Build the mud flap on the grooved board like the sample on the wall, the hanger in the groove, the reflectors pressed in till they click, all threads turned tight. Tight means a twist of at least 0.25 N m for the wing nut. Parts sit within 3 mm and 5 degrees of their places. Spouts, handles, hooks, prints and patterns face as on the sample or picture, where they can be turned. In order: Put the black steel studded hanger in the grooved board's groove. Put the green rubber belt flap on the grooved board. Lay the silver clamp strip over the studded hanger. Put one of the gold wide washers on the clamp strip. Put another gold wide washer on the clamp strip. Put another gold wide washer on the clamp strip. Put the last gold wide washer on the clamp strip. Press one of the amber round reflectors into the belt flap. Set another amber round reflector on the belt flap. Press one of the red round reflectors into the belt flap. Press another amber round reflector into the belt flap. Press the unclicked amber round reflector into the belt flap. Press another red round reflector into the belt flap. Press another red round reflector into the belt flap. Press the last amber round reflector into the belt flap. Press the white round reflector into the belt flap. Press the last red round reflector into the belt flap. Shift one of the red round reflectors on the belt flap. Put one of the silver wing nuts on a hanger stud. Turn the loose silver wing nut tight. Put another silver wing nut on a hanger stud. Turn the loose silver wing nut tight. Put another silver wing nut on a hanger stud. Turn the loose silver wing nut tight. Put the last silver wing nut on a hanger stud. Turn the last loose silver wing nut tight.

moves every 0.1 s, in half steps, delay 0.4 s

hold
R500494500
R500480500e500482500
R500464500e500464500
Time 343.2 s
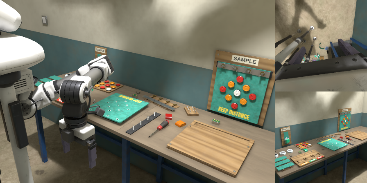C523 R458629412500600500582500442110e464580501

R500458500e500456500
R500468500e500464500
R500482500e500478500
hold
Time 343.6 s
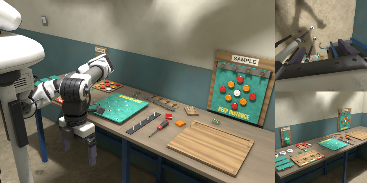C523 R459626412500600500582500442110e464579501

hold
R503502511500498500490e508520510
R509506527500492500500e512538524
R519516553500486500500e503536550
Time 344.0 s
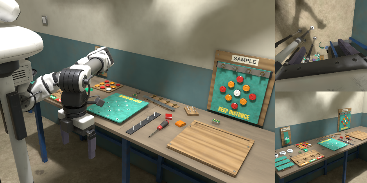C523 R458621412500600500582500442110e464572501

R527524577500480500500e488526577
R535530602500474500500e472524604
R539534620500470500500e461528618
R541538627500468500500e443516622
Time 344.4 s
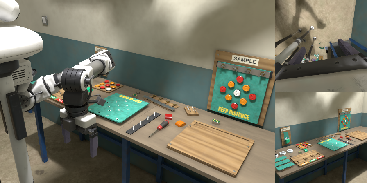C523 R460622417500600500584500446103e465577506

R543538627500466500500e433514615
R543538627502466501500e429520605
R543536627502468501500
R543538629502468501500
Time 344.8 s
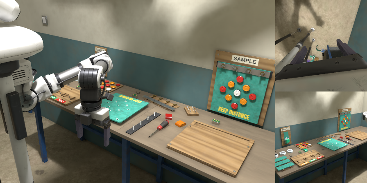C523 R467628438500600499593499462100e460581523

R543538627500466500500
R543538627500466500500
R543538627502468501500
R543538627502468501500
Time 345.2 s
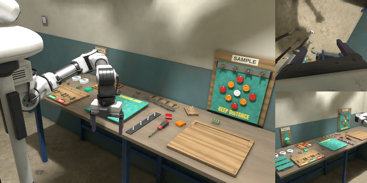C523 R477637468500600500599500488100e442587550

R543538627501468498500
R545536628501466498500
R545538628502466501500
R543538627502468501500
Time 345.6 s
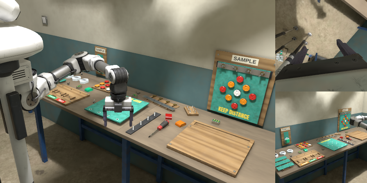C523 R485645495500600500599500512100e427593562

R543538627500468500500
R543538627501466498500e483528510
R545538628502466499500e495526505
R545538626502468501500e506524500
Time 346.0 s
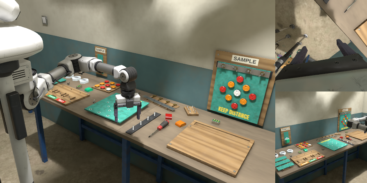C523 R494653522500600500593500536100e417598568

R545538626500468500500
R545538626501468498500
R544538623502468499500
R539532610502472499500
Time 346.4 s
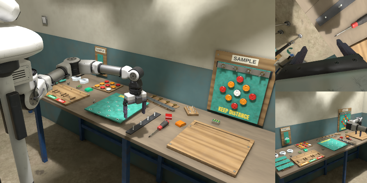C523 R503661549499600500582501557100e416604569

R535526588501476498500
R525518560501484498500
R517510538502490501500
R510504515
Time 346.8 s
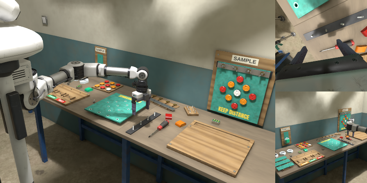C523 R511669575500600500567501574100e422608567

hold
hold
hold
hold
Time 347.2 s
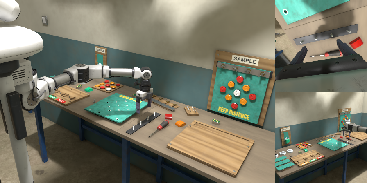C523 R514672584499600500560501580100e427610564

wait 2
R501510502
R503522503
R505542505
R506558508
R504564509
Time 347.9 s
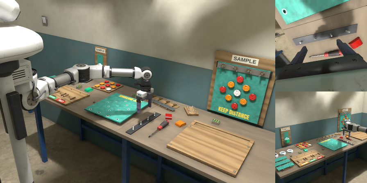C523 R514672584500600500561500580100e427610564

R503560505499500498500
R503550503
R501542502
R499530502
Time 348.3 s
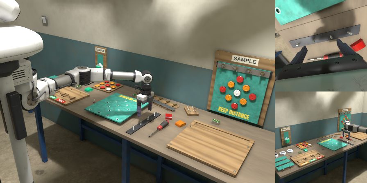C523 R515681586499600500561500580100e429615562

R500520500502500501460
R500510500500500500460
R500502500500500500460
R500500500
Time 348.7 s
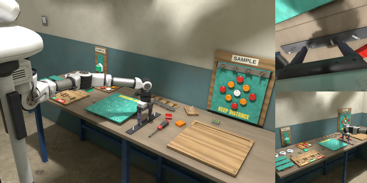C523 R516691586501600499561500580100e430620561

hold
R500500500500500500460
R500500500500500500490
R500500500500500500490
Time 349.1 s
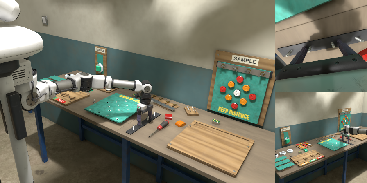C523 R516693586500600500561500580095e430621561

R500500500500500500490
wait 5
R500490500
R500476500
R500452500
R500430500
R493418502500506500500
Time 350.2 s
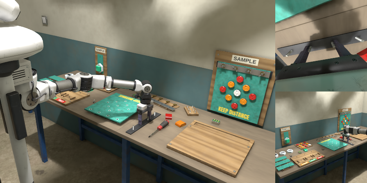C523 R516693586500600500561500580082e430621561

R486418507500514500500
R472432511500530500500
R459448516500544500500
R445464521500556500500
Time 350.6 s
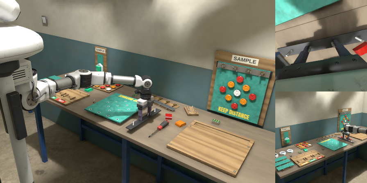C523 R515681586500600500562500579082e429615563

R436474522500566500500
R431478525500570500500
R429480525500570500500
R429484525500570500500
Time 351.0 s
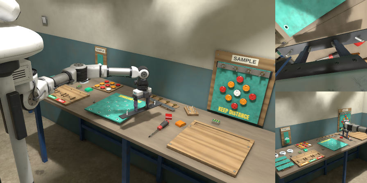C523 R507671589500600500582500557082e420609567

R429488525500572500500
R431490525500572500500
R434494524500570500500
R441496522500562500500
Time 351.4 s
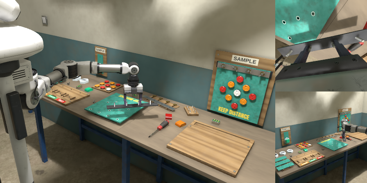C523 R494668594500600500599500514082e409607571

R450498518500550500500
R463498513500536500500
R478498507500522500500
R491496504499510502500
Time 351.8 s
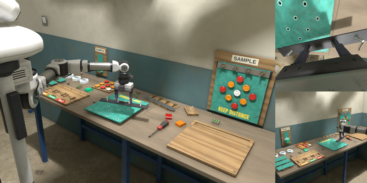C523 R479667599500600500591500458082e392607574

hold
hold
hold
hold
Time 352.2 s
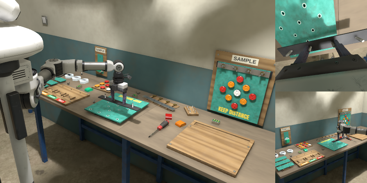C523 R473668601500600500581500441082e387607575

B501498500
B502496500
B503492500
B504489500
B505486500
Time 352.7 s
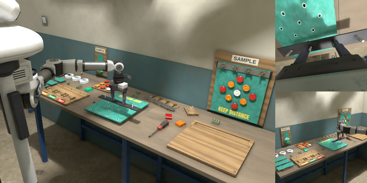C523 R473667601500600500581500442082e388607575

B506483500
B508480500
B509477500
B510474501
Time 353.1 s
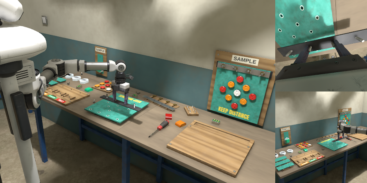C523 R478667600500600500581500442082e392607574

B511471501
B512469500
B513467500
B514465500
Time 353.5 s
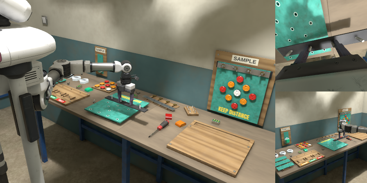C523 R486668598500600500581500442082e399607572

B515462501
B515460500
B516459500
B516458500
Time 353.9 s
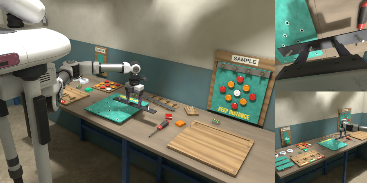C523 R500667595500600500581500442082e412607568

B517456501
B517455501
B518454501
B518453500
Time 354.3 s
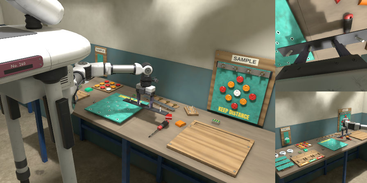C523 R519667590500600500581500442082e434607563

B518453500
B518453500
B519453501
B519453501
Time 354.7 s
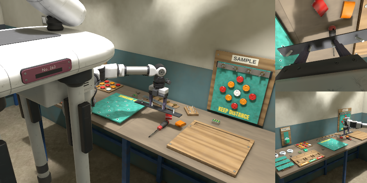C523 R536667585500600500581500442082e448607559

B518453501
B517454500
B517455500
B517457500
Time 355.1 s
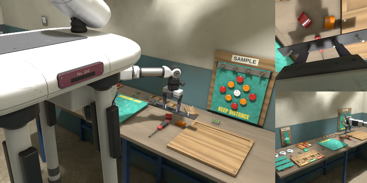C523 R559667580500600500582500442082e474607553

B516458501
B516460501
B515461500
B514463500
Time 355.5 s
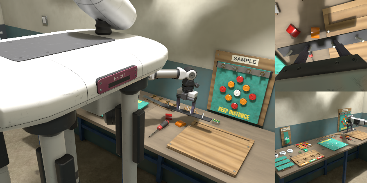C523 R579667575500600500582500442082e493607548

B513465500
B513467500
B512470500
B511472501
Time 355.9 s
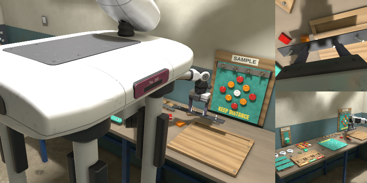C523 R596668571500600500582500442082e510607543

B510475501
B508478500
B507481500
B506484500
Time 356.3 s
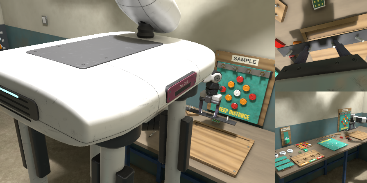C523 R609668567499600500582500442082e524607540

B505487500
B504490500
B503493500
hold
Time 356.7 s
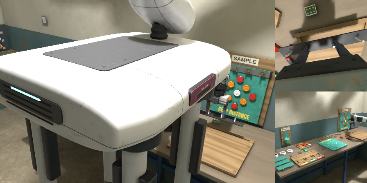C523 R617667565500600500582500442082e531607538

hold
hold
R503506495
R509524488
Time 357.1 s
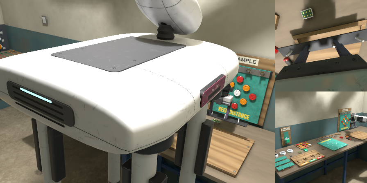C523 R621668565499600500582500442082e535607537

R518550480500502500500
R521564476500504500500
R520558478501504498500
R512540485
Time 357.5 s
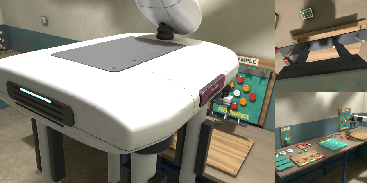C523 R622670564500600500582500442082e536608537

R506516491
hold
hold
hold
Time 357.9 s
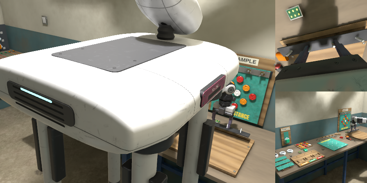C523 R625682560500600500581500441082e539613537

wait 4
R501500498502500499500
R503506497505500497500
R505516495508500494500
R505518495508500492500
R503516497
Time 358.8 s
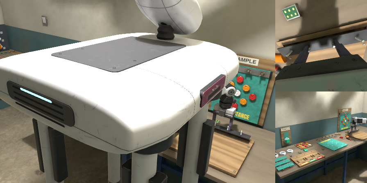C523 R626683559500600500581500441082e539615537

R499510498502500499500
R497504497
R492500498
R490496497
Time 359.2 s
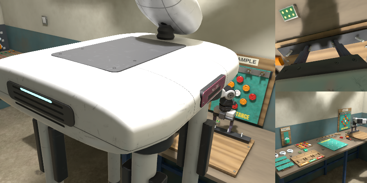C523 R627687558505600505580500441082e537617537

R490496497
R496498499497500503500
R496500499494500507500
R498502499492500506500
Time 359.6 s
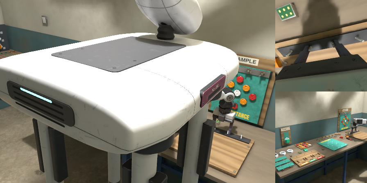C523 R626689558505600506580500441082e536617537

R499502498494500507500
R499502498494500507500
R501502498
hold
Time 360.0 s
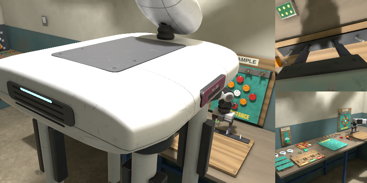C523 R625689558503600504580500441082e537617537

R500498500499500502500
hold
hold
R500502500499500502518
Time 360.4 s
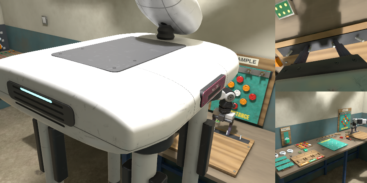C523 R626691558500600501580501441082e540618537

hold
hold
hold
hold
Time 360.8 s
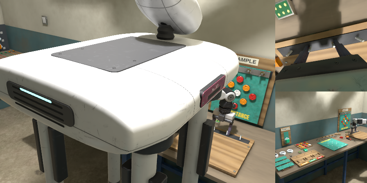C523 R626690558499600500580501441082e540618537

R500500500500500500500
hold
R500494500
R500486500
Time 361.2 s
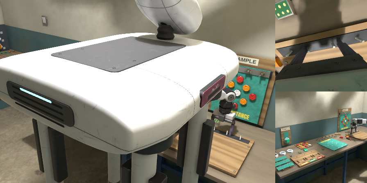C523 R626691558499600500580501441100e540618537

R500472500
R500460500
R500450500
R500446500
R500454500
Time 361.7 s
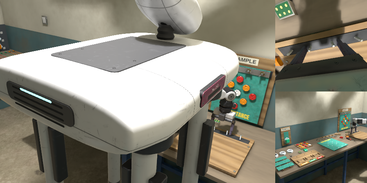C523 R626689558499600500580501441100e540617537

R500464500
R500460500
R500452500
R500466500
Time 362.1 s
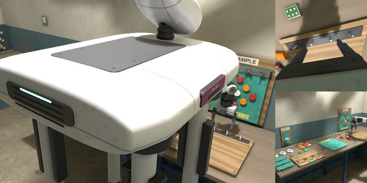C523 R626678558499600500580501441100e539611537

R500488500
R500500500
hold
hold
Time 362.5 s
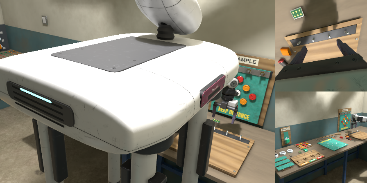C523 R626669558499600500580501441100e539607537

B492505499
B480513497
B466522495
B458528494
B455529494
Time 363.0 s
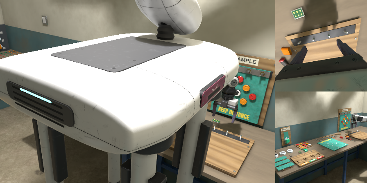C523 R626669558499600500580501441100e538607537

B460526495
B471519496
B485510498
hold
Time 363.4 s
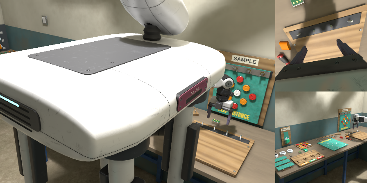C523 R614669551499600500580501440100e528607531

hold
hold
hold
hold
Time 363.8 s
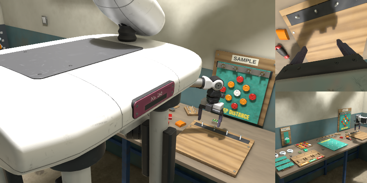C523 R601669544499600500579501439100e515607525

hold
hold
Re504482499
Re505460497
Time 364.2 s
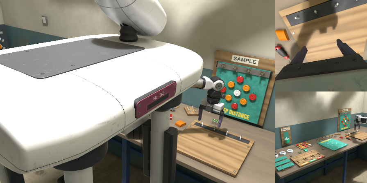C523 R602669544499600500579501439100e515607525

Re505448495
Re508448494
R502500499499498498470e510452492
R510502494496492493500e503476497
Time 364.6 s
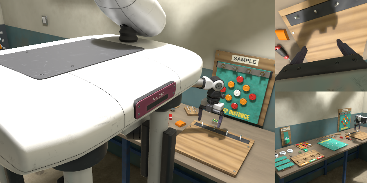C523 R602669544499600500579501439100e515603525

R523500490490484485500
R542498482480470474500
R561494479470454463500
R580480480460438454500
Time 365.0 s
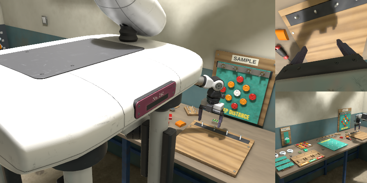C523 R603669544501600499580499441100e517594524

R588462486451428450500
R588446503445422448500
R582434519441420449500
R570424539438420453500
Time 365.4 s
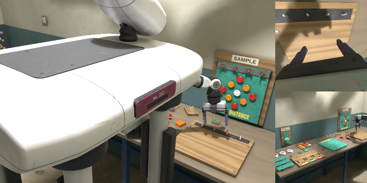C523 R615668540528595484590469471100e513602525

R558418555435422456500
R545416574433424457500e474530497
R530418591433424457500e472520497
R511422606433424457500e473508499
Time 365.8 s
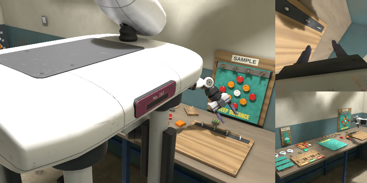C523 R630657542565573477575442530070e508611526

R494426616431426457500e473498499
R475436628429428454500e471482499
R459446634431428455500
R440460635431428455500
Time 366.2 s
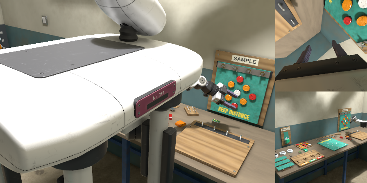C523 R638638561593536498517460590070e502617525

R426472633434430454500
R411488627438432455500
R398500620441434456500
R388512611443434456500
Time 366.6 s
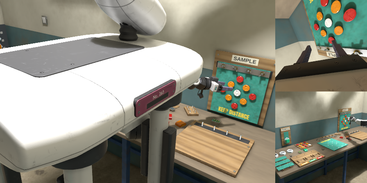C523 R630626588592513536463512592070e497609525

R380524601447434457500
R374534587451434458500
R369544573453434457500
R365554557455434457500
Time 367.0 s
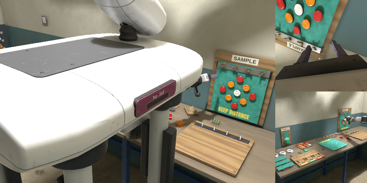C523 R612625611574508567441557558070e495600525

R360560544459434460500
R360566527463432461500
R360572513464430464500e478528496
R362574497465430466500
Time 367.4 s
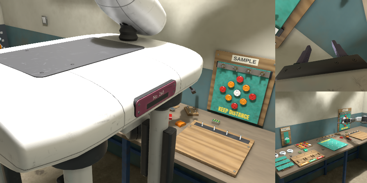C523 R581634629535520592453589499070e491600524

R362574482469428467500
R365578464471426470500e480530497
R368576451472424474500
R374572436473424478500e485520496
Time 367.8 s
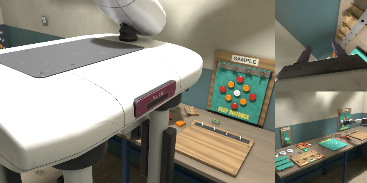C523 R556646632501537593485592464070e487605524

R383566426474424481500e483520493
R402554425478432488500e487520494
R425542431483444493500e491524496
R450530447488462497500e494518498
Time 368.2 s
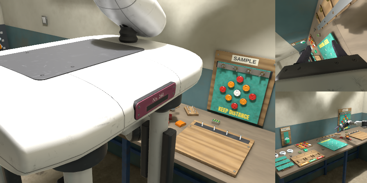C523 R524664622462560570533580449070e481613522

R471516468492476498500
R488508484
hold
hold
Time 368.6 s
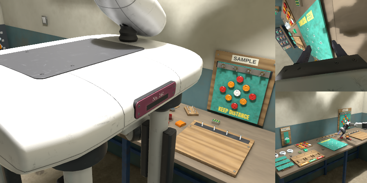C523 R508673608443571542558571459070e478617521

hold
hold
hold
hold
R493508504
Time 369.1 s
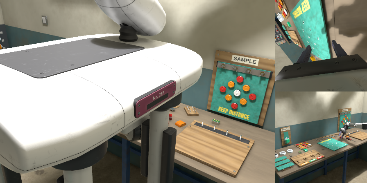C523 R506674606442572539560570461070e477617521

R483516508
R470528513500498500500
R462536517
R462538517
R469534517
R473528516
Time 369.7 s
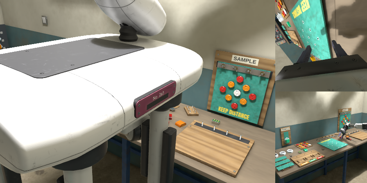C523 R503677607442572538560570461070e477619520

R477526515
R482520512
R487514509
R494500507
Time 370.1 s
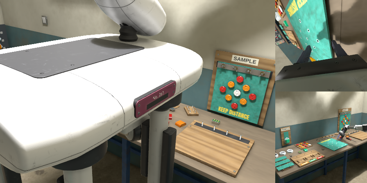C523 R496684611441572538560570461070e476623520

R497486503
R497460503503500505500e497472503
R493438504504500507500
R488418507508500510500
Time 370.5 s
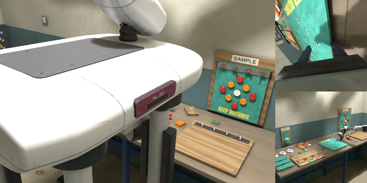C523 R493687613442572538560570461070e476625519

R483408510507500512500
R477404517
R470408519e490450499
R468422520502498501500e492458498
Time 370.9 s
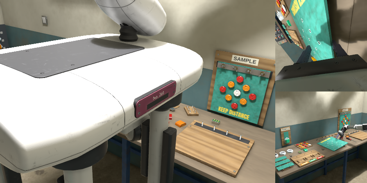C523 R492677614439568540557573463070e475619520

R468438520e495466497
R468462520
R465484522
R465498522
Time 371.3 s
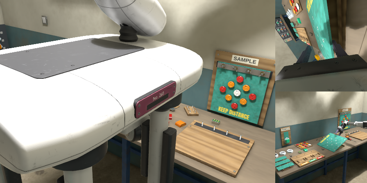C523 R487659617436565541555576464071e473610520

R465506522
R473508516
R480506511501500502460
R486504507501500502460
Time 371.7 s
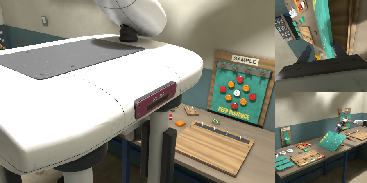C523 R481653621436565541555576464071e473607520

R491504502500500500460
hold
hold
hold
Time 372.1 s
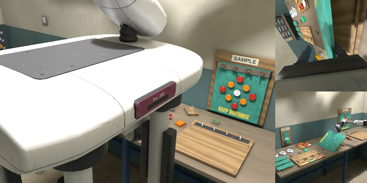C523 R478654623436565541554576465071e474608520

hold
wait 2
R496502501499500502460
R496502501500500500460
R496502501500500500469
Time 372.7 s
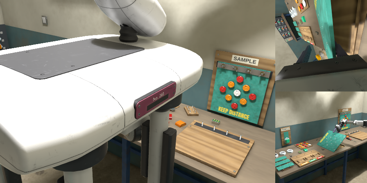C523 R478654623436565541555576465065e473608520

hold
hold
R498504499
hold
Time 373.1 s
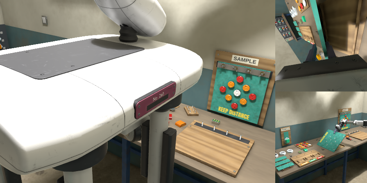C523 R478654623436565541554576465031e473608520

hold
hold
R499494498500502500500
R502482494500504500500
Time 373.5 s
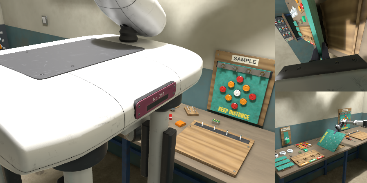C523 R478654623436565541554576465008e473608520

R505460489501510502500
R509440482504516507500
R499442473512530511500e431458465
R488458466513542514500
R474480466513548514500
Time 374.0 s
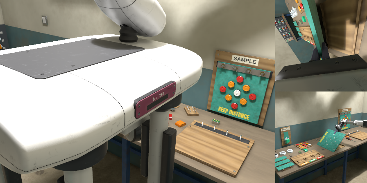C523 R477653622437566542555575463008e470607519

R469494469513548512500
R468506471514548510500e409500420
R469508469514548508500e420502419
R468510471516548508500e429508417
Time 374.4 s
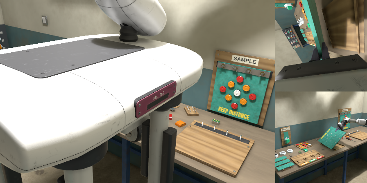C523 R478645618446562557543579456008e458601511

R470512473517548507500e437514417
R471514478517546505500e448524424
R472512482518544503500e458522431
R470512488520540503500e469524444
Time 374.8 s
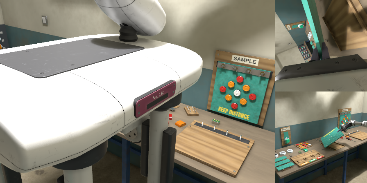C523 R471647611473554580519584450008e434601489

R471512492518538501500
R472512497518536501500
R474520495517536498500
R476526498513536497500
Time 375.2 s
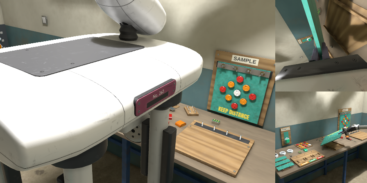C523 R465651606505545589500589454008e425602475

R478530498512534495500
R481536501514528495500
R484538500514522495500
R489532501510512494500
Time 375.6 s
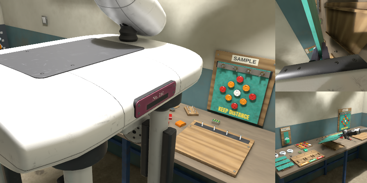C523 R460655605528539588489592463008e424599473

R496526501507506496500
R500518500
R501514498
R501510498506500493500
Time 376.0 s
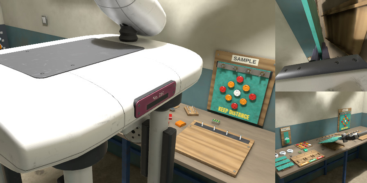C523 R455665605551535579481594470008e427605479

R500510500503500497540
R502504501501500498540
R502502501501500498540
R502500501501500498540
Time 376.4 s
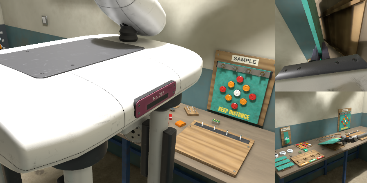C523 R455669605551533579482594473008e426611478

R502500501498500499540
R500500500498500499529
R500498500
hold
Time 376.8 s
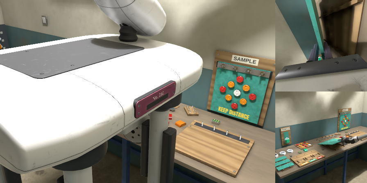C523 R455670605552531580483595474034e426612478

hold
R502498501497500503500
R501500502492500506500
R503506503485500509500
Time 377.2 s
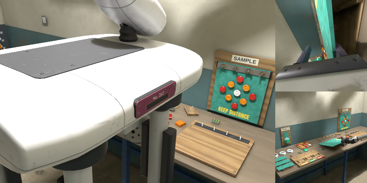C523 R455671606552531579483595474071e426612479

R501514502480500511500
R502520501477500515500
R502526501477500517500
R500530500475500516500
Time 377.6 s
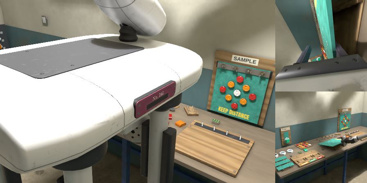C523 R455671606551535578481594471071e428608481

R501534498475500516500
R499538498475500518500e539470541
R495540495475500516500e536480536
R490532485480500513500e520488520
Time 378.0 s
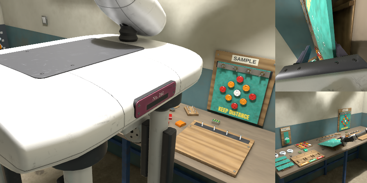C523 R455676606547552572472586457071e434598488

R482524475487500509500e504490501
R478512467e486496484
R479500470e479496476
R485496477498500501500e481498476
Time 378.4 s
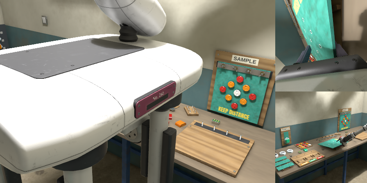C523 R455683605541566563464575444071e439594494

R491496485e488500484
R496498493
hold
hold
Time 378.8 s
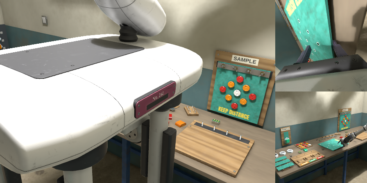C523 R451686600539571559461570441071e437593492

hold
hold
R496490493
R491478487e485490477
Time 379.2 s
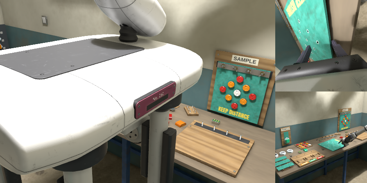C523 R450686598538572558461570440070e435593490

R483456477e476480458
R478442467e474470450
R478440467e478466449
R480446472e483474456
R488458482e488482468
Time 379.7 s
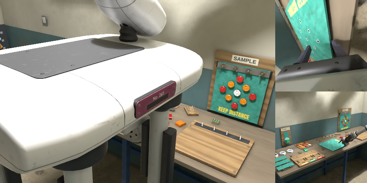C523 R448681595538572558461570440070e433591485

R494468490
R499482498
R500494500
hold
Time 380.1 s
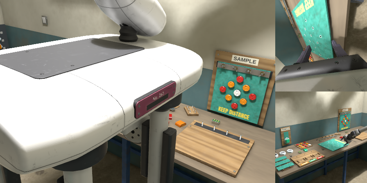C523 R444671590538572558461570440070e430586478

hold
B500502500
B497510500
B494520500
B491528500
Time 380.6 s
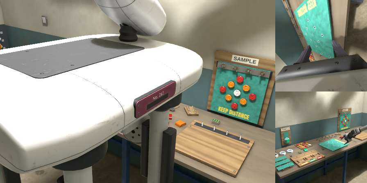C523 R444667589538572558461570440070e429584476

B490530500
B491527500
B494519500
hold
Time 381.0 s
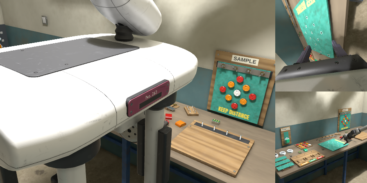C523 R439667591538572558461570440070e425584477

hold
hold
hold
hold
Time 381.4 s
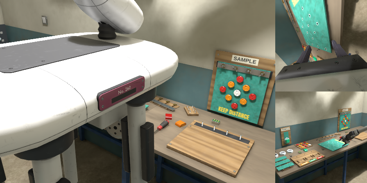C523 R429668594538572558461570440070e414584481

hold
hold
R508496510502498499500
R515490523506494493500
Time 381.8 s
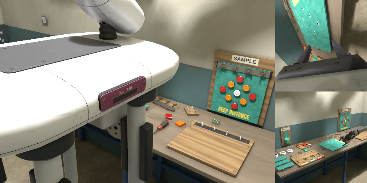C523 R429667594538572558461570440070e414584481

R530480543509488488500
R544470561513480483500
R561460584517470475500
R569452599519460468500
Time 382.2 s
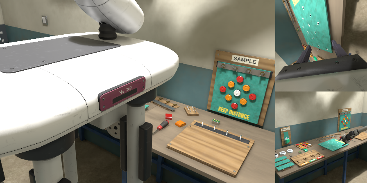C523 R431667596538570560463571441070e414585481

R578452605518450463500
R580458604513442460500
R584480590503436457500
R587500570492430459500
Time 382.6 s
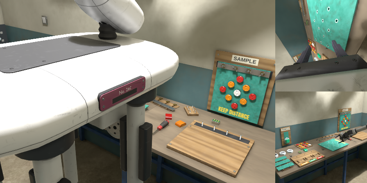C523 R442659613536556575488582444070e417588488

R591524540482430466500e614454586
R594542512475434477500e609474574
R594558479468440487500e586504560
R599562454464448497500e563534550
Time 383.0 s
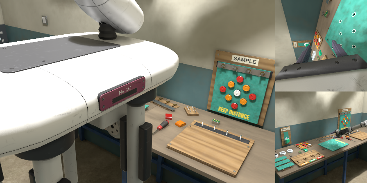C523 R459654632514546588536580452070e431585504

R599558429461454506500e550556544
R597550416463460515500e563548543
R589536406465466524500e584520541
R582524402470470527500e598502536
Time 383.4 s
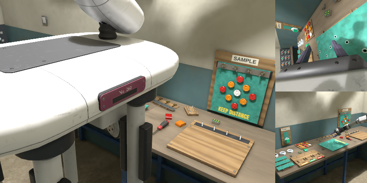C523 R479664630483563576564566460070e449585517

R567514410476474529500
R551506424481480526500
R532504448487488517500
R519504468493492511500
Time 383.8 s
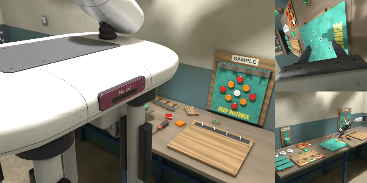C523 R498672611457574551566565461070e465591525

R508502486
hold
R500500500499500502500
hold
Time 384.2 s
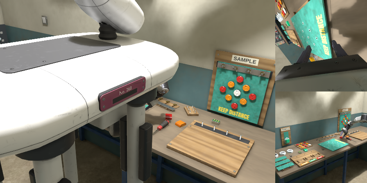C523 R507674599443572539561569461070e476592528

hold
hold
hold
R493508504
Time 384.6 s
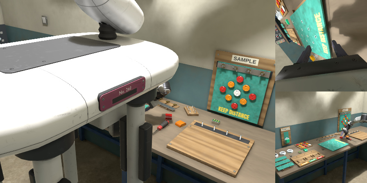C523 R507674598441572538560570461070e476592528

R485518510
R473530516e495516503
R466538520501500498500e491516502
R467538522
R470534519
R475528516
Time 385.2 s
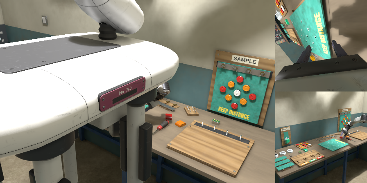C523 R505676600441572538560570461070e476594528

R477526515
R480520513
R485514509
R493502504
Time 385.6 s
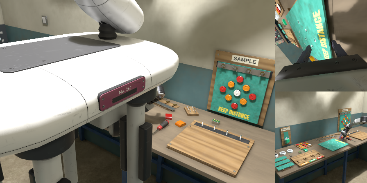C523 R498684604442572538560569461070e474599529

R498486501502500501500
R498464501503500503500
R495444503504500507500
R492424506508500510500e505454495
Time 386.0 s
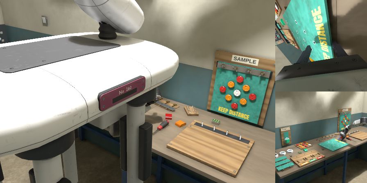C523 R494688606442572538560569461070e473601529

R487412511509500513500e496458493
R479406515508500510500e482470491
R473410516e478470490
R470414519e483460487
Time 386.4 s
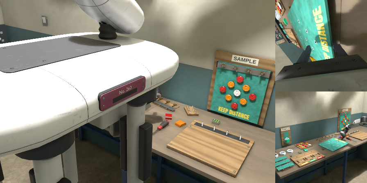C523 R494682606440570539559571462071e472598528

R465418522e487456486
R465432522e485470488
R467448522e482488491
R465470522501498502500e480510497
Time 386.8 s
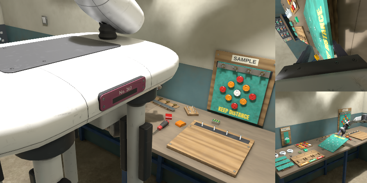C523 R491662609436565542554576465071e469588525

R463486523e484516500
R463500521
R466504520
R475504516
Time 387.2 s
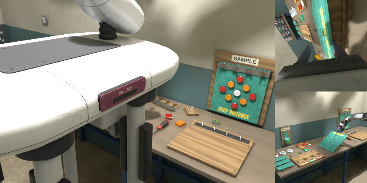C523 R486650612437565542555576465071e466584524

R480504513501500502460
R488502507501500502460
R493500504500500500460
hold
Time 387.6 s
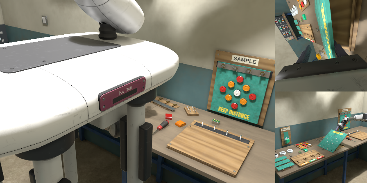C523 R479648616436565542554576465071e464587524

R495500503500500500460
R496502501499500502460
R496500501499500502461
hold
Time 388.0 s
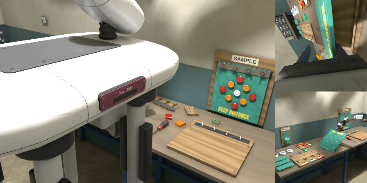C523 R478649617436564542554577465061e463587524

hold
hold
hold
hold
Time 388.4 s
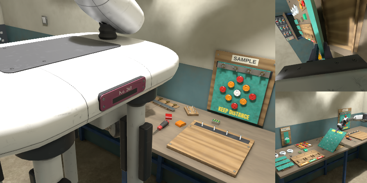C523 R477649617435564542554577465008e464587524

R498502501e490510497
Re481540503
R499502502500502500500e470564503
R498500501e470576503
Re475576500
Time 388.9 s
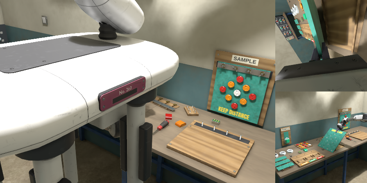C523 R477649617435564542554577466008e463588524

Re484576500
hold
hold
R497498503
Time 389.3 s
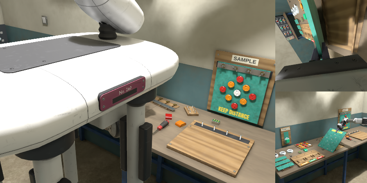C523 R478649617435563542553577466008e459598524

hold
hold
hold
hold
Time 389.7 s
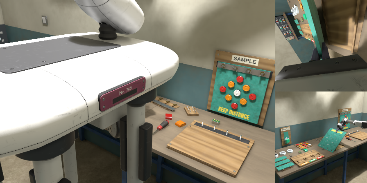C523 R477649617435564542554577465008e457608524

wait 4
R497500503
hold
hold
R500494500
R505484497
R516462494503504503500
R530440489505506505500
R544422481510510511500
R559416472511514513500
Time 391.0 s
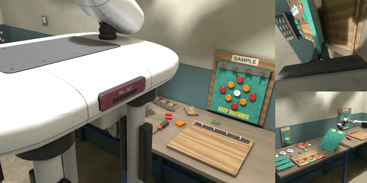C523 R477648617436565541554576465008e457607524

R578434463513518514500
R590454456512524516500
R598478451512528516500
R596488449515528514500
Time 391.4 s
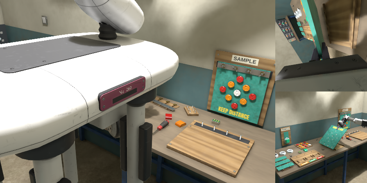C523 R486635613438563547550578463008e458602524

R594500442517530513500
R594504440515530512500
R591510437515532512500
R588512434517530513500
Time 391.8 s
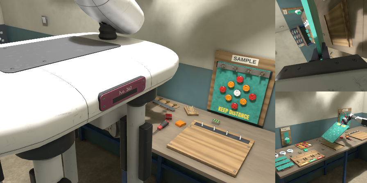C523 R503630605442556560539583460008e459599525

R585516429518530511500
R583516427518530509500
R580520424519532507500
R576520423519532507500
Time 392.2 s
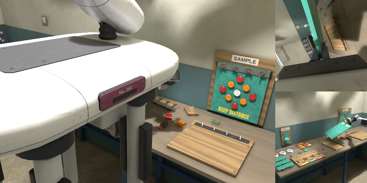C523 R525633591457545578522589461008e463602526

R573522420519532507500
R571522417519532505500
R568524415520532503500
R566524414520532501500e521636497
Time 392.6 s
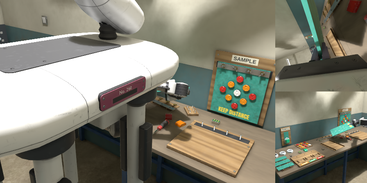C523 R540638578472537589511593465008e467604527

R563526411521532499500e502750468
R554530411519530499500e501788418
R556522405519532497500e502770366
R557532393520536495500e504764313
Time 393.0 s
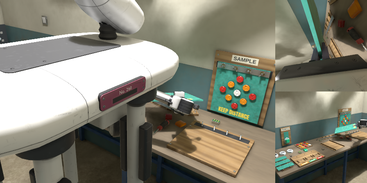C523 R556644560494527596501596473008e474607529

R557536393518538494500e502740265
R555538393516538496500e495680267
R550532395516536494500e480582364
R543522408514530493500
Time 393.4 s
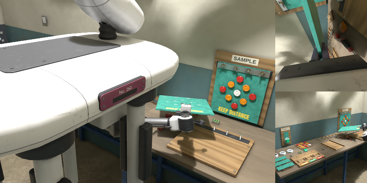C523 R569652541520518596496598483008e474667508

R525514430515520491500
R524504434518518488500
R521498435518516486500
R520502439516516488500
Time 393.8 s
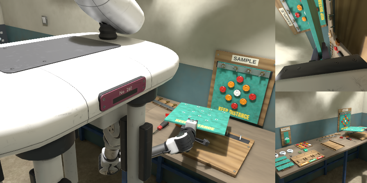C523 R578660522543512590494599490008e472689479

R514504456513514491500
R509502473510510494500
R503498490
R501494498508500494500
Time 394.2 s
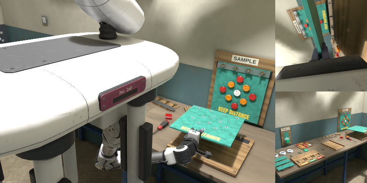C523 R584663507556503583499600497008e469686483

hold
hold
hold
hold
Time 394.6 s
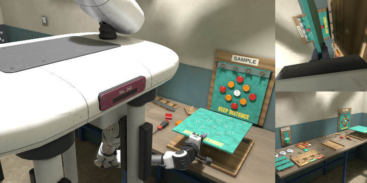C523 R585664503560502580499600498008e468685485

hold
R500496500
R499504502507498496500
R501516502504498499500
R503524505502498501500e495502495
R503528505500500500500e495502495
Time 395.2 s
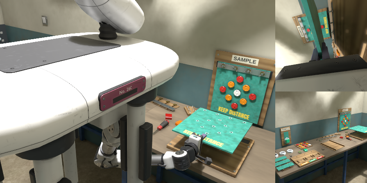C523 R585664503560502580499600499008e468685485

R502528507500498500500
R501520502505498497500
R501510502
hold
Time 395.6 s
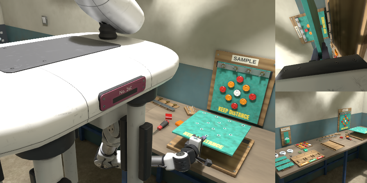C523 R586669504559506581496600496008e467685484

R500494500510500494500
hold
R500492500510500492500
hold
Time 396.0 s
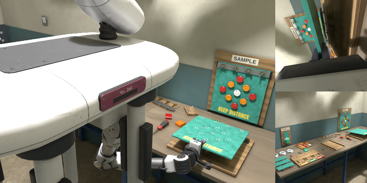C523 R586675505558508581495600494008e467686484

hold
hold
hold
hold
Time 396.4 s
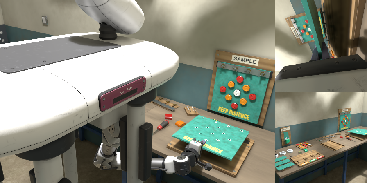C523 R586675505558507581495600495008e467685484

R500488500
hold
hold
hold
R498496501507500496500
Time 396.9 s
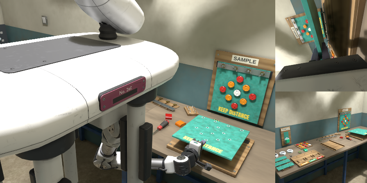C523 R586675505558507581495600495008e467685484

R498500501505500497500
R498504501503500497500
R499508502503500497500
R499510502505500497500
R500512500505500497500
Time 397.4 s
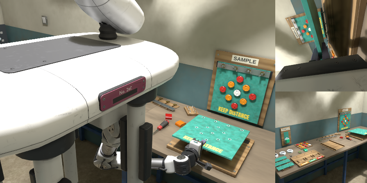C523 R586675505558507581495600495008e467685484

R500510500505500497500
R500508500502500501500
R499506502497500503500
R499506502
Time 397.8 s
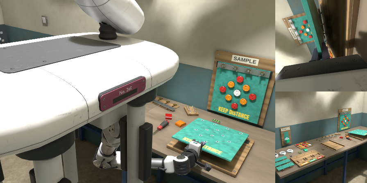C523 R586677505558510581493599492008e467685484

hold
hold
hold
R501498502
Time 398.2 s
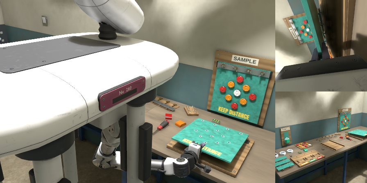C523 R586679505559508581494600494008e466685485

R501492502
R502482501
R500472500
R500462500502500501500e512508487
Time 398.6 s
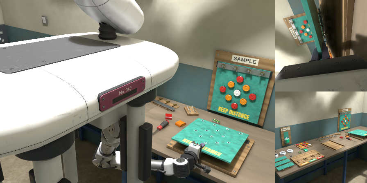C523 R586679505559508581494600494008e466685485

R499456498505500495500e507506487
R497456497511500488500e507500496
R497460497518500486500e503494505
R497466495518500486500e499492510
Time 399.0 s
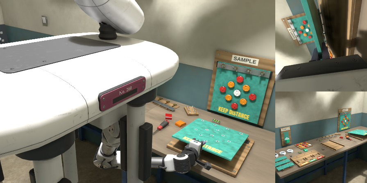C523 R586675505558514580490599489008e468686483

R497470495518502486500
R497474495518502486500
R497478495516502486500
R499482496513500489500
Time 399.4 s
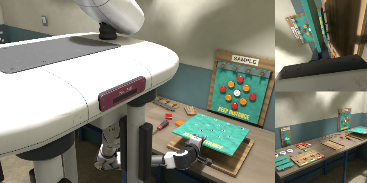C523 R586668504558507581495600494008e468686483

R501486498510500492500
hold
hold
hold
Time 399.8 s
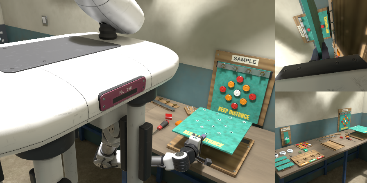C523 R585665503560499580501600501008e467685485

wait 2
R498496501
R499500502505500495500
R499508502503500497500
R501514504502498499500
R500522506502498501500
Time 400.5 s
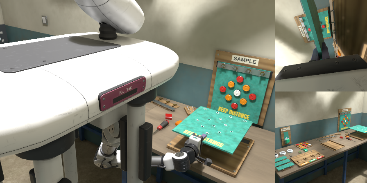C523 R585664503560498580501600501008e467685485

R500528506500500500500
R501526504500500500500
R501518504502498499500
R501508502505498497500
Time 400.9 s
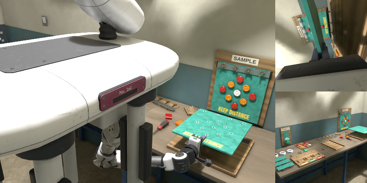C523 R585668504559502581498600498008e467685484

R499504502505500495500
hold
R499494502
hold
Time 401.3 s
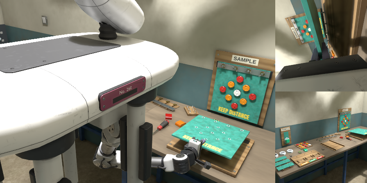C523 R586674505558509581494600493008e467685484

hold
hold
R500496500507500496500
R501498498
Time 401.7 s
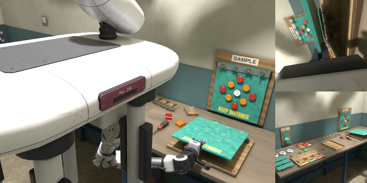C523 R586675505559510580494600493008e467685485

R501504498
R500506500507500496500
R499508502505502497500e495500495
R500508500e493500494
R500508500503500497500e501500498
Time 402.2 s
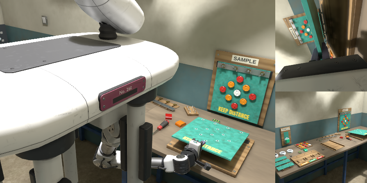C523 R586676505559510580493599492008e467685485

R499504502502500499500
R499500502503500497500
hold
R500496500
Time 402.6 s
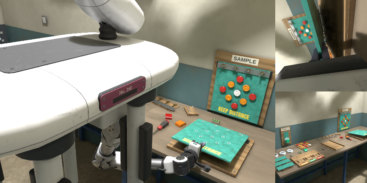C523 R586679505559511580492599492008e466685484

R500494500507500496500
hold
hold
R500496500500500500540
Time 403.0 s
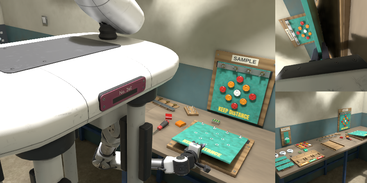C523 R586681505559514580491599489008e466685484

R500496500500500500540
R500500500502500501540
R500500500502500501540
R500498500500500500538
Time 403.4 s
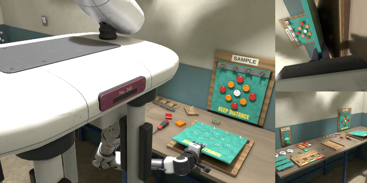C523 R586680505559515579490599488008e466685484

hold
R498498499
hold
hold
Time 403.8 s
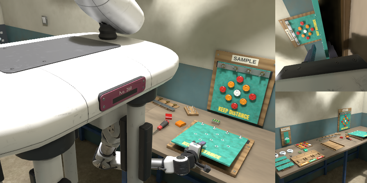C523 R586680505559515580490599489045e466685484

R495498495
R490498489
R485498479
R480498472
R477498469
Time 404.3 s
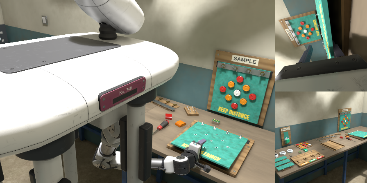C523 R586680505559514580491599489060e466685484

R476498467
R482498475
R488498482500500500534
R492498490
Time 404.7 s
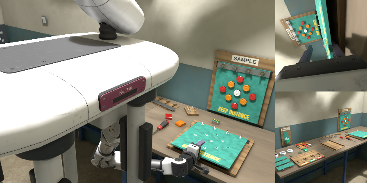C523 R583680501559514580491599489060e464684485

hold
R499498498
hold
hold
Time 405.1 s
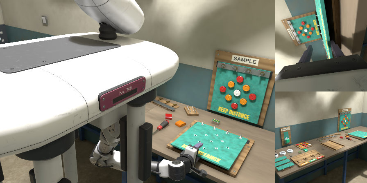C523 R580680497559514579491599489060e463683485

hold
hold
R496498493
R491498487e504494509
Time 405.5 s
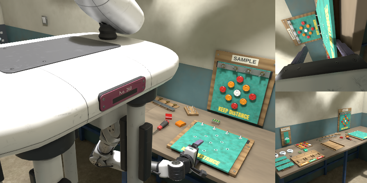C523 R580680497559514580491599489095e463683485

R485494479e507488522
R482484475e508490519
R485464479e507498506
R490450489e507504498
R494450500e507502496
R496458515498500501460
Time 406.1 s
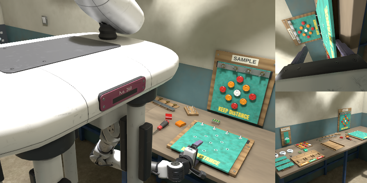C523 R578680495559514580491599489094e463682487

R500472539495500505460
R502482563492500508460
R502488585489502512460
R500492601484502514470
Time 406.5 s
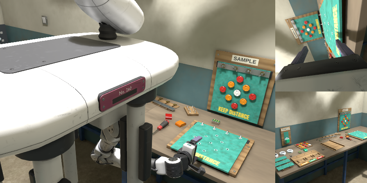C523 R576670492559515579490599489094e464682488

R498496611478502519500
R495502612475504522500
R491508613473504526500e499470535
R487512612468504527500e504460547
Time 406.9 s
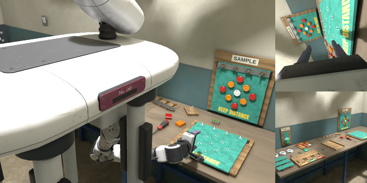C523 R576666507558524578484597482055e461678491

R479516610465504530500e506446557
R473516609463506532500
R464518604460506535500
R458518598457506538500
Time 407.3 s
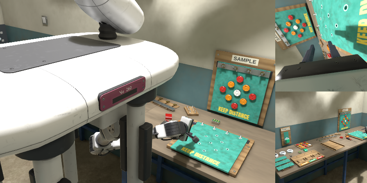C523 R575667531554548570468588465046e460672498

R449514590454506540500
R443508582455506538500
R439502575457506538500
R437494566459504539500
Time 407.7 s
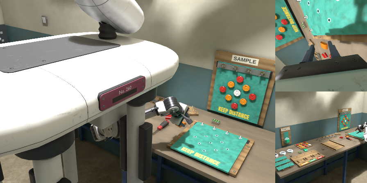C523 R568671553541576551447565445046e462657512

R445488554462504533500
R454486542471504525500
R466488526481502518500e524454519
R477492517489500512500e513460514
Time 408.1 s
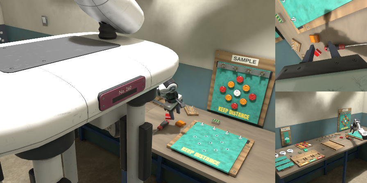C523 R557672569521595525433533433046e467644520

R490496508494500507500
hold
R500502500
hold
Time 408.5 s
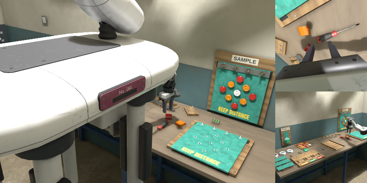C523 R547669578502600501428502431046e475630527

hold
R500500500
R500502500
R500504500
hold
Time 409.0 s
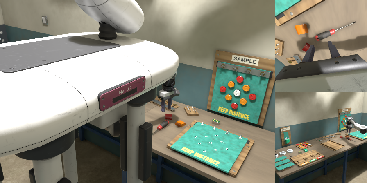C523 R546669579500600500428500431046e475629527

hold
hold
B501501500
B506505500
B514511500
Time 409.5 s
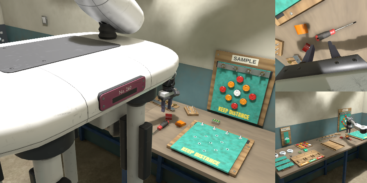C523 R546669579500600500428500431046e475629527

B522519500
B529526500
B536532500
B541536500
B545539500
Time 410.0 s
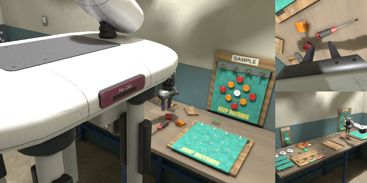C523 R546669585500600500428500431046e475629534

B547540500
B548541500
B547541499
B545540499
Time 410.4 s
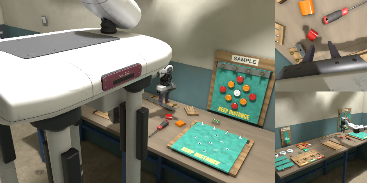C523 R544669607500600500428500431046e473629556

B542537500
B537532500
B531526500
B524520500
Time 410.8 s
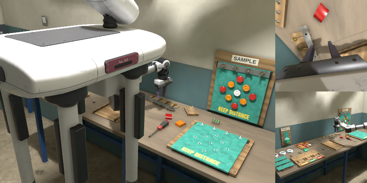C523 R542669633500600500428500431046e471629582

B516514500
B508507500
hold
hold
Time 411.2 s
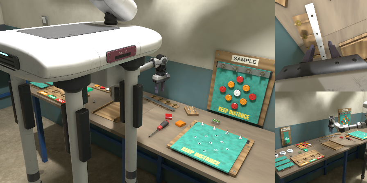C523 R541669651500600500428500431046e470629600

hold
hold
R499526502
R501550502
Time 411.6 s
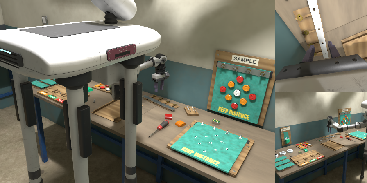C523 R541669653500600500428500431046e470629602

R501564504
R501560504
R499538502
hold
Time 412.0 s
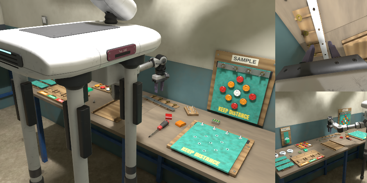C523 R541674654500600500428500431046e470632602

hold
R500500500
hold
hold
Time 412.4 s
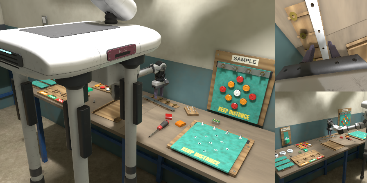C523 R541682654500600500428500431046e470636601

hold
R501520498
R501540496
R499546496500498500500
R499538498e495512495
R500526500
R500516500501500498460
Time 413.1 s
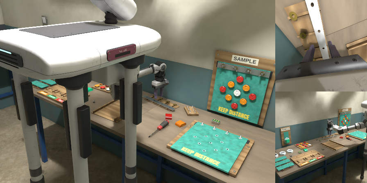C523 R541685654500600500428500431046e470638600

R500508500501500498460
R500504500500500500460
hold
R500500500500500500464
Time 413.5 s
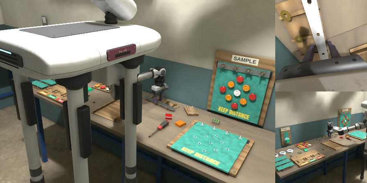C523 R541692654500600500428500430046e470640599

hold
hold
hold
hold
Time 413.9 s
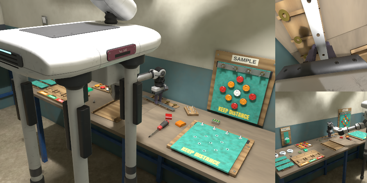C523 R541693654500600500428500430031e470641599

hold
R500492500
R500480500
R500460500
R501446498
R508436492
R518436478
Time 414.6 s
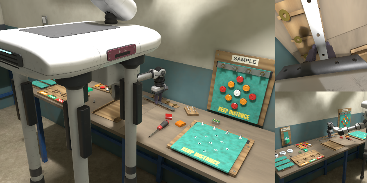C523 R541691654501600500428500430031e469640599

R534448457500498500500e508478508
R550464437e508468510
R566480414499496502500e518478509
R580488399500496500500e530480510
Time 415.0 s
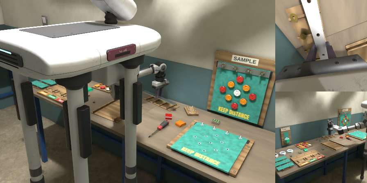C523 R542679652500600500428500430031e470636601

R587494390500494500500e541478511
R587494390498494499500e552488507
R585498388498496499500e565504503
R587500389498496499500e575510499
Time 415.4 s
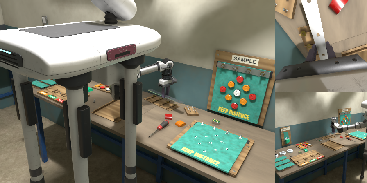C523 R556674635500600501430501428031e473631603

R587504390500494500500e580508496
R587504390500494500500e587508492
R587508390498496499500e590508487
R587510389498496499500e594506481
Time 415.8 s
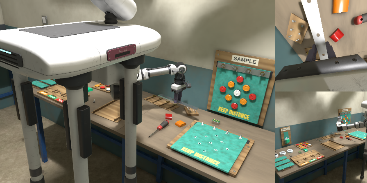C523 R574673612500600500433500426031e486630603

R587512390500494500500e595504475
R585512390500494500500e599504468
R585514390500496500500e599506460
R584518394500496500500e597506453
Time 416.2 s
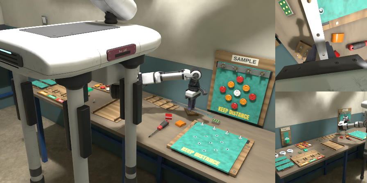C523 R593675589500600500436500423031e505631601

R574518406501496498500e585502454
R562514421501496498500
R543510445
R525506467498498499500
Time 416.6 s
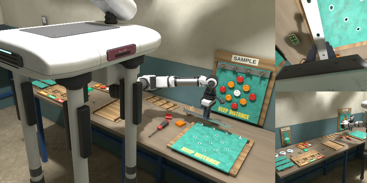C523 R611678567499600500439500421031e526632593

R512502487
hold
hold
hold
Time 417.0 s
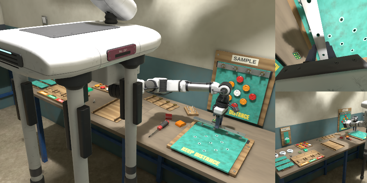C523 R621681554500600500441500419031e537633586

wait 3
R505502505
R510504511
R518506519502500501500
R523508523
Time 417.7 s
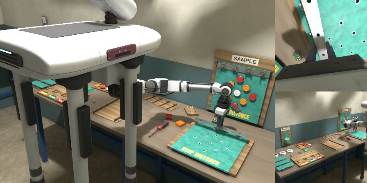C523 R621681554500600500441500419031e538633585

R518512519
R510514511
R503516505
R502516501
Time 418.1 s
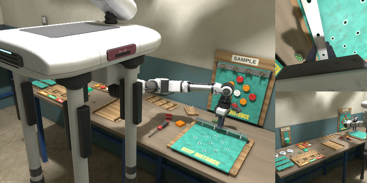C523 R625682557500600500441500419031e540632584

R500520500
R500522500
R500518500
R500512500
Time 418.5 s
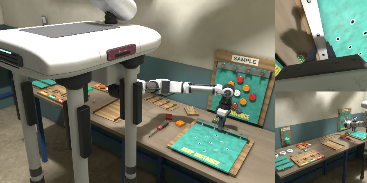C523 R626685559500600500441500419031e540633583

hold
hold
hold
R500502500500500500513
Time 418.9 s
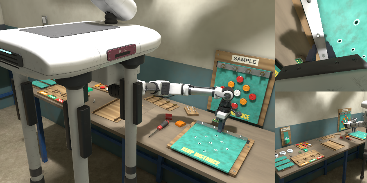C523 R626689559500600500441500419031e540635583

hold
hold
hold
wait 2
R500500500
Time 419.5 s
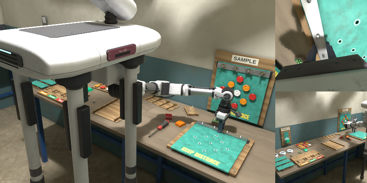C523 R626690559500600500441500419035e540636583

R500496500e499490504
R500488500
R500470500
R499458502500498500487
R496450507500496500500
R490450516500494500500
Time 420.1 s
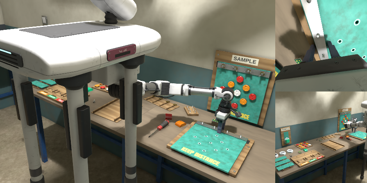C523 R626689559500600500441500419044e540634583

R478454538500484500500
R466466559500474500500
R451478584500464500500e442494541
R441488600500456500500e426498545
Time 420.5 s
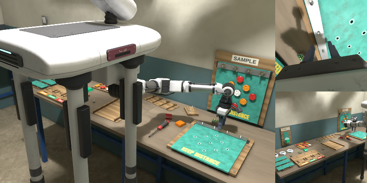C523 R626682559500600500442500419040e540632584

R434494611500450500500e423504542
R433498613500450500500e425508534
R433500613500450500500e426510528
R433502615500450500500e432508523
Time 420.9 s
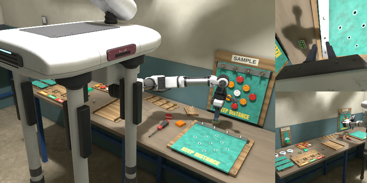C523 R617674574500600501461501408031e528629593

R433506615499448502500e433506520
R433508615499448502500e440504515
R433512613500450500500e445504512
R433516615500450500500e450504510
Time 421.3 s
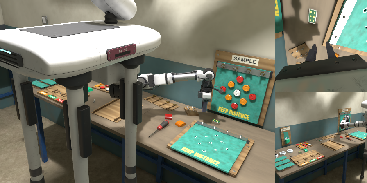C523 R603673597501600501496501400031e512632599

R433518613500450500500e455502507
R436520609500452500500
R443520597500458500500
R452518578500464500500
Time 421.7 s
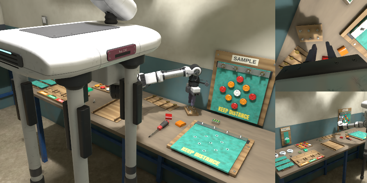C523 R588675621500600500533500406031e500632602

R467514553502476501500
R481508532502486501500
R492504514502494501500
R497500505
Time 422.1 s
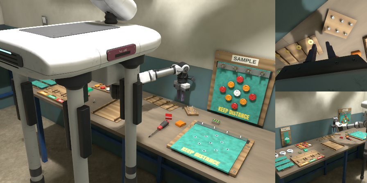C523 R575679642500600499562499421031e495633602

hold
hold
hold
hold
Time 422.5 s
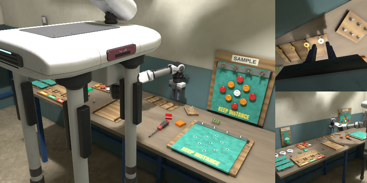C523 R571681648500600500569500428031e494633602

hold
R500512500
R500524500
R502540501
R502548501498500499500e503516495
R500542500e503512497
R498528499e501508498
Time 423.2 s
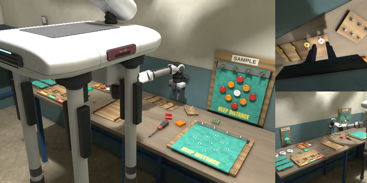C523 R571682648500600500569500428031e494634602

R500516500
R500510500500500500489
R500506500
hold
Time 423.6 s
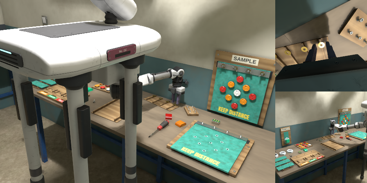C523 R571691648500600499569499428031e495637601

hold
hold
hold
R500500500500500500496
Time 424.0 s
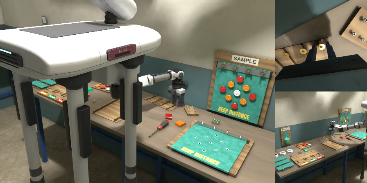C523 R571693648500600499569499428025e495638601

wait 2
R500492500
R500482500
R500466500
R500450500
R505438495500502500500
R512438485500506500500
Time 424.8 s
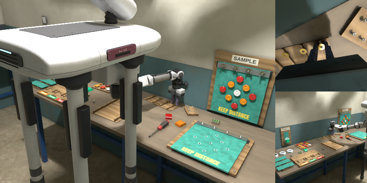C523 R571692648500600499569499428023e495638601

R526448463500512500500e509474506
R541458445500520500500
R558472420499530502500
R569482404500536500500
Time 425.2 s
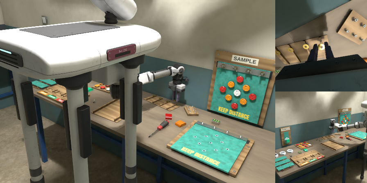C523 R572681647500600500568499427023e495633602

R576490394500538500500e546500491
R578492392498540499500e553496489
R579492390498542499500e559494487
R579496390500540500500e565496482
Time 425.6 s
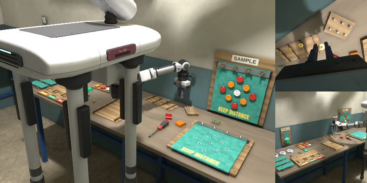C523 R582673634500600500555500416023e500631602

R579498390500540500500e570496477
R578498392500540500500e574496472
R578500392500540500500e573494467
R578502392501540498500e578492463
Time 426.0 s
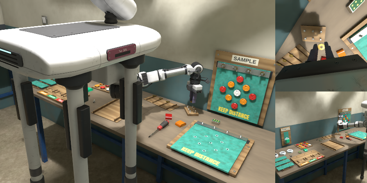C523 R596672615500600500532500405023e509630600

R578504392499540498500e580490457
R578506392498540499500e580490449
R578508392500540500500e582490441
R578510392501540498500e581490435
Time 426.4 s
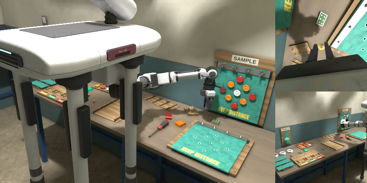C523 R615672589499600500500500400023e529628593

R578510392501540498500e577488427
R575512396501538498500e575488420
R566514408501534498500e564490424
R552512427500528500500
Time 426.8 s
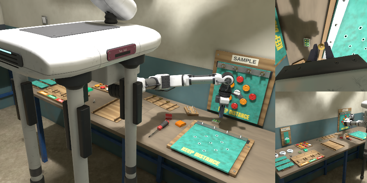C523 R632673567499600500471500404023e546626580

R536508450500518500500
R523504469501512498500
R512502487
hold
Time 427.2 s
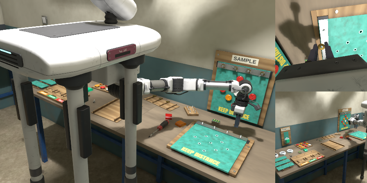C523 R645675548500600500449500414023e558624568

hold
hold
hold
hold
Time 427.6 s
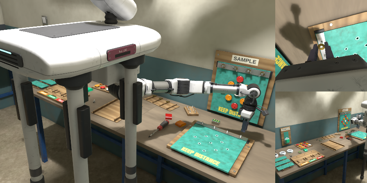C523 R651676541500600500440500420023e563623560

hold
R498512501
R495524503
R495536503
R495540503
R496536501
R498524501
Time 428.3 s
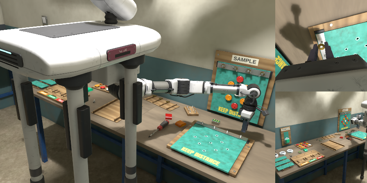C523 R651678541500600500440500420023e562624560

R500518500
R500516500
R500510500
R500504500
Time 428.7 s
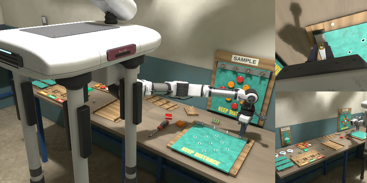C523 R650685541500600500441500420023e562628560

hold
hold
R500500500500500500510
R500500500500500500509
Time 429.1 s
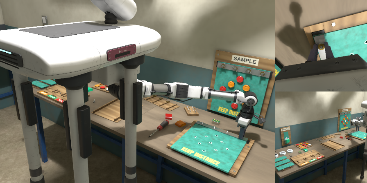C523 R650688541500600500440500420023e561629560

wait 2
R500496500
R500492500
R500480500
R500470500
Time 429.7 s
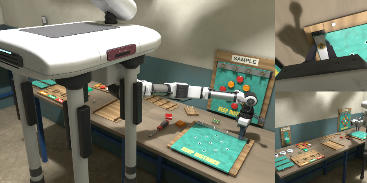C523 R650688541500600500440500420033e561629560

R497460503500498500500e499476510
R493456511500496500500e495474517
R480458528500492500500
R465466547500486500500
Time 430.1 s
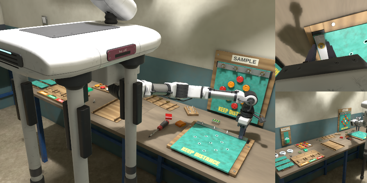C523 R650686541500600500440500420032e562629560

R449476567500478500500
R434486586500470500500
R424492600500466500500e421514581
R420494607501464498500e413512578
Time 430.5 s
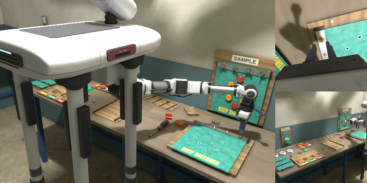C523 R647677545501600500444501417032e558624567

R420496607501464498500e411512570
R420498607500464500500e412512560
R420500607500464500500e416512550
R420500607500462500500e412510545
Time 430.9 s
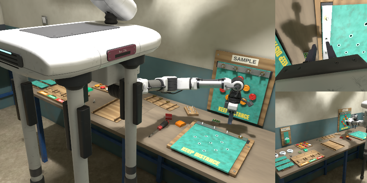C523 R633674564501600501463501407032e542627584

R418502607501462498500
R418504607501464498500
R420506607501466498500
R420506609500464500500e426506520
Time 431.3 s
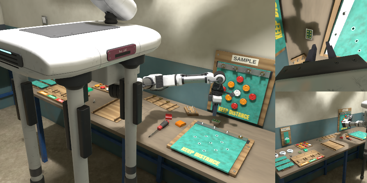C523 R615673586502600502489502401032e524630595

R418508607500464500500e428504516
R418510607501464498500e430504513
R420512607501464498500e436504508
R420512607501464498500e443502506
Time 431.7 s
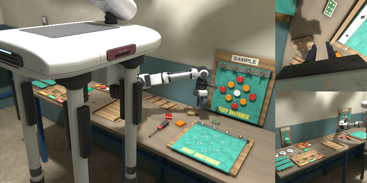C523 R598674608504600503515502401032e506633600

R420514607501464498500e450502503
R420516607501464498500e456504501
R426516599501466498500e467500502
R437514583501472498500e475496502
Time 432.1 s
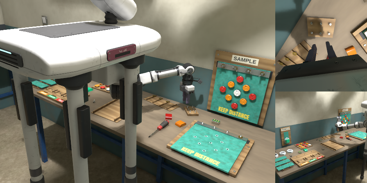C523 R581676631504600503541501409032e493634602

R453510562501480498500
R470506542501486498500
R484506523
R494502509502496501500
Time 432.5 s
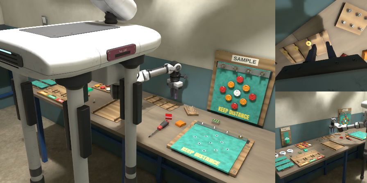C523 R566679649505600504560500420032e486634603

hold
hold
hold
hold
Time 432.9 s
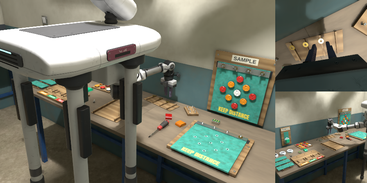C523 R559681659506600505569499427032e484634603

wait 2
R502512501
R502524501
R504540501
R504548501498502499500
R504542501
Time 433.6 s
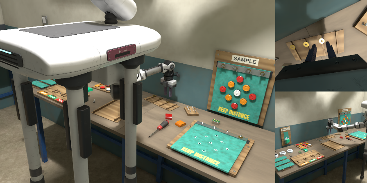C523 R559681659505600505569500428032e484634603

R502528501
R502516501
R502510501500500500488
hold
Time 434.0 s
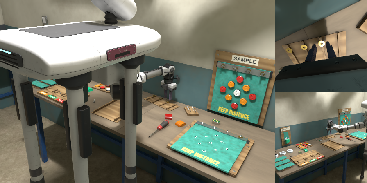C523 R559689659505600504569499427032e486638601

R500502500
hold
hold
hold
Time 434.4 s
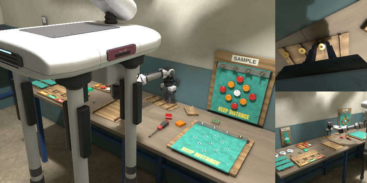C523 R560692660505600504569499427032e486639601

R500500500500500500496
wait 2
R498494499
R498484499
R498466499e496480507
R501450498e496472509
R504440491500502500500
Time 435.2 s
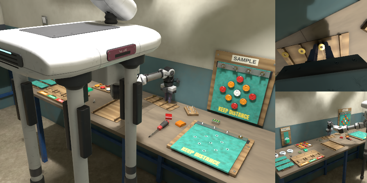C523 R560693660505600504569499427023e486639601

R509438482500506500500
R524446465500512500500
R537458446500520500500
R556474422499528502500e516496500
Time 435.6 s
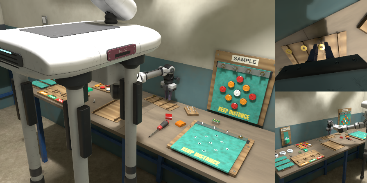C523 R559686659505600504569499427023e485635602

R569484404500536500500e525498500
R576488394500540500500e533502498
R576490392498540499500e538500498
R577492390498540499500
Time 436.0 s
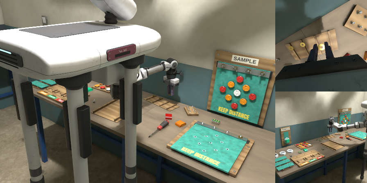C523 R565674650506600504560500420023e486632603

R576494392498540499500
R576496392500540500500
R577498390500540500500e565498488
R577500390500540500500e570494485
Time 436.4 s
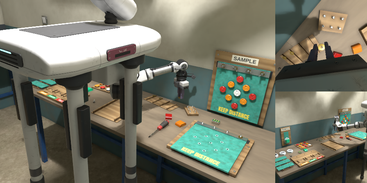C523 R581672629506600502536500407023e494632603

R576502392500540500500e573492482
R578504392499540498500e576494477
R578504392499540498500e578494471
R576506392500540500500e582494464
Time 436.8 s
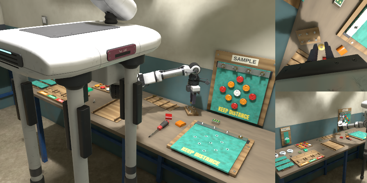C523 R597671606506600500507500400023e508632600

R574508391500540500500e583496458
R576512392500540500500e581494453
R573512395501538498500e580492449
R563512409501534498500e569494450
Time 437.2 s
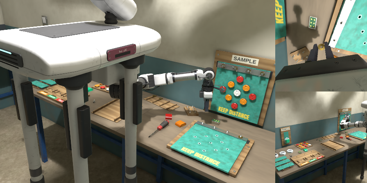C523 R614672583507600498478500402023e525630594

R552510427501528498500e555492457
R536508450498518499500
R523504469500512500500
R510502486
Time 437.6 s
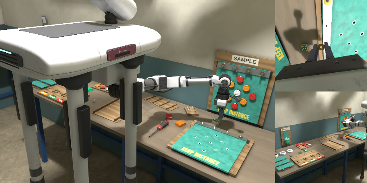C523 R630674561506600497451500413023e542629584

hold
hold
hold
hold
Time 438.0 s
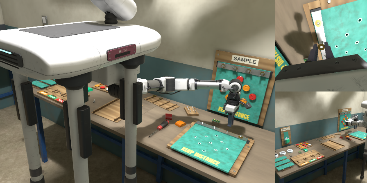C523 R637676552505600496440500420023e548628578

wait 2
R498508501
R496518501
R493530502
R493536504
R493536502
R496528501
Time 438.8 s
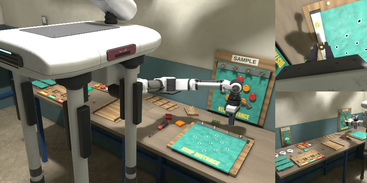C523 R636677552505600496441500420023e547629579

R498520501
R500518500
R500516500
R500514500
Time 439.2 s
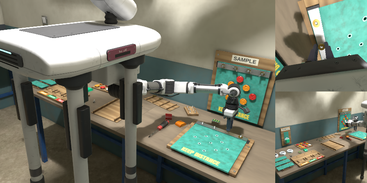C523 R635684552505600496441500420023e545633579

hold
R500502500
hold
hold
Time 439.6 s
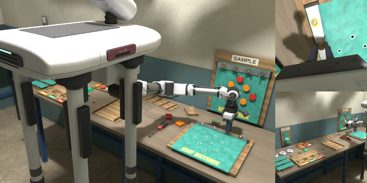C523 R635687552505600496441500420023e545634579

R500500500500500500510
R500500500500500500509
hold
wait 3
R500496500
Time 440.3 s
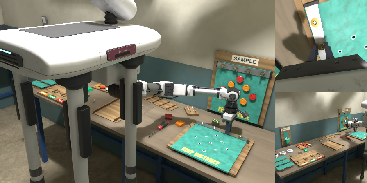C523 R635688552505600496441500420023e545635578

R500492500
R500482500
R500470500
R497460505e497478510
R491454512500496500500e492478514
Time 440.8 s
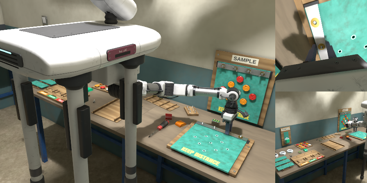C523 R635687552505600496441500420032e545635579

R478458527500490500500e481480524
R467466545500484500500
R451476570500478500500
R437486589498472499500
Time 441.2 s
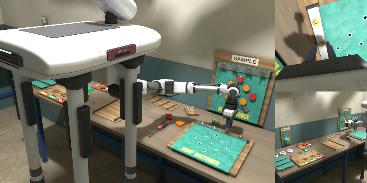C523 R634680553506600496441500419032e545631580

R428492601498466499500e416508552
R424494606499464502500e413506547
R421494610499464502500e413506541
R421498610500464500500e417508534
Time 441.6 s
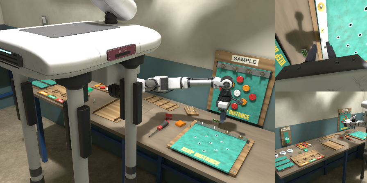C523 R626674564507600497452501412032e538630586

R421500610500464500500e416504530
R422502608499464502500
R422502608499464502500
R424504608502464501500
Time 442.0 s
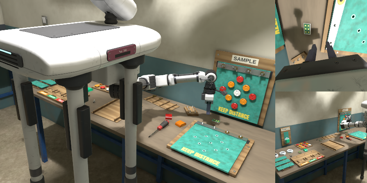C523 R608673589507600498479500402032e515632598

R423506610502464501500e433504509
R421506610500464500500e438498508
R421508610500462500500e445496506
R422510608500462500500e451498504
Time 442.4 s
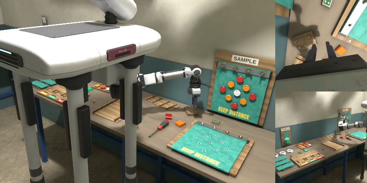C523 R591674612507600500505500400032e499634601

R422512608502464501500e460494504
R421512610502464501500
R424514608500464500500
R422516608500464500500
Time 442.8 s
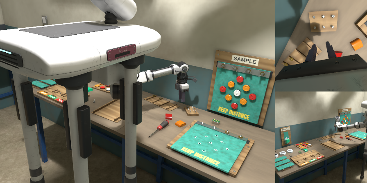C523 R574675634507600502532499405032e487634603

R429518597499468502500
R439514583502472501500e498484506
R457512563502478501500
R470508542502486501500
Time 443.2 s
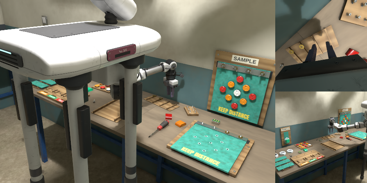C523 R558678657506600503556499417032e482633603

R486504523
R494500509502498501500
hold
hold
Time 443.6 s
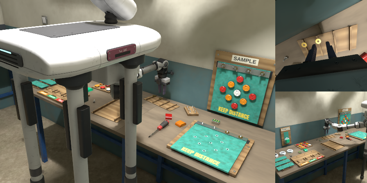C523 R548681670506600504568499427032e482631603

hold
hold
hold
hold
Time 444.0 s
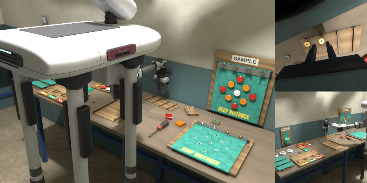C523 R546681672505600505569500428032e482631603

R502512501
R502524501
R503540503498500501500
R503548503
R504542501
R502528501
R500516500
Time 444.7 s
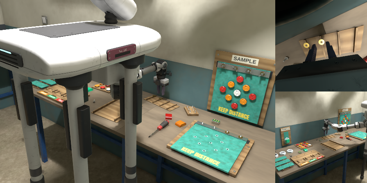C523 R547685672505600505569500428032e483632603

R500510500500500500488
hold
R502502501
hold
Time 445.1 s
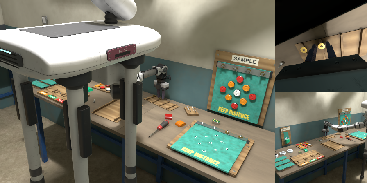C523 R547692672505600504569500428032e485635602

R500500500
hold
hold
R500500500500500500496
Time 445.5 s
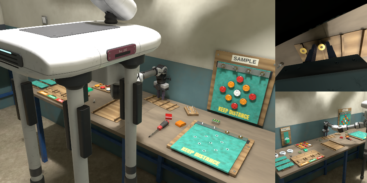C523 R547693672505600504569500428023e485635602

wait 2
R500492500
R500482500
R498466499
R499452498e488476505
R502442492500502500500e486470507
R508438484500506500500
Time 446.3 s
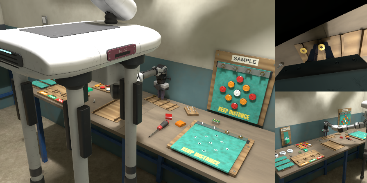C523 R547691672505600504569500428023e485635602

R522446464500512500500
R536458443500520500500
R552474419498528499500
R565482403498536499500e503512497
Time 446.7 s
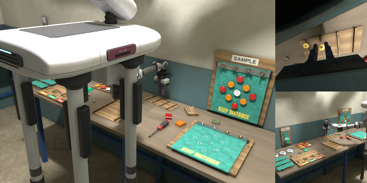C523 R548680671505600504568500426023e483630604

R572488393498540499500e511508499
R574490391500540500500e519506499
R575492389500540500500e527506499
R575494389498540499500e538508498
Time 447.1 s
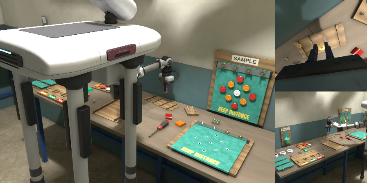C523 R556674658506600503555500417023e481630603

R575498389498540499500e542506497
R575498389498540499500e549504496
R573500389500540500500e557504494
R573502389500540500500e562502492
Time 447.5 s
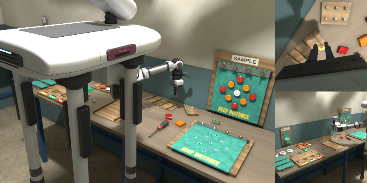C523 R574671632506600502526500403023e487632603

R575504389500542500500e565500488
R575506389499542498500e570500485
R573508389499540498500e573500482
R572508391500540500500e581498476
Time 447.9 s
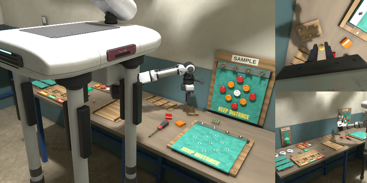C523 R590671609506600500497500400023e499633602

R572510393500540500500e582494472
R571512395500538500500
R562512407501534498500
R551510424501528498500
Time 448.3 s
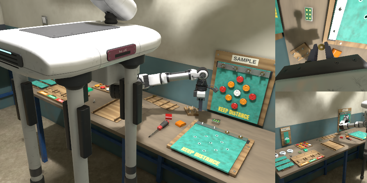C523 R603673589507600498471500404023e510632599

R534508449499518498500
R521506468498510499500
R508502486500506500500
R503500495500502500500
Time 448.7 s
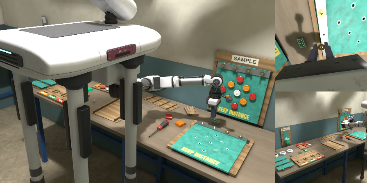C523 R619675567506600496445500417023e530632591

hold
hold
hold
hold
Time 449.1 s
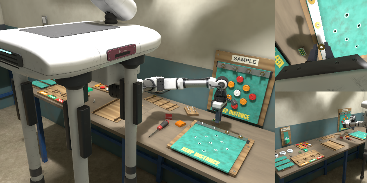C523 R621676563506600496440500420023e533632589

hold
R498508501
R495516503
R491530504
R491536504e487516503
R493536502e489512503
R495528503
R498520501
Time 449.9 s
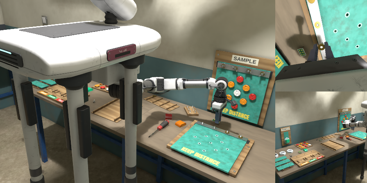C523 R621678563506600496441500420023e532634589

R500516500
R500514500
R500514500
R500508500
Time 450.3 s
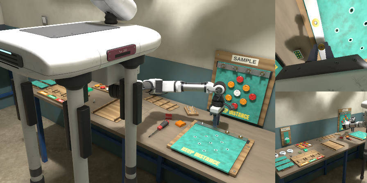C523 R620685563506600495441500420023e530636590

hold
hold
hold
R500500500500500500510
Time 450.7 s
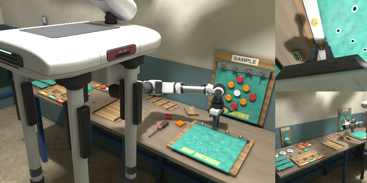C523 R620688563506600495441500420023e530638589

R500500500500500500509
hold
hold
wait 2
R500496500
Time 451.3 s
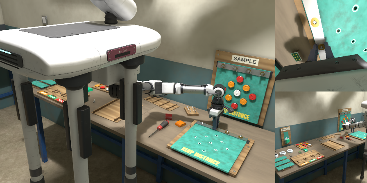C523 R620688563506600495441500420033e530638589

R500492500
R499482502
R498470501
R497460505
R493456511500496500500
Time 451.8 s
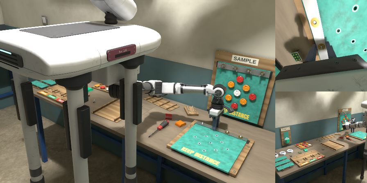C523 R620688563506600495441500420032e530637589

R483458525502492501500
R468466543502486499500e465484524
R454476566501478498500e442490532
R440486588501470496500
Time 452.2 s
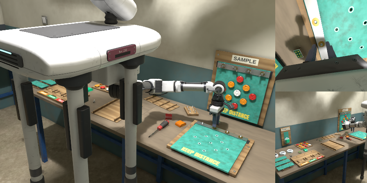C523 R619681564506600495441500419032e529634590

R430492601501466496500
R426494607501464496500
R426496609502464499500e413504523
R426496609502464499500e412500518
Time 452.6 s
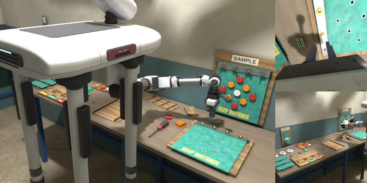C523 R611675575507600497451501413032e518633596

R424498608501464496500e416502513
R424500608501464496500e422508506
R426502609501464496500e427504503
R426504609501462496500
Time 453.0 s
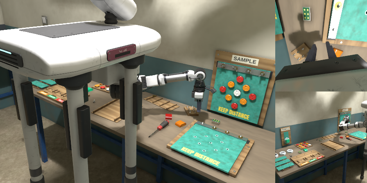C523 R598673594510599501472503404032e504635600

R425506611501462496500
R424508608501464496500
R424508608502464494500e450502495
R424508608502464494500e455496497
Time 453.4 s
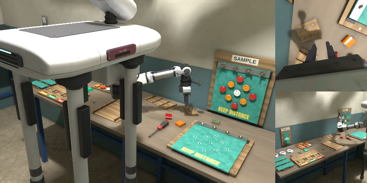C523 R580673619513599505502504400032e484636602

R423510610502464494500e466496497
R426514609502464494500e474498497
R426516609500464494500e484494500
R426514607500464494500
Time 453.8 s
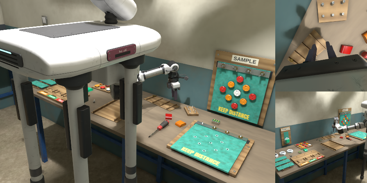C523 R563675642515599509529504404032e474636601

R431514598501466496500
R441516582501472496500
R457512563501480496500
R473508540501486498500
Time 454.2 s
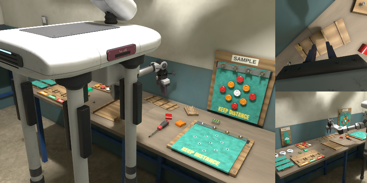C523 R547678665516598512553502415032e470635601

R486502521
R496502509
hold
R502500501500500500500
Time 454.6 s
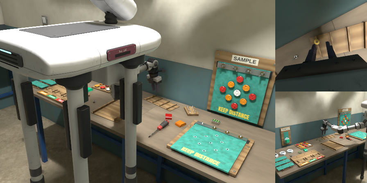C523 R536680679517597515566500425032e471635601

R501500498
hold
hold
hold
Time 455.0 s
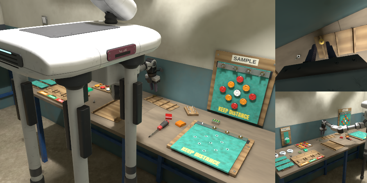C523 R535681682517597516569500427032e472634601

R501512502
R503524503
R507538506500498500500
R507544506e511510499
R505540505
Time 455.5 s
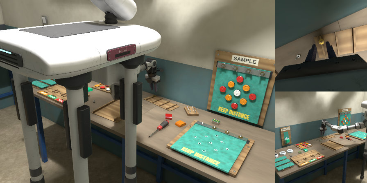C523 R535681682516597516569500427032e472634601

R503528505
R503516503
R504510501500500500488
R502504501
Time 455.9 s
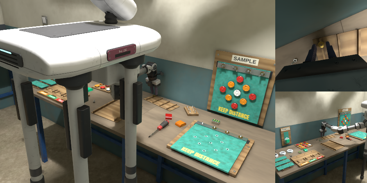C523 R536690684516597516569500428032e474637601

hold
hold
hold
hold
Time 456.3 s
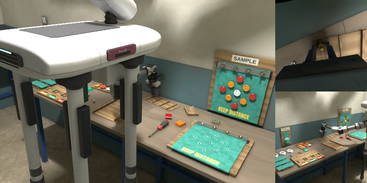C523 R536692684516597516569500428032e475638601

hold
R500500500500500500496
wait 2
R498492499
R499482498
R497462497
R496446493
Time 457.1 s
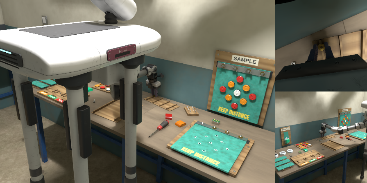C523 R536692684516597516569500428023e475638601

R500436484500504500500
R510438471500510500500
R528450449500518500500e478490498
R544464427498526499500e480498497
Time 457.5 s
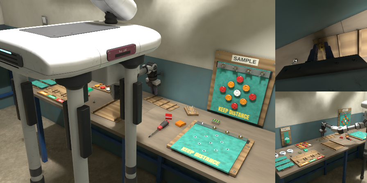C523 R536685683516597516569500428023e473636601

R560476404498534499500e487510494
R575484389498540499500e495514495
R581490381500544500500e505518495
R580492378500544500500e513516497
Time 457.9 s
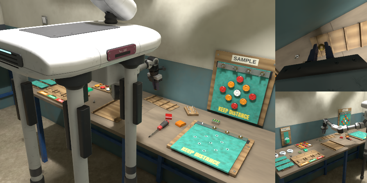C523 R541674673518597514560500420023e469634601

R580492378498544499500e523512500
R580496378498546499500e531508502
R580500378498546499500e538506504
R580500378498544499500
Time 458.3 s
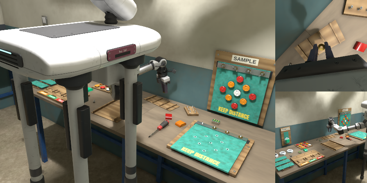C523 R557672650521597509534501406023e469637600

R579500380500544500500
R579504380500544500500
R577508380500544500500e566500501
R577510380498544499500e571498498
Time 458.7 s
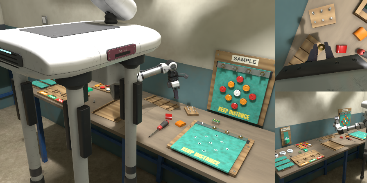C523 R574671624523597501502500400023e477638601

R577510380498544499500e578498494
R574512383500542500500e584500489
R566512398501538498500e576500487
R555510415499530498500e566498486
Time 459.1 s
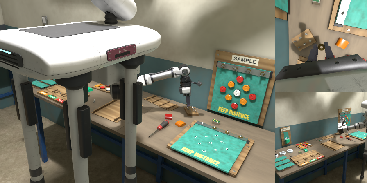C523 R590672599522597493471500404023e491639601

R539508440498522499500
R524506463500514500500
R511504482
hold
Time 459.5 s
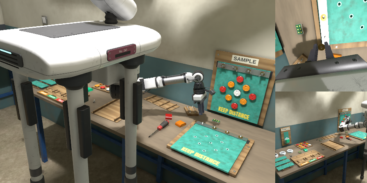C523 R605675578519597487446500416023e507639598

hold
hold
hold
hold
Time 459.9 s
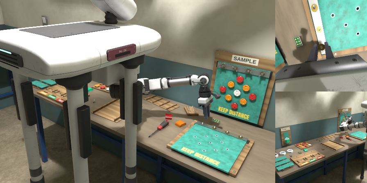C523 R608676573518597486441500420023e511639597

hold
R497506503
R493516504
R488528507
R485536509
R488534507
R493528504
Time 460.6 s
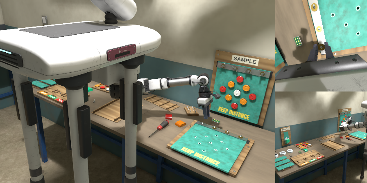C523 R607677573518597486441500419023e511639597

R498522501
R500518500
R500516500
R500514500
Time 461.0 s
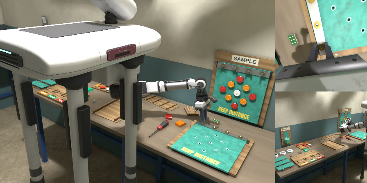C523 R605684574518597486441500419023e507643596

hold
hold
R500500500
hold
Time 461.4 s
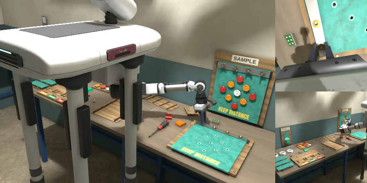C523 R605687574518597486441500419023e506645596

R500500500500500500510
R500500500500500500509
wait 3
R499494502
R498488501
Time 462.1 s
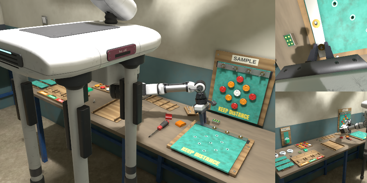C523 R605688574518597486441500419031e506645596

R498476501
R495466503500500500518
R489456510e493474513
R479454517
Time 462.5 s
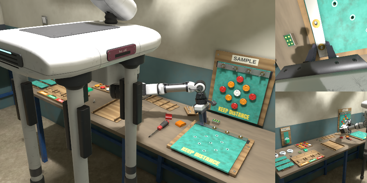C523 R605687574518597486441500419032e506645596

R461460529
R441468542501500502500
R420476560503500503500
R406482573503500505500e412490512
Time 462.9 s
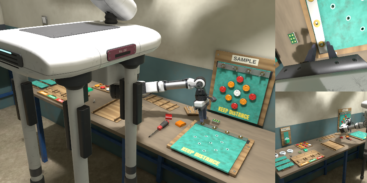C523 R603679576518597487441500419049e505641598

R397486578503500505500e405490508
R394486580503502505500e402488503
R392488581503500505500
R394488582503500505500
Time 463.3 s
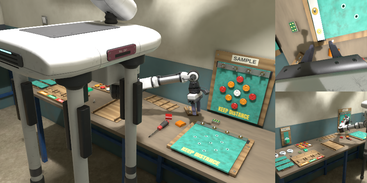C523 R592674584518598488441501419050e495640600

R394490582503500505500e409468493
R394492582503500505500e407450492
R392492581503500505500e415460486
R392492581503500505500e427482479
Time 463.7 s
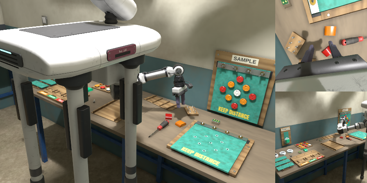C523 R569671600515598490441500420050e475638601

R394494582503500505500e436488477
R394496582503500505500e442486476
R394496582503500505500e448484478
R394496582505500505500e456484480
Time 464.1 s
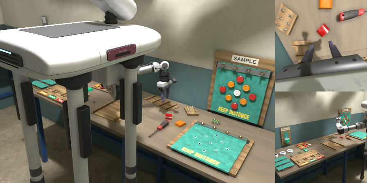C523 R547669617512599491441500420050e456631598

R394498582e459482481
R392500581505500503500
R392502581505500505500
R394502582505500505500
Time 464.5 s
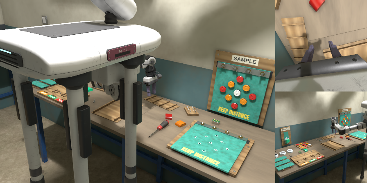C523 R521668636508599493441500420050e441628592

R394502582503500505500e490480497
R394504582503500505500e496476501
R394506580505500505500e501476504
R399506577e510482509
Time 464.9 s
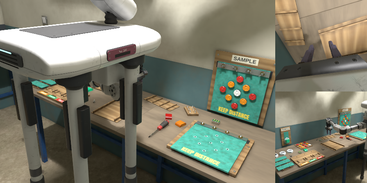C523 R498667653505600496440500420050e436625589

R411506570503500503500e517480513
R427506557503500505500
R450504541
R471504523503500503500
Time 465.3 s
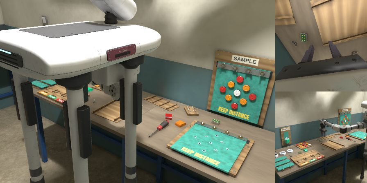C523 R476668669502600498440500420050e436620590

R489502512
hold
hold
hold
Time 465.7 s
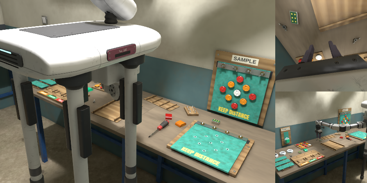C523 R462669679501600499440499420050e440618593

hold
B500503500
B501508500
B502515500
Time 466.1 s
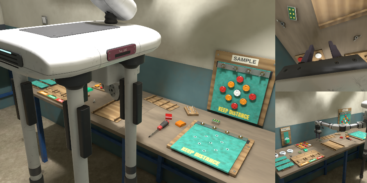C523 R461669680500600500440500420050e440618593

B504521500
B505527500
B506532500
B506536500
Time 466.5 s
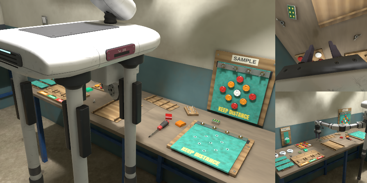C523 R459669682500600500440500420050e438618595

B506539500
B507541500
B507543500
B507543499
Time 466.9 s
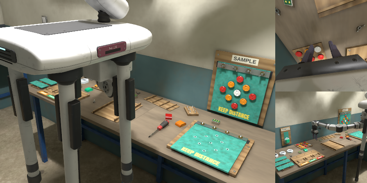C523 R450669692500600500440500420050e429618605

B507542499
B507541500
B507539500
B506536500
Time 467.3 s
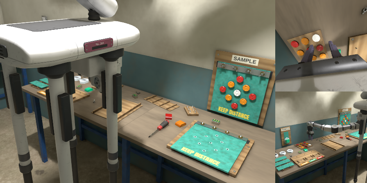C523 R437669705500600500440500420050e416618617

B505531500
B504526500
B504520500
B503515500
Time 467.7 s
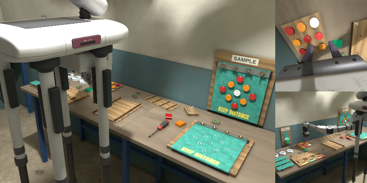C523 R426670717500600500440500420050e405618630

B502509500
hold
R500498500
hold
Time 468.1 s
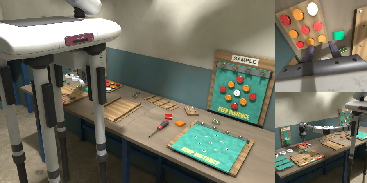C523 R420669724500600500440500420050e398618636

hold
hold
R498522499
R498544499
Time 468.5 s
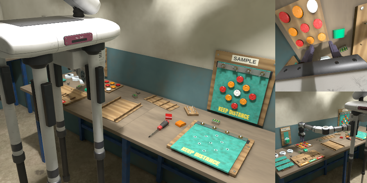C523 R419669724500600500440500420050e398618637

R496558499
R496554499
R498534499
R500512500500498500500
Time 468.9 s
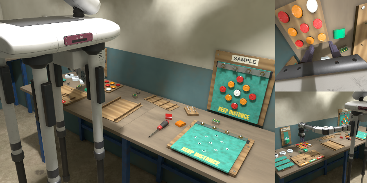C523 R419674724500600500440500420050e398620637

hold
R500500500
hold
hold
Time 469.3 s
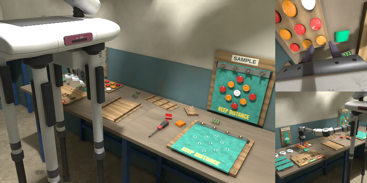C523 R418681724500600500440500420050e398624636

hold
R500520500
R500540500
R501550498
R501544498
R500532500e502508499
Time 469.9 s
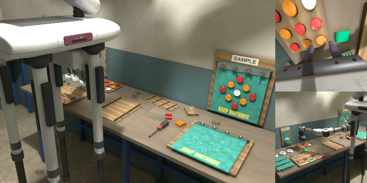C523 R418682724500600500441500419050e399625636

R500520500500502500460
R498508499502502501460
R500504500500500500460
hold
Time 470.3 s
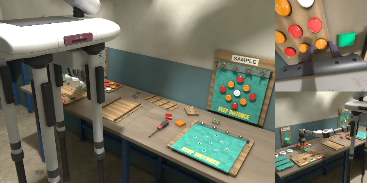C523 R418691724500600500441500419050e400629636

R500500500500500500460
R498498499500500500490
R498500499500500500490
R502500501500500500490
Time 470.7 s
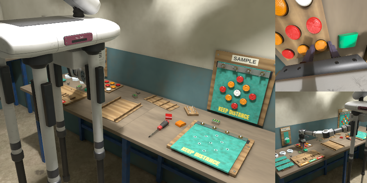C523 R418693724500600500440500420039e400629636

hold
hold
hold
hold
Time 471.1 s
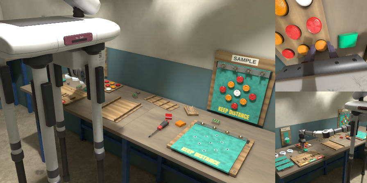C523 R418693724500600500440500420038e400629636

hold
R498492499
R498482499
R500464500
R502450499
R506440493
R514440485
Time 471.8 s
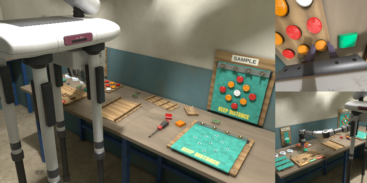C523 R418691724500600500440500420038e399628636

R530450464e471486484
R545464446e463496476
R564478424e460508471
R578488409e464518470
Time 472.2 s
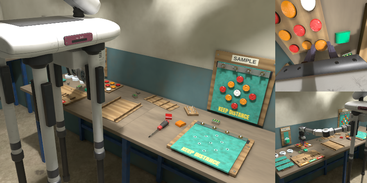C523 R419681723500600500440500420038e398625636

R587494399e468518471
R588496395e477516477
R588496395
R590496395
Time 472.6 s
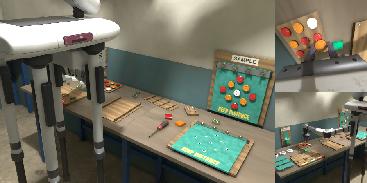C523 R432674708500600501440500420038e389625630

R590496395e498496499
R590498393e500480506
R590498395e511488513
R590498395e524508519
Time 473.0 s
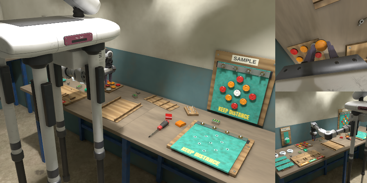C523 R450673687500600501440500420038e386629626

R590498395e535510526
R590498395e540478535
R590498395e551468542
R588500395e563484543
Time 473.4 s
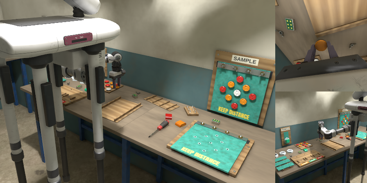C523 R467672668500600501440500420038e386626628

R588500395e578502543
R587500397
R587500397
R588502395
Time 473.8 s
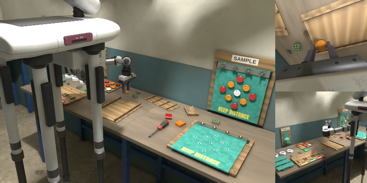C523 R488672643500600501440500420038e399623637

R588502395e629504530
R587502397
R587502397
R587504397
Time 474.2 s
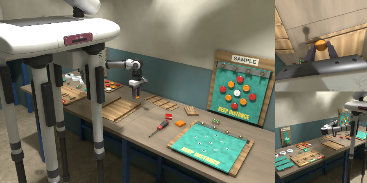C523 R506672622500600501440500420038e421625645

R587504397e642504486
R587504397e641498475
R587504397e638500462
R587506397e633504450
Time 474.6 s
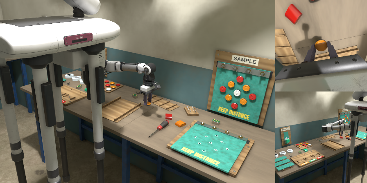C523 R523673603500600501440500420038e442626648

R587506397e625500442
R587506397e619498432
R587506397e611496426
R587506397e605494416
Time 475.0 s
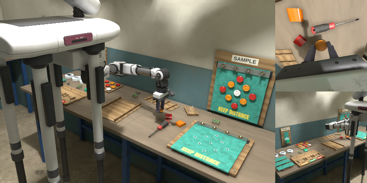C523 R541674581500600501440500420038e473626643

R587508399e596494410
R587508399e588496403
R589508399e578494399
R586508403e569492396
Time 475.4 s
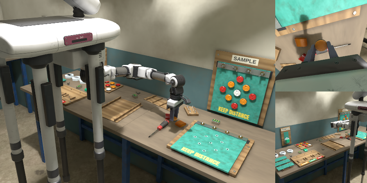C523 R562675557500600501441500420038e504625625

R576508415e557490401
R562508429
R543504453
R528502472
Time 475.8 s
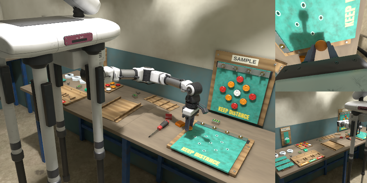C523 R580677536500600500441500420038e521624603

R515500490
hold
hold
hold
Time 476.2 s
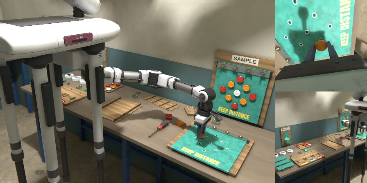C523 R589678525500600500440500420038e527623591

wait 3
R497512503
R494524507499500502500
R492538508
R494542509498500499500
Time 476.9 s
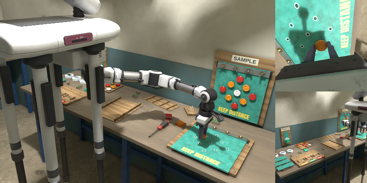C523 R590678524501600500440501420038e528623589

R494538507
R497528503
R500526500e498506499
R500528500
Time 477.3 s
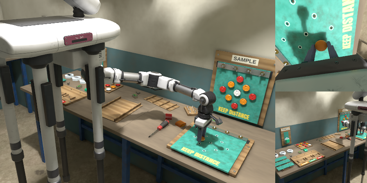C523 R589685526500600500440500420038e526627590

R500530500
R500536500
R501536502
hold
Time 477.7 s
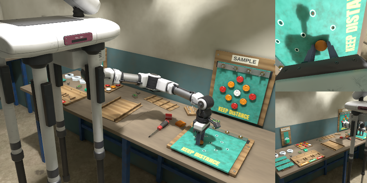C523 R589689526500600499440500420038e526629591

hold
R501526502
R501516502
R501508502
R501498502
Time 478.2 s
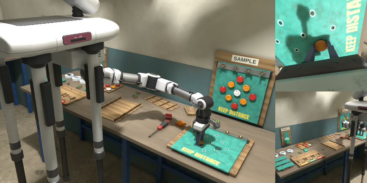C523 R589689526501600499440500420038e526629591

hold
R502496501
hold
hold
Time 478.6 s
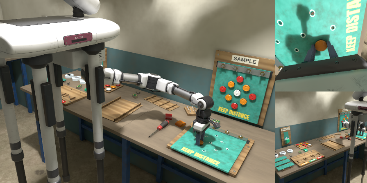C523 R589689526501600499440500420038e526629591

R501496502500500500512
hold
hold
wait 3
R501498498
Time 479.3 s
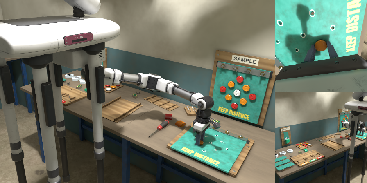C523 R589689526501600499440500420039e526629591

R501492498
R500480500
R500468500
R497458505500498500500e502478509
R491454512500496500500e500474516
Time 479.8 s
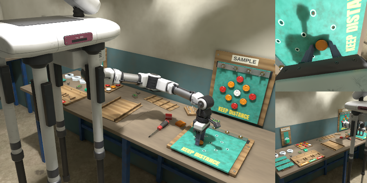C523 R589688526500600499440500420050e526629591

R482458530502492501500e489480534
R468468552502486501500e477488554
R451480576502478501500e461498579
R438488595504472501500e447504592
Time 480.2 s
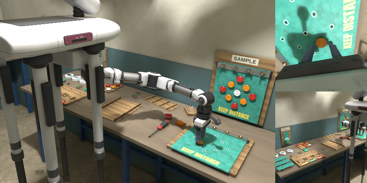C523 R588681527501600499441500419050e526625593

R430494610504470499500e433510598
R426496615504468499500e423508598
R424498616504468499500e413506595
R424498616506468500500e409506586
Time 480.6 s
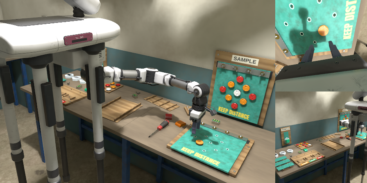C523 R580675539501600501451501413050e518623608

R426498617506466500500e403508578
R426498617504466499500e395484576
R426500617504468499500e390464570
R424500616504468499500e382470562
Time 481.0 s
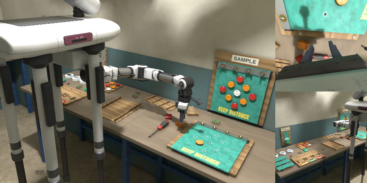C523 R567674560502600504470504405050e505625623

R424500615505466497500e377488550
R426500615505466497500e376496540
R426500617505468497500e373500528
R426500617505468497500e373500518
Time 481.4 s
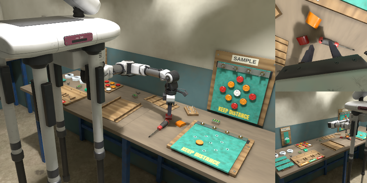C523 R549674587502600508496508400050e477621642

R424502615505468495500e374498508
R426504615505468495500e380498499
R426504615505468495500e382498492
R426504615505468495500e393500484
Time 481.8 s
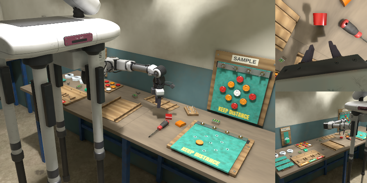C523 R532674611502599512520511403050e450621649

R426504615505468495500e398500479
R426504615503468495500e407500476
R426504617503468495500e420504473
R426504617506468493500e431506471
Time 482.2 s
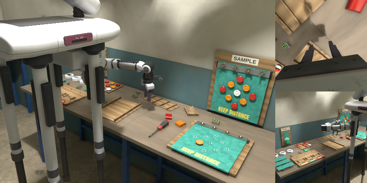C523 R516674635503599516542513410050e425620647

R426506615506468493500e439502474
R424508615506468493500e449520472
R426508615504468493500
R426508615504468493500
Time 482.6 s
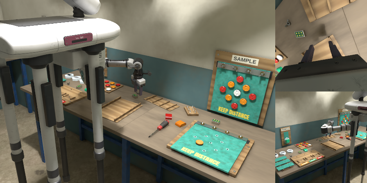C523 R501675659503598519563513423050e408621642

R426508617506468493500
R426508617506468491500e482504489
R426510615504468491500e493500496
R426510615504468491500e502504501
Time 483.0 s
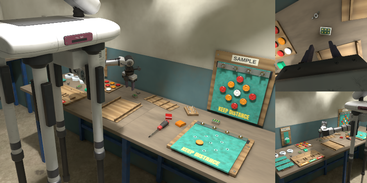C523 R485677683503597522579511440050e399625636

R426510615506468491500e509504504
R427512613506470491500
R433510604504472491500
R445510591504476493500
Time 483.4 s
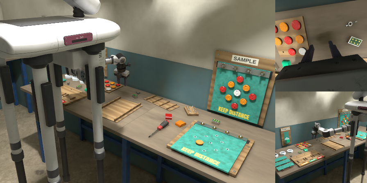C523 R468679707503597526592508460050e397626635

R459506570503482495500
R476504545503488497500
R490502524502492499500e511490507
R497500510e503492503
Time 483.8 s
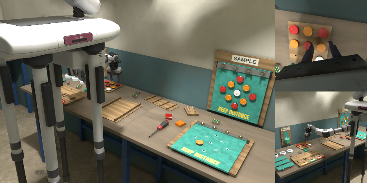C523 R453681729503596529598502481050e402627638

hold
hold
hold
hold
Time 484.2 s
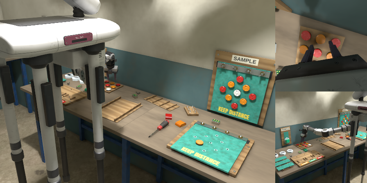C523 R448682738503595531599500489050e405626639

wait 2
R502520507
R503538513501502498500
R502546515
R502540515
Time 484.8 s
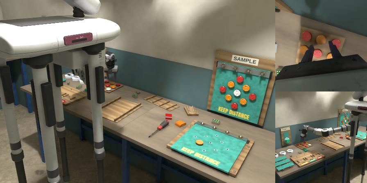C523 R448682738503595531599501489050e405626639

R501528511
R501518504500500500460
R499508502500500500460
R499502502500500500460
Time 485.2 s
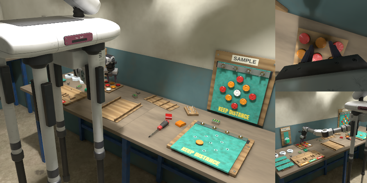C523 R448690741504595531599500488050e409630640

R500500500
hold
hold
hold
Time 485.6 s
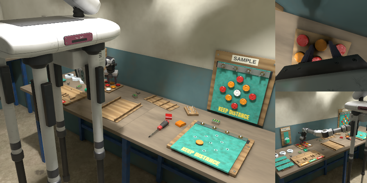C523 R448692741504595531599500488050e410631640

R500500500500500500490
R500500500500500500490
R500500500500500500490
hold
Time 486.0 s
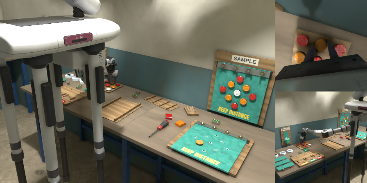C523 R448692741504595531599500488038e410631640

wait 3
R500492500
R499480498
R498462493
R499448487e480474499
R506440479e474472495
R513440468e471474492
R530452450498502499500e467484485
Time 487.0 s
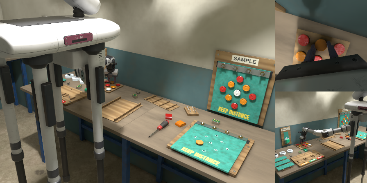C523 R448688741504595531599500488038e409630640

R545466431498504499500e469494486
R563482409500506500500e469504484
R575490396500508500500e472508482
R581494387498508499500e481510487
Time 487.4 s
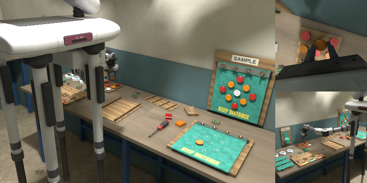C523 R450677736504595532599500488038e404626639

R584496386498508499500e493508494
R584496386498508499500e501508498
R584496386498508499500e511506505
R584496386498508499500e518510509
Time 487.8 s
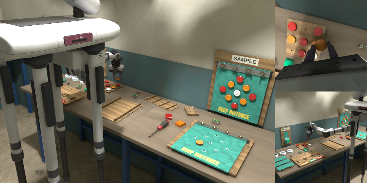C523 R464673716505595532599500484038e397626635

R584498386498508499500e526512513
R584498386498508499500e539510518
R586498384500508500500e550508523
R584498386500508500500e557502527
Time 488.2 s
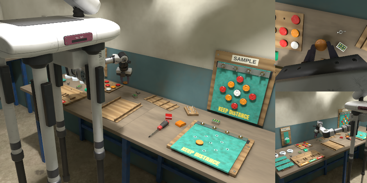C523 R481672693507595531598500478038e397627635

R581498387498508499500e569504529
R581498387498508499500e577506529
R584500386500508500500e594510527
R584500386500508500500e603504525
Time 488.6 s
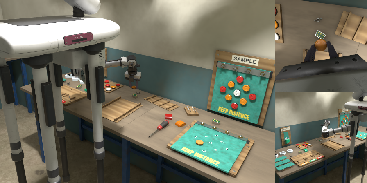C523 R499672669509595531596500473038e404629638

R582500385498508499500e607472526
R581500387498508499500e619466519
R581500387500508500500e625464512
R581502387500508500500e634462500
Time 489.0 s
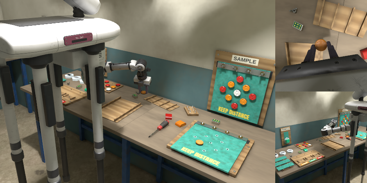C523 R516671646510595530595500468038e420630644

R581502387500508500500e635474488
R581502387498508499500e636498472
R581504387498510499500e634486461
R581504387500508500500e630468456
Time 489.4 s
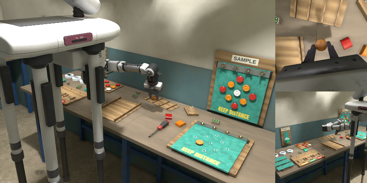C523 R536672619512595530592500462038e452622648

R581504387500508500500e627476442
R581504387498508499500e617496432
R581504387498508499500e609504423
R581504387501508498500e603500415
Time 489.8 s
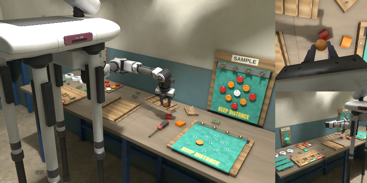C523 R553672596513595529590500457038e481618641

R581506387501508498500e597500406
R581506387500508500500e586502403
R581506387500508500500e577502396
R581506387501510498500e571502386
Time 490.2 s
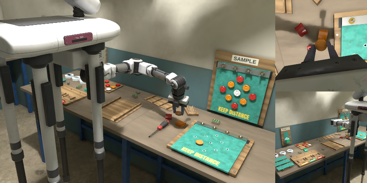C523 R571673572515595528588501452038e505617625

R583508388501510498500e563498380
R583510389499508498500e553498376
R580508393499508498500e545500369
R571508405501508498500e530502378
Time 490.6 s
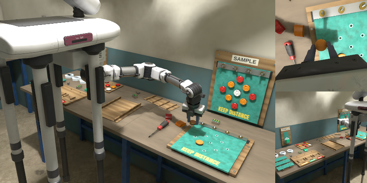C523 R588674548516595527585501447038e523617602

R560508423501506498500e521498390
R543506447
R527502470498502499500
R516500488
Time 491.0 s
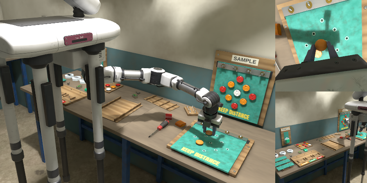C523 R603676528517595526582501443038e531617582

R507500498500502500500
R501500502
hold
hold
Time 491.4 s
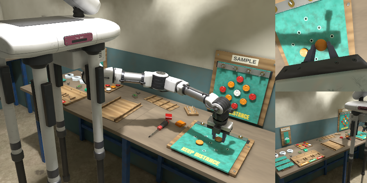C523 R611677517518595525581500441038e533617563

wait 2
R497506497501500498500
R492514492
R486528484501500496500
R483536479
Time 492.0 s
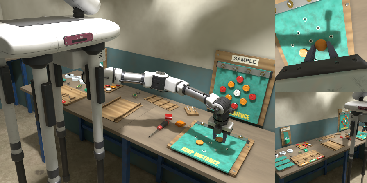C523 R611677518518595525580500440038e533617563

R484536481499500496500
R489528487
R493524494
R499522498
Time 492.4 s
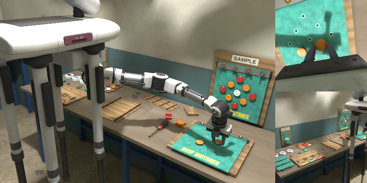C523 R608682515520594526580499440038e533620563

R500524500
R500534500
R500542500
R500548500e500514494
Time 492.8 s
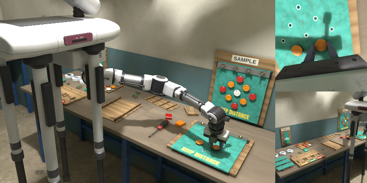C523 R607686513522594526580497441038e533623563

hold
hold
hold
hold
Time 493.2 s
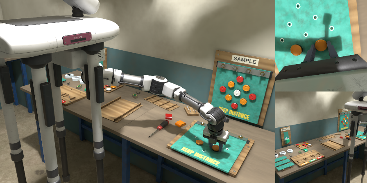C523 R606687512523594526580497440039e533623562

R503524505
R503514505
R503506505
R503498503
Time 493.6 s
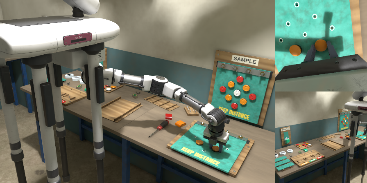C523 R607688512521594526580498441038e533623561

R503496503
hold
hold
R503492505
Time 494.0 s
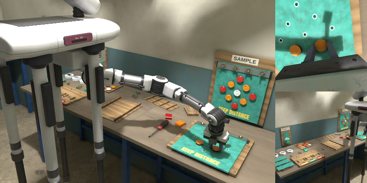C523 R607688512521595525580498440038e533623562

R503486503
R503472503
R503460503
R500458500
R501462498
R501472498
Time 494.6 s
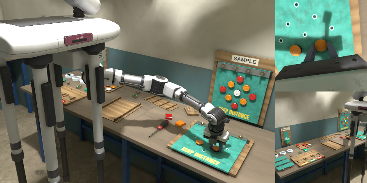C523 R607687513521594525580498440038e533622563

R501482498
R500492500
hold
hold
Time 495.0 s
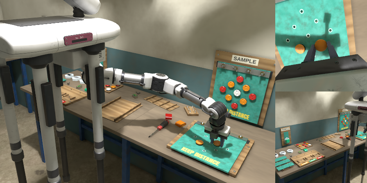C523 R607679513522594525580497441038e533619564

hold
hold
hold
hold
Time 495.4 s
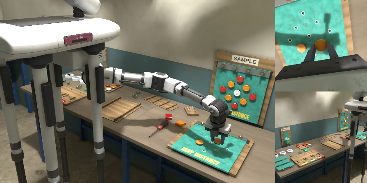C523 R607677513522594525580498440038e533618563

R500512500498500501500
R500526500495500505500e501508498
R500540500492500506500e498516501
R498546499492500506500e498522499
R498542499493500504500
R498530499
R502516501
R500512500
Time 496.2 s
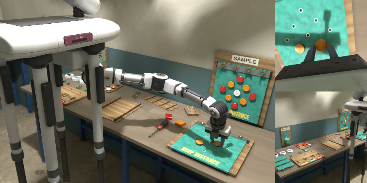C523 R607683513519596522580498441038e533621563

R499512502499500502500
hold
hold
R502504501500500500510
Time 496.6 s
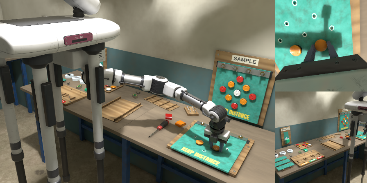C523 R607688512517597519580497441038e533624563

R502506501500500500507
hold
hold
R497504503499500502500
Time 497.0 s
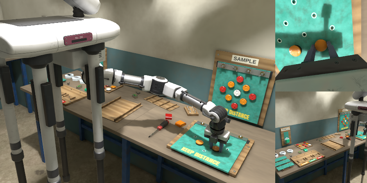C523 R607689512516597519580498441038e533624563

R499498502490500508500
R499492502481500518500
R501484502475500522500
R500482500475500522481
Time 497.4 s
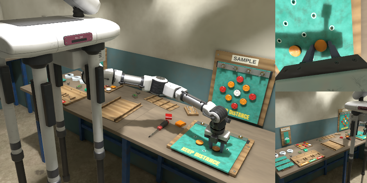C523 R607689512516597518580498440045e533624563

R500490500484500514500
hold
hold
hold
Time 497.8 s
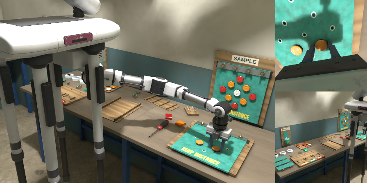C523 R607686513502600503581500441039e532624563

R503504497
R503512497
R503522495
R503532495
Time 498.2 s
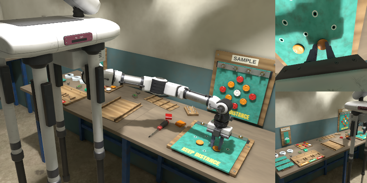C523 R606686513499600501581501441027e532625563

R503540495
R503544497
R503544497
hold
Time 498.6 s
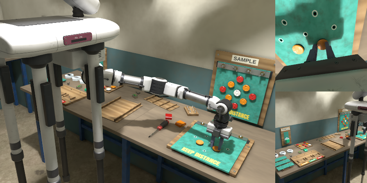C523 R606686513500600500581500441027e532625563

hold
R503548495
R503550495
hold
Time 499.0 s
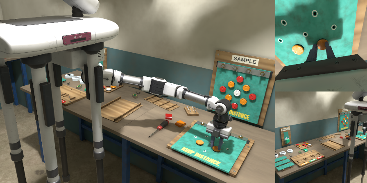C523 R606687513501600500580499441027e532626564

hold
R503542495
R503530495e502500486
R503508495
R503484497501500502523
R497458503
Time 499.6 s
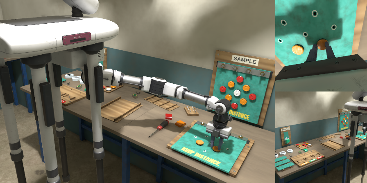C523 R606687513501600499581499441027e532626564

R488438515
R470448542
R454468564e484494601
R436484587e471504625
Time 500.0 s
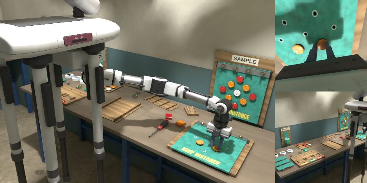C523 R607685513499600500580501441026e533623565

R424492602e456512635
R417496611e444518632
R415496612e434518625
R415498612e423520618
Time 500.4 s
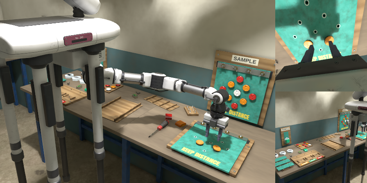C523 R599675523500600500581500441050e529622584

R414498614e418516609
R414500614e409512602
R415500612e403508594
R415500612e395510586
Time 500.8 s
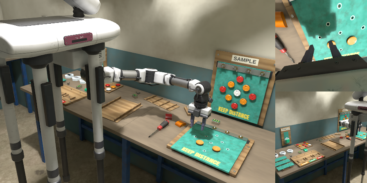C523 R582674545501600500580500441050e516625611

R414500614e386508580
R414502614e380508570
R415502612e376498562
R415502612e371470557
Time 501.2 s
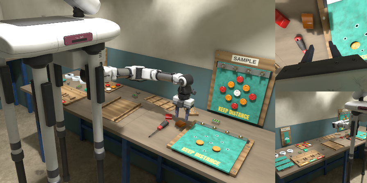C523 R566673565501600500581500441050e501627626

R417502612500500500500e366468547
R417502612e368482531
R415502612e369496517
R417502612e372494508
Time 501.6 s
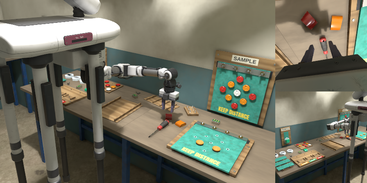C523 R546673591500600500580500441050e470626644

R417504611e379498497
R417504611e383496490
R417506612e391492484
R417506612
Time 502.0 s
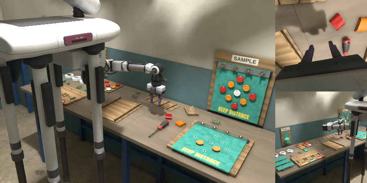C523 R528674615500600500581500441050e442624649

R417504611
R417504611
R417506612e432494474
R417508612e444488477
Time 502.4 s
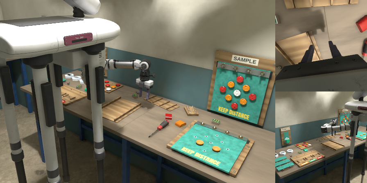C523 R510675638500600500580500441050e419623645

R417508611e454488480
R417508611e463492482
R417508612e474494487
R417508612e484494492
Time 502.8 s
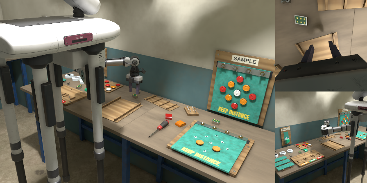C523 R493676661500600500581500441050e404622640

R417508611e493498496
R419508611e505496503
R419512611
R419512611
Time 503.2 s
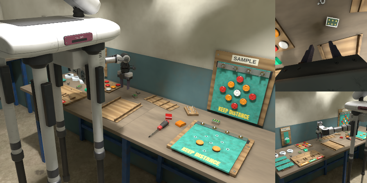C523 R475677684500600499581500441050e398621637

R420512607
R431510596
R444510580
R462506556
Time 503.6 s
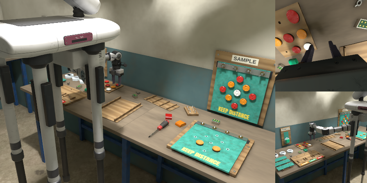C523 R457679707500600499581499441050e401621638

R478504536
R492502516
hold
R502500501
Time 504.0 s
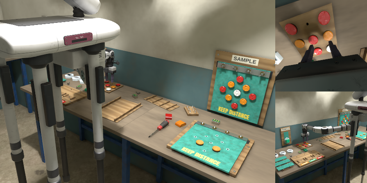C523 R443681724500600499581499441050e408621642

hold
hold
hold
hold
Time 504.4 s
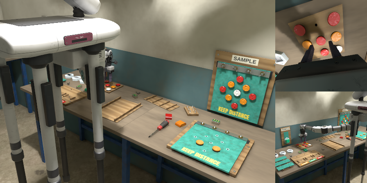C523 R440681729500600500581500441050e412620643

R498520499
R498540499
R498550499
R498542499
R498530499
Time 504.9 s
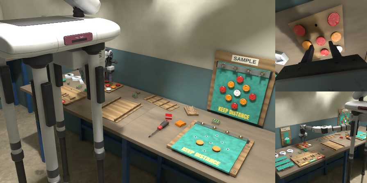C523 R440682729500600500581500441050e412621643

R500518500502500501460
R500508500500500500460
R500504500500500500460
R500500500500500500460
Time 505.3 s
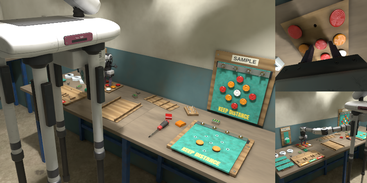C523 R440691728500600500581500441050e413625643

R500500500500500500490
R500500500500500500490
R500500500500500500490
Re499494502
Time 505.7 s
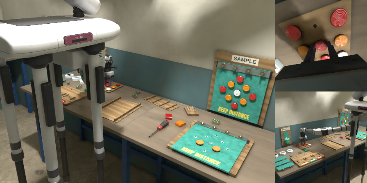C523 R440692729500600500580500441038e413626643

hold
hold
hold
hold
hold
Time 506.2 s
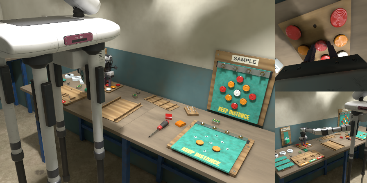C523 R440692729500600500580500441038e413625643

R500492500
R500482500
R500464500
R501450498
R506440493
R513440483e478468496
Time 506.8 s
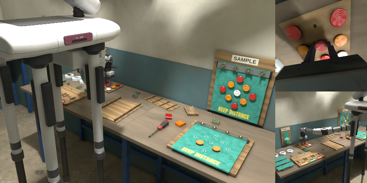C523 R440691729500600500580500441038e413625643

R526450463
R541464440
R557478418
R570488400e457510476
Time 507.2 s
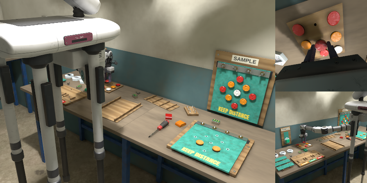C523 R441681728500600500581500441038e411621643

R577494390e462508478
R580494387e475506485
R580496387e486512490
R580496387e493512494
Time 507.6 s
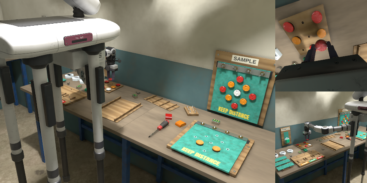C523 R452674711499600501581501441038e400619638

R579496388e504508501
R580496387e514506508
R580496387
R580498387
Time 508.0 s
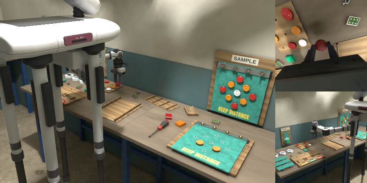C523 R469673688499600501581501441038e396621636

R580498387e542508521
R579498388e552508524
R579498388e563506527
R579498388e575506528
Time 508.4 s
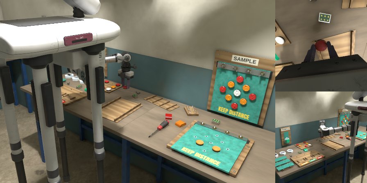C523 R485672665500600501581501441038e400623638

R577500388e582506528
R577500388e595508525
R577500388e604508521
R577500388e614506516
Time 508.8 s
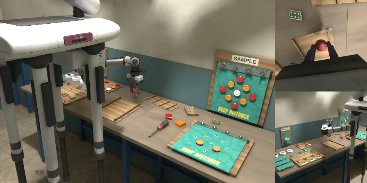C523 R500672644499600501581501441038e409623642

R577502388e620506509
R577502388e629506499
R579502388e631502491
R579502390
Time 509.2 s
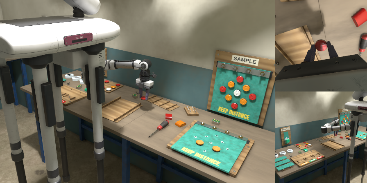C523 R516672621500600501581501441038e429625647

R577504390
R577504390
R577504388e626502446
R577504388498500499500e622492437
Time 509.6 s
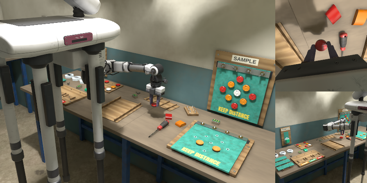C523 R535672595500600501581501441038e463625646

R577506388
R577506390
R577506390e600496412
R579506390e593494405
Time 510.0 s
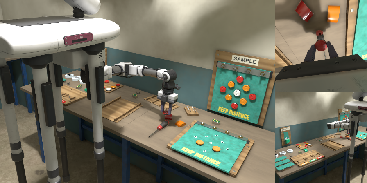C523 R552673572499600500581501441038e490625635

R579508388e584492400
R579508390e578490392
R578508392e569488388
R577508394
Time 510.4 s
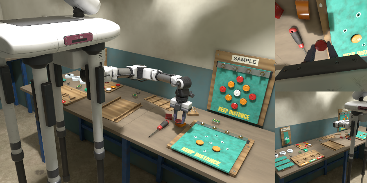C523 R566674552499600500581501441038e506625622

R568508408
R555506425
R540504449501500498500
R527502470
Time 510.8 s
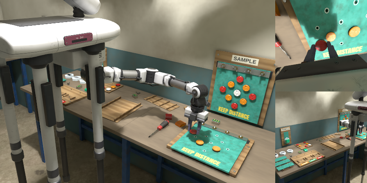C523 R584676526499600500581501441038e526623593

R514502487
hold
hold
hold
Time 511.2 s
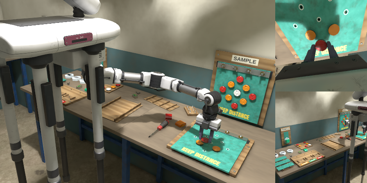C523 R592677514500600500581501441038e530622580

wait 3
R499508498
R495518495e501502498
R492530490
R491538487
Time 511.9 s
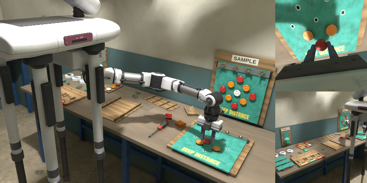C523 R594677513500600500581500441038e531622577

R492538490
R495530495
R497524497
R499522498
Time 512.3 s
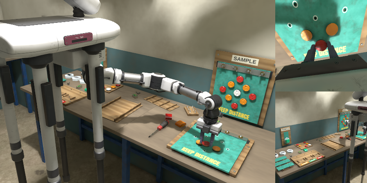C523 R592683511500600500581500441038e531624577

R500524500
R501530502
R501534502
R501538502
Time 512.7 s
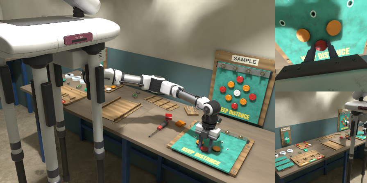C523 R591688510500600500581500441038e530627576

R499540502
hold
hold
R501528502
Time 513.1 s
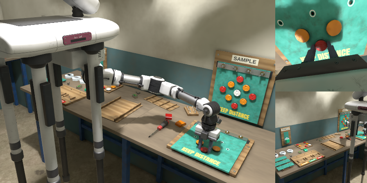C523 R592689510501600500581499441038e530628575

R501518502e499500502
R499506502e501494502
R499498502
R501496502
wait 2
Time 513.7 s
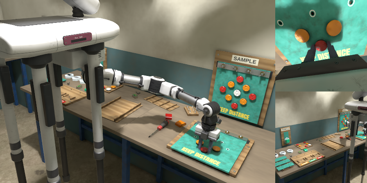C523 R592689510500600500581500441038e530628576

R501496502499500502512
hold
hold
R499496502502500501500
hold
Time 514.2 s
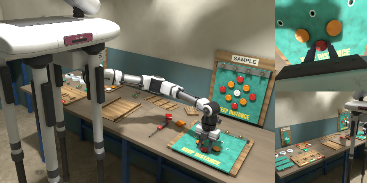C523 R592689510500600500581500441038e530627576

hold
R500496500
R500490500
R500480500
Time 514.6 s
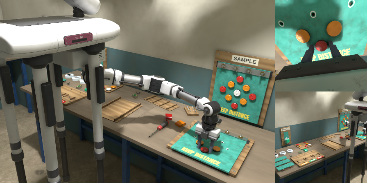C523 R592688510500600500581500441050e530627576

R500470500
R499460504
R493456513
R482458530e493480542
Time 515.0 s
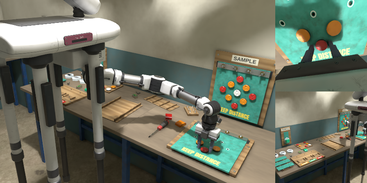C523 R591687510500600500581500441050e531627576

R468468552e485486566
R453480575e472496590
R440488594e457508609
R430494608e445514616
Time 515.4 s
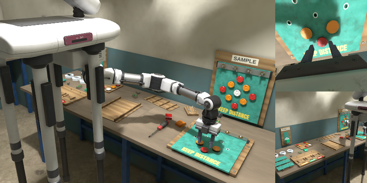C523 R590678512500600500580500441050e530623580

R427496613e435512615
R426498615e425510611
R426498615e416506606
R426498615499500502500e408506600
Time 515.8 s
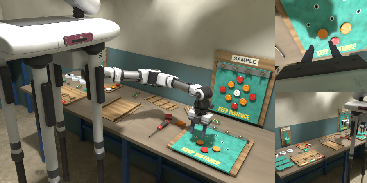C523 R580674529500600500581500441050e522623602

R426498615
R426498617
R426500617e387504574
R426500615e379502567
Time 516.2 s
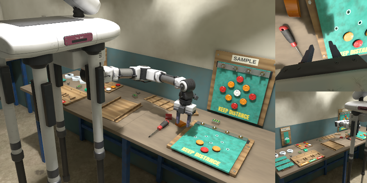C523 R564674552501600500581500441050e505625624

R426500615500500500500e373500558
R426502615e370500546
R426502615e369498536
R428502616e372496524
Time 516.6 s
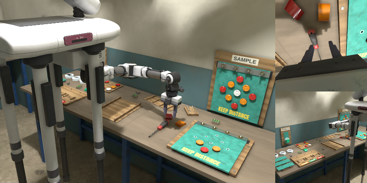C523 R548673576500600500581500441050e481626640

R428502616e372496514
R426502615e377498503
R426504615e379498495
R426506615e391492488
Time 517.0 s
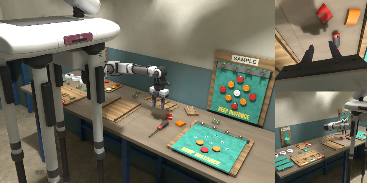C523 R532674600500600500580499441050e453626648

R428504616502500501500
R428504616
R427506613
R427506613e429488477
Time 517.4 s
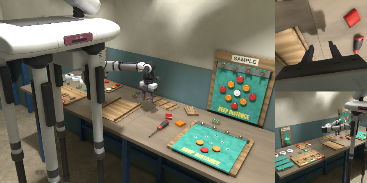C523 R517674624500600499580499441050e428626647

R426506615e440488478
R426508615e453488481
R426510615e463492484
R429508614e471494486
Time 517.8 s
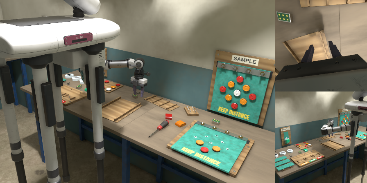C523 R501675648500600500580500441050e410625642

R429508614e482494491
R426510615e491496496
R426512615e498496499
R429510614e511494507
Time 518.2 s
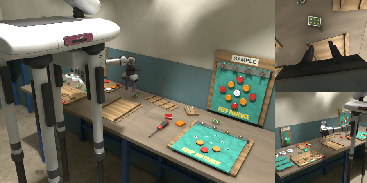C523 R487677669500600499580500441050e403623639

R431510614e520492511
R435510605e527490515
R443510590
R459506570
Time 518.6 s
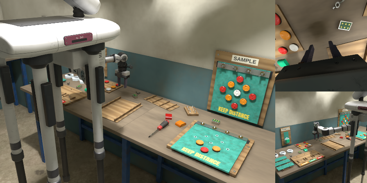C523 R469679695500600499581499441050e401622638

R476504545
R488502524
R497502510
hold
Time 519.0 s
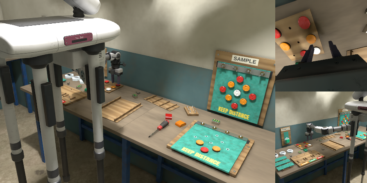C523 R457681714500600499580499441050e405621641

hold
hold
hold
hold
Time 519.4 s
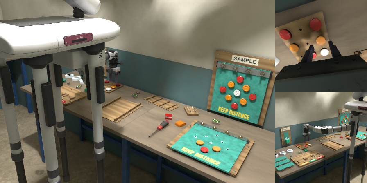C523 R453681720500600500580500441050e409621642

hold
R498520499
R496540499
R496550499
R498544501
R498530499e504510501
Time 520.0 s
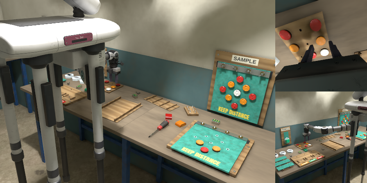C523 R453681720500600500580500441050e409621642

R500518500500500500460e501502498
R500508500500500500460
R500504500500500500460
R500500500500500500460
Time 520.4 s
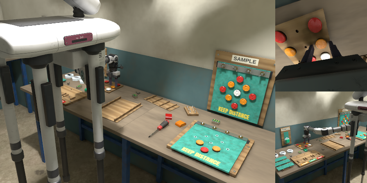C523 R453691720500600500580500441050e410626642

R500500500500500500490
R500500500500500500490
R500500500500500500490
hold
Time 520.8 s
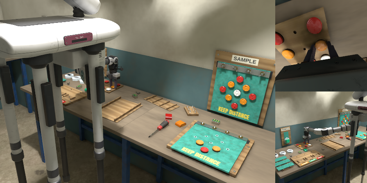C523 R453693720500600500580500441038e410626642

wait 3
R500492500
R500480500
R500462500
R501448498
R506438491
R518438480e486468498
R535450460e483474495
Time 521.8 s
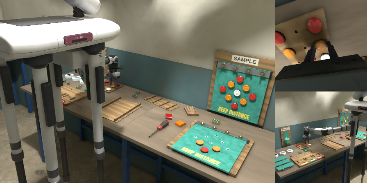C523 R453689720500600500581500441038e409624642

R551466439e478488490
R571480419e484502492
R584488402e491504496
R590492395e500504500
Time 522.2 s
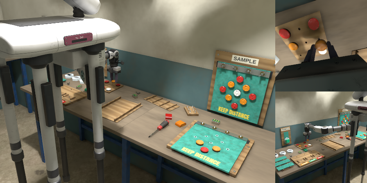C523 R455678717500600500580500441038e407620642

R590494393e509504504
R593494392e517508507
R593496392e526506511
R594496393e541504517
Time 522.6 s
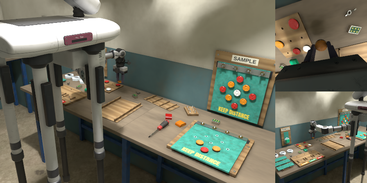C523 R471674700500600501580501441038e404619640

R593498392e549506519
R592496394e559508520
R592498394e569508520
R592498394e577504520
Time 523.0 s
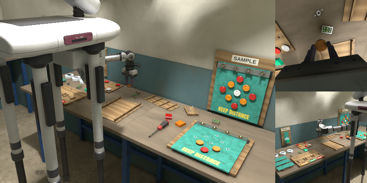C523 R490672677500600501581501441038e407620641

R590500393e584504518
R590498393e595502515
R592498394e601506510
R592500394e609506504
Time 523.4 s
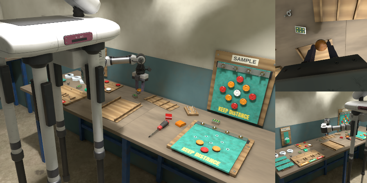C523 R512672653500600500581501441038e423621647

R590502393e613504497
R590504393e617500489
R590504395e617500481
R592504396e619502471
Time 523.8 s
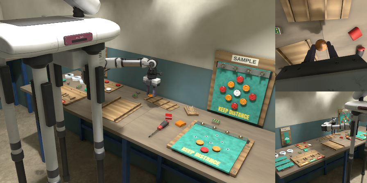C523 R531672631500600500581500441038e444622649

R592504394e620502461
R590504393e618498452
R590504393e614498443
R590506395e610500434
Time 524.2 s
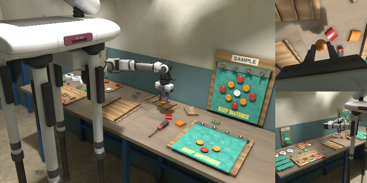C523 R548672611500600500580501441038e463622647

R592508394e607498425
R592508396e600498417
R592508396e597498406
R592508396e589494399
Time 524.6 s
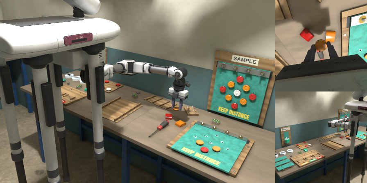C523 R570673586500600500581500441038e494621633

R589510397e580494393
R580510409e567496396
R565508426e551496408
R546506450
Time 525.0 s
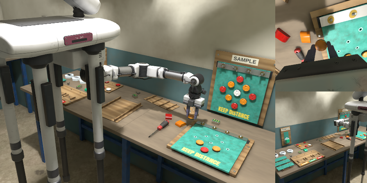C523 R589675564500600500581500441038e515620614

R529504470
R514502487500500500500
hold
hold
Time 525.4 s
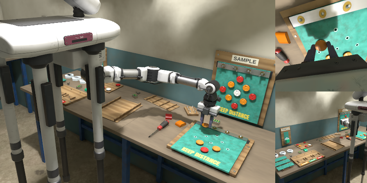C523 R603677548500600500581500441038e526620594

hold
hold
hold
hold
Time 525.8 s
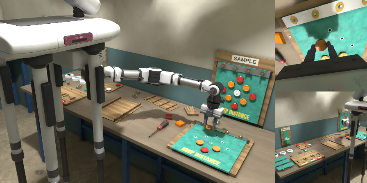C523 R605677547500600500581500441038e527620591

R496508499
R493518496
R490530491
R488538489
R490536491
R493530494
R497524497
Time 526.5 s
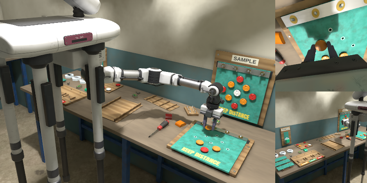C523 R604680546500600500581500441038e527622592

R498522499e498506501
R500524500e498506499
R501530502e499508498
R499534502500500500500
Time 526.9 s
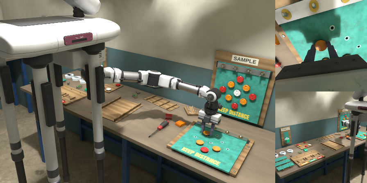C523 R602687544500600500580500441038e526626592

R499540502
hold
hold
R499528502
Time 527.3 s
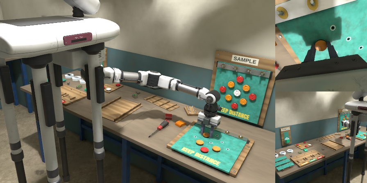C523 R602688544501600500580499441038e526625592

R499518502
R499506502
R499498502
R499496502
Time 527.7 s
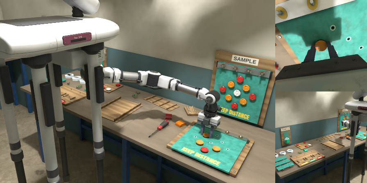C523 R602689544501600500580499441038e526626592

hold
hold
R499496502500500500512
hold
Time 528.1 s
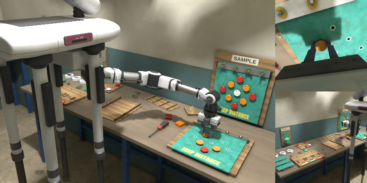C523 R602689544501600500580499440038e526626592

hold
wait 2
R500500500
R500494500
R500482500
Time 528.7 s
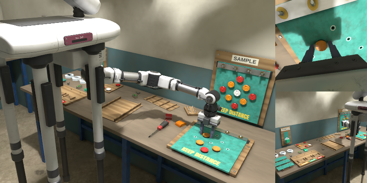C523 R602688544501600500580499441050e526626592

R502474494
R504470485
R507476465
R509488442
R512500424
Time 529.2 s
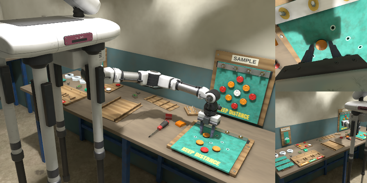C523 R602686544501600500580499441050e526624593

R513502410e525490420
R514502408e522488415
R514500415500500500500
R511500435
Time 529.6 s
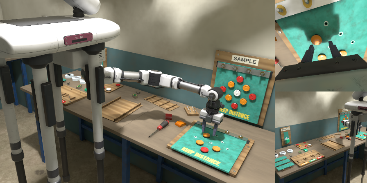C523 R604682535501600500580499440050e529623584

R507500456500500500500
R504500476
hold
hold
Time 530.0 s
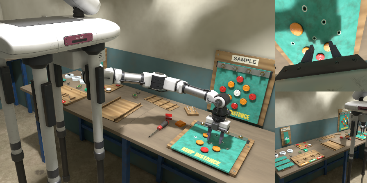C523 R607682517500600500580500441050e533621567

hold
hold
hold
hold
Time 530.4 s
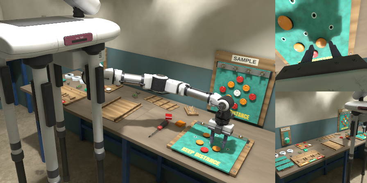C523 R608682513500600500580500441050e533621563

hold
R499514498
R497526497
R497528497
R500520500
R500514500
R500510500500500500460
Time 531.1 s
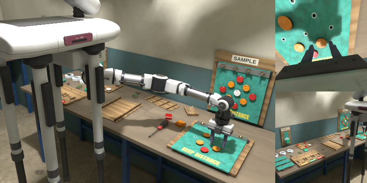C523 R608683513500600500580500441050e533621563

R500506500500500500460
R500502500500500500460
hold
R500500500500500500460
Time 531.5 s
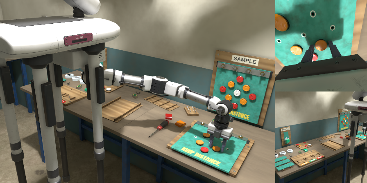C523 R607688512500600500580500441050e533624563

R500500500500500500490
R500500500500500500490
R500500500500500500490
hold
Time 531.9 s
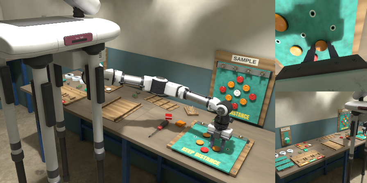C523 R607688512500600500580500441038e533624563

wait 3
R500504500
R500510500
R500520500
R500530500
R500536500
R500540500
hold
R500540500
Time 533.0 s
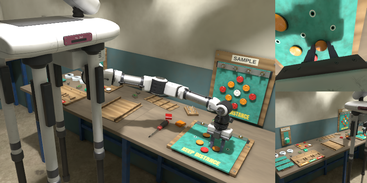C523 R607688512501600500580499441038e532624562

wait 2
R500530500
R500518500
R500508500e501494502
R500498500
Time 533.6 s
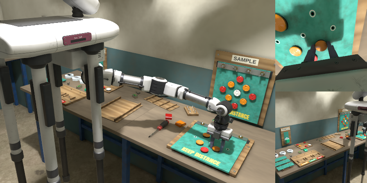C523 R607689513501600500580499441038e532625562

R500496500
hold
hold
hold
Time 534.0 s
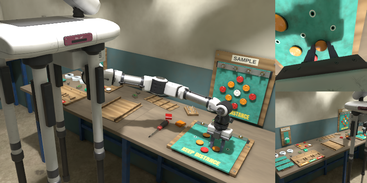C523 R607689513500600500580500441038e533624563

hold
R501494498
R501492498
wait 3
R500494500500500500512
hold
hold
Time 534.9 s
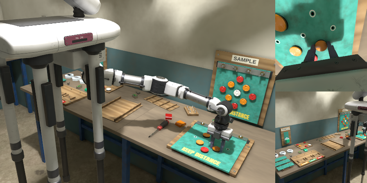C523 R607688513500600500580500441038e533623563

hold
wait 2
R498500499
R498492499
R500480500
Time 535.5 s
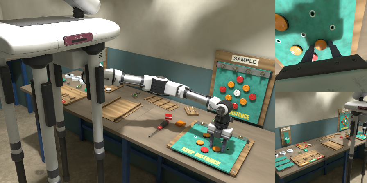C523 R607687512500600500580499441050e533623563

R502470501
R497460505
R493454513
R482458528
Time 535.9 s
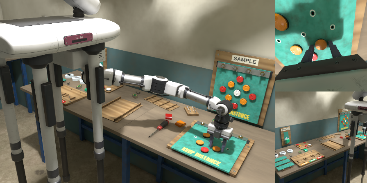C523 R607686512500600500581500441050e533622563

R469468548502500501500
R454480573e481496605
R440488594e469500624
R430494608500500500500e457506633
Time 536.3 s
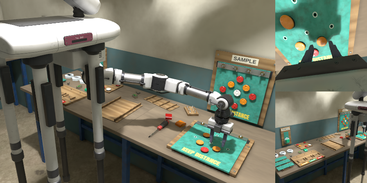C523 R606678514500600500580500441050e533619569

R427496611502500501500e446506628
R425496613502500501500e437508620
R424496615502500501500e429506614
R424498615502500501500e420506607
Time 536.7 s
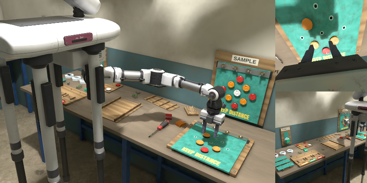C523 R598674527501600501580500441050e529619586

R426500615502500501500e417506596
R426500615502500501500e405506593
R426500615502500501500e401504584
R426500615502500501500e395504576
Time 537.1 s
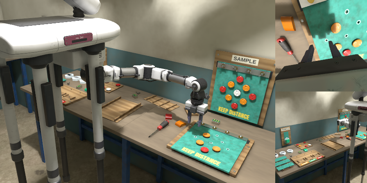C523 R580673554502600502580500441050e512620617

R426500615502500501500e391502567
R427500613502500499500e385496561
R427500613e383498550
R426502615502500501500e380502541
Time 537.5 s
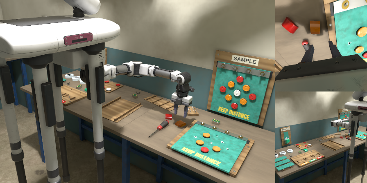C523 R566673574503600503580500441050e497621631

R427502613502500501500e382498531
R427502613e382494523
R427502613502500499500e385494513
R427504613e385500505
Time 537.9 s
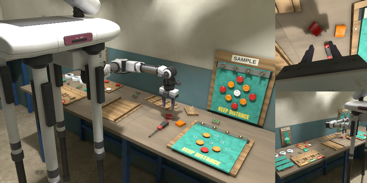C523 R548673601504600505580499441050e466622646

R427504613502500499500e395496497
R427504613
R429504614502500499500
R427506613e415496484
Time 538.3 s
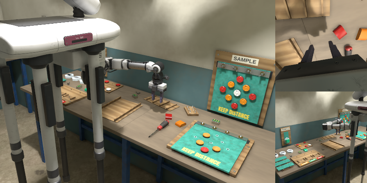C523 R535673622505600506580499440050e448621649

R426506615504500499500
R426506615
R427506613e447500482
R427506613502498499500e455494484
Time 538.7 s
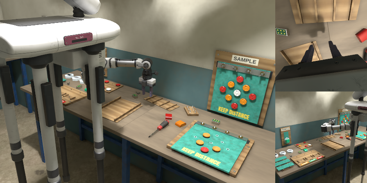C523 R517674648506600507580499440050e422621646

R429508614e464496486
R427508613502500499500e474500489
R427508613502500499500e480502491
R427510613504500499500e489500495
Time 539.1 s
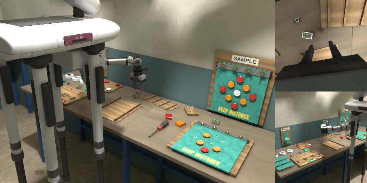C523 R503675669506599508580500440050e412621643

R427512613e500498500
R429510614e510498503
R429510614502500499500e524502510
R436510603e530500512
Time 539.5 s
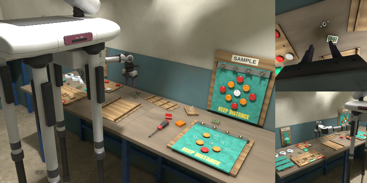C523 R485677695508599509580499441050e406620641

R444510589504500499500e533498515
R457508567
R474504545
R488502524
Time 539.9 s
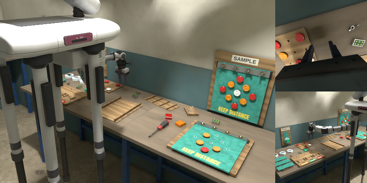C523 R470679719509599510580499441050e410620643

hold
hold
hold
hold
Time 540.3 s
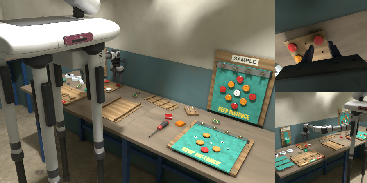C523 R462681731509599511580500440050e414620644

hold
hold
hold
hold
R500502500
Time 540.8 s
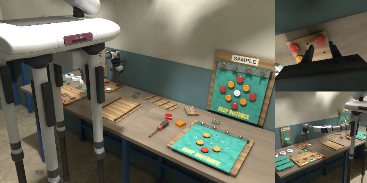C523 R461681732509599512580500440050e415620645

R501504502
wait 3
R499520502
R499540504
R501550504
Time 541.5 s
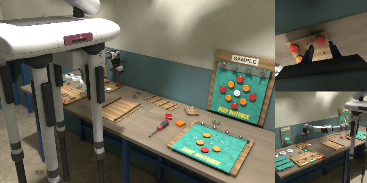C523 R461681732509599512580500440050e416620645

R501546504
R499534504
R499518502500498500460
R502508501500498500460
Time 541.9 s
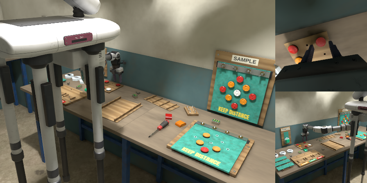C523 R461686733509599512580500440050e417624645

R502502501500500500460
R500500500500500500460
R500500500500500500490
R500500500500500500490
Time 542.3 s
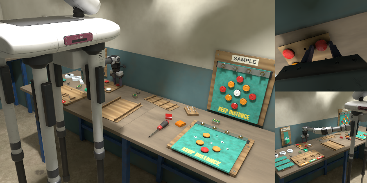C523 R461692733509599512581500441050e419626645

R500500500500500500490
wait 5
R500492500
R500482500
R499464498e488480499
R497452495e484470500
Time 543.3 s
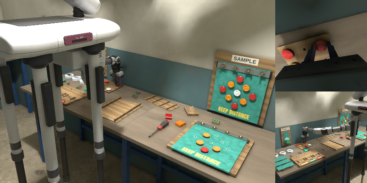C523 R461693733509599512581500441038e419626645

R499440489
R508438479
R524446463
R540460442
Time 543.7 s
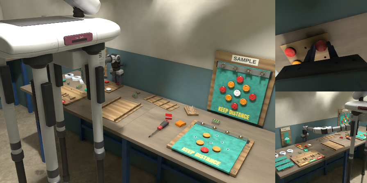C523 R461686733509599512581500441038e417623645

R558474422e466492487
R570482407e470490488
R579488397e478494490
R582490393e491500496
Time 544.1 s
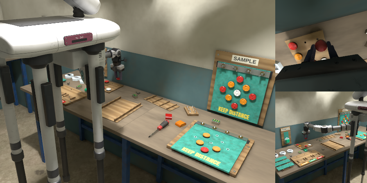C523 R466675725509599512581500441038e411619643

R580490391
R582490391e511498505
R582492391e520494509
R582492391e528500512
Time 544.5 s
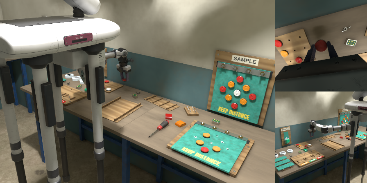C523 R481672705508599513581501441038e406617641

R582492393e538502514
R582492393e549500517
R580494393e553496518
R580494393e561500518
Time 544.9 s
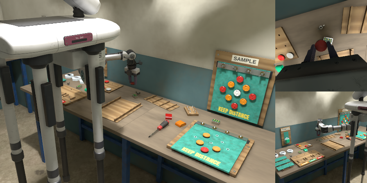C523 R499670682508599512581501441038e410617643

R580494393e574500517
R582494393e585498516
R582496393e590494513
R580498393e599498508
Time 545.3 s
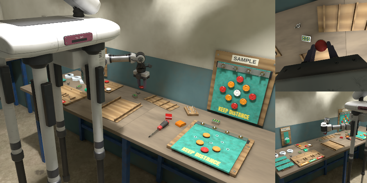C523 R516669660509599512581500441038e421616647

R579496395e603496502
R579496395e611500494
R580498393e611502488
R580500393e613500480
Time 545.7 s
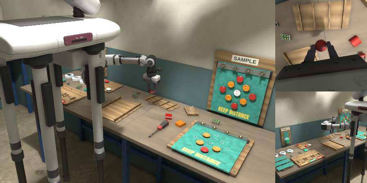C523 R533668638509599512581500441038e440616649

R580500393e617494471
R580500393e615500462
R580500393e611500455
R579502395498502499500e612498443
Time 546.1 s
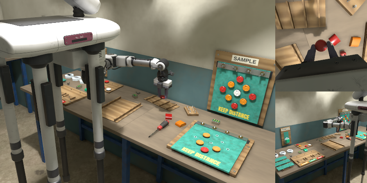C523 R550667616509599512581500441038e464615647

R579502395e608496435
R580502393e604500426
R580504393501500498500e598498420
R579504395e594498411
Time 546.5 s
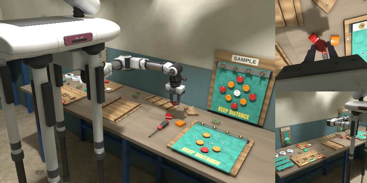C523 R567667594508599512581500441038e488615637

R579504395e585496406
R578504399
R569504411
R556504428
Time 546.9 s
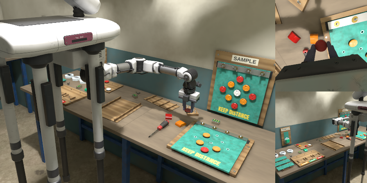C523 R584668571508599512581500441038e510614621

R538504450
R524502471
R511502488
R503500497
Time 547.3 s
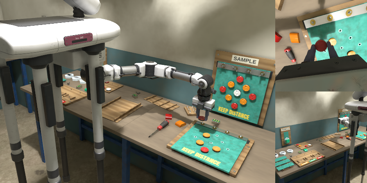C523 R597669554509599512581500441038e521614605

R500500500
hold
B500499500
B499495500
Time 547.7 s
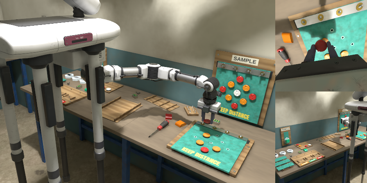C523 R602669548509599512580500441038e526615597

B497489500
B495481500
B493473500
B491467500
B490463500
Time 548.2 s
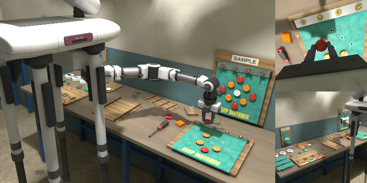C523 R603669547509599512580499441038e527615595

B490461499
B490460499
B490462500
B491466500
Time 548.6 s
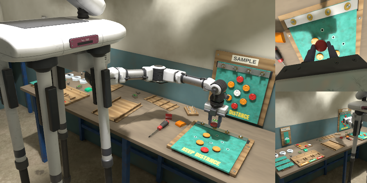C523 R611669536509599512580499441038e535615585

B493471500
B494477500
B496485500
hold
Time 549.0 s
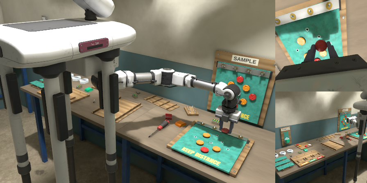C523 R622669523509599512580500441038e546615572

hold
hold
hold
hold
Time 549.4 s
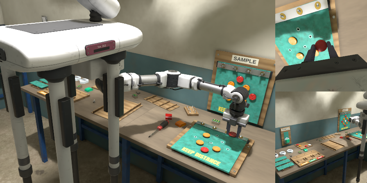C523 R627669517509599512580500440038e550615566

hold
hold
R497530503
R495556505
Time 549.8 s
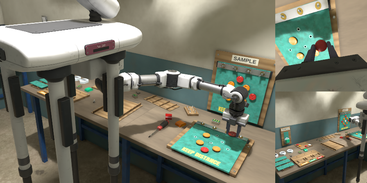C523 R626669518509599512580500440038e550615566

R495548505
hold
hold
hold
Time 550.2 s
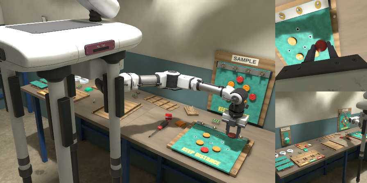C523 R626675518509599512580500440038e549618567

hold
hold
hold
R499508498
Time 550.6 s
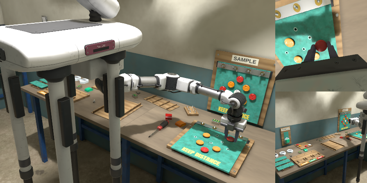C523 R625677519509599512580500440038e549619567

R496518493
R491532487502500501500
R490540485e502514492
R491540485
R494532490
R497524497
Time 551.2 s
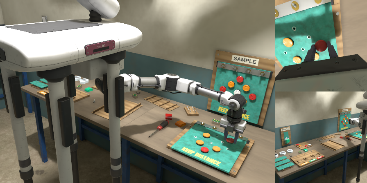C523 R624680517509599512580500441038e549621567

R498522499
R500526500
R500532500
R501534502
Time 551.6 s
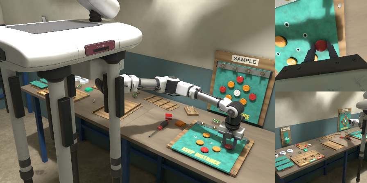C523 R623687515509599513580500440038e549624565

R501540502
hold
hold
R501530502
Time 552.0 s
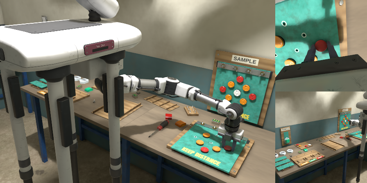C523 R623689515510599513580500441038e549625565

R501518502
R501506502e499494504
R501496502
hold
R502494501
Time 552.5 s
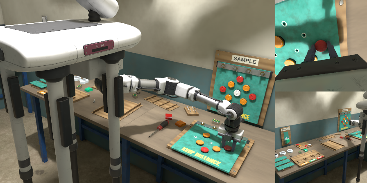C523 R623689515510599513580500440038e549626565

hold
hold
R501494502500498500512
hold
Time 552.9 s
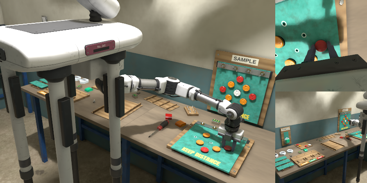C523 R623689515509599513580500440038e549625565

hold
hold
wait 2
R499500498
R499494498
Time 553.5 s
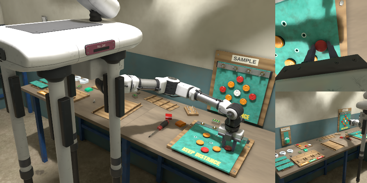C523 R623689515509599512581500441040e549625565

R499480498
R499468498
R494458500
R490452508
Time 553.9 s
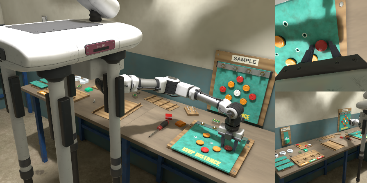C523 R623688515509599513581500441050e549624565

R477456525500498500500e487478534
R463464546500496500500e473480557
R446474571500494500500e457490578
R432482592500494500500e438496595
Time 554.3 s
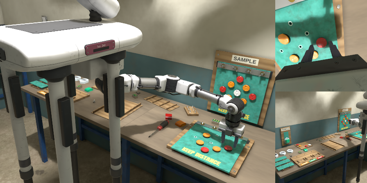C523 R622679516509599513581500441050e549621567

R423488604500492500500e424502600
R420490607499492502500e414500597
R418490609499492502500e408500590
R417490611499492502500e399498585
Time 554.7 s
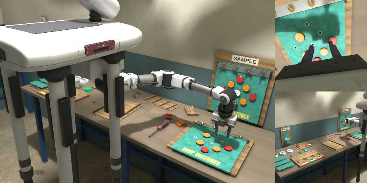C523 R613674526509599513583500444050e544618577

R417490611500490500500e396500574
R417492611500490500500e390502566
R418492609499492502500e385496559
R418494609499492502500
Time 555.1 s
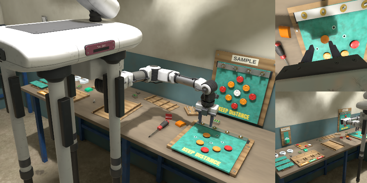C523 R594671551508599513586499449050e521618602

R420492609499492502500
R420494609500490500500e378500530
R419494611502490501500e378492522
R417494611502492501500e381492512
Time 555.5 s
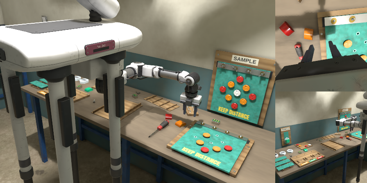C523 R576669574508599513589499454050e497618614

R418496609499492502500e387498503
R420496609499492502500e393496497
R420498609500490500500e397500489
R418498609500490500500e403498485
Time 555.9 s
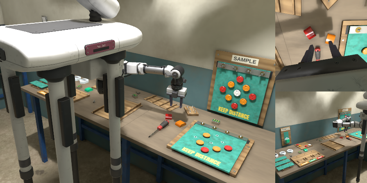C523 R559668597507599514592499460050e471618619

R418498609500492500500e412500481
R420498609502492501500e425496480
R420498609502492501500e437498479
R418500609501492502500e445494481
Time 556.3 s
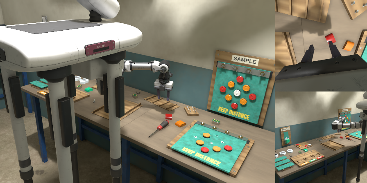C523 R541667619506599514594499466050e449618617

R418500609500490500500e451496481
R419502611500490500500e461498483
R419500611502492501500e469494486
R418504609502492501500e480498491
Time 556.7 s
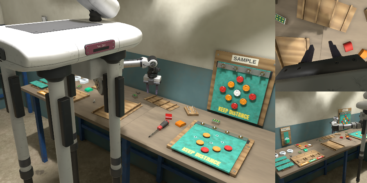C523 R524667642504599514596500472050e434617613

R418502609502490501500e489498495
R418504609500490500500e498498499
R420506609500492500500e509498504
R422506608502492501500e518496509
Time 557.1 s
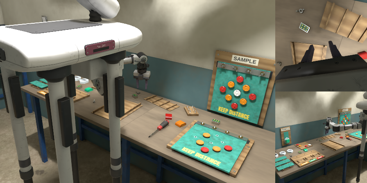C523 R509667662504599514597500477050e429617610

R428506599501492502500e529496514
R436504587501494502500e533496515
R454502566502496501500e528492512
R470502544502496501500
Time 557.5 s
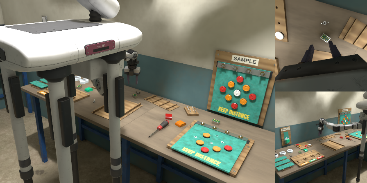C523 R489668687503599514599499484050e429616611

R486502523
hold
hold
hold
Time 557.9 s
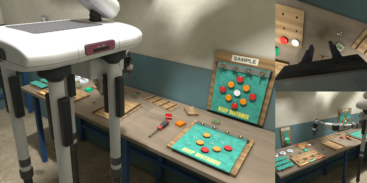C523 R478669701502599514599500488050e435615613

hold
B500502500
B501506500
B502512500
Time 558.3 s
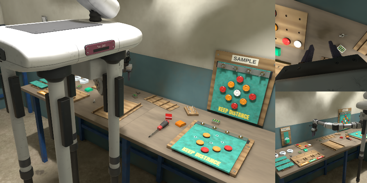C523 R477669702502599515599500488050e436615614

B503518500
B504524500
B505529500
B506534500
B506538500
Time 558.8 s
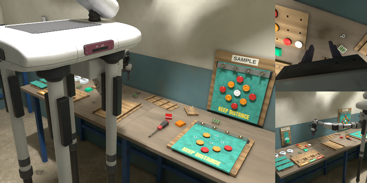C523 R475669705501599515599500488050e433615617

B506540500
B506542500
B507543500
B507543500
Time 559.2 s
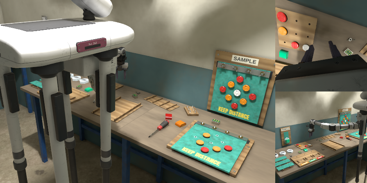C523 R466669714501599515599500488050e423615627

B507541500
B506539500
B506536500
B505533500
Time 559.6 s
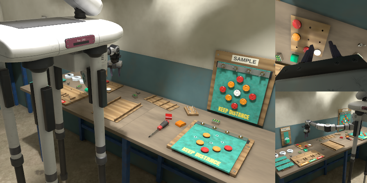C523 R454669727502599515599500488050e411615640

B505528500
B504523500
B503517500
B502510500
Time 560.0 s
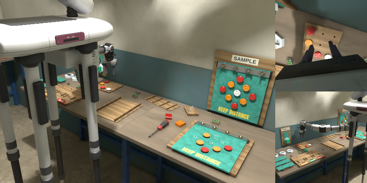C523 R442669739502599515599500488050e400615651

B501504500
hold
hold
hold
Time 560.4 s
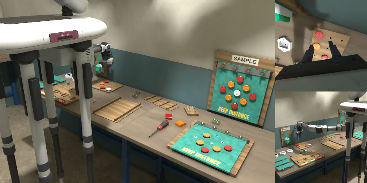C523 R436669745502599515599500488050e394615657

hold
R498524506
R497546510
R499560512
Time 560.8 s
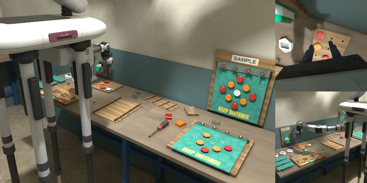C523 R436669746502599515599500488050e394615657

R499556512500498500500
R498536508
hold
hold
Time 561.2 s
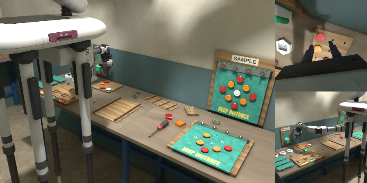C523 R435677747502599515599500488050e396619657

hold
hold
hold
hold
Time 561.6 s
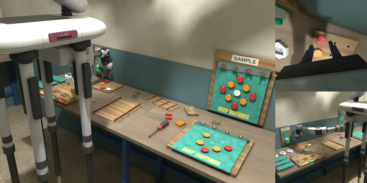C523 R435681748502599515599500489050e398621657

R501520504
R500540506
R502550507
R502542507e516514502
R501530504e512506503
R499516502500500500460
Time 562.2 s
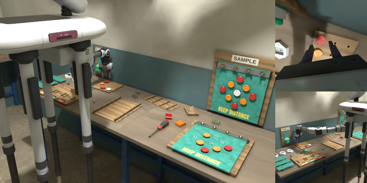C523 R435684749502599515599500489050e399623658

R499508502500500500460
R500502500500500500460
R500500500
R500500500500500500461
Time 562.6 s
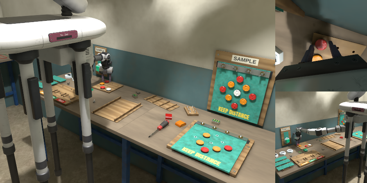C523 R435692750502599515599500489050e402625658

hold
hold
hold
hold
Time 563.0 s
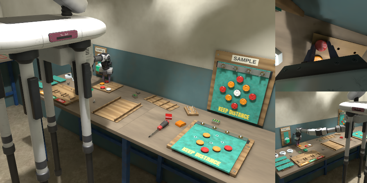C523 R435692750502599515599500489038e402625658

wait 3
R501492498
R501482498
R499464498
R499450496
R504440486
R512440476
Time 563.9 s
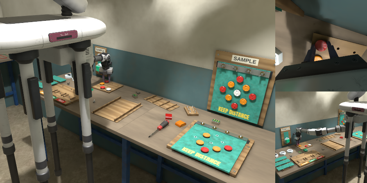C523 R435691750502599515599500489038e402625658

R528450458e465478491
R543466437e458484485
R562480415e459496483
R574488400e467502485
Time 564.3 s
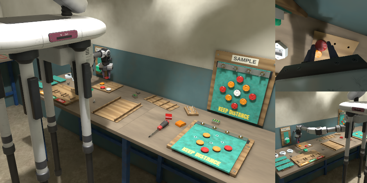C523 R436681748501599515599500489038e399621658

R580494391e478504490
R581494389e484504492
R583494389e495504497
R583494389e506506502
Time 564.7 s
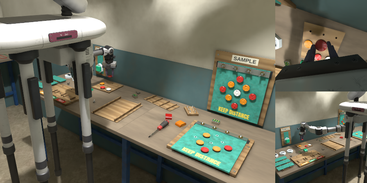C523 R448674731501599515599500489038e389618654

R583496388e515506506
R583498388e524506510
R583498388e537502516
R583496389e543502518
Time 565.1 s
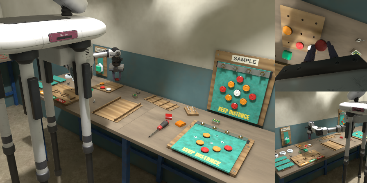C523 R465672708501599515599500489038e388619653

R581496389e557506519
R581498389e567508520
R581500389e575504520
R581500389e584502518
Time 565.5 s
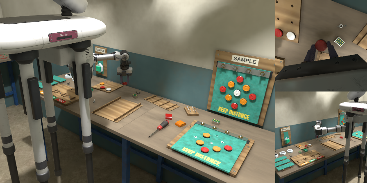C523 R483672685501599515599500489038e395620656

R581498389e595502515
R581500389e601506510
R581502389e609508504
R580502391e617506496
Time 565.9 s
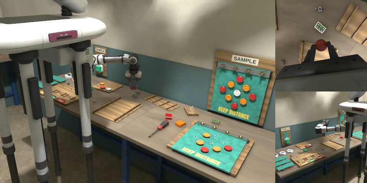C523 R500671662501599515599500489038e410620661

R580502391e619506488
R580500391e619504480
R581502389e622502470
R581504389e622504460
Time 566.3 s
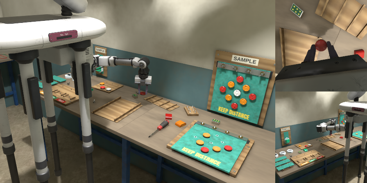C523 R515672642501599515599500489038e427621662

R580506391e618500452
R580504391e614498443
R580504391e613500431
R581506389e607500423
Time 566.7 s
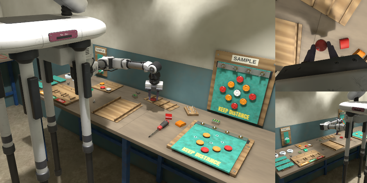C523 R532672619501599515599500489038e452622658

R581508389e601500415
R580506391e592498410
R580506391e586496403
R580508391e579492395
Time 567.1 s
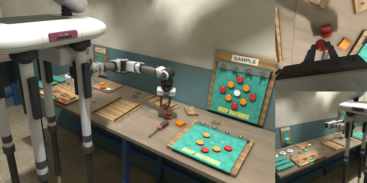C523 R550673596501599515599500489038e477622646

R580508391
R579508395
R570508407
R559508425e536490402
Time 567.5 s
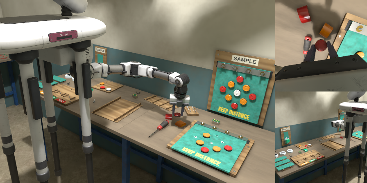C523 R567674573501599515599500489038e497621627

R540506449
R527502470
R513502489
hold
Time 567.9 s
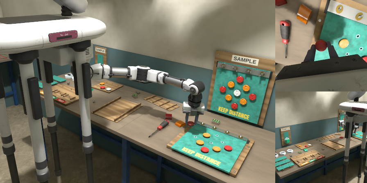C523 R584676550501599515599500489038e512620597

hold
hold
hold
hold
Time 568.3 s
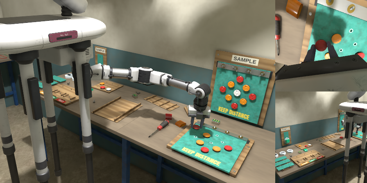C523 R587677546502599515599500489038e514619591

hold
R499506496
R499516489
R498530483502500501500
R499540481
R498538483
R499530489
R499524496
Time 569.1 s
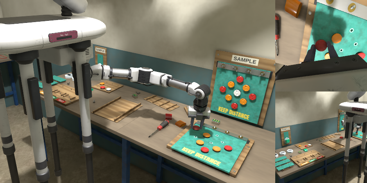C523 R587679545502599515599499489038e514621590

R501522498
R500524500
R499528502
R499532502e502508494
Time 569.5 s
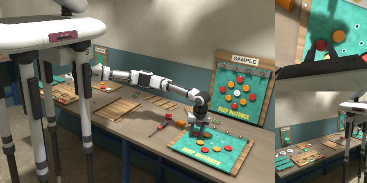C523 R587686542502599516599500489038e514625587

R499538502
R499540502
hold
hold
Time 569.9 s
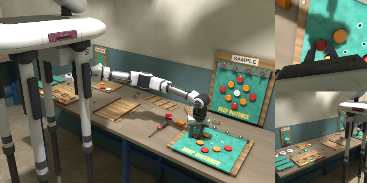C523 R587688542502599515599499489038e514625586

R499528502
R499516502
R499506502
R499498502
R499496502499500502500
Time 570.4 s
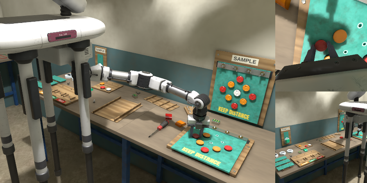C523 R587688542503599516599499489038e514625586

hold
hold
R499496502499500502512
hold
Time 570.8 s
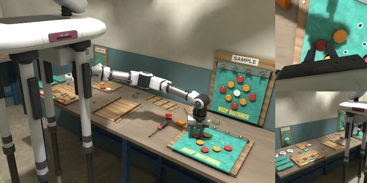C523 R587688542502599516599499489038e514625587

hold
hold
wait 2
R501498498
R501492498
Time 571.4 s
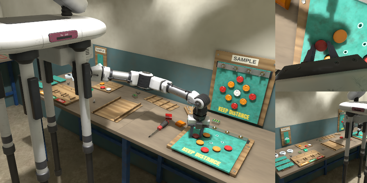C523 R587688542502599516599500489050e514625587

R499480498
R499468496
R496458499
R490454508
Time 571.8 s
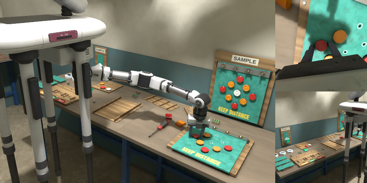C523 R587687542502599516599500489050e514625587

R477460525e495478544
R463470546
R444480570498500501500
R429488589
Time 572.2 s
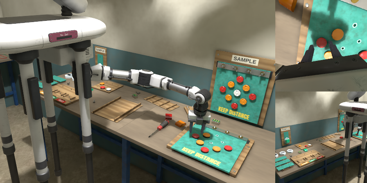C523 R586680541502599516599500489050e514622587

R419494603498500501500e442512625
R416496608498500501500e430508624
R416496608498500501500e422506616
R414498608498500501500e411512609
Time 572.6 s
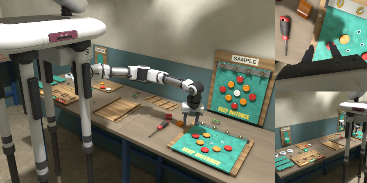C523 R577674552502599515599500489050e511620601

R414498608498500501500e406510599
R414498608498500501500e398484595
R414500608498500501500e392472587
R413500610498500501500e385482577
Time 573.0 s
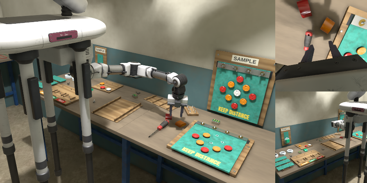C523 R557673577502599513599499489050e492623632

R414500608e377498567
R416500608498500501500e374498556
R416500608498500501500e370498544
R416500608498500501500e367502533
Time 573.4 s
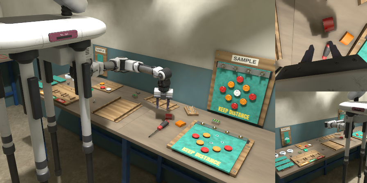C523 R539673599502599511599499488050e469620651

R416502608498498501500e368502521
R416504608498500501500e373500510
R416504608498500501500e373498502
R414504606e380496493
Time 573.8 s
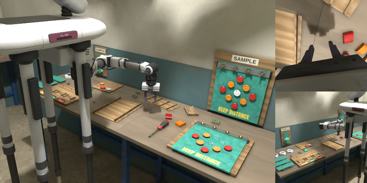C523 R521673622502600509599499488050e442620661

R416502606e390498486
R416504608498500501500e398500479
R416506608e407498476
R416506608e416496474
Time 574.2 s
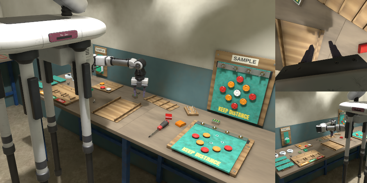C523 R505674641501600507599500489050e421620662

R416506608498500499500e429498473
R416506608e437498473
R414508608e448496476
R416508606499500502500e461496482
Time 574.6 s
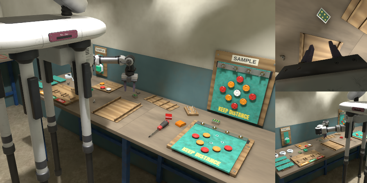C523 R484675666501600506599500489050e395620656

R416508606498500501500e474496487
R416508606
R414510608
R416512608498498501500
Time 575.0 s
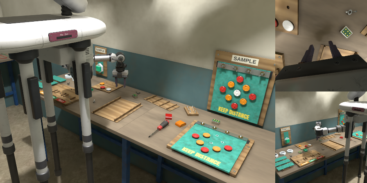C523 R466677689501600504599500489050e383619651

R416512608
R418512607
R423510598500500500500
R434510584
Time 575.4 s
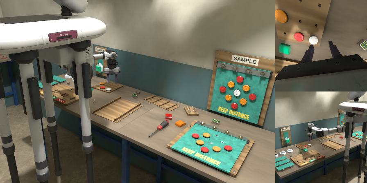C523 R448678711501600502599500489050e381620650

R452508564499500502500e535492517
R470506542e529490516
R486502523
R495500511
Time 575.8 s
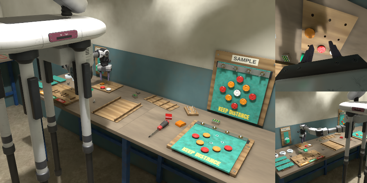C523 R431680731501600500599499489050e386621653

hold
R502500501
hold
hold
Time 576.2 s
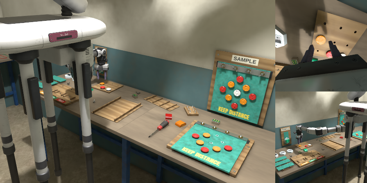C523 R427681737500600500599500489050e391620655

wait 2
R500520500
R500540500500502500500
R500550500
R498546499
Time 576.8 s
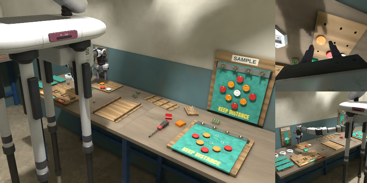C523 R427681737500600500599500489050e391620655

R500532500
R501518498500500500460
R500508500500500500460
R498504499500500500460
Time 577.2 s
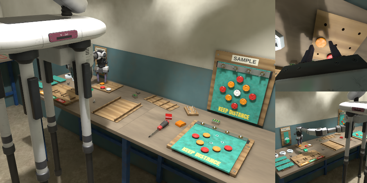C523 R427689737500600500599500488050e392624655

hold
R500500500500500500461
hold
hold
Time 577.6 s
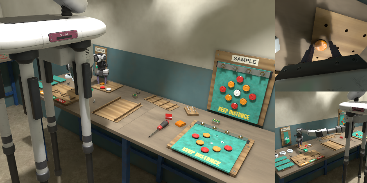C523 R427693737500600500599500488045e392626654

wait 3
R500490500
R500480500
R498462499e493476502
R501448498e491468502
R508436492
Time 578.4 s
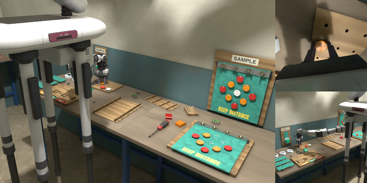C523 R427693737500600500599500488038e392626654

R517438482
R535450460
R553462440e471486486
R573476418e473492487
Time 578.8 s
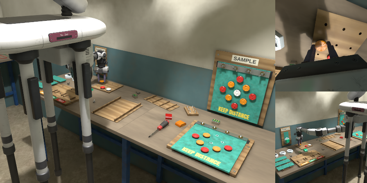C523 R427684737500600500599500488038e390620655

R585484405e482500491
R592490396e491502496
R594490394e500502500
R594490393e509504504
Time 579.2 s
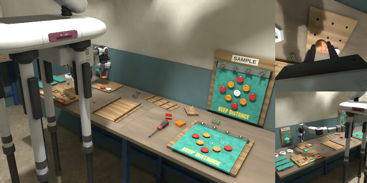C523 R434675729500600501599500488038e386617653

R594490393e518506509
R594492394e529506514
R594492394e541500519
R596492393e550504521
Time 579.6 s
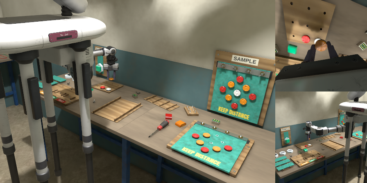C523 R452672709500600501599501489038e383617652

R594492394e556500523
R594494394e568502524
R592494394e579504523
R594494394e589502522
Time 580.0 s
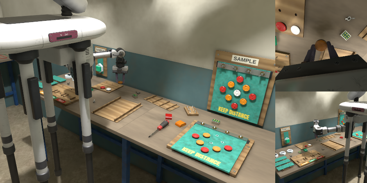C523 R475670684500600501599500489038e392618655

R593496396e594498519
R592496396e602496514
R592496396e608500508
R592496394e616502500
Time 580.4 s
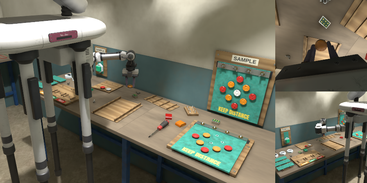C523 R494668662500600500599500489038e408618660

R594498394e622498491
R593498396e620496484
R592500396e621498474
R592498396e621500464
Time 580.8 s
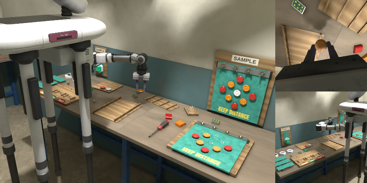C523 R514668640500600501599500489038e431617662

R592500394e622494454
R593502396e618498444
R593500396e612494436
R592502396e611494424
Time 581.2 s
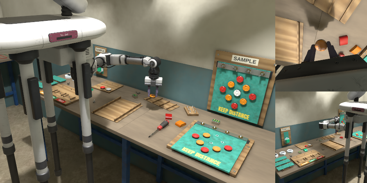C523 R534667619500600500599500488038e457617657

R592502396500502500500e602494417
R593504396e599496406
R593504396e588496401
R593504398e582492391
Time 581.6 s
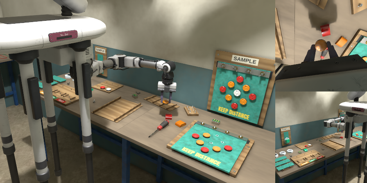C523 R554667597500600500599500488038e482616643

R591504400
R581506412
R567506427
R548504451
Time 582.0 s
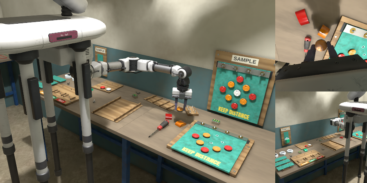C523 R573668575499600500599501488038e501614622

R530502471
R515500491
R504500499
hold
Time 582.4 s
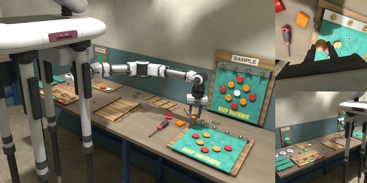C523 R588669559499600500599501488038e511614604

hold
B500498500
B500492500
B500484500
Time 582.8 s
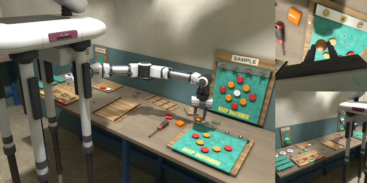C523 R592669555500600500599500488038e513614598

B500476500
B500469500
B500464500
B500461500
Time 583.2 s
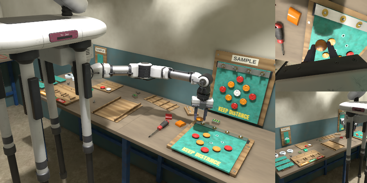C523 R593669554500600500599500488038e514614597

B500461501
B500462501
B500465500
B500470500
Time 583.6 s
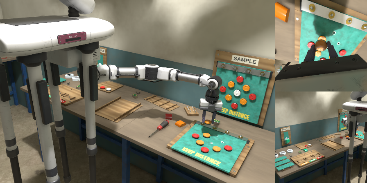C523 R606669544500600500599500488038e527614587

B500476500
B500484500
B500492500
hold
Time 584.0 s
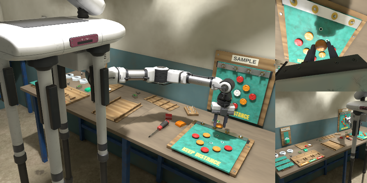C523 R618669536500600500599500488038e538614579

hold
hold
hold
hold
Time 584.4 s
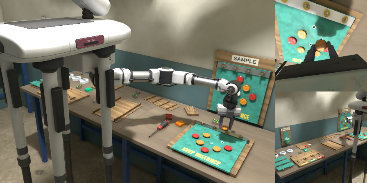C523 R621669533500600500599500488038e542614576

hold
R501530502
R503558505
R501550502
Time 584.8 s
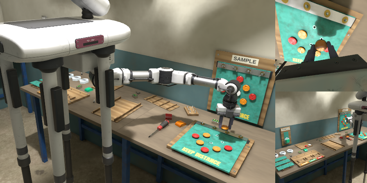C523 R621669533500600500599500488038e542614576

hold
hold
hold
hold
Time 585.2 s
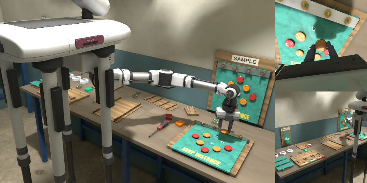C523 R621676534500600500599500488038e542617576

hold
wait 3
R499500502
hold
hold
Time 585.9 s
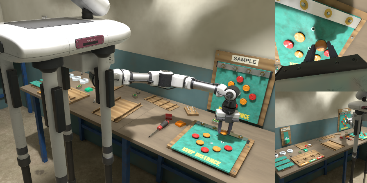C523 R621677534500600500599500488038e542618576

hold
R499508496
R498518493
R497532489
R495540486
R497540489
R498530493
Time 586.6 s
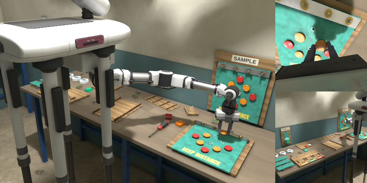C523 R621678533500600500599500488038e542619576

R499524496e501504496
R501522498
R499526502
R499530502500498500500
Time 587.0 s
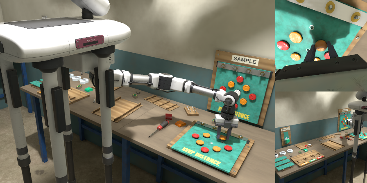C523 R620685531500600500599500488038e542623574

R499534502
R499540502
hold
hold
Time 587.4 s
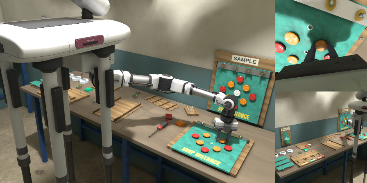C523 R621689531501600500599499488038e542624574

R497530503
R497520503
R498508501
R499498502
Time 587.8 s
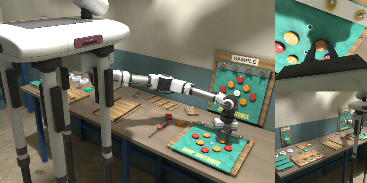C523 R621689531501600500599499488038e542624573

R499496502
hold
hold
R498496501500500500512
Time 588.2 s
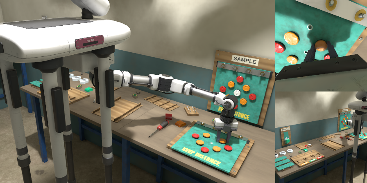C523 R621689531501600500599499488038e541624574

hold
hold
hold
hold
hold
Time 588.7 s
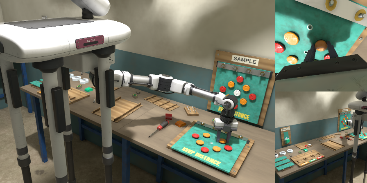C523 R621689531501600500599499488038e541624574

R502498501
R502492501
R500480500
R500468500
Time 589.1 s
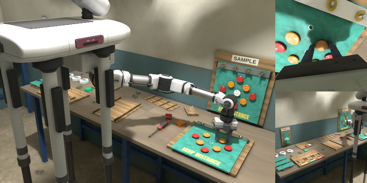C523 R620688531501600500599499488050e541624575

R497460503
R491454510e499476518
R477458523e489478543
R458468543e480482567
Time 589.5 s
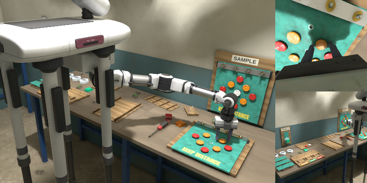C523 R620684531501600500599499488050e541622575

R440480563
R423486581
R410494590499500502500
R407496595e421506612
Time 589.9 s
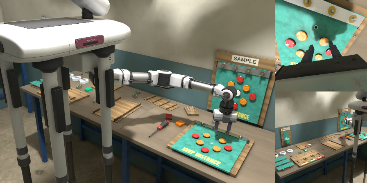C523 R617677534501600500599499488050e540619579

R406496597e415500604
R404496599e409504594
R404498597e398508589
R404500597e394504580
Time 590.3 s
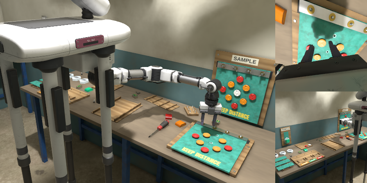C523 R598674553501600500599499488050e525620607

R406500599e388502572
R406498599e385506561
R404500597e379506553
R404500597e375502544
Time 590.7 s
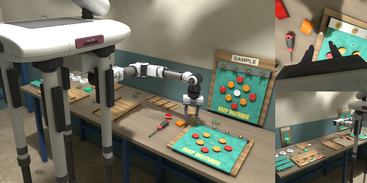C523 R578673573501600500599499488050e505621625

R406502597e369500536
R406502597e374500523
R406502597e372500514
R406502597e375498504
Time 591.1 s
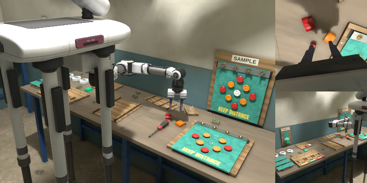C523 R558673593501600500599499488050e479621637

R406502597e377500495
R406504597e379496487
R406504597e390498479
R406504597e393494474
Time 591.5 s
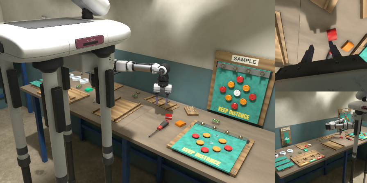C523 R538674614500600500599500488050e452621640

R406504597e400496470
R406506597e416498467
R406506597e424498466
R407508595e434492468
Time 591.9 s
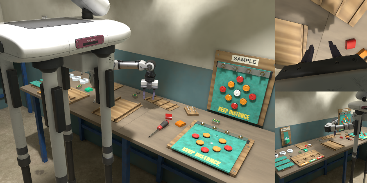C523 R518674634500600500599500488050e428621636

R407508595e440496468
R406508597e455496474
R406508597e461496475
R407510595e468498479
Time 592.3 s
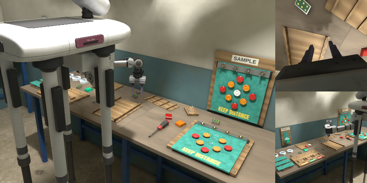C523 R500675651500600500599500488050e415621630

R408508598e481498487
R406510597502498501500e489496493
R406512597e498496499
R407512595e503494503
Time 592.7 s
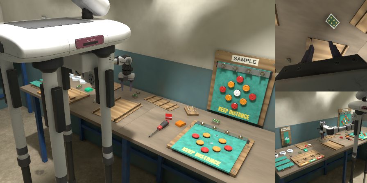C523 R480677671500600499599500488050e405620625

R414510589
R428510576
R448508557
R465504538
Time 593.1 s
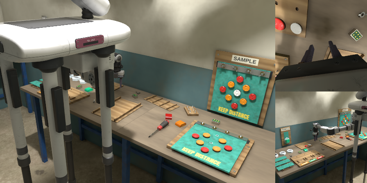C523 R458680694500600499599500489050e402619623

R482502520
R494502509
hold
hold
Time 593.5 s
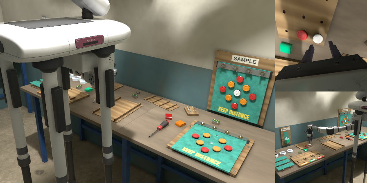C523 R446681705500600500599500489050e405620625

hold
hold
hold
hold
R500520500
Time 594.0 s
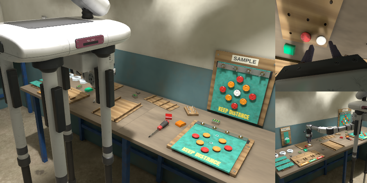C523 R444681707500600500599500489050e406620626

R501540498e502512501
R501550498
R500542500500502500500
R500530500
R500518500500500500460
R500508500500500500460
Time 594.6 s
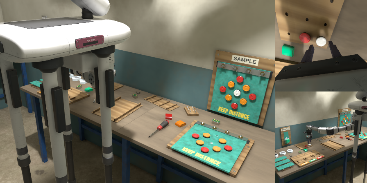C523 R444687707500600500599500489050e407622626

R500504500500500500460
hold
R500500500500500500460
R500500500500500500490
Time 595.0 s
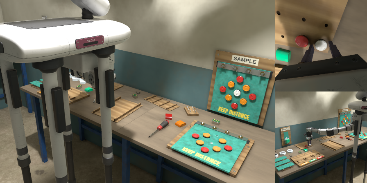C523 R444692707500600500599500489050e407625626

R500500500500500500490
R500500500500500500490
hold
hold
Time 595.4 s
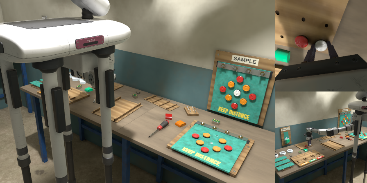C523 R444693707500600500599500489038e407625626

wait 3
R500492500
R500482500
R500464500
R502450499
R506440493
R515438483e488466497
R532448465e480470489
R550464445e480480489
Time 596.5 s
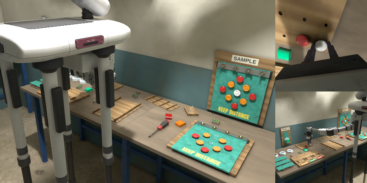C523 R444687707500600500599500488038e406622626

R568480423
R582486410
R590492402e491502494
R591494398e500500500
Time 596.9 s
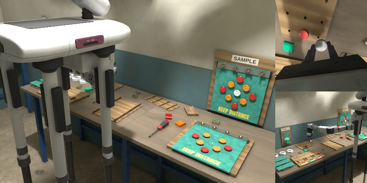C523 R449676702500600500599500489038e403617624

R592494396e505504503
R593496396e514506510
R593496398e523506516
R593496398e535504524
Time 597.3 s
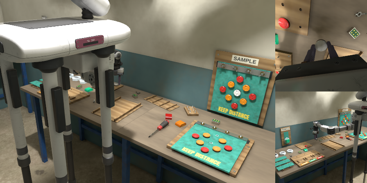C523 R466673683500600501599500489038e400617622

R593496396e544504528
R592498396e553502533
R591498398e561504535
R591498400e573504536
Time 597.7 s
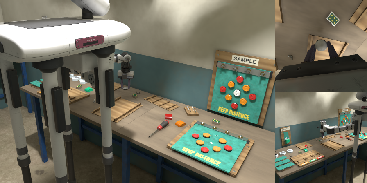C523 R486672662500600501599500489038e405617625

R592498400e588508536
R591502398e597510534
R591502398e608506530
R591500398e613504526
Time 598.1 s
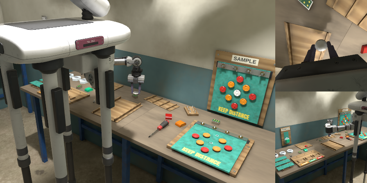C523 R503672643500600500599500489038e414618631

R591500398e623502518
R591502398e628506509
R591502398e635504498
R591502398e635502488
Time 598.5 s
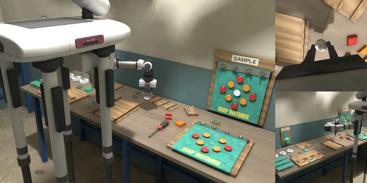C523 R524672620500600501599500489038e440619639

R591504400e634500477
R591504400e631506466
R591506400e630502456
R591506398e623500448
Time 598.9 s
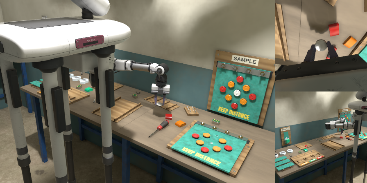C523 R544672598500600500599500489038e469620639

R591506398e618502438
R591506400e612502428
R591508400e606498420
R592510400e597500414
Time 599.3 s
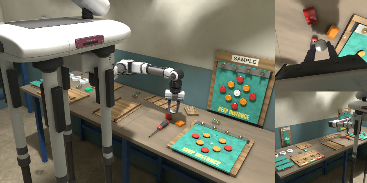C523 R563673577500600500599500489038e496620631

R592510400e594500403
R590510404e582502400
R578508415e568496406
R564506430
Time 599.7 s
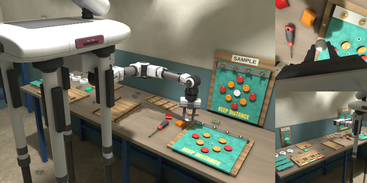C523 R580674559500600500599500489038e514620619

R545504454
R528502472
R513502489500500500500
hold
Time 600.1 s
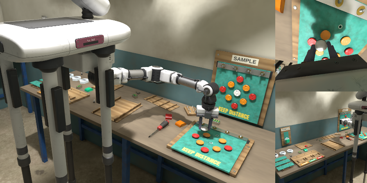C523 R600677537500600500599500489038e534619594

R501500502
hold
hold
hold
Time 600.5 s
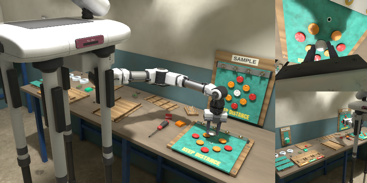C523 R605677531500600500599500489038e537620589

hold
R499508498
R500518494
R499532489
R497542487
R497540487
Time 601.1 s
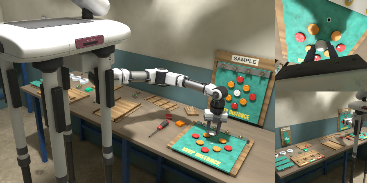C523 R605677531500600500599500489038e536620589

R500530492e499510496
R501524498e498506499
R500522500e498508499
R499526502e498512499
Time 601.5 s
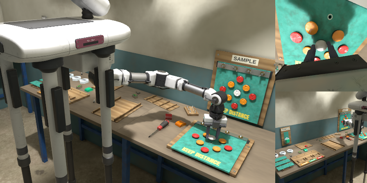C523 R605685529500600500599500489038e537624587

R499528502e499514498
R499534502e496516499
R499540502e496516499
hold
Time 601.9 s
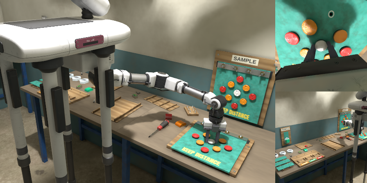C523 R605689528501600500599499488038e537625587

R499540502499500502500
hold
hold
R499530502
R499518502
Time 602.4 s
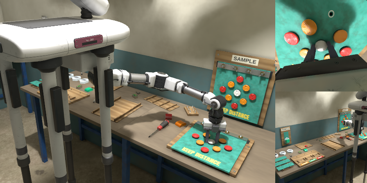C523 R605689528501600500599499489038e537625586

R499508502
R499498502
hold
R499496502
hold
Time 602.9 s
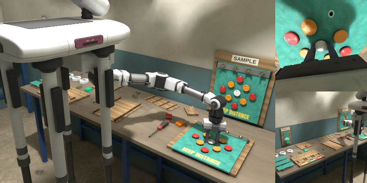C523 R605689528501600500599499489038e537626587

hold
R499496502500500500512
hold
hold
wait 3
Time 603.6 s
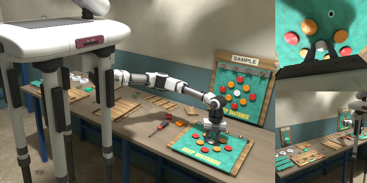C523 R605689528501600500599499489038e536626587

R500498500
R500492500
R500480500
R500468500
R497458503e500476508
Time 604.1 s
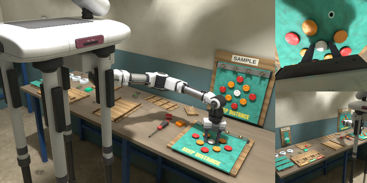C523 R605688529501600500599499489050e536625587

R491454512e498470516
R476458527
R459468547
R439480567
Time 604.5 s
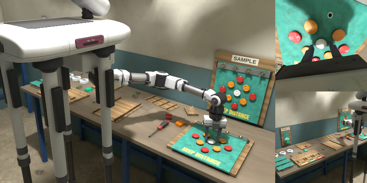C523 R605682529501600500599499489050e537622588

R424488585e436500595
R412494597e422502599
R407496602e410502598
R407498602e401504592
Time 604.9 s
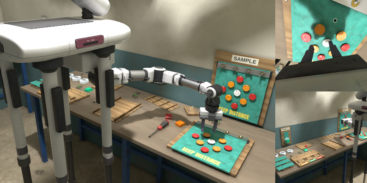C523 R596675538501600500599499489050e531620600

R407498604e396502582
R407498604e385502577
R407498604e376502569
R407500602e373502558
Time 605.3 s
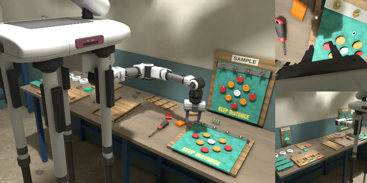C523 R578674558501600500599499489050e512620620

R407500602e370500546
R407500604e362502536
R407500604e361496525
R407502602e362494513
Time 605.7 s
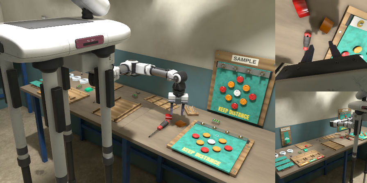C523 R558673579501600500599499489050e487621635

R407502602e361494503
R408502604
R408502604
R407504602e379496472
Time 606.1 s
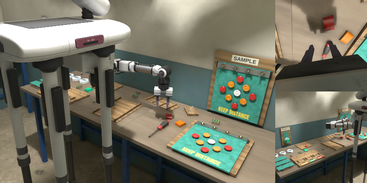C523 R540673598501600500599499489050e465620640

R407504602502500501500e387492466
R407504602e396490462
R409504602e413496461
R409504602e422498459
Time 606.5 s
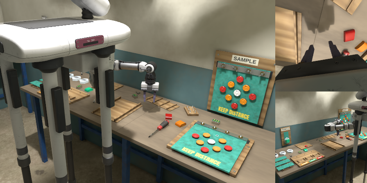C523 R521674619501600499599499488050e436620638

R409506602e434494462
R407508602e441494464
R409508602e454496469
R409506602e465498474
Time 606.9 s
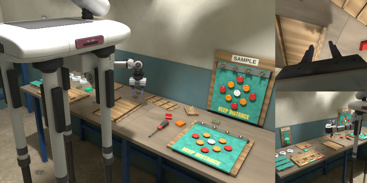C523 R499675643501600500599499488050e410619628

R407508602e474494481
R407508602e483494487
R409510602e491496494
R409510602
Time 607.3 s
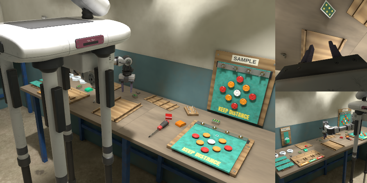C523 R479676664500600500599500488050e400618621

R409510602
R409510602e517500513
R411512601e529498522
R417512594e537498526
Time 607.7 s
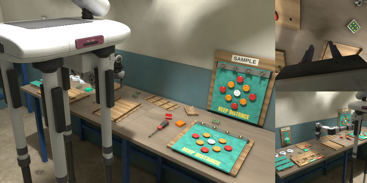C523 R459678685501600499599499488050e398618620

R429512581e540496529
R448508563
R466504541
R484502523
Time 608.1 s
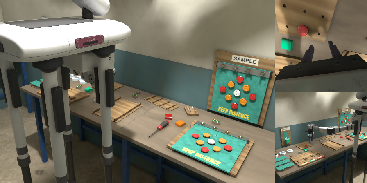C523 R442680703501600499599499489050e401618622

hold
hold
hold
hold
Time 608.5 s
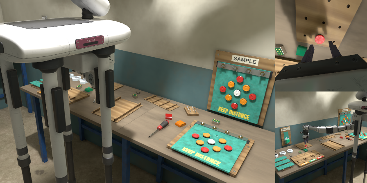C523 R431681715501600499599499488050e409618628

hold
hold
hold
R499520502
R499540502
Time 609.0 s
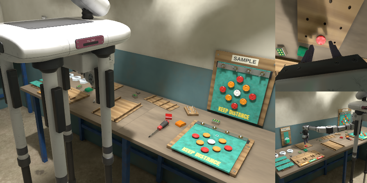C523 R431681715500600500599500488050e409618628

R499550502500498500500
R499542502
R500530500
R500518500502500501460
R500508500500500500460
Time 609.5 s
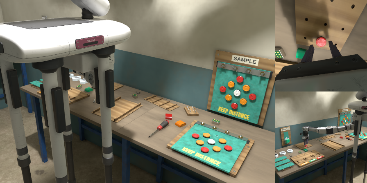C523 R431688715500600500599500489050e411621628

R500504500500500500460
R502500501500500500460
R500500500500500500490
R500500500500500500490
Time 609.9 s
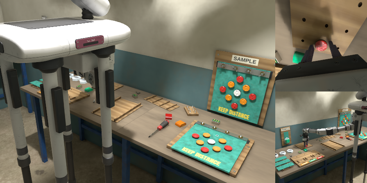C523 R431692715500600500599500489048e411624628

R500500500500500500490
hold
hold
hold
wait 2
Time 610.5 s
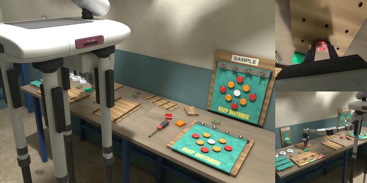C523 R431692716500600500599500489038e411624628

R500492500
R500482500
R500466500
R501452498e492470500
R506440493
R516438486
R535450470
R554464452e471480484
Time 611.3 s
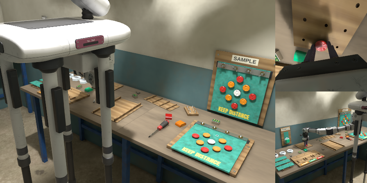C523 R431688715500600500599500489038e410621628

R574478433
R590486418
R600492411e483504487
R601494409e491500494
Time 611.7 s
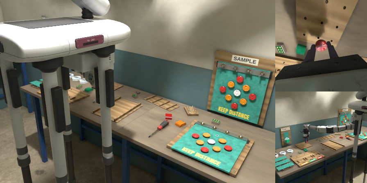C523 R436676711500600501599500489038e405615626

R601494409
R601496407e509502506
R603496407e517498513
R603496409
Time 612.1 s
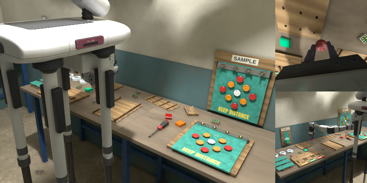C523 R453674697500600501599500489038e401615623

R603496409
R603496409e546504529
R603498409e550502530
R601498409e562502533
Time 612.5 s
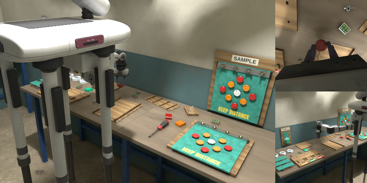C523 R476672675500600501599501489038e404615624

R601500409e567500534
R601500409
R601498409
R601498409498500499500e598504530
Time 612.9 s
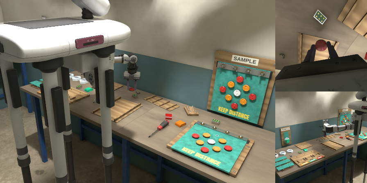C523 R498672656500600501599500489038e414616631

R601502409e605500526
R601502409e613502519
R601504409e617506512
R601502409e623502503
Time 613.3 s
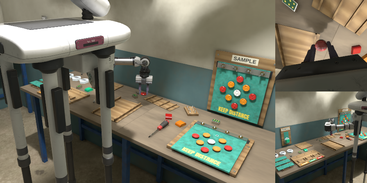C523 R519671638500600501599500489038e432616638

R600502411e623502495
R600502411e626502486
R601504409e626504475
R599504408e623506466
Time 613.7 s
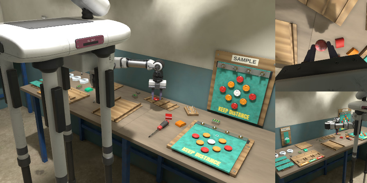C523 R541672619500600500599500489038e457617641

R599506408e621502457
R600508411e617504448
R600508411e616504437
R601506409e610502430
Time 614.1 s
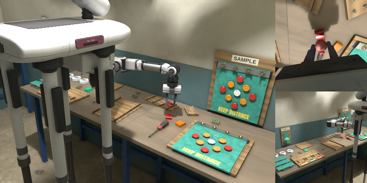C523 R559673602500600500599500489038e477617638

R599508408e606502420
R600508411e600500412
R600510412e593496405
R597510414e585498398
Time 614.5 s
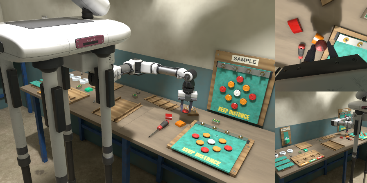C523 R583674581500600500599500490038e508618623

R586508423e572498401
R570506438e556500411
R550504459e535498437
R531504477
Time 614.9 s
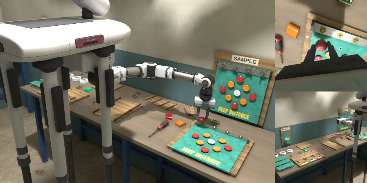C523 R602676564500600500599500490038e524617609

R515502491
hold
hold
hold
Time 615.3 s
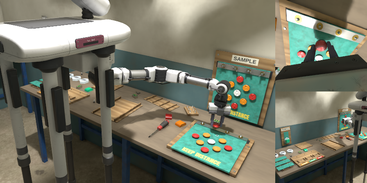C523 R618677550500600500599500489038e537617589

hold
hold
hold
R499512496
R498526491
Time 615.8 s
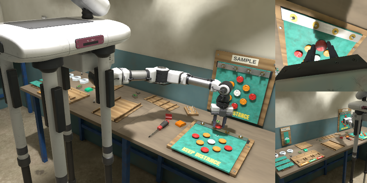C523 R619677549501600500599499489038e537617588

R497538487502500501500
R495544486
R496538491
R499530498
R500526500
R500530500
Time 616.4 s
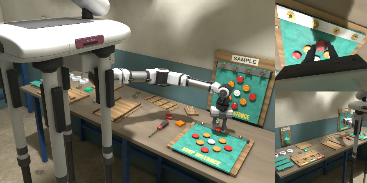C523 R618683547500600501599500489038e537621587

R500532500
R500538500e502510494
R500540500
R499538502
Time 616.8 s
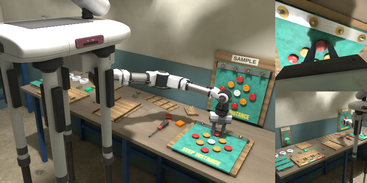C523 R618688547501600501599499489038e537623586

hold
hold
R499528502
R499518502
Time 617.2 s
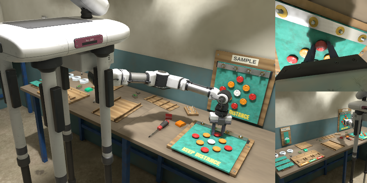C523 R618689547501600501599499489038e537623586

R499506502
R499498502
R499496502
hold
hold
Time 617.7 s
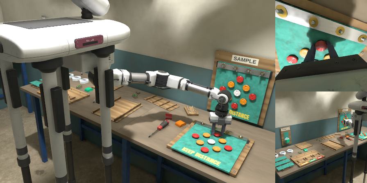C523 R618689547501600501599499489038e537623586

R499496504502506501500
R498496506502510501500
hold
hold
R499496504499498502500
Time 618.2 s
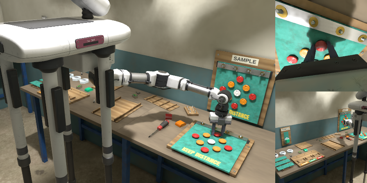C523 R618689547501600501599499488038e537623586

R499496504499494502500
hold
R499496504
R499496504502498501500
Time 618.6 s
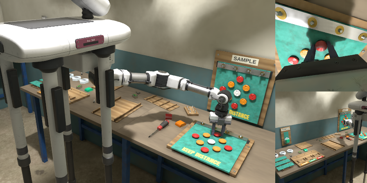C523 R618689547501600501599499485038e537623586

hold
hold
R499496504502500501512
hold
hold
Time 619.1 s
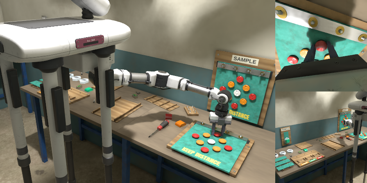C523 R618689547501600500599499488038e537623586

hold
R500498500
R501492498
R499480498
R496470493
R490468485500504500500
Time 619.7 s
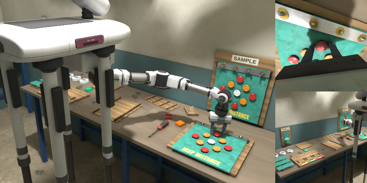C523 R618688547501600501599500488050e537623586

R474480464499508502500e498486506
R458492446499512502500e498492506
R447500428500516500500e497500505
R441500418498520499500e500502500
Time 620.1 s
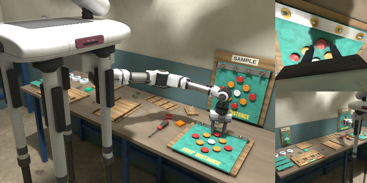C523 R617683546501600501599499487050e537621587

R439502411498522501500
R438502413499520502500
R441502418500518500500
R449502429500516500500e507502481
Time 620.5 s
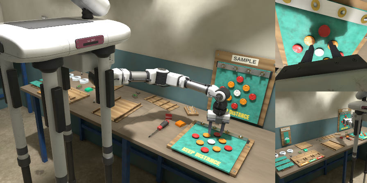C523 R608682534501600501597500478050e537620588

R462508447498512501500e507502483
R476514467499508502500
R488524484
R495528495500502500500
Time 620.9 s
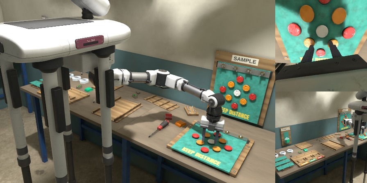C523 R596682516501600501593500464050e538621584

R500524500
R502516501498500499460
R502508501500500500460
R499504502500500500460
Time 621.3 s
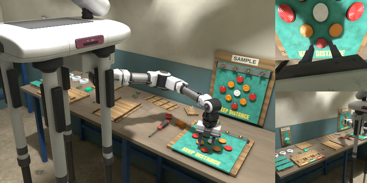C523 R592685510500600501591500459050e539622582

R500500500
hold
R500500500500500500460
hold
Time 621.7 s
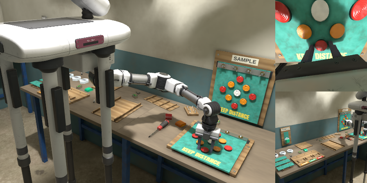C523 R592689510500600500591500459050e539625582

hold
hold
hold
hold
hold
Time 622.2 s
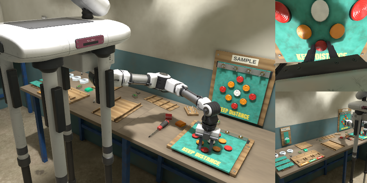C523 R592689510500600500591500459038e539625582

R497500503
R494500507
hold
R495500505
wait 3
R497500503500500500512
hold
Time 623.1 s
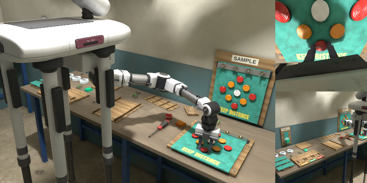C523 R591689510500600500591500459038e538625583

hold
hold
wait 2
R500496500
R500490500
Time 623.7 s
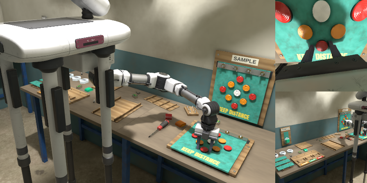C523 R591689511500600500591500459050e538625584

R500478500
R500466500
R498454506502498501484e500472508
R492450514e498466516
R481454534
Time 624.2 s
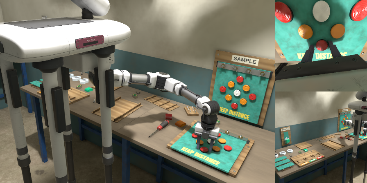C523 R591687511500600500591500459050e538625584

R466464557500498500500
R452474580500494500500
R438482602502492501500e441492598
R431488614504494501500e427492605
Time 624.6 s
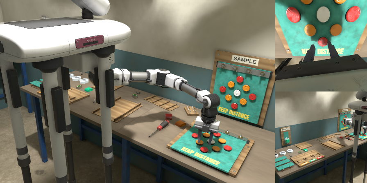C523 R589677514500600501591500460034e537618587

R429488620504494501500e417488602
R429490622504492501500e406492599
R429490622504492501500e397492593
R427490621502492501500e389492583
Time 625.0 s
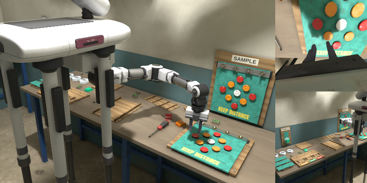C523 R577673534501600502593500464034e526617607

R427490621501494502500
R429492622503494503500
R429494620504492501500e372496553
R429494620504492501500e364488547
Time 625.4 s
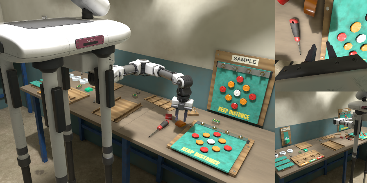C523 R562670559501600504595500469034e504615626

R427494621504492501500e361492534
R429494622504492501500e362496522
R429494620502494499500e366490508
R429498620502494501500
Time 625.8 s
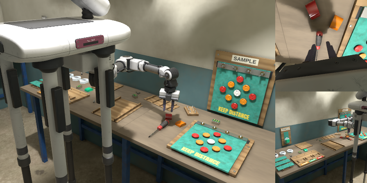C523 R548669581501600505596501473034e484615636

R429496620504492501500
R429496620504492499500e389494481
R429498620504492499500e395494476
R429498622504492499500e406494473
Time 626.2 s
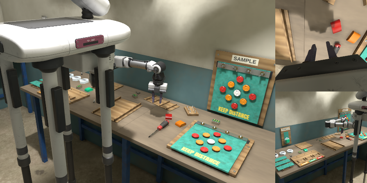C523 R531668609500600507598501479034e448613640

R429500622502492501500e420496473
R429500620502494501500e430494473
R429500620504494499500
R429500620504492499500
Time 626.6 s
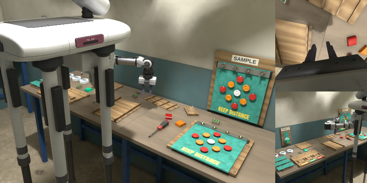C523 R515667634501600509599501484034e426613636

R429500622504492499500e462498480
R427504619504492499500e473494485
R429504620504492499500e482498489
R429508620504492501500e495506497
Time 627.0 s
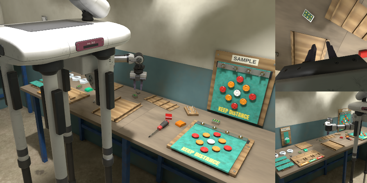C523 R502667656500599511599501488034e415613631

R431506620504494501500e505500503
R436508611504494499500e511504507
R444504595502494499500e514504508
R458504572502496499500e514502508
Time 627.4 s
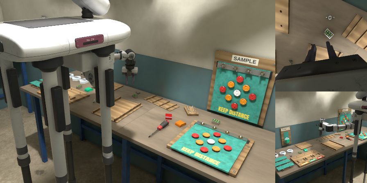C523 R486667681500599513600500494034e409612628

R475504547e513500507
R489502526502498501500e507498504
R497500510
hold
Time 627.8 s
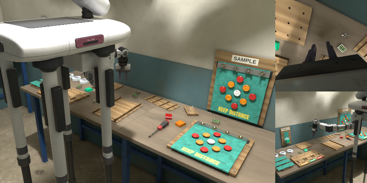C523 R472669704501599514600500499034e411613629

R502500501
hold
hold
hold
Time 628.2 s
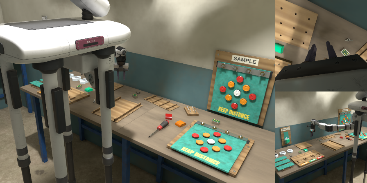C523 R470669707500599514600500500034e412613630

hold
B500502500
B500505500
B500508500
B500511500
B500515500
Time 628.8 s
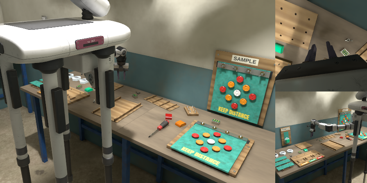C523 R470669707500599515600500500034e412613630

B500518500
B500521500
B500524500
B500527499
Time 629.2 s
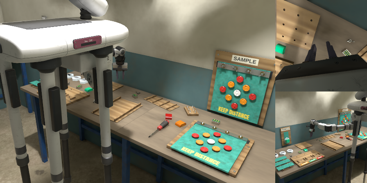C523 R467669710500599515600500500034e409613633

B500530499
B500533500
B500535500
B500537500
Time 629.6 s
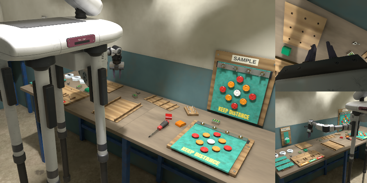C523 R460669715500599515600500500034e403613637

B500539499
B499540499
B499542499
B500544500
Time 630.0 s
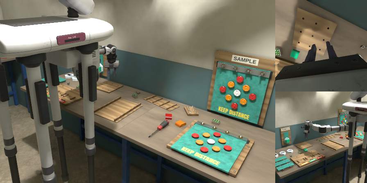C523 R449669723500599515600500499034e393613645

B500545500
B500546500
B500546500
B500547499
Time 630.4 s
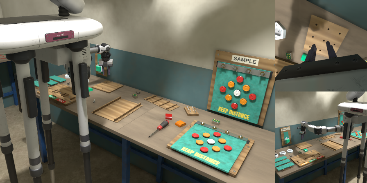C523 R436669733500599515600500499034e379613655

B500547499
B500547499
B500546500
B500546500
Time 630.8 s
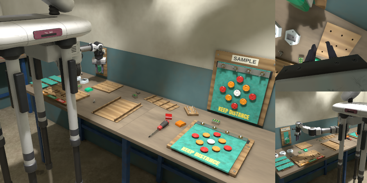C523 R418669746500599515600500499034e360613669

B500545500
B499544499
B499543499
B500542500
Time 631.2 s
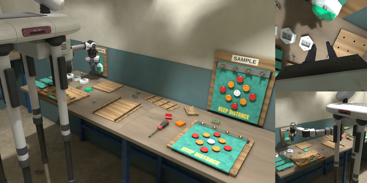C523 R405669757500599515600500499034e349613678

B500540500
B500537500
B500535499
B500533500
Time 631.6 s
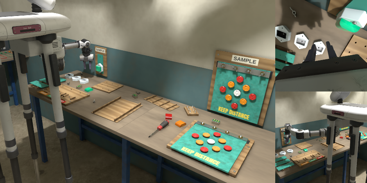C523 R389669769500599515600500499034e330613692

B500531500
B500528500
B500525499
B500522500
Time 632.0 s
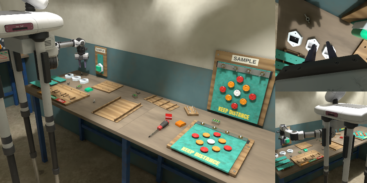C523 R377669778500599515600500499034e318613701

B500519500
B500516500
B500513500
B500509500
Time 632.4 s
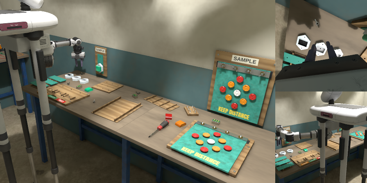C523 R368669784500599515600500499034e310613707

B500506500
hold
hold
hold
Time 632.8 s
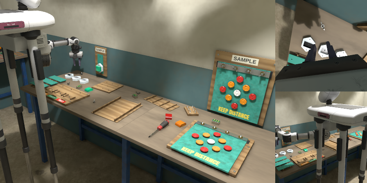C523 R364669788500599515600500499034e305613711

R506508510
R513520522
R525542540500498500500
R530556549
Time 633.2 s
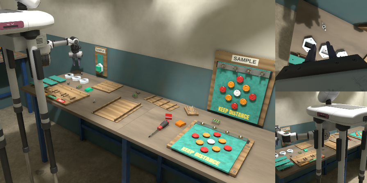C523 R363669788500599515600500499034e305613711

R528552544
R519538532
R508518517
R503506505
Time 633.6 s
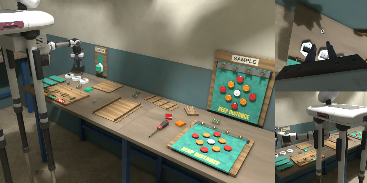C523 R367675794500599514600500500034e310615714

hold
hold
hold
hold
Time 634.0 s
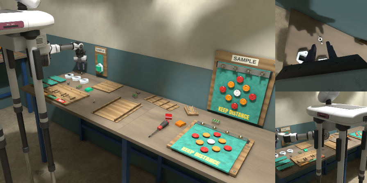C523 R370682800500599514600500500034e319620717

hold
R499512504
R497526505500502500500e506508502
R496540507500504500500e506514500
R496544507e508518500
R498538506502502501500
R501526504
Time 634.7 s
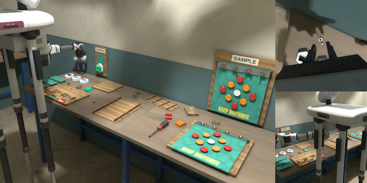C523 R370684800500599515600500499034e320621717

R501518504
R499518504
R499514502
R500510500500500500466
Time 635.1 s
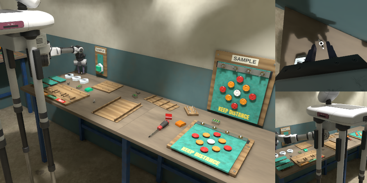C523 R369692802500599516600500497034e321624717

hold
hold
hold
hold
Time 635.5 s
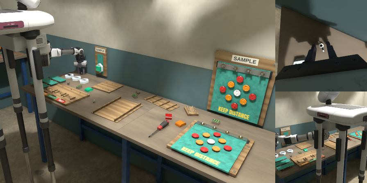C523 R369694802500599516600500497034e322626717

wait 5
R500490500
R501478498
R499458496
R500440494
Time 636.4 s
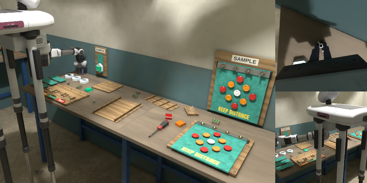C523 R369695802500599516600500497014e322626717

R507428487498504499500e487462501
R521430475498510501500e486456498
R538442456499518502500
R558460439500526500500
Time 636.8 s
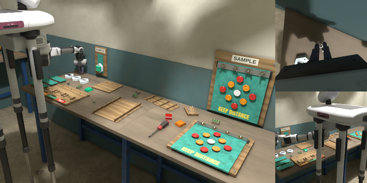C523 R369689801500599516600500497014e321624717

R577474419498534499500
R591482406498540499500e496492499
R597486399500544500500e502492501
R599486398500544500500e515490506
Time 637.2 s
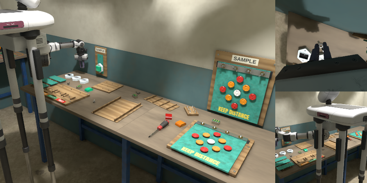C523 R377674793502599515599501485014e317616716

R599486398498544499500e525492509
R599490398498544499500e536500512
R599488398498544499500e543498511
R600492396498546499500e548496513
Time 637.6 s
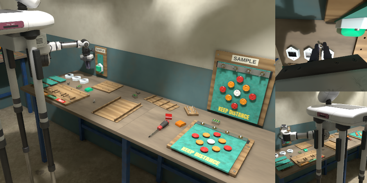C523 R397671773506599515590501456014e317614717

R599492398501546498500e560496514
R597496397500544500500e565500513
R599490398500544500500e574494511
R598494395498544499500e585502508
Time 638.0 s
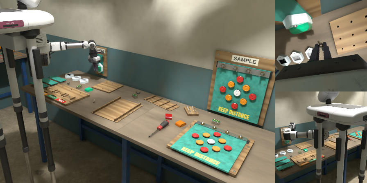C523 R418668752510599511571500430014e326613719

R599492398498544499500e586500504
R597496397500544500500e593496500
R597498397500544500500e597498494
R597496397501544498500e603498488
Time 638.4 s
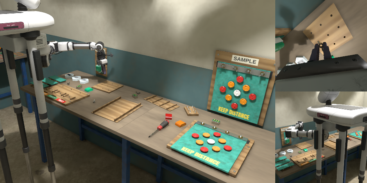C523 R439667730513599507545501411014e341613722

R597496397499544498500e605504480
R597498397498544499500e604502474
R597502399500544500500e609500464
R595506397500544500500e609502456
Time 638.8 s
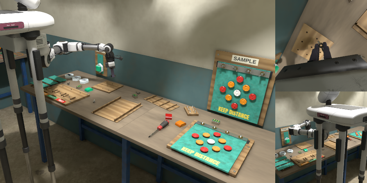C523 R459667709514599503515501401014e362612720

R597500397501544498500e607502447
R595502397501544498500e605506439
R595504399501544498500e606502429
R592506400500542500500e602502419
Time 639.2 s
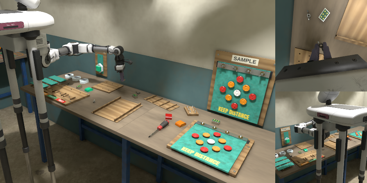C523 R480667688514599497482500402014e385612713

R583504412501538498500e589502420
R569504427499532498500e566502430
R548502451499522498500
R529504470500512500500
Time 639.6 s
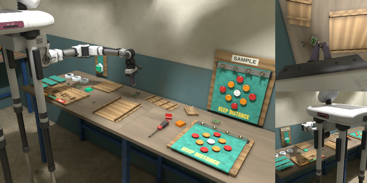C523 R500667666512599493452500412014e408613698

R513502489500506500500
R505500497
hold
hold
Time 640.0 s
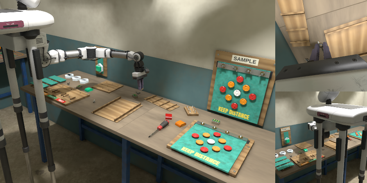C523 R511668655511599490438499422014e419613686

hold
B500498500
B500494500
B499490500
B499487500
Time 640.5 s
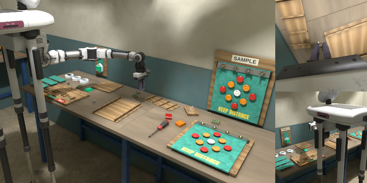C523 R512668654511599490437499423014e419613686

B499484501
B499482501
B499479501
R500500500 B498476500
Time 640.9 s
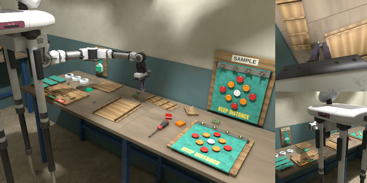C523 R514668652511599490437499422014e421613684

B498472500
B498470500
B498468501
B498466501
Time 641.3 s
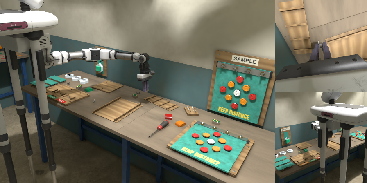C523 R521668647511599490437499422014e428613678

B498463501
B498461501
B497460501
B497458501
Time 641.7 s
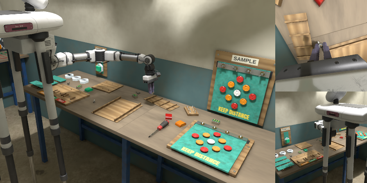C523 R531668639511599490437499422014e438613670

B497457501
B497455501
B497454501
B497454501
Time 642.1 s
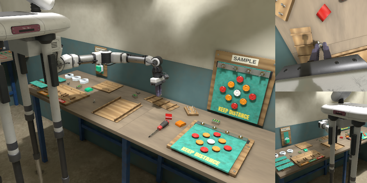C523 R542668630511599490437499422014e447613662

B497454501
B497453501
B497452501
B497453501
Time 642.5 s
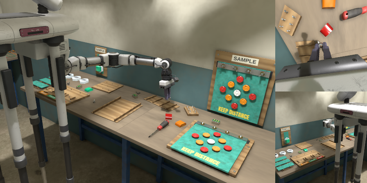C523 R558668616511599490438499422014e465613647

B497453501
B497454501
B497455501
B497456501
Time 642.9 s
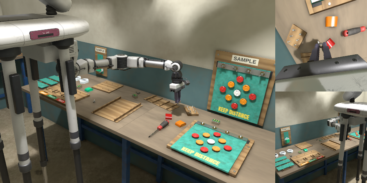C523 R571668606511599490438499422014e476613637

B498457501
B498458501
B497460501
B497462501
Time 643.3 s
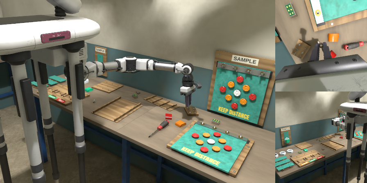C523 R587668592511599490438499421014e494613622

B498464501
B498466501
B498468501
B498471501
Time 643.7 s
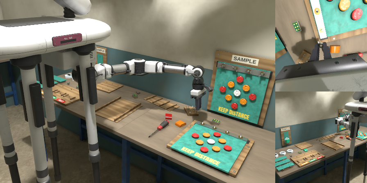C523 R600668582511599490438499421014e507613612

B498474500
B498476500
B499479500
B499482501
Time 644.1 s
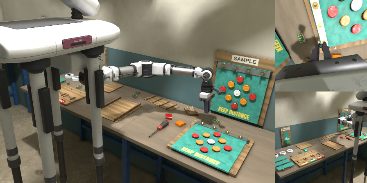C523 R610668574511599490439499421014e517613603

B499485501
B499488500
B500491500
B500495500
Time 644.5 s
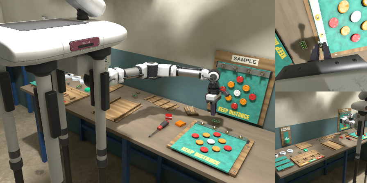C523 R617668568511599490439499421014e524613598

hold
hold
hold
hold
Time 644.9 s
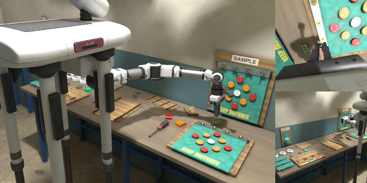C523 R620668566511599490439499421014e527613595

hold
R501524490
R501544482500502500500
R502538484
hold
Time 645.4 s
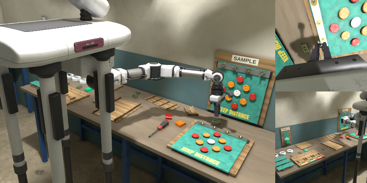C523 R620668566512599490439499421014e527613595

hold
hold
hold
hold
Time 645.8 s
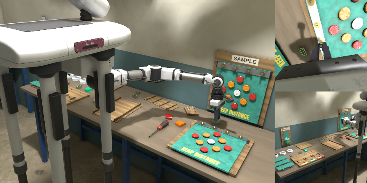C523 R621675563511599490438499422014e527617594

hold
R498510501
R495522503502500499500
R493534504
R493538504
R493536502
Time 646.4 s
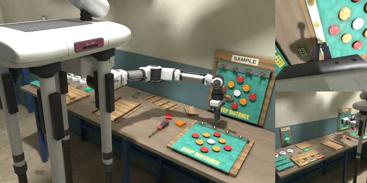C523 R620674563512599490438499422014e527617594

R496526501500504500500e495510503
R499518502500514500500e498504499
R501512502500526500500e501504496
R500508500500540500500e503500495
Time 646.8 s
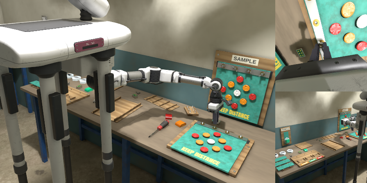C523 R619681564512599491438501422014e526621595

R500506500500548500500
R500502500500552500500
R500502500500554500500
R500502500500554500500
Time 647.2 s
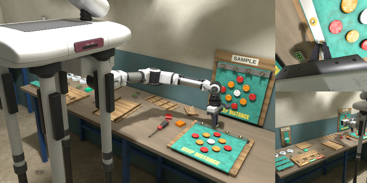C523 R619685565511599490431501428014e526622595

R500502500500552500500
R500502500501542498500
R500502500501532498500
R500502500500518500500
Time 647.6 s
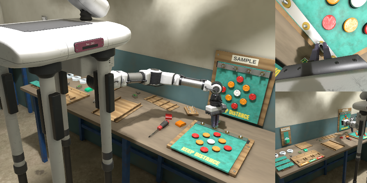C523 R619685565506599486407500462014e528622592

hold
hold
R500502500500500500532
hold
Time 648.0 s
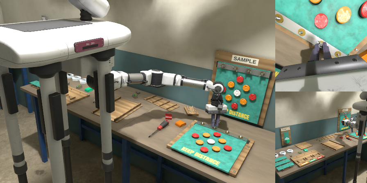C523 R619685565503599485401501488014e529623591

hold
hold
hold
hold
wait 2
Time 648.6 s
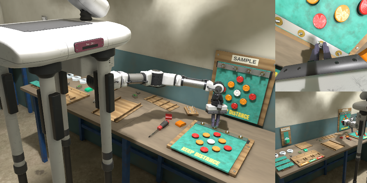C523 R619685565502599485400501491024e529623590

R500500500502496501500e502488501
R500496500508480502500e507484498
R501492498515464504500
R501490498519456507500
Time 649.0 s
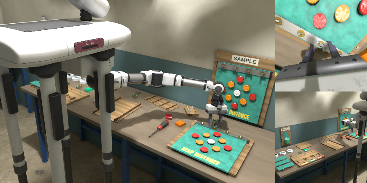C523 R619686565502599485400501490046e529623590

R501490496519456507500
R498494477512468503500
R493498455504482501500
R481500454502488501500e500498500
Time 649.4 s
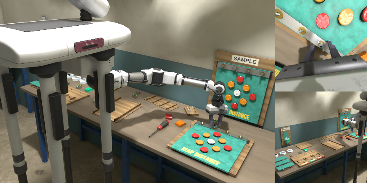C523 R619684564501600495405500469046e531620589

R468500465500490500500e492496516
R460500485500492500500e479498532
R457500505499492502500e473500538
R462500525499490502500e473500538
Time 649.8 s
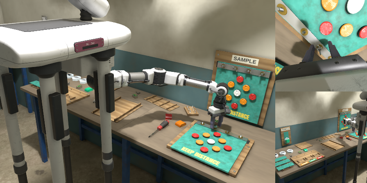C523 R618683558500600500411500454046e532619586

R471500538499490502500e472500536
R490500545499490502500e482498522
R507500543500490500500
R525500529500490500500
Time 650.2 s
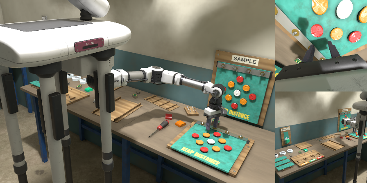C523 R610684556500600501414501449046e529618592

R538502514500490500500
R545502495500490500500
R543502476500490500500
R531500461500492500500
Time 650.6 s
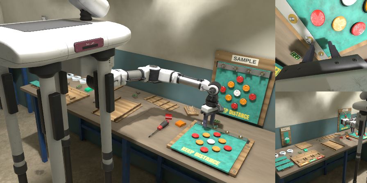C523 R609684564500600500418500443045e525618597

R517500451501492498500
R498500452501492498500
R481500462500492500500e497498505
R466500481500490500500e485496525
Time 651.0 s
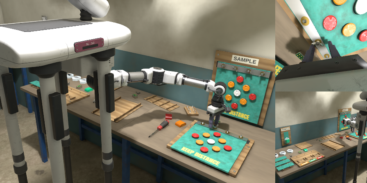C523 R618684562499600500423499436046e532619587

R457500497500490500500e475496539
R458500518498490501500
R467502533498490501500
R484500543499490502500
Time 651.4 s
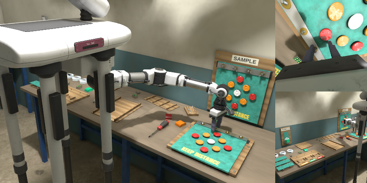C523 R615684554500600501427501431046e532618587

R501500544502492501500
R522500533500490500500
R536502520500490500500
R545502502500490500500
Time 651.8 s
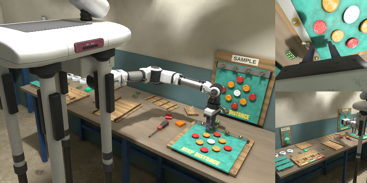C523 R609684560500600500432500426046e526619595

R546502481502490501500
R536500464500490500500e532496450
R524500455501492498500e525494461
R505500456501492498500e511496482
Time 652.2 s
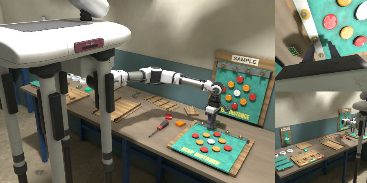C523 R615684564500600500437500422046e529619591

R485500463500492500500e499502502
R467500475498492499500e485502527
R457500491500490500500e475502539
R455500513500490500500e471498546
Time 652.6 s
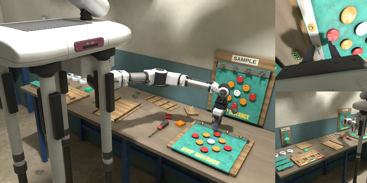C523 R620684557500600500443500418046e534619583

R464500528499490502500
R479502540499490502500
R498500541500490500500
R518500534500490500500
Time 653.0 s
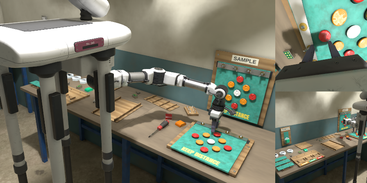C523 R613684554501600500448501414046e530619590

R535500526500490500500
R546502508500490500500
R548502490500490500500
R543502472500492500500
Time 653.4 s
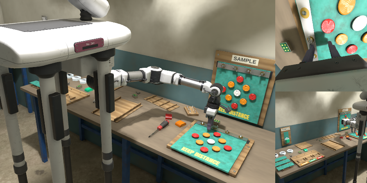C523 R611684561500600500454500411045e527619594

R531500461501492498500
R509500457501490498500
R489500462500490500500e501496498
R470500471500492500500e488496522
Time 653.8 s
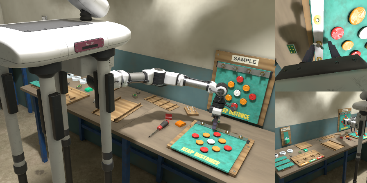C523 R620685561499600500461499408046e534620584

R457500484500492500500e477494541
R453500504500490500500e471502548
R459500522498490501500e471500546
R474500535498490501500e476502535
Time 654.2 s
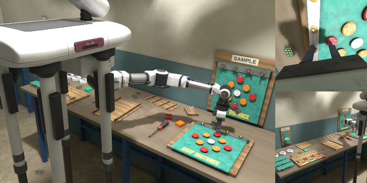C523 R619685554500600500467500406046e535619582

R491500541499490502500e487504519
R515500537500490500500e500502500
R531502531502490501500e516498479
R546502514502490501500e530494458
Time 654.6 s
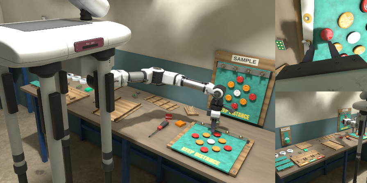C523 R612685557500600500474500404046e529619592

R549500501500492500500
R531500500
R504500507500498500500
R490500514
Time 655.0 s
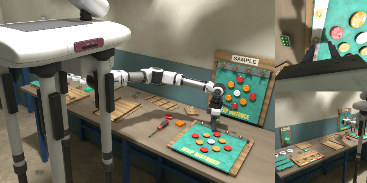C523 R617685562500600500481500402046e531619588

R490500514501500498472
R494500507
R498500501500500500500
hold
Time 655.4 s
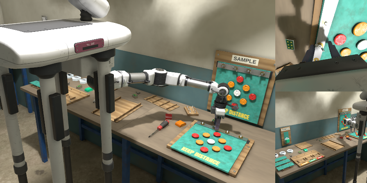C523 R620685563499600500483500401046e534619585

hold
hold
R500500500500502500500
R500500500500514500500
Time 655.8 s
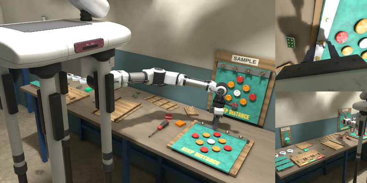C523 R619685564500600500483500401027e532619587

R500500500500530500500
R500500500500556500500
R500500500500578500500e498498499
R500500500500594500500
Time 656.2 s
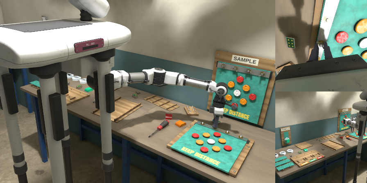C523 R619685564500600500479500402018e532619587

R500500500500602500500
R500500500500604500500e500496500
R500500500501604498500
R500500500501600498500
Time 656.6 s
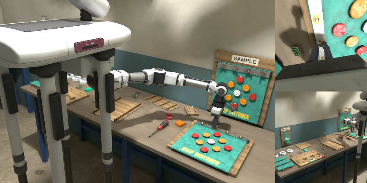C523 R619685565500600500434500425018e532619587

R500500500500592500500e500496500
R500500500500572500500
R500500500500548500500
R500500500500524500500
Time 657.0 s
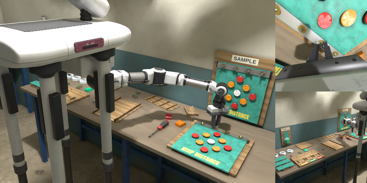C523 R619685565500600500401500489020e532619587

R500500500500510500500
hold
hold
R500500500500504500514
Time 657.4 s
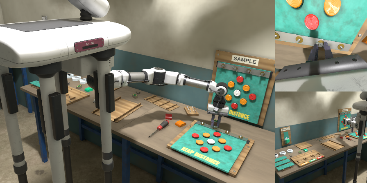C523 R619685565500600500403500523021e532619587

hold
hold
hold
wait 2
R500498500
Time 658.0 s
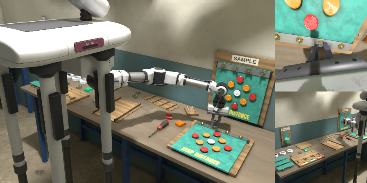C523 R619685565500600500403500525032e532619587

R500492500
R500482500
R500470500
R494464507500496500500
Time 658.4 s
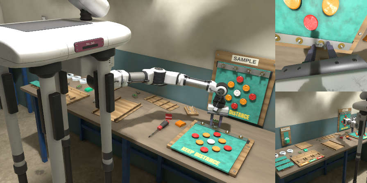C523 R619685565500600500403500526035e532619587

R482464520500492500500
R466470541500484500500e471480546
R449480561500474500500e452484566
R433488582498464499500e435490580
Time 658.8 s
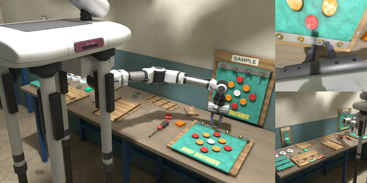C523 R619680565500600500403500526035e532617587

R419492596498456501500e415498587
R412494607499454502500e408498583
R409494608499452502500e406496574
R410498607500452500500e404498566
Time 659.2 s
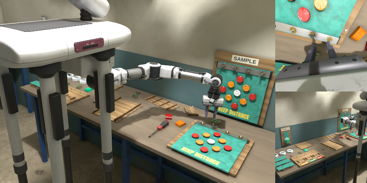C523 R609675577501600500400501508035e522613601

R410498607500454500500e402502557
R412500607499454502500e400500548
R411502609499452502500e407498540
R412502607500452500500e406496533
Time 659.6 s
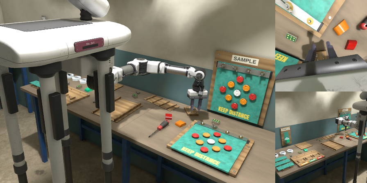C523 R590674599500600500404500473035e501613617

R410502607500454500500
R410504607499454502500
R411506609499452502500e418504514
R411508609500452500500e425500509
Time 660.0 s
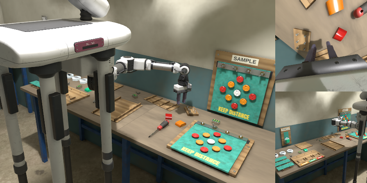C523 R571674621500600500418500442035e481612626

R409508608500454500500e428502506
R410508607500454500500e435502504
R410512607501454502500e444504500
R411510609501452502500e455502498
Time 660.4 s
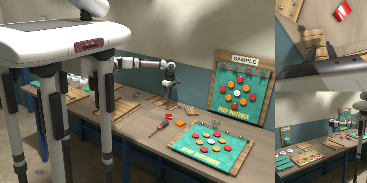C523 R551675644500600500443500418035e463613629

R412510607500452500500e463500499
R410518607500454500500e466510495
R412516607500454500500e478512496
R418514598502456501500e494506500
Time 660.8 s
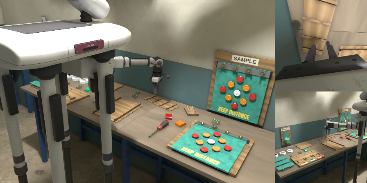C523 R532677666500600500474500404035e451614629

R428516584502462501500e503508503
R447510567502472501500e510504503
R464508542500482500500
R482504522502490501500
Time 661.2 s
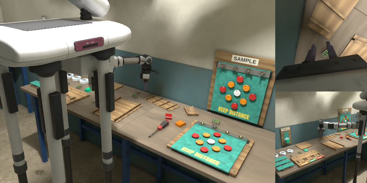C523 R514680688500600499507499400035e446616629

hold
hold
R500500500
hold
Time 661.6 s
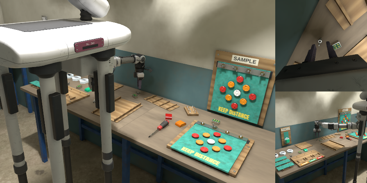C523 R505682698500600500522500402035e447617629

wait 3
R500514500
R498528501498502499500
R498542501498504499500
R498544501
R498536499500502500500
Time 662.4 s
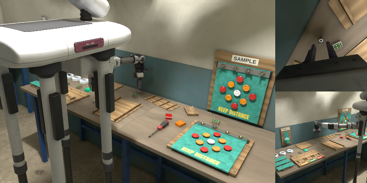C523 R505682698500600500522500403035e447617629

R498524501
R500518500
R500518500
R500514500
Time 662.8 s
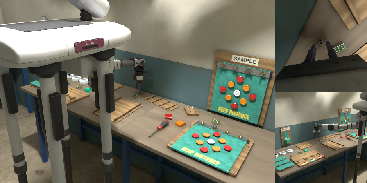C523 R504690698500600499521499402035e448622629

R500508500500500500465
hold
hold
hold
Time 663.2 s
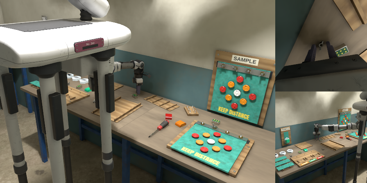C523 R504694698500600499520499402035e449624628

hold
hold
hold
hold
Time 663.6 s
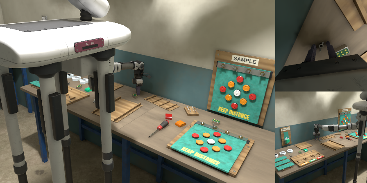C523 R504695698500600499520499402032e449624628

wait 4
R500492500
R500480500e499482504
R500458500
R502440501
R506430491
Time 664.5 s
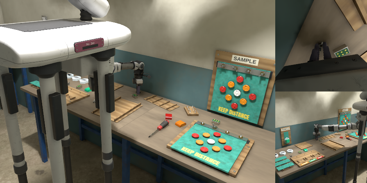C523 R504695698500600499520499402014e449624628

R515430481
R532442459500502500500e489468503
R551458439500504500500e493474502
R568474416499506502500e496486499
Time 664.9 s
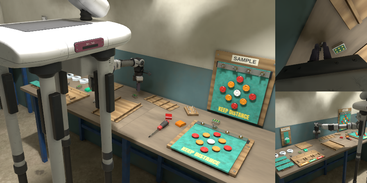C523 R504685698500600500520500402014e447618629

R580484401498506499500e508490502
R586488392498506499500
R589490391498506499500
R590490393500506500500e536496503
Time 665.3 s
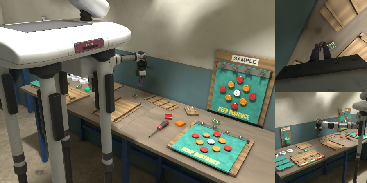C523 R512674688500600500518500402014e445613629

R588494393500506500500e545492502
R587496390500506500500e553494502
R587496390498508499500e558498499
R588498393498508499500
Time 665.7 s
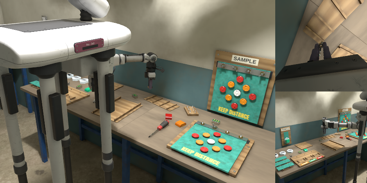C523 R528672669500600500515500401014e448612629

R588498393498506499500
R587502390500506500500e582504488
R587502390500506500500e587496484
R588504393500506500500
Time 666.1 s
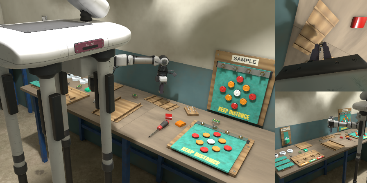C523 R549671644500600500509500400014e463611629

R588506393500506500500
R588506393501506498500e594502465
R586508392501506498500
R586508392500506500500
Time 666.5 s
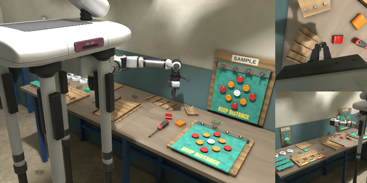C523 R568671621499600500505500400014e481611626

R586510394498506499500e596508441
R576510408500506500500e586500440
R562510423501506498500e568498447
R543508447
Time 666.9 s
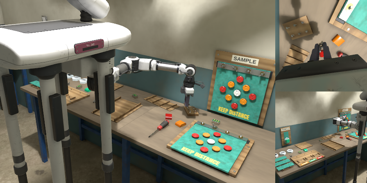C523 R584672602500600500501500400014e497612620

R527502468
R512502487
hold
hold
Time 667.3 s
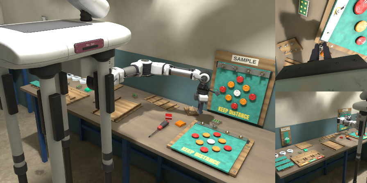C523 R600675582499600500497500400014e515613608

hold
hold
hold
hold
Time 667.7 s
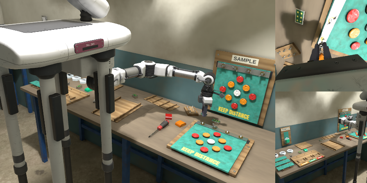C523 R604675578500600500496500400014e518613604

R499510496
R498520491500498500500
R497534489499496502500
R497538489
R500534492500498500500
R501526496500502500500
R501518498500512500500
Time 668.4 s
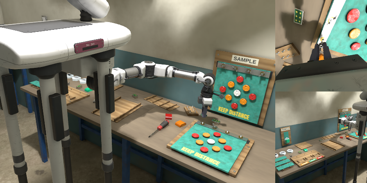C523 R604678577500600500497500400014e518616604

R500510500500526500500
R500506500500540500500e498498499
R500504500500550500500
R500504500500552500500
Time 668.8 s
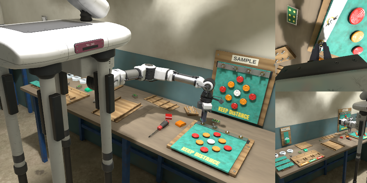C523 R604684576499600500497500400014e519619603

R500502500500554500500e498496501
R500502500500554500500
R500502500500552500500
R500502500500542500500
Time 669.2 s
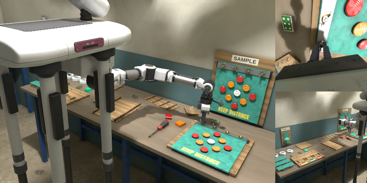C523 R604685576499600500472500404014e519619603

R500502500500530500500
R500502500500516500500
hold
hold
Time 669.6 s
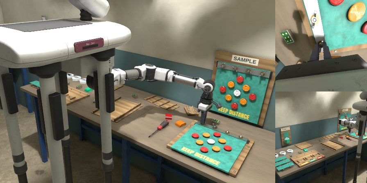C523 R604685576499600500438500422014e519619603

R500502500498500499532
hold
R500502500500500500500
hold
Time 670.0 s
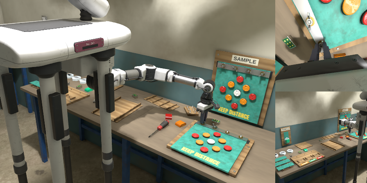C523 R604685576499600500427500431014e519619603

hold
hold
hold
hold
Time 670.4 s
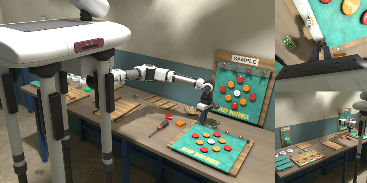C523 R604686576499600500427500431022e519619603

R500500500500502500500
R500498500500510500500
R500496500500522500500e498494501
R500492500500540500500
R500490500501550498500
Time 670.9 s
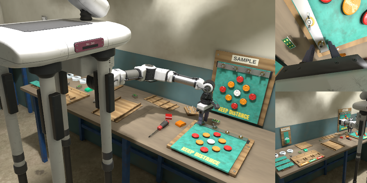C523 R604686576499600500427500431046e519619603

R500492500501546498500e497490503
R501494496500532500500
R496498474500512500500
R489500454498498499500
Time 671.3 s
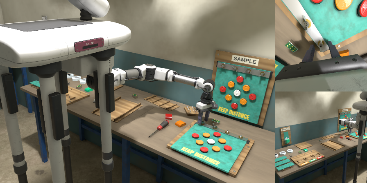C523 R604684576500600500412500452046e519618603

R477500455500492500500
R467498469500490500500
R459500491500490500500e477496523
R459500508499490502500e468496529
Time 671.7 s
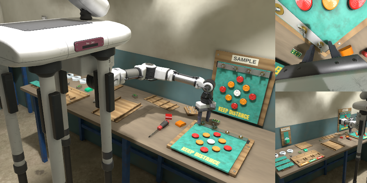C523 R603684572500600500407500464046e519617603

R466500528499490502500e468494529
R477500539500490500500
R492500546500490500500
R510500542500490500500
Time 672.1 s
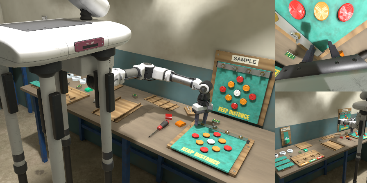C523 R595684568500600500409500457046e515617607

R528502528500490500500
R541502511500490500500
R544502491500490500500
R541502471500490500500
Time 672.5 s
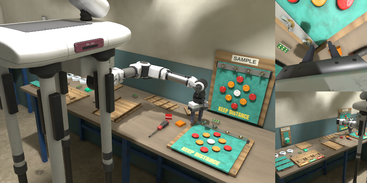C523 R593684575500600500412500452046e511617611

R528500458500490500500e533498469
R515500450500492500500e523496477
R496500453501492498500e508498492
R476500465500492500500e494496507
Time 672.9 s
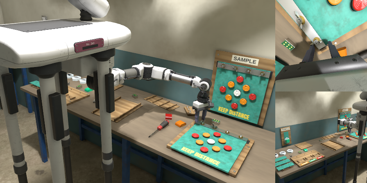C523 R600684576500600500416500446046e515618607

R463500484500490500500e480498520
R458500501500490500500
R461500521500490500500
R471500538499490502500
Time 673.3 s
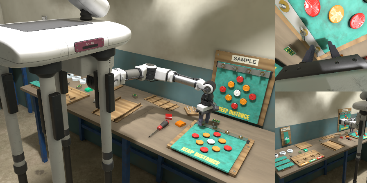C523 R601684567500600500420500440046e520617603

R486500544499490502500
R505500543500490500500
R525502529500492500500
R537502516500490500500
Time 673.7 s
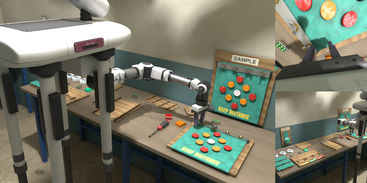C523 R594684568500600500424501435046e515617607

R544502497500490500500e537492470
R545500479502490501500
R537500462502492501500
R523500452501492498500
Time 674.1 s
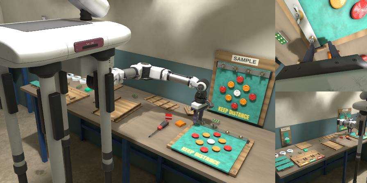C523 R597684576500600500429500429045e514618608

R500500454499490498500
R481500464498490499500
R466500481500492500500
R458500495500492500500
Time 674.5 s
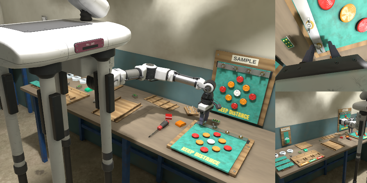C523 R605684570499600500434500425046e521618601

R459500516500490500500
R465500532499490502500e467492531
R481500541499490502500
R501500542500490500500
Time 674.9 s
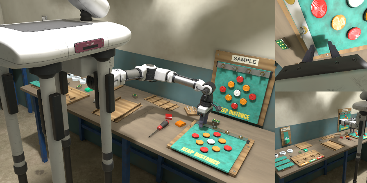C523 R600684565500600500439500421046e520618602

R522500533500490500500
R536502522500490500500
R547502502500490500500
R550502484500490500500
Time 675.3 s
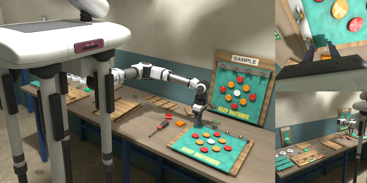C523 R595684572500600500445500416045e513618609

R542500468500492500500
R525500459501492498500
R503500457501490498500e514496485
R485500463500490500500e500492500
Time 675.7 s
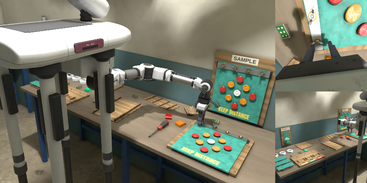C523 R603685573499600500451499413046e519619603

R470500473500492500500
R457502491500492500500
R455498513500490500500
R460500527499490502500
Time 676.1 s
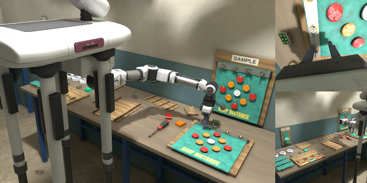C523 R605685566500600500457500410046e522618600

R478500536499490502500
R498500539500490500500
R518502536500490500500
R534502528500490500500
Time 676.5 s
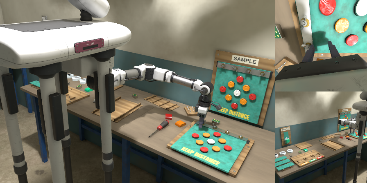C523 R597685567500600500463500407046e516618606

R547502510500490500500e535492470
R549500496502490501500e534492465
R530500497
R507500506
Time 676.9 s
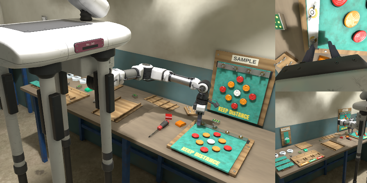C523 R599685573500600500470500405045e516619606

R492500514
R490500514500500500472
hold
hold
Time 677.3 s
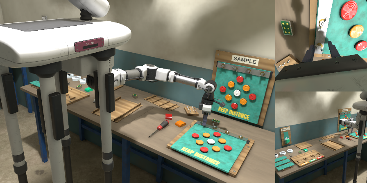C523 R605685573499600500474500403046e521618602

hold
hold
hold
hold
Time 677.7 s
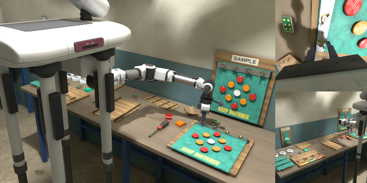C523 R604685576500600500474500403030e519619603

hold
R500498500498514499500
R500498500498530499500
R500500500500556500500e498496501
R500500500501580498500
R500500500501596498500e502494501
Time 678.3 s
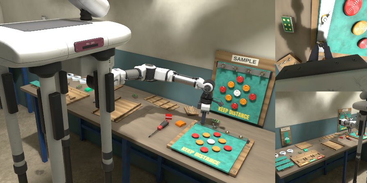C523 R604685576500600500471500404018e519619603

R500500500500602500500
R500500500500604500500
R500500500500604500500e500496500
R500500500500600500500
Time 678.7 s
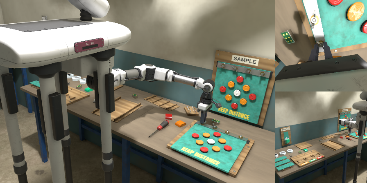C523 R604685576500600500427500432018e519618604

R501500498500592500500
R501500498500570500500e500494500
R501500498500548500500
R500500500500526500500
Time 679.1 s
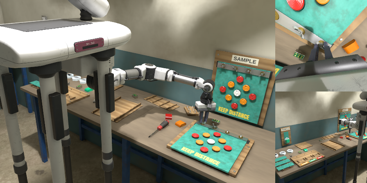C523 R604685576500600500401500490019e519618603

hold
hold
R500500500498504499514
hold
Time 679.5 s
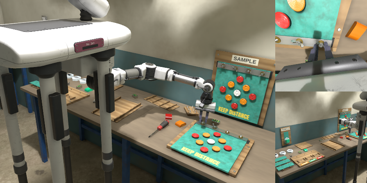C523 R604685576500600500405499533021e519617603

hold
hold
hold
hold
R500498500
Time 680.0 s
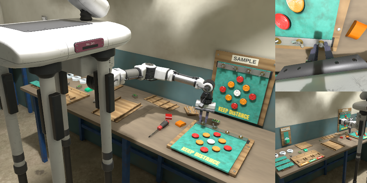C523 R604685576500600500406500533022e519617603

R500494500
R500488500
R500478500
R498468501
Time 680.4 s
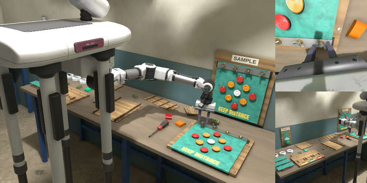C523 R604685576500600500406500535035e519617603

R487464509500494500500
R471464517502486501500
R448470534500474500500e449480544
R426478547500464500500e429480558
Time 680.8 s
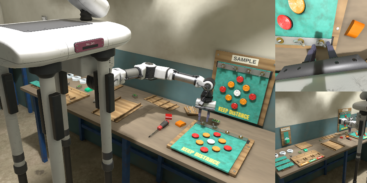C523 R604682576500600500406500535035e519616604

R405484564500454500500e408486567
R392486571499448502500e391492567
R385486575499444502500e383494560
R383490575499444502500e377494552
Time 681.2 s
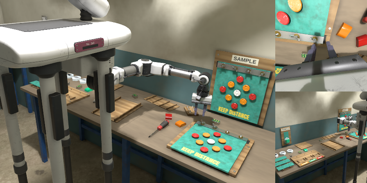C523 R596675581500600500402500522035e513612609

R383492575500444500500e373492541
R383492575500444500500e370492532
R381492574499444502500e368490521
R383490577499444502500e369492511
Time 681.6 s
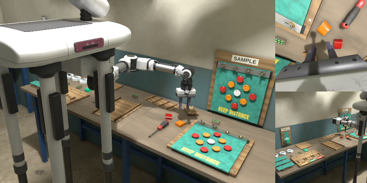C523 R570672597500600500402500480035e485610625

R383492577499444502500e369492501
R383492575499444502500e374496492
R383494575499444502500e378498482
R385494575500444500500e383494473
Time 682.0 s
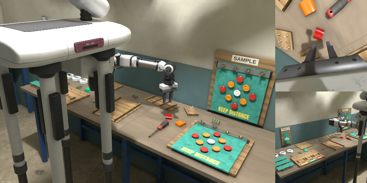C523 R549670610501600501415501447035e464608629

R385496575500444500500e389490467
R383494575499444502500e394496462
R383494575499444502500e405498459
R384500573499444502500e411496454
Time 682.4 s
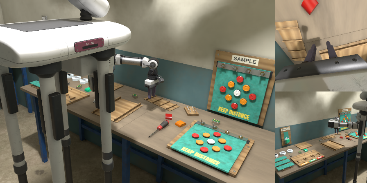C523 R521669627500600500448500415035e431607626

R386500573500446500500e420494452
R385496575500446500500e433498455
R385498575500444500500e443496458
R383502575499444502500
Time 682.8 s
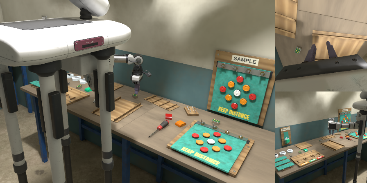C523 R496668642500600500486500401035e410606617

R385502575499444502500
R385500575500444500500e465500468
R383502575502444501500e475498477
R383502575501446502500e480498480
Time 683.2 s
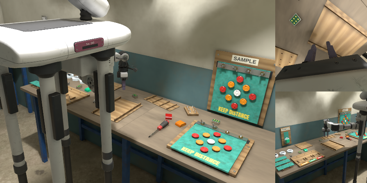C523 R472668658500600500526500404035e397606608

R386504573499446502500e493502494
R386506573500444500500e497506497
R385504575500444500500e507502506
R388506572502446501500
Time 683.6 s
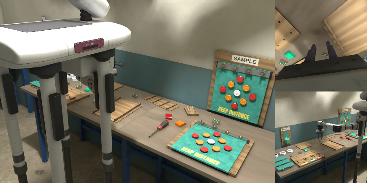C523 R447668673500600500562500422035e392606603

R403506563501454502500
R420502553501462502500
R445504537499472502500
R467504524500482500500e517498515
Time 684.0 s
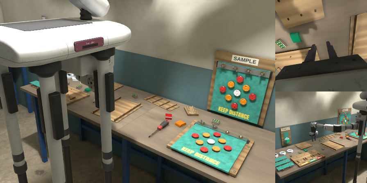C523 R426669686501600499586499448035e392607603

R488502513
hold
hold
hold
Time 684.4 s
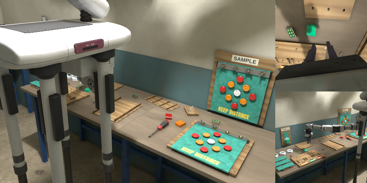C523 R410669696500600499596499472035e396609607

hold
hold
B500501500
R500500500 B500505500
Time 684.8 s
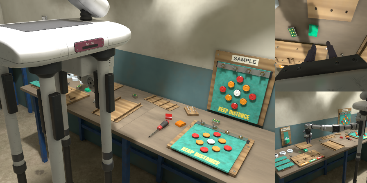C523 R409669697500600500596500473035e397609608

B500511500
B500517500
B500523500
B500528500
B500532500
B500535500
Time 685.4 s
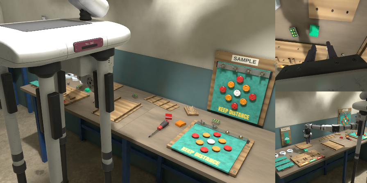C523 R407669698500600500596500473035e394608610

B500539500
B500541500
B500543500
B500544500
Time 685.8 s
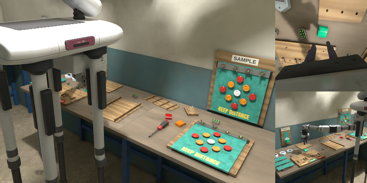C523 R397669705500600500596500473035e383608618

B500544500
B500543500
B500541500
B500539499
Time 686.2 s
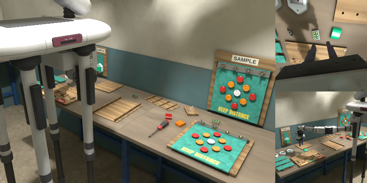C523 R383669716500600500596500473035e369608628

B499536499
B499532500
B500527501
B500522500
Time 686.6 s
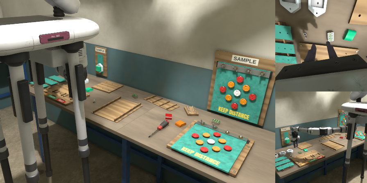C523 R368669726500600500596499473035e355608638

B500517500
B500512500
hold
hold
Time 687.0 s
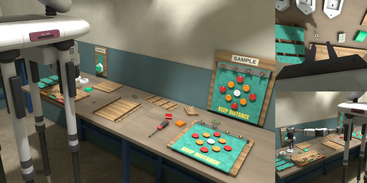C523 R358669734501600500596499473035e345608645

hold
hold
hold
R502524501
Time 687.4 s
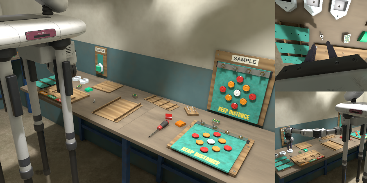C523 R355669736501600500596499473035e343608647

R506546502
R508560502
R505556503
R504536501
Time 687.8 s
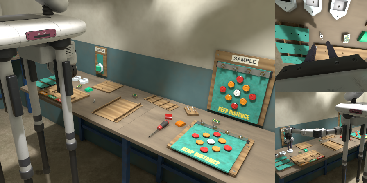C523 R355670736500600500596500473035e343609647

hold
hold
hold
hold
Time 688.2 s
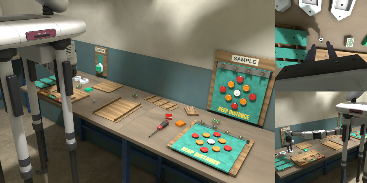C523 R356681736501600499596499473035e344615648

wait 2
R498514499
R498528499502498501500
R497542497e498514499
R497544495500496500500
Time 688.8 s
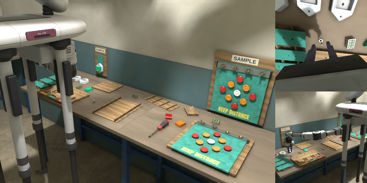C523 R356682736500600500596500473035e344615648

R499536498
R500526500
R500520500
R500518500
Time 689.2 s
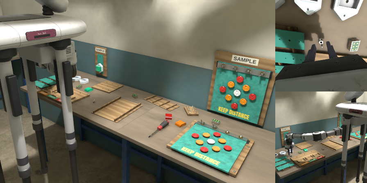C523 R355689736500600500597500475035e344618647

R500512500
R500508500499500502465
hold
R500502500500500500500
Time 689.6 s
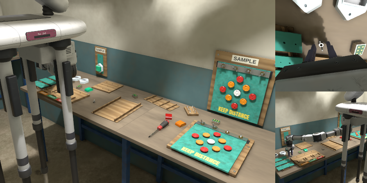C523 R355694736500600500597500475035e344621648

hold
hold
hold
hold
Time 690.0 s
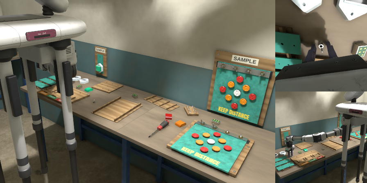C523 R356695736500600500597500475028e345622648

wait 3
R500490500
R500478500
R500458500
R501442498
R508432494500502500500e489460495
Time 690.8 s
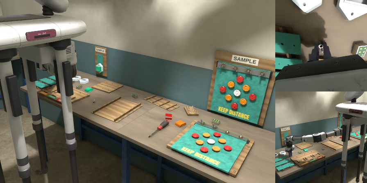C523 R355695736500600500597500475015e344621648

R522430487500506500500e486456490
R542442474500512500500
R565458459500518500500
R589474445498524499500e478482482
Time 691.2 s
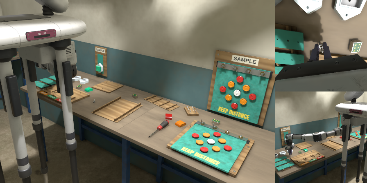C523 R356685735500600500597500475015e342616647

R606480435498530499500e485484486
R616486427498532499500e490488489
R617486425498532499500
R617488425499532498500
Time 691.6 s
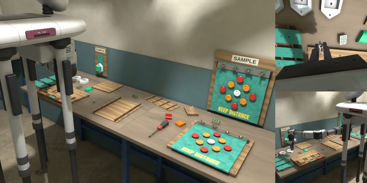C523 R366674729499600501594501466015e338610643

R619488426499534498500e513488512
R619492426498534499500e522486520
R619492426498532499500e534488530
R621490426501532498500
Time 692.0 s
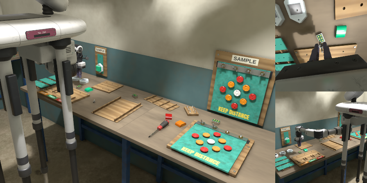C523 R387672716499600500585501448015e337608642

R617494425500532500500
R617492425498534499500e553494541
R617494425498534499500e563492543
R616494427500532500500e575498547
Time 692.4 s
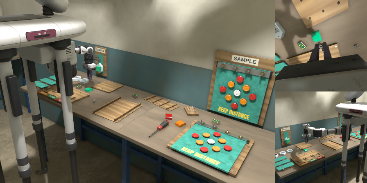C523 R412669701499600500571501429014e341606646

R616496427500532500500e581504546
R616496427499532498500e594498543
R617500425499532498500e601498539
R617498425500532500500
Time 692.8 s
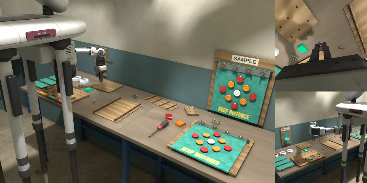C523 R439668684499600500549501413014e357605657

R616496427500532500500
R616500427500532500500e622504522
R616500427499532498500e625500512
R617500425499532498500e623498503
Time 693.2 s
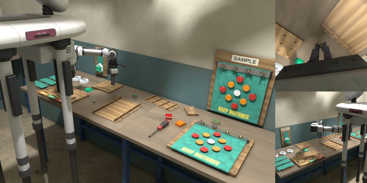C523 R464667669500600500528500404014e378605665

R615502425501532498500
R614504427500532500500
R616504427500532500500e626506475
R616504427501532498500e625500465
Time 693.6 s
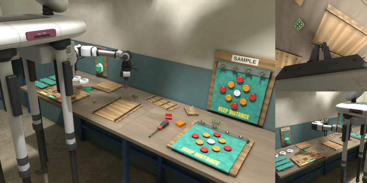C523 R489667654500600500504500400014e404605669

R614504429501532498500e619504457
R599506437501528498500e603508455
R582504449501524498500e579504459
R557504465501516498500e554502469
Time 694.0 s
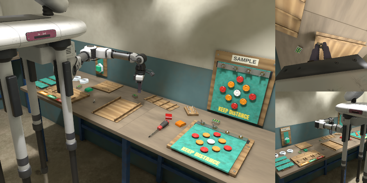C523 R513668639499600500481499402014e431606664

R536500481500510500500
R517502492
hold
hold
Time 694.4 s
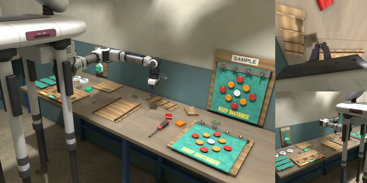C523 R533669626500600500462500407014e449608655

hold
B500499500
B500496500
B500493500
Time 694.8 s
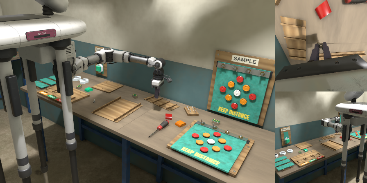C523 R536669625499600500460500408014e452608653

B500489500
B500486500
B500482500
B500478500
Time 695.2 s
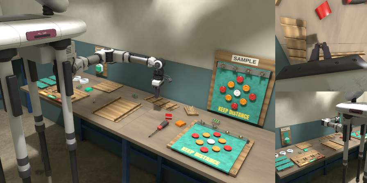C523 R537669624500600500460500408014e453608653

B500475500
B499472501
B499469501
B500466501
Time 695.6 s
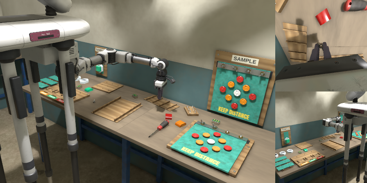C523 R543669620500600500460500408014e458608648

B500464500
B500462500
B499459500
B499457501
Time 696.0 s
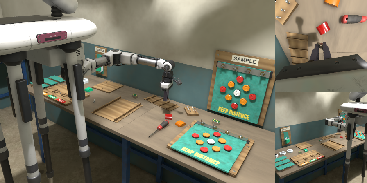C523 R553669612500600500460500408014e468608641

B500456501
B500456500
B500455500
B499454500
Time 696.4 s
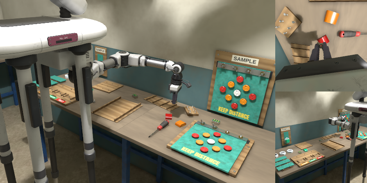C523 R567669602499600500460500408014e482608631

B499453501
B499453501
B500454501
B500454500
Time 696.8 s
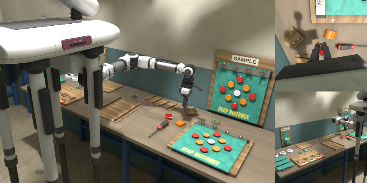C523 R582669591499600500460500408014e497608620

B500455500
B500457500
B500459501
B499460501
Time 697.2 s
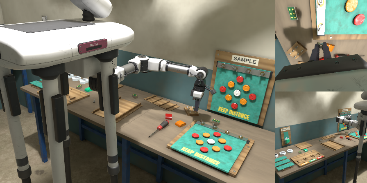C523 R597669580499600500460500408014e513608609

B499462501
B499464500
B500467500
B500470500
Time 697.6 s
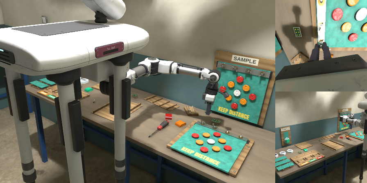C523 R611669570499600500461500408014e527608598

B500473500
B500477500
B500480501
B500483501
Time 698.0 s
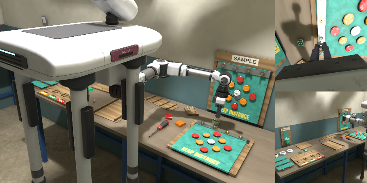C523 R622669563499600500461500408014e536608592

B500486500
B500490500
B500494500
hold
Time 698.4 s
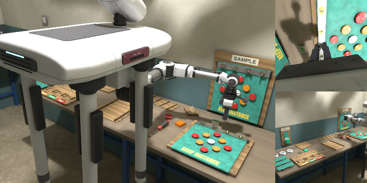C523 R630669557499600500461500408014e545608585

hold
R501504498
R504522486500502500500
R506540477500504500500
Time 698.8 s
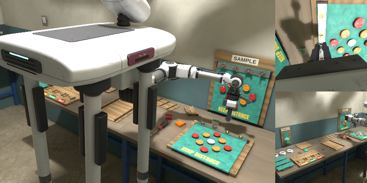C523 R632669555499600500461500408014e547608583

R505534481
hold
R501500498501500498500
hold
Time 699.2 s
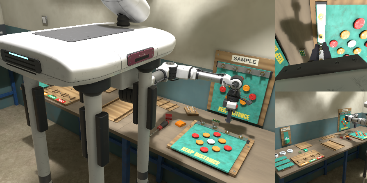C523 R633672554499600500460500408014e548609583

hold
hold
hold
R501508502500506500500
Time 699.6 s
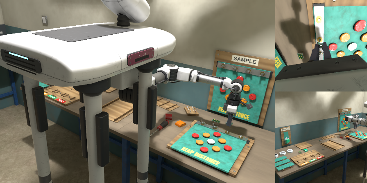C523 R633675552500600500459500409014e549611582

R503520505500514500500
R502532507500522500500
R502538507500526500500
R503534505499520502500e503512497
R501526502500512500500e505506497
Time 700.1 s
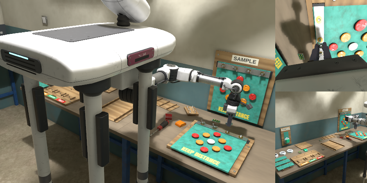C523 R633676552500600500456500410014e549611582

R502516501500514500500
R500514500500524500500
R500512500500538500500
R499514502500548500500
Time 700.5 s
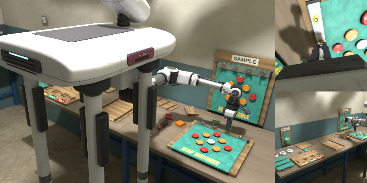C523 R634684553500600500443500418014e550615582

R500508500500554500500e502500499
R501502502500554500500e502496499
R502502501500554500500
R501502502501554498500
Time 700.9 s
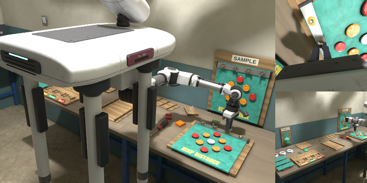C523 R634686553499600500424499435014e550617582

R501502502499544498500
R501502502500532500500e500496500
R501502502500518500500
hold
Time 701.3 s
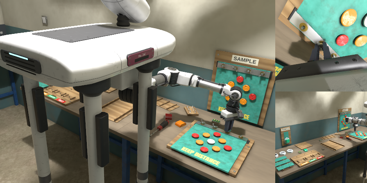C523 R634686553499600500407499464014e550616581

hold
R501502502500498500532
hold
hold
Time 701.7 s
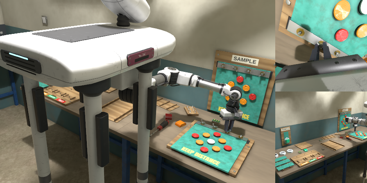C523 R634686553499600500401499484014e550616582

hold
hold
hold
hold
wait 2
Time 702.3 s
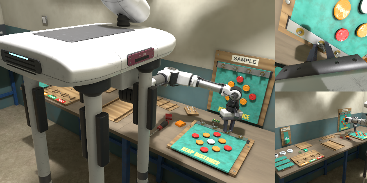C523 R634686554499600500401499483041e550616582

R500496500500492500500
R500490500500482500500
R500486500501478498500
R499488496501478498500
R494494476500482500500
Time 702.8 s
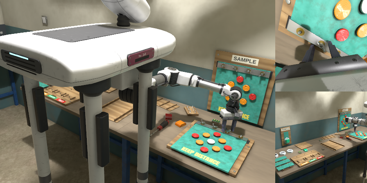C523 R634686553499600500401499483046e550616582

R489498456499488502500e505496495
R477500455500490500500e499492502
R465500468500490500500
R459502491500490500500
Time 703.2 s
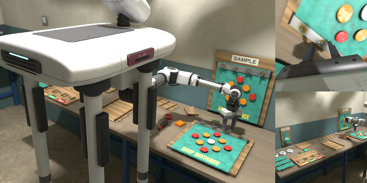C523 R634684553500600500405500468046e549615582

R460498510499492502500
R466500528499492502500
R477500539500490500500
R494500546500490500500
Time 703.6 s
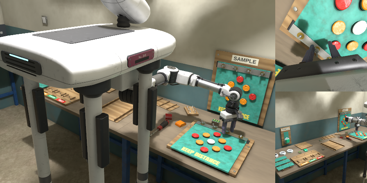C523 R629684545500600500408500461046e547615584

R510500542500490500500e498496501
R528502528499490502500e515494491
R539502510500490500500
R544502491500490500500
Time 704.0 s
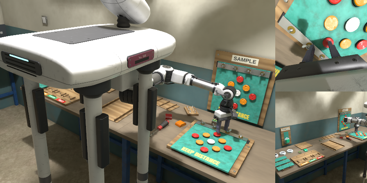C523 R623684551500600500411501455046e541615587

R541500471500490500500
R528500456502490501500
R513500450501492498500
R493500455501492498500
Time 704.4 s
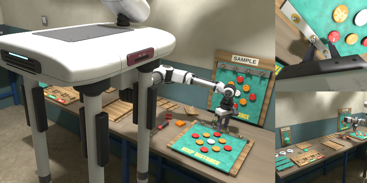C523 R628684555500600500414500449046e545615585

R476500467500492500500
R463500484500490500500e479492515
R458502501498490499500
R461500523498490501500
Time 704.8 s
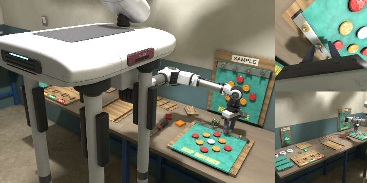C523 R633684547500600500418500443046e551616581

R472500536499490502500
R487500542499490502500
R506502541500490500500
R525502529500490500500
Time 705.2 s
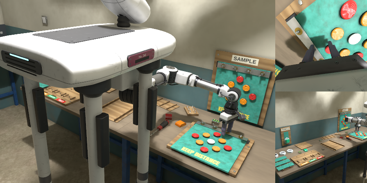C523 R626684545501600500422501438046e545615585

R537502516502492501500
R545500495502492501500e540496475
R545500479500490500500e540494473
R535500462501490498500
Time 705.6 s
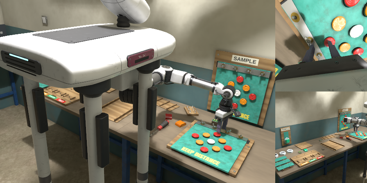C523 R625684552500600500426500432045e543616586

R520502454501492498500
R499500456500492500500
R481500464500490500500
R466500481500490500500
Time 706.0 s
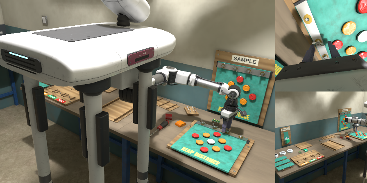C523 R633684551499600500431499427046e550615581

R455500497498492499500
R456500517498490499500e464494526
R467500533500490500500
R483500541499490502500
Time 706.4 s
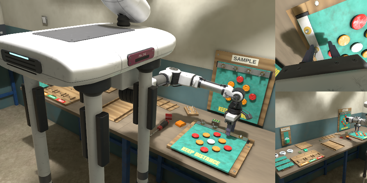C523 R633684544500600501436500423046e552616580

R501500542499490502500
R522502533500490500500
R538502522502490501500
R547500502502490501500
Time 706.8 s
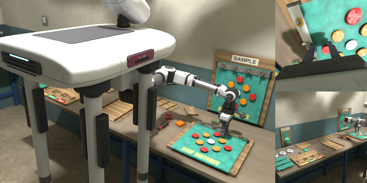C523 R625684546501600500441500419046e545615585

R548500484500490500500
R540500467501492498500e541498471
R526502457501492498500e533494476
R503500457500490500500
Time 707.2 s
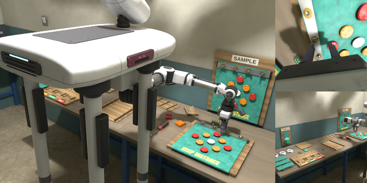C523 R629684553500600500447500415045e547616583

R482502464500490500500
R467500477500492500500
R457500491500492500500
R456500511498490499500
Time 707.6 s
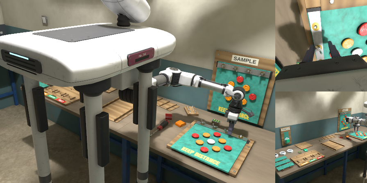C523 R636684546500600500453500412046e554616579

R462500527498490499500
R478500538499490502500
R498500539499490502500e490494508
R520502534500490500500e502494499
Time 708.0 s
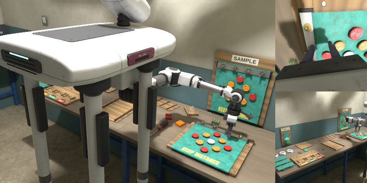C523 R631684542500600501458501409046e551616581

R534502528502490501500
R547500510502490501500
R549502494500490500500
R530500497
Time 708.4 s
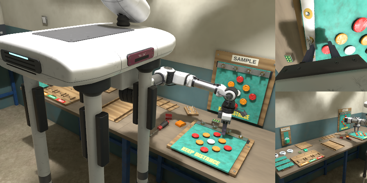C523 R626685548500600499465499406045e545616585

R507500506
R492498514
R490500514500500500472
hold
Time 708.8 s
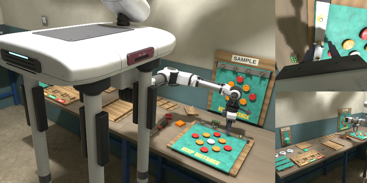C523 R634685551500600500472500404046e550616581

hold
R500500500
hold
hold
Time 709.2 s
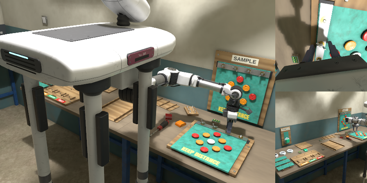C523 R634685553500600500472500404046e549617582

R499500502500502500500
R500500500500514500500
R500500500500530500500e498492501
R499500502501556498500
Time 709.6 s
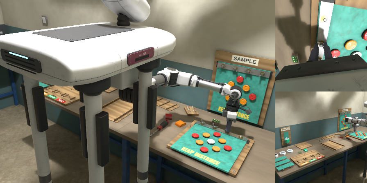C523 R634685553500600500472500404018e549617582

R499500502501578498500
R499500502502594501500e502496499
R499500502502602501500
R499500502500604500500e500494500
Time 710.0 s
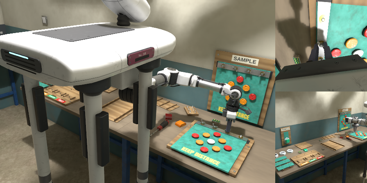C523 R634685553500600499458499409018e549616582

R501500502501604498500
R501498502501602498500e498494501
R501498502501594498500
R501498502500572500500
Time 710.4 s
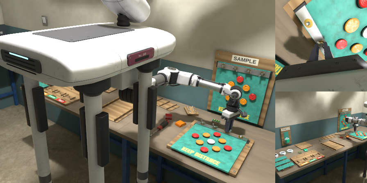C523 R634685553500600500410500456019e550616582

R501498502501548498500
R501498502501526498500
R501498502501512498505
hold
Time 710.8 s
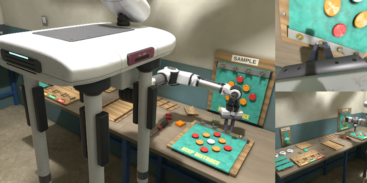C523 R634685553500600500402500521021e550616582

hold
R501498502500506500500
hold
hold
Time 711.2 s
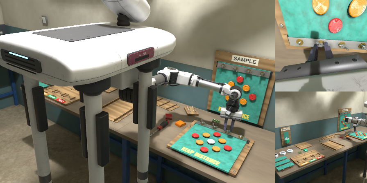C523 R634685553500600500406500534022e549616582

hold
R501498502502506499513
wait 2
R502500501500504500500
R501498498
R501492498
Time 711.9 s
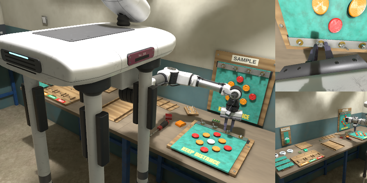C523 R634685553500600500406500534023e549616582

R500482500e502484501
R499472502
R491466504500496500500
R479464511500488500500
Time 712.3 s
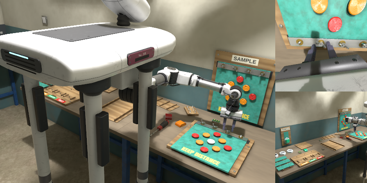C523 R634684553500600500407500536035e549615582

R457470522500478500500
R431478534500466500500e434482538
R407488546500454500500e407482548
R388492555499444502500e388488549
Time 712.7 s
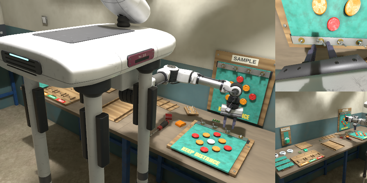C523 R633678554500600500406500535035e547611583

R378496561498440501500e372494545
R376496562498438501500e364492537
R375496560499438502500e365490525
R375496560499438502500e364494514
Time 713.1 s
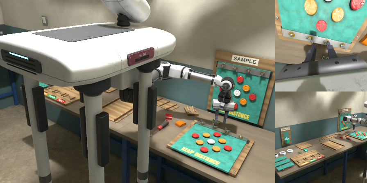C523 R617674562501600501400501508035e529608593

R374498562499438502500e361492503
R374498562499438502500e359490492
R374502562499438502500e362494480
R376498562500438500500e366490469
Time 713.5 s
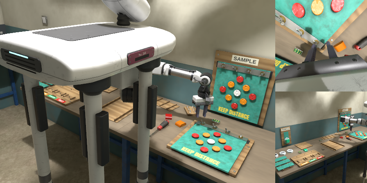C523 R594674572501600500405501469035e508607598

R374500562499438502500
R377500561499438502500
R377502561499438502500e389494444
R377504561500438500500e393494437
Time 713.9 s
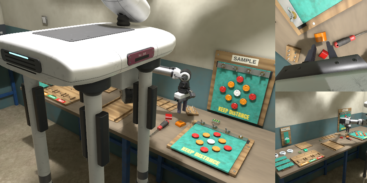C523 R564673587501600500432500427035e472605594

R374504562500440500500e404496433
R376502562499440502500e414498434
R374506562499438502500e428500436
R377506561499438502500e438498438
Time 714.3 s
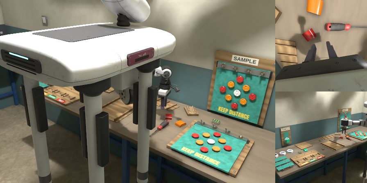C523 R538674599500600500471500404035e447605582

R375506560499438502500e449498443
R377506561499438502500e457502449
R376508562502438501500e466504456
R376510562502440501500e474504464
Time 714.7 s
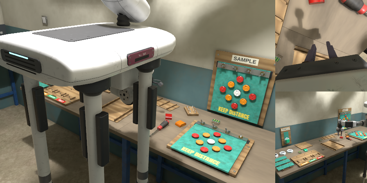C523 R512675612500600500516500401035e431604569

R374508562500440500500e480506472
R374508562500438500500e487506480
R375510560499438502500e492510490
R377512561499438502500e497512495
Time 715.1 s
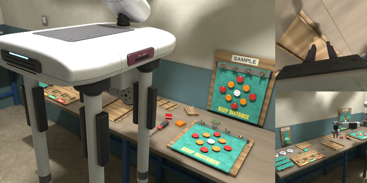C523 R489676622500600500552500415035e425605561

R377512561501438502500e503512505
R377516561501440502500e510518517
R386512557500444500500e516516527
R402512549500452500500e521512530
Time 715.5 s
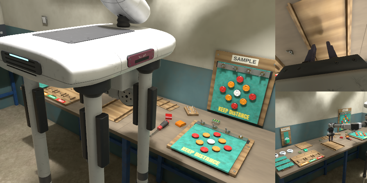C523 R459678636500600499587499451035e422607556

R426508538501462502500
R454504527501476502500
R477504515502488501500
R492502506
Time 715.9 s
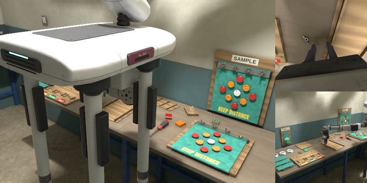C523 R434680648501600499600499491035e424611560

hold
R501500502499500502500
R502500501
hold
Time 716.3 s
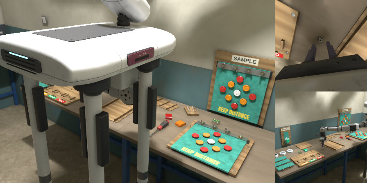C523 R425681652500600500600500507035e426612563

hold
hold
R500512500500504500500
R499526498500506500500
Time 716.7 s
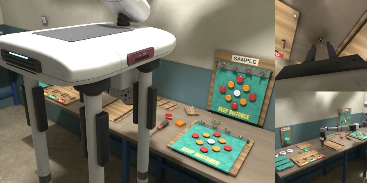C523 R425681653500600500600500507035e427612563

R500542494501508498500
R498546493501508498500
R499540496500506500500
R498526499
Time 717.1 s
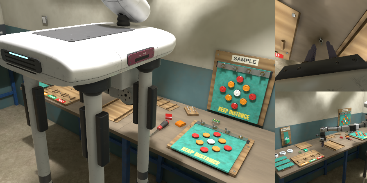C523 R425683652500600500600500506035e427612563

R500520500e503504505
R500518500
R500512500
R500508500500500500465
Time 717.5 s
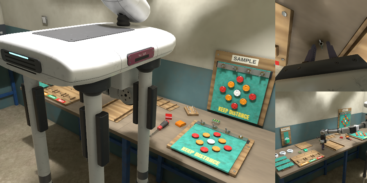C523 R424692652500600500600500501035e427618563

R500504500
hold
hold
hold
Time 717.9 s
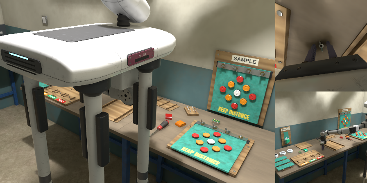C523 R424695651500600500600500501035e427619563

R500500500
hold
hold
hold
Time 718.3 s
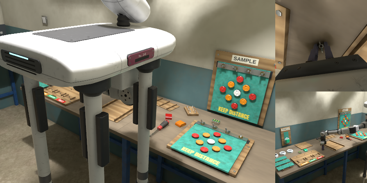C523 R424695651500600500600500501015e427619563

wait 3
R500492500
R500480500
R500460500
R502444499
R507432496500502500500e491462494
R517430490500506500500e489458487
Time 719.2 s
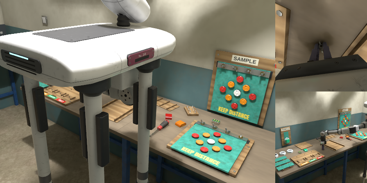C523 R424693652500600500600500501015e427618563

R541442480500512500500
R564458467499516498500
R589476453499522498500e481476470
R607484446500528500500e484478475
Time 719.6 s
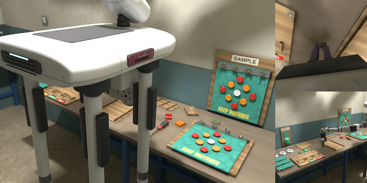C523 R426680651500600500600500499015e425611561

R619490440500530500500e489482480
R622494439499530498500e494490490
R622494439499532498500e501488498
R622494439500532500500e506488508
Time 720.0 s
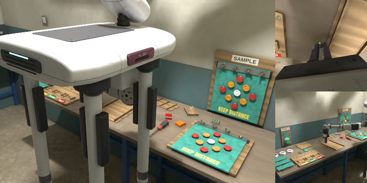C523 R440674643500600500599500486015e422607557

R624494438500532500500e510492515
R623492439499532498500e516496525
R622496439499532498500e522498533
R622498439498532499500e527500540
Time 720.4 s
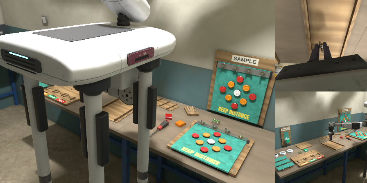C523 R469673629500600500592500462015e421603554

R622496439500530500500e537498549
R622496439500530500500e545496555
R622498439500532500500e556498562
R622498437498532499500e567500567
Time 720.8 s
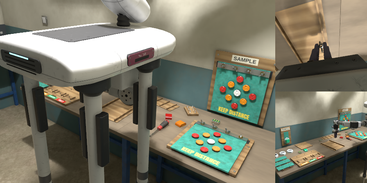C523 R494671617500600500581500442015e425602561

R622498437499532498500e575504567
R620498438501530498500e584500566
R620500438501530498500e597500565
R620500438500532500500
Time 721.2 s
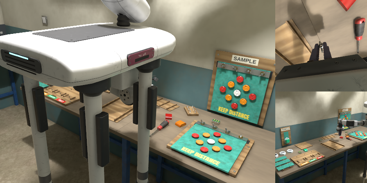C523 R520671604499600500566500425015e437601574

R622500439498532499500
R622502439498530499500e625508552
R620502438501530498500e630504540
R620502438501532498500e631504530
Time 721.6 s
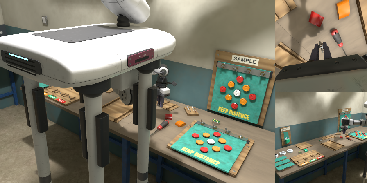C523 R545671592500600500547500412015e456601588

R620504438500532500500e638508520
R622504439500530500500e638510510
R620504438501530498500e637512497
R620504438501532498500e632508487
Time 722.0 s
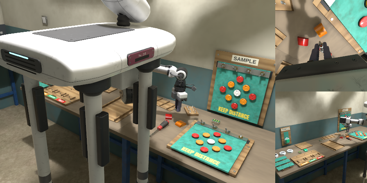C523 R571671579500600500526500404015e484603597

R619506440501532498500e628510478
R621506441501530498500e627510467
R622506439500530500500e625512456
R620506438500532500500e624514446
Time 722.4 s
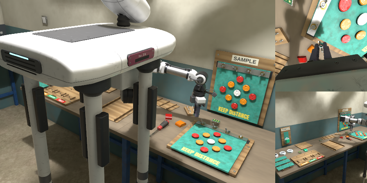C523 R596672566500600500504500400015e513604597

R619506440501532498500e613510439
R616508444501530498500e607512431
R604508451501526498500e593510431
R585506458501522498500
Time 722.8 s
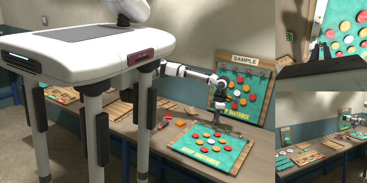C523 R622673554499600500481500402015e540607588

R559506472501514498500
R535502484501508498500
R516500496501504498500
hold
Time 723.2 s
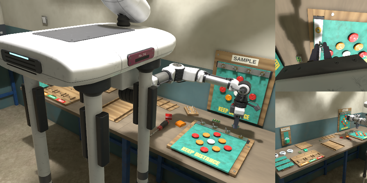C523 R644675543499600500463500407015e560609573

hold
hold
hold
hold
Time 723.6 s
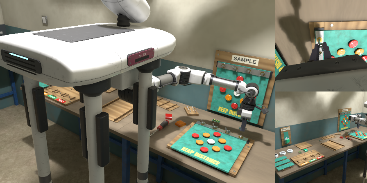C523 R648675541500600500459500409014e564610570

hold
R501510502498506499500
R502520507498514499500
R504532509498520499500
R504538507498522499500
R503534505498516499500
R499524502500510500500
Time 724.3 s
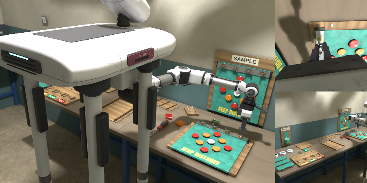C523 R648676541500600500458500409014e564611570

R500514500500516500500e501500498
R500510500500528500500
R500512500500542500500
R500514500500550500500
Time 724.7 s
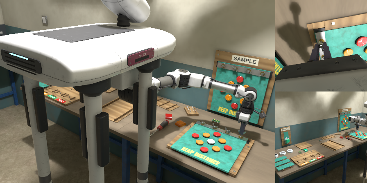C523 R649683542500600498446499416014e564615570

R499514502502552501500
R501506502502552501500e503498497
R501500502500554500500
R501500502500552500500
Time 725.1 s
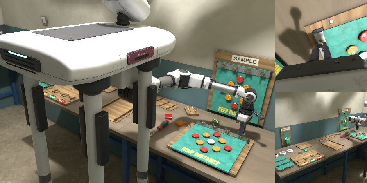C523 R649684542500600498431499428014e564615569

R501500502500542500500
R501500502500530500500
R501500502500516500500
hold
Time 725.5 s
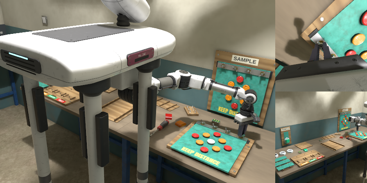C523 R649685542499600499409499459014e564616569

hold
R501500502500500500532
hold
hold
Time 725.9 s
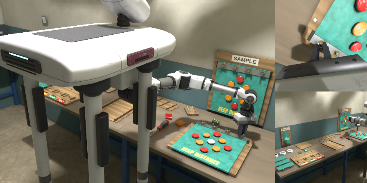C523 R649685542499600499402498481014e564617569

hold
hold
hold
R501500498500496500500
R501498498502482499500e498492501
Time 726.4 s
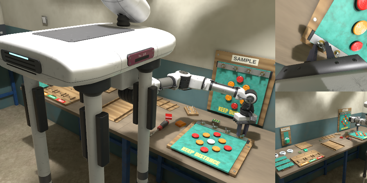C523 R649686543499600499402498481041e564617569

R501494498502466499500
R500490500502458499500
R499492496501458498500e501492502
R500496475500468500500
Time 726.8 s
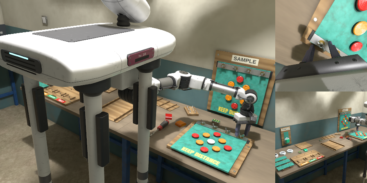C523 R649685542499600499403499476046e564616569

R498498454500482500500
R487498449500490500500
R470500463500492500500
R460500485500490500500
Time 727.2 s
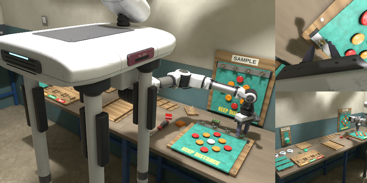C523 R649684541500600500413500450046e565615569

R458500501500490500500
R461500521500490500500e469492531
R470500536499492502500
R486500544499490502500
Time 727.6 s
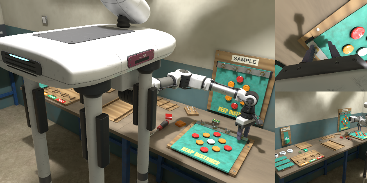C523 R644684533500600500417501444046e563615570

R503500544499490502500
R522500533500490500500
R537502518500490500500
R544502499500490500500
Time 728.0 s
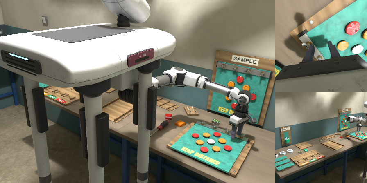C523 R638684539500600500421500439046e557614576

R545500479500490500500e537500462
R535500462502492499500e532494465
R522500454502492499500e531496469
R502502455500492500500e512500487
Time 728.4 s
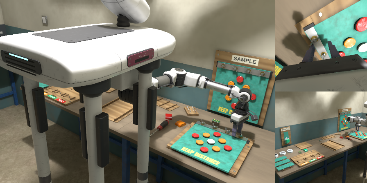C523 R643684543500600500425500434046e559615574

R484500465498490499500
R466498479498490499500
R456500493500492500500
R457500514500492500500
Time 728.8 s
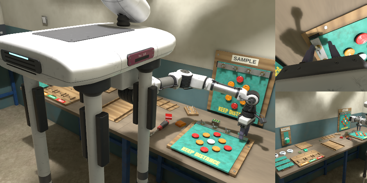C523 R649684535500600500430500429046e566615567

R465500530500490500500
R481502541499488502500
R497502543499490502500e489496512
R518502534499490502500e503494497
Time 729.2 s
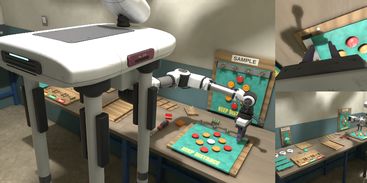C523 R642684533501600500434501424046e562615572

R535500524500490500500
R546500506502490501500
R547502487502490501500
R540500467501492498500
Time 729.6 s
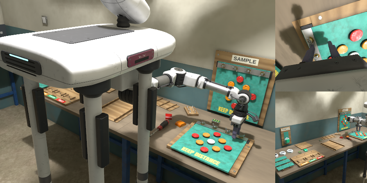C523 R640684539500600500439500420045e558614575

R530500458501492498500
R507500456501492498500
R487500462500490500500e501496498
R469500475500490500500e488492515
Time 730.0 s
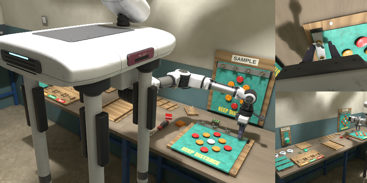C523 R649685540499600500446500416046e564615570

R459500489500490500500e476494527
R456500509498492499500e468496537
R460500525498492501500
R474500537499490502500
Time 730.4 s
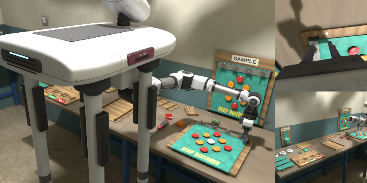C523 R649684532500600500451500413046e567615566

R494498540500490500500
R516500535500490500500
R532502529502490501500
R546502514502490501500
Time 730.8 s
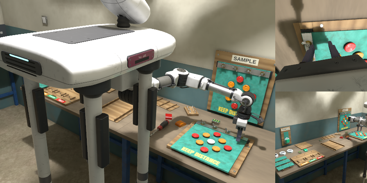C523 R641685535500600500458500409046e560614573

R551502495500490500500
R546502475500490500500e536498458
R532502463500490500500
R511500457501492498500
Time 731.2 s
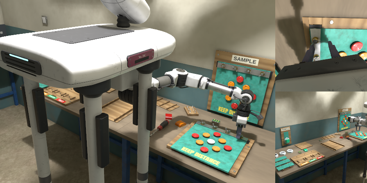C523 R646685541500600500464500407045e562615571

R492500461501492498500
R473498470500492500500
R459500483500490500500
R454500502498490499500
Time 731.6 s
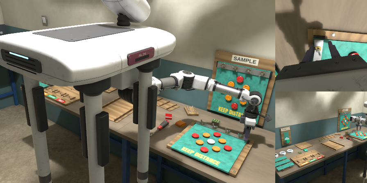C523 R653685536499600500470500404046e568615565

R458500520498490501500e468496537
R472500534499490502500e474492528
R490500539500490500500
R511500538500490500500
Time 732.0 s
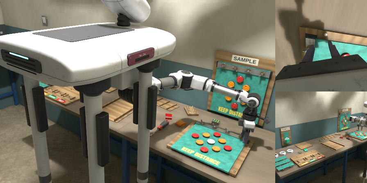C523 R646685531501600500477500403046e565615568

R528500534501490502500
R545502518502490501500
R548502504500490500500
R531500502
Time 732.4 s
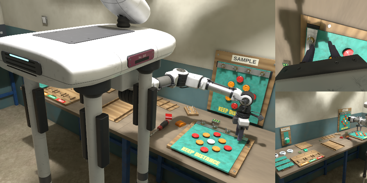C523 R643685536501600500483500401045e561615572

R506500508
R491500512
R489500512501500498472
R492500508
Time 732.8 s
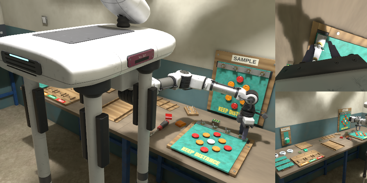C523 R651685540500600500490500400046e565616568

R497500503e497492503
hold
hold
hold
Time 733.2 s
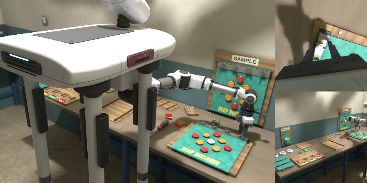C523 R649685542500600500490500400046e564616569

hold
hold
R500500500500502500500
R500500500500514500500
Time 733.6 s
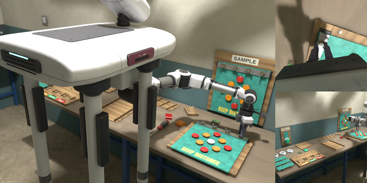C523 R649685542500600500490500400018e564615569

R500500500500530500500
R500500500500556500500
R499500502500578500500e500496500
R499500502500594500500
R499500502500602500500
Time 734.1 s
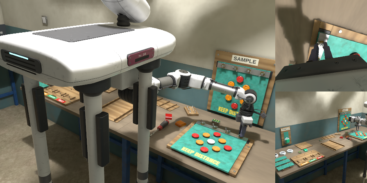C523 R649685542500600500480500402018e564615569

R499500502500604500500e502498499
R499500502501604498500
R499500502501600498500
R499500502501592498500e502498501
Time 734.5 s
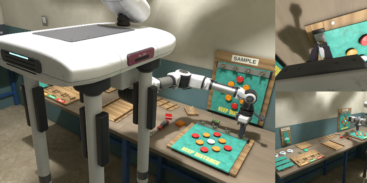C523 R649685542500600499432500426018e564615569

R501500502502570501500
R501500502502546501500
R501500502500522500500
hold
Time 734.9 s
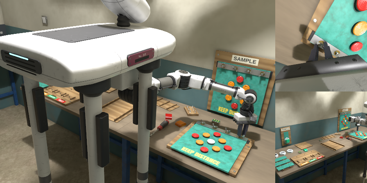C523 R649685542500600499400500490019e564616569

hold
R501500502501510498500
R501500502501518498500
R501500502501522498500
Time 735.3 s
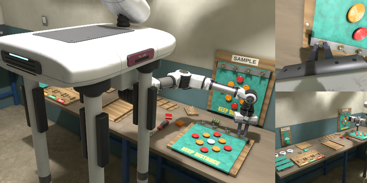C523 R649685542499600500402499518020e564616569

R501500502500520500500
R501500502500514500500
hold
hold
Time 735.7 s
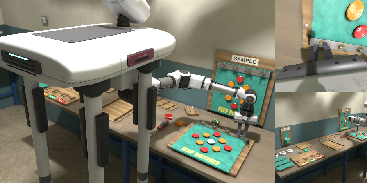C523 R649685542500600500404500527020e564616569

R501500502501502498514
hold
hold
hold
R500500500500502500500
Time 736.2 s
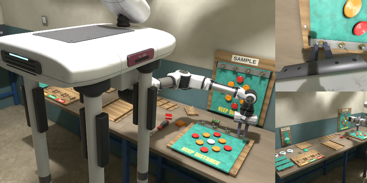C523 R649685542500600500405500531021e564616569

hold
R501498498
R500486500
R500470500500500500535e502478501
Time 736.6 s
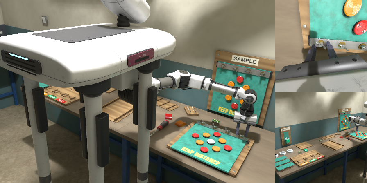C523 R649685543500600500405500532035e564616569

R500446500e497466503
R500426500
R500418500
R500422500
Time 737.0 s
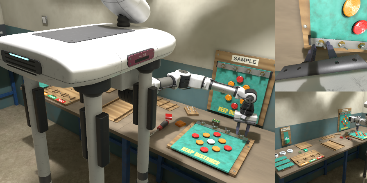C523 R649682543500600500405500532035e564614569

R500440500e501466498
R500460500
R502480501
hold
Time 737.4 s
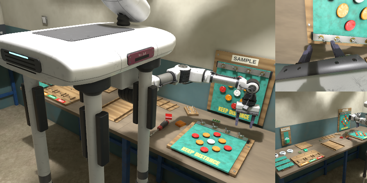C523 R649666542500600500405500532070e564606570

R500500500
hold
hold
hold
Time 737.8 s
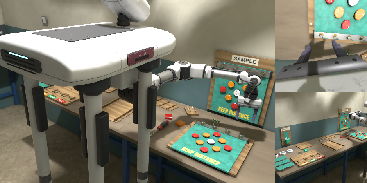C523 R649661542500600500405500532070e564603569

hold
hold
hold
hold
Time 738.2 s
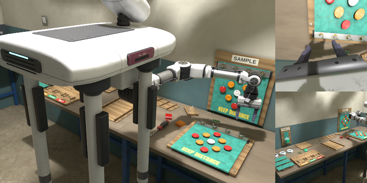C523 R649661542500600500405500532070e564603570

hold
hold
hold
hold
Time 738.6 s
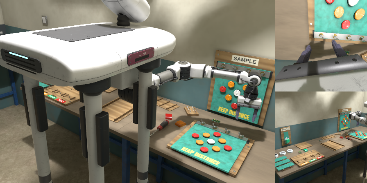C523 R649661542500600500405500532070e564603570

done
